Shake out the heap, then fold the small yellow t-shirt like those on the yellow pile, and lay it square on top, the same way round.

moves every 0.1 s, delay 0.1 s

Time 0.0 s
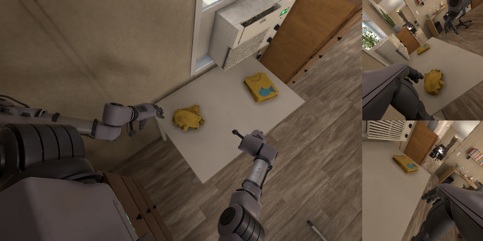C567 R590712309500600500581500558096t515488623i526605624m505606625r484606622l460602603e540629225 L467682323500600500419500442096t515512623i526395624m505394625r484394622l460398603e372602295 E554567

hold
E491499
E467497
E434494
E402491
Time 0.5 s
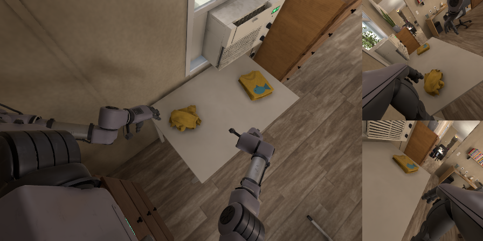C567 R587712312500600500579500562096t515488623i526605624m505606625r484606622l460602603e541629227 L463682321500600500421500438096t515512623i526395624m505394625r484394622l460398603e370602289 E547566

E378489
E366488
E371488
E389489
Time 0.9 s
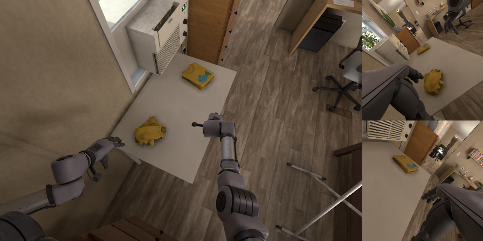C564 R542712345500600500541500591096t515488623i526605624m505606625r484606622l460602603e541629248 L428682296500600500459500409096t515512623i526395624m505394625r484394622l460398603e360602225 E516564

E420492
hold
hold
hold
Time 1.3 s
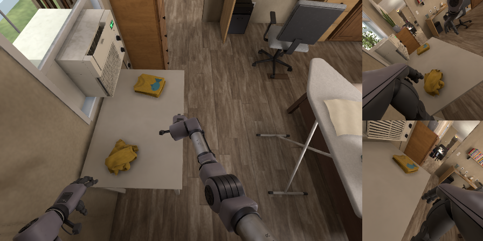C562 R495711348500600500502500600096t515488623i526605624m505606625r484606622l460602603e532628258 L409681258500600500498500400096t515512623i526395624m505394625r484394622l460398603e375601166 E500562

hold
hold
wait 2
L506501506500503500500
L512502513500507500500
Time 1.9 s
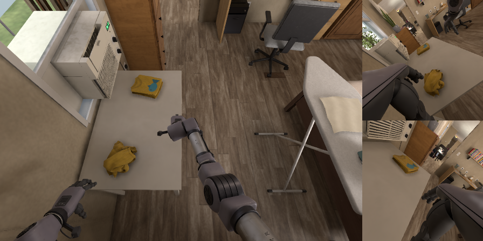C562 R492711348500600500500500600096t515488623i526605624m505606625r484606622l460602603e531628259 L409681257500600500499500400096t515512623i526395624m505394625r484394622l460398603e379605161 E500562

L519503519500510500500
L521503522500512500500
L525503524500514500500
L526503526500515500500
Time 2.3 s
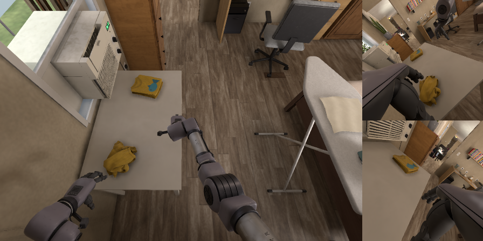C562 R492711348500600500500500600096t515488623i526605624m505606625r484606622l460602603e531628259 L418682266500600500481500402096t515512623i526395624m505394625r484394622l460398603e397627163 E500562

L527504528500515500500
L528504530500516500500
L529504530500517500500
L528504529500516501500
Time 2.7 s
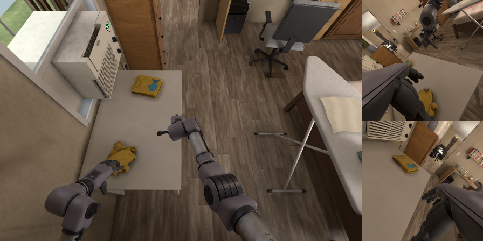C562 R492711348500600500500500600096t515488623i526605624m505606625r484606622l460602603e531628259 L430684279500600500458500409096t515512623i526395624m505394625r484394622l460398603e417645178 E500562

L528504529500516500500
L526503526500515500500
L523502524500513500500
L522503522500512500500
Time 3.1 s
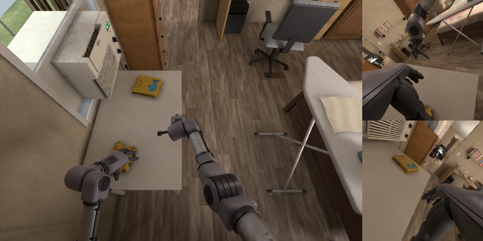C562 R492711348500600500500500600096t515488623i526605624m505606625r484606622l460602603e531628259 L442686291500600500439500421096t515512623i526395624m505394625r484394622l460398603e433653195 E500562

L518503519501510500500
L514502515500508500500
L508501508500505500500
L502500503
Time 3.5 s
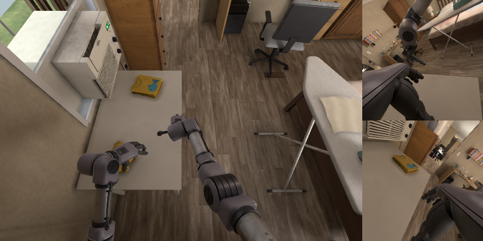C562 R492711348500600500500500600096t515488623i526605624m505606625r484606622l460602603e531628259 L449687298500600500429500429096t515512623i526395624m505394625r484394622l460398603e440654204 E500562

hold
hold
hold
R502500501501500500500
R506501505504501500500
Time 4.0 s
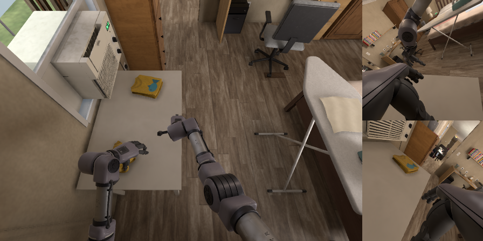C562 R492711348500600500500500600096t515488623i526605624m505606625r484606622l460602603e531628259 L448687297500600500429500429096t515512623i526395624m505394625r484394622l460398603e440654204 E500562

R513501509508503500500
R519500513513504500500
R524499515517503500500
R528496516520502500500
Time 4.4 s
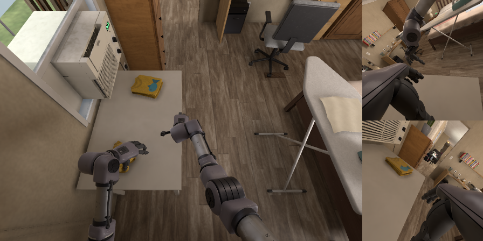C562 R499711353500599515504485599096t515488623i526605624m505606625r484606622l460602603e534633255 L448687297500600500429500429096t515512623i526395624m505394625r484394622l460398603e440654204 E500562

R531491515524501500500
R530485513526498501500
R526477509528493502500
R522467506529488502500
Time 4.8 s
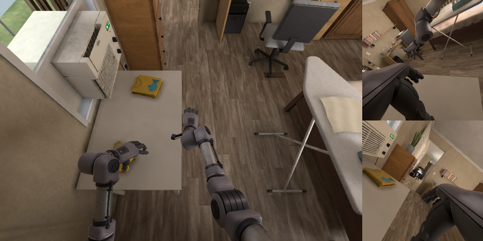C562 R512705361498587550503450587096t515488623i526605624m505606625r484606622l460602603e540641245 L448687297500600500429500429096t515512623i526395624m505394625r484394622l460398603e440654204 E500562

R515460499527483502500e515517474
R508457491524478501500e514515473
R503461480518473498500e514514473
R501469469511471495500e515512473
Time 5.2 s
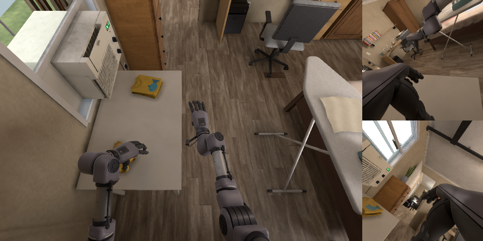C562 R516688361478563575483422560096t515488623i526605624m505606625r484606622l460602603e546648234 L448687297500600500429500429096t515512623i526395624m505394625r484394622l460398603e440654204 E500562

R503481460503471493500
R508493453495473490500
R514503449488476486500
R522509448483481484500
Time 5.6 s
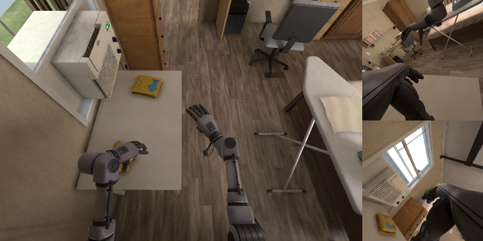C562 R518681342458567561451426546096t515488623i526605624m505606625r484606622l460602603e552652222 L448687297500600500429500429096t515512623i526395624m505394625r484394622l460398603e440654204 E500562

R530511449479487483500
R536510451477493482500
R540508453477498481500
R540505458479502482500
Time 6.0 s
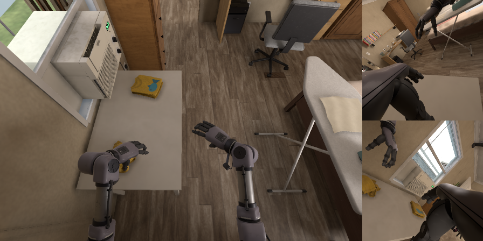C562 R532687318471591530427459554096t515488623i526605624m505606625r484606622l460602603e558654212 L448687297500600500429500429096t515512623i526395624m505394625r484394622l460398603e440654204 E500562

R537501464482505484500
R533498468484507487500
R527497475488507490500
R520497482492505492500
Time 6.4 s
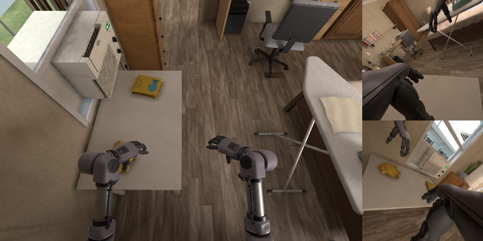C562 R549688302493600506426490567096t515488623i526605624m505606625r484606622l460602603e562654206 L448687297500600500429500429096t515512623i526395624m505394625r484394622l460398603e440654204 E500562

R512497489495503494500
R505499496497502497500
hold
hold
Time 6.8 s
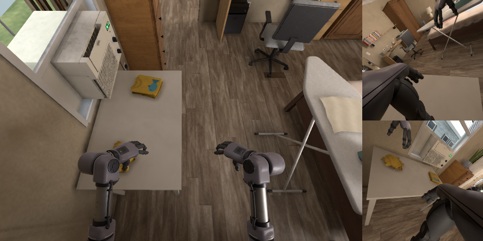C562 R554687298500600500429500571096t515488623i526605624m505606625r484606622l460602603e562654205 L448687297500600500429500429096t515512623i526395624m505394625r484394622l460398603e440654204 E500562

hold
B500500501
B502498505
B504494513
B507490522
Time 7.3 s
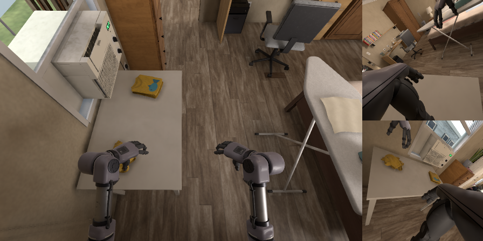C562 R553687299500600500429500570096t515488623i526605624m505606625r484606622l460602603e563654207 L448687297500600500430500429096t515512623i526395624m505394625r484394622l460398603e441654204 E500562

B509487529
B512484537
B515481544
R500499500 B517478552
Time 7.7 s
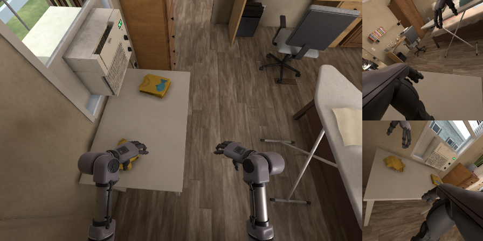C562 R548689301500600500427500568096t515488623i526605624m505606625r484606622l460602603e561656211 L443689297500600500432500427096t515512623i526395624m505394625r484394622l460398603e439656203 E500562

B519476557
B521473563
B522472568
B524470572
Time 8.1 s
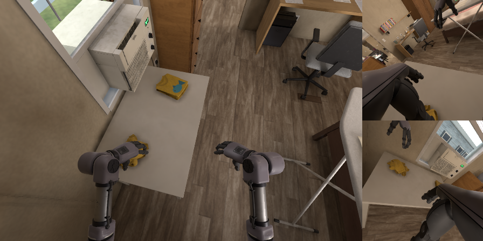C563 R553688302500600500425500566096t515488623i526605624m505606625r484606622l460602603e568655212 L448688295500600500434500425096t515512623i526395624m505394625r484394622l460398603e446655201 E500562

B526468576
B527467579
B527467580
B527467581
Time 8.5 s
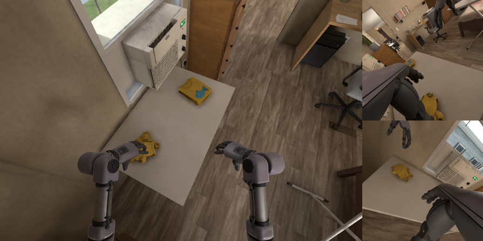C562 R551685303501600500426501567096t515488623i526605624m505606625r484606622l460602603e566652214 L446685297500600500433501426096t515512623i526395624m505394625r484394622l460398603e444652203 E500562

B528466582
B527466580
B527466581
B527467579
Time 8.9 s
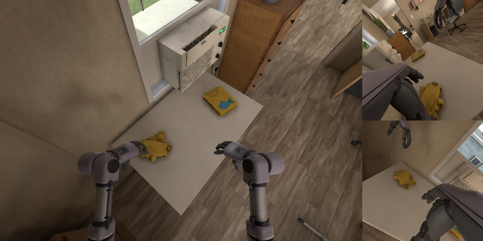C562 R546691306500600500426501567096t515488623i526605624m505606625r484606622l460602603e561659217 L442691301500600500433501426096t515512623i526395624m505394625r484394622l460398603e439659207 E500562

B526469576
B524471571
B522472567
B520474562
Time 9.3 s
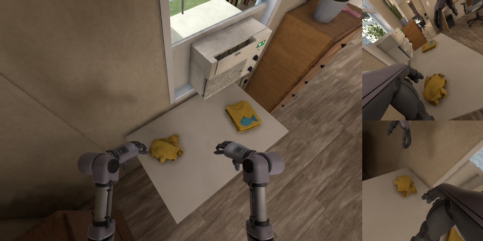C562 R550686307500600500426501567096t515488623i526605624m505606625r484606622l460602603e564653217 L445686301500600500433500426096t515512623i526395624m505394625r484394622l460398603e443653207 E500562

B518477555
B516479549
B513482541
B511485535
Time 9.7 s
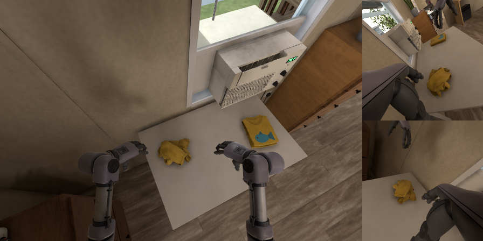C562 R548686303500600500427500568096t515488623i526605624m505606625r484606622l460602603e561653212 L443686298500600500432500427096t515512623i526395624m505394625r484394622l460398603e439653204 E500562

B509489527
B506492519
B503495510
hold
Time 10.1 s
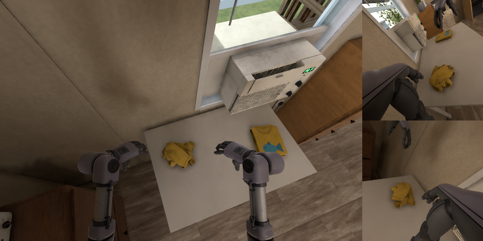C562 R551687302500600500428500569096t515488623i526605624m505606625r484606622l460602603e562654209 L447687299500600500431500428096t515512623i526395624m505394625r484394622l460398603e440654206 E500562

hold
hold
hold
hold
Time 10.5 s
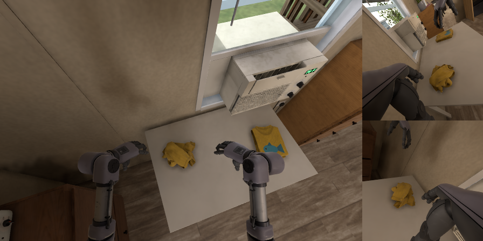C562 R552687301500600500428500570096t515488623i526605624m505606625r484606622l460602603e562654208 L447687299500600500430500428096t515512623i526395624m505394625r484394622l460398603e439654206 E500562

R500503500 L500503500
R500509500e500509500 L500509500e500509500
R500516500e500518500 L500516500e500518500
R500522500e500522500 L500522500e500522500
R500525500e500521499 L500526500e500521499
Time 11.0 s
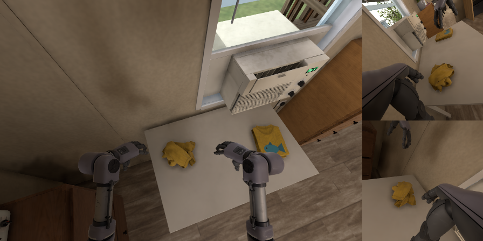C561 R555689300500600500429500570096t515488623i526605624m505606625r484606622l460602603e564657207 L450689300500600500430500429096t515512623i526395624m505394625r484394622l460398603e442657206 E500562

R500525500e500521499 L500525500e500521499
R500522500e500521500 L500522500e500521500
R500520500e500521500 L500519500e500521500
R500519500e500520500 L500519500e500520500
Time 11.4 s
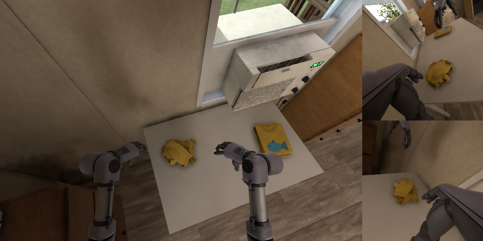C562 R551691299500600500430500571096t515488623i526605624m505606625r484606622l460602603e559658205 L446691299500600500429500430096t515512623i526395624m505394625r484394622l460398603e437658206 E500562

R500521500e500520500 L500521500e500520500
R500521500e500521500 L500521500e500521500
R500520500e500521500 L500520500e500521500
R500518500e500521501 L500519500e500521500
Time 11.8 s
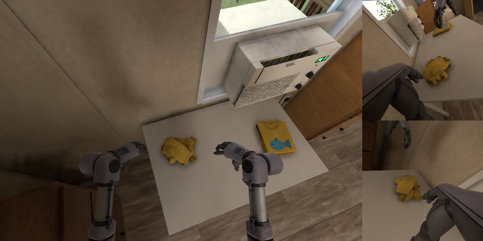C562 R552691297500600500430500571096t515488623i526605624m505606625r484606622l460602603e560658203 L447691297500600500429500430096t515512623i526395624m505394625r484394622l460398603e438658204 E500562

R500514500e500520502 L500514500e499520501
R500507500e500513501 L500507500e499513501
hold
hold
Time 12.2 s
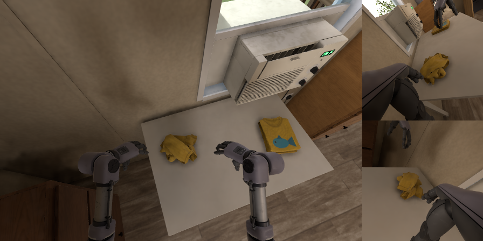C562 R553687297500600500430500571096t515488623i526605624m505606625r484606622l460602603e561655204 L448687297500600500429500430096t515512623i526395624m505394625r484394622l460398603e439655204 E500562

hold
R500501500
L500500500
B504504500
B514513499
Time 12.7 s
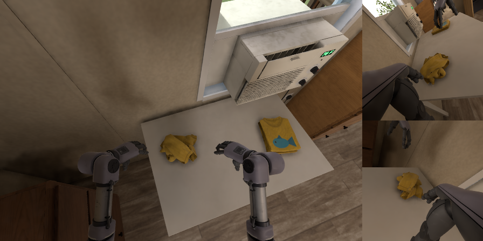C562 R553687297500600500430500571096t515488623i526605624m505606625r484606622l460602603e561654204 L448687297500600500429500430096t515512623i526395624m505394625r484394622l460398603e439654204 E500562

B526524499
B535532499
B538535499
B534531499
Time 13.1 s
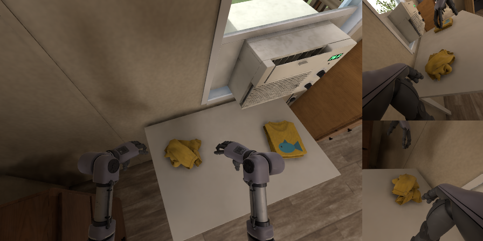C562 R549688303500600500429500571096t515488623i526605624m505606625r484606622l460602603e556655212 L444688303500600500429500429096t515512623i526395624m505394625r484394622l460398603e434655212 E500562

B525523499
B512512500
hold
hold
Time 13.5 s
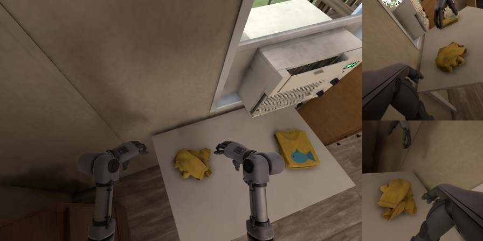C562 R549688294500600500429500570096t515488623i526605624m505606625r484606622l460602603e559656201 L444688294500600500430500429096t515512623i526395624m505394625r484394622l460398603e437656200 E500562

hold
hold
hold
hold
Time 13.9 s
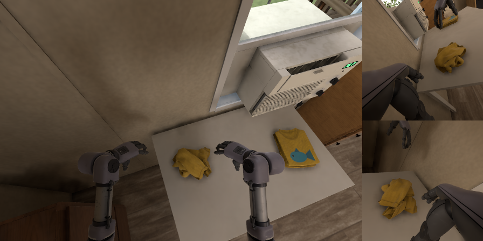C562 R550688294500600500429500570096t515488623i526605624m505606625r484606622l460602603e559656201 L445688293500600500430500429096t515512623i526395624m505394625r484394622l460398603e437656200 E500562

R494506509500501500500t500502501i500498501m500498500r500498500l500498501
R488513518t500505501i500495501m500495500r500495500l501497502
R483516524500502500500t500504501m500495500
R482518526500503500500t500504501i500496500m500495500r500495500l500498501
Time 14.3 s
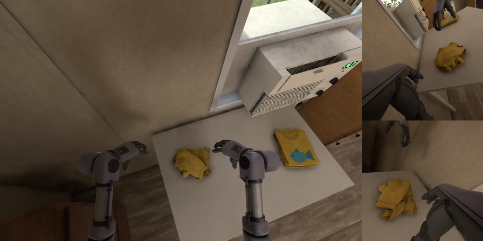C562 R547692299500600500430500571096t515491624i526602625m505603625r484603622l461600604e552655207 L445688293500600500430500429096t515512623i526395624m505394625r484394622l460398603e437656200 E500562

R480520528500503500500t500508502i500497501m500499500l500498501
R481519527501502500500t500502500i500499500m500499500r500499500
R483517525501502500500m500499500
R487514520
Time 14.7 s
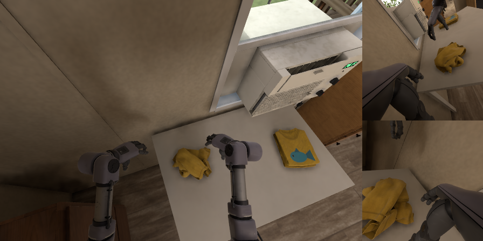C562 R538700311500600500433500574088t515497625i525598626m505600625r485600622l461597606e544653217 L445688293500600500430500429096t515512623i526395624m505394625r484394622l460398603e437656200 E500562

R492508512
R497502503501501500500
hold
hold
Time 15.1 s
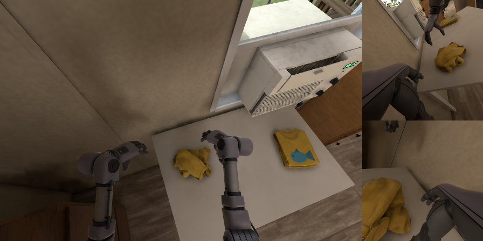C562 R535703315500600500434500575090t515495624i525599626m505600625r484600622l461597606e543653219 L445688293500600500430500429096t515512623i526395624m505394625r484394622l460398603e437656200 E500562

R500509500500499500500
R500518500500498500500
R499525499500498500500
R499528499500498500500
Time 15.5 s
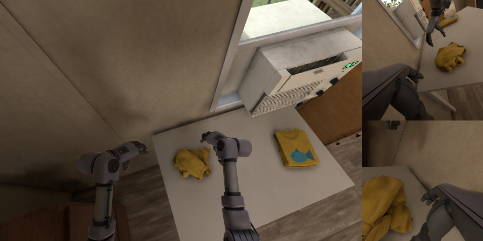C562 R535709315500600500432500574090t515494624i525599626m505600625r484600622l461597606e544653220 L445688293500600500430500429096t515512623i526395624m505394625r484394622l460398603e437656200 E500562

R499529499500497500500
R499528499500497499500
R499525499500498499500
R499521499
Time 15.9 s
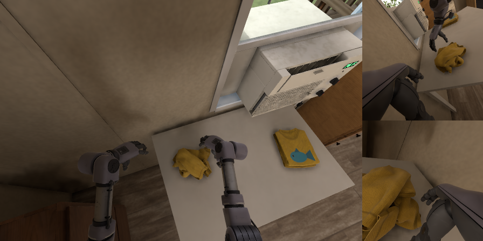C562 R535721314501600499430501571090t515494624i525599626m505600625r484600622l461597606e545652223 L445688293500600500430500429096t515512623i526395624m505394625r484394622l460398603e437656200 E500562

R500512499501499500500
hold
hold
hold
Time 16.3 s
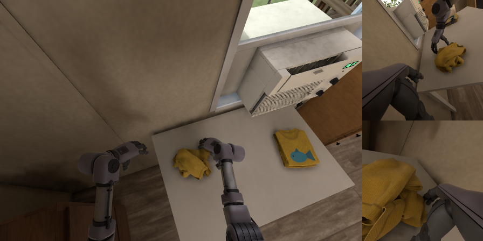C562 R534725314500600500429500570090t515494624i525599626m505600625r484600622l461597606e545652223 L445688293500600500430500429096t515512623i526395624m505394625r484394622l460398603e437656200 E500562

R499501500
R499503500
R499503500
R500503500
R500503501
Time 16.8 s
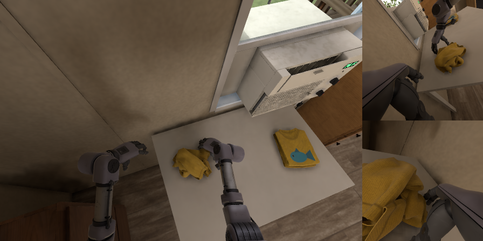C562 R534727314500600500429500570090t515494624i525599626m505600625r484600622l461597606e545652224 L445688293500600500430500429096t515512623i526395624m505394625r484394622l460398603e437656200 E500562

R500504501
R500504500499500501500
R500503500
R500504500500500500500
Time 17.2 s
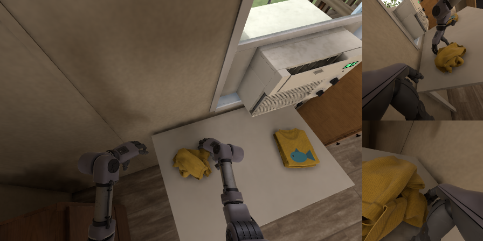C562 R534728314499600500429500570090t515494624i525599626m505599625r484600622l461597606e546651225 L445688293500600500430500429096t515512623i526395624m505394625r484394622l460398603e437656200 E500562

R500500499
hold
hold
hold
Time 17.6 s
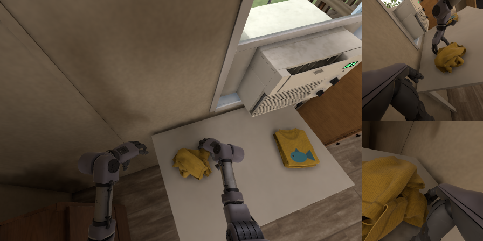C562 R534728314500600500429500570090t515495624i525599626m505599625r484600622l461597606e546652224 L445688293500600500430500429096t515512623i526395624m505394625r484394622l460398603e437656200 E500562

R500500500
hold
Rt500504500i500497500m500497500r500497500l501498501
Rt500506500i500495500m500495500r500495500l501496502
Rm500495500
Rt500505500i500496500m500495500r500495500l501496502
Rt500506500i500495500m500495500r500495500l501496502
Rt500506500m500495500r500495500
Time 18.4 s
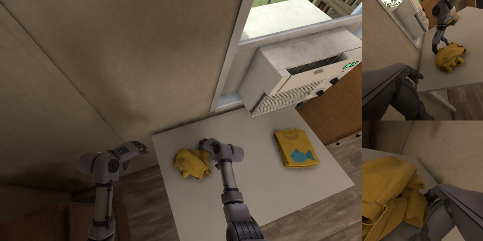C562 R534728314500600500429500570077t515501624i525593626m505594625r485594622l462592608e546652224 L445688293500600500430500429096t515512623i526395624m505394625r484394622l460398603e437656200 E500562

Rt500505500i500496500m500495500r500495500l501496501
Rt500505500i500495500m500495500r500495500l501496501
Rt500505500m500495500r500495500l501496500
Rt500505500i500495500m500495500r500495500l500499499
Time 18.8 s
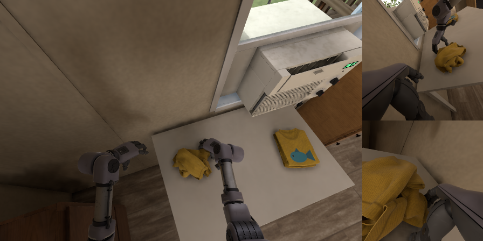C562 R534728314500600500429500570065t515508624i524587626m505588625r486587622l464584611e546652224 L445688293500600500430500429096t515512623i526395624m505394625r484394622l460398603e437656200 E500562

Rt500504500i500495500m500495500r500495500l500501499
Rt500504500i500495500m500495500r500495500l499503498
Rt500504500i500495500m500495500r500495500l499503498
R500501500t500504500i500495500m500495500r500495500l499503498
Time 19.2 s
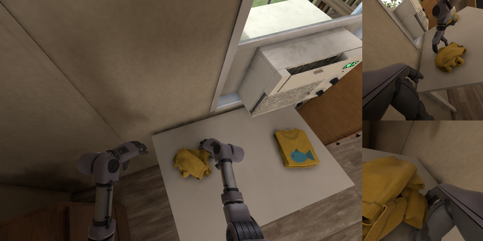C562 R534728314500600500429500570054t515513624i524582625m505582625r486581622l465580611e546652224 L445688293500600500430500429096t515512623i526395624m505394625r484394622l460398603e437656200 E500562

Rt500504500i500495500m500495500r500495500l498507498
Rt500504500i500495500m500495500r500495500l498508498
R500502499t500504500i500495500m500495500r500495500
Rt500504500i499495500m500495500r500495500
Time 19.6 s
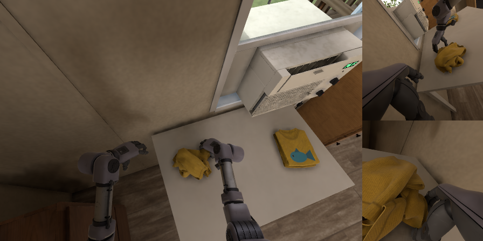C562 R534728314500600500429500570045t515516624i523577626m505576625r487575622l464585610e546652224 L445688293500600500430500429096t515512623i526395624m505394625r484394622l460398603e437656200 E500562

R500501499t500504500i499494500m500495500r500495500
Rt500504500i499494500m500495500r500495500
Rt500504500i499494500m500495500r500495500
Rt500504500i499494500m500495500r500495500
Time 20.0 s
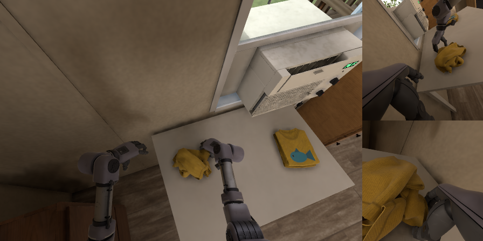C562 R534728314500600500429500570036t515519624i523572626m505570625r487569622l463588609e546652224 L445688293500600500430500429096t515512623i526395624m505394625r484394622l460398603e437656200 E500562

R501502499t500504500i499493500m500495500r500495500
Rt500504500i499493499m500495500r500495500
Rt500504500i499492499m500495500r500495500
Rt499505500i499493499m500495500r500495500
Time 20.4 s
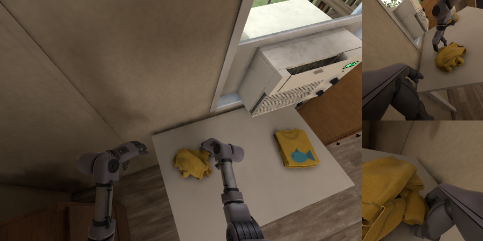C562 R534728314500600500429500570026t516524625i522565626m505564625r488563622l463588609e546652224 L445688293500600500430500429096t515512623i526395624m505394625r484394622l460398603e437656200 E500562

R500501499m500495500r500495500
Rt499505500i500496500m500495500r500495500
R499501500t500506499i500496500m500495500r500495500
Rt500506499i500496500m500495500r500495500
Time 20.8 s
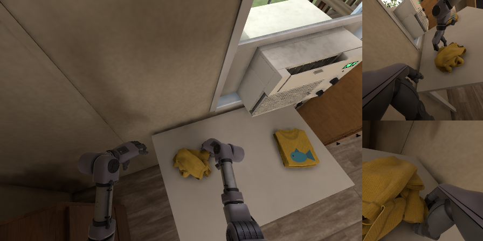C562 R534728314500600499429500570017t515526625i521559625m505558625r488557622l463588609e546652224 L445688293500600500430500429096t515512623i526395624m505394625r484394622l460398603e437656200 E500562

Rt500506500i500495500m500495500r500495500
Ri500495500m500495500r500495500
Rt500505500i500495500m500495500r500494500
Rt500507500i499494500m500494500
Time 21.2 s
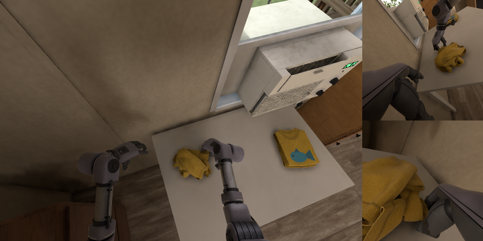C562 R534728314500600500429500570008t515530625i521554626m505552626r489551622l463588609e546652224 L445688293500600500430500429096t515512623i526395624m505394625r484394622l460398603e437656200 E500562

R500501500t500508499i499494499
Rt500509499i499494498
Rt500511497m500496498
R500501499t502527490i499487494m500492495l500499500
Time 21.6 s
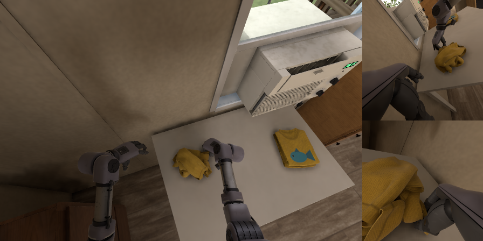C562 R534727314500600500429500570004t515531626i521551626m505549627r489547622l463588609e546652224 L445688293500600500430500429096t515512623i526395624m505394625r484394622l460398603e437656200 E500562

Rt505540481i498479490m500488493
Rt506544477i498476488m500486492l500499500
hold
hold
R500501500
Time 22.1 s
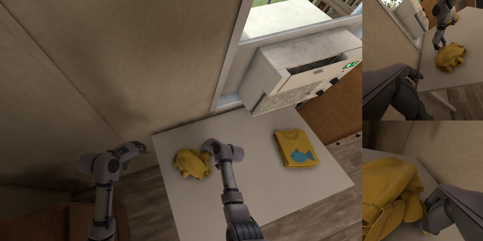C562 R534728314500600500429500570002t515534625i521551626m505550626r489547622l464583611e546652224 L445688293500600500430500429096t515512623i526395624m505394625r484394622l460398603e437656200 E500562

Ri498476488
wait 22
R500500500
hold
R500501500
hold
R500501500
hold
hold
hold
hold
hold
hold
hold
hold
hold
hold
hold
hold
hold
hold
hold
hold
hold
hold
hold
R501491500
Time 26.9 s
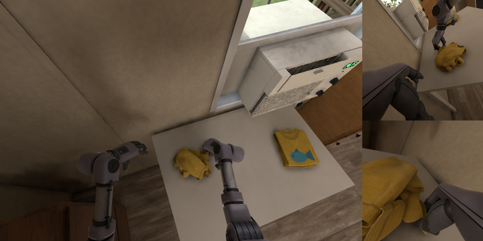C562 R534728314500600500429500570002t515534625i521551626m505550626r489547622l464585610e546652224 L445688293500600500430500429096t515512623i526395624m505394625r484394622l460398603e437656200 E500562

R501482499
R501477499i498476488
R501475499
R502472499
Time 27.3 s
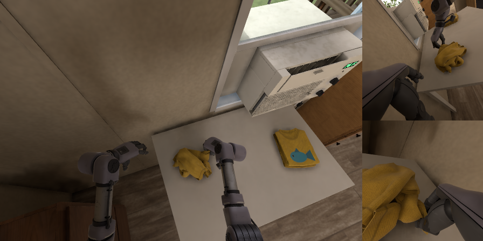C562 R534720314500600500429500570002t515534625i521551626m505550627r489547622l464585610e545652221 L445688293500600500430500429096t515512623i526395624m505394625r484394622l460398603e437656200 E500562

R502470499500500500500
R503469498502500502500
R504467498504501504500
R505466497506501505500
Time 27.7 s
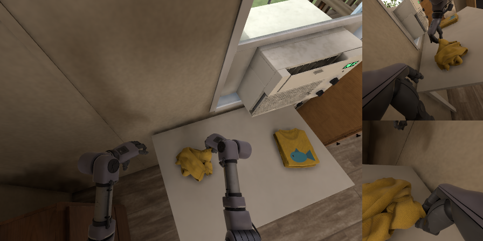C562 R535706313498600503429497570002t515534625i521551626m505550627r489547622l464585610e546653217 L445688293500600500430500429096t515512623i526395624m505394625r484394622l460398603e437656200 E500562

R505465496507501506500
R506464496507501507500
R507462497508501508500
R507462497508501508500
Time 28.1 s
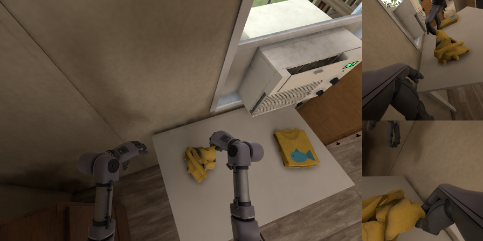C562 R538690312489598513431483571002t515534625i521551626m505550627r489547622l464585610e551655211 L445688293500600500430500429096t515512623i526395624m505394625r484394622l460398603e437656200 E500562

R506461496508501508500t506543477
R506461496508502508500
R507462496508502508500
R507463496508501508500
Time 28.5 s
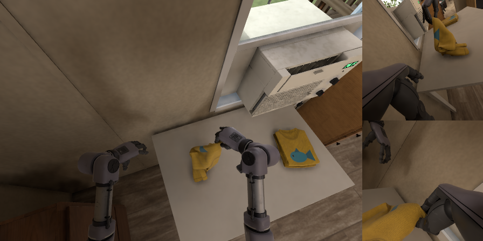C562 R540673311478594526436466569002t514534625i521551626m505550627r489547622l464585610e561655205 L445688293500600500430500429096t515512623i526395624m505394625r484394622l460398603e437656200 E500562

R506462496508501508500
R506463496508501508500
R506465497508501507500
R506466497507501507500
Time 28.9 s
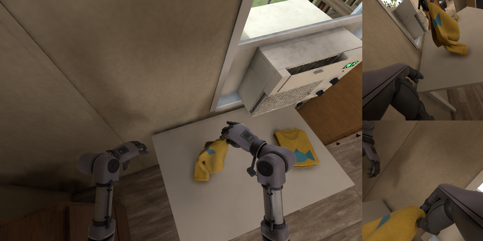C562 R542656309468587537442451565002t514534625i521551626m505551627r489547622l464585610e574653201 L445688293500600500430500429096t515512623i526395624m505394625r484394622l460398603e437656200 E500562

R505468497507501507500
R505469497507501506500
R504471497507501506500
R504472498506501506500
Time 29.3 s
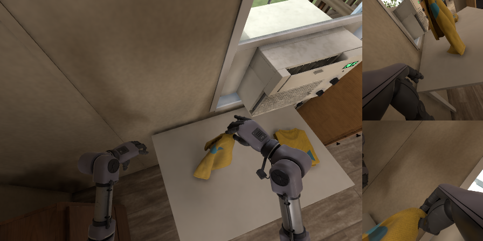C562 R544642308461580546448440560002t514535625i521551626m505551627r489547622l464585610e586650198 L445688293500600500430500429096t515512623i526395624m505394625r484394622l460398603e437656200 E500562

R504474498506501505500
R504476498505501505500
R503481498504501504500
R502489499503501503500
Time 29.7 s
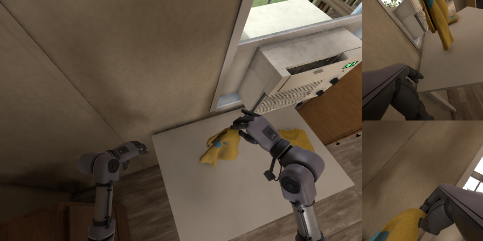C562 R546631308456573553454431556002t514535625i521552626m505551628r489547622l464585610e595645197 L445688293500600500430500429096t515512623i526395624m505394625r484394622l460398603e437656200 E500562

hold
hold
hold
hold
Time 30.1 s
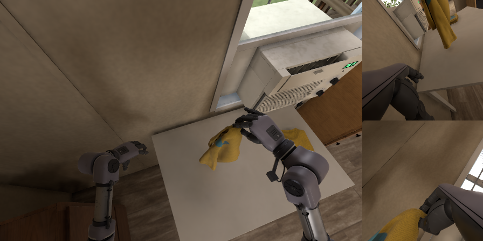C562 R546629308455571555455429555002t514535625i521552626m505551628r489547622l464585610e596645196 L445688293500600500430500429096t515512623i526395624m505394625r484394622l460398603e437656200 E500562

hold
hold
hold
hold
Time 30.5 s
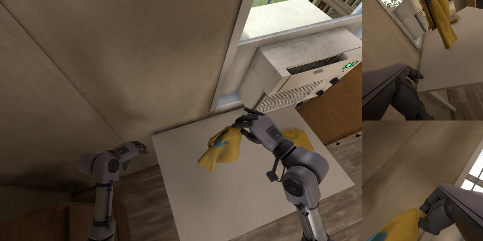C562 R546629308455571555455429555002t514535625i521552626m505551628r489547622l464585610e596645196 L445688293500600500430500429096t515512623i526395624m505394625r484394622l460398603e437656200 E500562

hold
hold
hold
hold
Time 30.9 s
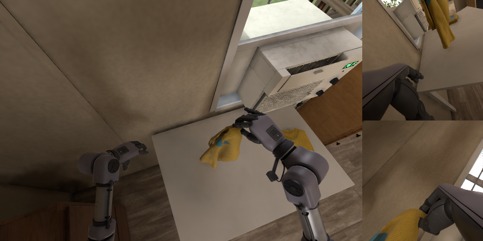C562 R546629308455571555455429555002t514535625i521552626m505551628r489547622l464585610e596645196 L445688293500600500430500429096t515512623i526395624m505394625r484394622l460398603e437656200 E500562

hold
hold
hold
hold
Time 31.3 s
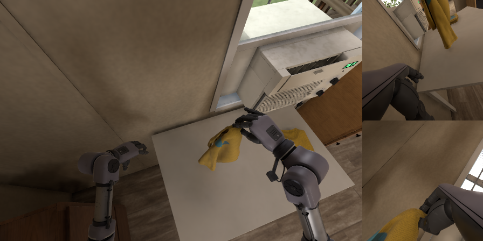C562 R546629308455571555455429555002t514535625i521552626m505551628r489547622l464585610e596645196 L445688293500600500430500429096t515512623i526395624m505394625r484394622l460398603e437656200 E500562

hold
hold
hold
hold
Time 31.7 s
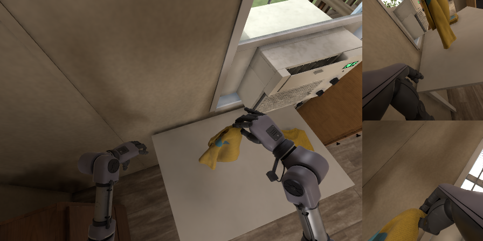C562 R546629308455571555455429555002t514535625i521552626m505551628r489547622l464585610e596645196 L445688293500600500430500429096t515512623i526395624m505394625r484394622l460398603e437656200 E500562

hold
hold
hold
hold
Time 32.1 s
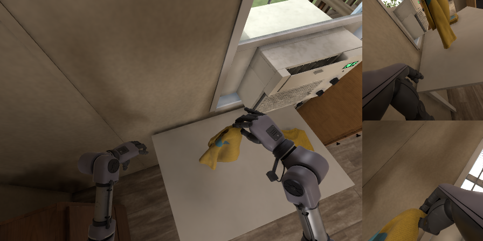C562 R546629308455571555455429555002t514535625i521552626m505551628r489547622l464585610e596645196 L445688293500600500430500429096t515512623i526395624m505394625r484394622l460398603e437656200 E500562

hold
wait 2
R500498500 L500498500
R500493500e501493501 L500493500e500493500
R500486500e500485500 L500486500e500485500
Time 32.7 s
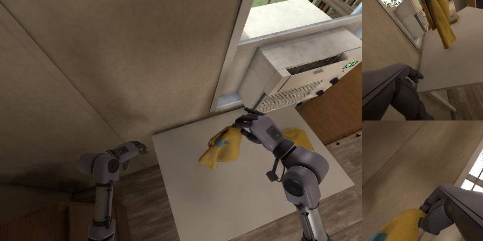C562 R546628308455571555455429555002t514535625i521552626m505551628r489547622l464585610e596644197 L445688293500600500430500429096t515512623i526395624m505394625r484394622l460398603e437655200 E500562

R500479500e501479501 L500480501e500480500
R500475500e502478502 L500476500e500480501
R500474500e502478503 L500474500e500479501
R500479500e501479501 L500478500e500480500
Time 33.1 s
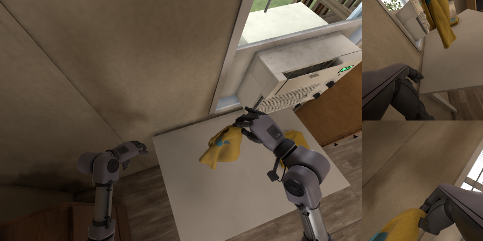C562 R553621310456571556457429556002t514535625i521552626m505551628r489547622l464585610e601637199 L451680298500600500428500431096t515512623i526395624m505394625r484394622l460398603e441648206 E500562

R500481500e500480500 L500481500e500480500
R500481500e500480500 L500481500e500480500
R500480500e500480501 L500480500e500480500
R500481500e500480500 L500481500e500481500
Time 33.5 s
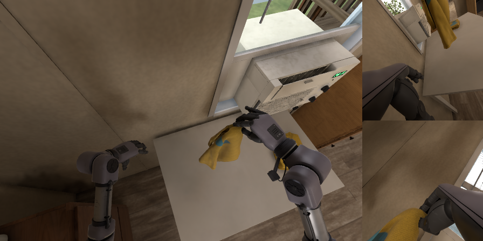C562 R550621312455571555455429555002t514535625i521552626m505551628r489547622l464585610e601638202 L449680298500600500429500429096t515512623i526395624m505394625r484394622l460398603e441649205 E500562

R500481500e500480500 L500481500e500480500
R500481500e500480500 L500481500e500480500
R500482500e499480499 L500483500e500480499
R500488500e498482498 L500489500e501481498
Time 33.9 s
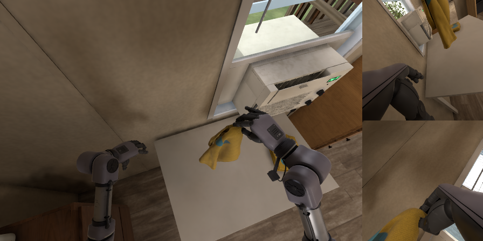C562 R549625309455571555455429555002t514535625i521552626m505551628r489547622l464585610e599641199 L448684295500600500430500429096t515512623i526395624m505394625r484394622l460398603e440652202 E500562

L500495500
hold
hold
hold
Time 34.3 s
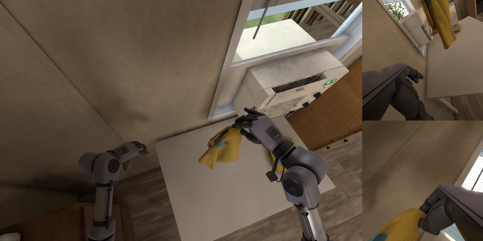C562 R550628312456571555456429555002t514535625i521552626m505551628r489547622l464585610e599644201 L449688299500600500429500430096t515512623i526395624m505394625r484394622l460398603e440655206 E500562

hold
hold
R500499500
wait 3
R497500501500499500500 L500502501499498497500
R494499501500498500500 L499504502497496494500
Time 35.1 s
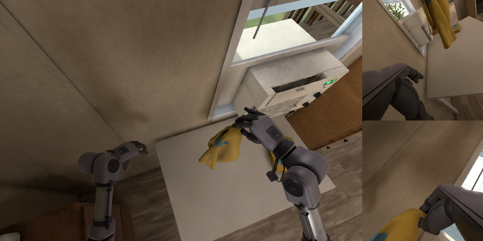C562 R550628312456571555456429555002t514535625i521552626m505551628r489547622l464585610e598644201 L449687299501600500429501429096t515512623i526395624m505394625r484394622l460398603e439654206 E500562

R491499502501497501500 L498505503497495493500
R491500502501497501500 L498505504497494492500
R491500502500497500500 L499506503496493491500
R490500502500497501500 L498507504496493490500
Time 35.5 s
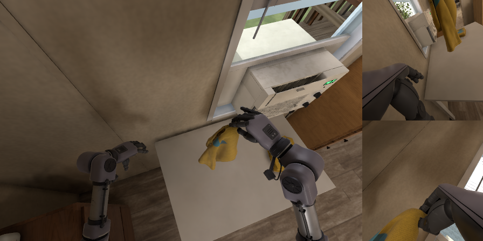C562 R546628313453570554454428553002t514535625i521552626m505551628r489547622l464585610e594647204 L449689300512599496436504424096t515512623i526395624m505394625r484394622l460398603e433654206 E500562

R490500502501496501500 L498507504496493490500
R489500502501496501500 L498507504496492490500
R489499503500496501500 L499508505496492489500
R488500503500496501500 L498509504496492488500
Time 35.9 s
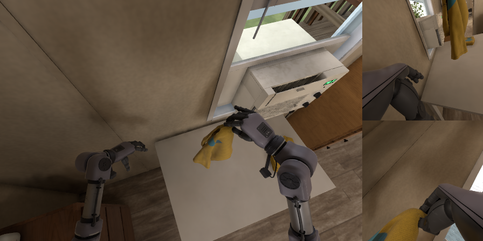C562 R542628314449569552452427549002t514535625i521552626m505551628r489547622l464585610e588649207 L449693302528596491446508416096t515512623i526395624m505394625r484394622l460398603e427653207 E500562

R488499503501496501500 L497509504495492488500
R488499502501496500500 L497509504495491488500
R487500503501496500500 L498509505495491488500
R487500503500496501500 L498510504495491488500
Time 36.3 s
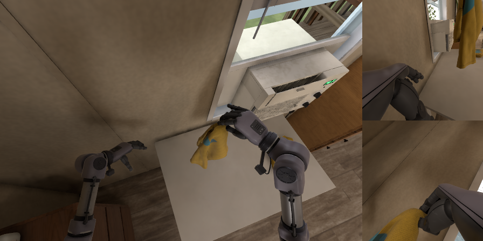C562 R536627315446568549450427546002t514535625i521552626m505551628r489547622l464585610e581651211 L449696304546588489459511410096t515512623i526395624m505394625r484394622l460398603e422651207 E500562

R487500503500496501500 L498510504495491488500
R488500503501496501500 L499509504495491488500
R488499503501496501500 L498509504496491488500
R488499502501496501500 L498509504496492488500
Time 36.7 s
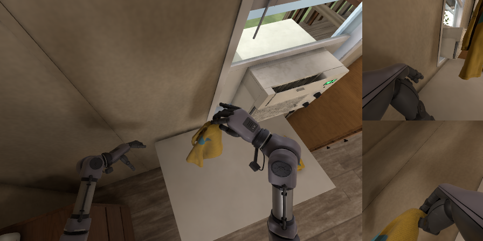C562 R530628316442567547448426542002t514535625i521552626m505551628r489547622l464585610e574652215 L449700305563577490473510404096t515512623i526395624m505394625r484394622l460398603e419650208 E500562

R489500502501496501500 L499509503495492489500
R489499503500496501500 L499509503495492490500
R489499502500496501500 L499508503496493491500
R490500502501497501500 L499508503496493491500
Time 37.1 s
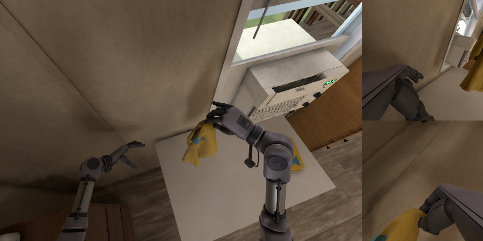C562 R525627317438566543447425538002t514535625i521552626m505551628r489547622l464585610e569653218 L449704307576565493486506401096t515512623i526395624m505394625r484394622l460398603e418650210 E500562

R491500502501497500500 L499508503496493491500
R491500502500497500500 L499507503497494491500
R492500502500497501500 L499505503498495493500
R494500502 L499505501497495494500
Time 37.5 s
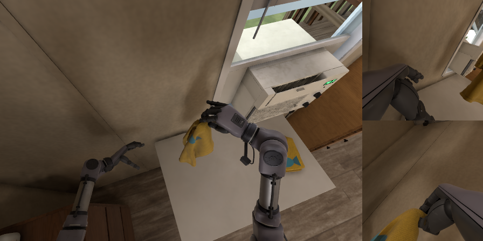C562 R521627318436565541445424535002t515535625i521552626m505551628r489547622l464585610e564653221 L448706309584554498496502400096t515512623i526395624m505394625r484394622l460398603e417650212 E500562

R497499501500499500500 L500504500498497496500
hold
hold
L500500500
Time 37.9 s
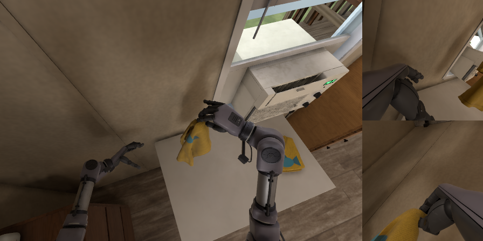C562 R519627318435565540445424534002t515535625i521552626m505551628r489547622l464585610e563653221 L449707309587550500500500400096t515512623i526395624m505394625r484394622l460398603e418650212 E500562

hold
hold
hold
hold
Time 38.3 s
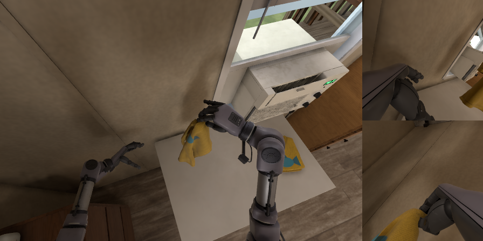C562 R520627318435565540445424534002t515535625i521552626m505551628r489547622l464585610e563653221 L448707309587550500500500400096t515512623i526395624m505394625r484394622l460398603e418650212 E500562

hold
hold
hold
hold
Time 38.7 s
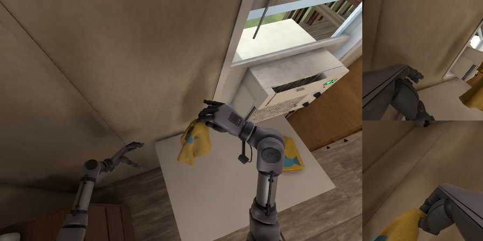C562 R520627318435565540445424534002t515535625i521552626m505551628r489547622l464585610e563653221 L448707309587550500500500400096t515512623i526395624m505394625r484394622l460398603e418650212 E500562

hold
hold
hold
hold
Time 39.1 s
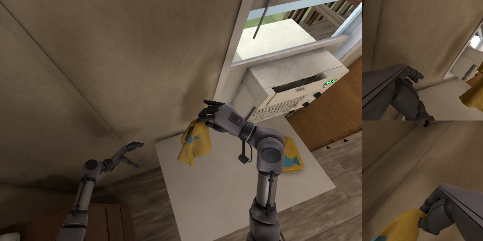C562 R520627318435565540445424534002t515535625i521552626m505551628r489547622l464585610e563653221 L448707309587550500500500400096t515512623i526395624m505394625r484394622l460398603e418650212 E500562

hold
hold
hold
hold
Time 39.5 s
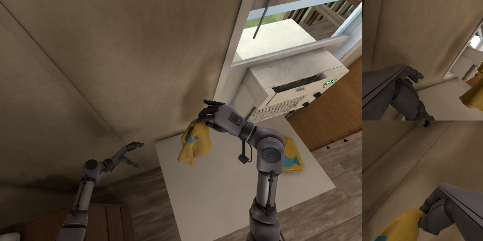C562 R520627318435565540445424534002t515535625i521552626m505551628r489547622l464585610e563653221 L448707309587550500500500400096t515512623i526395624m505394625r484394622l460398603e418650212 E500562

hold
hold
hold
B497494500
B491483500
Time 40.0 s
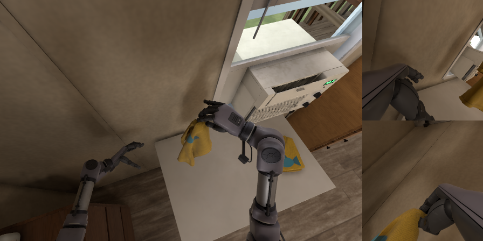C562 R520627318435565540445424534002t515535625i521552626m505551628r489547622l464585610e564653221 L448707309587550500500500400096t515512623i526395624m505394625r484394622l460398603e418650212 E500562

B484472500
B478462500
B474454501
B472449501
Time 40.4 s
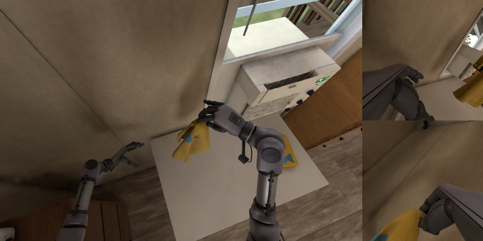C563 R526631314435565539445424534002t515535625i521552626m505551628r489547622l464585610e574656216 L455711304587550501501500400096t515512623i526395624m505394625r484394622l460398603e428653205 E500562

B470446500
B470446500
B471448501
B475455501
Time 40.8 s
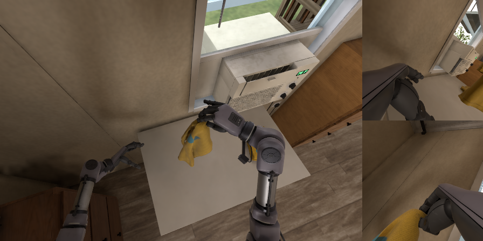C563 R524627315435565540445424535002t515535625i521552626m505551628r489547622l464585610e570652217 L453707306587550499499500400096t515512623i526395624m505394625r484394622l460398603e424649208 E500562

B479462500
B484472500
B490483500
B497494500
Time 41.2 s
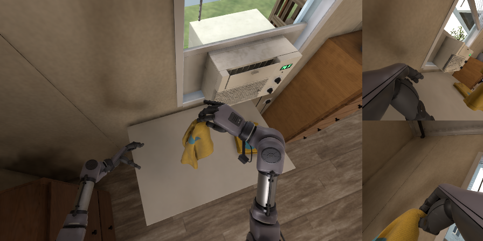C562 R520626317435565540445424534002t515535625i521552626m505551628r489547622l464585610e564651221 L449706308587550500500500400096t515512623i526395624m505394625r484394622l460398603e418648211 E500562

hold
hold
hold
hold
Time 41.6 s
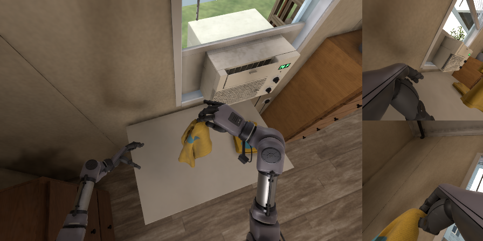C562 R514627320435565540445424534002t515535625i521552626m505551628r489547622l464585610e558653223 L443707310587550499499500400096t515512623i526395624m505394625r484394622l460398603e412650214 E500562

hold
hold
hold
hold
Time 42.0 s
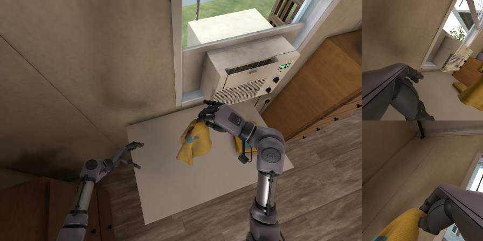C562 R514627319435565540445424534002t515535625i521552626m505551628r489547622l464585610e558653223 L443707310587550499499500400096t515512623i526395624m505394625r484394622l460398603e412650214 E500562

hold
hold
hold
L501496501499502497500
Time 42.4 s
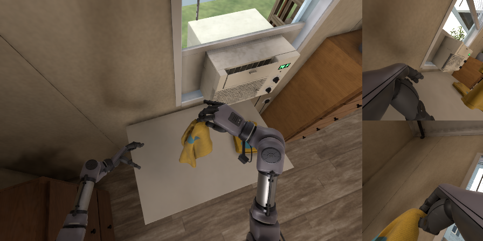C562 R514627319435565540445424534002t515535625i521552626m505551628r489547622l464585610e558653223 L443707310587550499499500400096t515512623i526395624m505394625r484394622l460398603e412650214 E500562

L502492502499505494500
L501489503499506492500
L502487503498507491500
L503486503498507490500
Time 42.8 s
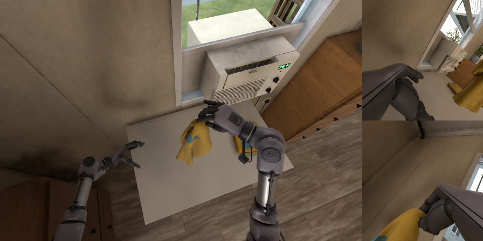C562 R514627319435565540445424534002t515535625i521552626m505551628r489547622l464585610e558653223 L444704311591541492492499400096t515512623i526395624m505394625r484394622l460398603e410648220 E500562

L503485504498508489500
L503484503497509488500
L503484504497508488500
L504485503498508489500
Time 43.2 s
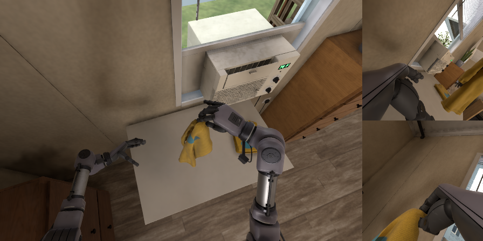C562 R514627320435565540445424534002t515535625i521552626m505551628r489547622l464585610e558653223 L446696312595525480480497402096t515512623i526395624m505394625r484394622l460398603e410645230 E500562

L504485503498508489500
L504485503498508489500
L503487503498507490500
L503489503498507491500
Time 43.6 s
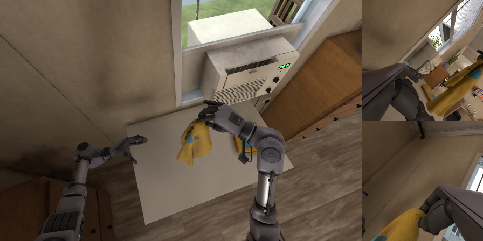C562 R514627319435565540445424534002t515535625i521552626m505551628r489547622l464585610e558653223 L447689313594508468468499405096t515512623i526395624m505394625r484394622l460398603e411641241 E500562

L503491502499506493500
L502493501
hold
L499501499499500500500
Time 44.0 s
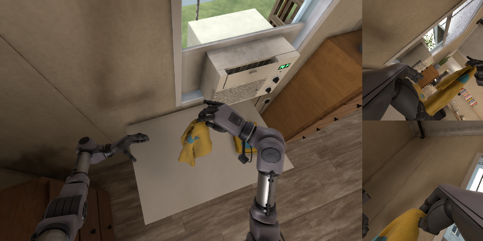C562 R514627320435565540445424534002t515535625i521552626m505551628r489547622l464585610e558653223 L448685313592500462462500408096t515512623i526395624m505394625r484394622l460398603e412639247 E500562

hold
L500500501
hold
hold
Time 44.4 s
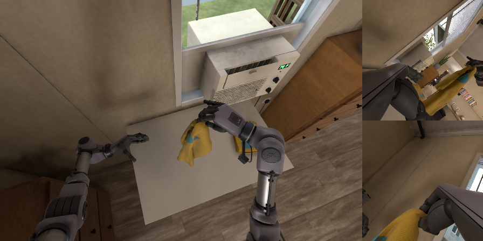C562 R514627319435565540445424534002t515535625i521552626m505551628r489547622l464585610e558653223 L448685313593500462462500407096t515512623i526395624m505394625r484394622l460398603e412638248 E500562

hold
hold
hold
hold
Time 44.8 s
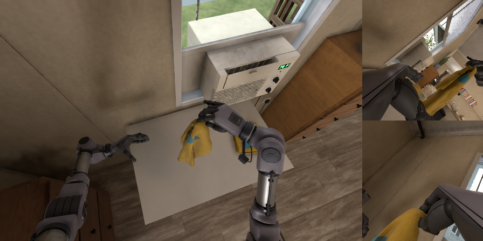C562 R514627319435565540445424534002t515535625i521552626m505551628r489547622l464585610e558653223 L448685313593500462462500407096t515512623i526395624m505394625r484394622l460398603e412638248 E500562

L507497501500497500500t500499500i500501500m500501500r500501500l500501501
L515493502500494501500t500496501i500504501m500505500r500505500l501503502
L521491501500492501500t500492501i499508501m500508500r501508500l501506503
L522489502500491500500t500490501i499510501m500510500r501510500l502507504
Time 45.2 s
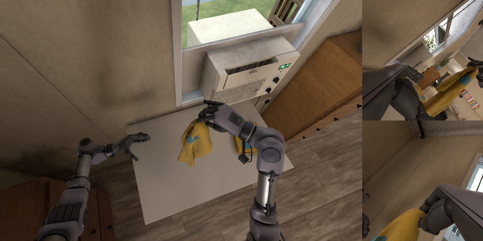C562 R514627319435565540445424534002t515535625i521552626m505551628r489547622l464585610e558653223 L453684314594501467467499406096t515510624i526397625m505397625r484397622l461400604e413644237 E500562

L524488502501490500500t500489500i499510500m500511500r501511500l502508504
L526487502500489500500t500489500i499510500m500511500r501511500l502508503
L528486503500488501500t500489500i499510500m500511500r501511500l502509502
L529486503500488501500t500493500i499511500m500511500r501511500l502509501
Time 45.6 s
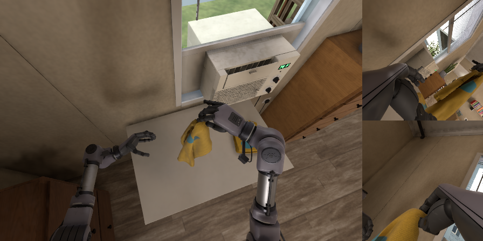C562 R514627320435565540445424534002t515535625i521552626m505551628r489547622l464585610e558653223 L463678315598502482482499402070t515496624i524411626m505410625r485410622l463412609e418650223 E500562

L527487503500489500500t500494500i500504500m500505500r500505500l501503500
L526487503500489500500t500496500i500504500m500505500r500505500l500500499
L525488503501490501500t500496500i500503500m500503500l500501499
L523489502501491501500t500497500i500502500m500501500l501503499
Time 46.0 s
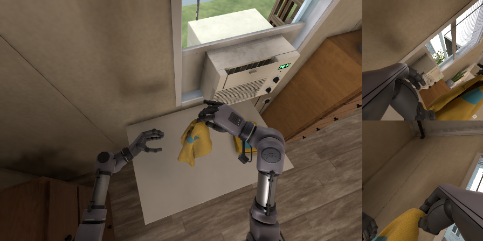C562 R514627319435565540445424534002t515535625i521552626m505551628r489547622l464585610e558653223 L476672317600503499499500400055t515489624i524418626m505419625r486419622l464417610e429654213 E500562

L520490502500492500500t501484498i499508499m500504499
L518491502500493500500t500499500i500501500m500501500l500501500
L511495501500495500500
hold
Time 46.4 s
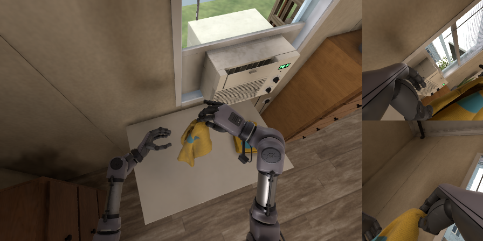C562 R514627319435565540445424534002t515535625i521552626m505551628r489547622l464585610e558653223 L484668319599503510510500401043t516481624i523423625m505421625r486420622l465420609e440655208 E500562

L499500500500500500500
hold
hold
hold
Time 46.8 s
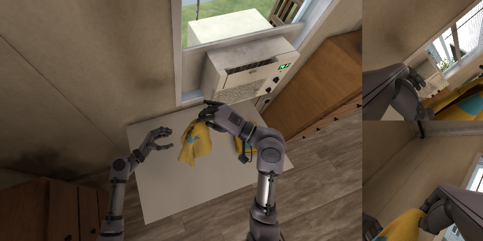C562 R514627319435565540445424534002t515535625i521552626m505551628r489547622l464585610e558653223 L484668319599504511511500401049t515486624i523421626m505421625r486420622l465420609e440655208 E500562

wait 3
L507501501500501500500
L514501503
L520500504500502500500
L521500504
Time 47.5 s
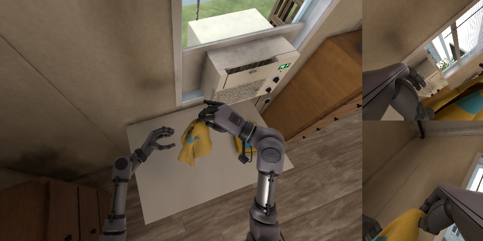C562 R514627320435565540445424534002t515535625i521552626m505551628r489547622l464585610e558653223 L488668319599503510510500400049t515486624i523421626m505421625r486420622l465420609e444655210 E500562

L522501505500502500500
L522501504500502500500
L519500504
L515501503500501501500
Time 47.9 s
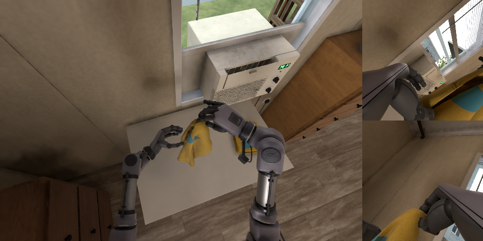C562 R514627320435565540445424534002t515535625i521552626m505551628r489547622l464585610e558653223 L497669321600503507507500400049t515486624i523421626m505421625r486420622l465420609e452654213 E500562

L509501502
L503500501500501500500
hold
hold
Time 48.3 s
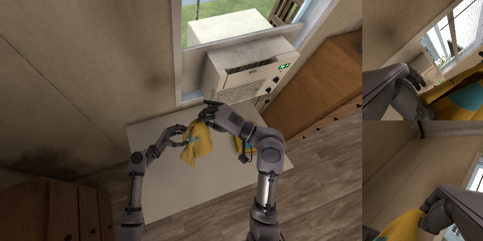C562 R514627319435565540445424534002t515535625i521552626m505551628r489547622l464585610e558653223 L501669322600504506506500400049t515486624i523421626m505421625r486420622l465420609e454653214 E500562

hold
hold
hold
L499500500
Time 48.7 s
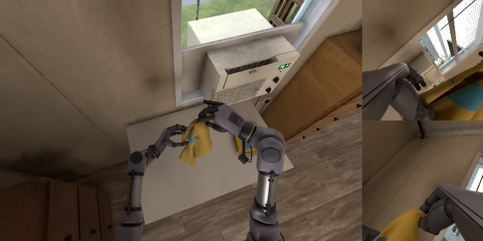C562 R514627319435565540445424534002t515535625i521552626m505551628r489547622l464585610e558653223 L501669322600504506506500400049t515486624i523421626m505421625r486420622l465420609e454653214 E500562

hold
hold
hold
hold
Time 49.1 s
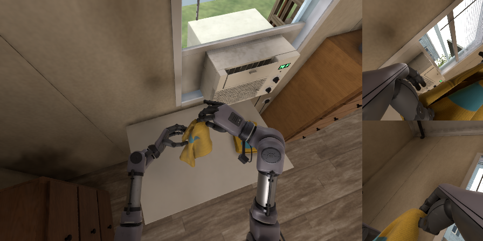C562 R514627319435565540445424534002t515535625i521552626m505551628r489547622l464585610e558653223 L500669322600504506506500400049t515486624i523421626m505421625r486420622l465420609e454653214 E500562

hold
hold
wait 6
L500500501t500499500i500502500m500501500r500501500l500501500
Lt500495500i499506500m500505500r500505500l501504500
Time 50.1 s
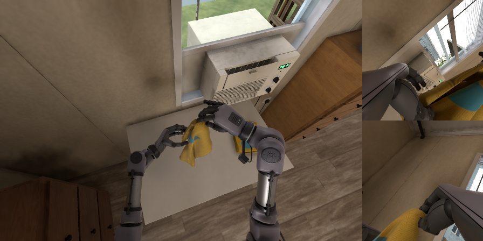C562 R514627319435565540445424534002t515535625i521552626m505551628r489547622l464585610e558653223 L500669322600504506506500400049t515486624i523422626m505421625r486420622l465420609e454653215 E500562

L499500501t500492500i499509500m500508500r501508500l502508500
Lt500489500i499510500m500511500r501511500l502510500
L499499501t500489500m500511500r501511500l502510500
L499499501t500491500i499506500m500505500r500505500l501504500
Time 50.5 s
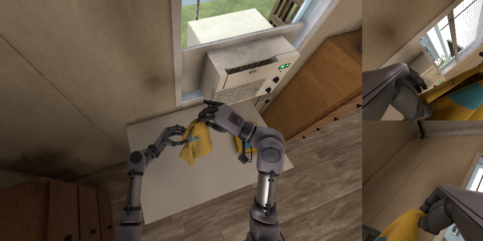C562 R514627319435565540445424534002t515535625i521552626m505551628r489547622l464585610e558653223 L500669322600504506506500400028t515475624i522432626m505432625r487432622l467431609e453653215 E500562

Lt500497500i500504500m500504500r500505500l501505500
L499500501499499499500i500502500m500501500
Lt501488496i499508497m500505498r501506500l501506500
L499500500500500500500t502475491i499514495m500508497r501506500l501506500
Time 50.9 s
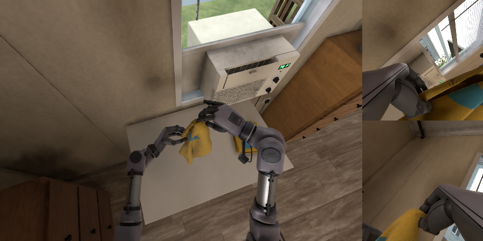C562 R514627319435565540445424534002t515535625i521552626m505551628r489547622l464585610e558653223 L500669323600503506506499400018t515470624i522437625m505436625r488437622l468436609e453653215 E500562

Lt502475490i499514495m500508497
Lt501487495i499507498m500504499r500503500l501503500
Lt501495499i500504499r500503500l501502500
Lt501500501i500503500m500500501l500502500
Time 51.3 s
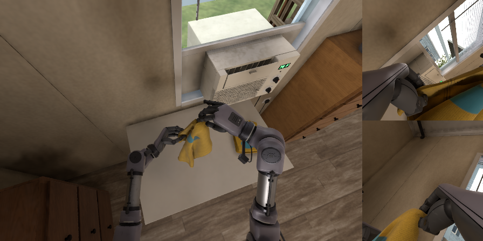C562 R514627319435565540445424534002t515535625i521552626m505551628r489547622l464585610e558653223 L500669323600503506506500400000t516456620i521443624m505442623r488442622l469441610e453653215 E500562

Lt500503502i500502500m500500501r500503500l501503500
Lt500505502i500502500m500500501
Lt500505502i500501500r500503500l501503500
Lt500504502i500500501m500500501
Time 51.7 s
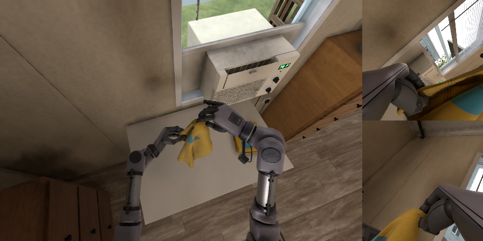C562 R514627319435565540445424534002t515535625i521552626m505551628r489547622l464585610e558653223 L499669323600503506506500400002t516461622i521444624m505442624r489445622l470444610e453653215 E500562

Lt500504502i500499501
hold
Lm500501500r500501500l500501500
Lr500502500l500502500
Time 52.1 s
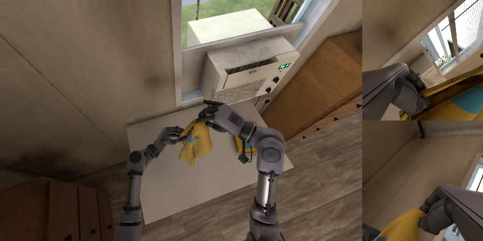C562 R514627319435565540445424534002t515535625i521552626m505551628r489547622l464585610e558653223 L499669323600503506506500400007t516465624i521443625m505442625r489447622l470446610e453653215 E500562

hold
hold
hold
hold
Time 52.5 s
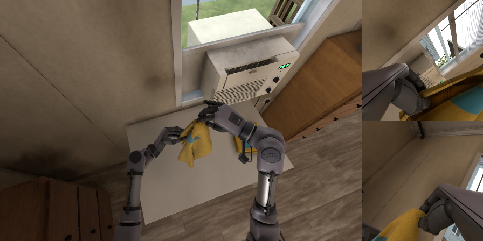C562 R514627319435565540445424534002t515535625i521552626m505551628r489547622l464585610e558653223 L499669323600503506506500400006t516465624i521443625m505443625r489449622l471447610e453653215 E500562

hold
hold
hold
hold
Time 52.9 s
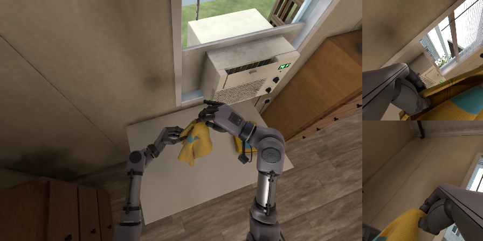C562 R514627319435565540445424534002t515535625i521552626m505551628r489547622l464585610e558653223 L499669323600503506506500400006t516465624i521443625m505443625r489449622l471447610e453653215 E500562

hold
hold
hold
hold
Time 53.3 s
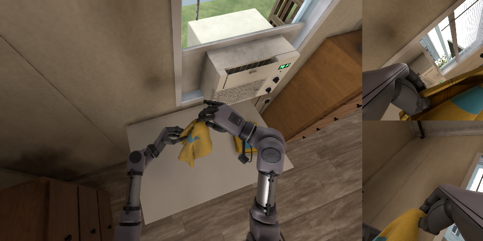C562 R514627319435565540445424534002t515535625i521552626m505551628r489547622l464585610e558653223 L499669323600503506506500400006t516465624i521443625m505443625r489449622l471447610e453653215 E500562

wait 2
Lt500499500i500501500m500501500
Lt501488496i499507498m500504499
Lt502475489i499514495m500507497
Lt505464480i498519491m500510495
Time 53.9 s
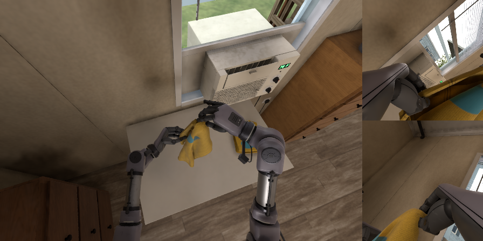C562 R514627319435565540445424534002t515535625i521552626m505551628r489547622l464585610e558653223 L499669323600503506506500400000t516460623i521446624m505445624r489449622l471447610e453653215 E500562

Lt505467482m500509496r500501500l500501500
hold
Li498520491r500502500l500502500
Lm500510496
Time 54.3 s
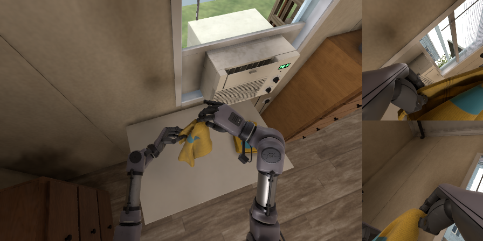C562 R514627319435565540445424534002t515535625i521552626m505551628r489547622l464585610e558653223 L499669323600503506506500400000t514457622i521446625m505446624r489450622l471449610e453653215 E500562

Lt506469482i498521490
Li498521490m500511496r500501500l500501500
Lt506468482r500501500l500501500
Li498521490m500511495
Li498522490r500501500l500501500
Lt507467481r500501500l500501500
R501502500499500500500 L497497500501501502500
R502504501498500500500 L494494501503502505500i498522489m500512494r500501500l500501500
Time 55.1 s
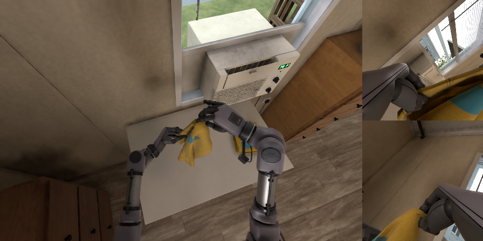C562 R515628319435565540445424535002t515535625i521552626m505551628r489547622l464585610e558653223 L499668323600504505505500400000t514457622i521447625m505447625r489452622l471451610e453653215 E500562

R502505501497500499500 L491492501504503507500
R502506502497499499500 L490490501505504508500
R502507502497499499500 L489490501505504509500
R503507501496500499500 L489490500505504509500
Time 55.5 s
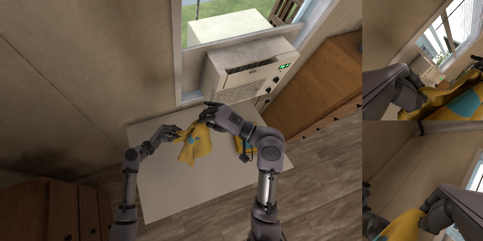C562 R515630320436567537444426538002t515535625i521552626m505551628r489547622l464585610e559652223 L495665323599516501500508400000t514457622i521447625m505447625r489453622l472451610e449654217 E500562

R503507501496500499500 L488489500505504510500
R503508502496500499500 L487488501506505510500
R503508502496500499500 L487487501506505510500
R503508502495499499500 L486487500506505511500
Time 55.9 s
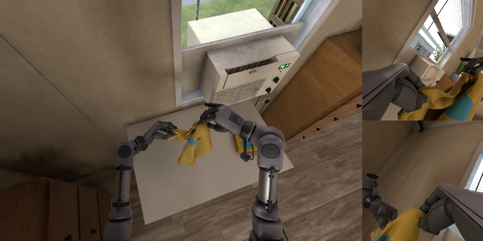C562 R517634321437570532443429542002t514535625i521552626m505551627r489547622l464585610e560652224 L489660323595531497491516402000t514456622i521447625m505447625r489453622l472451610e445654219 E500562

R504509502495499499500 L486487500507506512500
R504508502495500499500 L486486501507506512500
R501507501495500499500 L486486501507505512500
R499505500495499500500 L486486500507505512500
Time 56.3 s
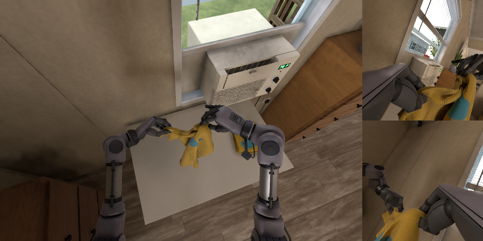C562 R518638321437573526442434547002t514535625i521552626m505551627r489547622l464585610e561652225 L483655323587548493480523405000t513456622i521447626m505447625r489453622l472451610e440653223 E500562

R498505500495499500500 L490484500510505511500
R499504500495500500500 L497483499512503509500
R499504500495500501500 L501483499513502507500
R499504500495499501500 L502483499514502506500
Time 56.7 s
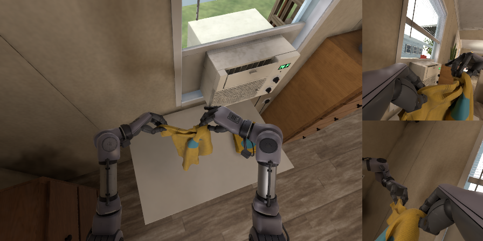C562 R517640321436575520442437552002t514535625i521551626m505551627r489547622l464585610e561652226 L480648323579561499471535411000t513456622i521447626m505447625r489453622l472451610e440653225 E500562

R498504500494499500500 L502482499514501506500
R498505500494500500500 L502483498514501507500
R498504500495500501500 L501484498514502507500
R498504500495499501500 L501484499513502506500
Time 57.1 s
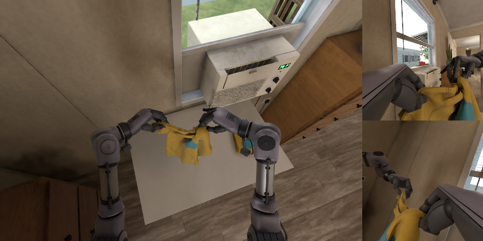C562 R516642320436575513442441556002t514535625i521551626m505551627r489547622l464585610e559651228 L480641323573568511465550421000t513456622i521447625m505446625r489453622l472451610e443653225 E500562

R499504500495499500500 L502484499513501506500
R499504500495500500500 L502484499513501506500
R499504500496500501500 L501486499512501506500
R499504500496500501500 L501486499511501505500
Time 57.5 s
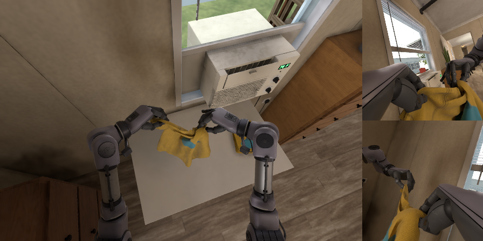C562 R516644320435575508443444560002t514535625i521551626m505551627r489547622l464585610e559651229 L480634323566571524459561432000t513456622i521447625m505446625r489453622l472451610e446652225 E500562

R499503500496500500500 L502486499511502505500
R498503500496499500500 L501487499511502505500
R499503500496499500500 L501488499510501505500
R500503500496500500500 L501489499509501505500
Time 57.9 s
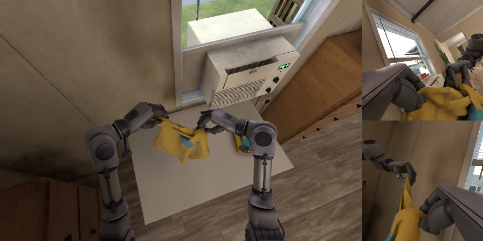C562 R515645320434575502442448563002t514535625i521551626m505551627r489547622l464585610e558651230 L481629323561571534452568444000t513456622i521447625m505446625r489453622l472451610e449652225 E500562

R499503500497500500500 L501489499509501504500
R499503500497500501500 L500491500508501503500
R500502500 L501495500505500502500
hold
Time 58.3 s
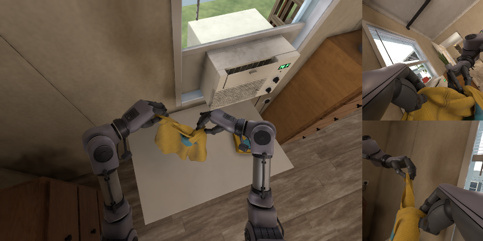C562 R515646320434575499443450565002t514535625i521551626m505551627r489547622l464585610e558651230 L481625323558570541448571452000t513456622i521447625m505446625r489453622l472451610e451652226 E500562

hold
hold
hold
hold
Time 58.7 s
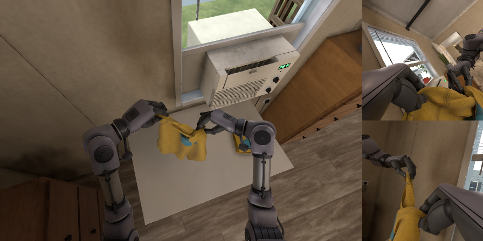C562 R515646320434575499443450565002t514535625i521551626m505551627r489547622l464585610e558651230 L481625323558570541448571452000t513456622i521447625m505446625r489453622l472451610e451652226 E500562

hold
hold
hold
hold
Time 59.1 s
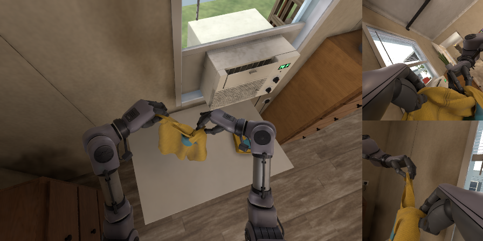C562 R515646320434575499443450565002t514535625i521551626m505551627r489547622l464585610e558651230 L481625323558570541448571452000t513456622i521447625m505446625r489453622l472451610e451652226 E500562

hold
hold
hold
hold
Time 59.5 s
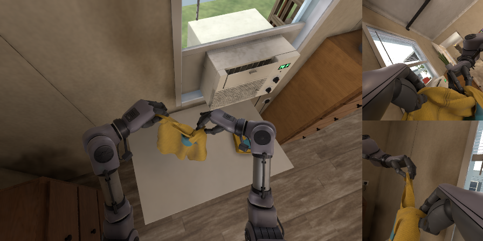C562 R515646320434575499443450565002t514535625i521551626m505551627r489547622l464585610e558651230 L481625323558570541448571452000t513456622i521447625m505446625r489453622l472451610e451652226 E500562

hold
hold
hold
hold
hold
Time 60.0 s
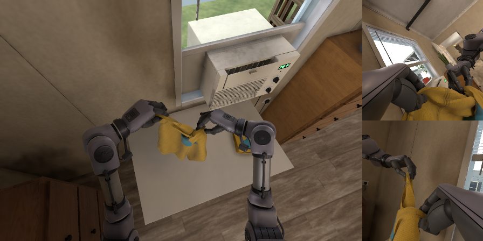C562 R515646320434575499443450565002t514535625i521551626m505551627r489547622l464585610e558651230 L481625323558570541448571452000t513456622i521447625m505446625r489453622l472451610e451652226 E500562

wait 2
Rt506538481i498480490m500488493r500502500l499500500
Rt503516493i500498498m500504497r499512501l500498500
Rt501489500i502520501m500520499r497530502l501497500
Rt501479500i502524501m500525499r497532501l501497499
Rt501474500i502523499m500523499r498520499l501497499
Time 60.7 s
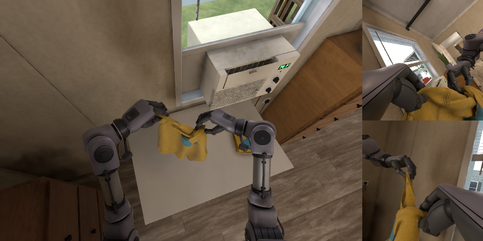C562 R515646320434575499443450565024t515528624i522566627m505568626r487573624l465580611e558651230 L481625323558570541448571452000t513456622i521447625m505446625r489453622l472451610e451652226 E500562

Rt500484500i501514498m500513499r499507498
Rt500495500i501506499m500504500l500501499
Ri500502500
Rt500502500m500499500
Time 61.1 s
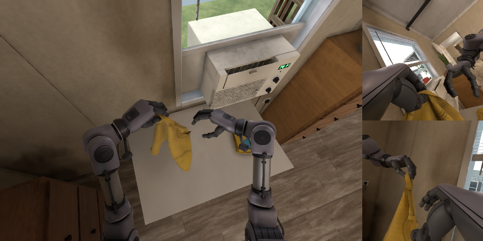C562 R515646320434575499443450565052t515513625i523580625m505580626r486580622l465580610e558651230 L481625323558570541448571452000t513456622i521447625m505446625r489453622l472451610e451652226 E500562

hold
hold
hold
hold
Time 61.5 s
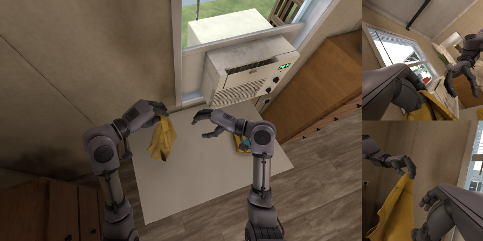C562 R515646320434575499443450565050t515514624i523580626m505579625r486580622l465580610e558651230 L481625323558570541448571452000t513456622i521447625m505446625r489453622l472451610e451652226 E500562

hold
hold
hold
hold
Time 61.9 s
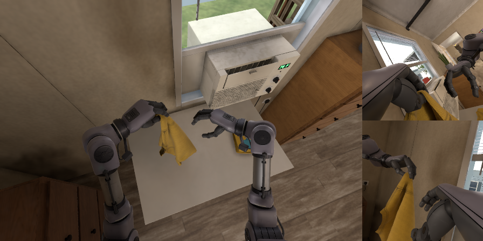C562 R515646320434575499443450565050t515514624i523580626m505579625r486580622l465580610e558651230 L481625323558570541448571452000t513456622i521447625m505446625r489453622l472451610e451652226 E500562

hold
hold
hold
hold
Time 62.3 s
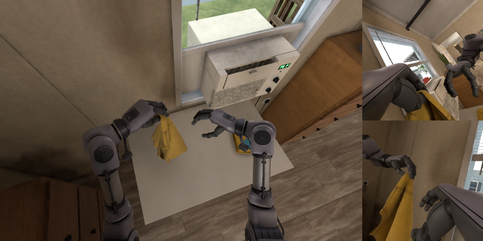C562 R515646320434575499443450565050t515514624i523580626m505579625r486580622l465580610e558651230 L481625323558570541448571452000t513456622i521447625m505446625r489453622l472451610e451652226 E500562

hold
hold
hold
hold
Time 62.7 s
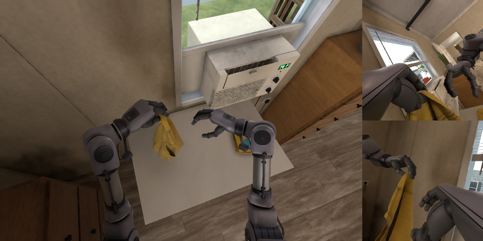C562 R515646320434575499443450565050t515514624i523580626m505579625r486580622l465580610e558651230 L481625323558570541448571452000t513456622i521447625m505446625r489453622l472451610e451652226 E500562

hold
hold
hold
R505502500496500501500
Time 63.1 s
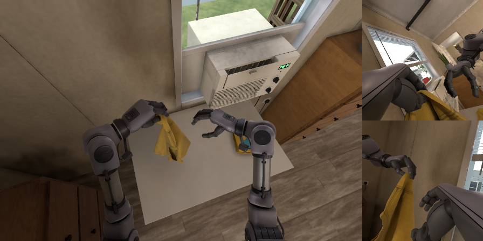C562 R515646320434575499443450565050t515514624i523580626m505579625r486580622l465580610e558651230 L481625323558570541448571452000t513456622i521447625m505446625r489453622l472451610e451652226 E500562

R510504500492500503500
R514505499491500504500
R515506499490501504500
R516506499488501504500
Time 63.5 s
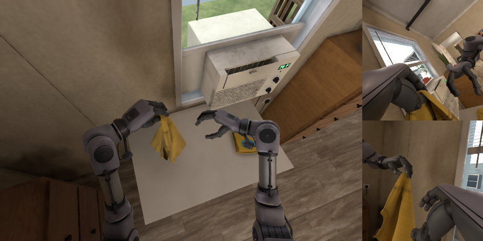C562 R520648319430571490446456572050t515514624i523580626m505579625r486580622l465580610e566650231 L481625323558570541448571452000t513456622i521447625m505446625r489453622l472451610e451652226 E500562

R517506499487501505500
R518507499487501505500
R519509499486502506500
R518511499486502506500
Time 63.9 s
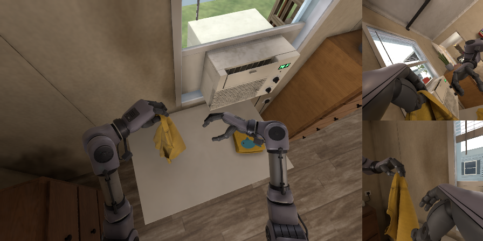C562 R528651318424561478450467580050t515514624i523580626m505579625r486580622l465580610e575647231 L481625323558570541448571452000t513456622i521447625m505446625r489453622l472451610e451652226 E500562

R516514498486502507500
R510519497487503509500
R504525496488505510500
R501528495489506511500
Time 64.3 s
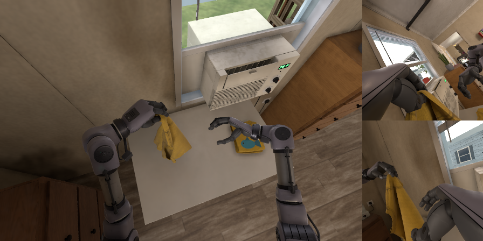C562 R532659317416546471458478588050t515514624i523580626m505579625r486580622l465580610e580646229 L481625323558570541448571452000t513456622i521447625m505446625r489453622l472451610e451652226 E500562

R500528495489506511500
R501527496490506510500
R501526496490505510500
R500525495490505509500
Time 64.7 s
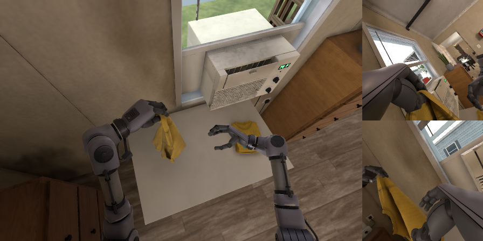C562 R532670315408526473468487594050t515514624i523580626m505579625r486580622l465580610e579648226 L481625323558570541448571452000t513456622i521447625m505446625r489453622l472451610e451652226 E500562

R500524496491505509500
R500522496492505508500
R501519497492504507500
R501518497493503507500
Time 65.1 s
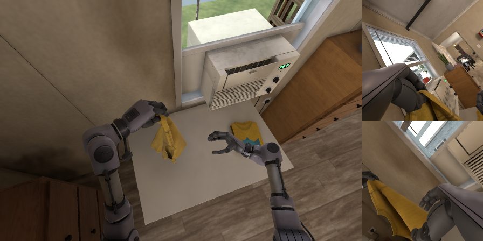C562 R532679313403511477476496597050t515514624i523580626m505579625r486580622l465580610e577648225 L481625323558570541448571452000t513456622i521447625m505446625r489453622l472451610e451652226 E500562

R500516497494503506500
R500509498496502503500
hold
hold
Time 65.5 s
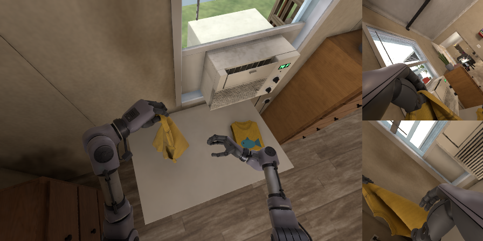C562 R532683313402504479479500598050t515514624i523580626m505579625r486580622l465580610e576649226 L481625323558570541448571452000t513456622i521447625m505446625r489453622l472451610e451652226 E500562

hold
hold
hold
hold
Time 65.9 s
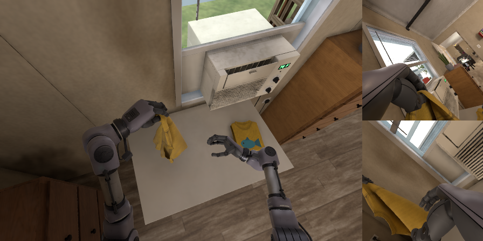C562 R532683313402504479479500598050t515514624i523580626m505579625r486580622l465580610e576649226 L481625323558570541448571452000t513456622i521447625m505446625r489453622l472451610e451652226 E500562

hold
hold
hold
hold
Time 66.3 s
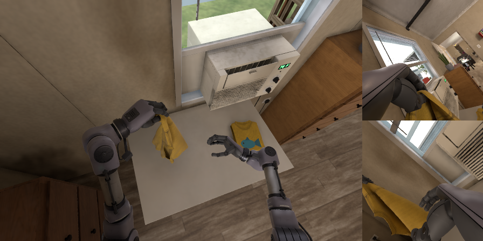C562 R532683312402504479479500598050t515514624i523580626m505579625r486580622l465580610e576649226 L481625323558570541448571452000t513456622i521447625m505446625r489453622l472451610e451652226 E500562

hold
hold
hold
hold
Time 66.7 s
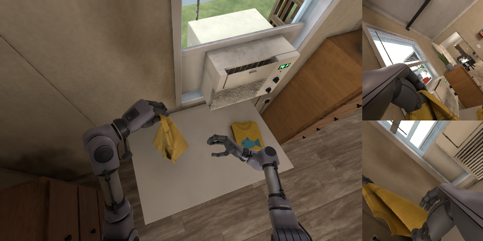C562 R532683313402504479479500598050t515514624i523580626m505579625r486580622l465580610e576649226 L481625323558570541448571452000t513456622i521447625m505446625r489453622l472451610e451652226 E500562

hold
hold
hold
hold
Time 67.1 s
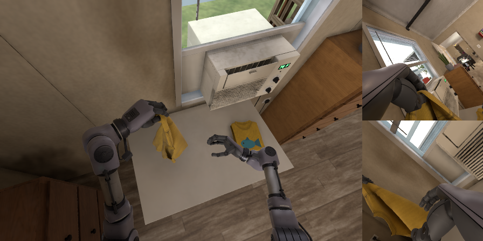C562 R532683313402504479479500598050t515514624i523580626m505579625r486580622l465580610e576649226 L481625323558570541448571452000t513456622i521447625m505446625r489453622l472451610e451652226 E500562

hold
hold
hold
hold
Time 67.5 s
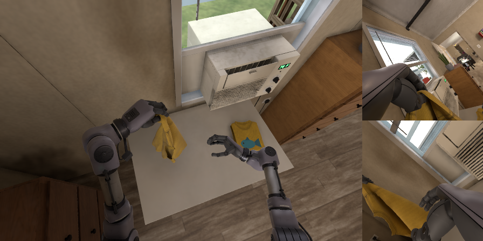C562 R532683313402504479479500598050t515514624i523580626m505579625r486580622l465580610e576649226 L481625323558570541448571452000t513456622i521447625m505446625r489453622l472451610e451652226 E500562

hold
hold
hold
hold
hold
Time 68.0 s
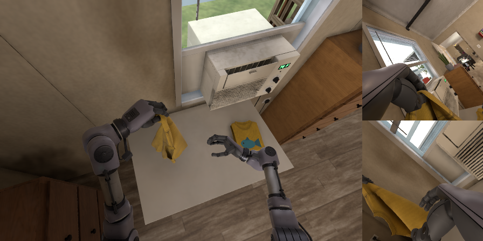C562 R532683313402504479479500598050t515514624i523580626m505579625r486580622l465580610e576649226 L481625323558570541448571452000t513456622i521447625m505446625r489453622l472451610e451652226 E500562

hold
hold
hold
hold
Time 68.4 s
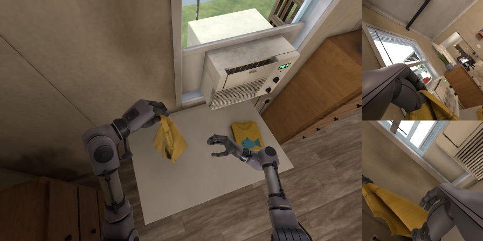C562 R532683313402504479479500598050t515514624i523580626m505579625r486580622l465580610e576649226 L481625323558570541448571452000t513456622i521447625m505446625r489453622l472451610e451652226 E500562

hold
hold
hold
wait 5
R497500504500503500500 L499497505499499500500
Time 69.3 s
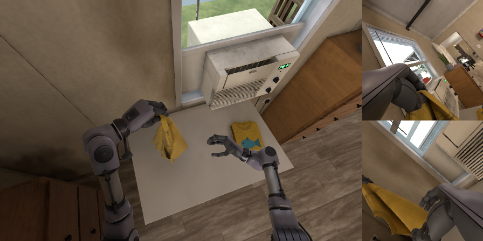C562 R532683313402504479479500598050t515514624i523580626m505579625r486580622l465580610e576649226 L481625323558570541448571452000t513456622i521447625m505446625r489453622l472451610e451652226 E500562

R494501508500506500500 L498494511499497499500
R492501510500507500500 L497491515499496498500
R492501510500507499500 L497491516499495498500
R492500512500509499500 L497490519499495498500
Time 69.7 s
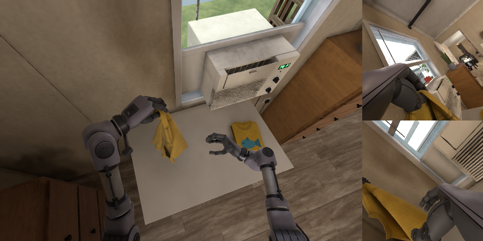C562 R530683316401504487487500599050t515514624i523580626m505579625r486580622l465580610e573650224 L480622328558570543452571449000t513456622i521447625m505446625r489453622l472451610e452650231 E500562

R491500513500510499500 L497490519499495498500
R489501514500510499500 L496489521499494498500
R489501514500510499500 L497488522498493498500
R489500515500510499500 L497488522498493497500
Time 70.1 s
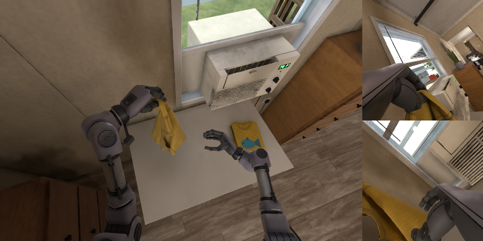C562 R525683323400506502502501600050t515514624i523580626m505579625r486580622l465580610e568651222 L479618337556569546459571443000t513456622i521447625m505446625r489453622l472451610e453647238 E500562

R489501515500511499500 L497488522499494497500
R488501514500511499500 L496488522499494498500
R488501514500511499500 L496488522499493498500
R489500514500510500500 L497488521499493497500
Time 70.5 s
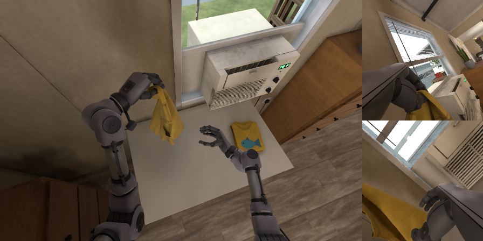C562 R521684330402507517518500598050t515514624i523580626m505579625r486580622l465580610e560653221 L477612347554568549467571438000t513456622i521447625m505446625r489453622l472451610e455644245 E500562

R490500513500510500500 L497489520498494497500
R490501512500509499500 L497490518498495498500
R490501511500508499500 L497490517499495499500
R492501510500507499500 L497492515499495499500
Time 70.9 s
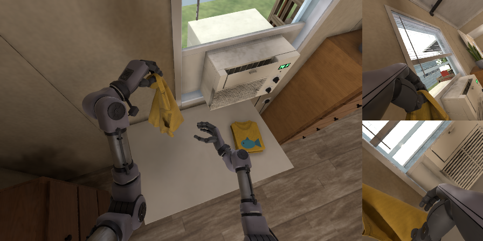C562 R516684336405508531531500595050t515514624i523580626m505579625r486580622l465580610e553653221 L476608355553567552475571434000t513456622i521447625m505447625r489453622l472451610e456640252 E500562

R494500509500506499500 L498493513499496498500
R496500505500504500500 L499496508
L500499502
hold
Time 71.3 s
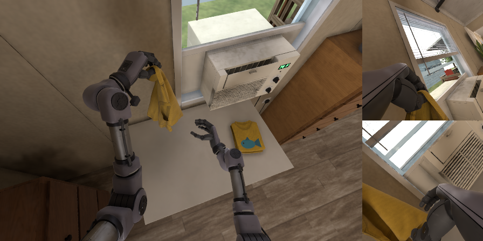C562 R514684339408508538538500592050t515514624i523580626m505579625r486580622l465580610e550653222 L475606360552567553479570432000t513456622i521447625m505447625r489453622l472451610e457638254 E500562

hold
hold
hold
hold
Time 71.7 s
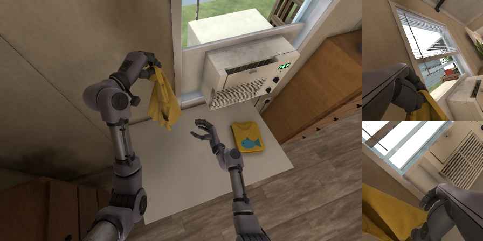C562 R514684339408508538538500592050t515514624i523580626m505579625r486580622l465580610e550653222 L475605360552567554479570432000t513456622i521447625m505447625r489453622l472451610e457638254 E500562

hold
hold
hold
hold
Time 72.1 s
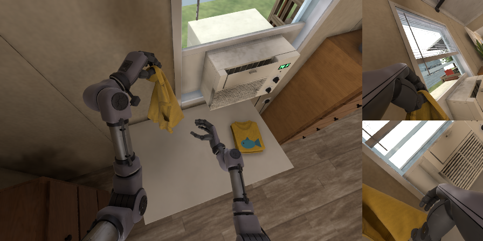C562 R514684339408508538538500592050t515514624i523580626m505579625r486580622l465580610e550653222 L475605360552567554479570432000t513456622i521447625m505447625r489453622l472451610e457638254 E500562

hold
hold
hold
hold
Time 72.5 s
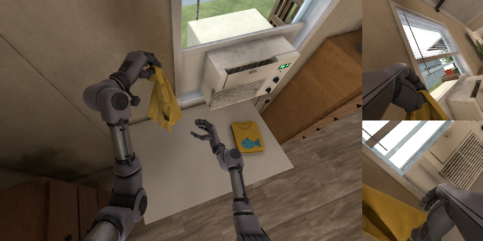C562 R514684339408508538538500592050t515514624i523580626m505579625r486580622l465580610e550653222 L475605360552567554479570432000t513456622i521447625m505447625r489453622l472451610e457638254 E500562

hold
hold
hold
hold
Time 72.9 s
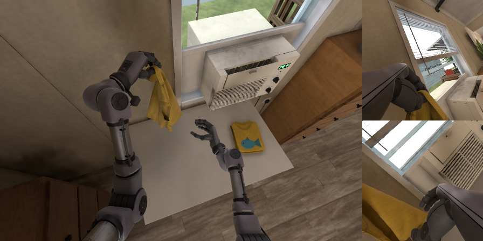C562 R514684339408508538538500592050t515514624i523580626m505579625r486580622l465580610e550653222 L475605360552567554479570432000t513456622i521447625m505447625r489453622l472451610e457638254 E500562

hold
hold
hold
hold
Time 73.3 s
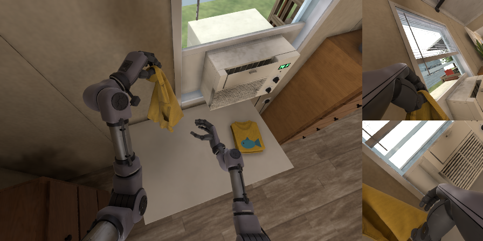C562 R514684339408508538538500592050t515514624i523580626m505579625r486580622l465580610e550653222 L475605360552567554479570432000t513456622i521447625m505447625r489453622l472451610e457638254 E500562

hold
hold
hold
hold
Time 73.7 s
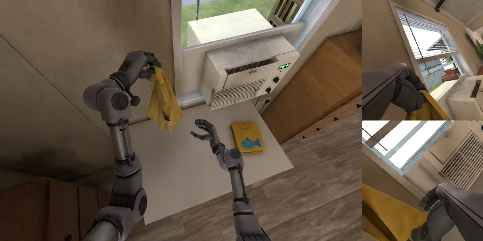C562 R514684339408508538538500592050t515514624i523580626m505579625r486580622l465580610e550653222 L475605360552567554479570432000t513456622i521447625m505447625r489453622l472451610e457638254 E500562

hold
hold
R498500503i500499500m500499500r500499500l500501500 L502500503
R495500505500501500500t500504500i500496500m500496500r500496500l501497500 L505500506
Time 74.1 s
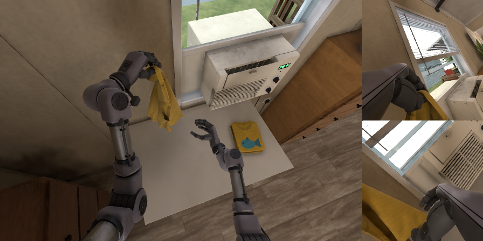C562 R514684339408508538538500592050t515514624i523579626m505579625r486580622l465580610e550653222 L476606360552567553479570432000t513456622i521447625m505447625r489453622l472451610e457638254 E500562

R494499506t500505500i500495500m500495500r500495500 L507499509
R493499506500501500500i500495500m500495500r500495500 L508500509
R493499507500502500500t500504500i500496500r500496500l501497500 L509500510
R492499508t500509498i500495499m500498499l501496500 L509500511
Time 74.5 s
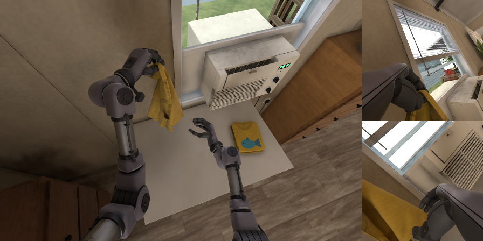C562 R511684342409508540540500592039t515519624i523574626m505573625r487574622l466577610e547652224 L479606364552567553479570432000t513456622i521447625m505447625r489453622l472451610e460635257 E500562

R492499508500502499500t499500500i500499500m500499500l500500499 L509500512
R492498509t500501500i500498500m500499500l500498500 L509500512
R491499508500502500500t500497501i500501501 L510500512500499500500
R492499509500502500500 L510499512
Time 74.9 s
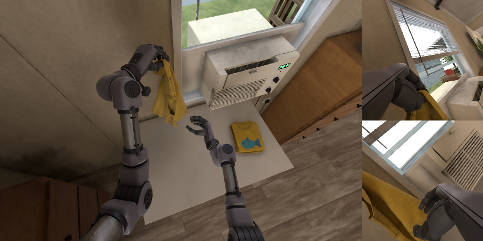C562 R507683346410509542543499590035t515522624i523571626m505572625r487573622l466574609e544651228 L483605369551567554480570432000t513456622i521447625m505447625r489453622l472451610e462632259 E500562

R491499508499502500500i500501500 L510500511
R491499508 L509499511
R493499507500501500500 L508500510
R494499507500502500500 L508500509
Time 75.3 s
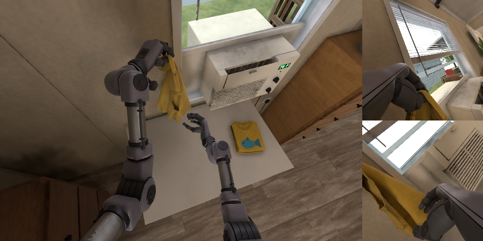C562 R504683350411509544544500590036t515521624i523572626m505572625r487573622l466574610e541650231 L487605374551567554480570432000t513456622i521447625m505447625r489453622l472451610e464629262 E500562

R494499506 L507500508
R495500505500501500500 L506500507
R497500503 L503499504
hold
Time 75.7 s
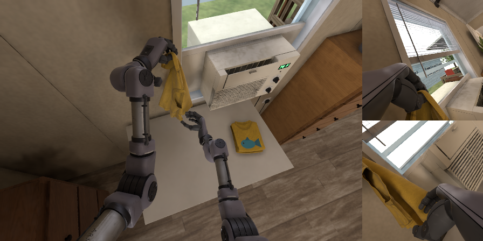C562 R502683352412509546546500589036t515521624i523572626m505572625r487573622l466574610e540649233 L490605377551567554480570432000t513456622i521447625m505447625r489453622l472451610e465627264 E500562

L500500500
hold
hold
hold
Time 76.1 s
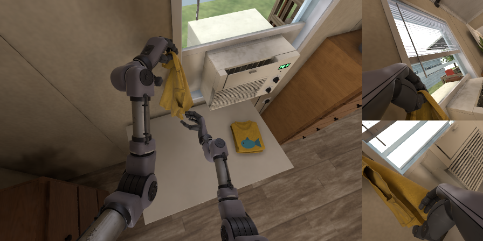C562 R502683352412509546546500589036t515521624i523572626m505572625r487573622l466574610e539649233 L490605377551567554480570432000t513456622i521447625m505447625r489453622l472451610e465627264 E500562

hold
hold
hold
hold
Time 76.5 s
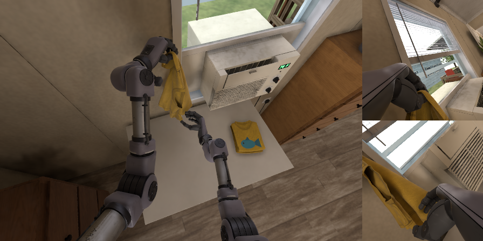C562 R502683352412509546546500589036t515521624i523572626m505572625r487573622l466574610e539649233 L490605377551567554480570432000t513456622i521447625m505447625r489453622l472451610e465627264 E500562

hold
hold
hold
hold
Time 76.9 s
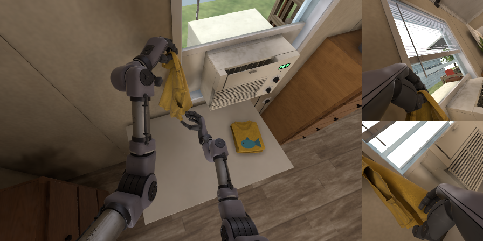C562 R502683352412509546546500589036t515521624i523572626m505572625r487573622l466574610e539649233 L490605377551567554480570432000t513456622i521447625m505447625r489453622l472451610e465627264 E500562

hold
hold
hold
hold
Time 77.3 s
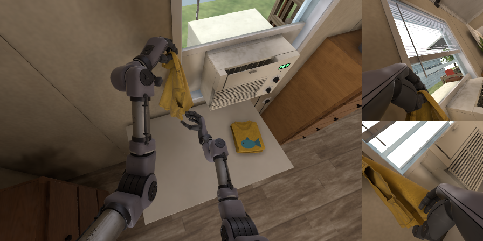C562 R502683352412509546546500589036t515521624i523572626m505572625r487573622l466574610e539649233 L490605377551567554480570432000t513456622i521447625m505447625r489453622l472451610e465627264 E500562

hold
hold
hold
hold
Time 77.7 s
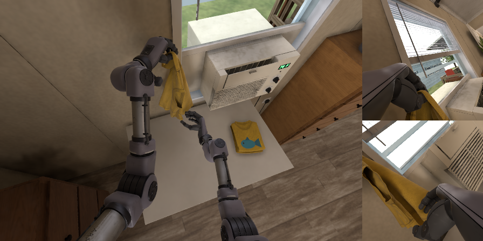C562 R502683352412509546546500589036t515521624i523572626m505572625r487573622l466574610e539649233 L490605377551567554480570432000t513456622i521447625m505447625r489453622l472451610e465627264 E500562

hold
hold
hold
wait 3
R496500503
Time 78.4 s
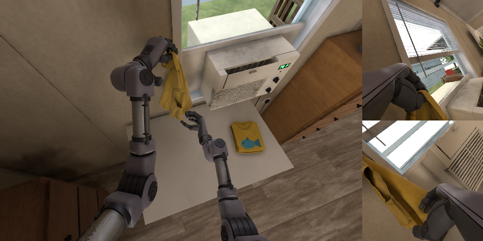C562 R502683352412509546546500589036t515521624i523572626m505572625r487573622l466574610e539649233 L490605377551567554480570432000t513456622i521447625m505447625r489453622l472451610e465627264 E500562

R490501506500499500500
R486501508
R485502509500499500500
R484502510500498500500
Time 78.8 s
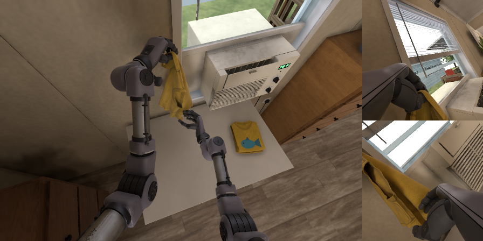C562 R497683354411509545545500589036t515521624i523572626m505572625r487573622l466574610e538647238 L490605377551567554480570432000t513456622i521447625m505447625r489453622l472451610e465627264 E500562

R483501510
R484501510500498500500
R485503509
R487502509500499500500
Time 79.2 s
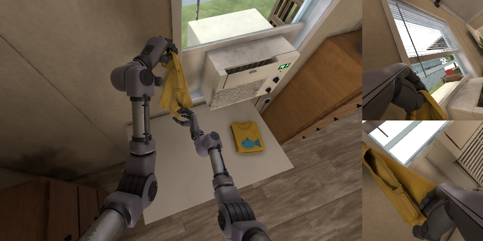C562 R490684359410508543543500590036t515521624i523572626m505572625r487573622l466574610e538642247 L490605377551567554480570432000t513456622i521447625m505447625r489453622l472451610e465627264 E500562

R488502507
R494501504500499499500
hold
hold
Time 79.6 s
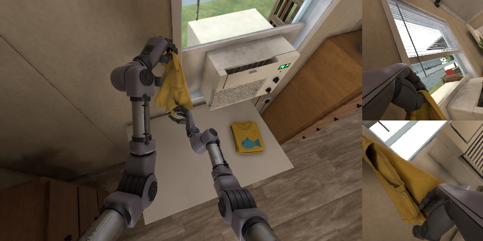C562 R486684361410509542542499591036t515521624i523572626m505572625r487573622l466573610e538639252 L490605377551567554480570432000t513456622i521447625m505447625r489453622l472451610e465627264 E500562

hold
hold
hold
hold
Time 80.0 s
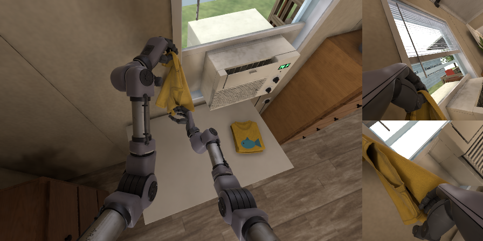C562 R486684361409509542542500591036t515521624i523572626m505572625r487573622l466574610e538639252 L490605377551567554480570432000t513456622i521447625m505447625r489453622l472451610e465627264 E500562

hold
hold
hold
hold
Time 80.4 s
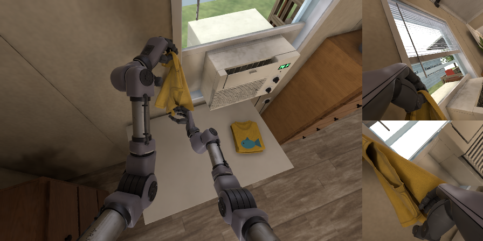C562 R486684361409509542542500591036t515521624i523572626m505572625r487573622l466573610e538639252 L490605377551567554480570432000t513456622i521447625m505447625r489453622l472451610e465627264 E500562

hold
hold
hold
hold
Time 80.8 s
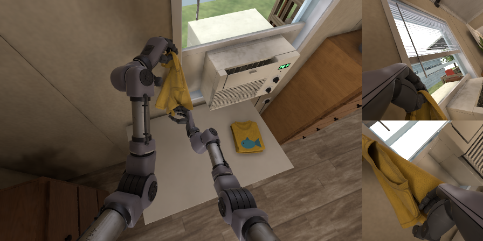C562 R486684361409509542542500591036t515521624i523572626m505572625r487573622l466573610e538639252 L490605377551567554480570432000t513456622i521447625m505447625r489453622l472451610e465627264 E500562

hold
hold
hold
hold
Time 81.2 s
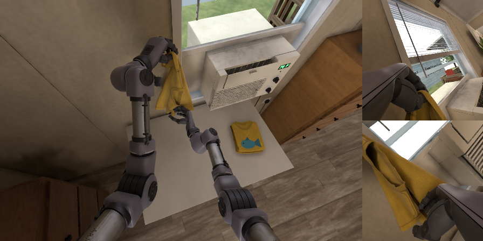C562 R486684361409509542542500591036t515521624i523572626m505572625r487573622l466574610e538639252 L490605377551567554480570432000t513456622i521447625m505447625r489453622l472451610e465627264 E500562

hold
hold
hold
hold
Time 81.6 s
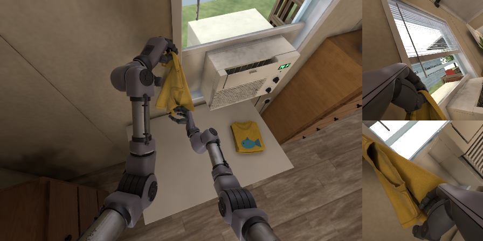C562 R486684361409509542542500591036t515521624i523572626m505572625r487573622l466574610e538639252 L490605377551567554480570432000t513456622i521447625m505447625r489453622l472451610e465627264 E500562

hold
hold
hold
hold
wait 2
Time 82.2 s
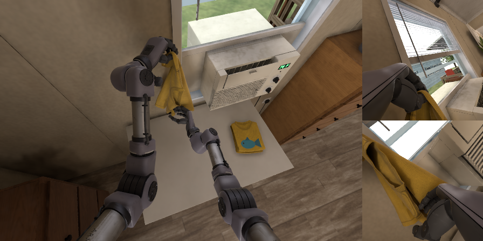C562 R486684361409509542542500591036t515521624i523572626m505572625r487573622l466573610e538639252 L490605377551567554480570432000t513456622i521447625m505447625r489453622l472451610e465627264 E500562

hold
hold
hold
hold
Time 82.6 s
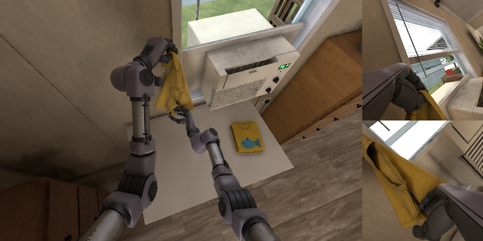C562 R486684361409509542542500591036t515521624i523572626m505572625r487573622l466573610e538639252 L490605377551567554480570432000t513456622i521447625m505447625r489453622l472451610e465627264 E500562

hold
hold
hold
hold
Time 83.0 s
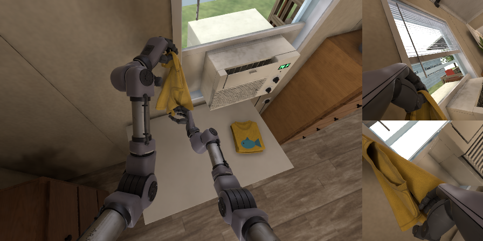C562 R486684361409509542542500591036t515521624i523572626m505572625r487573622l466573610e538639252 L490605377551567554480570432000t513456622i521447625m505447625r489453622l472451610e465627264 E500562

hold
R500500499500501500500 L500503500
R501500498 L499506500
R501500497500502501500 L499508500500501500500
R501499498500503501500 L500508500
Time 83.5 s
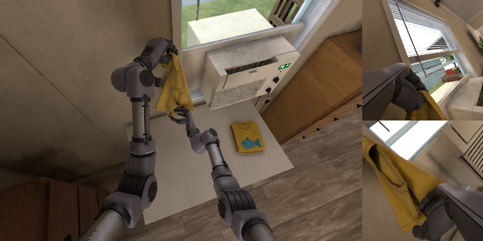C562 R487684360410509543543500590036t515521624i523572626m505572625r487573622l466573610e537640250 L490607377551567554480570432000t513456622i521447625m505447625r489453622l472451610e465628263 E500562

R501499498500503500500 L500509500
R502500497500503500500 L500509500
R502500498 L500508500
R501500498500502500500 L500507500
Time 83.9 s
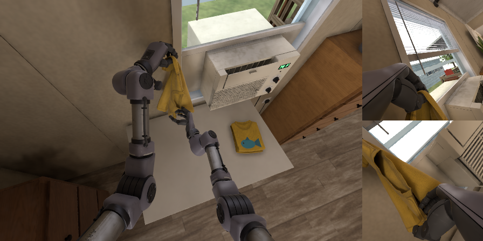C562 R487684360412508547547500588036t515521624i523572626m505572625r487573622l466573610e536642247 L490611377552567554479570432000t513456622i521447625m505447625r489453622l472451610e464629262 E500562

hold
L500501500
hold
hold
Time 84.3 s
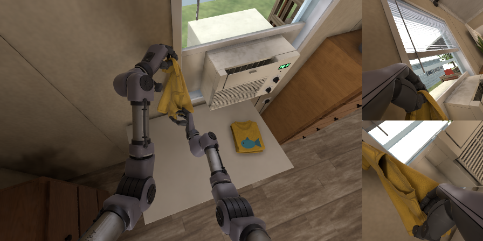C562 R488684359413509548548500588036t515521624i523572626m505572625r487573622l466573610e536642246 L490612377552567553479570432000t513456622i521447625m505447625r489453622l472451610e464629262 E500562

hold
hold
hold
hold
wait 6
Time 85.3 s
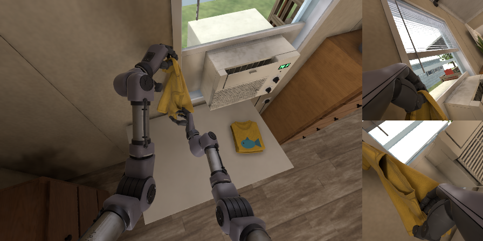C562 R487684359413509548548500588036t515521624i523572626m505572625r487573622l466573610e536642246 L490612377552567553479570432000t513456622i521447625m505447625r489453622l472451610e464629262 E500562

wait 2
R499500501t500503500i500496500m500497500r500496500l500498500
R498500501t500505500i499494500m500495500r501494500l501496500
R497500502t500505500
R496500503t500505500i499494500m500495500r501494500l501496500
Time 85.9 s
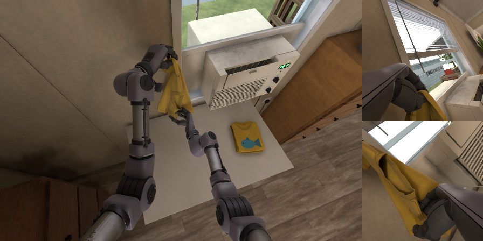C562 R487684360413509548548500588029t515524624i522568626m505568625r487568622l467571610e536642247 L490612377552567553479570432000t513456622i521447625m505447625r489453622l472451610e464629262 E500562

R497500503t500504500i499494500m500495500r501494500l501495500
R497501502t500504500i499494500m500495500r501494500l501495500
R497500502t500504500i499494500m500495500r501494500l501494500
R498500503t500504500i499494500m500495500r501494500l501494500
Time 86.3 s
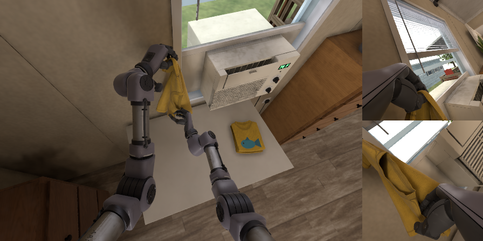C562 R485684361413509548548500588018t515529624i522561626m505563625r488561622l468565610e536640250 L490612377552567553479570432000t513456622i521447625m505447625r489453622l472451610e464629262 E500562

Rt500504500i499494500m500495500r501494500l501494500
R500500500t500505500i499493500m500495500r501494499l501494500
Rt500505500i499493499m500495500r501494499l501494500
Rt500505500i499493499m500495500r501494500l501494500
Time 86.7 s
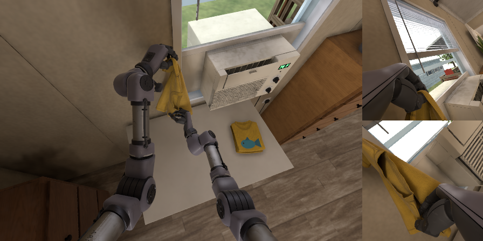C562 R485684361413509548548500588006t515534625i521554626m505557625r489554622l470558610e536640251 L490612377552567553479570432000t513456622i521447625m505447625r489453622l472451610e464629262 E500562

Rt500505500i499494499m500495500l501493499
Rt500506500m500495500r500496500l501493499
Rt500507500m500495500
Rt500506498i500497499m500499499
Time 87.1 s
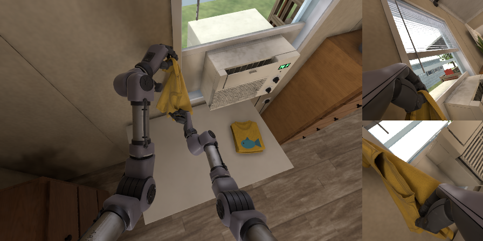C562 R485684361413509548548500588000t515536626i521550625m505551626r489548622l471550609e536640251 L490612377552567553479570432000t513456622i521447625m505447625r489453622l472451610e464629262 E500562

Rt502521492i499489495m500495497r500499500
Rt505536483i498481491m500491495
Rt507545475i498476487m500488493
Rt507543476m500488494
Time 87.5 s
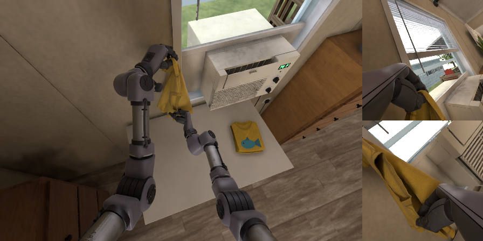C562 R485684361413509548548500588000t513539625i521550625m505550625r489547622l472548609e536640251 L490612377552567553479570432000t513456622i521447625m505447625r489453622l472451610e464629262 E500562

hold
hold
hold
hold
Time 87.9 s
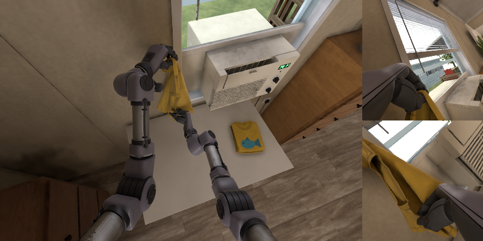C562 R485684361413509548548500588000t513540625i521550625m505551625r489547622l472548609e536640251 L490612377552567553479570432000t513456622i521447625m505447625r489453622l472451610e464629262 E500562

hold
hold
hold
hold
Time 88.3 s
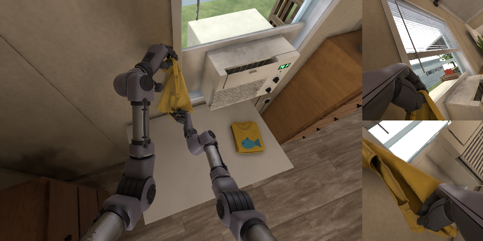C562 R485684361413509548548500588000t513540625i521550625m505551625r489547622l472548609e536640251 L490612377552567553479570432000t513456622i521447625m505447625r489453622l472451610e464629262 E500562

hold
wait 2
R503499499 L500499499
R507498498 L499498498499500500500
R510497497 L498498497
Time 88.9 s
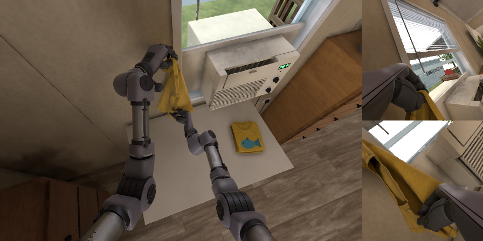C562 R486684361412509548548500588000t513540625i521550625m505551625r489547622l472548609e536641249 L490612377552567553479570432000t513456622i521447625m505447625r489453622l472451610e464629262 E500562

R512496497 L498498497499500499500
R513495496500500499500 L498498497498500499500
R514494496 L497498497
R515493497500500498500 L496498496498500500500
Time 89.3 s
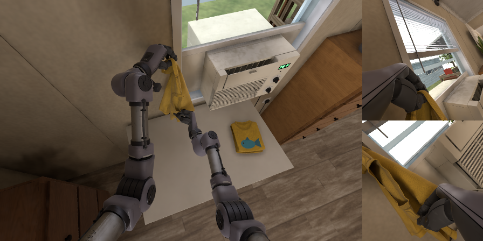C562 R492682359412509547547499588000t513540625i521550625m505551625r489547622l472548609e536645242 L488611375552568552480569430000t513456622i521447625m505447625r489453622l472451610e464630262 E500562

R517493496500499498500 L495499495498500499500
R518492496501499497500 L494499495498500499500
R519492495501499497500 L493500495498500500500
R521490495501499496500 L491500494498500500500
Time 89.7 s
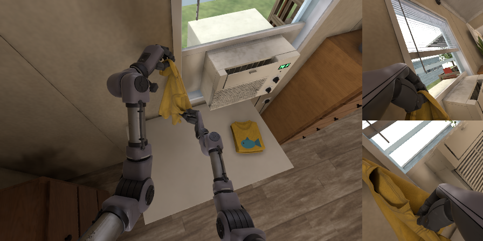C562 R500679357412513546546497589000t513540625i521550625m505551625r489547622l472548609e537647237 L486611373553569550480567428000t513456622i521447626m505447625r489453622l472451610e462631261 E500562

R523489495502499495500 L490501493497500499500
R523487495502498495500 L489503493497500499500
R524485495502498494500 L488504492497500499500
R525484495502498493500 L486505491
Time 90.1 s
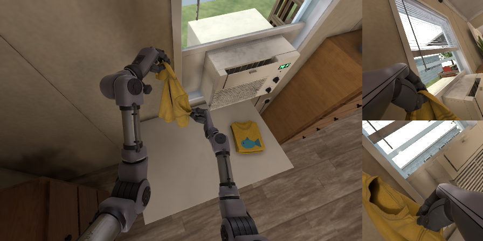C562 R510673355412519544543491590000t513540625i521550625m505551625r489547622l472548609e541650232 L481612370554570547481564426000t513456622i521447626m505447625r489453622l472451610e459633260 E500562

R525482495503497492500 L486507490498500499500
R524479495503497492500 L485510489497500499500
R523477495503497491500 L485511488497500499500
R521475495503497490500 L485513488497500500500
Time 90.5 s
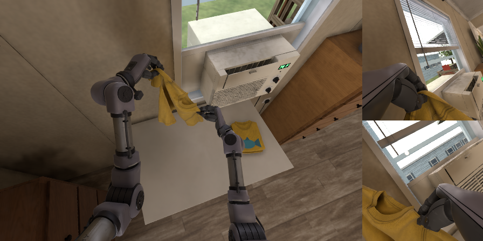C562 R521665352414529541537482591000t513540625i521550625m505551625r489547622l472548609e547651229 L475616365555571544482561423000t513456622i521447626m505447625r489453622l472451610e453637256 E500562

R520474495503497489500 L486514487497500500500
R518473495504496488500 L487515486497500499500
R515472494504496488500 L489516486497500499500
R512473494504496488500 L491515486498500499500
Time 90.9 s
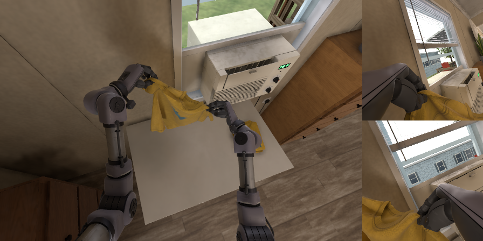C562 R529653350418542539528471591000t513540624i521550625m505551625r489547622l472548609e553651228 L469623359555573541482558421000t513456622i521447626m505447625r489453622l472451610e447642250 E500562

R509474494504495487500 L492515485498500499500
R507475494504495486500 L493514485497500499500
R505476494504496487500 L494512486
R503477493504495486500 L495512486497500500500
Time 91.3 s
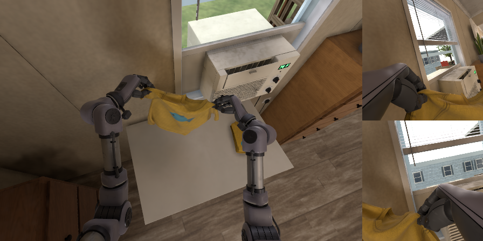C562 R533643347425556536515461591000t513541624i521550625m505551626r489547622l472548609e556651230 L466629352556573539483556419000t513456622i521447626m505447625r489453622l472451610e444646244 E500562

R502479493504495486500 L497511487
R501481494504495487500 L497509488498500499500
R500483494504495487500 L497508488498500499500
R499484494504496487500 L498507489498500499500
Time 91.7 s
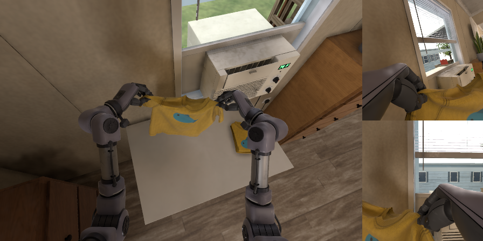C562 R534635344436568535500454589000t512541624i521550625m505552626r489547622l472548609e556650233 L464633346557574536484553417000t513456622i521446626m505447625r489453622l472451610e442648238 E500562

R498486494504496488500 L499505490498500500500
R498487494503496489500 L499505490498500500500
R498488494503496489500 L499504491498500499500
R498490495503496490500 L499504492
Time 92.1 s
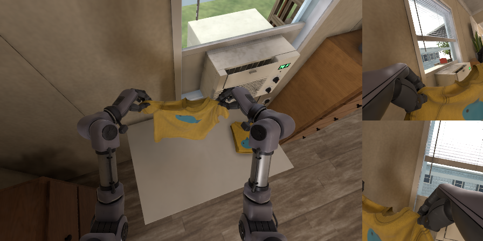C562 R533629341447577535486451586000t512541624i521550625m505552626r489547622l472548609e553649236 L464635342557575534484551415000t513456622i521446626m505447625r489453622l472451610e441650234 E500562

R499493495503497491500 L499503494499500500500
R500496497 L500501497
hold
hold
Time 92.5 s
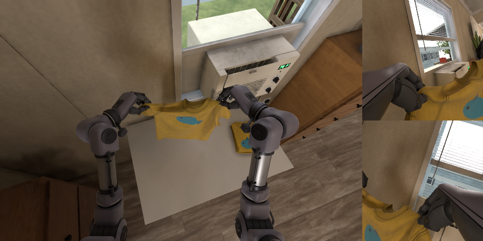C562 R533628340452580536480450584000t512541624i521550625m505552626r489547622l472548609e551648237 L464636340557575534484550415000t513456622i521446626m505447625r489453622l472451610e441650233 E500562

L500500500
R500500500500500499500
hold
hold
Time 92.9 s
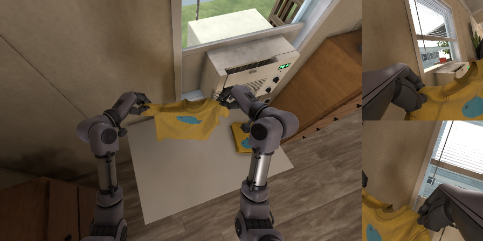C562 R533628340453580536480450584000t512542624i521550625m505552626r489547622l472548609e551648238 L464636340557575534484550415000t513456622i521446626m505447625r489453622l472451610e441650233 E500562

hold
hold
hold
hold
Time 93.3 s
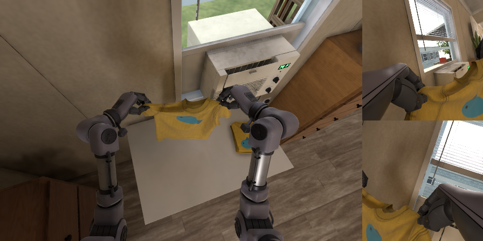C562 R533628340453580536480450584000t512542624i521550625m505552626r489547622l472548609e551648238 L464636340557575534484550415000t513456622i521446626m505447625r489453622l472451610e441650233 E500562

hold
hold
hold
hold
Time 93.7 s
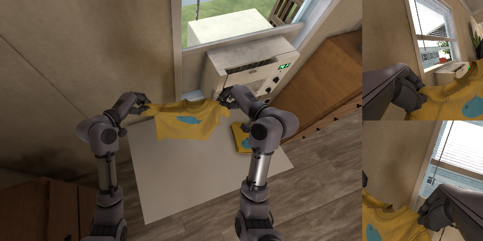C562 R533628340453580536480450584000t512542624i521550625m505552626r489547622l472548609e551648238 L464636340557575534484550415000t513456622i521446626m505447625r489453622l472451610e441650233 E500562

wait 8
R501490493 L498497492
R502478485 L496492484
R502467477 L496478477
R501461475 L499465476
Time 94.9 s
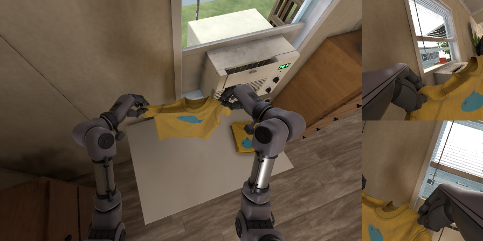C562 R534619334453580536480450584000t512542624i521550625m505552626r489547622l472548609e551648238 L463631334557575534484550415000t513456622i521446626m505447625r489453622l472451610e440651230 E500562

R500474484500499500500 L500475485
R500499499 L500499499499500500500
R499545524 L500545524
R500587547 L501587546
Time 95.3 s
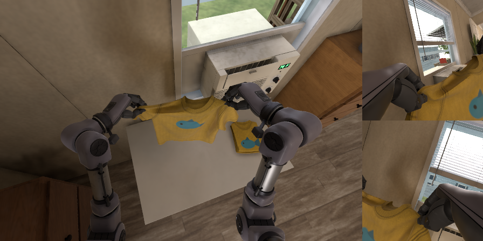C562 R534620334453580536479450584000t512542624i521550625m505552626r489547622l472548609e552648238 L463633335557575533484550415000t513456622i521446626m505447625r489453622l472451610e440651230 E500562

R501579539 L500579539
R501538518 L499538519
R500480490 L499480490
R500427463 L500426463
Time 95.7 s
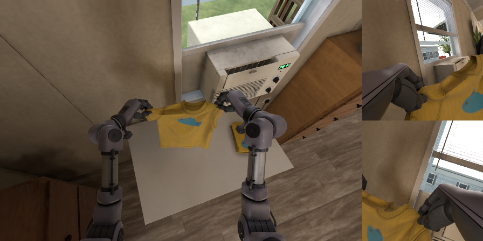C562 R534636342452580536479450584000t512542624i521550625m505552626r489547622l472548609e553649235 L463649342557575533484550415000t513456622i521446626m505447625r489453622l472451610e439651230 E500562

R500413454 L500413455
R500448472 L499448472
R499497499 L500497498
R499553528 L501553528
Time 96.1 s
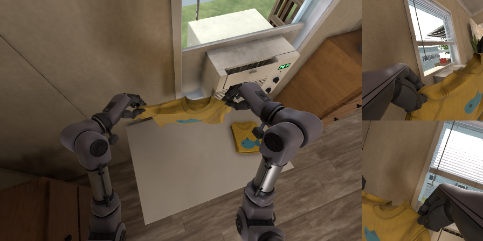C562 R534615331453580536480450584000t512542624i521550625m505552626r489547622l472548609e551648239 L462627331557575534484550415000t513456622i521446626m505447625r489453622l472451610e440651230 E500562

R500589547 L501590547
R501575536 L499574537
R501527512 L499525513
R500467483 L500467483
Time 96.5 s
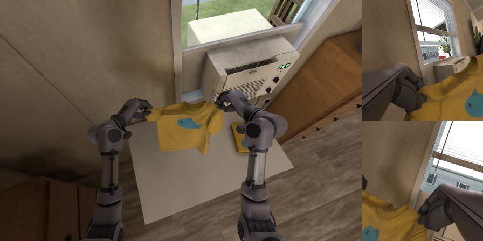C562 R534641344452580536479450584000t512542624i521550625m505552626r489547622l472548609e553649235 L463653345557575533484550415000t513456622i521446626m505447625r489453622l472451610e439651231 E500562

R500418459 L500419458
R500415457 L499416456
R500453475 L500453475
R500508502 L501508503
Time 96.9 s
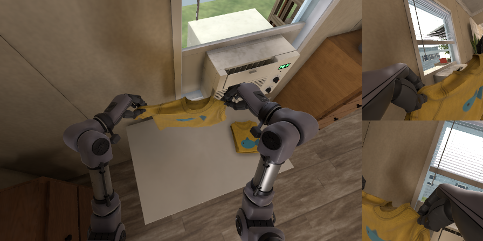C562 R534613330453580537480450584000t512542624i521550625m505552626r489547622l472548609e551647240 L462625330557575534485550415000t513456622i521447626m505447625r489453622l472451610e441651230 E500562

R500560527 L501560527
R500574532 L500574532
R501545518 L499545518
hold
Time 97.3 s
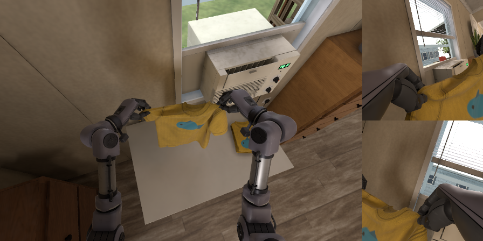C562 R534635340452580536479450584000t512542624i521550625m505552626r489547622l472548609e553650234 L463647340557575533484550415000t513456622i521447626m505447625r489453622l472451610e439652228 E500562

hold
hold
hold
L500500500
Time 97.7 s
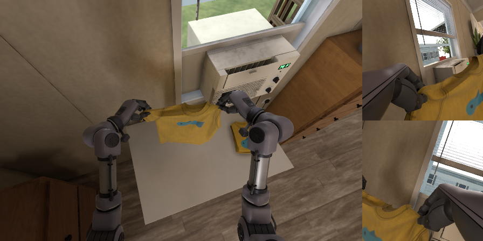C562 R534635340453580536479450584000t512542624i521550625m505552626r489547622l472548609e553650234 L463647340557575533484550415000t513456622i521447626m505447625r489453622l472451610e439652228 E500562

hold
hold
hold
hold
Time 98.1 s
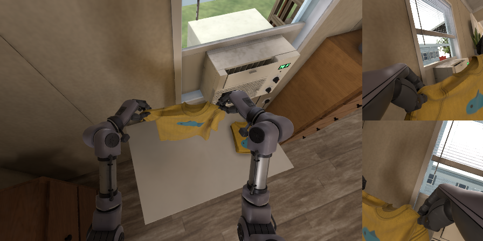C562 R534635340453580536479450584000t512542624i521550625m505552626r489547622l472548609e552650234 L463647340557575533484550415000t513456622i521447626m505447625r489453622l472451610e439652228 E500562

hold
hold
hold
hold
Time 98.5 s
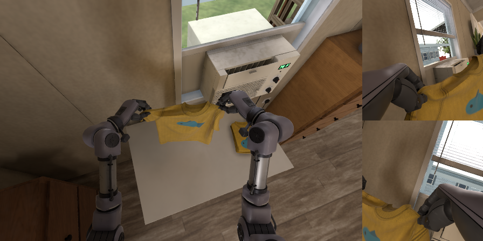C562 R534635340453580536479450584000t512542624i521550625m505552626r489547622l472548609e552650234 L463648340557575533484550415000t513456622i521447626m505447625r489453622l472451610e439652228 E500562

hold
hold
hold
hold
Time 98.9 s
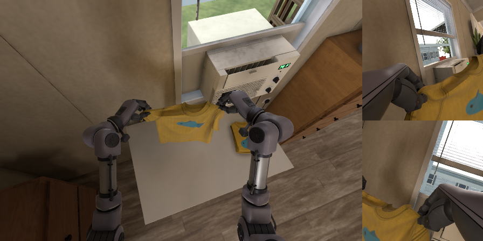C562 R534635340453580536479450584000t512542624i521550625m505552626r489547622l472548609e552650234 L463647340557575533484550415000t513456622i521447626m505447625r489453622l472451610e439652228 E500562

hold
hold
hold
hold
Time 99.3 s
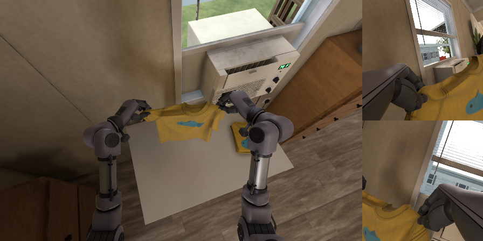C562 R534635340453580536479450584000t512542624i521550625m505552626r489547622l472548609e552650234 L463647340557575533484550415000t513456622i521447626m505447625r489453622l472451610e439652228 E500562

hold
hold
hold
hold
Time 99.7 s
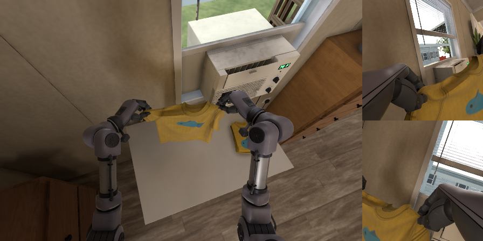C562 R534635340453580536479450584000t512542624i521550625m505552626r489547622l472548609e553650234 L463647340557575533484550415000t513456622i521447626m505447625r489453622l472451610e439652228 E500562

hold
hold
hold
hold
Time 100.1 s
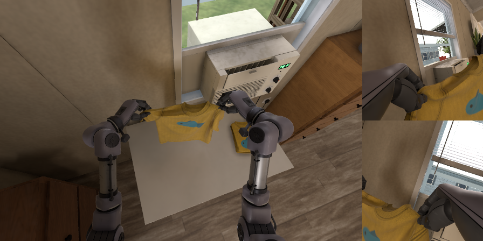C562 R534635340453580536479450584000t512542624i521550625m505552626r489547622l472548609e553650234 L463647340557575533484550415000t513456622i521447626m505447625r489453622l472451610e439652228 E500562

hold
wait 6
R500501500 L500501500
R500506500e498506500 L500505500e501506500
R500513500e498514500 L500513500e501514500
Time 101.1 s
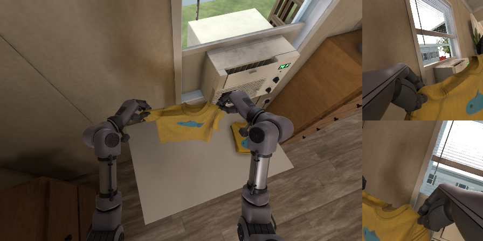C562 R534635340453580536479450584000t512542624i521550625m505552626r489547622l472548609e552651233 L463648340557575533484550415000t513456622i521447626m505447625r489453622l472451610e439653228 E500562

R500520499e499520500 L500521500e500520499
R500525500e499522498 L500526500e500522498
R500525500e499522498 L500525500e500521498
R500522500e499521499 L500522500e500521499
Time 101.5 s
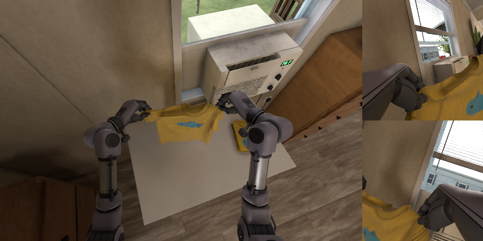C562 R539638339452580535478450584000t512542624i521550625m505552626r489547622l472548609e559653233 L468651339556575534486550415000t513456622i521447626m505447625r489453622l472451610e446655226 E500562

R500520500e499520500 L500520500e500521500
R500517500e499520502 L500517500e500520500
R500511500e499517504 L500511500e501517502
hold
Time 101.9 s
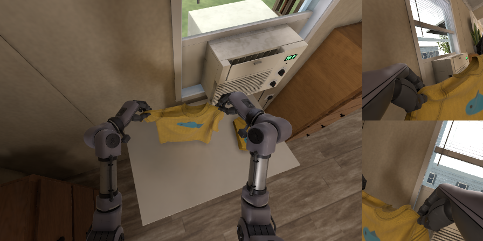C562 R539638338453580536479450584000t512542624i521550625m505552626r489547622l472548609e557653232 L468650339557575533484550415000t513456622i521447626m505447625r489453622l472451610e444655227 E500562

hold
hold
hold
hold
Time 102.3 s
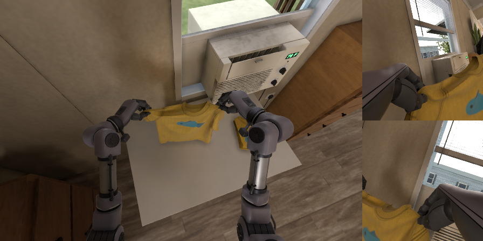C562 R542631337452580536479450584000t512542624i521550625m505552626r489547622l472548609e561646231 L471644337557575534485550415000t513456622i521447626m505447625r489453622l472451610e448648225 E500562

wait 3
R500500502 L499500501
R497499509 L497500507500499500500
R494498517 L494499514
R492498524500499500500 L492498520500499500500
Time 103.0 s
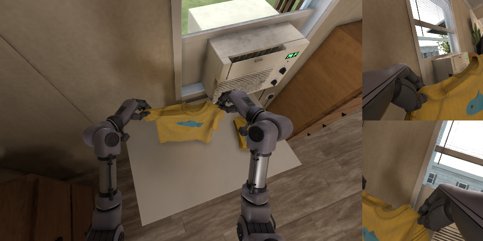C562 R541631340452580536479450584000t512542624i521550625m505552626r489547622l472548609e559645235 L470644339557575534485550415000t513456622i521447626m505447625r489453622l472451610e447647228 E500562

R491498527500498500500 L491498522500498500500
R491498530 L491498524
R490498532500499499500 L489497526500498500500
R489497532500498499500 L488497527
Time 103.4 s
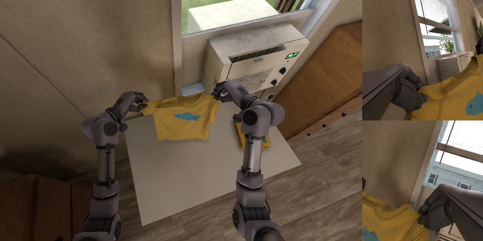C562 R537630352452581534477450584000t512542624i521550625m505552626r489547622l472548609e556639246 L466643349556575535487550414000t513456622i521446626m505447625r489453622l472451610e443644237 E500562

R489497533 L489498527500498500500
R489498533501499500500 L489498526
R490498532501499500500 L489498525501498500500
R491498530500499500500 L490497524501498500500
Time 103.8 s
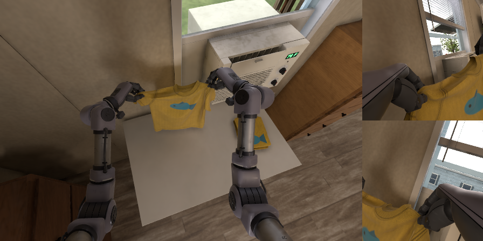C562 R526635368451581533474450583000t512542624i521550625m505552626r489547622l472548609e548636259 L455647362556575536489550414000t513456622i521446626m505447625r489453622l472451610e434644248 E500562

R491498527500499500500 L492498522500498501500
R492498523 L492498520
R494498519 L493498516500498500500
R497499512 L496499509
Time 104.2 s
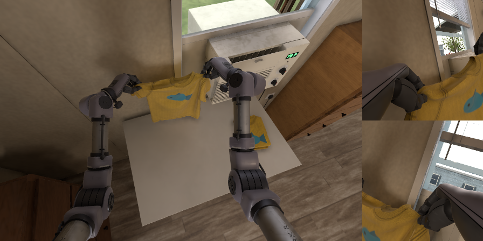C562 R522634379450581532473450583000t512542624i521550625m505552626r489547622l472548609e547628267 L451646372554575538491550414000t514456622i521446626m505447625r489453622l472451610e433639255 E500562

R499501502500499500500 L499502501
R501510489 L501510490
R503518480 L502518481
R503523474 L503523476
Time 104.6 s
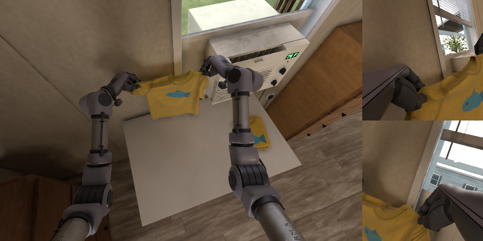C562 R522636378450581532473450582000t512542624i521550625m505552626r489547622l472548609e547631264 L451649371554575538492550414000t514456622i521446626m505447625r489453622l472451610e433642251 E500562

R503522475 L503522476
R502521477 L503521477
R503522476 L502522477
R503522476 L502522478
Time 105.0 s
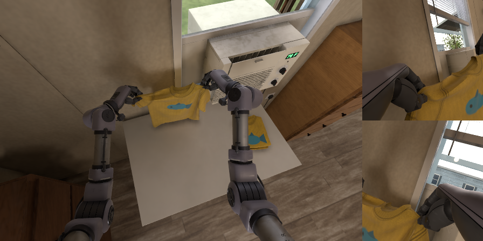C562 R523646367450581532473450582000t512542624i521550625m505552626r489547622l472548609e547640253 L452659360554575539492550414000t514456622i521446626m505447625r489453622l472451610e433648240 E500562

R503522476 L502522478
R503523476 L503522478
R502523477 L503523477
R502522477 L503523478
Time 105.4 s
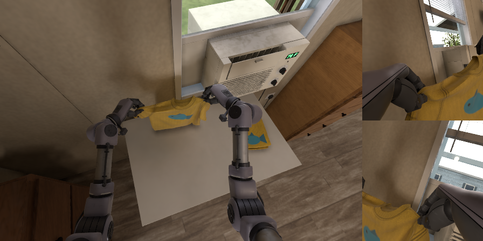C562 R525656357450581532473450582000t512542624i521550625m505552626r489547622l472548609e548647242 L453668350554575538492550414000t514456622i521446626m505447625r489453622l472451610e433652230 E500562

R503522477500500500500 L502523478
R503523477 L502522478
R502523477 L502522478
R502523476 L503523477
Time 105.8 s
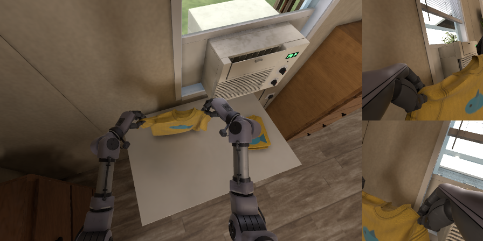C562 R532661345450581532473450582000t512542624i521550625m505552626r489547622l472548609e555646230 L460673339554575539492550414000t514456622i521446626m505447625r489453622l472451610e439649219 E500562

R503521478 L503520479
R502512487 L501512487
R500504496 L500504496
hold
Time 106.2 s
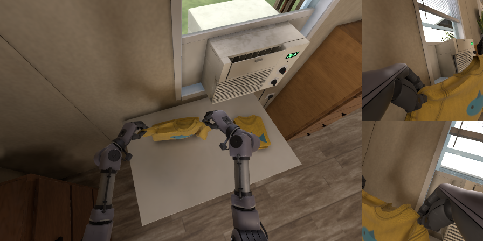C562 R533668338450581532473450582000t512542624i521550625m505552626r489547622l472548609e556648223 L461680332554575539492550414000t514456622i521446626m505447625r489453622l472451610e439650213 E500562

hold
hold
hold
hold
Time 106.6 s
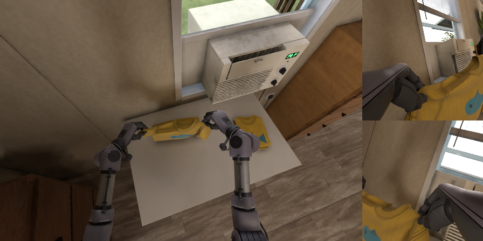C562 R532668338450581532473450582000t512542624i521550625m505552626r489547622l472548609e556648223 L461680332554575538492550414000t514456622i521446626m505447625r489453622l472451610e439650213 E500562

hold
hold
hold
hold
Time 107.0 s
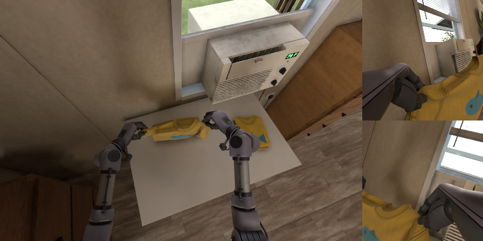C562 R526673339450581532473450582000t512542624i521550625m505552626r489547622l472548609e549654225 L455685334554575538492550414000t514456622i521446626m505447625r489453622l472451610e433655214 E500562

hold
hold
hold
hold
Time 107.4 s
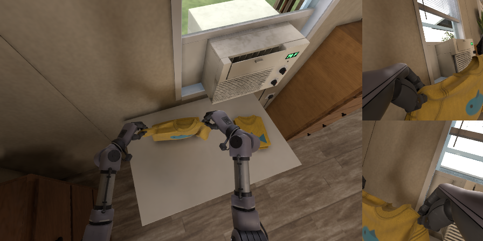C562 R526673339450581532473450582000t512542624i521550625m505552626r489547622l472548609e549654225 L455685334554575538492550414000t514456622i521446626m505447625r489453622l472451610e433655214 E500562

hold
hold
hold
hold
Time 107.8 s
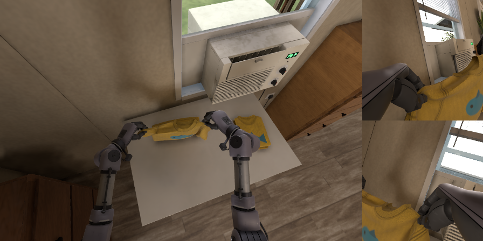C562 R526673339450581532473450582000t512542624i521550625m505552626r489547622l472548609e549654225 L455685334554575538492550414000t514456622i521446626m505447625r489453622l472451610e433655214 E500562

hold
R501506493 L501506494
R502513486 L501512488
R502518481 L502516484
R502519480 L502517484
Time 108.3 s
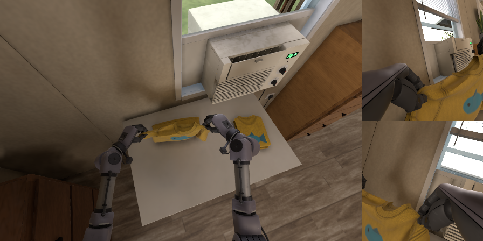C562 R527678334450581532473450582000t512542624i521550625m505552626r489547622l472548609e550655219 L455690329554575538492550414000t514456622i521446626m505447625r489453622l472451610e433656210 E500562

R502520479 L502518482
R502522477 L502521479
R502524475 L502522478500501500500
R503524474 L502522479
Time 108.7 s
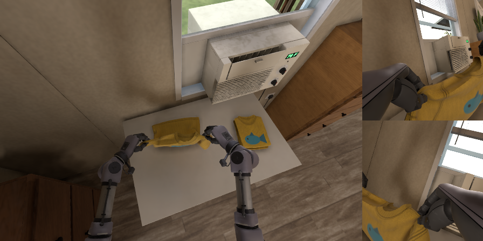C562 R528687324450581532473450582000t512542624i521550625m505552626r489547622l472548609e552656209 L456698321554575538491550414000t514456622i521446626m505447625r489453622l472451610e433656204 E500562

R503525473 L502523478
R503526473 L503524477499500500500
R503526473 L503524477
R503526473 L502523477
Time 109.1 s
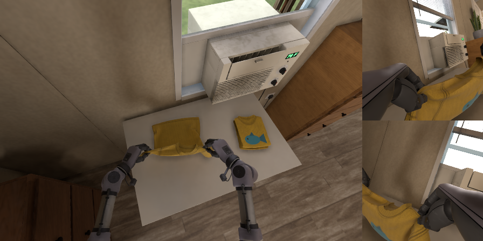C562 R535693311450581532473450582000t512542624i521550625m505552626r489547622l472548609e561651197 L464703309554575538491550414000t514456622i521446626m505447625r489453622l472451610e438650196 E500562

R503526473 L502523477
R503525474 L502522477
R503524475 L503522478
R502522477 L502520480
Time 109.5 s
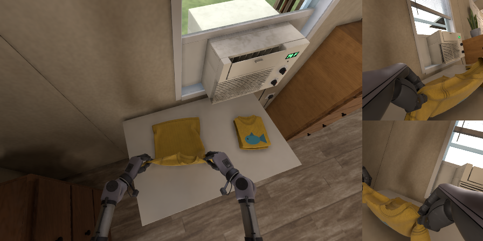C562 R530710301450581532473450582000t512542624i521550625m505552626r489547622l472548609e558655190 L458719301554575538491550414000t514456622i521446626m505447625r489453622l472451610e430655192 E500562

R502521478 L502519481
R502519479 L501517482
R502517481 L501516484
R502515484 L501513487
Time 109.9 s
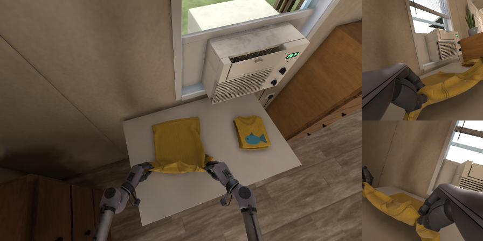C562 R531718291450581532473450582000t512542624i521550625m505552626r489547622l472548609e561654185 L459726293554575538491550414000t514456622i521446626m505447625r489453622l472451610e429654190 E500562

R502509491 L501508492
hold
hold
hold
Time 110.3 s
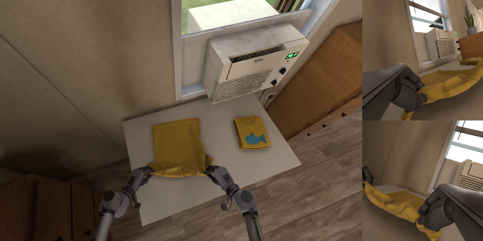C562 R532720289450581532473450582000t512542624i521550625m505552626r489547622l472548609e562654185 L459728291554575538491550414000t514456622i521446626m505447625r489453622l472451610e429654190 E500562

hold
hold
R499500501
hold
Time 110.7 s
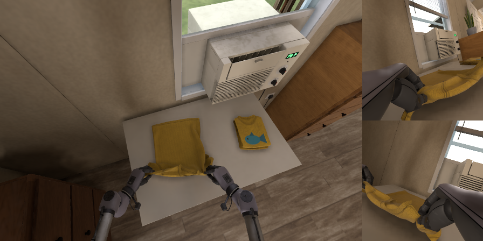C562 R532720289450581532473450582000t512542624i521550625m505552626r489547622l472548609e562654185 L459728291554575537491550414000t514456622i521446626m505447625r489453622l472451610e429654190 E500562

R499500500
hold
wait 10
R501504496502500501500 L501502495502500500500
R502508492504501501500 L502503491504500500500
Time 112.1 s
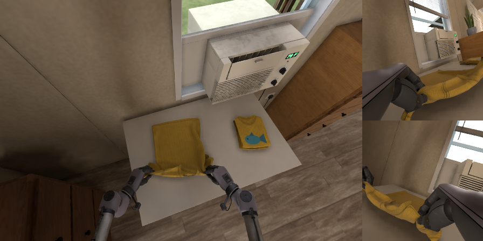C562 R531720289450580533473450582000t512542624i521550625m505552626r489547622l472548609e562654185 L459728291554575538491550414000t514456622i521446626m505447625r489453622l472451610e429654190 E500562

R503510489504501501500 L503505487505499501500
R503511489505501501500 L502505486506499501500
R503512488506501501500 L503506484506499500500
R503513487506502501500 L503506483506499500500
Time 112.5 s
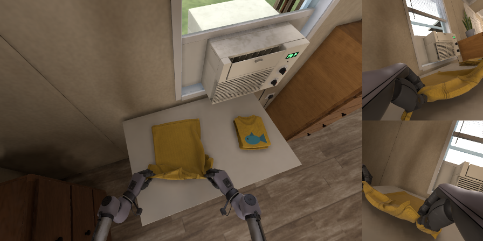C562 R532725285450577539475444579000t512542624i521550625m505552626r489547622l472548609e566653184 L460730286553572544491557418000t513456622i521447626m505447625r489453622l472451610e427654188 E500562

R504514486506502502500 L503506482506499501500
R503514486507501502500 L502506483507499501500
R503512488507501501500 L502506485507499501500
R503511489506501501500 L502506486506499501500
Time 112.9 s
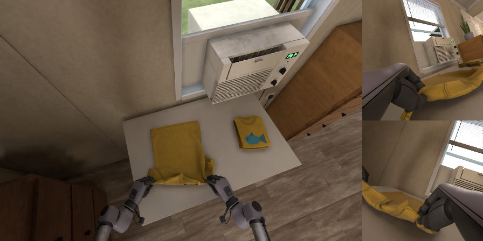C562 R540725278449572548478436573000t512542624i521549625m505552626r489547622l472548609e576648185 L468727277551568552492564424000t513456622i521447626m505447625r489453622l472451610e434648185 E500562

R503510490505501501500 L503505487505499500500
R502508492504501501500 L503504490504499500500
R501505496 L501502495502500500500
R500502499
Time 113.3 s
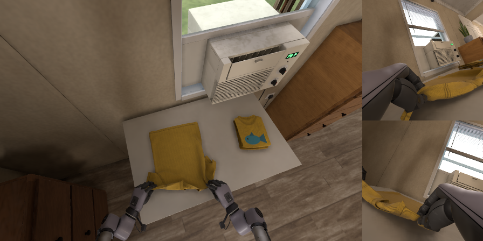C562 R541729274449567553480430569000t512542624i521549625m505552626r489547622l472548609e576648188 L469729272549565558493569428000t513456622i521447625m505447625r489453622l472451610e435648186 E500562

hold
hold
hold
hold
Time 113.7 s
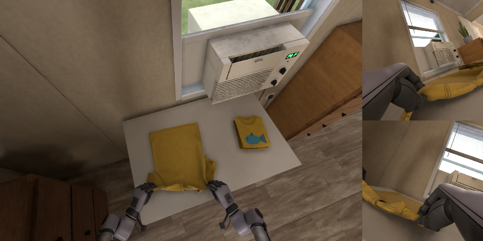C562 R535735275449567553480430569000t512542624i521549625m505552626r489547622l472548609e570654189 L462735273550565558493569428000t513456622i521447625m505447625r489453622l472451610e428654188 E500562

hold
Rt508538478i498477488 Lm500512494
Rt506527486i499486493m500494495r499506501l499506501 Lt505479489i499513493m500505496r500494500l499495500
Rt504502497i501508501m500508499r499513501l497513501 Lt502502499i500496498m500493499r499487500l496482502
Rt503483500i502519500m500518500r498521500l496521501 Lt502519502i502484500m500487500r498479500l496482500
Rt503480501i502519501m500517500l497515500 Lt502523503i502483501m500485501r499485500l497483499
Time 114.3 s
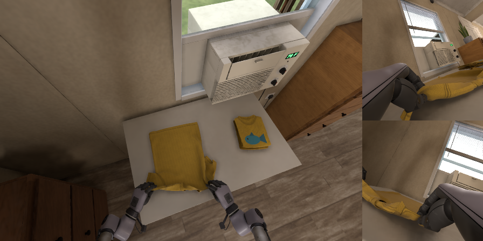C562 R535735275449568553480431569000t512542623i521554626m505556625r489555622l470557610e570654189 L462735273550565558492569428000t514456621i521444624m505442624r488445622l469441611e428654187 E500562

Rt502479502i502517499m500512500 Lt501521503i501486501m500488501r499491499
Rt500492501i501507500m500504500r500505500l499504499 Lt500509501i500495500m500494500r500495500
Ri500502499 Lt500502500m500499500
Ri500499500m500499500 Li500501500
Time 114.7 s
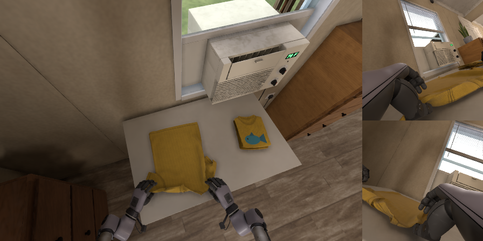C562 R535735275449567553480431569035t515522625i523572625m505571626r487570622l467570609e570654189 L462735273550565558493569428034t515478625i523429625m505429625r487431622l467429609e428654187 E500562

Rt500501500 Lr500499500
hold
hold
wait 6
R505497494 L497498493
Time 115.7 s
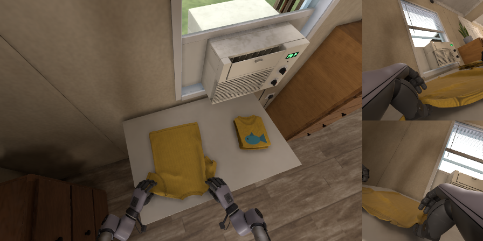C562 R535735275449567553480431569033t515523625i523571625m505570626r487570622l467571609e570654189 L462735273550565558493569428033t516477624i523429625m505430625r487429622l467429609e428654188 E500562

R510494488 L493495486
R512493483499500499500 L491492482499500501500
R512491485498499498500 L490490484498500502500
R512486490495498496500 L491486488494500504500
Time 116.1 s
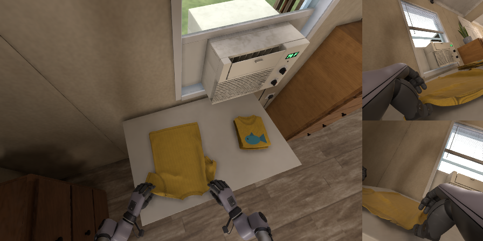C562 R545727269450569552479431570033t515523625i523571625m505570626r487570622l467571609e580646180 L466727266549566557492568428033t516477624i523429625m505430625r487429622l467429609e431645177 E500562

R511483495491498493500 L494483492490500506500
R510481498490499492500 L494481495488500507500
R510482499491499492500 L494482495489501507500
R509483499491499493500 L495483496491500507500
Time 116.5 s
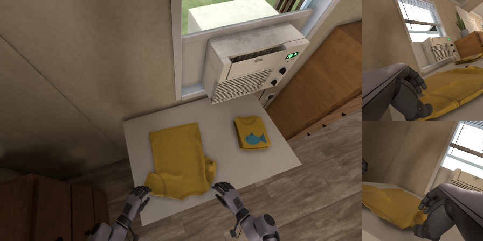C562 R544725267456579542471443577033t515523625i523571625m505570626r487570622l467571609e578646170 L456725263543578545486556418032t516477624i523429625m505430625r487429622l467429609e423645165 E500562

R508484499492499493500 L495484497492499506500
R508485499493499493500 L495484498492499506500
R508484500492499492500 L495484498491500507500
R509483499490499491500 L495483496489500507500
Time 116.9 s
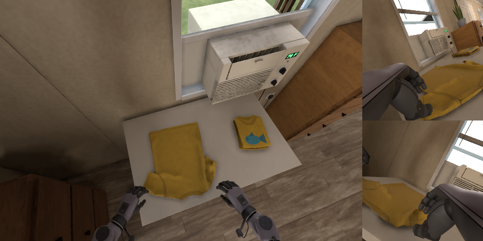C562 R554713265463588531464456582033t515523625i523571625m505570626r487570622l467571609e581638163 L459713260536587535481543412032t516477624i523429625m505430625r487429622l467429609e438636155 E500562

R510482499489499491500 L494482495488500508500
R510483498490499492500 L494483495489500508500
R509485499491499493500 L495486496490499507500
R507487499492499493500 L495488496491499506500
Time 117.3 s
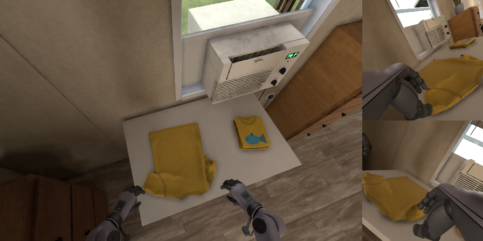C562 R553711265474595516458474587033t515523625i523571625m505570626r487570622l467571609e573643162 L450711259526594520477526406032t516477624i523429625m505430625r487429622l467429609e440640153 E500562

R506490500495500495500 L497491497493500504500
R503496500498500498500
R501500499499500499500 L500500500
hold
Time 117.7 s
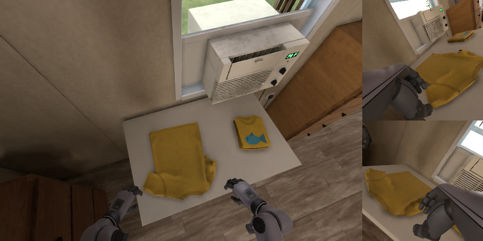C562 R555708265480598509457483588033t515523625i523571625m505570626r487570622l467571609e573644162 L449708258521597513477518404032t516477624i523429625m505430625r487429622l467429609e442640153 E500562

R499500500
hold
B501502498
B501506492
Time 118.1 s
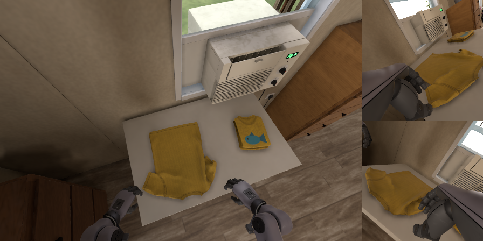C562 R555708265480598509457483589033t515523625i523571625m505570626r487570622l467571609e572644162 L449708258521597513477518404032t516477624i523429625m505430625r487429622l467429609e442640154 E500562

B502513484
B503520476
B505526468
B506532460
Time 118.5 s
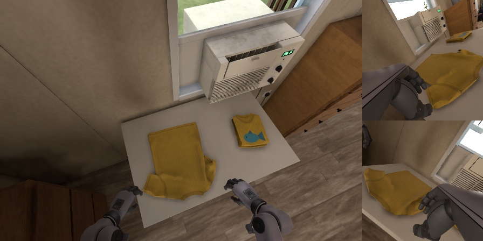C562 R557704265480598510458483589033t515523625i523571625m505570626r487570622l467571609e571641161 L451705260521597512475518405032t516477624i523429625m505430625r487429622l467429609e441637157 E500562

B508537452
B509542446
B510547439
B511552433
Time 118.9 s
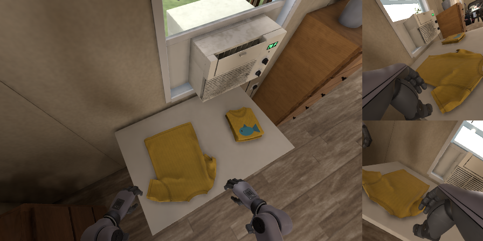C561 R557705265481598510461483590033t515523625i523571625m505570626r487570622l467571609e566641160 L450706263522597512472518406032t516477624i523429625m505430625r487429622l467429609e435638160 E500562

B512556429
B513559425
B514560424
L500500500500500500500 B514561421
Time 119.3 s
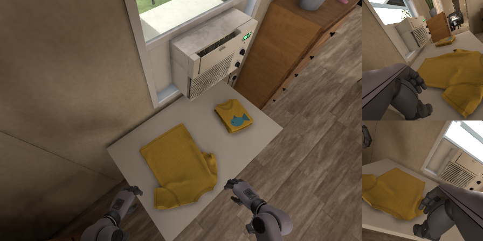C561 R552704263481598511463483591033t515523625i523571625m505570626r487570622l467571609e558640159 L445704264522597511470518406032t516477624i523429625m505430625r487429622l467429609e428637163 E500562

B515564418
B515563419
B515562420
B514562420
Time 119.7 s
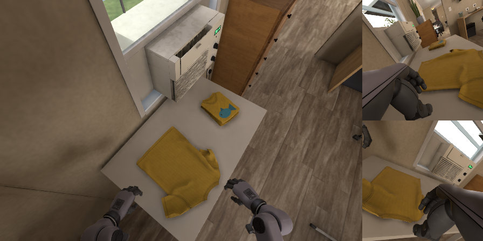C562 R556708263481598511463483591033t515523625i523571625m505570626r487570622l467571609e562644158 L450708263522597511470517406032t516477624i523429625m505430625r487429622l467429609e432641162 E500562

B514561422
B513558426
B513556428
B511551434
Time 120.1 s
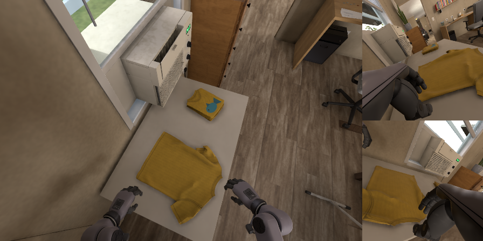C562 R553707263481598511462483591033t515523625i523571625m505570626r487570622l467571609e561643158 L446707263521597511471517406032t516477624i523429625m505430625r487429622l467429609e430639161 E500562

B510548438
B509543446
B508538451
B507533458
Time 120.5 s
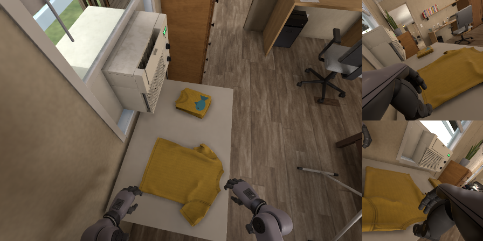C563 R555706260481598510460483590033t515523625i523571625m505570626r487570622l467571609e566642156 L449706257521597512473517405032t516477624i523429625m505430625r487429622l467429609e436638155 E500562

L501500500 B505527466
B503520475
B502513483
B501507491
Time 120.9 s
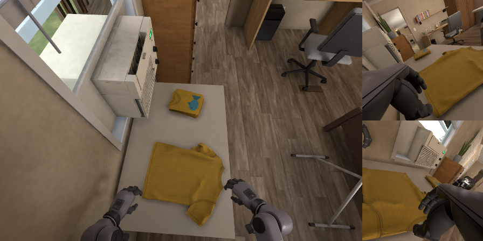C562 R555706268480598510459483590033t515523625i523571625m505570626r487570622l467571609e569642164 L449706264521597512474517405032t516477624i523429625m505430625r487429622l467429609e439638160 E500562

hold
hold
hold
hold
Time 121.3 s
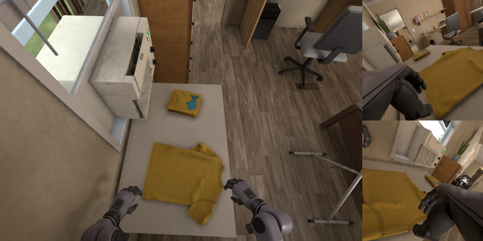C562 R556706268480598510458483589033t515523625i523571625m505570626r487570622l467571609e572642165 L450706263521597512475518405032t516477624i523429625m505430625r487429622l467429609e442638158 E500562

hold
R500502500 L500502500
R500509500e500509500 L500509500e500509500
R500517500e500518500 L500517500e500518500
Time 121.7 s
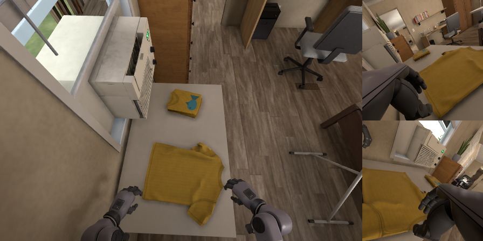C562 R556707268480598510458483589033t515523625i523571625m505570626r487570622l467571609e572643165 L450708263521597512475518405032t516477624i523429625m505430625r487429622l467429609e442640159 E500562

R500523500e500522500 L500523500e500522500
R500525500e499521501 L500524500e500521501
R500524500e499521501 L500523500e500521501
R500519500e501520499 L500519500e500521500
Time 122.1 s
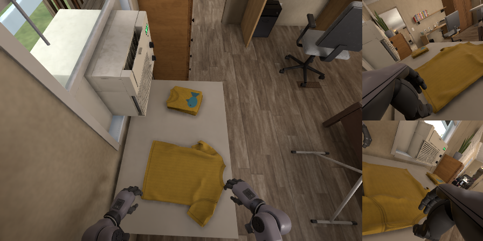C562 R555709261480598509457483588033t515523625i523571625m505570626r487570622l467571609e573643159 L449709254521597513477518404032t516477624i523429625m505430625r487429622l467429609e443640150 E500562

R500510500e502516498 L500511500e500516498
hold
hold
R500500500
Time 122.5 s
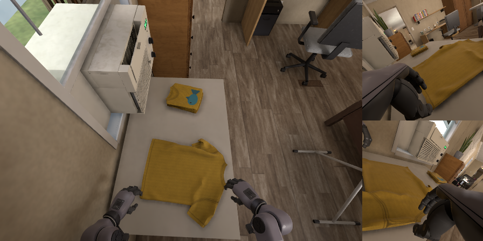C562 R556705263480598509457483588033t515523625i523571625m505570626r487570622l467571609e573641160 L450705256521597513476518404032t516477624i523429625m505430625r487429622l467429609e443638152 E500562

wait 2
E499506
R500500500 E499518
E500529
E500527
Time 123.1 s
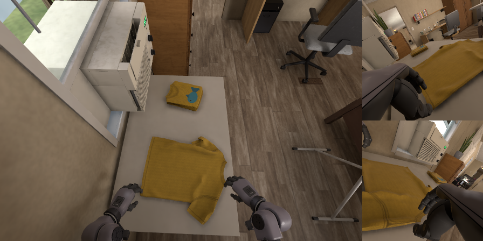C563 R556705263480598509457483588033t515523625i523571625m505570626r487570622l467571609e573641161 L450705256521597513477518404032t516477624i523429625m505430625r487429622l467429609e444638152 E500564

hold
hold
hold
hold
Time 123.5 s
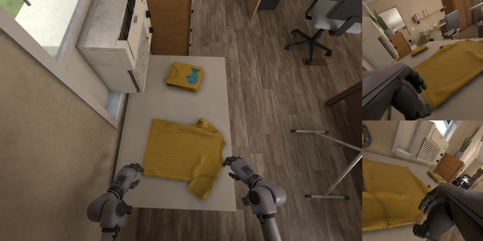C568 R553703264480598510458483589033t515523625i523571625m505570626r487570622l467571609e569639161 L447703259521597512475518405032t516477624i523429625m505430625r487429622l467429609e440635154 E500569

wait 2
R497498511499501500500m500501500r500501500l500501500 L502497512499500500500i500499500m500499500r500499500l500499500
R494495522498502499500t500496500i500504500m500504500r500504500l499504500 L504495524t499501500m500498500
R492493531498503499500t500493500i501507500m500508500r499508500l498507500 L505493534499500501500
R491493532498503499500t500492500i501508500m500508500r499508500l498507500 L505494535498500501500m500499500r500499500l500499500
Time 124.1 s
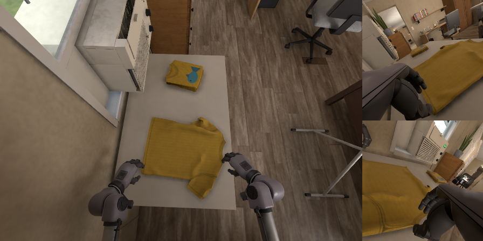C569 R552701271481598508460485590036t515521625i523573625m505573626r487573622l466573609e564643169 L448701266521597511475517405034t515478624i523429625m505428625r487429622l467428609e443640162 E500569

R491493535498503499500l499505500 L507493537497500500500
R489491539498503499500 L507491542497501501500
R489491542497504499500 L507491545497501501500
R488492543497504499500 L507492546497500501500
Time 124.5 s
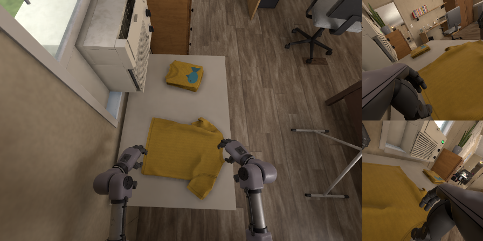C569 R548698287483598506464488592049t515515625i523579625m505579626r486579622l465579609e553650186 L452698283520598507474512404035t515478624i523428625m505428625r487428622l467427609e448647180 E500569

R486496543497502499500 L508494547497500501500
R485501543497501499500 L509497547498502501500
R484505542497500499500 L508503546498503501500
R483508540497499500500 L508508545497503501500
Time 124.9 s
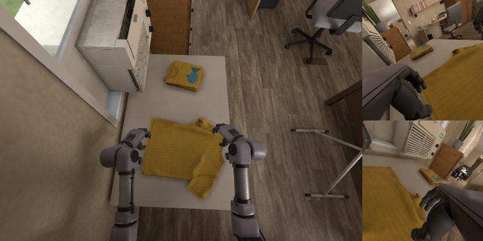C569 R542697306484599501467493594050t515515625i523579625m505579626r486579622l465579609e545651206 L455696303518598503472508404035t515478624i523428625m505428625r487428622l467427609e451651202 E500569

R483509540498498500500 L508509544497503501500
R484509538498498500500 L508509542498503501500
R486508534498499500500 L507509538498503501500
R487508531498499500500 L507508535498503500500
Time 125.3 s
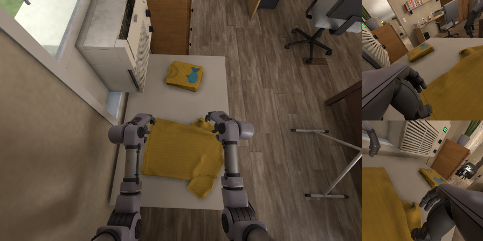C568 R535701323484599496464498593050t515515625i523579625m505579626r486579622l465579609e541648225 L459701322517599497468503405035t515478624i523428625m505428625r487428622l467427609e451649224 E500569

R488507528498499500500 L506507531498503500500
R490505523499499500500 L505506526499502501500
R495503513 L503504515
R499501503
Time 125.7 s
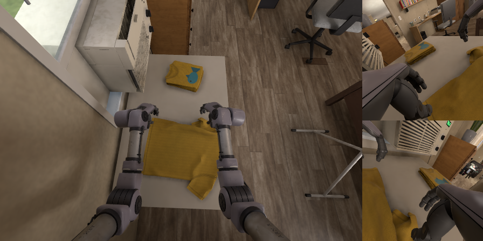C568 R530704334484598493463500593050t515515625i523579625m505579626r486579622l465579609e540644237 L462704335516598494464500407035t515478624i523428625m505428625r487428622l467427609e451645237 E500569

hold
hold
hold
hold
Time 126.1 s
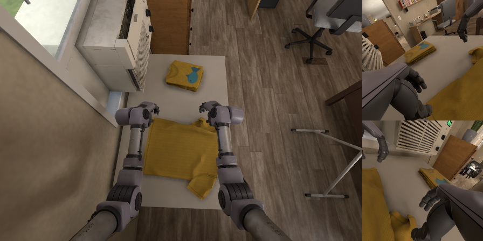C569 R530704334484598494463500593050t515515625i523579625m505579626r486579622l465579609e540644237 L462704335516599494464500407035t515478624i523428625m505428625r487428622l467427609e451645237 E500569

R501500500 L501501499
R501501500
L501500500
hold
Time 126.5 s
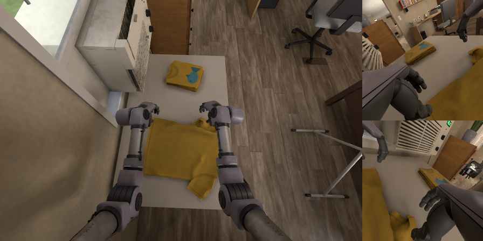C569 R531704334484598494463500593050t515515625i523579625m505579626r486579622l465579609e540644237 L462704335516599494464500407035t515478624i523428625m505428625r487428622l467427609e451645236 E500569

hold
R500505500500501499500t500505500i500497500m500496500r500496500l501496500 L501506501500500501500
R500511500500501498500t500507500i500495500m500495500r500495500l501494500 L501513502501499502500
R500516500500502498500m500494500r500495500 L501516502501498504500
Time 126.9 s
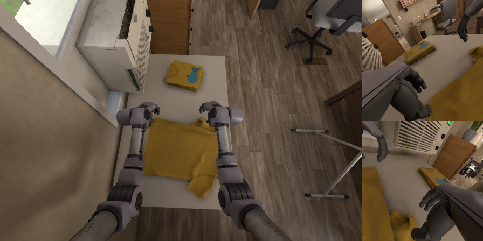C569 R531706334485599494464500593043t515518625i523577625m505576626r487577622l466576609e540644237 L462707335515599495465500406035t515478624i523428625m505428625r487428622l467427609e452645237 E500569

R500518501501503498500t500501500i500499500m500499500r500496500 L501518503501498505500
R500519501501503497500t500508498i500496499m500497499 L501519503502498504500
R500518500501502497500t500501500i500499500m500499500 L501519503502498504500
R500516500501502498500t500503500i500498500m500498500 L501517503501498504500
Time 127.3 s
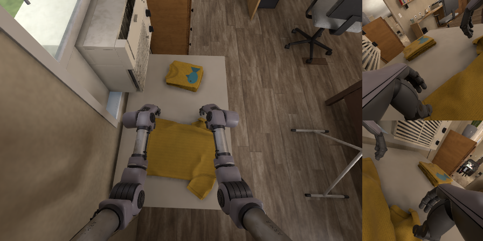C569 R531714335488599495467501594033t515525624i523573625m505573625r487573622l466574609e539643238 L462715336508600497468500405035t515478624i523428625m505428625r487428622l467427609e454643239 E500569

R500514500501502498500t500497500 L502514503501499503500
R500507501t500498500 L501508501501499502500
R499502500
hold
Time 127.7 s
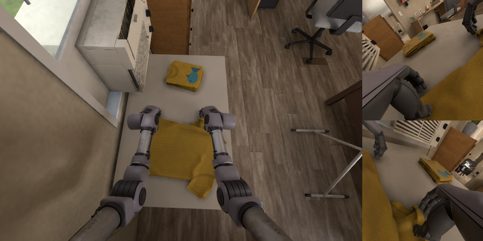C569 R531718335490599496469500595035t515522624i523573625m505572625r487573622l466574609e539643239 L463719337505600498469500405035t515478624i523428625m505428625r487428622l467427609e455643240 E500569

hold
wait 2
L500501500
R500501500
R500502500 L500502500
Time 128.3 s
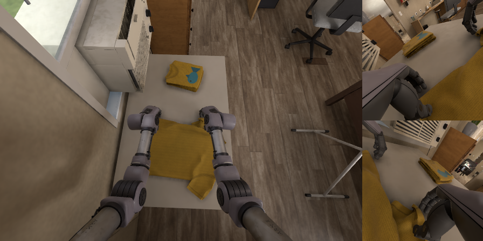C569 R531718335490599496469500595036t515522624i523573625m505572625r487573622l466574609e539643239 L463719337505600498469500405035t515478624i523428625m505428625r487428622l467427609e455643240 E500569

R500503500 L500502500
L500502500
R500502500 L500503500
R500503500 Lt501499500
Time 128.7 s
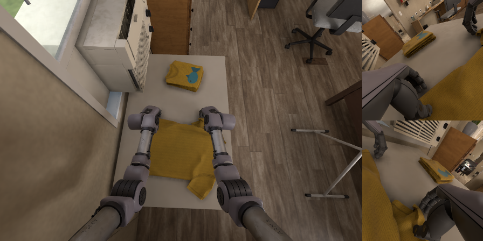C569 R531719335490599496469500595036t515522624i523573625m505572625r487573622l466574609e539643239 L463719337505600498469500405036t515479624i523428625m505428625r487428622l467427609e455642241 E500569

R500503499
hold
Rm500502500
Lt500498500
hold
Rm500502501 Lt500497500
Rt500503500i500497500m500498500r500496500l501496500 L500502498t500496500i500504500m500504500r500504500l501503500
Rt500504500i500496500m500496500r501494500l501495500 L500502497t500494500i500505500m500505500r500505500l501505500
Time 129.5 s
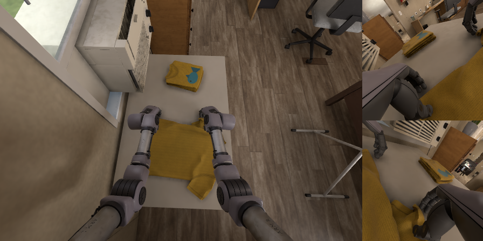C568 R531719335490599496469500595036t515521624i523572625m505572625r487572622l467573609e539642239 L463719337505600498469500405034t515479625i523429625m505429625r487428622l467428609e455642241 E500569

Ri500496500l501495500 L499502496i500505500m500505500r500505500l501505500
Rt500504500i500496500m500496500r501494500l501495500 L499502496t500495500i500505500m500505500r500506500l501505500
Rt500504500i500496500m500496500r501494500l501495500 L499502496t500495500i500505500m500505500r500506500l501505500
Ri500496500r501494500l501496500 Lt500495500i500505500m500505500r500506500l501505500
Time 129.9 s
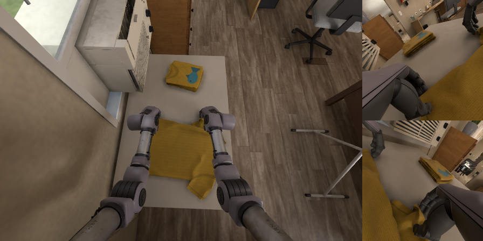C569 R531719335490599496469501595028t515524624i522567625m505567625r488564622l468566609e539642240 L462719336505600498469500405023t515474625i522436625m505435626r488436622l468435609e455643239 E500569

Rt500505500i500496500m500496500r501494500l501496500 L500503497t500495500i499505500m500505500r501506500l501505500
Ri500496500m500496500r501494500l501496500 L499502496t500494500i499505500m500505500r501506500l501505500
R500502499t500505500i500496500r501494499l501496500 L499502495t500494500i499506500m500506500r501506500l501505500
Rt499505500i500496500m500496500r501494499l501496500 L499503496t500494500i499506500m500506500r501506500l501505500
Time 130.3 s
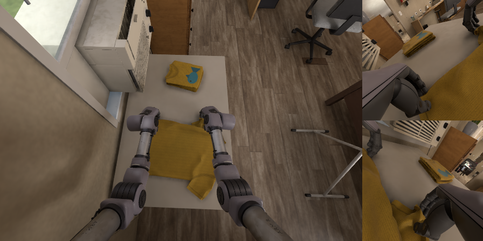C568 R531719335490599496469501595020t516527625i522562625m505562625r488557622l469561609e539642240 L462719335505600498469500405011t515469625i521442626m505442626r488443622l469441609e455644238 E500569

Rt499506500i500496500m500496501r501494500l501496500 L499503497t500494500i499506500m500506500r501506500l501505500
Rt499506500i500495500m500496501l501496500 L499502496t500493499i499506499m500506499r501506500l501505500
Rt500506500i500495500m500495500r500495500l501496500 Lt500493499i499507499m500506499r501506499l501505500
Rt500506500i500495500m500494500r500495500l501495500 Lt500493500m500506500l501505500
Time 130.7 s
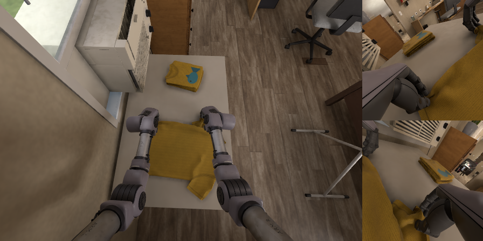C568 R531719335490599496469500595010t515533625i521557625m505558626r489550622l470556609e539642240 L462719334505600498469500405001t515464625i521448626m505448625r489450622l471447609e454644237 E500569

Rt500507500i500495500m500494500l501495500 Lt500498500i500506499m500505500l501505500
Rt500507500i499495500m500495500l501495500 L500503498t501482493i499510496m500505497r500501500
Rt500508499i499494499m500494499l501495500 Lt504466484i498519491m500510494
Rt500503499i499493499m500494500 Lt506455475i498524487m500513492
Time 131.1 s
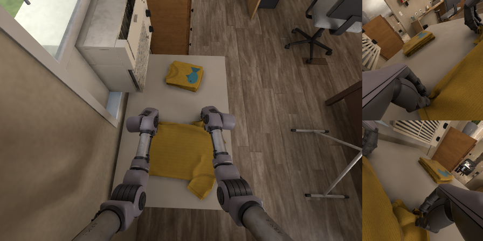C568 R531719335490599496469500595002t515536626i521553626m505552626r489547622l471550609e539642239 L462719334505600498469500405000t515464625i521450625m505450626r489453621l472451609e454644237 E500569

Rt501514496i499493497m500496498 Li498524488
Rt503529489i499485494m500493496 L500502498
R500503497t506543478i498479489m500490493
Rt507546475i498477488m500488493
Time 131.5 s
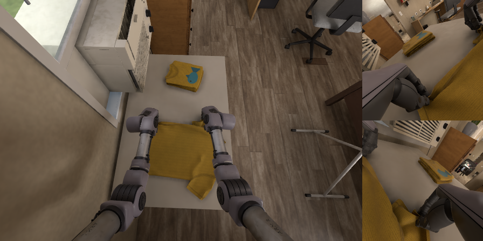C568 R531719335490599496469500595000t514537626i521551626m505551626r489547622l472548609e539643239 L462719334505600498469500405000t514463625i521450626m505450626r489453621l472452609e454644237 E500569

hold
Rm500487493
R500501499
R501498501
R503494503
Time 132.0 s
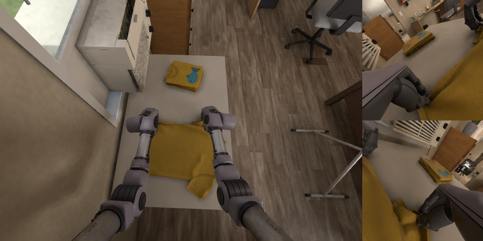C568 R531719335490599496469500595000t515539625i521553626m505552626r489547622l472548609e539643239 L462719334505600498469500405000t514463625i521450626m505450626r489453621l472452609e454644237 E500569

R504491505 L500501498
R504493506501501500500 L500500498
R506497508501503499500t505537481i498478490m500488494 L500500499
R508499510500504499500t504530487i499483493m500491495 Lt507457476
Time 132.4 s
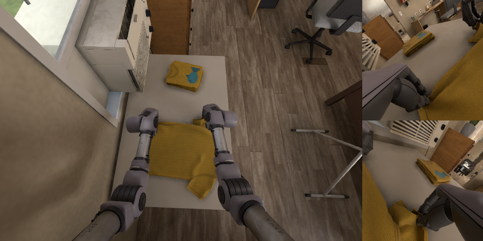C569 R533716338491600497471500596000t515539625i521553626m505552626r489547622l472548609e540642241 L462719334505600498469500405000t514462625i521450626m505450626r489453621l472452609e454644236 E500569

R508500512500504499500t503523491i499486494m500492496 L500499500
R508501512500504498500
R507501510501503498500 L500499500
R506500509501503499500 L500499500
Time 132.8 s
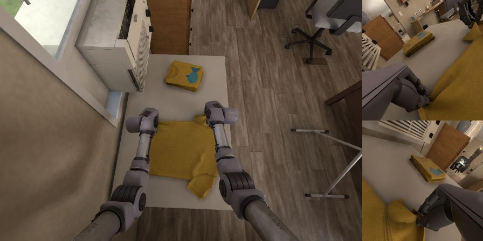C569 R537716343493600498476500597000t515539625i521553626m505552626r489547622l472548609e541640246 L462719334505600498469500405000t514462625i521450626m505450626r489453621l472452609e455644236 E500569

R505501508500503499500
R504501506500502499500 L500500500
R502500503
hold
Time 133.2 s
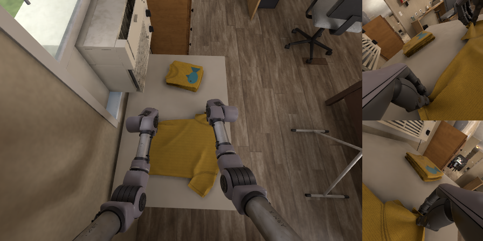C568 R538716345493600498479500598000t515539625i521554626m505552626r489547622l472548609e542638249 L462718334505600498469500405000t514462625i521450626m505450626r489453621l472452609e455644236 E500569

L500500500
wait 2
L498499502500501501500
L497498504
L496498506
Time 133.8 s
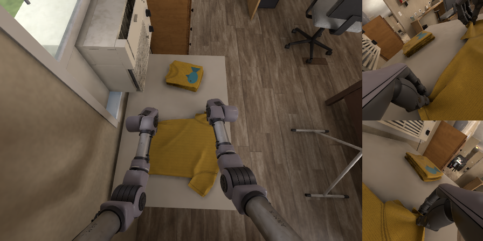C569 R538716345494600498479500598000t515539625i521554626m505552626r489547622l472548609e542638249 L461718335504600498468500405000t514462625i521450626m505450626r489453621l472452609e454644237 E500569

L497498506
R500495499 L498497504
R500491499 L499496501501500500500
R500489498501500501500 L500495498
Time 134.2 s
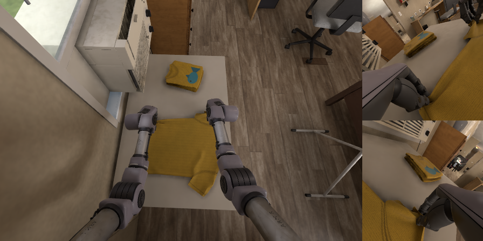C568 R538714345494600499479500598000t515539625i521554626m505552626r489547622l472548609e541639247 L460717336504600499468500405000t514462625i521450626m505450626r489453621l472452609e454644238 E500569

R500488497 L500494498501500499500
R500487495501500501500 L500493498502500499500
R499486494502500501500 L499493497
R500487491502499501500 L500494495502499499500
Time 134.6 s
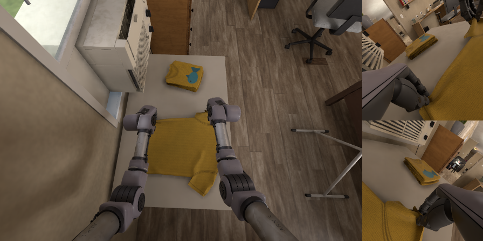C569 R538708343492600501479497598000t515539625i521554626m505552626r489547622l472548609e541642242 L460714335505600501468502405000t514462625i521450626m505450626r489453621l472452609e454645235 E500569

R500487489502499501500 L500494495
R500486488502500501500 L500493494502500499500
R499486486502500501500t503525490i499484494 L499493493503500499500
R499486483502499502500t503523491i499485495 L499494491503500499500
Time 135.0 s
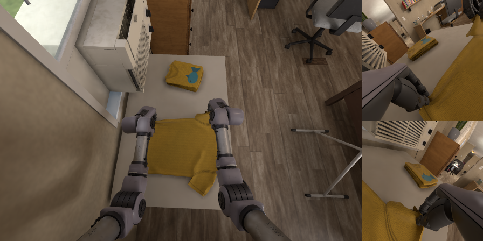C569 R538702338491599504478494597000t515539625i521554626m505552626r489547622l472548609e539645234 L460711333507600505469507405000t514462625i521450626m505450626r489453621l472452609e454647230 E500569

R499488480503499502500t503525490i499484494 L500494490502500499500
R499489479503500501500t504529487i499482492m500491495 L500494490503500499500
R498490476503499502500t504534485i498481492m500490495 L499495489503500499500
R498492475503499502500t505537482i498479491m500489494 L498497488503499499500
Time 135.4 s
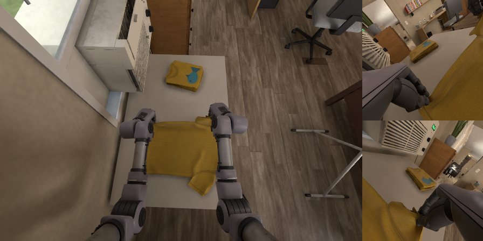C569 R537697329488599509478488597000t514538625i521552626m505551626r489547622l472548609e538648222 L459708328508599509469511405000t514462625i521450626m505450626r489453621l472452609e454648223 E500569

R499493473503499502500t505534485i498481492m500490495 L499497487504499498500
R499496473503499502500t505537482i498479491m500489494 L499498486504500498500
R499498472503499502500t506540478i498477489m500487493 L499498487504500499500
R498500471503500502500t506539479m500488493 L499499487504500499500
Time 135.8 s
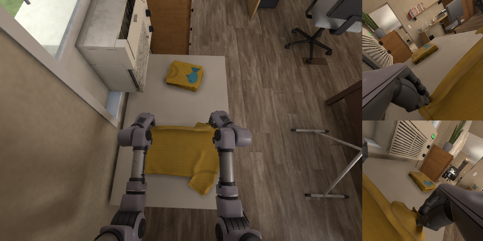C569 R536695317485598514477483596000t514539625i521553626m505552626r489547622l472548609e536650209 L459707323511598515470517406000t514462625i521450626m505450626r489453621l472452609e454650215 E500569

R498501471504500502500t504532486i498482492m500490495 L499500486503499498500
R498504472504499502500t503523491i499485494m500492496 L498502486504499498500
R499506473504499502500 L498503487504500499500
R499508475504499503500 L499503487504500499500
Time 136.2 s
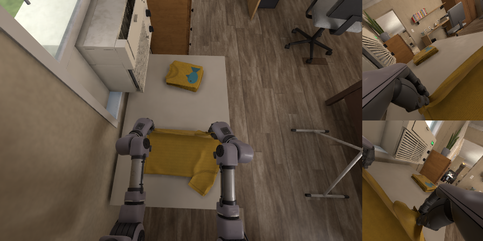C569 R535696305483596520477476594000t514540625i521554627m505552626r489547622l472548609e535649194 L458707317513597520472523407000t514462625i521450626m505450626r489453621l472452609e454650207 E500569

R499509477504499503500 L499503488504499498500
R499511478503499502500 L499505489504499498500
R499512480503499502500 L499506490504500499500
R499513483504499502500 L499506492504500499500
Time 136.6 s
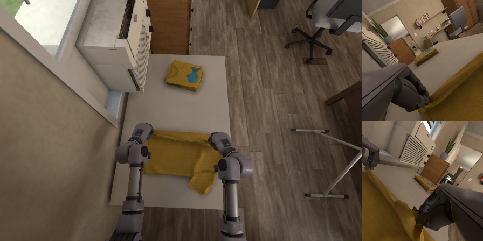C569 R534700295479595525476470593000t514540625i521554627m505552627r489547622l472548609e537648184 L458709312515595526473530408000t514462625i521450626m505450626r489453621l472452609e453650201 E500569

R500514483504499502500 L499506493504500498500
R500514486503500502500 L499507493503500498500
R500514489503500502500 L499507494503500499500
R500514491503499502500 L500506496504499499500
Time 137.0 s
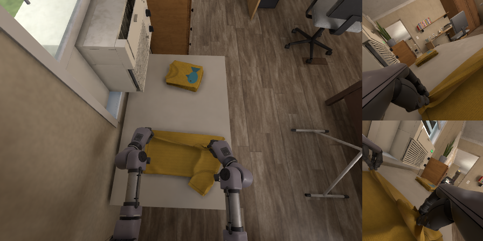C569 R534707289476592530477465591000t514540625i521554627m505552627r489547622l472548609e540647178 L458712310517593532474535410000t514462625i521450626m505450626r489453621l472452609e451650197 E500569

R500514493503499502500 L500507496503499499500
R500514494503499502500 L500507497503500499500
R500513496503499502500 L499505499503500499500
R500511498503500501500 L500505499503500499500
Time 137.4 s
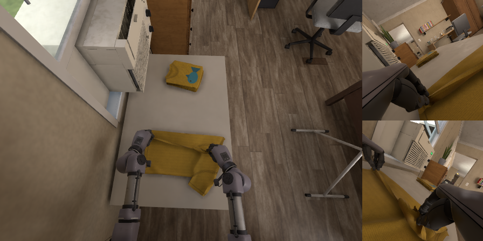C569 R534712287473590534476460589000t514540625i521554627m505552627r489547622l472548609e544647176 L458715309518591536475540412000t514462625i521450626m505450626r489453621l472452609e449650196 E500569

R500511499503500501500 L500506499502500499500
L499503499501500499500
hold
R500500500 L500500500
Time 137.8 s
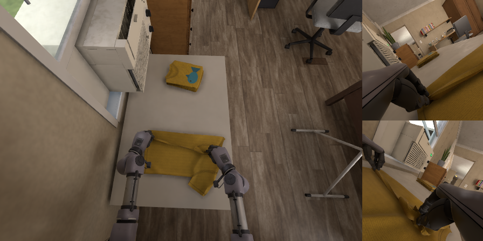C569 R534715287472589536477457587000t514540625i521554627m505552627r489547622l472548609e546647177 L457716308519590538476542413000t514462625i521450626m505450626r489453621l472452609e448651195 E500569

hold
hold
R500496500 L500499500
R500491501 L500497501
R500489502 L501496501
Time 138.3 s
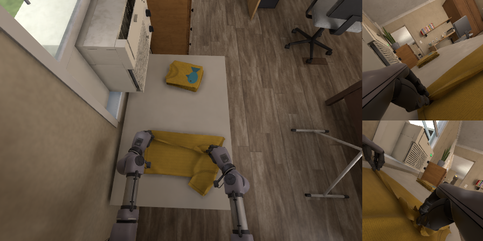C569 R534713287472589536477457587000t514540625i521554627m505552627r489547622l472548609e546647176 L458715308519590538476542412000t514462625i521450626m505450626r489453621l472452609e448651195 E500569

R501489503 L501496501
R501488506 L500496502
R501490507 L500497503
R501492509 L500498504
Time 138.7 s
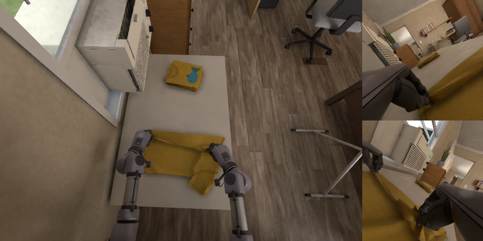C569 R534709289472589536477458587000t514540625i521554627m505552627r489547622l472548609e545647176 L458714309519590538476542412000t514462625i521450626m505450626r489453621l472452609e449651196 E500569

R501496510 L501499504
R501500510 L501501504
R501503510 L500502504
R501506509 L500504503
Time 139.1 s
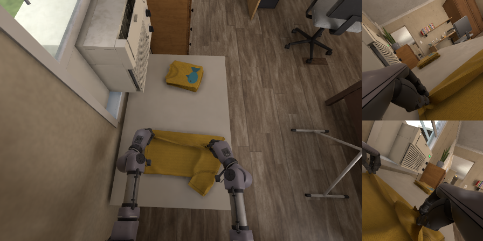C569 R535708293472589536477457587000t514540625i521554627m505552627r489547622l472548609e545648180 L458714311519590538476542412000t514462625i521450626m505450626r489453621l472452609e449651197 E500569

R501509508 L500504502
R501511506 L500504502
R501512504 L500505502
R501511503 L500505501
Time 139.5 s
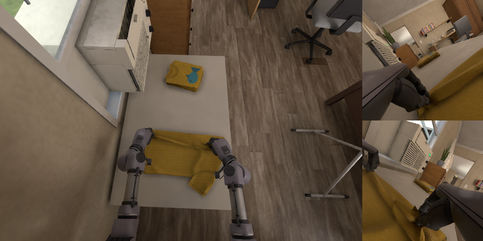C569 R535713296472589536477457587000t514540625i521554627m505552627r489547622l472548609e547649184 L458716312519590538476542413000t514462625i521450626m505450626r489453621l472452609e448651199 E500569

R500510501 L500504500
R500506500
L500501500
hold
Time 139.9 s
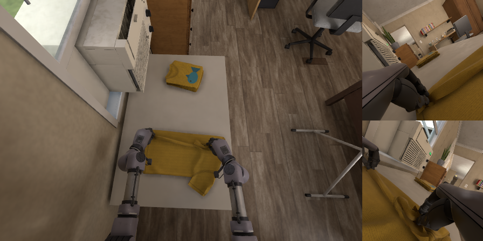C569 R535716296472589536477457587000t514540625i521554627m505552627r489547622l472548609e547649185 L458717312519590538476542413000t514462625i521450626m505450626r489453621l472452609e448651200 E500569

hold
R500493501498500499500 L500497500499500501500
R500485502497500498500 L500493501497500501500
R500482505497501498500 L500491503496500501500
R499481509496501498500 L501490505496500501500
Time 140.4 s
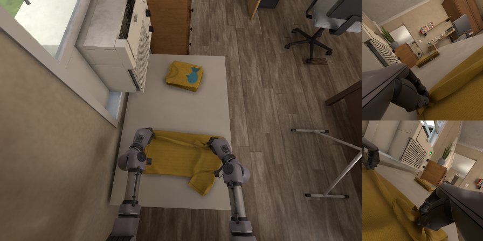C569 R535711297474591533476460589000t514540625i521554627m505552627r489547622l472548609e545649185 L458715312518592535475539411000t514462625i521450626m505450626r489453621l472452609e450651200 E500569

R500479514495501498500 L501490507496501502500
R501478518495501498500 L501490509496501502500
R501480522495501498500 L501490512495500502500
R501482526495501497500 L501491513494500502500
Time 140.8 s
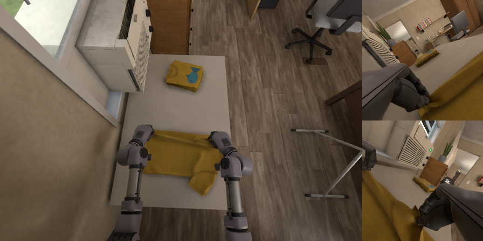C569 R536703303477593527477468592000t514540625i521554627m505552627r489547622l472548609e541650192 L459711315516594529474533409000t514462625i521450626m505450626r489453621l472452609e452651204 E500569

R501485531495501497500 L501492515494500502500
R501489534494501497500 L501494517495501502500
R501493536494501497500 L502496518495501502500
R501497538495501497500 L501498519494500503500
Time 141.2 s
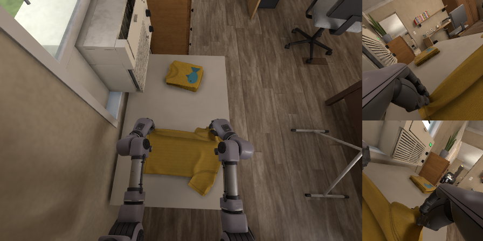C569 R537697317481596519477477594000t514540625i521554627m505552626r489547622l472548609e539650208 L459708322514597521472524407000t514462625i521450626m505450626r489453621l472452609e453650213 E500569

R502503538495501497500t503525490i499484494m500491496 L501501518494500503500
R502508536494501497500t504529487i498482492m500490495 L502503517494501502500
R501512531494501497500t505533484i498480491m500489494 L502505515494501502500
R501515528495501497500t505537482i498478490m500488494 L501507514494501502500
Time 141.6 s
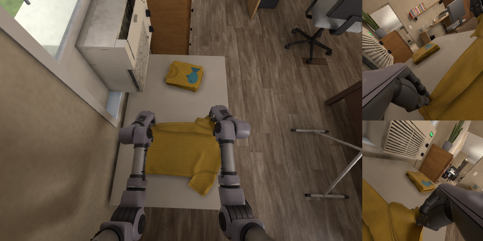C568 R538699332485598511477486596000t514539625i521553627m505552627r489547622l472548609e540647227 L460709329510599512471514405000t514462625i521450626m505450626r489453621l472452609e454648224 E500569

R501517523495501497500t506540479i498476489m500487493 L501508512495500502500
R501519519495501498500t507543475i498474487m500486492 L500509509495500502500
R500519513496501498500 L501508506496500502500
R500519509497501498500 L501508505496500502500
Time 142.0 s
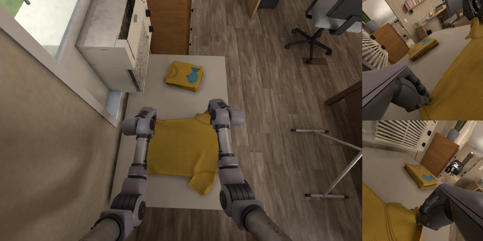C568 R538707342489599503478495597000t514540625i521554627m505552627r489547622l472548609e542643240 L460713334507600504470506405000t514462625i521450626m505450626r489453621l472452609e454646232 E500569

R500518506497500498500 L500508503496501501500
R500516504497500498500t505536482i498477490m500488494 L500507502497501501500
R500509501t504528487i498481492m500490495 L500505501
R500503499t503522491i499485494m500491496
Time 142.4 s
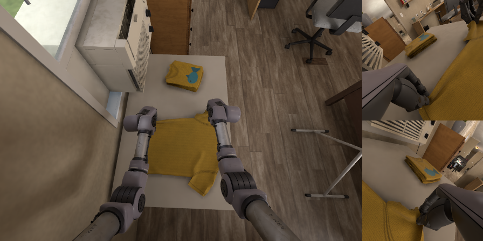C569 R538714344491600498479500598000t514540625i521554627m505552627r489547622l472548609e542640246 L460716335505600499469501405000t514462625i521450626m505450626r489453621l472452609e454644236 E500569

hold
hold
Rm500492496
hold
hold
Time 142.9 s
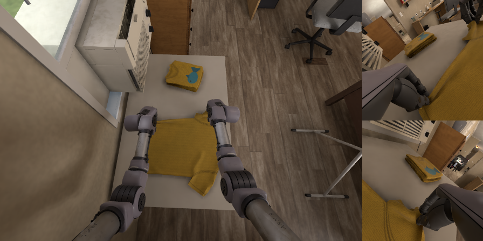C569 R538715344492600498479500598000t514540625i521554627m505552627r489547622l472548609e542640246 L460716335505600499469501405000t514462625i521450626m505450626r489453621l472452609e454644236 E500569

R500497499501500500500 L500498499501500499500
R500494498502500501500 L500497499502500499500
R500493496503500502500 L499497497503499499500
R500493494503499502500 L499496497503499499500
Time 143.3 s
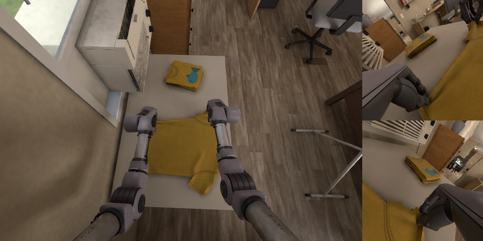C569 R538713343490600501479497598000t514540625i521554627m505552627r489547622l472548609e542641243 L460715334506600502470504405000t514462625i521450626m505450626r489453621l472452609e454645234 E500569

R500492491503499501500 L500496495503500499500
R500492488504499502500 L500495495504500499500
R499493484504499502500 L499496493504499498500
R499493480504500502500 L499497491504499498500
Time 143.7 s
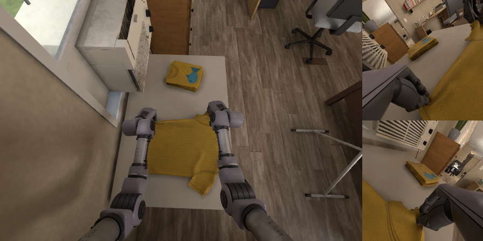C568 R538709338488599506477491597000t514540625i521554627m505552627r489547622l472548609e542645234 L460713332508599507470509405000t514462625i521450626m505450626r489453621l472452609e454647229 E500569

R498493476504500502500 L498497489505500498500
R498494473504499502500t503525490i499484494m500491496 L499497487505500498500
R498496470505499503500t504529488i498482493m500490495 L499497486505499498500
R499497468505499503500t505532485i498479491m500489494 L499498485505499498500
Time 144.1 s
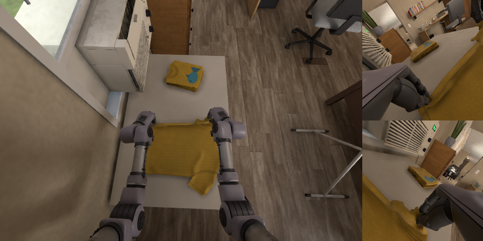C569 R537706327485598514477483596000t514540625i521553627m505552627r489547622l472548609e540649219 L459711327511598515472517406000t514462625i521450626m505450626r489453621l472452609e453649220 E500569

R499499466505499503500t505536482i498478490m500488494 L498500484505500498500
R498500465505499503500t506540479i498476489m500487493 L498500484505500498500
R497502465505499502500t507543475i498473487m500486492 L498501484505499498500
R498503467504499502500 L499502485504499498500
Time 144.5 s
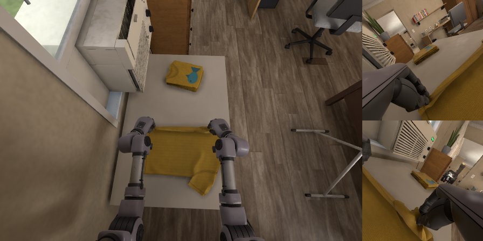C569 R536706312481596521477475594000t514540625i521554627m505552627r489547622l472548609e540651202 L459711320514597522473525407000t514462625i521450626m505450626r489453621l472452609e453650210 E500569

R499505470504499503500t506540478i498475488 L499503486505500498500
R499506472505499503500t505533484i498479491m500488494 L499503488505500499500
R499508475505499502500t503525490i499484494m500491496 L499505488504500499500
R499509478504499502500t503523491i499485494 L499505490504499498500
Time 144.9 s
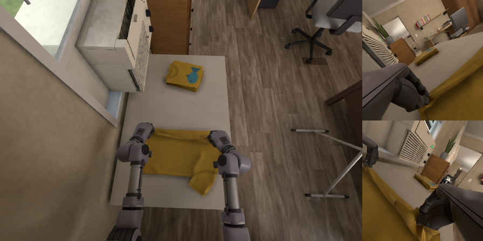C569 R535708300478594527476468592000t514540625i521554627m505552627r489547622l472548609e541649188 L458713315516594529474532409000t514462625i521450626m505450626r489453621l472452609e451651203 E500569

R499509483504499502500 L498504493504499498500
R500509487504499502500 L499504494504499499500
R500508490503499502500 L499505495504500499500
R500508493503500502500 L500505496504500498500
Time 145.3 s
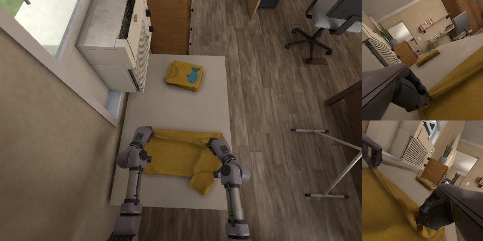C569 R535712294475591532476462589000t514540625i521554627m505552627r489547622l472548609e544649183 L458715312518592535476538411000t514462625i521450626m505450626r489453621l472452609e450651200 E500569

R499508496503500502500 L499504498503500498500
R500507497503499502500 L500503499502500499500
L500502500
hold
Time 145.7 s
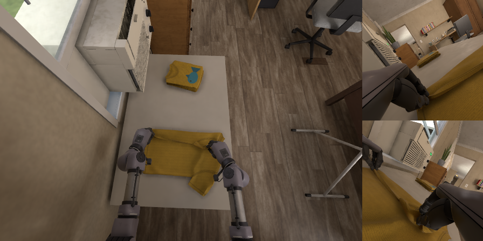C569 R534714293472589536476458588000t514540625i521554627m505552627r489547622l472548609e546649182 L458716312519591538476542412000t514462625i521450626m505450626r489453621l472452609e448651199 E500569

hold
hold
hold
R500500499t503523491 Lt507458477m500513493
Rt502514494i499492497m500497497r500506500l499505501 L500500499t505469485i499514493m500506495r500495501l499495501
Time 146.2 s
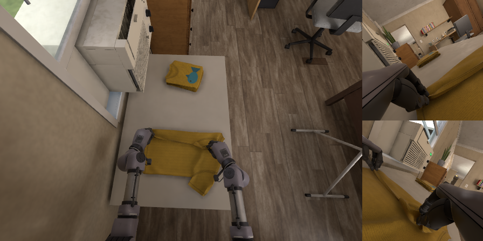C569 R534714292472589536476458588000t514540625i521554627m505552627r489547622l472548609e546649182 L458716312519591538476542412000t514462625i521450626m505450626r489453621l472452609e448651199 E500569

R500501498t501498498i500505499m500509499r499513500l497514501 Lt502493496i500497499m500493499r499485501l497487501
R500500497t501487499i501512500m500512500r498520500l496518500 L501499499t501510500i501485501m500488500r498483500l496480501
R500500497t501484500i501513499m500513499l497513500 L501499499t501514500i502483500m500486500r499488500l497487499
R500500497i501513499m500510499l499505499 Lt501517501i502484499m500487500r499491499l499495499
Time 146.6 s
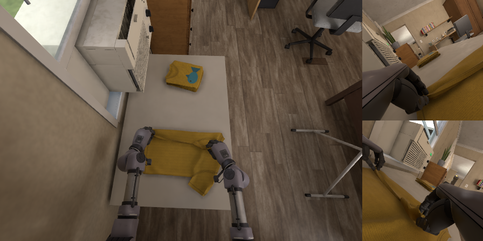C569 R534715291472589535476458588017t515531624i522563626m505563626r488565622l468565610e546648181 L458716311519591538476541412013t515467624i522438626m505438625r488437622l468434610e449651198 E500569

R500500498t500494500i501506499r500504500l499505499 L499499499t500508500i501494499m500493500l499497499
R500500498t500499500i500502500m500503500 Lt500502500i500499500m500498500r500497500
R500500498 L500500499t500499500
R500500498 Li500501500
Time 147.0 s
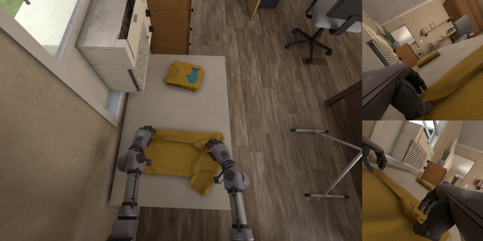C569 R534715290472589536476458588029t515525624i522569625m505568625r487568622l467569609e546648180 L458716311519591538476541412027t515475624i522432625m505432625r487432622l467432609e448651198 E500569

Li500501500
hold
hold
R500500493 L500499494
R500499485 L499498487
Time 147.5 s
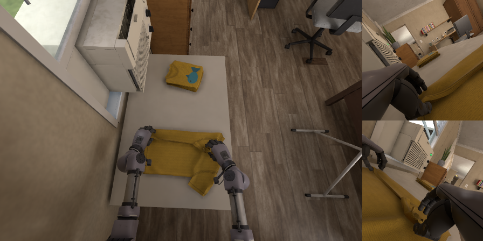C569 R534715290472589536476458588029t515525624i522569626m505568625r487568622l467570609e546648179 L458716311519591538476542412026t515474624i522433625m505432625r487432622l467431609e449651197 E500569

R500500478 L499499481
R500499477 L499499481
R500499476 L499497481499500500500
R500498476499500499500 L499493482497501500500
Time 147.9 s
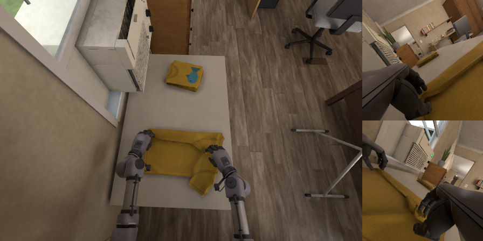C569 R534714281472589536477458588029t515525624i522569626m505568625r487568622l467570609e547645170 L457715303519591537476541412026t515474624i522433625m505432625r487432622l467431609e449650189 E500569

R502491481494497498500 L499487486493502500500
R503483488488494498500 L497482490489503501500
R505480493486494497500 L497481494487503502500
R505481493486495497500 L497482494487502502500
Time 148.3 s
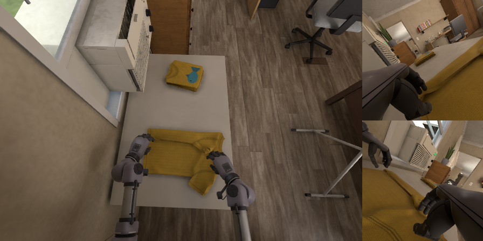C569 R535709273473593523471469590028t515525624i522569626m505568625r487569622l467570609e545643166 L456709297519595526473530409026t515474624i522433625m505432625r487432622l467431609e450649186 E500569

R504483493487495497500 L497484493489502501500
R503486495490495497500 L498487494491502501500
R502492497494497498500 L498493497494501501500
L500498500
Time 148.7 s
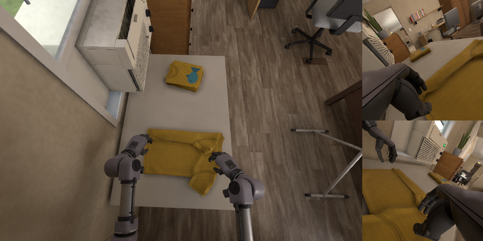C569 R537703269476597505463486592028t515525624i522569626m505568625r487569622l467570609e544643168 L455703293517598510470515406026t515474624i522433625m505432625r487432622l467431609e451649188 E500569

hold
hold
B499500500
B491500500
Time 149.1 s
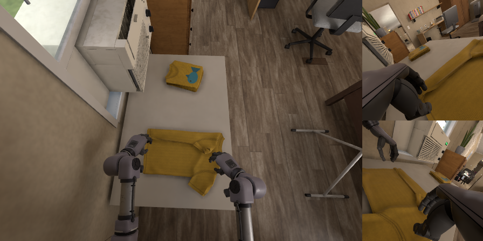C569 R537703269476597505463487592028t515525624i522569626m505568625r487569622l467570609e545644168 L455703293517598509470514406026t515474624i522433625m505432625r487432622l467431609e451649188 E500569

R500500500 B476501499
B460502498
B452503497
B450503497
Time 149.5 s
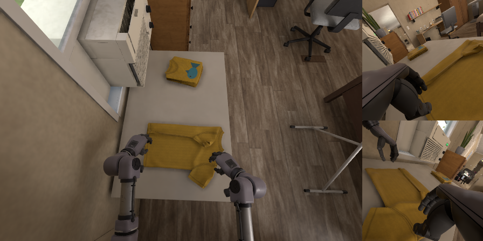C568 R540703267476597504462487592028t515525624i522569626m505568625r487569622l467570609e549644166 L458703290517598509471514405026t515474624i522433625m505432625r487432622l467431609e455649185 E500569

B456502498
B469502499
B486501499
hold
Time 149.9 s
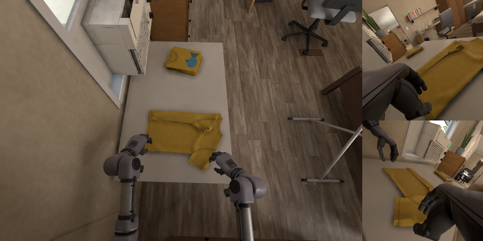C569 R543704263476597504462487591028t515525624i522569626m505568625r487569622l467570609e552645163 L461704286517598509471514405026t515474624i522433625m505432625r487432622l467431609e458650182 E500569

hold
hold
hold
hold
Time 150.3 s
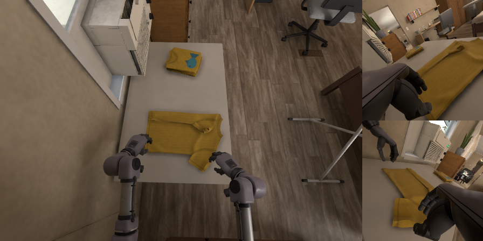C569 R543704265476597504462487591028t515525624i522569626m505568625r487569622l467570609e552645164 L461704288517598510471514405026t515474624i522433625m505432625r487432622l467431609e458651183 E500569

hold
R499500509t500504500i500496500m500497500r500496500l501497500
R498500519499500500500t500506500i499494500m500495500r501494500l501495500
R497500527499500499500
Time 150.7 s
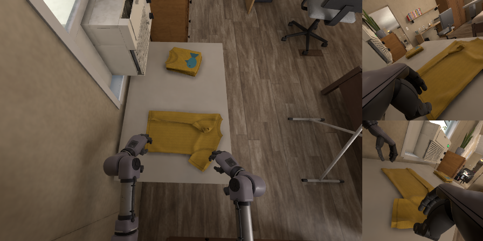C569 R542704269476597504462487591023t515528625i522566626m505566625r488565622l468567609e552647168 L461704288517598510471514405026t515474624i522433625m505432625r487432622l467431609e458650183 E500569

R497501528499501499500t500505500i500495500m500495500r500495500l501496500
R497501530498501499500t500503499i500497499m500499500l501496500
R497500532t501514495i499491497m500496498
R496500535499500499500t500501500i500499500m500498500l500499500
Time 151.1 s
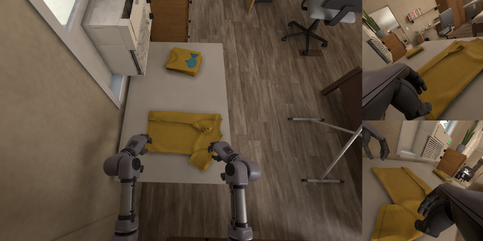C569 R541704282477597502462490592011t516535623i522559624m505562625r488561622l469562609e549650181 L461704288517598510471514405026t515474624i522433625m505432625r487432622l467431609e458650183 E500569

R496500536498500499500t500507498i500496499m500498499
R496500537498501499500t501512496i499494498m500496499
R496501538499501499500t500497501i500501501m500501501
R496501538499501499500t500501500i500499500m500499500l500499500
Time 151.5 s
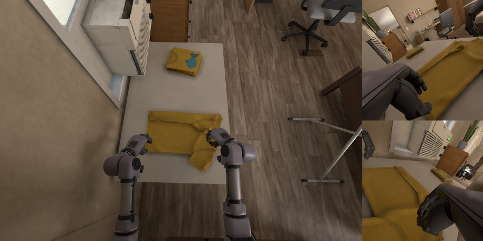C569 R539705298479598499463493592000t516543621i521555624m505558624r488560622l469562609e548652198 L461704288517598510471514405026t515474624i522433625m505432625r487432622l467431609e458651183 E500569

R496500539498501499500t499490503i500505501m500502501
R496500537498500499500i500504501
R496501536499500498500m500501501
R495506532500501498500t500497501
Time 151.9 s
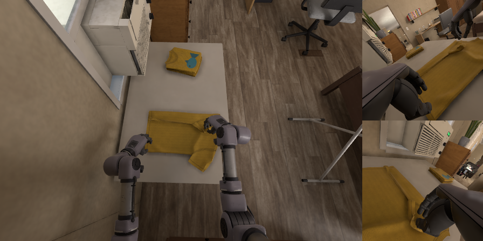C569 R538705315481598496463496593011t515534624i522560625m505560625r488560622l469561609e548651216 L461704288517598510471514405026t515474624i522433625m505432625r487432622l467431609e458651183 E500569

R493512527500502498500
R493517520501502497500
R495520514502501496500
R497522507502501496500
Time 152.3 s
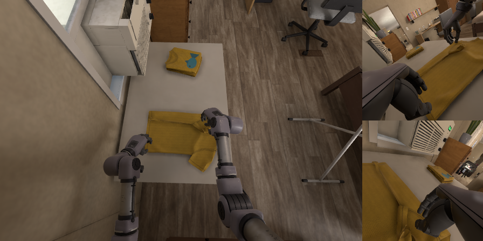C569 R535712324484599497465497594012t515533624i522561626m505560625r488560622l469561609e546648226 L461704288517598510471514405026t515474624i522433625m505432625r487432622l467431609e458651183 E500569

R498520502501500497500
R499512499501500498500
hold
R500501499
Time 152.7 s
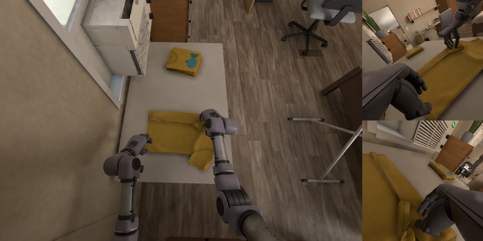C569 R535718325487599499465497594012t515533624i522561626m505560625r488560622l469561609e545647227 L461704288517598510471514405026t515474624i522433625m505432625r487432622l467431609e458651183 E500569

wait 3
R500501500
hold
R500501500
R500501500
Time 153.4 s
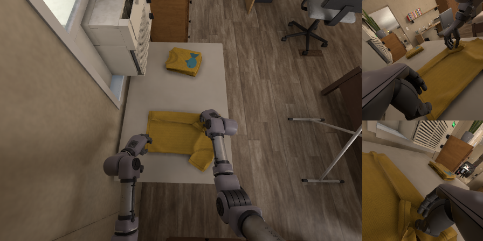C569 R535718325487599499465497594012t515533624i522561626m505560625r488560622l469561609e545647227 L461704288517598510471514405026t515474624i522433625m505432625r487432622l467431609e458651183 E500569

R500502500
hold
hold
hold
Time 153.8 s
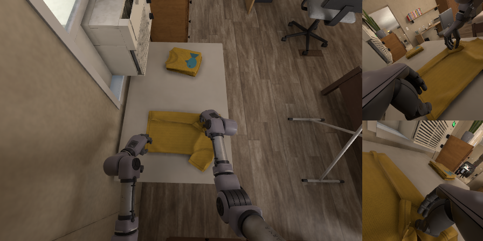C569 R535719325487599499465497594012t515533624i522561626m505560625r488560622l469561609e545647227 L461704288517598510471514405026t515474624i522433625m505432625r487432622l467431609e458651183 E500569

R500501500
R500502500
R500502500
hold
hold
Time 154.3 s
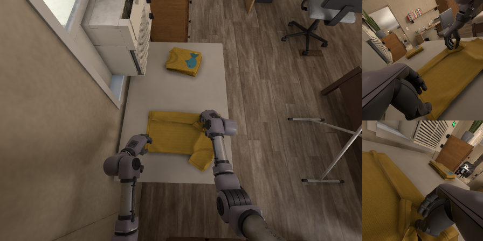C569 R535720325487599499465497594012t515533624i522561626m505560625r488560622l469561609e545647228 L461704288517598510471514405026t515474624i522433625m505432625r487432622l467431609e458651183 E500569

hold
R500500499t500499500i500501500m500502500r500502500l500502500
R501500497t500495500i500505500m500505500r500505500l499505500
R501501496t500492500i501508500m500508500r499508500l498508500
R501501497t500489500i501510500m500510500r499510500l498510500
R501500497t500488500i501511500m500511500r499510500l498511500
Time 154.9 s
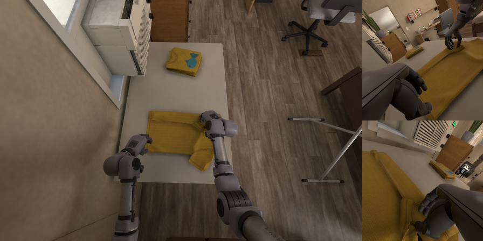C569 R535720324487599499465497594026t515527624i522568626m505568625r487568622l467569609e545647226 L461704288517598510471514405026t515474624i522433625m505432625r487432622l467431609e458651183 E500569

R501500496t500485500i501511500m500513500r499511500l498511500
R501501496t500482499i501511500m500512500r499512500l498508500
R502500497t500485500i501511500m500512500r499512500l498509500
R502500497t500485499i501511500m500511500r499512500l498511500
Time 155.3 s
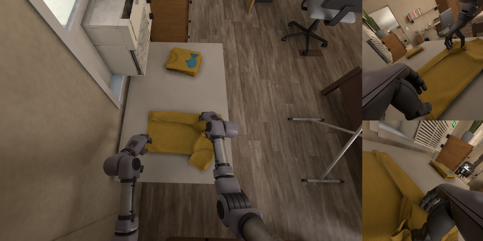C569 R536720322487599499465497594059t515508624i524582626m505582625r486582622l465581609e545648225 L461704288517598510471514405026t515474624i522433625m505432625r487432622l467431609e458651183 E500569

R501500497t500485499i501511500m500511500r499511500l498511499
R501500497t500486499i501509500m500509500r499509500l498508498
R501500497t500491499m500505500
R501501496t500502501
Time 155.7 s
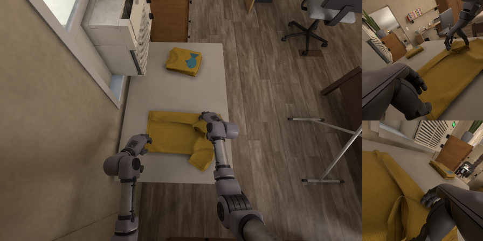C569 R536720321487599499465497594086t515492623i525594626m505594625r485594622l462592608e545649223 L461704288517598510471514405026t515474624i522433625m505432625r487432622l467431609e458651183 E500569

R501501496t500506501
R501500496t500509502i500499500m500499500r500498500l500499500
R502500497t500511501i500496500m500497500r501494500l501497501
R502500497t500514501i500493500m500495500
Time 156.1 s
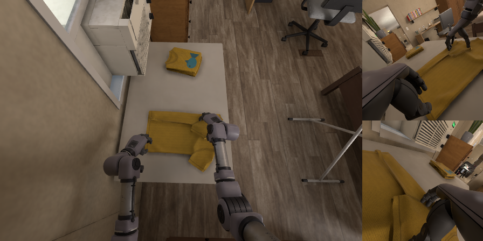C569 R537720319487599499465497594078t515500625i525593626m505593625r485593622l463589609e546649221 L461704288517598510471514405026t515474624i522433625m505432625r487432622l467431609e458651183 E500569

R501500497t500510501r500495500l500499500
R501501497t500505500m500496500r500495500l500498500
R501501497i500498500m500497500r500495500l501497500
R501500496t500499499i500499500l500499499
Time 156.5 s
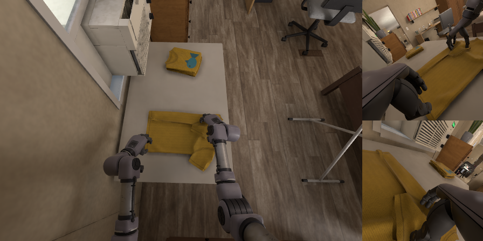C569 R537720318488599499465497594063t515510625i524587626m505588625r486586622l465582611e546649220 L461704288517598510471514405026t515474624i522433625m505432625r487432622l467431609e458651183 E500569

R501501496m500497500r500496500l500500498
Ri500499500m500497500r500496500l500501498
Rm500497500r500496500l500499498
Ri500498500
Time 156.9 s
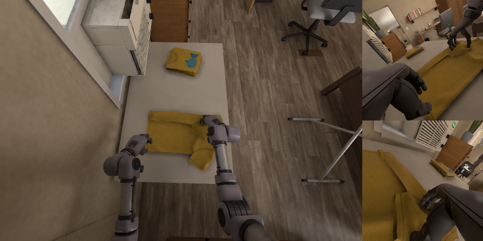C569 R538720317487599499465497594062t515509624i524586626m505586625r486581622l465581609e546650219 L461704288517598510471514405026t515474624i522433625m505432625r487432622l467431609e458651183 E500569

Rm500498500r500498500l500499500
Rl500499500
Rm500498500r500498500
Rl500499500
hold
R500499499
R501494499499500501500r500501500l500501500
R501489500499499503500m500501500r500504500l499504500
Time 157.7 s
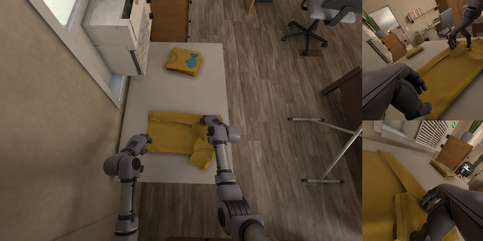C569 R538720317487599499465497594060t515509624i524585626m505584625r486579622l465579609e546650219 L461704288517598510471514405026t515474624i522433625m505432625r487432622l467431609e458651183 E500569

R502487501499499503500m500502500r499507500l499506500
R502487500499499503500i500501500l499505500
R501487500499499503500
R501488500499499503500
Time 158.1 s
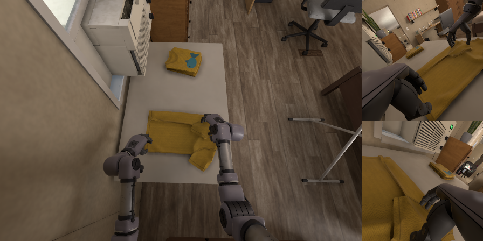C569 R538714317483598497464497593061t515509624i524585626m505585625r486585622l464585609e548650219 L461704288517598510471514405026t515474624i522433625m505432625r487432622l467431609e458651183 E500569

R501492500
hold
hold
hold
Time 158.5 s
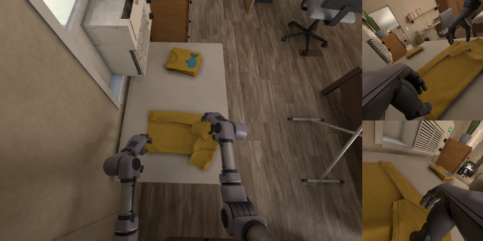C569 R538711317481598496463496593062t515509624i524585626m505585625r486586622l464585609e549650218 L461704288517598510471514405026t515474624i522433625m505432625r487432622l467431609e458651183 E500569

R500498492499498500500t500502500i500499500m500498500r500499500l500498500 L500501500499500500500t500502500i500498500m500498500r500498500l500498500
R500495482499496500500t500505500i500496500m500495500r500495500l501495500 L500502499t500503500i500497500m500497500r500496500l499497500
R500494475499495500500t500509500i499492500m500491500r501492500l502492500 L500503499498501501500r500497500
R500494472498495501500t500511500i499490500m500490500r501490500l502490500 L500504498498501501500i500498500
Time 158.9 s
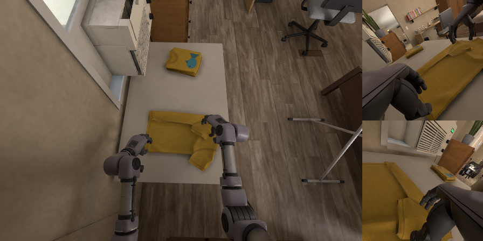C569 R538709310481598494459498591053t515513625i524582626m505581625r486581622l465580609e549651213 L461705288517598507471512405031t515477624i523430625m505430625r487429622l467429609e458651183 E500569

R500493471498494501500t500510500i499489500m500495500r501490500l501496500 L500504499498501501500
R500492468498494501500t500503500i500495500m500495500r500495499l501496500 L500505498497501501500
R499494465498493501500t500503500i500496500m500496500r500496499l501497500 L500504499497501501500
R498498464498493501500t500503499i500497499m500498499 L500504499498501501500
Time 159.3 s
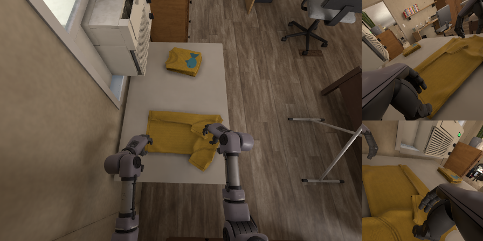C569 R538706296481598490451499587037t515521625i523572626m505573625r487572621l466574609e549652202 L461707287515599504469508405032t515477624i523429625m505429625r487429622l467429609e458651185 E500569

R497503464499494500500t501513497i499492498m500497499r500499500 L500505499498501501500
R496506464499494500500t500500499i500499500m500500501 L500505498497501501500
R495507464499494500500t500505499i500497500m500498500 L500504498497501501500
R495506466500494500500t499494502i500504501m500500501 L500504499498501500500
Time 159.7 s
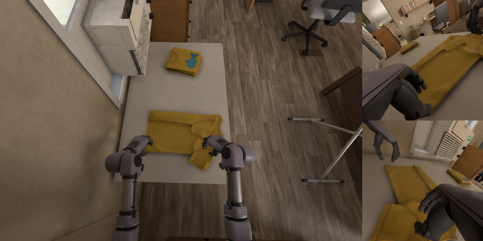C569 R537708280482598487443500582028t515526623i522568625m505571625r487571621l467572609e548652189 L461709286514599500468504405032t515477624i523429625m505429625r487429622l467429609e458651186 E500569

R495506468500494501500 L500504499498501500500
R496506471499495501500 L499504499498500501500
R498505475499496500500 L500503499498500501500
R497504479500497500500 L500503499498501501500
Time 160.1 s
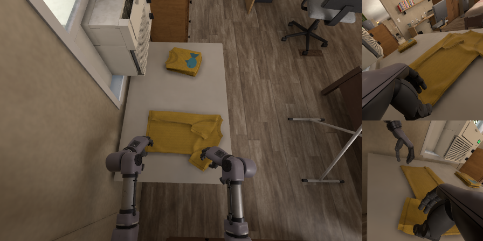C569 R535711267483597486437500577033t515523625i523571625m505571626r487571621l467572609e547650179 L461711286513599496467501406032t515477624i523429625m505429625r487429622l467429609e458651187 E500569

R498502488500498500500
R499501496
hold
R500500500
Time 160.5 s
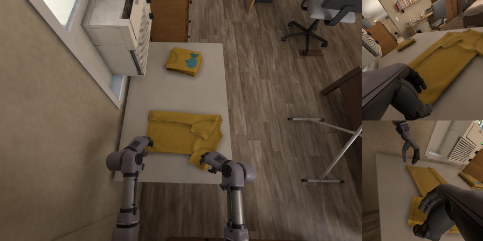C569 R534711264483597485435500576033t515523625i523571625m505571626r487571621l467572609e546649176 L461711285513599495466500406032t515477624i523429625m505429625r487429622l467429609e458651187 E500569

R500501500 L501501500
R501505500501500500500 L501506500501500500500
R501510500503500500500 L500511499502500501500
R500514498503500500500 L500513498503500501500
R500514499503500500500 L500513498503499501500
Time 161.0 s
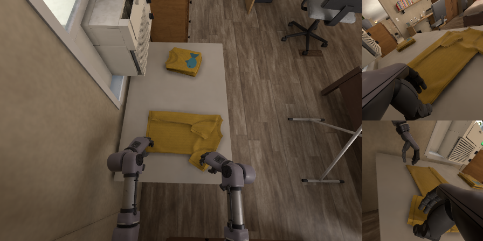C569 R535714264483598488435498576033t515523625i523571625m505571626r487571621l467572609e547649176 L461714285512599497466502406032t515477624i523429625m505429625r487429622l467429609e458651187 E500569

R500513499504500500500 L500514499503499502500
R500512499504500500500 L501513499503500502500
R500508499 L501508499
hold
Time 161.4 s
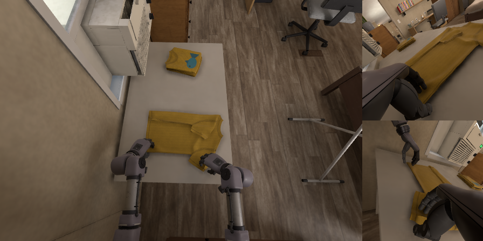C569 R535720263483598492435495576033t515523625i523571625m505571626r487571621l467572609e549649175 L461720285510599502467505406032t515477624i523429625m505429625r487429622l467429609e459651186 E500569

hold
hold
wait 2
L499500500
L499500501
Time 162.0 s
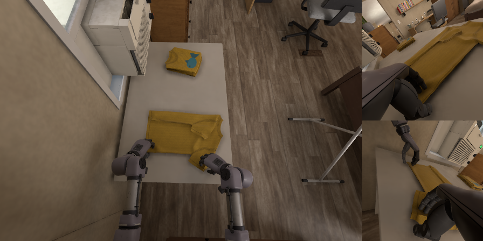C569 R535720263483598493435495576033t515523625i523571625m505571626r487571621l467572609e548649175 L461720285510600502467505406032t515477624i523429625m505429625r487429622l467429609e458651186 E500569

R499500500
hold
hold
hold
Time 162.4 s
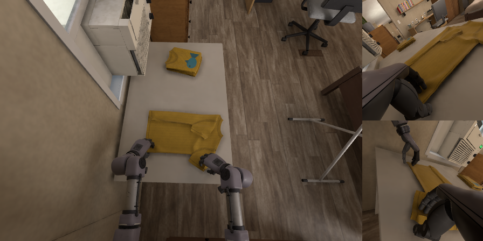C569 R534720263483598493435495576033t515523625i523571625m505571626r487571621l467572609e548649175 L461720285510600502467505406032t515477624i523429625m505429625r487429622l467429609e458651186 E500569

hold
R500501500 L500501500
R500502500 L500502500
R500502500 L500502500
L500502500
R500502500 L500503500
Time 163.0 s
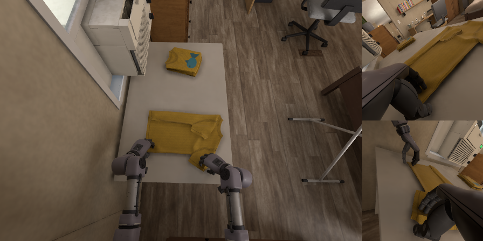C569 R534720263483598493435494576033t515523625i523571625m505571626r487571621l467572609e548649175 L461721285510599502467505406032t515477624i523429625m505430625r487429622l467429609e458651186 E500569

hold
Rm500501500 L501503499t499500500
hold
Lm500499501
hold
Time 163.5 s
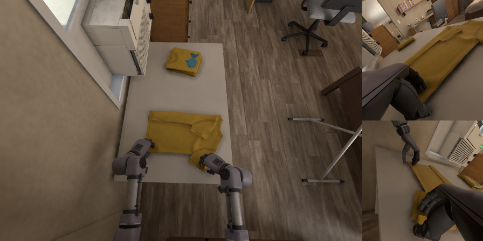C569 R534721264483598493435495576033t515523624i523571625m505571625r487571621l467572609e548649175 L461721286510600502467505406033t515478624i523429625m505430625r487429622l467429609e458651187 E500569

Rt500501499
Lt499499500
R499501500t500505500i500496500m500497500r500497500l501497500 Lt500497500i500504500m500503500r500504500l501503500
R499501501t500504500i500495500m500496500r500496500l501495500 L501502500t500495500i500505500m500505500r501506500l501505500
R498501501i500495500m500496500r500496500 L501502501i499505500m500505500
R498501501t500504500i499495500m500496500r500496500l501495500 L501502502t500495500i499506500m500505500r501506500l501505500
R498501501i499495500m500496500r500496500l501495500 L501502502t500496500i499505500m500505500r501506500l501505500
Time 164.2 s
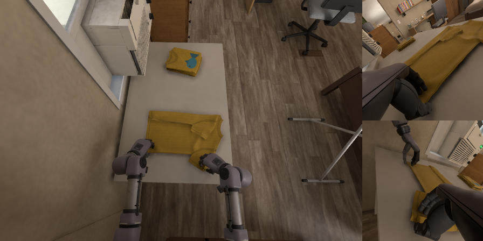C569 R534721264483598493435494576023t515527624i522565625m505566625r487567621l468567610e548649176 L461721286510600502467505406023t515474624i522435626m505435625r488435622l468434609e459651187 E500569

R499501501t500504500i499495500m500496501r500496500l501495500 Lt500496500i499506500m500505500r501506500l501505500
R499501501t500504500i499494500m500496501r500496500l501495500 L501502501t500495500i499506500m500504500r501506500l501505500
R498501501t500504500i499494500m500496501r500496500l501494500 L501502502t500495500i499506500m500504500r501506500l501505500
R498502501t500504500i499494500m500495500r500496500l501494500 L502502502t500495500i499506500m500504501r501506500l501505500
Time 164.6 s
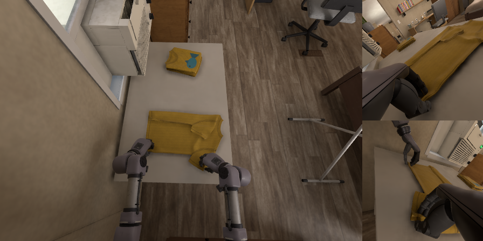C569 R533721265483598493435494576013t515532624i521558626m505561625r488562621l469560610e547649177 L461721287510600502467505406013t515470625i521442626m505441625r488443622l469440609e459651188 E500569

R498502501t500504500i499494500m500495500r500496500l501494500 L501501501t500494500i499507500m500504501r501506499l501505500
Rt500504500i499494499m500496500r500496500l501494500 L501502501t500494500i499507500m500504501r501506499l501506500
R499502500t500504500i499493499m500496500r500496500l501494500 L501502501t500494500i499508498m500505500r501506500l501506500
R499502500t500505500i499494499m500496501r500496500l501494500 L501502500t500494500m500505500l501506500
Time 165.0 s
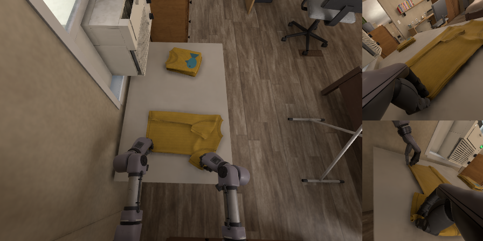C569 R532721266483598493435494576003t515536624i521552626m505555625r488557621l471553610e546649177 L462721289510599502467505406001t515465625i521450626m505447625r489450622l471447610e459651189 E500569

Rt500505500m500496501r500496500 Lt500493499m500505500l501505500
Rt500507500m500496501r500496500 Lt500496499m500505500
Rt500503499m500495500r500496500 L500503498t501487496i500506498m500502499
Rt501513496i499493497m500498499r501494500 Lt503472489i499514494m500505497
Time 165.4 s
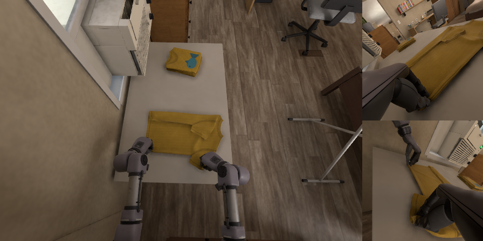C569 R532720266483598493435494576000t514536626i521551626m505551625r489552621l472549610e546649178 L462721289510599502467505406000t515465626i521451625m505451625r489453622l472452610e459652189 E500569

Rt503529488i499484493m500494497 Lt505459479i498521489m500508494
R501502498t506542479i498477489m500491495 Lt506456476i498524488m500509495
Rt507544476i498475487m500490494
hold
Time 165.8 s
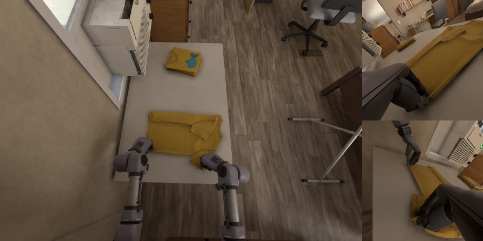C569 R532721266483598493435494576000t513540625i521550626m505552625r489548621l472549610e546649178 L462721289510600502467505406000t513461625i521451625m505450625r489453622l472452610e459651189 E500569

R500502499 Lm500510495
Rt508541476
hold
hold
hold
Rt508539477
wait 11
R500499499498501499500 L500500499
R500495500497502499500 L500499500498500499500
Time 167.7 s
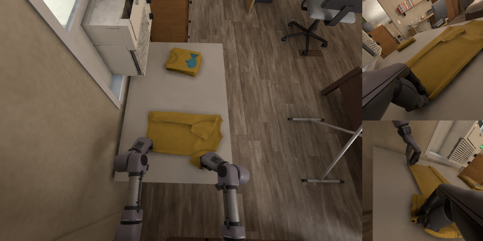C569 R532720266484598492436496576000t513541624i521550626m505552625r489547621l472549610e545649178 L462721289510600502467505406000t513461625i521452625m505450625r489453622l472452610e459652189 E500569

R500493503497502500500 L500497501
R500491506497502500500 L500495502498499500500
R501490509497502499500 L501494503497499500500
R501490511497502499500 L500494505
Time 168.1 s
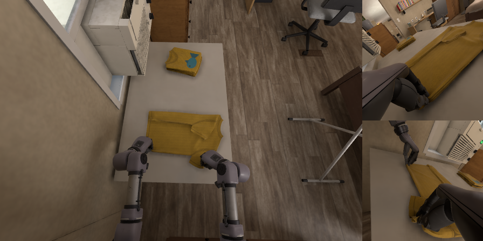C569 R532717268484598488438500578000t513541624i521550626m505552625r489547621l472549610e544649180 L462719289511599498468502405000t513461625i521452625m505450625r489453622l472452610e459652191 E500569

R500489514497502499500 L500494507498500500500
R501489516497502499500 L500494507497500500500
R501489521497502499500 L500494509497500500500
R502490523497502499500 L500494510497499500500
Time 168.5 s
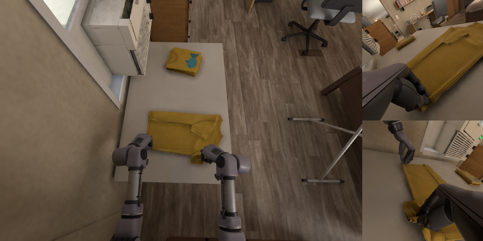C569 R533712275485598484440504580000t513541624i521550626m505552625r489547621l472549610e543651187 L462716292511599495467498405000t513461625i520452625m505450625r489453622l472452610e460652195 E500569

R501490526497502500500 L500495511497499500500
R502491528497502500500 L501495512497500500500
R502493531497502499500 L501496513496500499500
R502494531497502499500 L500497513496499499500
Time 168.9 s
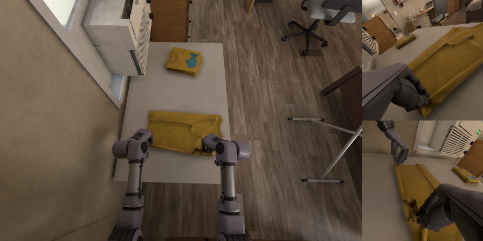C569 R533708287485597480443508582000t513542624i521550626m505552625r489547621l472549610e544652200 L462714297511599490468494405000t513461625i520452625m505450625r489453622l472452610e459652201 E500569

R502495532497502499500 L500498513497499500500
R503497532497502499500 L501499513497500500500
R502499531497502499500 L501500513497500500500
R501501529498502500500 L499501512497500500500
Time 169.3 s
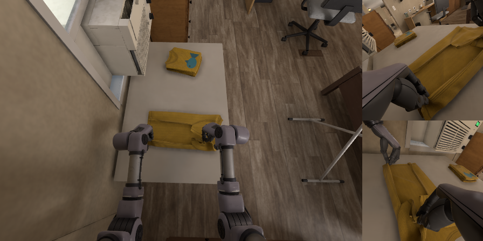C569 R534707301485596475445513583000t513542624i521550626m505552625r489547621l472549610e546651215 L463713303512598485469489406000t513460625i520452625m505450625r489453622l472452610e459652209 E500569

R501503527498502500500 L500502511497499500500
R502504523498502499500 L501503510497499500500
R502505520498502499500 L501503508497500500500
R501506517498502499500 L500504507497500500500
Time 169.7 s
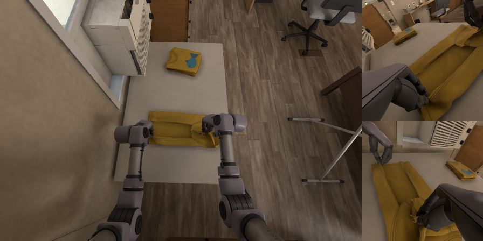C569 R535708311485595472448516584000t513542624i521550626m505552625r489547621l472549610e548648227 L463715307512597480470485406000t513460625i520452625m505450625r489453622l472452610e458651216 E500569

R501507514498501499500 L500504506
R501508511498501500500 L500505505498499500500
R501508508498502500500 L500505503497499500500
R500507506 L500504503
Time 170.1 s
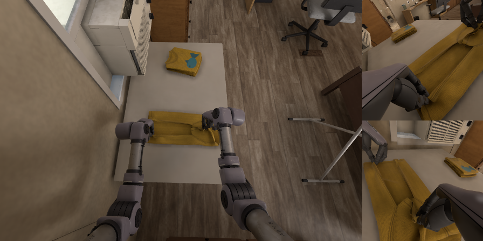C569 R535712316485594469450520584000t513542624i521550626m505552625r489547621l472549610e549645234 L463717309512597477470481406000t513460625i520452625m505450625r489453622l472452610e458650220 E500569

R500507503499501499500 L500504502498500500500
R500507502499501499500 L500504501
hold
hold
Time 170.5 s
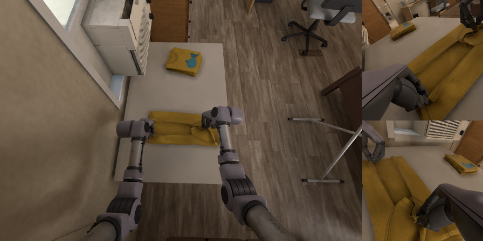C569 R535714317486594468451521584000t513542624i521550626m505552625r489547621l472549610e549644236 L463718309512596475470479407000t513460625i520452625m505450625r489453622l472452610e457649222 E500569

hold
hold
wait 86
R500500501 L500500502
R500501503 L500500504
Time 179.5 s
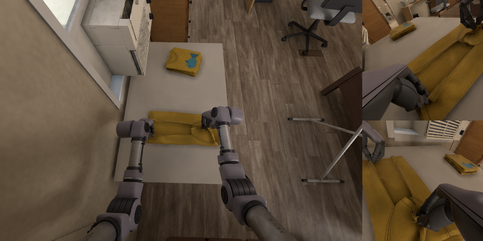C569 R535714317486594468451521584000t513542624i521550626m505552625r489547621l472549610e549644236 L463718310512596475470479407000t513460625i520452625m505450625r489453622l472452610e457649222 E500569

R500500504 L500500506
R501500505 L501500507
R501500505 L501500507
R500500505 L500500508
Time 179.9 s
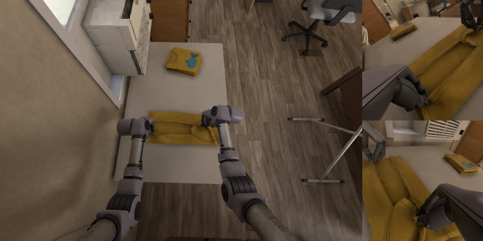C569 R535714319486594468451521584000t513542624i521550626m505552625r489547621l472549610e549643238 L463718312512596475470480407000t513460625i520452625m505450625r489453622l472452610e457649225 E500569

R500500504 L500500508
R500500505 L500499508
R500500505 L501500507
R500500505 L500500508
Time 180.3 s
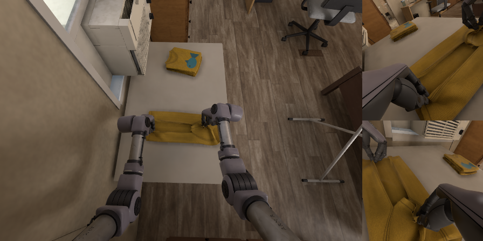C569 R535714321486594468451521584000t513542624i521550626m505552625r489547621l472549610e549642241 L463718316512596475470479407000t513460625i520452625m505450625r489453622l472452610e457647228 E500569

R500500504 L500500506
R500500503 L500500505
hold
L500500501
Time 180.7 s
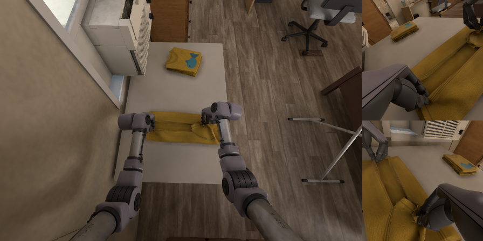C569 R535714323486594468451521584000t513542624i521550626m505552625r489547621l472549610e549641242 L463718318512596475470480407000t513460625i520452625m505450625r489453622l472452610e457646231 E500569

R500500500
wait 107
R500500501t507538478 L500499501
R500500502t505528485i499483492m500494496r500504501l499504500 L500499502t506469484i499515492m500505496r500496500l499496500
R500500503t503505496i500502499m500506499r499511501l498511501 Lt503491495i500498499m500494499r499490500l498488501
R500501503t502486500i501515501m500513500r499516501l497516500 L501500502t502510499i501485501m500485500r499486500l496483500
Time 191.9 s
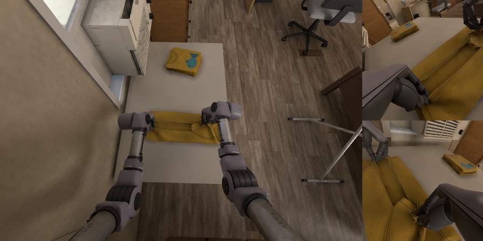C569 R535714323486594468451521584000t513542624i521551626m505553625r489549622l471551610e549640243 L463718319512596475470480407000t513460624i521451625m505449625r489451622l471450610e457646231 E500569

R499501503t502483501i502517501m500515501r498519501l496518500 L501500503t502514501i502483501m500486501r499484501l498488500
R499500504t502480502i502518499m500512501r499511499l498511499 L501499503t503517501i502483499m500488501r499489500l499495499
R499500504t500491501i501507499m500505501r499506499 L500499503t501509501i501493499m500496500l499496499
R500501503t500498500m500501500 L501500503t500502500i500499500m500499500
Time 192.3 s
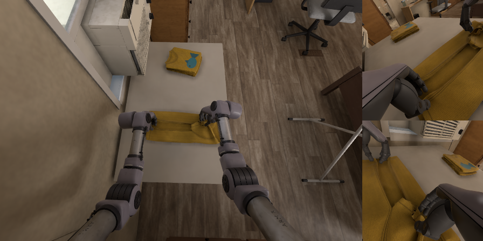C569 R535715325486594468451521584029t515525624i522569626m505569625r487568622l467569610e549639245 L463718320512596475470479407024t515473624i522433625m505433625r488434622l468436610e457646233 E500569

R500501502i500498500
R500500502t500502500 L500499502
L500499501
hold
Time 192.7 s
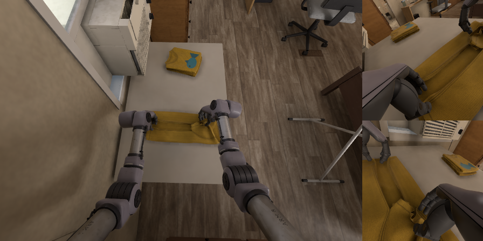C569 R535715326486594468451521584029t515525624i522568625m505569625r487569622l467569609e550639246 L464717321512596475470480407024t515473624i522433626m505433625r487433622l468433609e457645233 E500569

hold
hold
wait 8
R500500506 L500499505
R501501513 L500499510
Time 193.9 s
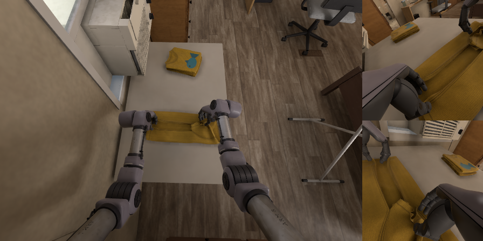C569 R535715326486594468451521584028t515525624i522568625m505569625r487569622l467569609e550638247 L464717321512596475470479407024t515473624i522433626m505433625r487433622l468433609e457645234 E500569

R502500519 L500498514
R502500519 L500496513
R501496517 L499491509
R502491514 L498486507
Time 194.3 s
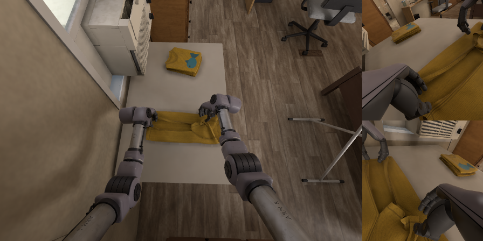C569 R536715333485594468451521584028t515525624i522568625m505569625r487569622l467569609e551629259 L464716326512596475470479407024t515473624i522433626m505433625r487433622l468433609e456643239 E500569

R503485509 L497484504
R505481504501501500500 L496484500501499499500
R510483495504502500500 L494485494503499499500
R515487487506502499500 L493487488505499500500
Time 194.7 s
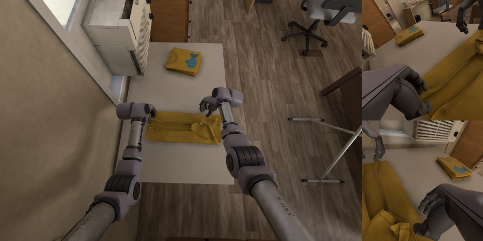C569 R537708337485594470452520585028t515525624i522568625m505569625r487569622l467569609e552633254 L462709327513596477471481406024t515473624i522433626m505433625r487433622l468433609e456644236 E500569

R518488483507503499500 L492487486506498500500
R518487484508503499500 L492486488506498500500
R516489485507503499500 L493487489506498500500
R515489486507503499500 L493488489505498500500
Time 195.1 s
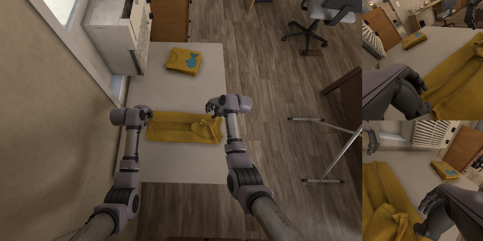C569 R545702331486597481456511589028t515526624i522568625m505569625r487569622l467569609e554643239 L459703322513598486474490404024t515473624i522433626m505433625r487433622l468433609e455648226 E500569

R514490486506502499500 L493490489505499500500
R513491488506502499500 L494490491505499500500
R511492490505502500500 L495491492504499500500
R510493491504502500500 L496492493503499500500
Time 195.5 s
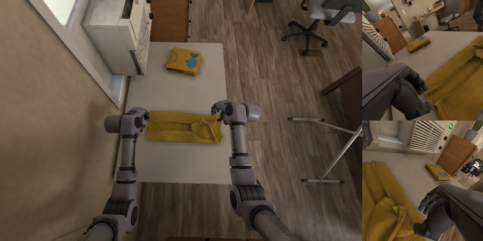C569 R551698326487599491459503591028t515526624i522568625m505569625r487569622l467569609e558648228 L456698318513599494476497403024t515473624i522433626m505433625r487433622l468433609e454651218 E500569

R506496495 L497496496
hold
hold
hold
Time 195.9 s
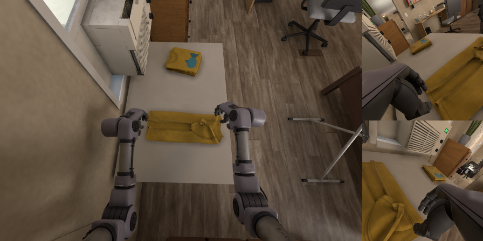C569 R553697324487599494460500592028t515526624i522568625m505569625r487569622l467569609e559649226 L455697317514599496476499403024t515473624i522433626m505433625r487433622l468433609e453651216 E500569

hold
hold
B500498502
B501493508
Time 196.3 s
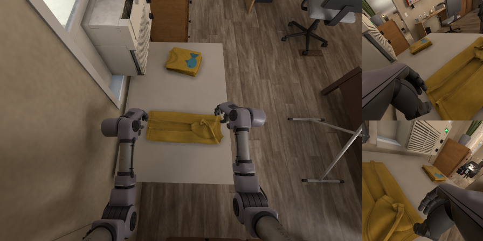C569 R553697324487599494460500592028t515526624i522568625m505569625r487569622l467569609e559649226 L455697317513599496476499403024t515473624i522433626m505433625r487433622l468433609e454651216 E500569

B502486516
B502479524
R501499500 B502472532
B503465540
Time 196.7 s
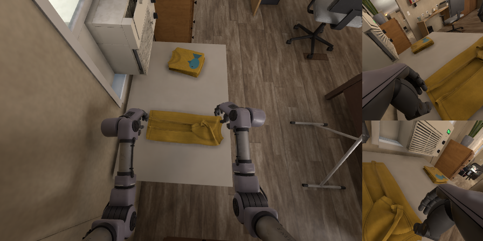C568 R544698330487599494459500591028t515526624i522568625m505569625r487569622l467569609e553650233 L446698321514599496478499402024t515473624i522433626m505433625r487433622l468433609e448652220 E500569

B505459548
B506453555
B507447561
B507443567
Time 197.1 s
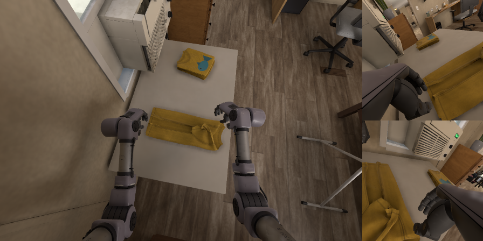C568 R551696336487599493456500590028t515526624i522568625m505569625r487569622l467569609e564648241 L454696324514599497481499402024t515473624i522433626m505433625r487433622l468433609e460650223 E500569

L502500500 B508441570
B509436575
B510433577
B510432579
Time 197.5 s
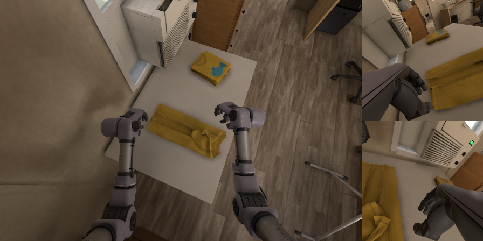C569 R549698333487599493456501590028t515526624i522568625m505569625r487569622l467569609e561650238 L452698322514599497481499402024t515473624i522433626m505433625r487433622l468433609e457652221 E500569

B510431581
B510431581
B510430583
B510431581
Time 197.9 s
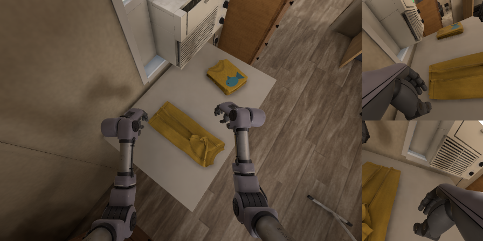C568 R549696336487599493455501589028t515526624i522568625m505569625r487569622l467569609e563648241 L452696323514599497482499402024t515473624i522433626m505433625r487433622l468433609e459651222 E500569

B510433578
B509437573
B508439571
B507444566
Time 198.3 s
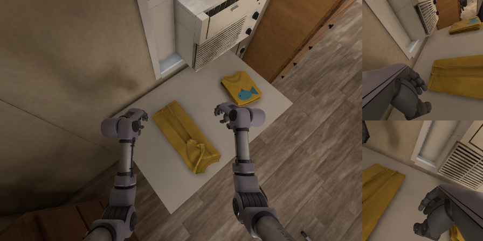C569 R548695338487599493454501589028t515526624i522568625m505569625r487569622l467569609e563647242 L451695324514599497483499401024t515473624i522433626m505433625r487433622l468433609e459650222 E500569

B507447562
B506453555
B505460547
B504465541
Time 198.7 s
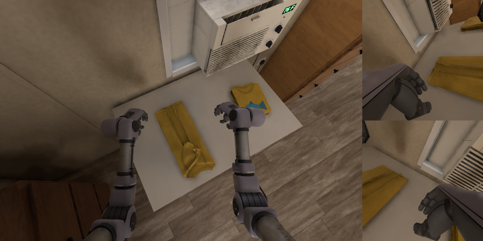C569 R551697333487599493456501590028t515526624i522568625m505569625r487569622l467569609e561649236 L453697321514599497480499402024t515473624i522433626m505433625r487433622l468433609e457651220 E500569

B503471533
B501478525
B501486517
B501493508
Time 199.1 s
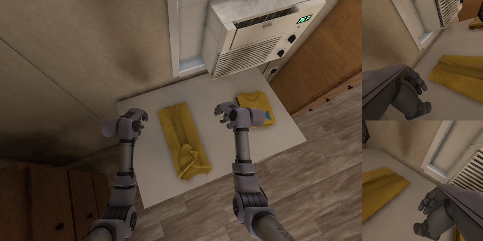C569 R548698333487599494459500591028t515526624i522568625m505569625r487569622l467569609e555650236 L450698325514599496477499403024t515473624i522433626m505433625r487433622l468433609e450652224 E500569

hold
hold
hold
hold
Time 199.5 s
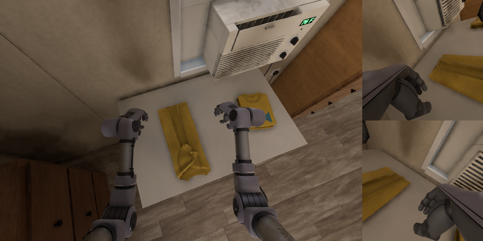C569 R548698332487599494461500592028t515526624i522568625m505569625r487569622l467569609e553650234 L450698326513599496476499403024t515473624i522433626m505433625r487433622l468433609e448652225 E500569

hold
R490497506500498500500t500498500i500502500m500502500r500502500l500502500 L504497506t500502500i500498500m500498500r500498500l499497500
R480493513500497501500t500495500i500505500m500505500r500505500l499505500 L509493512500501499500t500505500i501495500m500495500r499494500l499494500
R472490519500496501500 L512490518500502498500t500507500i501493500m500493500r499492500l498492500
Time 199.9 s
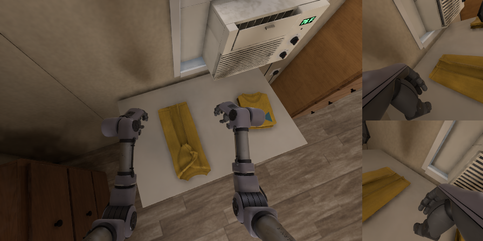C569 R545697334486599494459500591030t515525625i522569625m505569625r487570622l467570609e550649238 L451697327514599496476499403026t515474624i522433626m505432625r487432622l467432609e449652228 E500569

R470490520499495500500 L514490518499502498500t500506500m500494500
R467490521499494500500 L515490519499501498500r500497500
R465488523500494501500 L515489521500501498500
R462487525500494501500 L517488523500502497500i500499500
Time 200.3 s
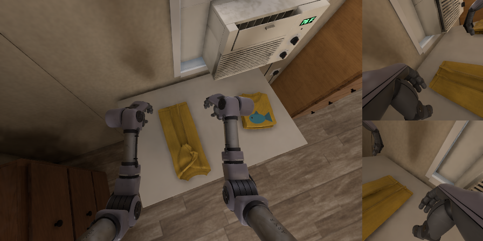C569 R531693343486599492452501588038t515521625i523573625m505573625r487574622l466574609e541643249 L458693335517598494473499404039t515480624i523426626m505426625r487425622l466425609e453649237 E500569

R463488525500494501500 L517487523500502497500
R463488524500494501500 L516487522500502498500
R463488523500494501500 L516488522499502498500
R466489522500494501500 L515489520499501498500
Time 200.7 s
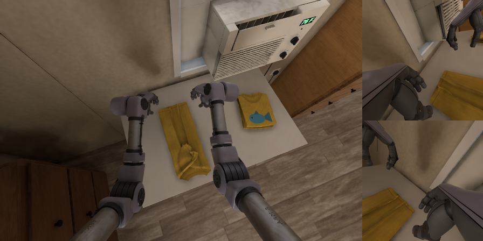C569 R515687354486598490444500583038t515521625i523573625m505574625r487574622l466574609e534633262 L465687345520598493470500405040t515481624i523426626m505425625r487425622l466425609e456644247 E500569

R468489520499495501500 L514490518500501498500
R472490518500495501500 L512491516500501498500
R477492514500496501500 L510493514500501498500
R488496508 L506496508
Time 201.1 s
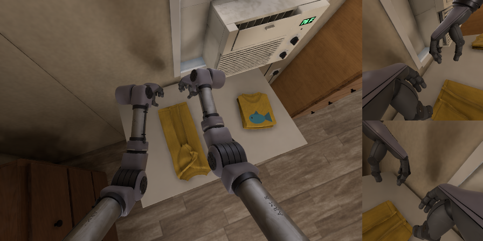C569 R501683362485598488437500578038t515521625i523573625m505574625r487574622l466574609e530620273 L471683353523597492469500405040t515481624i523426626m505425625r487425622l466425609e457639255 E500569

hold
R500501499
hold
hold
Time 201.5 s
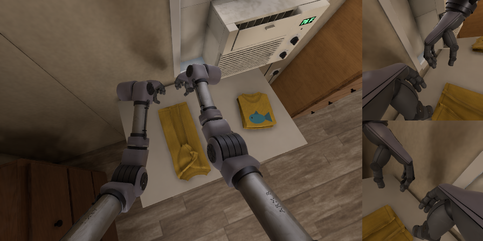C569 R500682363485598487437500577038t515521625i523573625m505574625r487574622l466574609e530618274 L472682354523597492468500405040t515481624i523426626m505425625r487425622l466425609e458639255 E500569

hold
R500502500 L500502500
R500507500e500507500 L500507500e500507500
R500514500e500516499 L500514500e500515500
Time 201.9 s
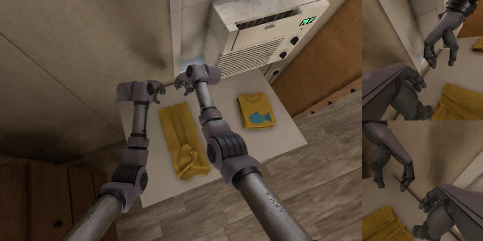C569 R499683364485598488437500577038t515521625i523573625m505574625r487574622l466574609e530619274 L472683354523597492468500405040t515481624i523426626m505425625r487425622l466425609e458640255 E500569

R500521499e500521499 L500521499e500520500
R500525500e501520501 L500525500e500521500
R500526500e501519502 L500526500e500521500
R500523500e500519501 L500522500e500520500
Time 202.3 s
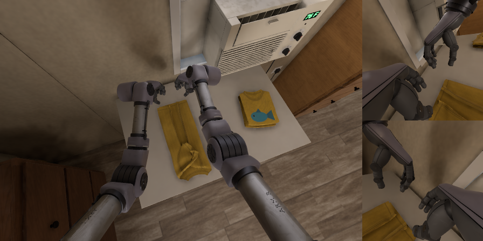C569 R508684357485598488439500579038t515521625i523573625m505574625r487574622l466574609e537619267 L481684348523597492466500406040t515481624i523426626m505425625r487425622l466425609e463640250 E500569

R500519501e500519500 L500520500e500519500
R500519501e500521500 L500519500e500520500
R500520500e500522499 L500520500e500521500
R500520499e500522499 L500520500e500521500
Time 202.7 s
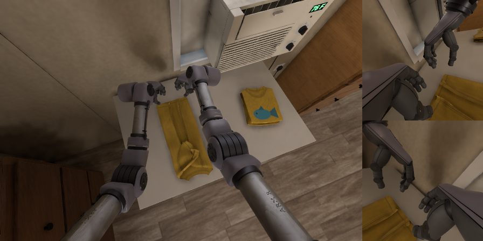C569 R501685362485598488437500577038t515521625i523573625m505574625r487574622l466574609e531620273 L473685353523597492469500405040t515481624i523426626m505425625r487425622l466425609e459641254 E500569

R500519500e500521499 L500520500e500520500
R500520501e500521500 L500520500e500521500
R500517500e499523499 L500516500e501521500
R500510500e499519498 L500510500e501516500
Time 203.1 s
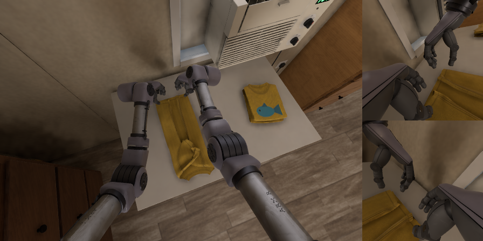C569 R501684361485598487436500577038t515521625i523573625m505574625r487574622l466574609e532620272 L473684351523597492469500405040t515481624i523426626m505425625r487425622l466425609e459641253 E500569

R500503500 L500503500
hold
hold
hold
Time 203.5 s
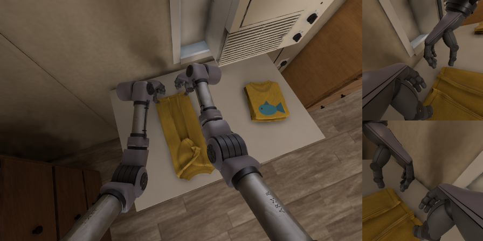C569 R501681365485598488436500577038t515521625i523573625m505574625r487574622l466574609e532618275 L474681355523597492469500405040t515481624i523426626m505425625r487425622l466425609e460638256 E500569

hold
R499506501501500498500 L500506501500500502500
R499511501502501496500 L500511502500499505500
R498513501503501496500 L500513502500499506500
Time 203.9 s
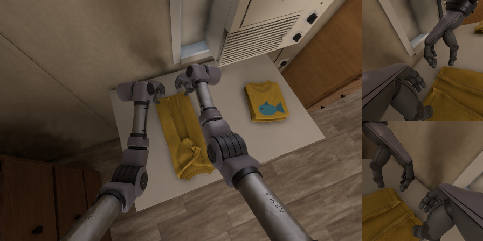C569 R501684365487598488436501577038t515521625i523573625m505574625r487574622l466574609e532617276 L474684355521597492469499405040t515481624i523426626m505425625r487425622l466425609e461638256 E500569

R498514501503502496500 L500514502500499505500
R498514502503502496500 L499514503500499505500
R499512502502501496500 L499512502500499505500
R500507501 L500507501
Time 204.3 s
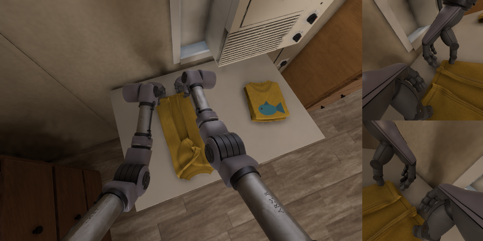C569 R500689366493599493438501579038t515521625i523573625m505574625r487574622l466574609e530615277 L473689356514599492471496404040t515481624i523426626m505425625r487425622l466425609e463637257 E500569

R500502500501500499500
hold
hold
hold
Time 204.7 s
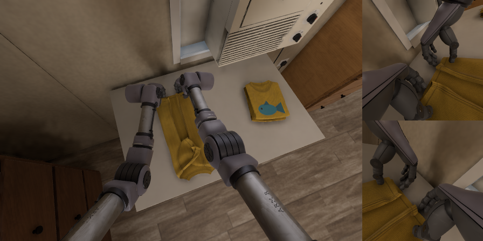C569 R501690366494600494438501579038t515521625i523573625m505574625r487574622l466574609e530616276 L473690357512599492471496404040t515481624i523426626m505425625r487425622l466425609e463637258 E500569

hold
hold
R500501499
hold
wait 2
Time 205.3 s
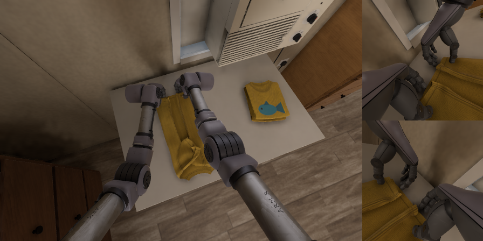C569 R501691366494600494438501579038t515521625i523573625m505574625r487574622l466574609e530616276 L473690357512599492471496404040t515481624i523426626m505425625r487425622l466425609e463637258 E500569

L500501500
R500501500 L501502500
R500502500 L501503500
R500503500 L500502500
R500503500 L500502500
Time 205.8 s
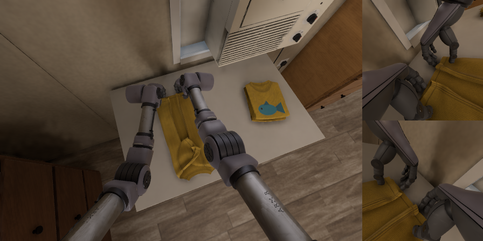C569 R501691366494600494438502579038t515520625i523573625m505574625r487574622l466574609e530615277 L473691357512599492471496404040t515481624i523426626m505426625r487425622l466425609e463637258 E500569

L500503499
hold
Rt499500500
hold
R500502499 Lm500498501
Rt499501500
hold
Lm500498502
Rt500504500i500497500m500497500r500497500l501497500 Lt500497500i500505500m500502501r500504500l501505500
R501502498t500505500i500495500m500495500r500495500l501495500 L499503497t500495501i499506500m500504501r500505500l501506500
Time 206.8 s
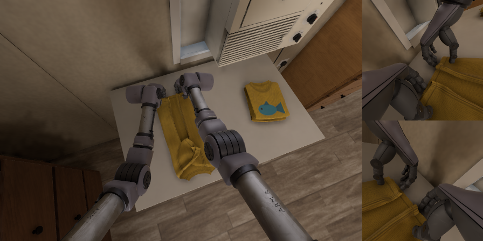C569 R500691366495600494438502579038t515520624i523573625m505573625r487574622l466574609e530615277 L473691357512599493471497404039t515481624i523426626m505427625r487425622l466425609e463637257 E500569

R502502497t500505500m500495500l501495500 L499503496t500495500i499506500m500505500r500505500l501506500
R502502496t500505500i500495500m500495500r500495500l501495500 L499503495t500495500i499506500m500505500r500506500l501505500
R501503496t499505500i500495500m500495500r500495500l501495500 L499503496t500494500i499506500m500505500r500506500l501505500
R501503497t500505500i500495500m500495500r500495500l501495500 L499503496t500495500i499507500m500505500r501506500
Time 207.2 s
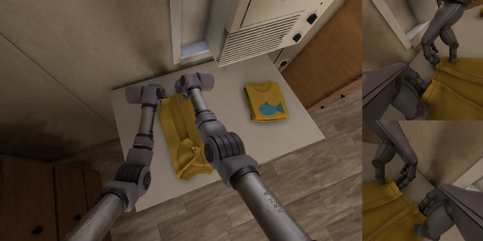C569 R501691365495600494438502579028t515524625i522567625m505567625r487568622l468568609e530617275 L473691356512599493471497404028t515476625i522433626m505432625r487432622l468432609e463637257 E500569

R501502497t500505500i500495500m500495500r500495500l501495500 L499503496t500495500i499507500m500505500r501506500l501504500
R502503496t500506500i500495500m500495500r500495500l501495500 L499503496t500494499i499507499m500505500r501506500l501504500
R502503496t500506500i500495500m500495500r500495500l501495500 L499503496i499507499m500505500r501506500
Rt500506500i500495500m500495500r500495500l501495500 L499503496t500495499i499507499m500505500r501506500l501504500
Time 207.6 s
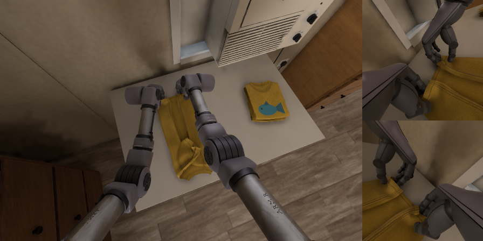C569 R502691364494600494438502579018t515528625i522561625m505561625r488561622l469562609e530619273 L473691355512599493471496404016t515471624i521442626m505438625r488440622l469437609e463638256 E500569

R502503497t500507500i499495500m500495500r500495500l501495500 L499502496t500496500m500504500r501506500
R502503496t500508499i499494500m500494500r500495500l501495500 L499502496t500496500i500505500m500504500r501506500l501504500
R502502496t500508499i499494500m500494500r500495500l501495500 L500503495t499496500i500505500m500504500r501506499l501504500
R501503497t499508499i499493499m500494499r500495500l501495500 L500503496t499495500i499506499m500504500r501506499
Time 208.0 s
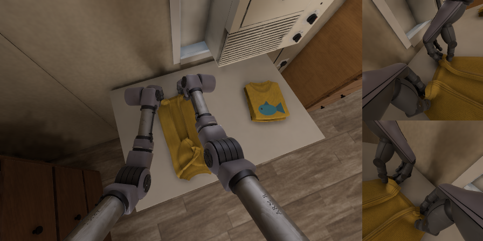C569 R502691364494600494438502579006t516534625i521556626m505555626r488556622l470556609e530621272 L472691354512599493471496404007t516467624i521446626m505443625r489447622l469441609e463639254 E500569

R501503497i499493498m500494499r500495500l501495500 L499503496i499507498m500505500r500505500l501504500
Rt500502499i499493498m500494499r501494500l501495500 Lt500495500m500505500l501504500
R501503498t500506498i500497499m500499499 Lt500494500i500503499m500505500l501504500
Rt502521493i499490496m500495497 Lt500498499m500506499l501504500
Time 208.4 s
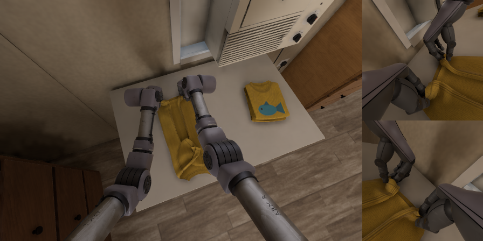C569 R503691363494600494438501579002t515534625i521552626m505551626r489550622l471550610e530622271 L472691354512599493472497404002t515465625i521448626m505447626r489453622l471446609e463639254 E500569

Rt504535485i499483493m500492495r500498499 L500504497t500498499m500507499l501504500
Rt506544476i498477488m500488493 Lt501481494i499511496m500506497l501504500
Ri498477488 Lt504466486i498518492m500508495
Lt506456477i498524488m500511493
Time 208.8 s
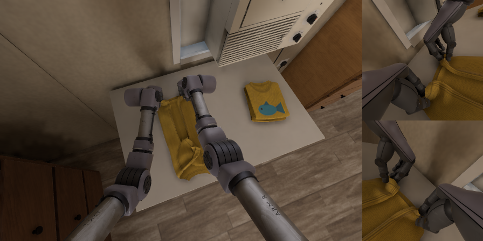C569 R503691363494600494438501579000t515537625i521552626m505552626r489547622l472548610e530622272 L472691354512599493471497404000t515464625i521449626m505449626r489453622l471451609e463639254 E500569

hold
hold
hold
R501498497500500502500 L500499497501499498500
R502493495500501504500 L500494495502499496500
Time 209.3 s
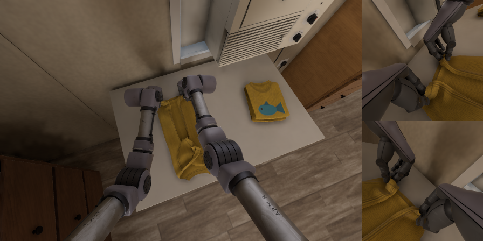C569 R503691363494600494438501579000t515537625i521552626m505552626r489547621l472548609e530622271 L472691353513599493472497404000t515462625i521448626m505448626r489453622l472452609e463639253 E500569

R503489494501501505500 L500490494503499494500t506458477i498526487m500514493
R503486495501500506500 L500487495504499493500t505464482i498523490m500512494
R503485495501500507500 L500485494505499492500t503472488i498518492m500510495
R504486494502500508500 L501486492505499492500t503478492i499515494m500508496
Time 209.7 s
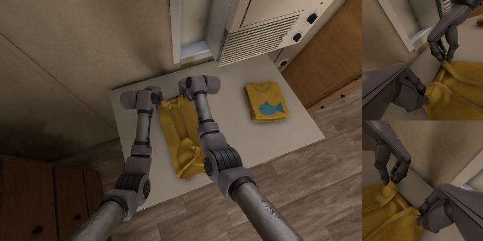C569 R503686361486599495439495579000t515538625i521552626m505552626r489547621l472548609e531628266 L473686351522598499473505404000t514460624i521449626m505449626r489453622l472452609e462643248 E500569

R504488490502499509500 L501488490505500491500
R505489487503499510500 L502489487506501490500
R505491487503499510500 L503491486506501490500t504476491i499515494m500508496
R506493487502499509500t506541477 L503493487505500491500t503478491i499514494
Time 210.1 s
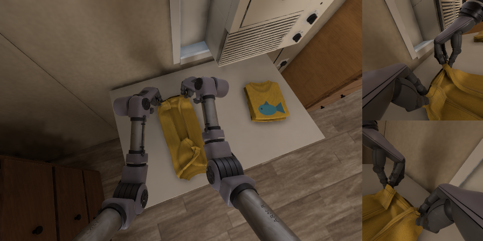C569 R505680356472596499440483578000t515538625i521553626m505553626r489547621l472548609e535635258 L474681347535593507475517405000t514461625i521449626m505449626r489453622l472452609e459647240 E500569

R505493490502499508500 L502494489505500492500
R504494492502499507500 L502494491504500494500i499514494
R502497495 L501497495502500496500t503479492
L501499499
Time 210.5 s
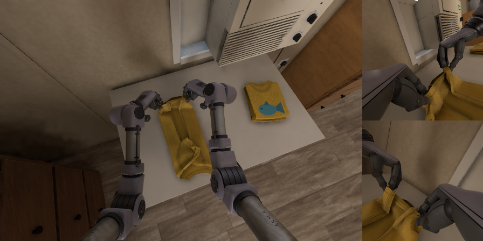C569 R507677352462592501441475577000t515538625i521553626m505553626r489547621l472548609e538639254 L476678342544589513477525406000t514460625i521448626m505448626r489453622l472452609e458649234 E500569

hold
hold
hold
hold
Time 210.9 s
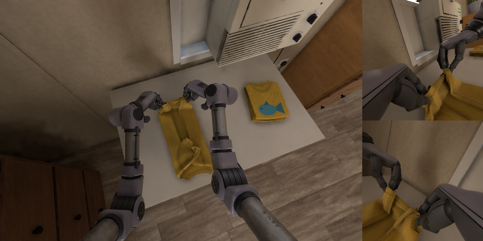C569 R507677352462592501441475577000t515538625i521553626m505553626r489547621l472548609e538639254 L476678342545588513477526406000t514460625i521448626m505448626r489453622l472452609e457649234 E500569

hold
L500501499
L500501499
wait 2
R501496498500500502500 L500496498501501498500
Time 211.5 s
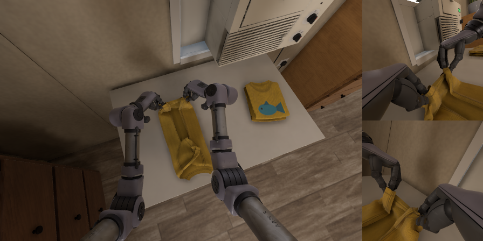C569 R507677352462592501441475577000t515538625i521553626m505553626r489547621l472548609e538639254 L476678342545588513477526406000t514460625i521448626m505448626r489453622l472452609e457649234 E500569

R501492496500499504500 L501491495501502496500
R502491495500498505500 L501490494501502495500
R503491495500498504500 L501490494501502495500
R502491496500499504500 L501491495501501495500
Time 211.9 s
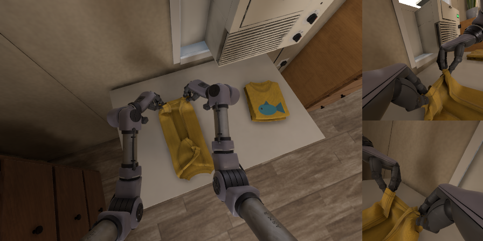C569 R507674350457590500441472576000t515538625i521553626m505553626r489547621l472548609e540640253 L476674340550585513476528407000t514460625i521448626m505448626r489453622l472452609e455650232 E500569

R501492496500499504500 L500491495501501496500
R501495497500499503500 L500494497501501497500
Rm500487493
hold
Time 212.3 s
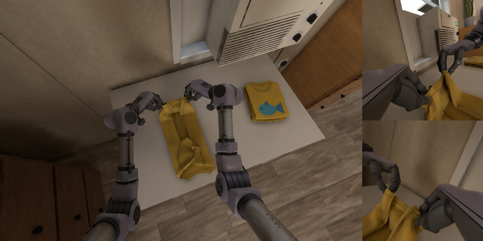C569 R507671349453588500441469575000t515538625i521553626m505553626r489547621l472548609e541641252 L477671338555582514476531408000t514460625i521448626m505448626r489453622l472452609e454651231 E500569

hold
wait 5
B493498500
B481494500
B468490500
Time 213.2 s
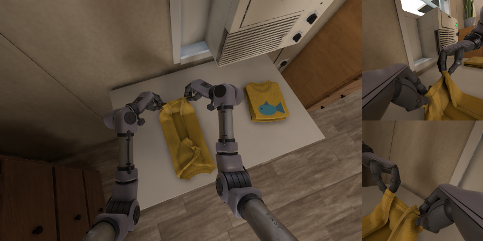C569 R508671348453588500442468575000t515538625i521553626m505553626r489547621l472548609e543641249 L477671338555582514476531408000t514460625i521448626m505448626r489453622l472452609e454651227 E500569

B456486499
B448483499
B443482500
B441481500
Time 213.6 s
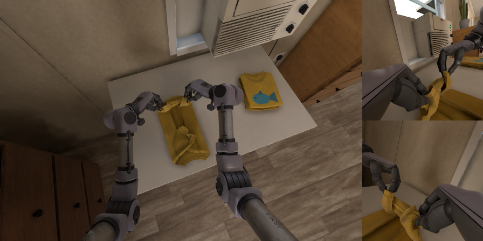C569 R513668339453588500441469575000t515538625i521553626m505553626r489547621l472548609e549638239 L483668328555582514477531408000t514460625i521448626m505448626r489453622l472452609e461648217 E500569

B444482499
B450484499
B459487500
B470490500
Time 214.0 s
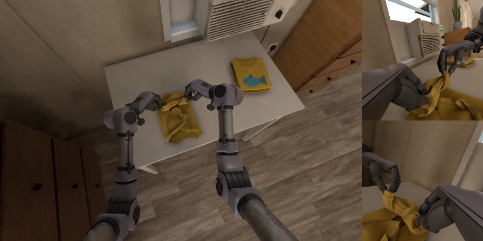C569 R512671340453588500442469575000t515538625i521553626m505553626r489547621l472548609e546640242 L481670330555582514476531408000t514460625i521448626m505448626r489453622l472452609e458650220 E500569

B482494500
hold
hold
hold
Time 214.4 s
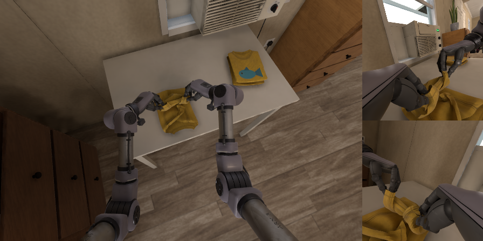C569 R507670345453588500442469575000t515538625i521553626m505553626r489547621l472548609e541640248 L477670334555582513476531408000t514460625i521448626m505448626r489453622l472452609e453649227 E500569

hold
hold
hold
hold
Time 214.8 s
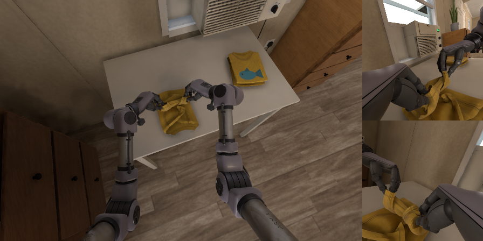C569 R507670344453588500442469575000t515538625i521553626m505553626r489547621l472548609e541640247 L477670334555582513476531408000t514460625i521448626m505448626r489453622l472452609e453650226 E500569

hold
hold
hold
R501503498 L501503497
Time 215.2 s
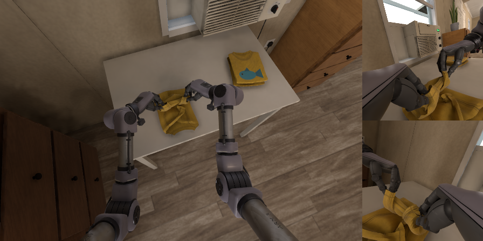C569 R507670344453588500442469575000t515538625i521553626m505553626r489547621l472548609e541640247 L477670334555582513476531408000t514460625i521448626m505448626r489453622l472452609e453650226 E500569

R502507495500500501500 L502506494501500499500
R502509492 L502509491
R502510491501500501500 L502510491501500499500
R502511491501499502500 L503510491501500499500
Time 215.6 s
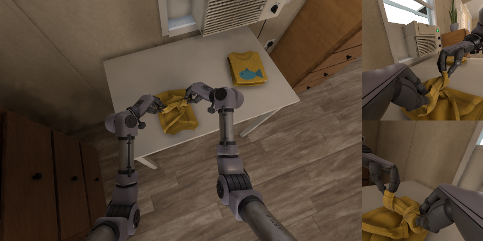C569 R508674342452588501442468575000t515538625i521553626m505553626r489547621l472548609e542642244 L478674331556582514476532408000t514460625i521448626m505448626r489453622l472452609e453650222 E500569

R503512490501499502500 L503511490501500499500
R504511489 L504511488502500499500
R504510488501500501500 L504511487502500498500
R504509488501500502500 L504510487
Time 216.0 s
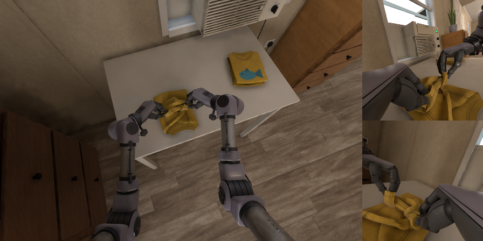C569 R510678337450586502442465574000t515538625i521553626m505553626r489547621l472548609e544645240 L479678326557580516477535409000t514460625i521448626m505448626r489453622l472452609e454651216 E500569

R504509488 L504509487501500499500
R504508488500500501500 L504507488
R503506489500499502500 L503507488501501499500
R503506490 L502506490
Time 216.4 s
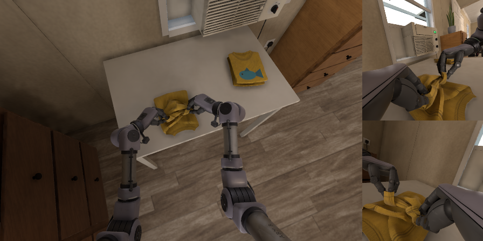C569 R511682332448585502443463574000t515538625i521553626m505553626r489547621l472548609e546647234 L481682320559579517477537410000t514460625i521448626m505448626r489453622l472452609e455652211 E500569

R503505492501500501500 L502505492501500499500
L502503495
hold
hold
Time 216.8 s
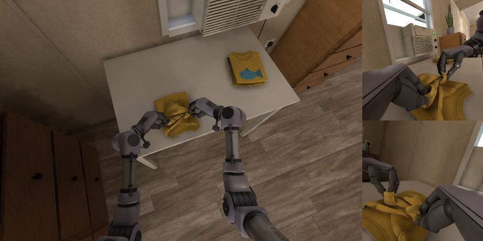C569 R512683330447585502443462573000t515538625i521553626m505553626r489547621l472548609e547648232 L482683318559579518477538410000t514460625i521448626m505448626r489453622l472452609e455652208 E500569

R500500500
hold
hold
hold
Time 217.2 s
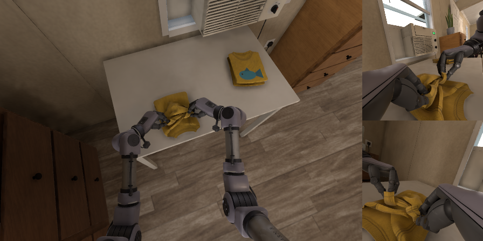C569 R512683329447585502443462573000t515538625i521553626m505553626r489547621l472548609e547648232 L481683318559579518477538410000t514460625i521448626m505448626r489453622l472452609e455652208 E500569

R500497499 L500498499
R501495498 L500495498
R502494497 L500494496501500500500
R503493496501500501500 L500493495
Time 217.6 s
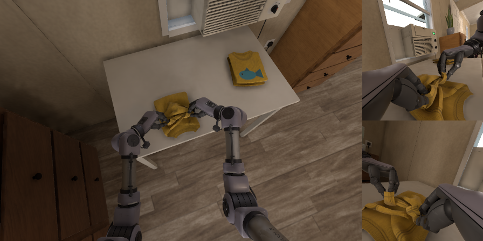C569 R512681329447585503443462573000t515538625i521553626m505553626r489547621l472548609e547648231 L481681317559578518477538410000t514460625i521448626m505448626r489453622l472452609e456652207 E500569

R503495494 L501495494
R503497493501500501500 L502497493501501500500
R503499493 L502499493
R503501492 L502501492501500499500
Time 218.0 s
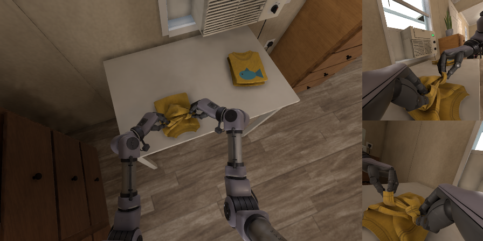C569 R514680326446584504444460573000t515538625i521553626m505553626r489547621l472548609e548649228 L482680314559578519477539411000t514460625i521448626m505448626r489453622l472452609e457652204 E500569

R503502492500500501500 L502501493
R503501494501500501500 L502501494
L501501497501500500500
R501500499
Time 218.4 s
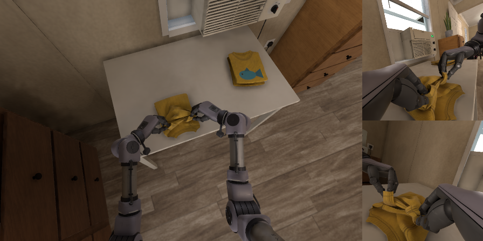C569 R515680324445583505444459572000t515538625i521553626m505553626r489547621l472548609e550650225 L483680312560578520477540411000t514460625i521448626m505448626r489453622l472452609e457652202 E500569

L500500500
hold
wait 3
R500499501
hold
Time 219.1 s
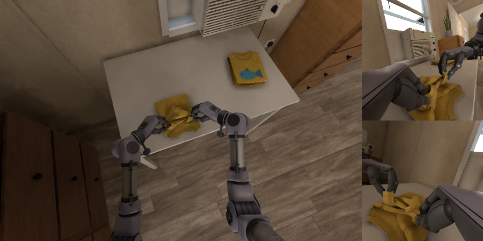C569 R515680324445583505444459572000t515538625i521553626m505553626r489547621l472548609e550650225 L483680312560578520477541412000t514460625i521448626m505448626r489453622l472452609e457652201 E500569

hold
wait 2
R500503499 L500502499500499500500
R501505498500501500500 L500504497
R502506498500502500500 L500505496500499500500
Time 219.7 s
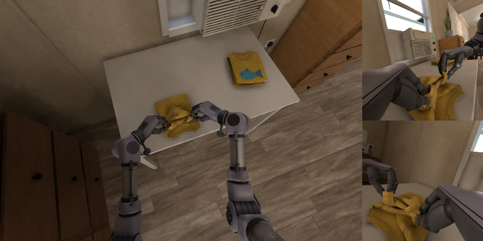C569 R515681324445583505444459573000t515538625i521553626m505553626r489547621l472548609e550650225 L483681312560578521478541411000t514460625i521448626m505448626r489453622l472452609e458652201 E500569

R502506498 L499505497500498500500
R502506498500501500500 L499505497500498500500
R502506498500502500500 L500505497500498500500
hold
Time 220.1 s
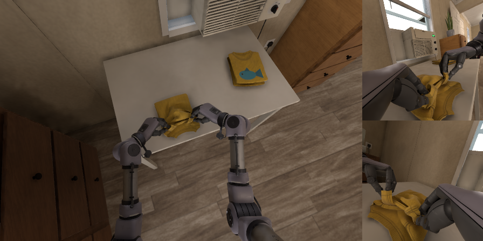C569 R516684323445583506446459574000t515538625i521553626m505553626r489547621l472548609e550651223 L483683310559577522480541411000t514460625i521448626m505448626r489453622l472452609e458651199 E500569

hold
hold
hold
hold
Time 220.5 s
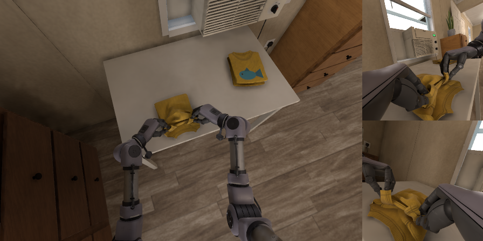C569 R516684323445583506447459574000t515538625i521553626m505553626r489547621l472548609e550651223 L483684310559577523481541411000t514460625i521448626m505448626r489453622l472452609e459651198 E500569

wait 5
R500500499 L500500499
R501500498t504531485i499484492m500493495r500505501l499505500 L500500498t503487495i499508497m500503498r500495500l499495501
R501500497t501508495i500503499m500506498r499515501l497513501 L500500497t502502499i501492501m500492499r499490500l498488501
R502500497t500489499i501515500m500512499r498519502l496519500 L500500497499501499500t501514500i501486500m500485500r498480500l495478501
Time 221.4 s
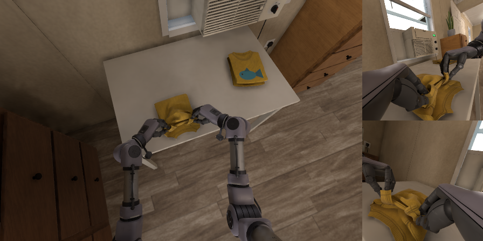C569 R516684322445583506447459574000t515539624i521554626m505554626r489550622l471550609e550651222 L483684310559578523481541411000t514460625i521448626m505447627r489451622l471449610e459651198 E500569

R502500498t500484500i502517500m500514500r499513500l496517500 L500500497t501516500i502483500m500487499r499485500l497486500
R501500498t500481502i501514499m500513501r499508499 L500499498t500515500i501486499m500489499r499492499
R501500498t500491501i501505499m500506500r500505499 L501500498t500506500i501494499m500495499r499494500l499496499
R502500497t500498500m500502500 L501500497i500499499
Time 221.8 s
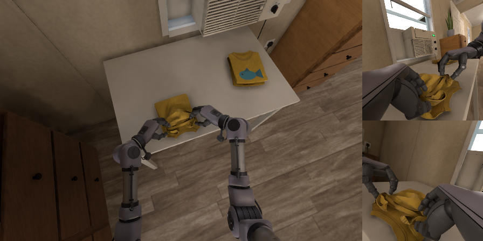C569 R517684321445583506447459574031t515524624i523570625m505569625r488566622l467569610e551651221 L483683309560577522480540411029t515476624i523430626m505432625r488435621l468433610e458651197 E500569

R502499498500499500500t500501500i500499500
R501500498 L500500498500500499500r500499500
R501500498 L500499498
R501500497 L500499497
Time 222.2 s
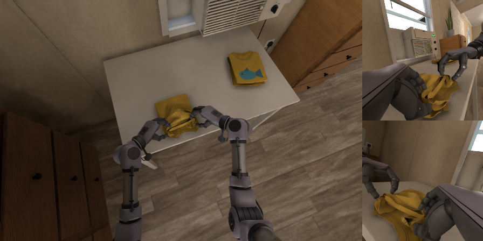C569 R517684320445583506446459574031t515524624i523570625m505570625r487569622l467570610e551651220 L483683308560577522481540411030t515476624i522431625m505431625r487430622l467429609e458651196 E500569

hold
hold
hold
hold
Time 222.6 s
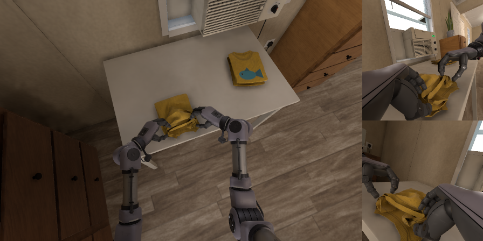C569 R517684319445583506446459574031t515524624i523570625m505570625r487569622l467570610e552651220 L483683307560577522481540411030t515476624i522431625m505431625r487431622l467429609e458651196 E500569

R501493501500501499500 L498494500499500500500
R502486503500501497500 L495487501
R503482504499501497500 L493483501498500501500
R503480506499501497500 L492481502498500501500
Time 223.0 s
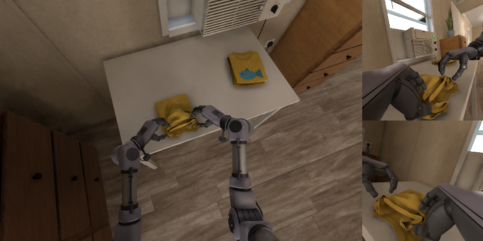C569 R518680320448585506446461574031t515524624i523570625m505570625r487569622l467570610e550651221 L482679307560577521481539410030t515476624i522431625m505431625r487431622l467429609e458651196 E500569

R503482511500502496500 L491483508498500502500
R501485517501503495500 L488487514498499505500
R500487522501503494500 L487487517498498506500
R501488522501503494500 L487488516499498506500
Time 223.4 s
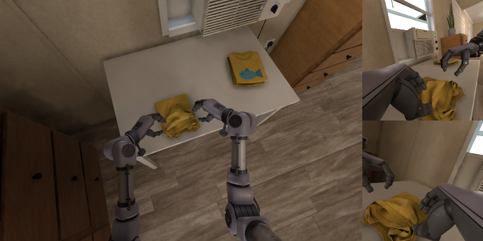C569 R519673326453588508446464576031t515524624i523570625m505570625r487569622l467570610e547649227 L477673311556581519480535409030t515476624i522431625m505431625r487431622l467429609e456652202 E500569

R501488521500503495500 L487489516499498506500
R501489519500503495500 L488490514499498506500
R501491518501503495500 L489491513499498505500
R500492514501502496500 L491492510499499504500
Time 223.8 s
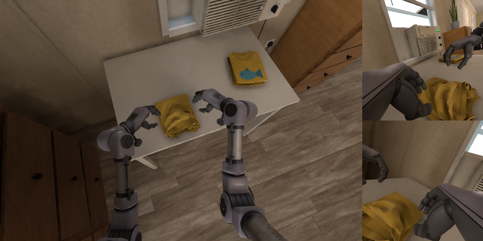C569 R520668335461591511447468579031t515524624i523570625m505570625r487569622l467570610e543646235 L471668318548585519480532408030t515476624i522431625m505431625r487431622l467429609e455652210 E500569

R500496507 L495496505
L499499502
hold
hold
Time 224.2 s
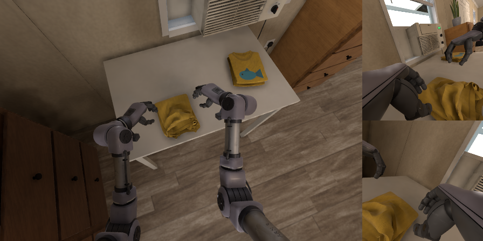C569 R520667338463592511447469579031t515524624i523570625m505570625r487569622l467570610e543646236 L469667320546587518479531407030t515476624i522431625m505431625r487431622l467429609e454652212 E500569

L500500500
hold
Rt504502500i500504501
Rt528516497i502521501m500513504r500506501l500501500
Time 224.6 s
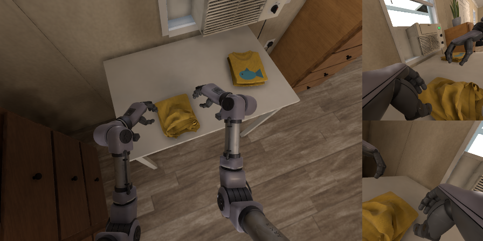C569 R520666338463592512447469579031t516524624i523570625m505570625r487569622l467570610e543646236 L469667320546587519479531407030t515476624i522431625m505431625r487431622l467429609e454652212 E500569

Rt547535485i504545493m500539503r498526502l498511499
Rt547553469i507563475m500569487r496546496l495525495
Rt521560457i505549474m500565476r494558483l491542484
Rt496548464i503525483m500543476r495549475l492536481
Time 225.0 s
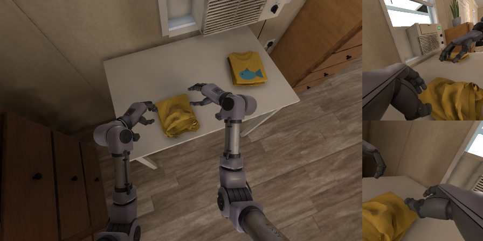C569 R520666338463592512447469579044t572575596i529632607m505634618r483614619l462595605e543646236 L469667320546587519479531407030t515476624i522431625m505431625r487431622l467429609e454652212 E500569

Ri501509491m500517486l494525482
Rt490510493i501505495m500507493l497511489
Rt493505497r500504495l499506494
R498504498501498499500
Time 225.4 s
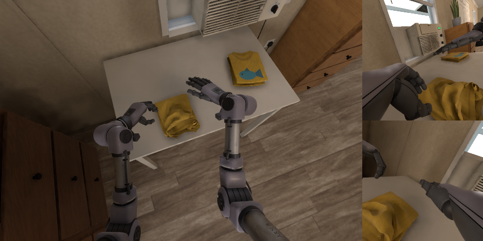C569 R520666338463592512447469579031t558602575i530643598m505653603r480643599l456621587e543646236 L469667320546587519479531407030t515476624i522431625m505431625r487431622l467429609e454652212 E500569

R493511495504495499500
R488518491506491499500
R486522489506488499500
R485523489507487499500
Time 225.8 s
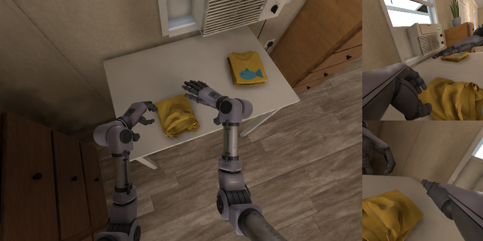C569 R516673334463592514437465569029t556604574i530643597m505653602r480644597l456622586e542647234 L469667320546587519479531407030t515476624i522431625m505431625r487431622l467429609e454652212 E500569

R485525488508486499500
R484525487508486499500
R484525488508487499500
R486522489507488499500
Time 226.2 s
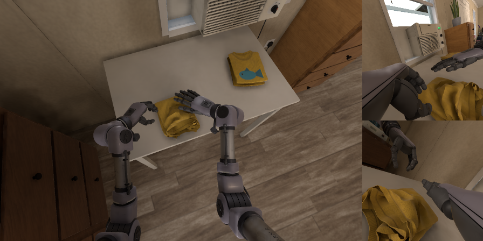C569 R509684329462591517424458550029t556604574i530643597m505653602r480644597l456622586e542647231 L469667320546587519479531407030t515476624i522431625m505431625r487431622l467429609e454652212 E500569

R488519490506490499500
R492514493504493499500
R496506497502496500500
hold
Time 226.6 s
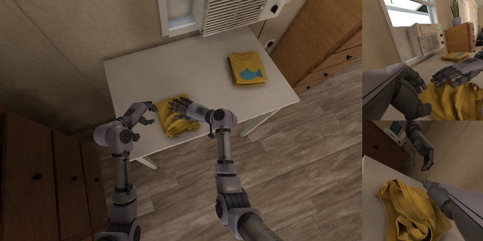C569 R505690326461590519418456538029t556604574i530643597m505653602r480644597l456622586e541647231 L469667320546587519479531407030t515476624i522431625m505431625r487431622l467429609e454652212 E500569

hold
hold
R501501499
R501503498
R501504497
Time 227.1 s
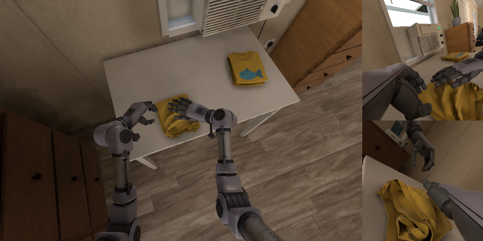C569 R505690326461590519418456538029t556604574i530643597m505653602r480644597l456622586e542647231 L469667320546587519479531407030t515476624i522431625m505431625r487431622l467429609e454652212 E500569

R501504496
R501504496
R501505497
R501504497
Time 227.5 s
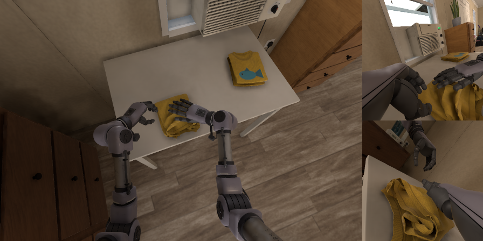C569 R506692325461590519419456538029t556604574i530643597m505653602r480644597l456622586e542648230 L469667320546587519479531407030t515476624i522431625m505431625r487431622l467429609e454652212 E500569

R502504497
R502504496
R501505496
R501505496
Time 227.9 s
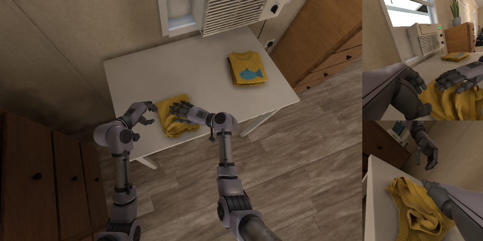C569 R507694323461590519418456538029t556604574i530643597m505653602r480644597l456622586e543648228 L469667320546587519479531407030t515476624i522431625m505431625r487431622l467429609e454652212 E500569

R501504497
R501504497
R501504497
R501504496
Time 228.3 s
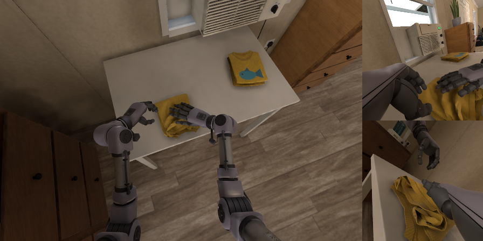C569 R507696322461590519418456538029t556604574i530643597m505653602r480644597l456622586e543649227 L469667320546587519479531407030t515476624i522431625m505431625r487431622l467429609e454652212 E500569

R502504496499501500500
R502504497
R501505497500500500500
R501505497
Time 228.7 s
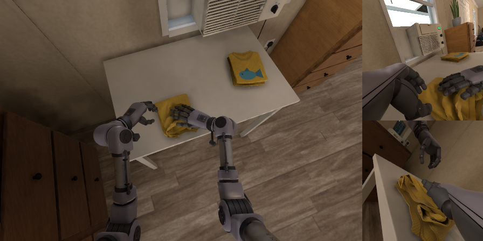C569 R508698320461590519419457539029t556604574i530643597m505653602r480644597l456622586e544649226 L469667320546587519479531407030t515476624i522431625m505431625r487431622l467429609e454652212 E500569

R501504496
R502504496
R501504497
R501505497
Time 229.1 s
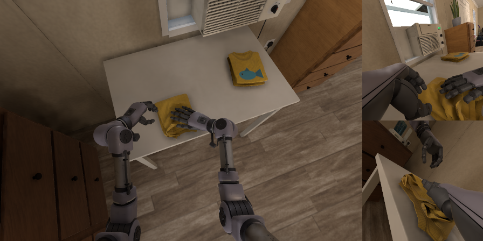C569 R508700319461590519419457539029t556604574i530643597m505653602r480644597l456622586e544650225 L469667320546587519479531407030t515476624i522431625m505431625r487431622l467429609e454652212 E500569

R501504496
R501504496
R501503497
hold
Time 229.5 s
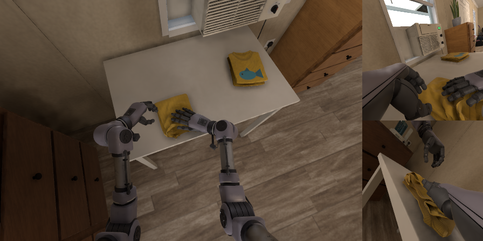C569 R509702317461590519419456539029t556604574i530643597m505653602r480644597l456622586e545650223 L469667320546587519479531407030t515476624i522431625m505431625r487431622l467429609e454652212 E500569

hold
hold
R500501499
R500503497
R500504496
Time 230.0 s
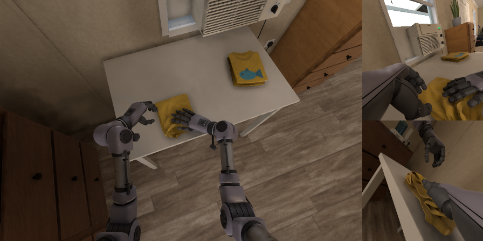C569 R509702316461590519419456539029t556604574i530643597m505653602r480644597l456622586e545650223 L469667320546587519479531407030t515476624i522431625m505431625r487431622l467429609e454652212 E500569

R500504496
R500502495
R500501495
R500500494
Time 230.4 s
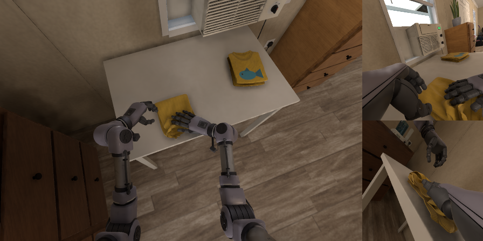C569 R509703314461590519419456539029t556604574i530643597m505653602r480644597l456622586e545650221 L469667320546587519479531407030t515476624i522431625m505431625r487431622l467429609e454652212 E500569

R500500494
R500500494
R500500495
R500500495
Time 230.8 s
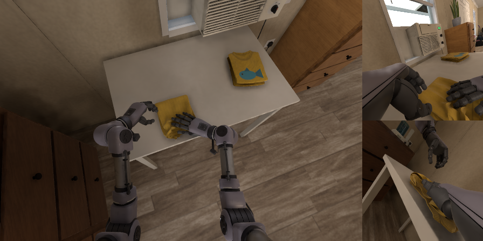C569 R509703312461590519419456539029t556604574i530643597m505654602r480644597l456622585e544651219 L469667320546587519479531407030t515476624i522431625m505431625r487431622l467429609e454652212 E500569

R500500494
R500501494
R500501494
R500500494
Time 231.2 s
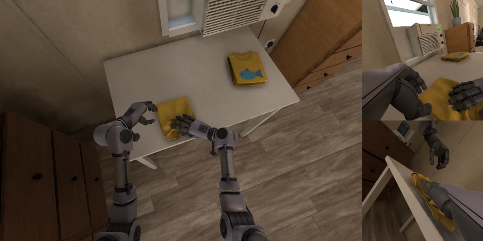C569 R509703310461590519419456539029t556604574i530643597m505654602r480644597l456622585e544651216 L469667320546587519479531407030t515476624i522431625m505431625r487431622l467429609e454652212 E500569

R500500494
R500500495
hold
hold
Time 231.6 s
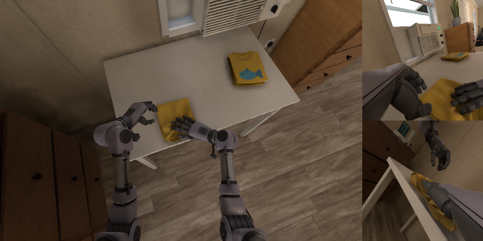C569 R509703308461590519419456539029t556604574i530643597m505654602r480644597l456622585e544651214 L469667320546587519479531407030t515476624i522431625m505431625r487431622l467429609e454652212 E500569

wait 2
R500501500
R500502500
R500503500
R500504500
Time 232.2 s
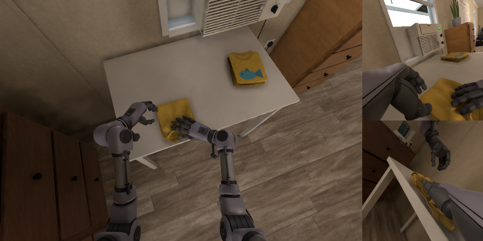C569 R509704308461590519419456539029t556604574i530643597m505654602r480644597l456622585e544651214 L469667320546587519479531407030t515476624i522431625m505431625r487431622l467429609e454652212 E500569

R500504500
R500503500
R500503500
R500504499r500500501
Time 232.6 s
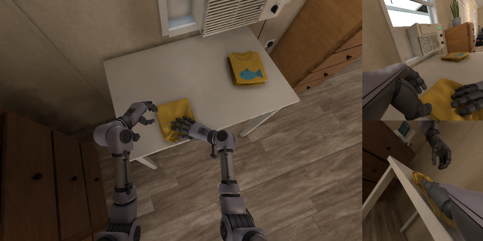C569 R509705308460590519419456539030t556604574i530643597m505654601r480645597l456622585e544651215 L469667320546587519479531407030t515476624i522431625m505431625r487431622l467429609e454652212 E500569

R500504499m500499501
R500504499
R500504500
R500500500500500500500
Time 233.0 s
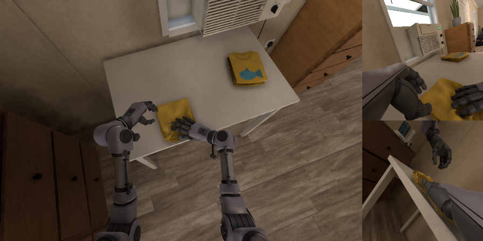C569 R509706308460590519419456539030t556604574i530644596m505654601r480646597l456623585e545651215 L469667320546587519479531407030t515476624i522431625m505431625r487431622l467429609e454652212 E500569

Rm500498502
Ri500499501m500498502r500498502
hold
Rm500499502
hold
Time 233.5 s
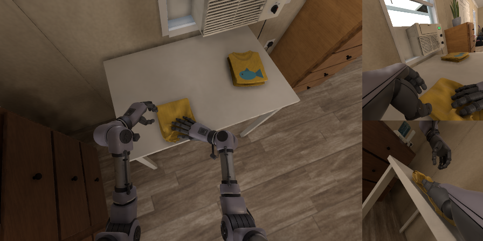C569 R509706308460589520419455538029t556604574i530643597m505653602r480644598l456622585e545651215 L469667320546587519479531407030t515476624i522431625m505431625r487431622l467429609e454652211 E500569

hold
Rl500499501
hold
R500497500499500499500i500499501
R500491500
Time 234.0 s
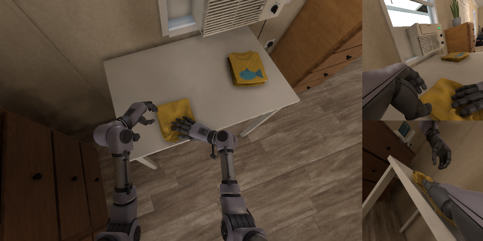C569 R509706308460590519419455538029t556604574i530643597m505653602r480644598l456622585e545651215 L469667320546587519479531407030t515476624i522431625m505431625r487431622l467429609e454652212 E500569

R500485500l500500501
R500481500499500500500m500500499r500501500
R503481504499501500500i500501499r500501499
R506484510499502499500l500501499
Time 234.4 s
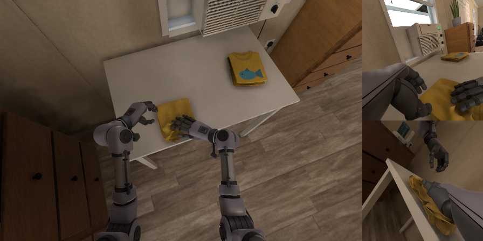C569 R509699308460590519419456539028t556604574i530642598m505652603r480645598l456622586e543651214 L469667320546587519479531407030t515476624i522431625m505431625r487431622l467429609e454652212 E500569

R509484513499502499500m500501499l500502498
R509485513499502499500
R508488511500502499500
R506489509500502499500
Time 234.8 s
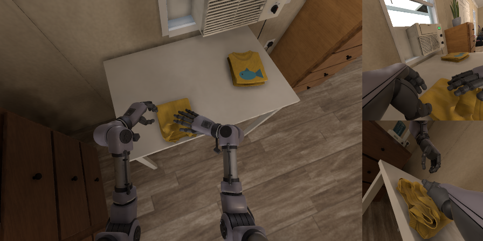C569 R513692313462591518420458542029t556604574i530643597m505653602r480645598l456623585e545651217 L469667320546587519479531407030t515476624i522431625m505431625r487431622l467429609e454652212 E500569

R504493506
hold
R500500500
hold
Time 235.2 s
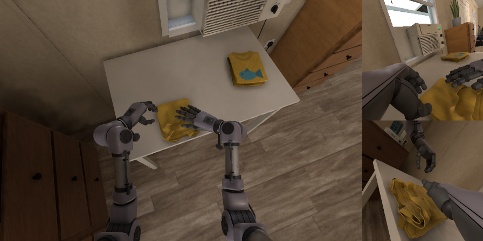C569 R514690315463591519420459543029t556604574i530643597m505653602r480645598l456623585e545651218 L469667320546587519479531407030t515476624i522431625m505431625r487431622l467429609e454652212 E500569

hold
hold
R501495510497502499500 L501502506498500501500t500502500i500497500m500497500r500497500l499498500
R502491522493504498500 L501504512497500502500t500506500i501494500m500494500r499494500l499495500
R502487531491504498500 L502504518496499503500l499495500
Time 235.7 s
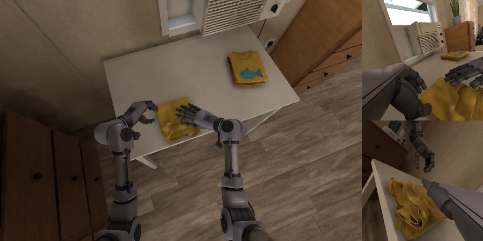C569 R515688320465592515421462548029t556604574i530643597m505653602r480645598l456623585e545650224 L470668322545588517479528406034t515478624i523428625m505428625r487428622l467427609e455651215 E500569

R502486533489505497500 L502505519495499503500
R502485536488506496500 L503506519495500503500
R500485538488507496500 L502506520495500504500
R494487537488509497500 L502506522494499504500
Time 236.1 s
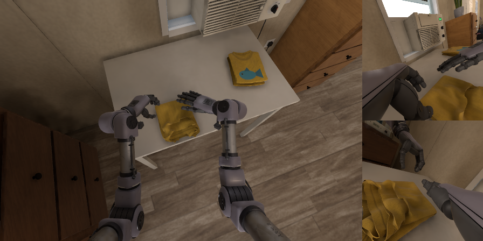C569 R515682334470595501424475560029t556604574i530643597m505653602r480645598l456623585e543644241 L470670330540591510478520405042t515482624i523425625m505425625r487425622l466424609e457649225 E500569

R487490535488511497500 L503507522494499504500
R484492531489511498500 L502506520495499504500
R484493529490511498500 L502506517495499503500
R487494527491510498500 L502505516496499503500
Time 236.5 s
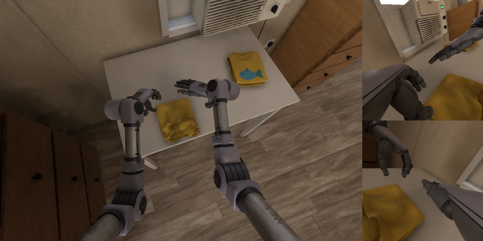C569 R509679348472595488435490575029t556604574i530643597m505653602r480645598l456623585e538633257 L471673339535593502479510403042t515482624i523425625m505425625r487425622l466424609e459646236 E500569

R489495522493508498500 L501504514497500503500
R493497512 L501503508
R498499503499501499500
hold
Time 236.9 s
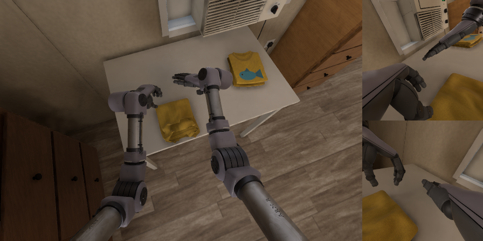C569 R506677354473595484440497580029t556604574i530643597m505653602r480645598l456623585e536626264 L472675343533594500479507403042t515482624i523425625m505425625r487425622l466424609e459644240 E500569

R500500500
hold
hold
Rt510492505i499495506m500498503
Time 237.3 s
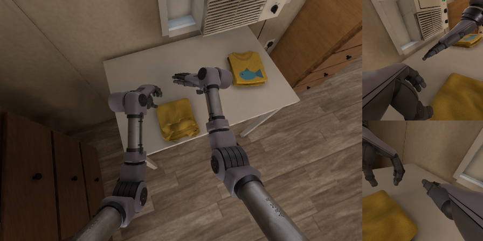C569 R506677354474595484440497580029t556604574i530643597m505653602r480645598l456623585e536626264 L472675343533594500479507403042t515482624i523425625m505425625r487425622l466424609e459644240 E500569

Rt522467520i499488512m500488511r501494506l500499501
Rt514437538i497473522m500470519r502485514l501494507
Rt481414545i497472520m500465519r503472520l503489512
Rt442412531i498480513m500467512r503475515l504484514
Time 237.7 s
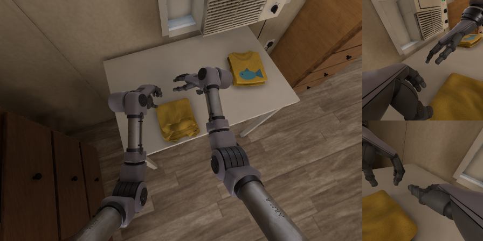C569 R506677354474595484440497580060t572548611i528620617m505626620r482630611l457617591e536626264 L472675343533594500479507403042t515482624i523425625m505425625r487425622l466424609e459644240 E500569

Ri498485507m500480505r502477511l503488510
Rt465469499r501487505
Rt487490497l501495503
hold
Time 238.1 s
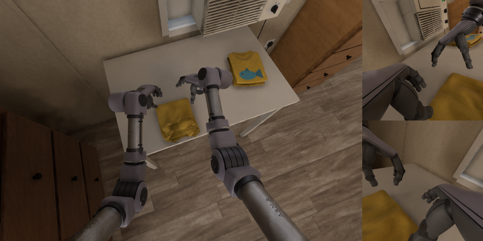C569 R506677354474595484440497580096t517489623i526605624m505607625r484607622l460604602e536626264 L472675343533594500479507403042t515482624i523425625m505425625r487425622l466424609e459644240 E500569

hold
hold
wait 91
R499501499t500507501i499495501m500498500r500498500l500499501 L501501500499500500500
R498502499500501500500t500510501i499491501m500495500r500495500l501497502 L501502501
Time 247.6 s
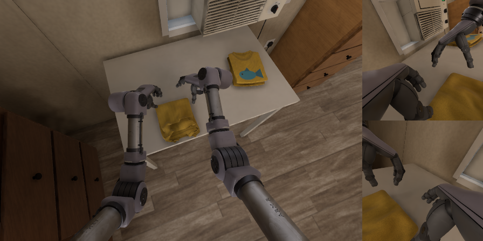C569 R506677354474595484440497580096t515489623i526604624m505606625r484606622l460602603e536626264 L472675343533594499479507403042t515482624i523425625m505425625r487425622l466424609e459644241 E500569

R498503499500501499500t500512501i499489501m500492500r501492500l501494503 L502503501498500501500
R498503499t500511500i499489500m500490500r501490500l502492504 L502504501
R497503500499500499500t500511500i499490500m500489500r501490500l502492504 L502505501498500501500
R496504499498501498500t500511500i499489500m500489500r501489500l501493503 L502505501498500501500
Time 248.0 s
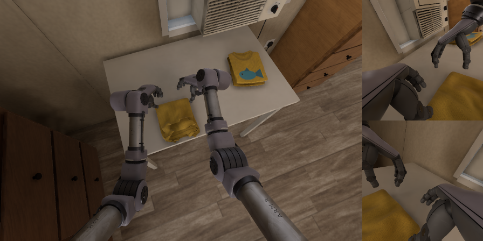C569 R505679353475595483441498580073t515504624i524590625m505595625r485595622l462594607e535626263 L472677343532595497479504402042t515482624i523425625m505425625r487425622l466424609e460643242 E500569

R496504499t500511500i499489500m500489500r501489500l502493502 L503505501498500501500
R496504499499500499500i499489500m500489500r501489500l502492501 L503506501498500501500
R496505498499500498500t500505500i500495500m500489500r501489500l502490500 L503506501497500501500
R496504499499501498500t500503500i500496500m500495500r500495500l502490500 L503505502497500501500
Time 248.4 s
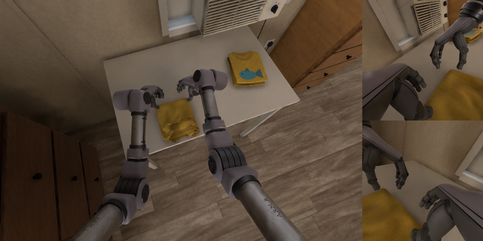C569 R504680353477596482441501581050t516515624i523577625m505581625r486581622l464583609e533625264 L474679343530595493478500402042t515482624i523425625m505425625r487425622l466424609e461642244 E500569

R496504499t499503500m500495500r500495500l501496500 L502506501498500501500
R497504499499501498500t500499500i500499500m500499500r500497500l501496500 L503507501498500501500
R497504499t500508499i500495499m500496499 L503505501498499501500
R496504499499501499500t500500501i500499500m500499500l500499500 L502504502498499501500
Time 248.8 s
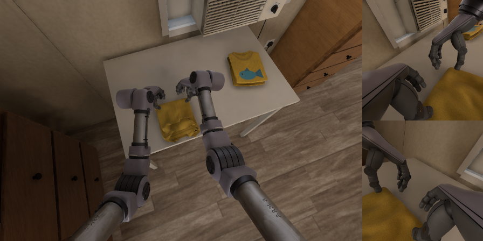C569 R502682352479596481443504582044t515517624i523575625m505577625r487576622l466576609e532625264 L475682344529595490479496402042t515482624i523425625m505425625r487425622l466424609e462641245 E500569

R496504499499501499500t500503500i500498500m500499500l500499500 L502505501498500501500
R497503499499500499500t500498500i500502500m500499500 L502505501498500501500
R498502499i500501500m500499500 L502504501
R498502500500500499500t500499500 L502503501499500501500
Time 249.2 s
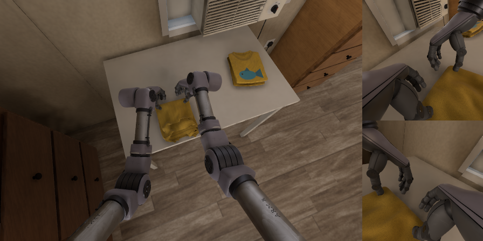C569 R501684352480596479443506582042t515519624i523575625m505576625r487576622l466576609e531624264 L476684344528595488479493402042t515482624i523425625m505425625r487425622l466424609e462640247 E500569

R498504500500500498500 L501504500
R499505500500500497500l500501500 L500505500499500501500
R500505500500500497500 L500505500498500502500
R500506500500500497500 L501505500
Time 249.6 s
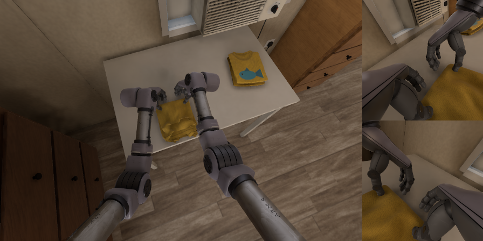C569 R500686352483596479443508582042t515518624i523575625m505575625r487576622l466576609e530623265 L476686344526595486479491403042t515482624i523425625m505425625r487425622l466424609e463639247 E500569

R500506500500500497500 L501505500499501501500
R499506500500500497500 L500506500498501502500
R499506500500500497500 L500506500498500502500
R499505500500500497500 L500505501
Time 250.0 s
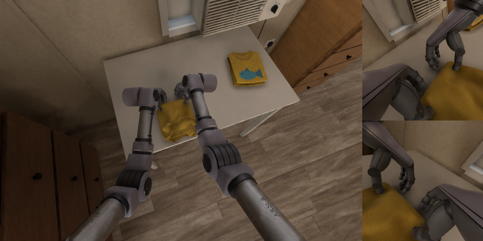C569 R500688352488597479444511582042t515518624i523575625m505575625r487576622l466576609e529622265 L476688344524596483479488403042t515482624i523425625m505425625r487425622l466424609e463638249 E500569

L500504500
L500502500500500501500
hold
hold
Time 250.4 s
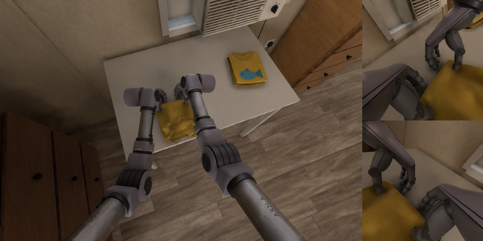C569 R500689352489597479444512582042t515518624i523575625m505575625r487576622l466576609e529621266 L476689344523596483479488403042t515482624i523425625m505425625r487425622l466424609e463638249 E500569

hold
hold
hold
R501501499
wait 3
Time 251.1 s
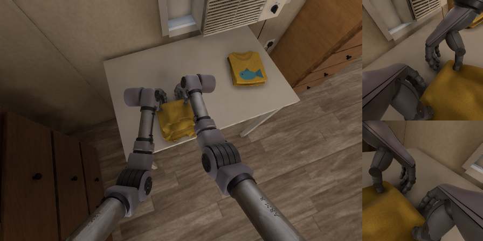C569 R501689352489597479444512582042t515518625i523575625m505575625r487576622l466576609e529622265 L476689344523596483479488403042t515482624i523425625m505425625r487425622l466424609e463638249 E500569

Lt500499500
hold
hold
hold
Lt499500500
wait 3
Rt499500501
hold
hold
L500500499501500499500
R500501499501499501500 L500501499502500499500t500500499
R500502499502499502500t500500499 L500503499502500499500
R500503499502500502500 L501503499503500499500
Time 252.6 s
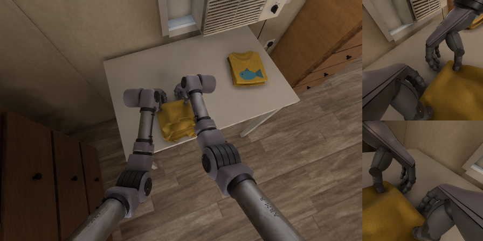C569 R501689352488597480443509582042t514519625i523575625m505575625r487576622l466576609e529623265 L476689344524596485479490403042t515482624i523425625m505425625r487425621l466424609e463639248 E500569

R500503499501500501500 L501503498
Lt500499500
Lt500499501
Rt501500500 Lr500499500
hold
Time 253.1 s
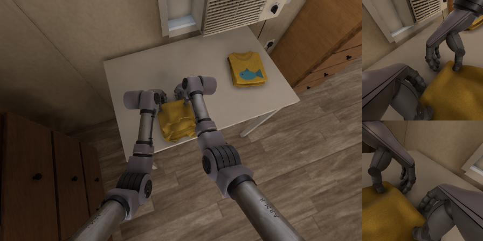C569 R500690352487597481443508582042t515518624i523575625m505575625r487576622l466576609e529623264 L476689344524596487479492402042t515482624i523425625m505425625r487425622l466424609e463640246 E500569

Lr500498501
Lt501500500
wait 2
R500502498t500502500i500498500m500498500r500497500l501497500 Lt500497500i500502500m500502500r500502500l501503500
Rt500505500i500496500m500495500r500495500l501495500 L500503498t499495500i500504500m500505500r500505500l501505500
R501502497i500496500l501495500 L500503497
R502502496i500496500m500495500r500495500l501495500 L500502496t500495500i500504500m500505500r500505500l501505500
Rt500504500i500496500m500495500r500495500l501495500 L500502496t500495500i500504500m500505500r500505500l501505500
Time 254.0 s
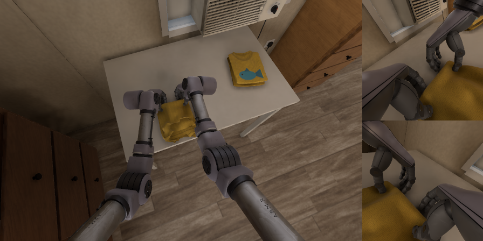C569 R501690351487597481443508582035t515521624i523571625m505571625r487571622l467572609e529624263 L476689344524596487479492403035t515479625i523428625m505429625r487429622l467429609e463640246 E500569

R501502497t500504500i500496500m500495500r500495500l501495500 L500502496t500495500i500504500r500505500l501505500
R501501497t500504500i500496500m500495500r500495500l501495500 L500502496t500495500i500504500m500505500r500505500l501505500
R501502497t500504500i500496500m500495500r500495500l501495500 L500502496t500495500i500504500m500505500r500505500l501505500
R501502497t500504500i500496500m500495500r500495500l501495500 L500502497t500494500i500504500m500505500r500505500l501505500
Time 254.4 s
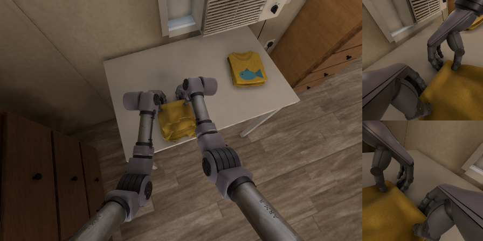C569 R501690350487597481443508582026t515525624i522567625m505565625r488565622l468565609e529625262 L476689342524596487479492403025t515474625i522433625m505435625r488435622l468435609e463640245 E500569

R501502497t500504500i500496500m500495500r500495500l501495500 L500503497t500494500i500504500m500505500r500505500l501505500
R501502497t500505500i500496500m500495500r500495500l501495500 L500502496t500494499i500505500m500505500r500505500l501505500
R501502497t500505500i500495500m500495500r500495500l501495500 L500502496t500493499i500505500m500505500r500505500l501505500
R502502496t500505500i500495500m500495500r500495500l501495500 L500503496t500493499i499505500m500505500r500505500l501505500
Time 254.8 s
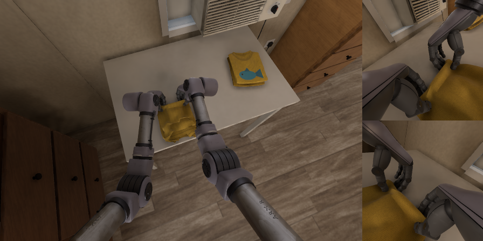C569 R502690350487597481443508582018t515528625i522563625m505559625r488559622l469559609e529626261 L476689342524596487479492403016t515470625i522437626m505440625r488441622l469441609e463641244 E500569

Rt500506500i499495500m500494500r500495500l501495500 Li499506500m500505500r500505500l501506500
R501503496t500506500i499494500m500494500r500495500l501495500 L500502496t499494500i499506500m500506500r500505500l501506500
R502503496t500507499i499493499m500494499r501494500l501495500 L499502496i499507499m500506499r500505500l501506500
R502503496t500508499i499493499m500493499r501494500l501495500 L499503495t499493499i499508499m500507499r500505500
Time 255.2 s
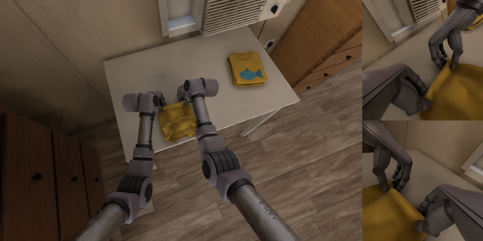C569 R502690349487597481443508582010t516531625i521558626m505554626r489553622l471553609e529627260 L476689341525596487479492403008t515466625i521441626m505445626r489447622l471448610e464641243 E500569

Rt499503499i499493499m500493499r500494500l501496500 Lt500492499i499508499m500507499r500505500
Ri499493499m500493499 Lt500497499i499508499m500507499
Ri499493499m500498499r500498499 Lt500492498i499507498m500504498l500501500
Rt500508498i499494498m500496498 L500504497t502475491i499515494m500509495
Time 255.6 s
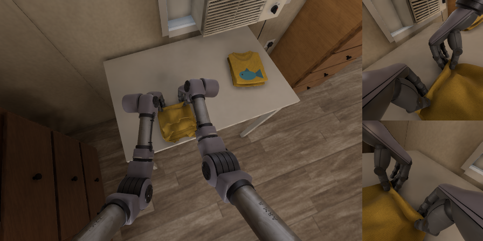C569 R502690349487597481443508582006t515531625i521553626m505551627r489547622l472549610e529627260 L476689341525596487479493402004t516466626i521445627m505448627r489452622l472451610e464642243 E500569

Rt502524492i499488495m500492496 Lt504461482i498522490m500513493
Rt504538484i499482491m500488494 L499504497t505456476i498525488m500515492
Rt505544477i498478488m500486492
Rt505542478i498477488
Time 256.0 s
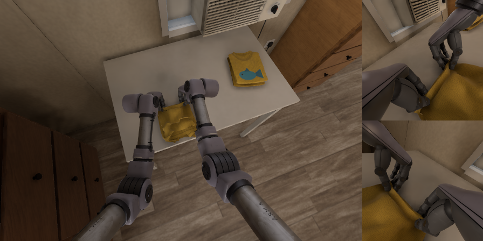C569 R502690348487597481443508582003t516534625i521553626m505551627r489548622l472548609e529627260 L476689340525596487479493402001t515463625i521446627m505448627r489452622l472452610e464641243 E500569

Rt505542478m500485492 Li498526487
Lt506457476i498527487
Ri498475488 Lm500516491
Rm500484491
hold
Rt505542478
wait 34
R501501498 L499502498
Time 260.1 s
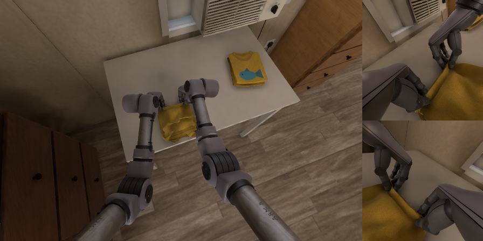C569 R502690348487597481443508582002t515535625i521553626m505551627r489548622l472548609e529627260 L476689340525596487479493402001t515463625i521446627m505447627r489452622l472452610e464642243 E500569

R501496498e500494499 L499497498e500494500
R501489498e501486500 L499490498e500486499
R502480500e500480500 L499482499e500480499
R502475501e500479499 L499475500e500479500
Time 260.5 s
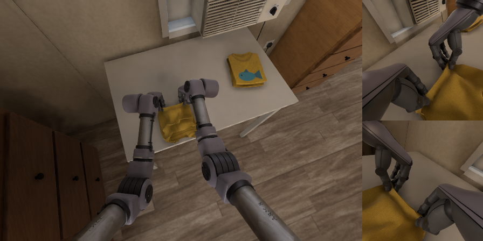C569 R504690346487597481443508582002t515535625i521553626m505551627r489548622l472548609e531628258 L478690339525596487479492403001t515463625i521446627m505447627r489452622l472452610e466642241 E500569

R501475501e500479499 L499475500e500479500
R501478500e500480500 L499478500e500480500
R501479500e500480500 L499480499e500480500
R501480501e501479501 L499481500e500479500
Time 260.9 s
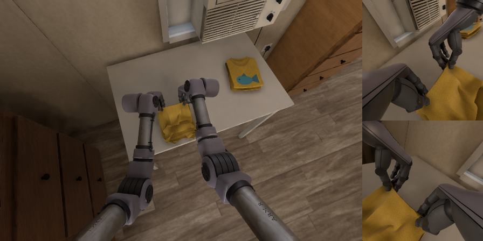C568 R506685349487597481443508582002t515535625i521553626m505551627r489548622l472548609e532625260 L479685341525596487479492403001t515463625i521446627m505447627r489452622l472452610e467639244 E500569

R501479501e501479501 L499480500e499479500
R501480501e501479501 L499480500e499479500
R501481501e501479500 L499480500e499479500
R501483501e501479501 L499484500e499480500
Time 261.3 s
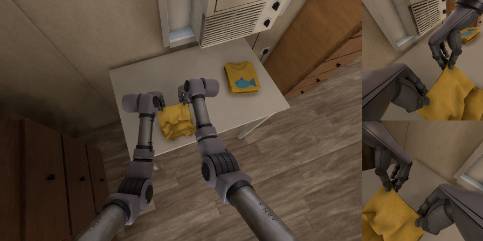C569 R499683352487597481442508581002t515535625i521553626m505551627r489548622l472548609e526622263 L472683343525596487480492402001t515463625i521446627m505447627r489452622l472452610e461636246 E500569

R502490501e502483501 L499490500e498484500
R502496500
hold
hold
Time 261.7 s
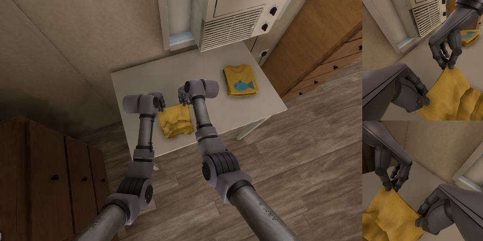C569 R505690345487597481443508582002t515535625i521553626m505551627r489548622l472548609e531627256 L478690337525596487478492403001t515463625i521446627m505447627r489452622l472452610e465641240 E500569

hold
hold
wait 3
R501497501 L499497500
R501491501e500491501 L499492500e500492500
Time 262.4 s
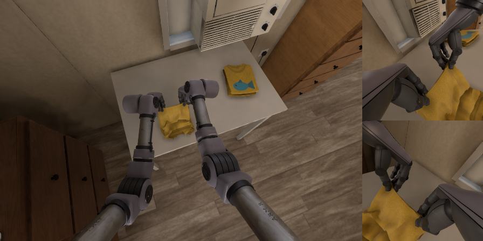C569 R505689345487597481443508582002t515535625i521553626m505551627r489548622l472548609e531627256 L478689337525596487478492403001t515463625i521446627m505447627r489452622l472452610e465641240 E500569

R501485501e501483501 L499485500e499484501
R501479502e500479501 L499480501e499479501
R501474501e500479500 L499475500e500479501
R501473501e499480499 L499474500e500479500
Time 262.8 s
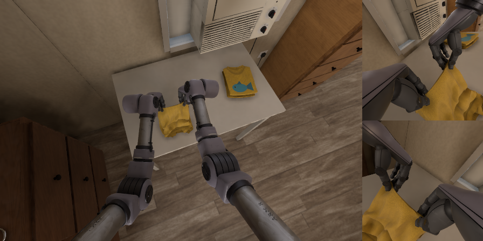C569 R506687348487597481443508582002t515535625i521553626m505551627r489548622l472548609e532624259 L479687340525596487479492403001t515463625i521446627m505447627r489452622l472452610e467637243 E500569

R501476501e500480500 L499476500e500479500
R501479500e500480500 L499479500e500480501
R501481501e501480500 L499481500e499480500
R501482501e501480501 L499482500e499480500
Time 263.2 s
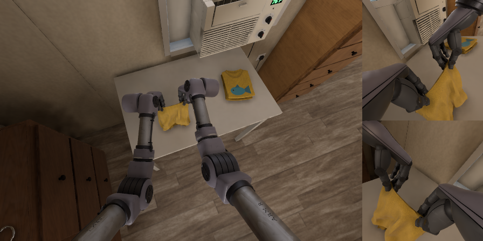C569 R503687348487597481442508581002t515535625i521553626m505551627r489548622l472548609e531626259 L477687340525596487480492402001t515463625i521446627m505447627r489452622l472452610e466639242 E500569

R502480501e501479500 L499480500e499480500
R501480501e501480500 L499480500e500480500
R501480500e500480500 L499481500e500480500
R501480500e500480500 L499481500e499480500
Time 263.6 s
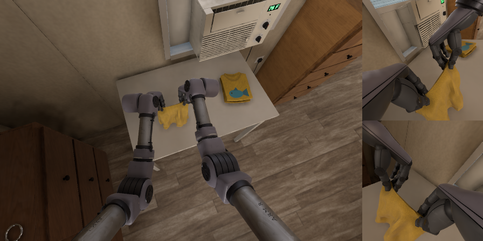C569 R505688349487597481443508581002t515535625i521553626m505551627r489548622l472548609e532626260 L478688341525596487480492402001t515463625i521446627m505447627r489452622l472452610e467640243 E500569

R501480501e501480500 L499480500e499480500
R501480501e501479501 L499480500e500480500
R501482501e501480501 L499482500e499480500
R502486500e502480501 L499486500e499480500
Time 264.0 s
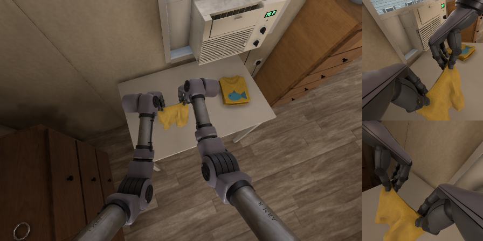C569 R502687344487597481443508582002t515535625i521553626m505551627r489548622l472548609e529625256 L476687336525596487479492403001t515463625i521446627m505447627r489452622l472452610e464639239 E500569

R502492501e501487501 L499493500e499487500
R501497501 L499498500
hold
hold
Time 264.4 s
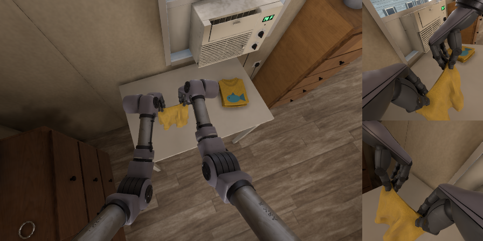C569 R506693349487597481443508581002t515535625i521553626m505551627r489548622l472548609e533630261 L479693341525596487479492402001t515463625i521446627m505447627r489452622l472452610e468644244 E500569

hold
hold
hold
hold
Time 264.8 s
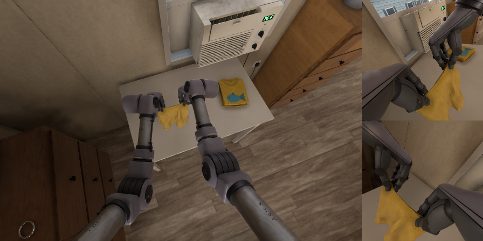C569 R506693349487597481443508581002t515535625i521553626m505551627r489548622l472548609e533630261 L479693342525596487479492402001t515463625i521446627m505447627r489452622l472452610e468644244 E500569

hold
hold
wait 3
L499500500500501501500
R502499503502501500500 L500499503501501501500
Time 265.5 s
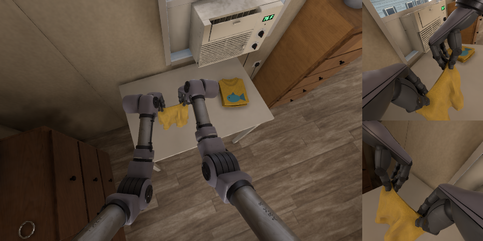C569 R506693349487597481443508581002t515535625i521553626m505551627r489548622l472548609e533630261 L479693341524596487479492403001t515463625i521446627m505447627r489452622l472452610e468644244 E500569

R503498505503502501500 L500499506503502500500
R504498507504502501500 L500498508504502500500
R504498508504502501500 L501498509504502501500
R504498508505503501500 L502498510505503501500
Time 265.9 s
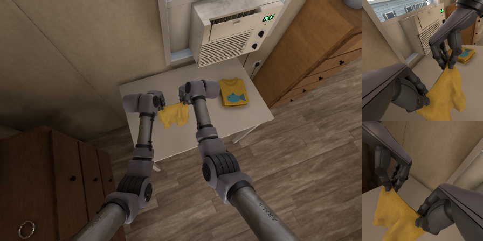C569 R507692352485598486445503583002t515535625i521554626m505551627r489548622l472548609e534631261 L480692345524597491477497403001t515463625i521446627m505447627r489452622l472452610e467643246 E500569

R504497509505503501500 L501498511505504501500
R503498509505503502500 L500498511505503501500
R504497510506503502500 L501498513506503501500
R505498509506503502500 L502498512506503501500
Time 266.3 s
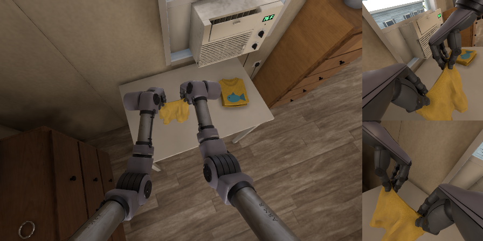C569 R508691356482598495449495586002t515536625i521554626m505552627r489548622l472548609e534632260 L481692350522597498472504404001t515463625i521446627m505447627r489452622l472452610e467642248 E500569

R504497509506504502500 L502498512506504501500
R504497509506504502500 L502497512506504501500
R503498508505503501500 L501498511505503500500
R504499508505503501500 L501498511505503500500
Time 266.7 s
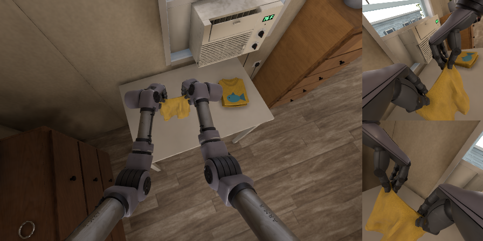C569 R509691360479598504454487588002t515536625i521554627m505552627r489548622l472548609e535633259 L482691355522598505467512406001t515463625i521445627m505447627r489452622l472452610e466641251 E500569

R503498508505503502500 L501498511505503501500
R503499506504502501500 L501499509504502501500
R502499505503502501500 L500499507504502501500
R501499503502501501500
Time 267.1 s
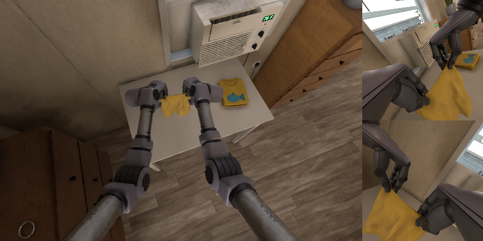C569 R510690363478597510457481588002t515536625i521554627m505552628r489548622l472548609e536633259 L482690359521597510463517409001t515462625i521445627m505447627r489452622l472452610e465639253 E500569

L499499502
hold
hold
L499500500500500500500
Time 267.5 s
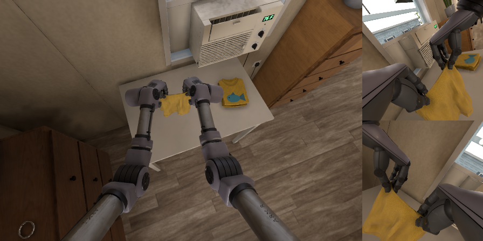C569 R510690363477597511457480588002t515536625i521554627m505552628r489548622l472548609e536634259 L482690360521597511463518409001t515462625i521445627m505447627r489452622l472452610e465639253 E500569

hold
hold
hold
B503496500
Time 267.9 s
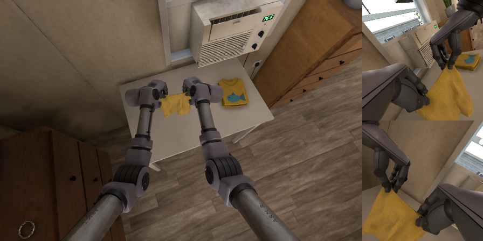C569 R510690363477597511457480588002t515536625i521554627m505552628r489548622l472548609e536634259 L482690360521597511463518409001t515462625i521445627m505447627r489452622l472452610e465639253 E500569

B507490500
B512482500
B517475500
B522468501
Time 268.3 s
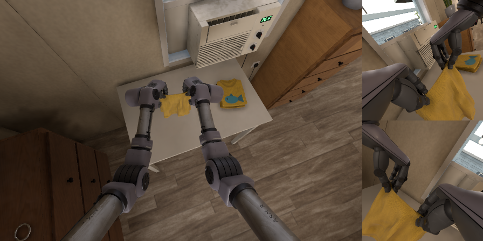C569 R508692365477597511457480588002t515536625i521554627m505552628r489548622l472548609e534635260 L480692361521597511463518409001t515462625i521445627m505447627r489452622l472452610e464641255 E500569

B526462501
B529457501
B532452500
B536448500
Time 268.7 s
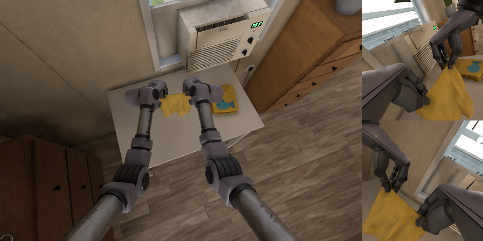C569 R516688366477597511458480589002t515536625i521554627m505552628r489548622l472548609e541631261 L488688363521597510462518409001t515462625i521445627m505447627r489452622l472452610e470637257 E500569

B537447501
B538445501
B539443501
B539442501
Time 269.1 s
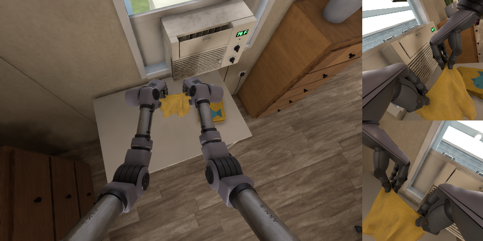C569 R512688368477597511458480589002t515536625i521554627m505552628r489548622l472548609e537631263 L484688365521597510462518409001t515462625i521445627m505447627r489452622l472452610e466637259 E500569

B538444501
B536447501
B535449501
B532453500
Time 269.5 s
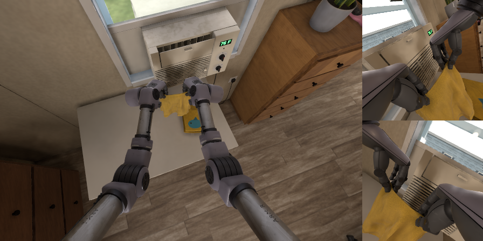C569 R508687363477597511457480588002t515536625i521554627m505552628r489548622l472548609e535631258 L481687359521597511463518409001t515462625i521445627m505447627r489452622l472452610e464636252 E500569

B529458500
B525464501
B521469501
B516476500
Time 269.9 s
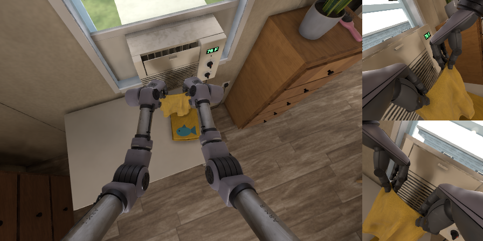C568 R513688368477597511458480588002t515536625i521554627m505552628r489548622l472548609e539631263 L486688364521597511463518409001t515462625i521445627m505447627r489452622l472452610e468637258 E500569

B512483500
B507490500
hold
hold
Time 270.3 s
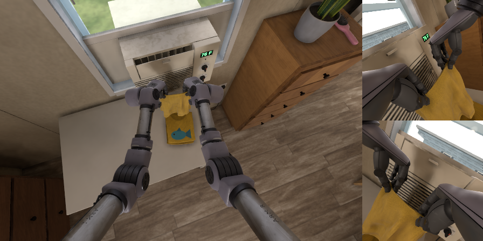C568 R508684361477597511457480588002t515536625i521554627m505552628r489548622l472548609e533628256 L480684357521597511463518409001t515462625i521445627m505447627r489452622l472452610e463633251 E500569

hold
hold
hold
hold
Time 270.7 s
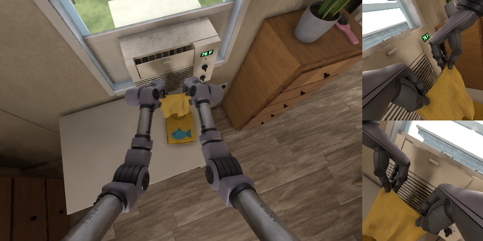C568 R507684361477597511457480588002t515536625i521554627m505552628r489548622l472548609e533628256 L480684357521597511463518409001t515462625i521445627m505447627r489452622l472452610e463633251 E500569

R500500500 L500500500
hold
hold
hold
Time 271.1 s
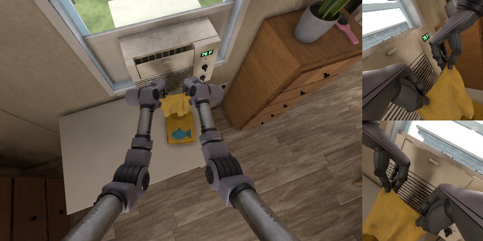C568 R507684361477597511457480588002t515536625i521554627m505552628r489548622l472548609e533628256 L480684357521597511463518409001t515462625i521445627m505447627r489452622l472452610e463633251 E500569

hold
hold
hold
hold
hold
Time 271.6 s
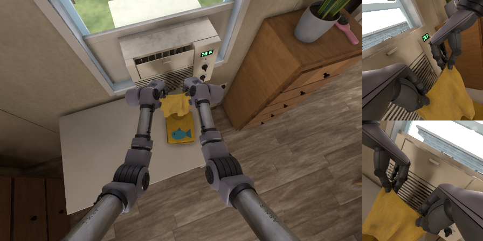C568 R507684361477597511457480588002t515536625i521554627m505552628r489548622l472548609e533628256 L480684357521597511463518409001t515462625i521445627m505447627r489452622l472452610e463633251 E500569

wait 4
R501500503 L500500503
R501501505 L500501505
R502501507501500500500 L501501507501500500500
R502502506 L501502507
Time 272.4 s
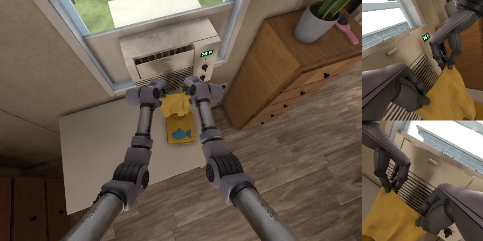C568 R508685363477597512457479588002t515536625i521554627m505552628r489548622l472548609e534626258 L480685359521597511463518409001t515462625i521445627m505447627r489452622l472452610e462632253 E500569

R503502507 L501502507501500500500
R502502509501500500500 L501502508
R502502509 L501502508501500500500
R502502509501501500500 L501501509
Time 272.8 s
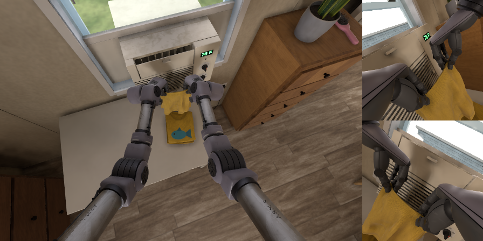C568 R508686366477597512457479588002t515536625i521554627m505552628r489548622l472548609e536623263 L481686363521597512463520409001t515462625i521445627m505447627r489452622l472452610e462630257 E500569

R502502509 L502502509501500500500
R502503509501500500500 L502503510501501500500
R502502510 L502503510501501500500
R502504508501500500500 L501502510501500500500
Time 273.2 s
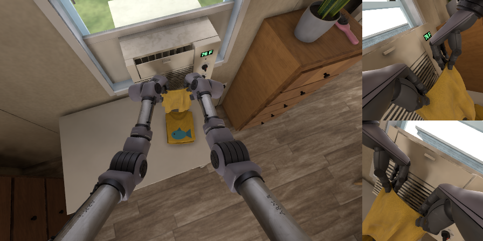C568 R509687370477596514458478588002t515536625i521554627m505552628r489548622l472548609e537617268 L482687367521597513462521410001t515462625i521445627m505447627r489452622l472452610e461626262 E500569

R502506504 L501506505502500500500
R501509499502500501500i498473487 L501509499
R500511497 L500512496501500501500
R500512496502500500500 L500511496502500500500
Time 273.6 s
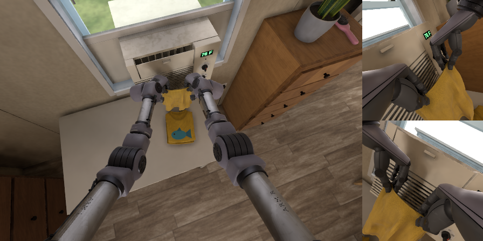C568 R509691371476596516458475587002t515536625i521554627m505552628r489548622l472548609e538614272 L482690368521597515462522410001t515462625i521445627m505447627r489452622l472452610e461624263 E500569

R501510498 L500510497502500500500
R501511495501500500500 L500511495m500517491
R501507495 L501508494501500500500
R501507491501500500500 L501506492502500500500
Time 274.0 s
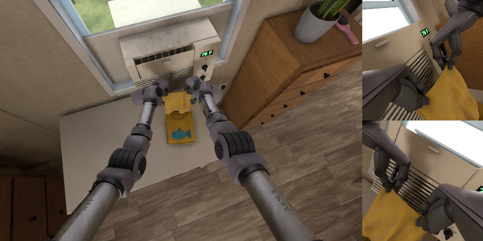C568 R510695369477596518458474587002t515536625i521554627m505552628r489548622l472548609e539615271 L482694366521596517462524411001t515462625i521445627m505447628r489452622l472452610e461626261 E500569

R501505491 L501506491t506457476
R501505492501500501500 L501505491
R501504493502500501500 L501504493501500501500
R502504492 L501505492
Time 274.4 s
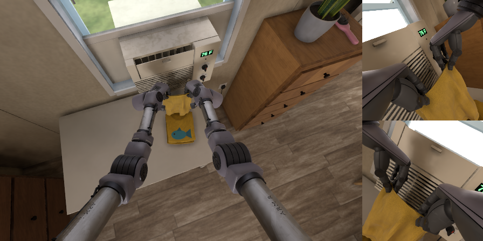C568 R510697366476595520458472586002t515536625i521554627m505552628r489548622l472548609e538623264 L483697362521596519462526411001t515462625i521445627m505447628r489452622l472452610e462630257 E500569

R501504492 L500504492501500500500
R501503494501500500500 L500504494
R501504494 L500503495
R501503495 L501503495501500500500
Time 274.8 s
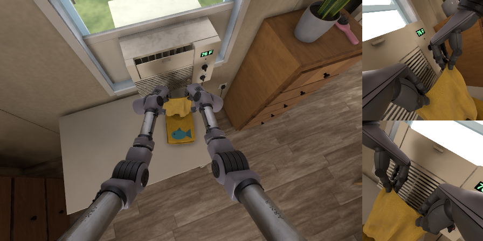C568 R511699363476595520458471586002t515536625i521554627m505552628r489548622l472548609e538627260 L483699359521596520462527411001t515462625i521445627m505447628r489452622l472452610e462632253 E500569

L500502497
hold
hold
hold
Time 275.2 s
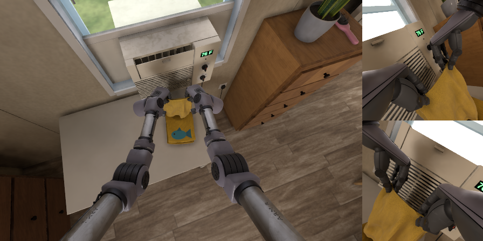C568 R511699362476595520458471586002t515536625i521554627m505552628r489548622l472548609e538627259 L483699359521596521462527412001t515462625i521445627m505447628r489452622l472452610e463633252 E500569

hold
hold
hold
hold
hold
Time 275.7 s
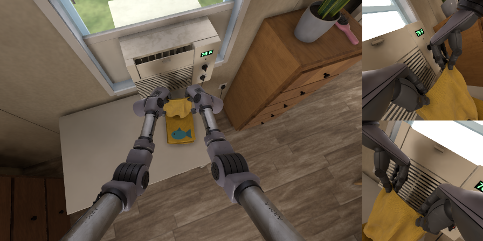C568 R511699362476595520458471586002t515536625i521554627m505552628r489548622l472548609e538627259 L483699359521596521462527412001t515462625i521445627m505447628r489452622l472452610e462633252 E500569

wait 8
R501501496 L500501496
R501502493500500501500 L500501492499501499500
R501503490 L501503489
R502502490500500501500 L500502491500500498500
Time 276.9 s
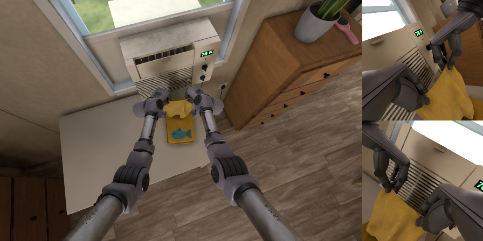C568 R511700359475595520458471586002t515536625i521554627m505552628r489548622l472548609e538630255 L483700356522596520462527412001t515462625i521445627m505447628r489452622l472452610e463635249 E500569

R502503489500500502500 L501502489500500498500
R502503488 L500503488500501498500
R502503487500499502500 L501503487499501498500
R501503487500499502500 L500502487499501498500
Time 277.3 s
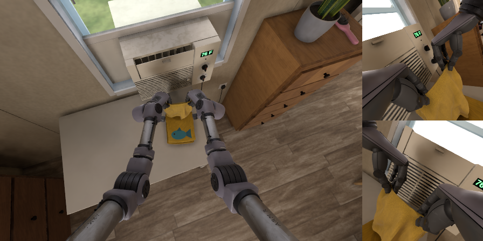C568 R511701354473594520459470586002t515536625i521554627m505552628r489548622l472548609e538634249 L484701351525595519462528412001t515462625i521445627m505447628r489452622l472452610e463638244 E500569

R502503486500499502500 L501503486499501498500
R502504486500500502500 L501504486500501498500
R503506486500500502500 L501506487500501498500
R502508487 L501508487499501498500
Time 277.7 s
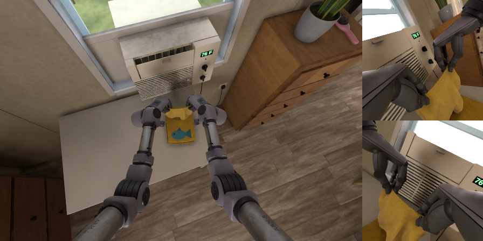C568 R512703348470593520459469586002t515536625i521554627m505552628r489548622l472548609e539638243 L484703345528594518462529412001t515462625i521445627m505447628r489452622l472452610e462640238 E500569

R502509489499499501500 L501508488
R502509489499499502500 L500509488499500499500
R503509489 L501510488499500498500
R502510488499500501500 L501510488
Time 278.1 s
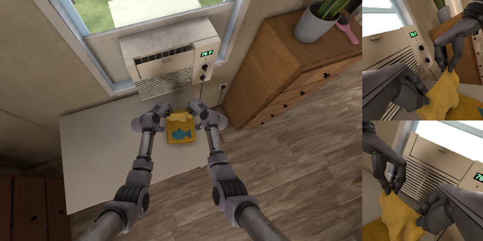C568 R513707343468593519459468585002t515536625i521554627m505552628r489548622l472548609e540640239 L485707339530594517462528412001t515462625i521445627m505447628r489452622l472452610e462642235 E500569

R501509489499500501500 L501509489500501499500
R502508490500499501500 L501508490500501499500
R502508490500499502500 L500508490499500499500
R502508490 L501508491499500498500
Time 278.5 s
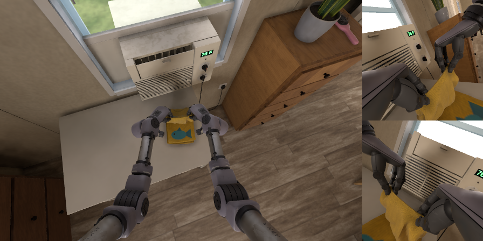C568 R513711338466592518459468585002t515536625i521554627m505552628r489548622l472548609e541642236 L486711334532593516462528412001t515462625i521445627m505447628r489452622l472452610e462643231 E500569

R501508492499500501500 L501507492
R501507492 L500507491
R502506492499500501500 L501506492499501499500
R502505493500499501500 L501505494
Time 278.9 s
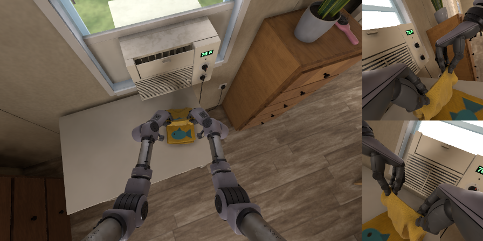C568 R514714334465592516459469586002t515536625i521554627m505552628r489548622l472548609e542643234 L486714331534593515462528412001t515462625i521445627m505447628r489452622l472452610e461644229 E500569

R501503497 L500503497
hold
hold
hold
R501502497 L500502497
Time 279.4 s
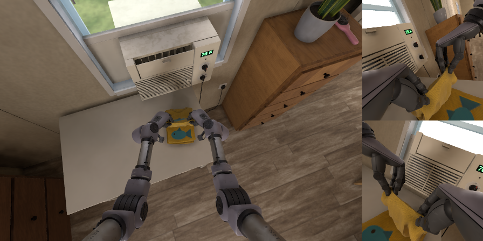C568 R514715333464592517459468585002t515536625i521554627m505552628r489548622l472548609e543643233 L486714330534593515462528412001t515462625i521445627m505447628r489452622l472452610e461644229 E500569

R501505494 L500505494
R501506492 L501506492501500500500
R501506492 L501506492
R501507491 L501507491
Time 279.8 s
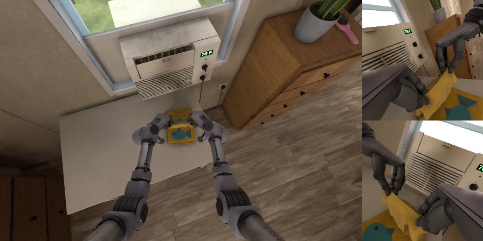C568 R514717331464592517459468585002t515536625i521554627m505552628r489548622l472548609e543644231 L487716327534593516462529412001t515462625i521445627m505447628r489452622l472452610e461645226 E500569

R501508490 L501508490
R502508489500500501500 L501509489
R502508489 L501509489501500500500
R501508489501500500500 L501509489
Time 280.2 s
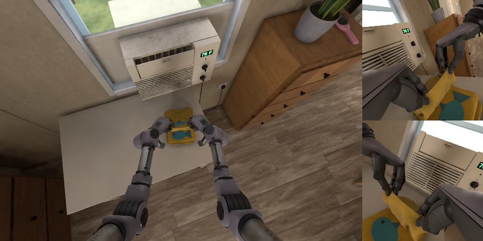C568 R515720326463592517459468585002t515536625i521554627m505552628r489548622l472548609e544645228 L487720323534593516462529412001t515462625i521445627m505447628r489452622l472452610e461646223 E500569

R501509489 L501510489
R502510489 L501510489
R502510490 L502510490501499500500
R501511490501501500500 L501510490
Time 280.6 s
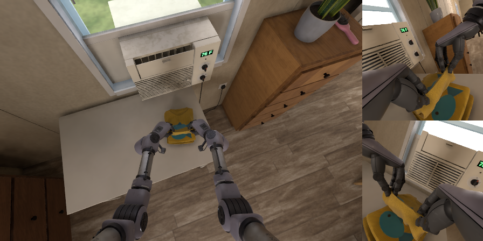C568 R515724322464592517459467585002t515536625i521554627m505552628r489548622l472548609e545646225 L488724318534593517462530413001t515462625i521445627m505447628r489452622l472452610e461646220 E500569

R501511490501501499500 L501511490
R501511491501500499500 L500511491
R501509492501500499500 L501510492501500500500
R502509493 L501509493
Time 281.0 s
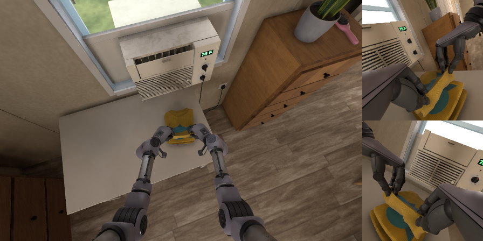C568 R516729318465592519459467585002t515536625i521554627m505552628r489548622l472548609e545647223 L488729314533592518463531413001t515462625i521445627m505447628r489452622l472452610e461647218 E500569

R501508493501500499500 L500509493
R501507494 L500507494
R500507494501501500500 L500506494
L500504496
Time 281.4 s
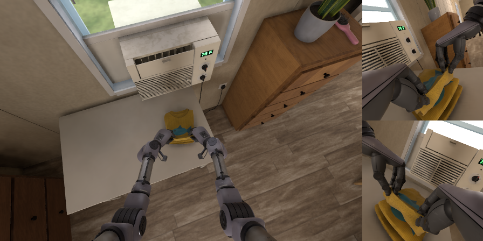C568 R516732315466592520459466585002t515536625i521554627m505552628r489548622l472548609e546647222 L489732311534592519463531413001t515462625i521445627m505447628r489452622l472452610e460647218 E500569

R500501499500500500500
hold
hold
L500500500
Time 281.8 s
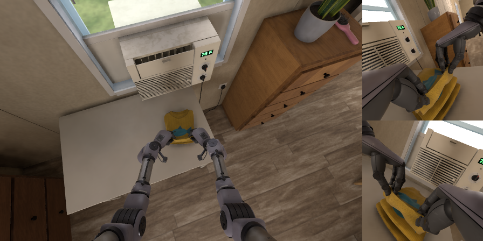C568 R516733314466592521459466585002t515536625i521554627m505552628r489548622l472548609e546647222 L489733311533592519463531413001t515462625i521445627m505447628r489452622l472452610e460647218 E500569

hold
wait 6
R501501499501500500500 L500502499501500500500
R501503498502500500500 L500503498502500500500
R501504497502500499500 L500504498502500501500
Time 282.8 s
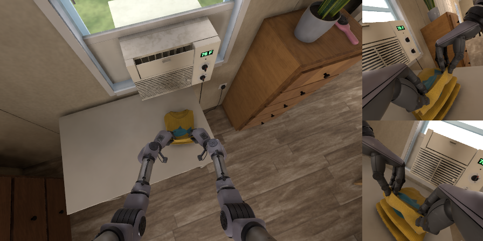C568 R516734314466591522459465584002t515536625i521554627m505552628r489548622l472548609e547647222 L489734311534592520463533413001t515462625i521445627m505447628r489452622l472452610e459647218 E500569

R500504498503500499500 L500504498503500501500
R500505498503500500500 L500504498503500501500
R501505498503500500500 L500505497503500501500
R501505497503500499500 L501505497503500501500
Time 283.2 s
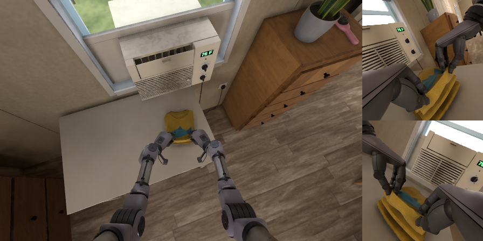C568 R516736313467591526459462583002t515536625i521555627m505552628r489548622l472548609e548647222 L489736310532592524462536415001t515462625i521445627m505447628r489452622l472452610e459647218 E500569

R501505497503500499500 L500505497503500501500
R501505497503500500500 L500505497503500501500
R501504498503500500500 L500505498502500501500
R500504498503501500500 L500504499502500501500
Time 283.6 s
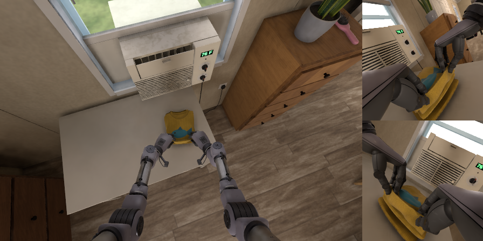C568 R517738312468590530459458581002t515537625i521555627m505552628r489548622l472548609e550647223 L489738309530591528462539416001t515462625i521445627m505447628r489452622l472452610e458647218 E500569

R500504498 L500504499
R501502499501500500500 L500502499501500500500
hold
hold
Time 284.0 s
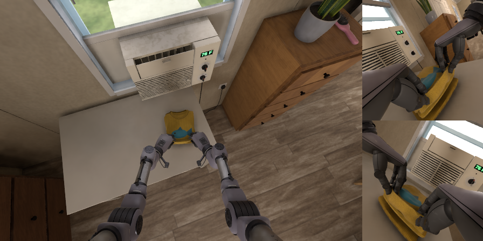C568 R517739312468589532459456580002t515537625i521555627m505553628r489548622l472548609e550647224 L489739309530591530462540417001t515462625i521445627m505447628r489452622l472452610e457647218 E500569

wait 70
Rt505540479i498473488m500483491 Lt505459477i498527487m500517491l500499500
R500500499t503527487i499485493m500493494r499506501l499505501 L500501499t503472487i499516493m500508494r499494500l498493501
Rt501503497i500503498m500511499r499514501l497514501 Lt500498497i500497498m500492497r499484500l497485501
Rt500487500i501515500m500514499r498524501l496520501 Lt500514500i501485499m500486499r498480501l496480501
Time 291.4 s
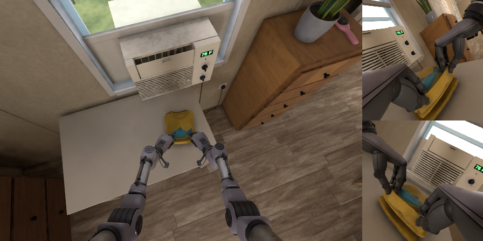C568 R517738312468589532459456580003t515537624i521555627m505554628r489551622l471551610e550647223 L489739309530591530462540417001t515461625i521444627m505445627r489449622l471448610e457647218 E500569

Rt500483500i502517499m500516497r498517499l496518499 L500500500t499519500i502482499m500484498r499487500l496481500
Rt499481501i502516498m500512498r499510499 Lt499520500i501485498m500487499r499491499l498490499
Rt499492501i501506499m500506499l499505499 Lt500509500i501495499m500494499r499495499l499496499
Rt500499500i500500499m500501500 Lt500501500i500501500m500499500l500499499
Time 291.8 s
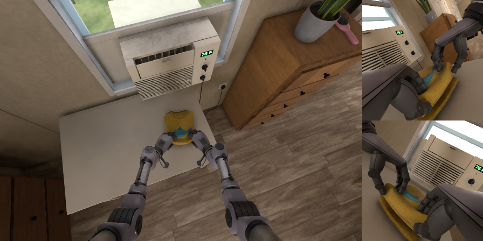C568 R517738312468589532459456580037t515521624i523573625m505572625r487571622l467571609e550647223 L489739308530591530461540417036t515479624i523426625m505428625r487432622l467428610e457647218 E500569

Ri500498500
Rt500502500i500498500m500499500 Lt500492499i500499500r500502500l500502500
L500499500t501486498i500503499m500502500l501503500
R500500499 L500499499t501485497i500504499m500503499r500503500
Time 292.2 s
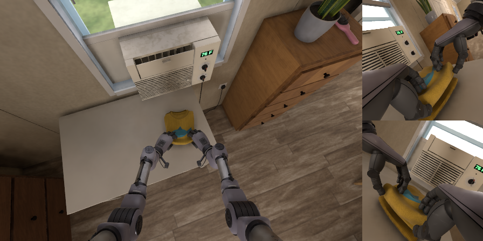C568 R517738312468589532459456580035t515522624i523571625m505571625r487571622l467572609e550647223 L489739309530591530462540417029t515473623i523428625m505429625r487430622l467429610e457647218 E500569

Lt501491498
R500500499 Lt500498500i500501500m500502500r500502500l501502500
R500499500 Lt500503501r500502500l501503500
Lt499504502i500499501m500500501r500502500
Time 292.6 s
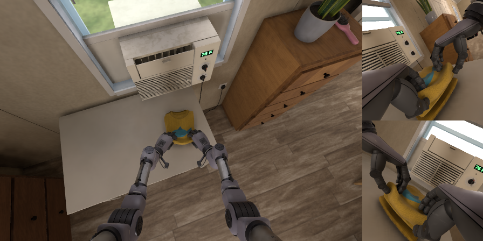C568 R517738311468589532459456580034t515522624i523571625m505571625r487571622l467572609e550647223 L489738308530591530462540417019t516466622i522431624m505432625r487433622l468432610e457648218 E500569

R500500499 L500499499r500502500
Lt500503501r500502500l500501500
Lm500501500r500502500l500502500
R500499500 Lt500509501i500499500m500498500r499494500l499494500
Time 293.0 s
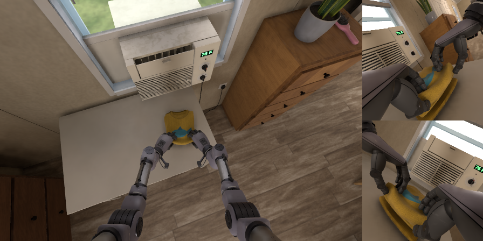C568 R517738311468589532459456580034t515522624i523571625m505571625r487571622l467572609e550647222 L489738308530591530462540417023t515470624i523430625m505431625r488435622l468434610e457648217 E500569

Li500498500m500497500
L500500499
R500500500 Li500499500
hold
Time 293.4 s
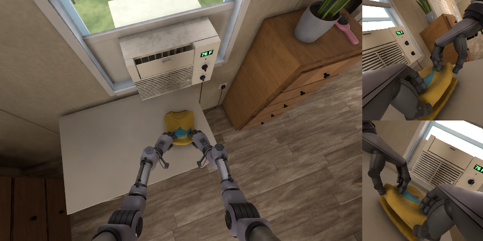C568 R517738311468589532459456580034t515522624i523571625m505571625r487571622l467572609e550647222 L489738308530591530462540417034t515477625i523428625m505429625r487429622l467428610e457648217 E500569

hold
R501496497 L500495497
R503491494 L499491493
R506488491 L497489490
R508487493499501500500 L494487492500499500500
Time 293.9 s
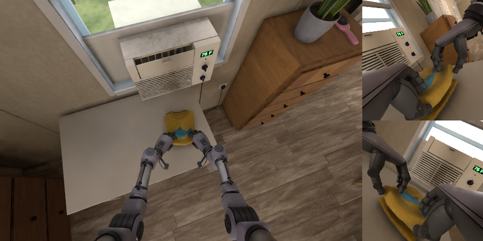C568 R518736309468589532459457580034t515522624i523571625m505571625r487571622l467572609e549648215 L489736306530591529461540417034t515478625i523428625m505428625r487429622l467428610e459648211 E500569

R511487496498501500500 L490487493499496499500
R514488498497501500500 L486488494498495498500
R517488498497502500500 L484488494498494498500
R517487499497502500500 L483487494498494498500
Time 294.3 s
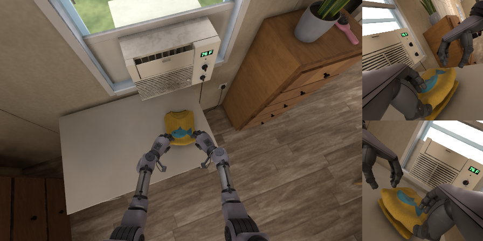C568 R523730307468590529461459582034t515522624i523571625m505571625r487571622l467572609e550649208 L484730303530591529467539414034t515478625i523428625m505428625r487429622l467428610e459648202 E500569

R517488498497502500500 L484488494498494498500
R517488499497502501500 L484488495498494498500
R516489498497502501500 L485489495498495499500
R515489499497502500500 L486490495498495499500
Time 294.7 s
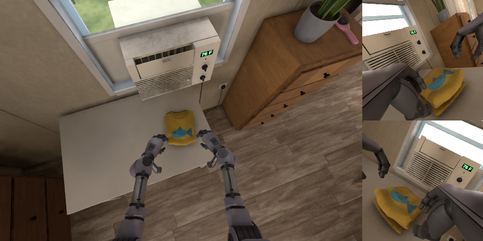C568 R531724307468591526463463585034t515522624i523571625m505571625r487571622l467572609e553649204 L476724300530591529476537410034t515478625i523428625m505428625r487429622l467428610e458648195 E500569

R513490499498501500500 L488491495498495499500
R511492499498501500500 L490492496498496499500
R506496499 L495496498
hold
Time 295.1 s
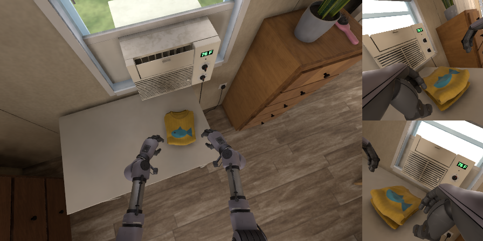C568 R536721306469592523465466587034t515522624i523571625m505571625r487571622l467572609e555649202 L472721298530591528482534408034t515478625i523428625m505428625r487429622l467428610e458648192 E500569

R500500500
L500500500
R500499501 L499498500
R501497507501500500500 L493490500500498501500
R501493513503499499500 L487482500500497502500
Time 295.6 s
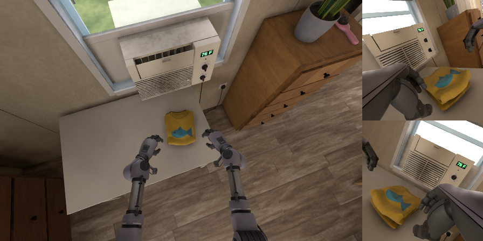C568 R536720306469592523465466587034t515522624i523571625m505571625r487571622l467572609e555649203 L471720298529591528482534408034t515478625i523428625m505428625r487429622l467428610e458647191 E500569

R502490517504499498500 L483476500501496503500
R502489518504499498500 L480472500501495504500
R502488521505498499500 L479469500500494505500
R502486523505498499500 L478468501500494505500
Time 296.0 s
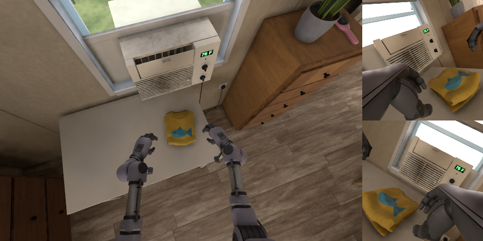C568 R537716314470591528463462585034t515522624i523571625m505571625r487571622l467572609e556649208 L463709298523592531487534407034t515478625i523428625m505428625r487429622l467428610e459646185 E500569

R503485524506498498500 L476466501501494505500
R502486523506498498500 L475465500501494506500
R503486523505499498500 L476465500500494505500
R503487523505499498500 L476466501500494505500
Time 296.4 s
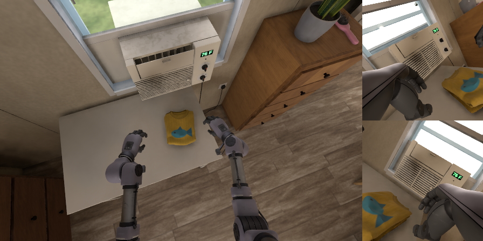C568 R538710325472589535459456580034t515522624i523571625m505571625r487571622l467572609e557649215 L452693298512594533493534406034t515478625i523428625m505428625r487429622l467428610e458645181 E500569

R502488521505498498500 L477469501501494505500
R502488520505498498500 L480472500501495505500
R502489517504499498500 L482475500500495504500
R501492514503499499500 L485479501500496503500
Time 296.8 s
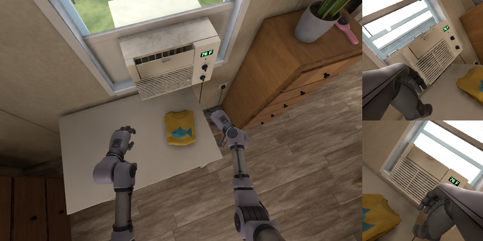C568 R539704334473587541456451575034t515522624i523571625m505571625r487571622l467572609e558648222 L442680298503594534498534406034t515478625i523428625m505428625r487429622l467428610e455646181 E500569

R501496508 L492488500
R501498503501500500500 L498496500
hold
hold
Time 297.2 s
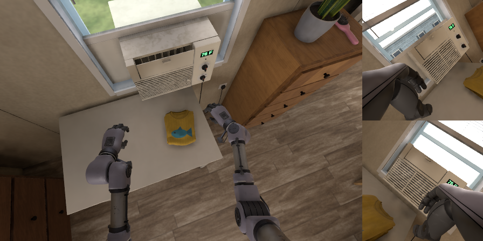C568 R540702337474586543455450574034t515522624i523571625m505571625r487571622l467572609e558647223 L439676298500594534500534406034t515478625i523428625m505428625r487429622l467428610e454646181 E500569

Ri500501500
Rt515506500i501512501m500505502r500501500
Rt541526492i503533498m500523504r499512502l499505500
Rt551547477i505554486m500556496r497535500l497516498
Rt536561461i506557473m500570479r494561485l493532491
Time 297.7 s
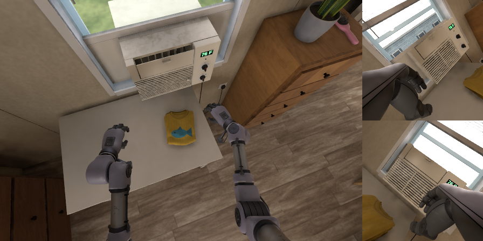C568 R540702337474586543455450574039t543535622i525593625m505585629r486578623l466574610e558647223 L439676299500594534500534406034t515478625i523428625m505428625r487429622l467428610e454646181 E500569

Rt505559457i504536478m500556474r495555479l492539482
Rt489538471i502516486m500528480r497532481l493533479
Rt487518487i501507493m500510490r499512490l496518485
Rt490507497r499506493l498508492
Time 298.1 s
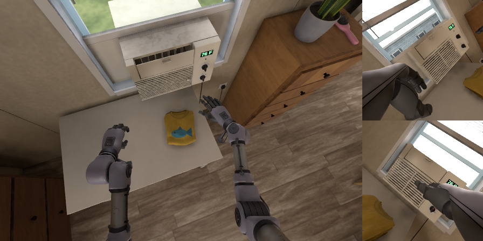C568 R540702337474586543455450574031t563599577i530639601m505651604r481638605l457617591e558647223 L439676299500594534500534406034t515478625i523428625m505428625r487429622l467428610e454646181 E500569

Rt497503498r499506494l499503496 B499501500
Rt498502499 B497509500
Rt501500499i500500499 B492523500
B487537500
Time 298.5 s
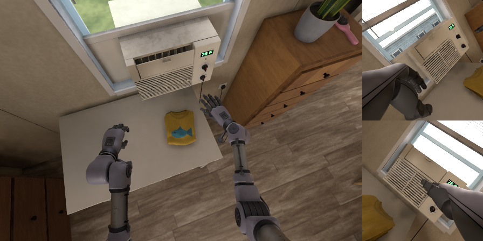C568 R538702337474586543455450574030t557603574i530643597m505653602r480645598l456622585e554647222 L437676298501594534500534406034t515478625i523428625m505428625r487429622l467428610e450646179 E500569

B484546500
Rt498501500 B484548500
B485544500
R500500500i500500501 B489533500
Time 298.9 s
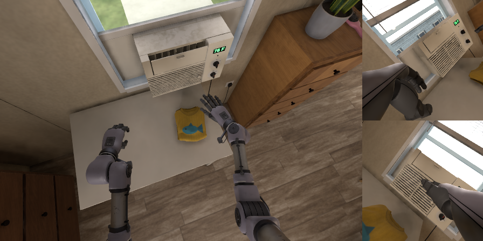C569 R531707336473586543455450574030t557603574i530643596m505653602r480645598l456622585e547652222 L430680298500594534500534406034t515478625i523428625m505428625r487429622l467428610e443650179 E500569

B493519500
Rt501500500 L501500501
hold
Ri500500499
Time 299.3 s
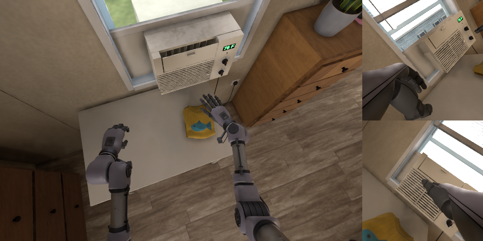C569 R539705339474586543456450574030t557604574i530643597m505653602r480645598l456622585e557650226 L437679302501594534500534406034t515478625i523428625m505428625r487429622l467428610e452649184 E500569

Rt499500500i500501499
Ri500500499
Rt499500500
Ri500499501
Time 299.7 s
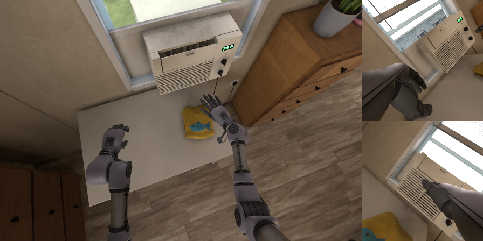C569 R538705339474586543456450574030t556604574i530643597m505653602r480645598l456622585e556650226 L437679301501594534500534406034t515478625i523428625m505428625r487429622l467428610e451649184 E500569

hold
hold
R500501500 L500501500
R500506500e500506500 L500506500e500506500
R500512500e500513500 L500512500e500513500
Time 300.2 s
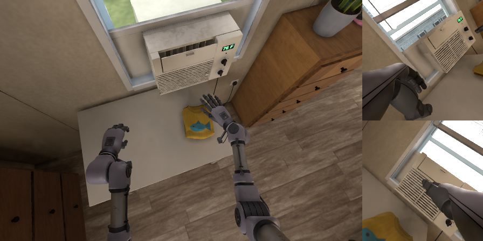C569 R538706339474586543456450574029t556604574i530643597m505653602r480645598l456622585e556651226 L437679302501594534500534406034t515478625i523428625m505428625r487429622l467428610e451650184 E500569

R500517500e500518500 L500518500e500518500
R500522500e500520501 L500522500e500520500
R500527500e501521502 L500527500e499521499
R500525500e501521501 L500525500e499521499
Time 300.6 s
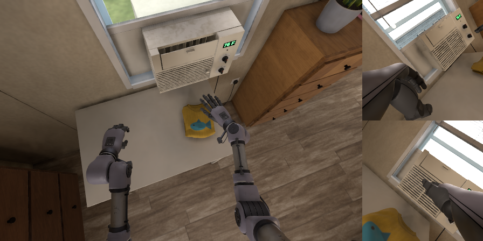C569 R533708335474586543455450574029t556604574i530643597m505653602r480645598l456622585e552653222 L432682297500594534500534406034t515478625i523428625m505428625r487429622l467428610e447652179 E500569

R500520500e500520500 L500520500e500520500
R500520500e500520500 L500519500e500520500
R500519500e500520500 L500518500e500520500
R500519500e500520500 L500519500e500520500
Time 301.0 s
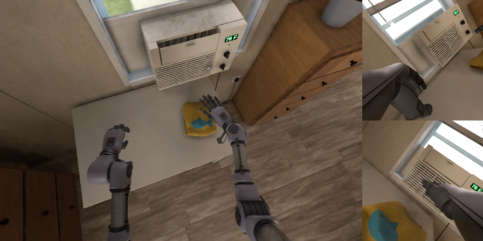C568 R541705343473586543455450574029t556604574i530643597m505653602r480645598l456622585e560649231 L440678305500594534501534406034t515478625i523428625m505428625r487429622l467428610e455647187 E500569

R500520500e500520500 L500520500e500520500
R500520500e500520500 L500520500e500520500
R500519500e500520500 L500519500e500520500
R500520500e500520500 L500520500e500520500
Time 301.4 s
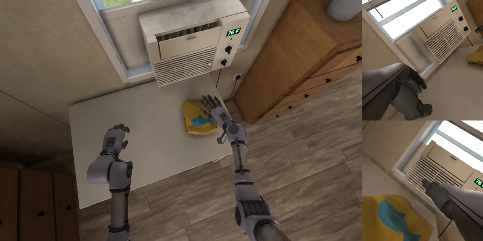C569 R538708340473586543455450574029t556604574i530643597m505653602r480645598l456622585e557652227 L437681301500594534501534406034t515478625i523428625m505428625r487429622l467428610e452650184 E500569

R500520500e500520500 L500520500e500520500
R500519500e500520500 L500519500e500520500
R500519500e500520500 L500519500e500520500
R500517500e500520499 L500517500e500520500
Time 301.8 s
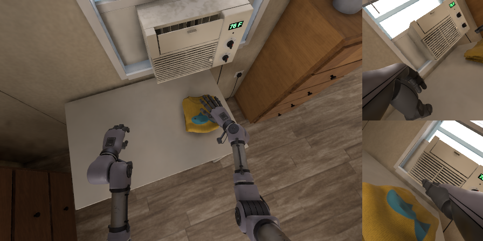C569 R540713338474586543456450574029t556604574i530643597m505653602r480645598l456622585e559657225 L439687300500594534500534406034t515478625i523428625m505428625r487429622l467428610e454656182 E500569

R500513500e499520498 L500513500e501519501
hold
L500501500
hold
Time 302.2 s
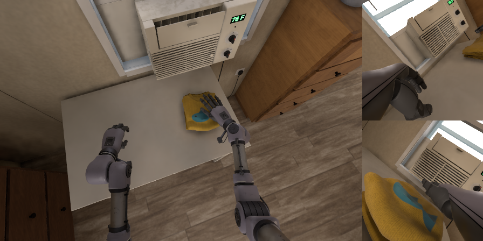C569 R536704339473586543455450573029t556604574i530643597m505653602r480645598l456622585e556649225 L436677299500594534501534406034t515478625i523428625m505428625r487429622l467428610e452647182 E500569

hold
hold
R499506499500501500500
R497512498
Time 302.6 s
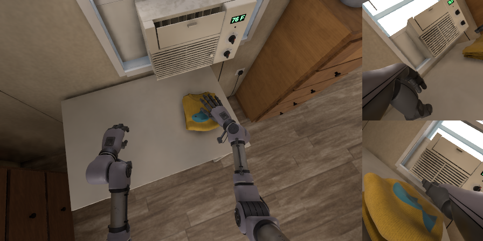C569 R540708338474586543455450574029t556604574i530643597m505653602r480645598l456622585e559653225 L439681300500594534500534406034t515478625i523428625m505428625r487429622l467428610e454651182 E500569

R496514497501501500500
R497514497501502500500
R497513497
R496512498500501500500
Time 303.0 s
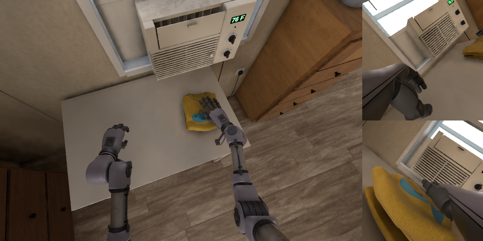C569 R539714337475586544457449575029t556604574i530643597m505653602r480645598l456622585e558653225 L439681300500594534500534406034t515478625i523428625m505428625r487429622l467428610e454651182 E500569

R498508499
hold
R500500500
hold
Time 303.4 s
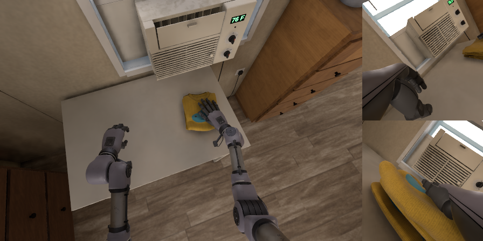C569 R538717337475586544458449575029t556604574i530643597m505653602r480645598l456622585e558653226 L439681300500594534500534406034t515478625i523428625m505428625r487429622l467428610e454651182 E500569

hold
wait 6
R500502501
R500504502501500501500
R500504503
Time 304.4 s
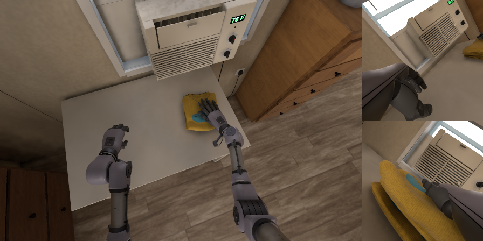C569 R538717337474586545458448575029t556604574i530643597m505653602r480645598l456622585e558652227 L439681300500594534500534406034t515478625i523428625m505428625r487429622l467428610e454651182 E500569

R500504502
R499504502
R499505502
R500504502
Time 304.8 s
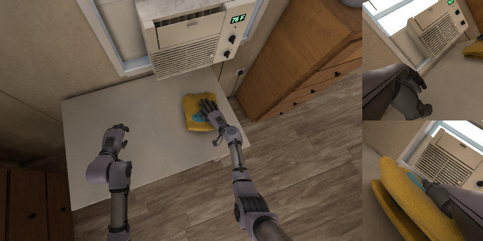C569 R538719338474585545458448574029t556604574i530643597m505653602r480645598l456622585e559652229 L439681300500594534500534406034t515478625i523428625m505428625r487429622l467428610e454651182 E500569

R500504502
R500505502
R500504502
R500504502t499500500
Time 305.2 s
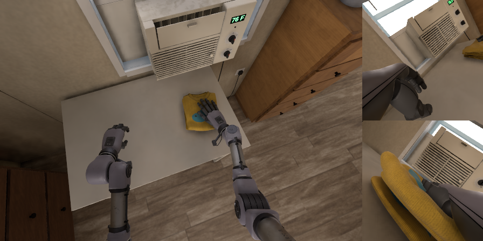C569 R538721339474585545458448574029t556604574i530643597m505653602r480645598l456622585e559651231 L439681300500594534500534406034t515478625i523428625m505428625r487429622l467428610e454651182 E500569

R500505501
R500505501
R500500500t500500501
hold
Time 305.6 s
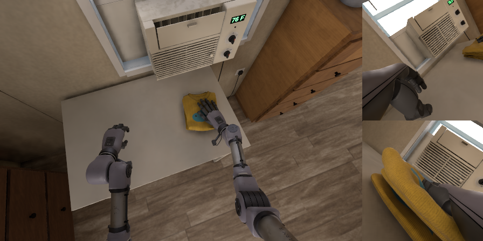C569 R538722340474585545458448574030t555604574i530643597m505653602r480645598l456622585e559651232 L439681300500594534500534406034t515478625i523428625m505428625r487429622l467428610e454651182 E500569

hold
hold
hold
hold
R500495500t499501499
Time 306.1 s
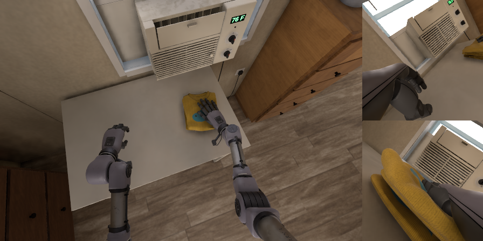C569 R538722339474585545458448574030t556604575i530643597m505653602r480645598l456622585e559651232 L439681300500594534500534406034t515478625i523428625m505428625r487429622l467428610e454651182 E500569

R500489499
R500486498
R499485498
R493488498499500500500t501500500
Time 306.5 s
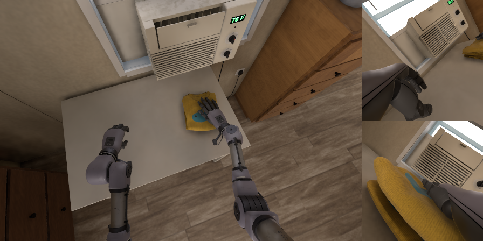C569 R538716339474586545458448574029t555605574i530643597m505653602r480645598l456622585e558652228 L439681300500594534500534406034t515478625i523428625m505428625r487429622l467428610e454651182 E500569

R487493498
R482497497499499499500
R481499497
R480498497499499499500t501499500
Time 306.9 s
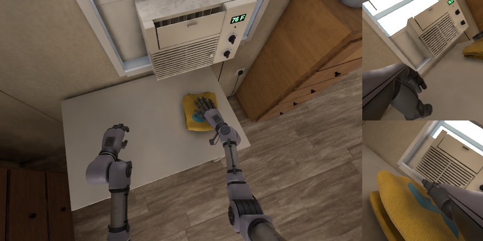C569 R531714337475586543457450575029t556604574i530643597m505653602r480645598l456622585e552652226 L439681300500594534500534406034t515478625i523428625m505428625r487429622l467428610e454651182 E500569

R481498497499499499500t500500501
R482499497499499500500
R484501498499499500500
R490505499
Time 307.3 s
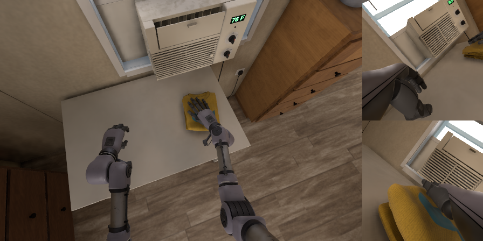C569 R523714336475587542455451575030t556604574i530643597m505653602r480645598l456622585e546652225 L439681300500594534500534406034t515478625i523428625m505428625r487429622l467428610e454651182 E500569

R496508501
hold
R501502501
hold
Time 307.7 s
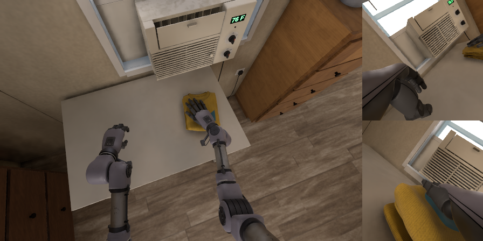C569 R522716337475587541455451575030t556604575i530643597m505653602r480645598l456622585e546651226 L439681300500594534500534406034t515478625i523428625m505428625r487429622l467428610e454651182 E500569

hold
hold
R500502500
R500504501500499500500
R500504502
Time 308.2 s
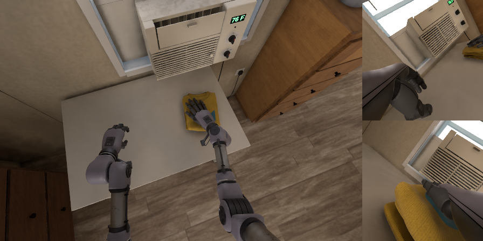C569 R522717337474587541455451575030t556604575i530643597m505653602r480645598l456622585e546651227 L439681300500594534500534406034t515478625i523428625m505428625r487429622l467428610e454651182 E500569

R500504502
R499504502
R499504501
R500503502
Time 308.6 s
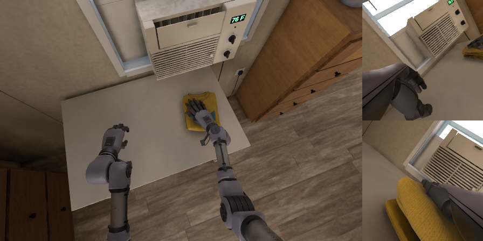C569 R522719338474587541454451575030t556604575i530643597m505653602r480645598l456622585e547651229 L439681300500594534500534406034t515478625i523428625m505428625r487429622l467428610e454651182 E500569

R500504501
R500504502500500499500
R500504502
R500504501
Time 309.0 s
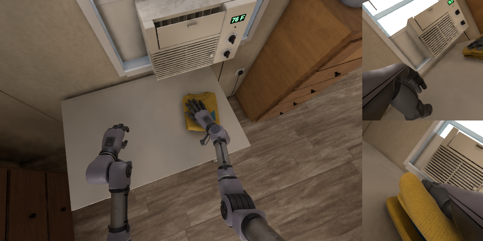C569 R522721338475588541454452575030t556604575i530643597m505653602r480645598l456622585e547650231 L439681300500594534500534406034t515478625i523428625m505428625r487429622l467428610e454651182 E500569

R500505501
R500505500
R500505500
R500505499
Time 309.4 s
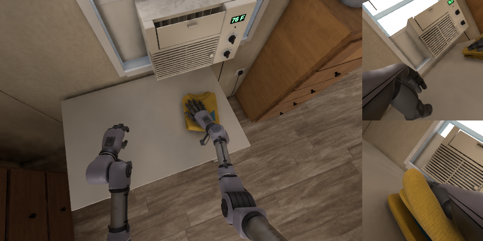C569 R522722338475587541454451574030t556604575i530643597m505653601r480645598l456622585e548650232 L439681300500594534500534406034t515478625i523428625m505428625r487429622l467428610e454651182 E500569

R500500500
Rm500500501l500500501
hold
hold
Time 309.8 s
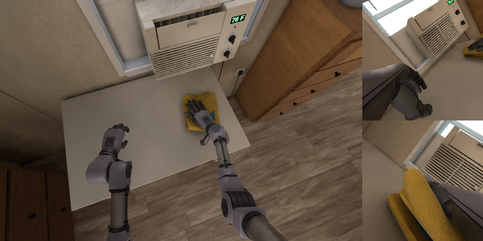C569 R522722339475587541454452575030t556604575i530643597m505654601r480645598l456623585e548650232 L439681300500594534500534406034t515478625i523428625m505428625r487429622l467428610e454651182 E500569

hold
Rt499501500l500500499
R500500499m500499500
R500493499l500500499
R500483498499500500500
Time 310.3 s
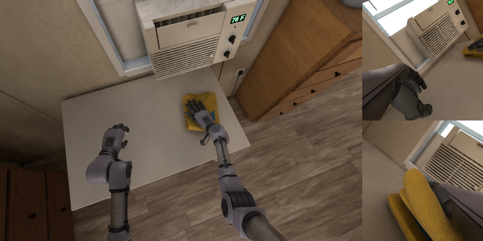C569 R522722338475588541454452575029t555604574i530643597m505653602r480645598l456622585e548650231 L439681300500594534500534406034t515478625i523428625m505428625r487429622l467428610e454651182 E500569

R500478495t501500500l500500501
R502479491498500499500m500501500
R505485481
R507491472498500499500t501499500
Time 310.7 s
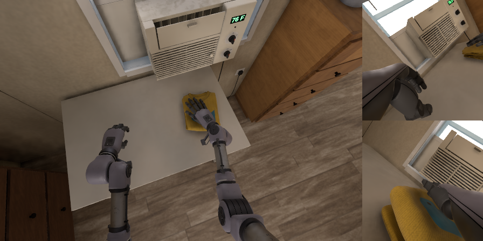C569 R522713335476589539454454576030t556604574i530643597m505654602r480645598l456623585e545652222 L439681300500594534500534406034t515478625i523428625m505428625r487429622l467428610e454651182 E500569

R509495465498501499500
R509496464498501498500t499500500
R510496463497501498500t499500500m500500499
R510495463497501499500
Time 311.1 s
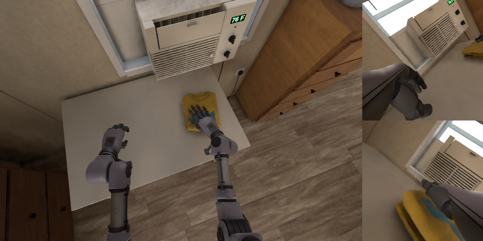C569 R526710320478590537453457577030t556603574i530643597m505654602r480645598l456622585e543654205 L439681300500594534500534406034t515478625i523428625m505428625r487429622l467428610e454651182 E500569

R510495463498500499500m500500499
R510496462497500499500
R509496465497501499500m500500501
R509496467498501498500
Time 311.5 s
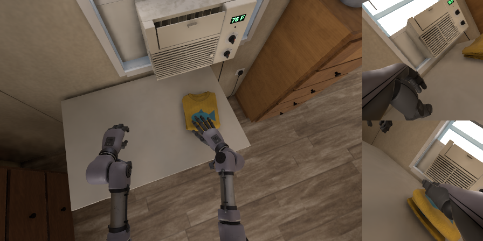C569 R531708303480592533454461580030t555604574i530643597m505654601r480645598l456622585e543652190 L439681300500594534500534406034t515478625i523428625m505428625r487429622l467428610e454651182 E500569

R508496468498500498500
R507496471498500499500
R507496474498500499500m500500499
R506497478498501499500
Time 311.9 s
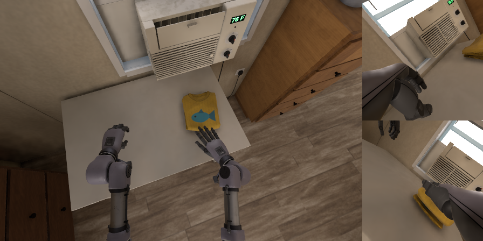C569 R535706289482593531453464581030t555604574i530643597m505654602r480645598l456622585e544649178 L439681300500594534500534406034t515478625i523428625m505428625r487429622l467428610e454651182 E500569

R504499486m500500499
R501500495
hold
hold
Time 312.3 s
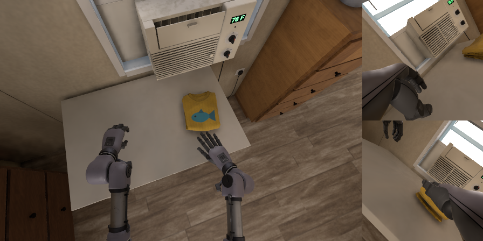C569 R536706284483594530454466582030t555604574i530643597m505653601r480645598l456622585e544648175 L439681300500594534500534406034t515478625i523428625m505428625r487429622l467428610e454651182 E500569

R501501501500495501500
R502503502500491501500
R504503504501489501500
R502503504501488502500
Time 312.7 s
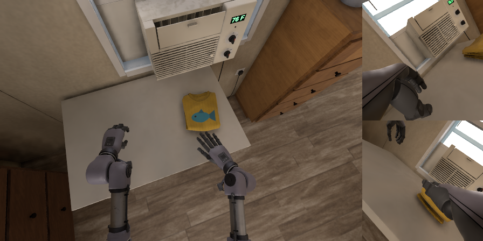C569 R537706285480594529447465577030t555604574i530643597m505653601r480645598l456622585e551650177 L439681300500594534500534406034t515478625i523428625m505428625r487429622l467428610e454651182 E500569

R502504504500487502500
R503504504500486502500
R503504505501485502500
R503505505501484502500
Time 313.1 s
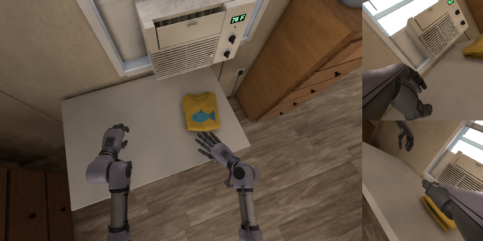C569 R537708286472593524433463565030t555604574i530643597m505653601r480645598l456622585e563652184 L439681300500594534500534406034t515478625i523428625m505428625r487429622l467428610e454651182 E500569

R503505505501484502500
R503505506501483503500
R503505506501483503500
R504504506501483502500
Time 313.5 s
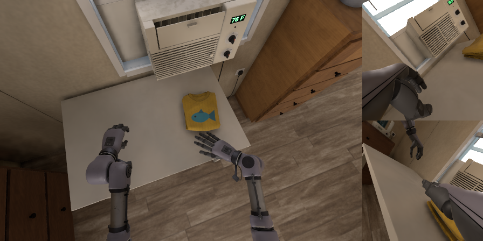C569 R538710289464591518420459545030t555604574i530643597m505653601r480645598l456622585e572653196 L439681300500594534500534406034t515478625i523428625m505428625r487429622l467428610e454651182 E500569

R503505506500483502500
R503505506500482502500
R503505506501483502500
R503505506501483502500
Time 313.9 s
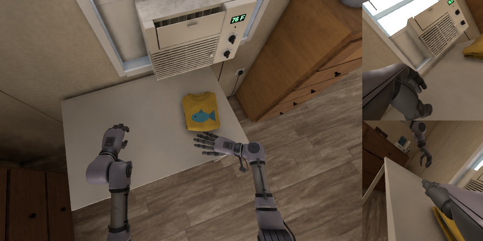C569 R539712291457590509413456522030t555604574i530643597m505653601r480645598l456622585e575653210 L439681300500594534500534406034t515478625i523428625m505428625r487429622l467428610e454651182 E500569

R503505506500483502500
R502505506500484502500
R502507505501487501500
R501510504500490501500
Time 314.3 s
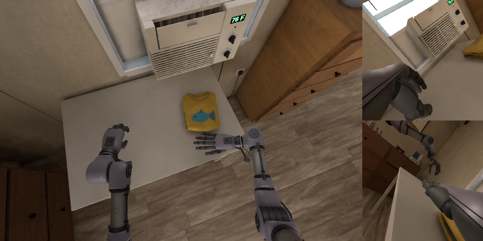C569 R540715293453588499412453500030t555604574i530643597m505653601r480645598l456622585e574651226 L439681300500594534500534406034t515478625i523428625m505428625r487429622l467428610e454651182 E500569

R500516503500494501500
R500520503500498500500
R500521501
R500518501
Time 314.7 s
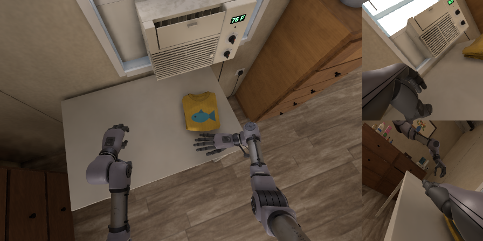C569 R540722294452588496412452493030t555604574i530643597m505653601r480645598l456622586e572648236 L439681300500594534500534406034t515478625i523428625m505428625r487429622l467428610e454651182 E500569

R500511501
hold
R500501499
hold
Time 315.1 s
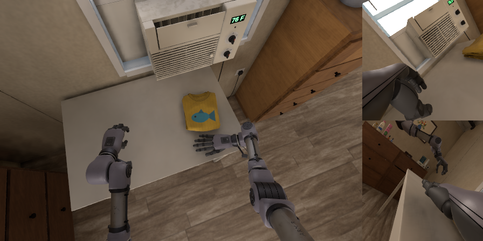C569 R540726294453588496412453493030t555604574i530643597m505653601r480645598l456622586e571647239 L439681300500594534500534406034t515478625i523428625m505428625r487429622l467428610e454651182 E500569

hold
R500500502
R500500504
R499500505
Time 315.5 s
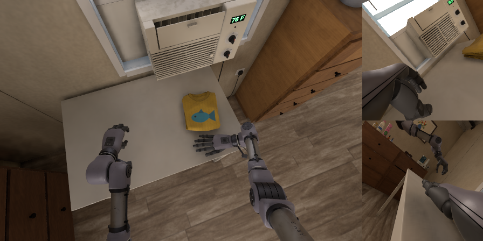C569 R540726295453588496412453493030t555604574i530643597m505653601r480645598l456622586e571647240 L439681300500594534500534406034t515478625i523428625m505428625r487429622l467428610e454651182 E500569

R499499505
R500500504
R500500504
R499500504
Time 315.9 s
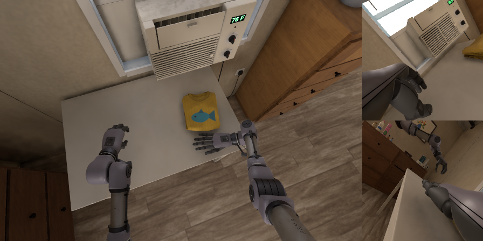C569 R540726296453588496412453493030t555604574i530643597m505653601r480645598l456622586e571645243 L439681300500594534500534406034t515478625i523428625m505428625r487429622l467428610e454651182 E500569

R499500504
R500500504
R500500504
R500500504
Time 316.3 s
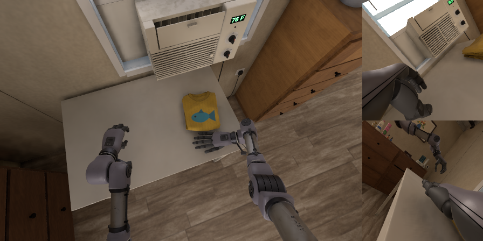C569 R540726298453588496412453493030t555604574i530643597m505653601r480645598l456622586e570644246 L439681300500594534500534406034t515478625i523428625m505428625r487429622l467428610e454651182 E500569

R500500505
R500500504500500499500
R499500504
R499500503
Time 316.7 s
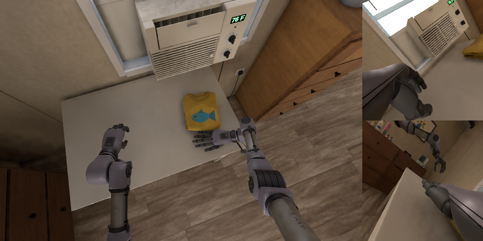C569 R540726300453588496412453493030t555604574i530643597m505653601r480645598l456622586e570642249 L439681300500594534500534406034t515478625i523428625m505428625r487429622l467428610e454651182 E500569

R500500505
R500500505
R499500504
R499500502
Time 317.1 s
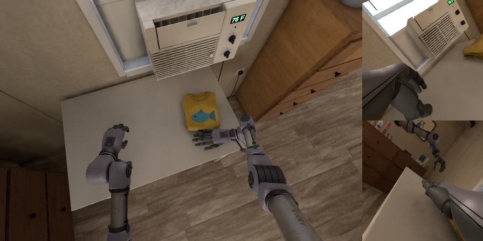C569 R539726302454588496412453493030t555604574i530643597m505653601r480645598l456622586e569639254 L439681300500594534500534406034t515478625i523428625m505428625r487429622l467428610e454651182 E500569

hold
hold
hold
R500499500
R500498500
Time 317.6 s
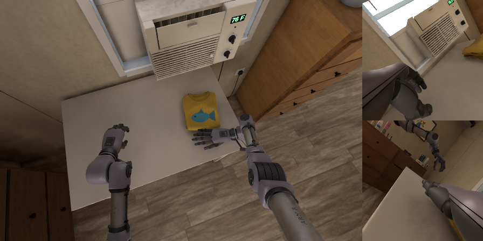C569 R539726302454588496412453493030t555604574i530643597m505653601r480645598l456622586e569639254 L439681300500594534500534406034t515478625i523428625m505428625r487429622l467428610e454651182 E500569

R500497499501501499500
R500497499
R500497499
R500496501
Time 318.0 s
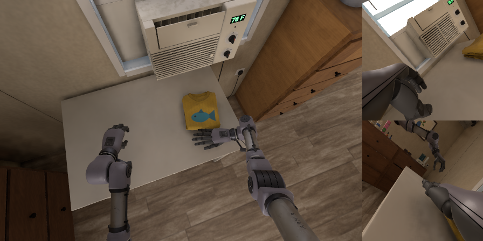C569 R539724302454589497411454493030t555604574i530643597m505653601r480645598l456622586e569643248 L439681300500594534500534406034t515478625i523428625m505428625r487429622l467428610e454651182 E500569

R500497501
R500499501
R500500503
R499499505
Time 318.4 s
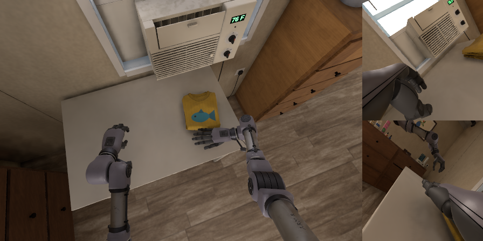C569 R539724303454589497411454493030t555604574i530643597m505653601r480645598l456622586e569643248 L439681300500594534500534406034t515478625i523428625m505428625r487429622l467428610e454651182 E500569

R499500504
R499500503
R500500503
R500500504
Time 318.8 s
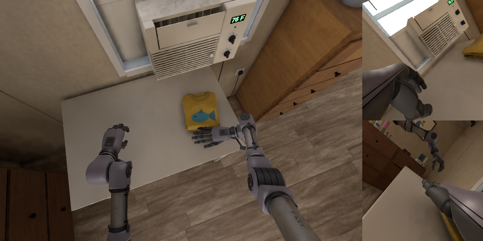C569 R539724304454589497411454493030t555604574i530643597m505653601r480645598l456622586e569641251 L439681300500594534500534406034t515478625i523428625m505428625r487429622l467428610e454651182 E500569

R500500504
R499500503
R499500502
hold
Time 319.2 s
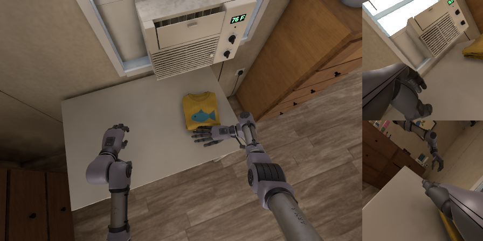C569 R539724306454589497411454493030t555604574i530643597m505653601r480645598l456622586e569639254 L439681300500594534500534406034t515478625i523428625m505428625r487429622l467428610e454651182 E500569

hold
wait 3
R501500494
R502500486
R502500479
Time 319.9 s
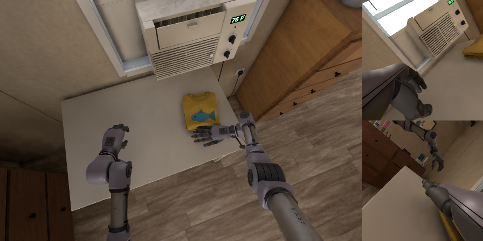C569 R539724304454589497411454493030t555604574i530643597m505653601r480645598l456622586e569643248 L439681300500594534500534406034t515478625i523428625m505428625r487429622l467428610e454651182 E500569

R502499479500501499500
R504495480500504499500
R507492480500508499500
R509488481499512498500
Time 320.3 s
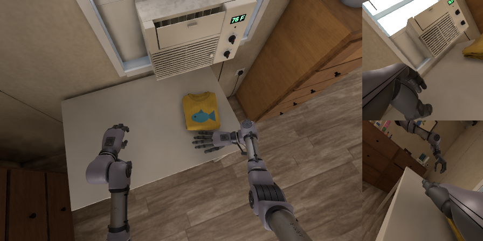C569 R541722295456590499410456497030t555604574i530643597m505653601r480645598l456622586e572650229 L439681300500594534500534406034t515478625i523428625m505428625r487429622l467428610e454651182 E500569

R509484484499516498500
R508482485500517498500
R508483485500517497500
R508484486500516497500
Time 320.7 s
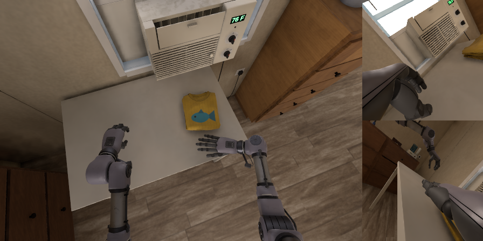C569 R545715288460591508410460519030t555604574i530643597m505653601r480645598l456622586e579652206 L439681300501594534500534406034t515478625i523428625m505428625r487429622l467428610e454651182 E500569

R508486488500514498500
R507487489500512499500
R505490491500510499500
R502494495500506499500
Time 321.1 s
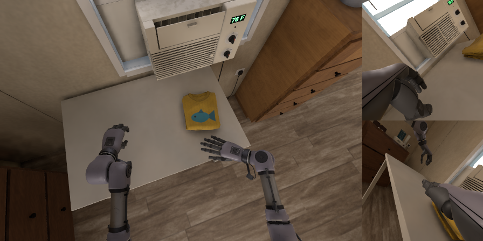C569 R548709283466593515415462537030t555604574i530643597m505653601r480645598l456622586e583650192 L439681300500594534500534406034t515478625i523428625m505428625r487429622l467428610e454651182 E500569

R501498498
hold
hold
R501493501500505500500 L499498498t500501500i500499500m500499500r500499500l500499500
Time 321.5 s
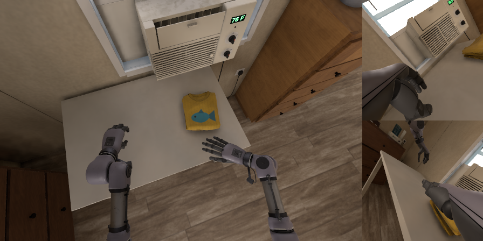C569 R549708282467593516416463540030t555604574i530643597m505653601r480645598l456622586e583650190 L439681300500594534500534406034t515478625i523428625m505428625r487429622l467428610e454651182 E500569

R502484503500509499500 L498495496t500505500i500496500m500496500r500495500l499496500
R503480503499512499500 L497494494499500500500t500508500i501492500m500492500r499492500l498492500
R504477504499514499500 L497493494t500510500i501490500m500490500r499490500l498492500
R504474504499515499500 L497493494t500511500i501489500m500489500r499489500l498492500
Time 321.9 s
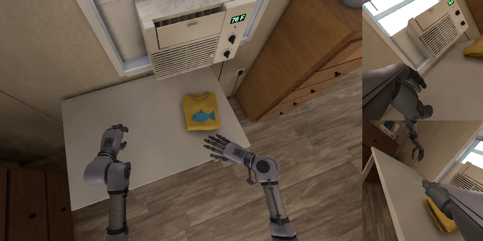C569 R550701284470593520422464552030t555604574i530643597m505653601r480645598l456622586e583648184 L438679298500594534500534406045t515483625i523423625m505423625r487423622l465422610e453651180 E500569

R504472504499515499500 L496492493499500500500t500511500i501490500m500489500r499489500l499493500
R504472504500516499500 L496492493m500493500
R504471505500517499500 L496491493
R505472504499517499500 L496492492499500500500r500499500l500498500
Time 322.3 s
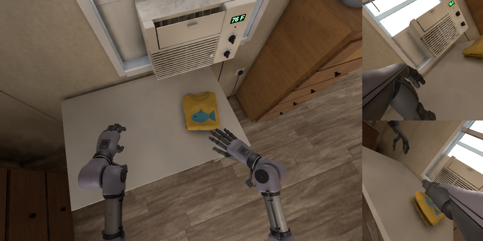C569 R552689286477594525437466570030t555604574i530643597m505653601r480645598l456622586e579647177 L437676295501594533500533406068t515495625i524412626m505411625r485411622l464414610e450650178 E500569

R504472505499516499500 L496492493l499498499
R503474505499515499500 L497492494499500501500l499498499
R503476504499514499500 L497493494
R504479504500512499500 L498494494499500500500l500501501
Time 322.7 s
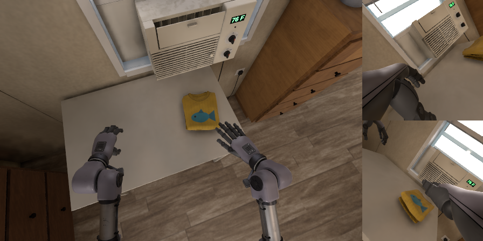C569 R554677288484595528455468584030t555604574i530643597m505653601r480645598l456622586e567649175 L435672292500595532500532405069t515496625i524411625m505411625r485410622l463412609e448650175 E500569

R503482503500510499500 L498495495
R502489502499506499500 L499497498l500501501
Ll500499500
R500500500
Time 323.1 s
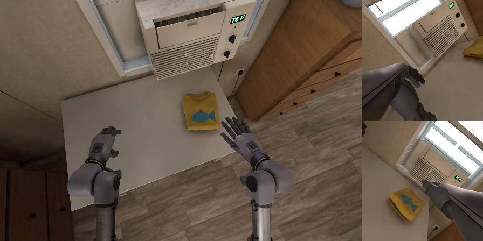C569 R555670289489595529466469589030t555604574i530643597m505653601r480645598l456622586e560650177 L434671290500595531500531405069t515496625i524411625m505411625r485410622l463412610e447649174 E500569

hold
Rl500501499
Rt511493504i499495505m500498503
Rt523468521i498484516m500487512r501495505l500499501 L500500500
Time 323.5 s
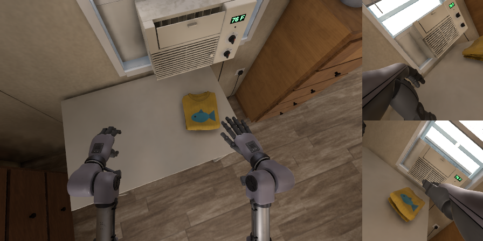C569 R555671289489595529465469589030t555603574i530643597m505653601r480645598l456623585e560650177 L435671290500595531500531405069t515496625i524411625m505411625r485410622l463411609e447649174 E500569

Rt514438538i497476520m500476518r502484514l501494507
Rt480414546i496469521m500462519r503470521l503487513
Rt442413531m500466512r503470517l503485514
Ri498486507m500477506r502483509l503485512
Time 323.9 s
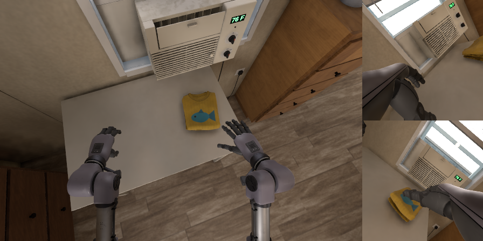C569 R555671289489595529465469589070t564533619i527615620m505622622r482623615l458614594e560650177 L434671290500595531500531405069t515496625i524411625m505411625r485410622l463411609e447649174 E500569

Rt469469499r501489504
Rt487489497
hold
Rt495498499
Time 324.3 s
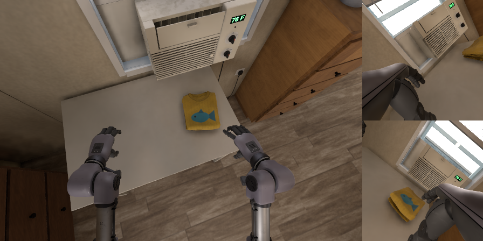C569 R555671289489595529465469589096t518489623i526606624m505606626r484607622l460602603e560650177 L434671290500595531500531405069t515496625i524411625m505411625r485410622l463411609e447649174 E500569

hold
hold
hold
hold
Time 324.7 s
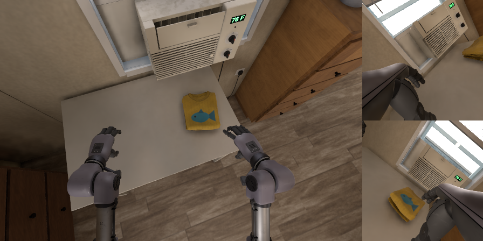C569 R555671289489595529465469589096t515487623i526606624m505606626r484607622l460602603e560650177 L434671290500595531500531405069t515496625i524411625m505411625r485410622l463411609e447649174 E500569

hold
hold
hold
hold
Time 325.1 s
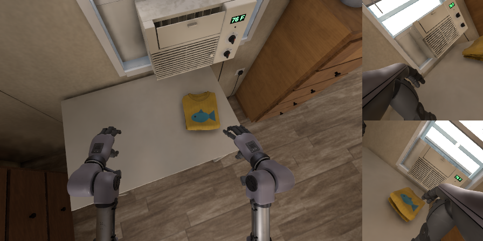C569 R555671289489595529465469589096t515487623i526606624m505606626r484607622l460602603e560650177 L434671290500595531500531405069t515496625i524411625m505411625r485410622l463411609e447649174 E500569

hold
hold
hold
hold
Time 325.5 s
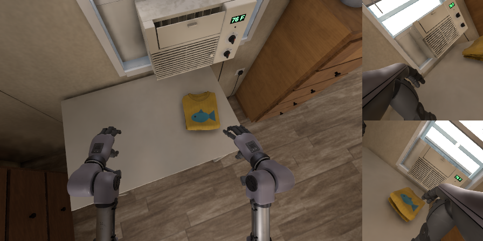C569 R555671289489595529465469589096t515487623i526606624m505606626r484607622l460602603e560650177 L434671290500595531500531405069t515496625i524411625m505411625r485410622l463411609e447649174 E500569

done
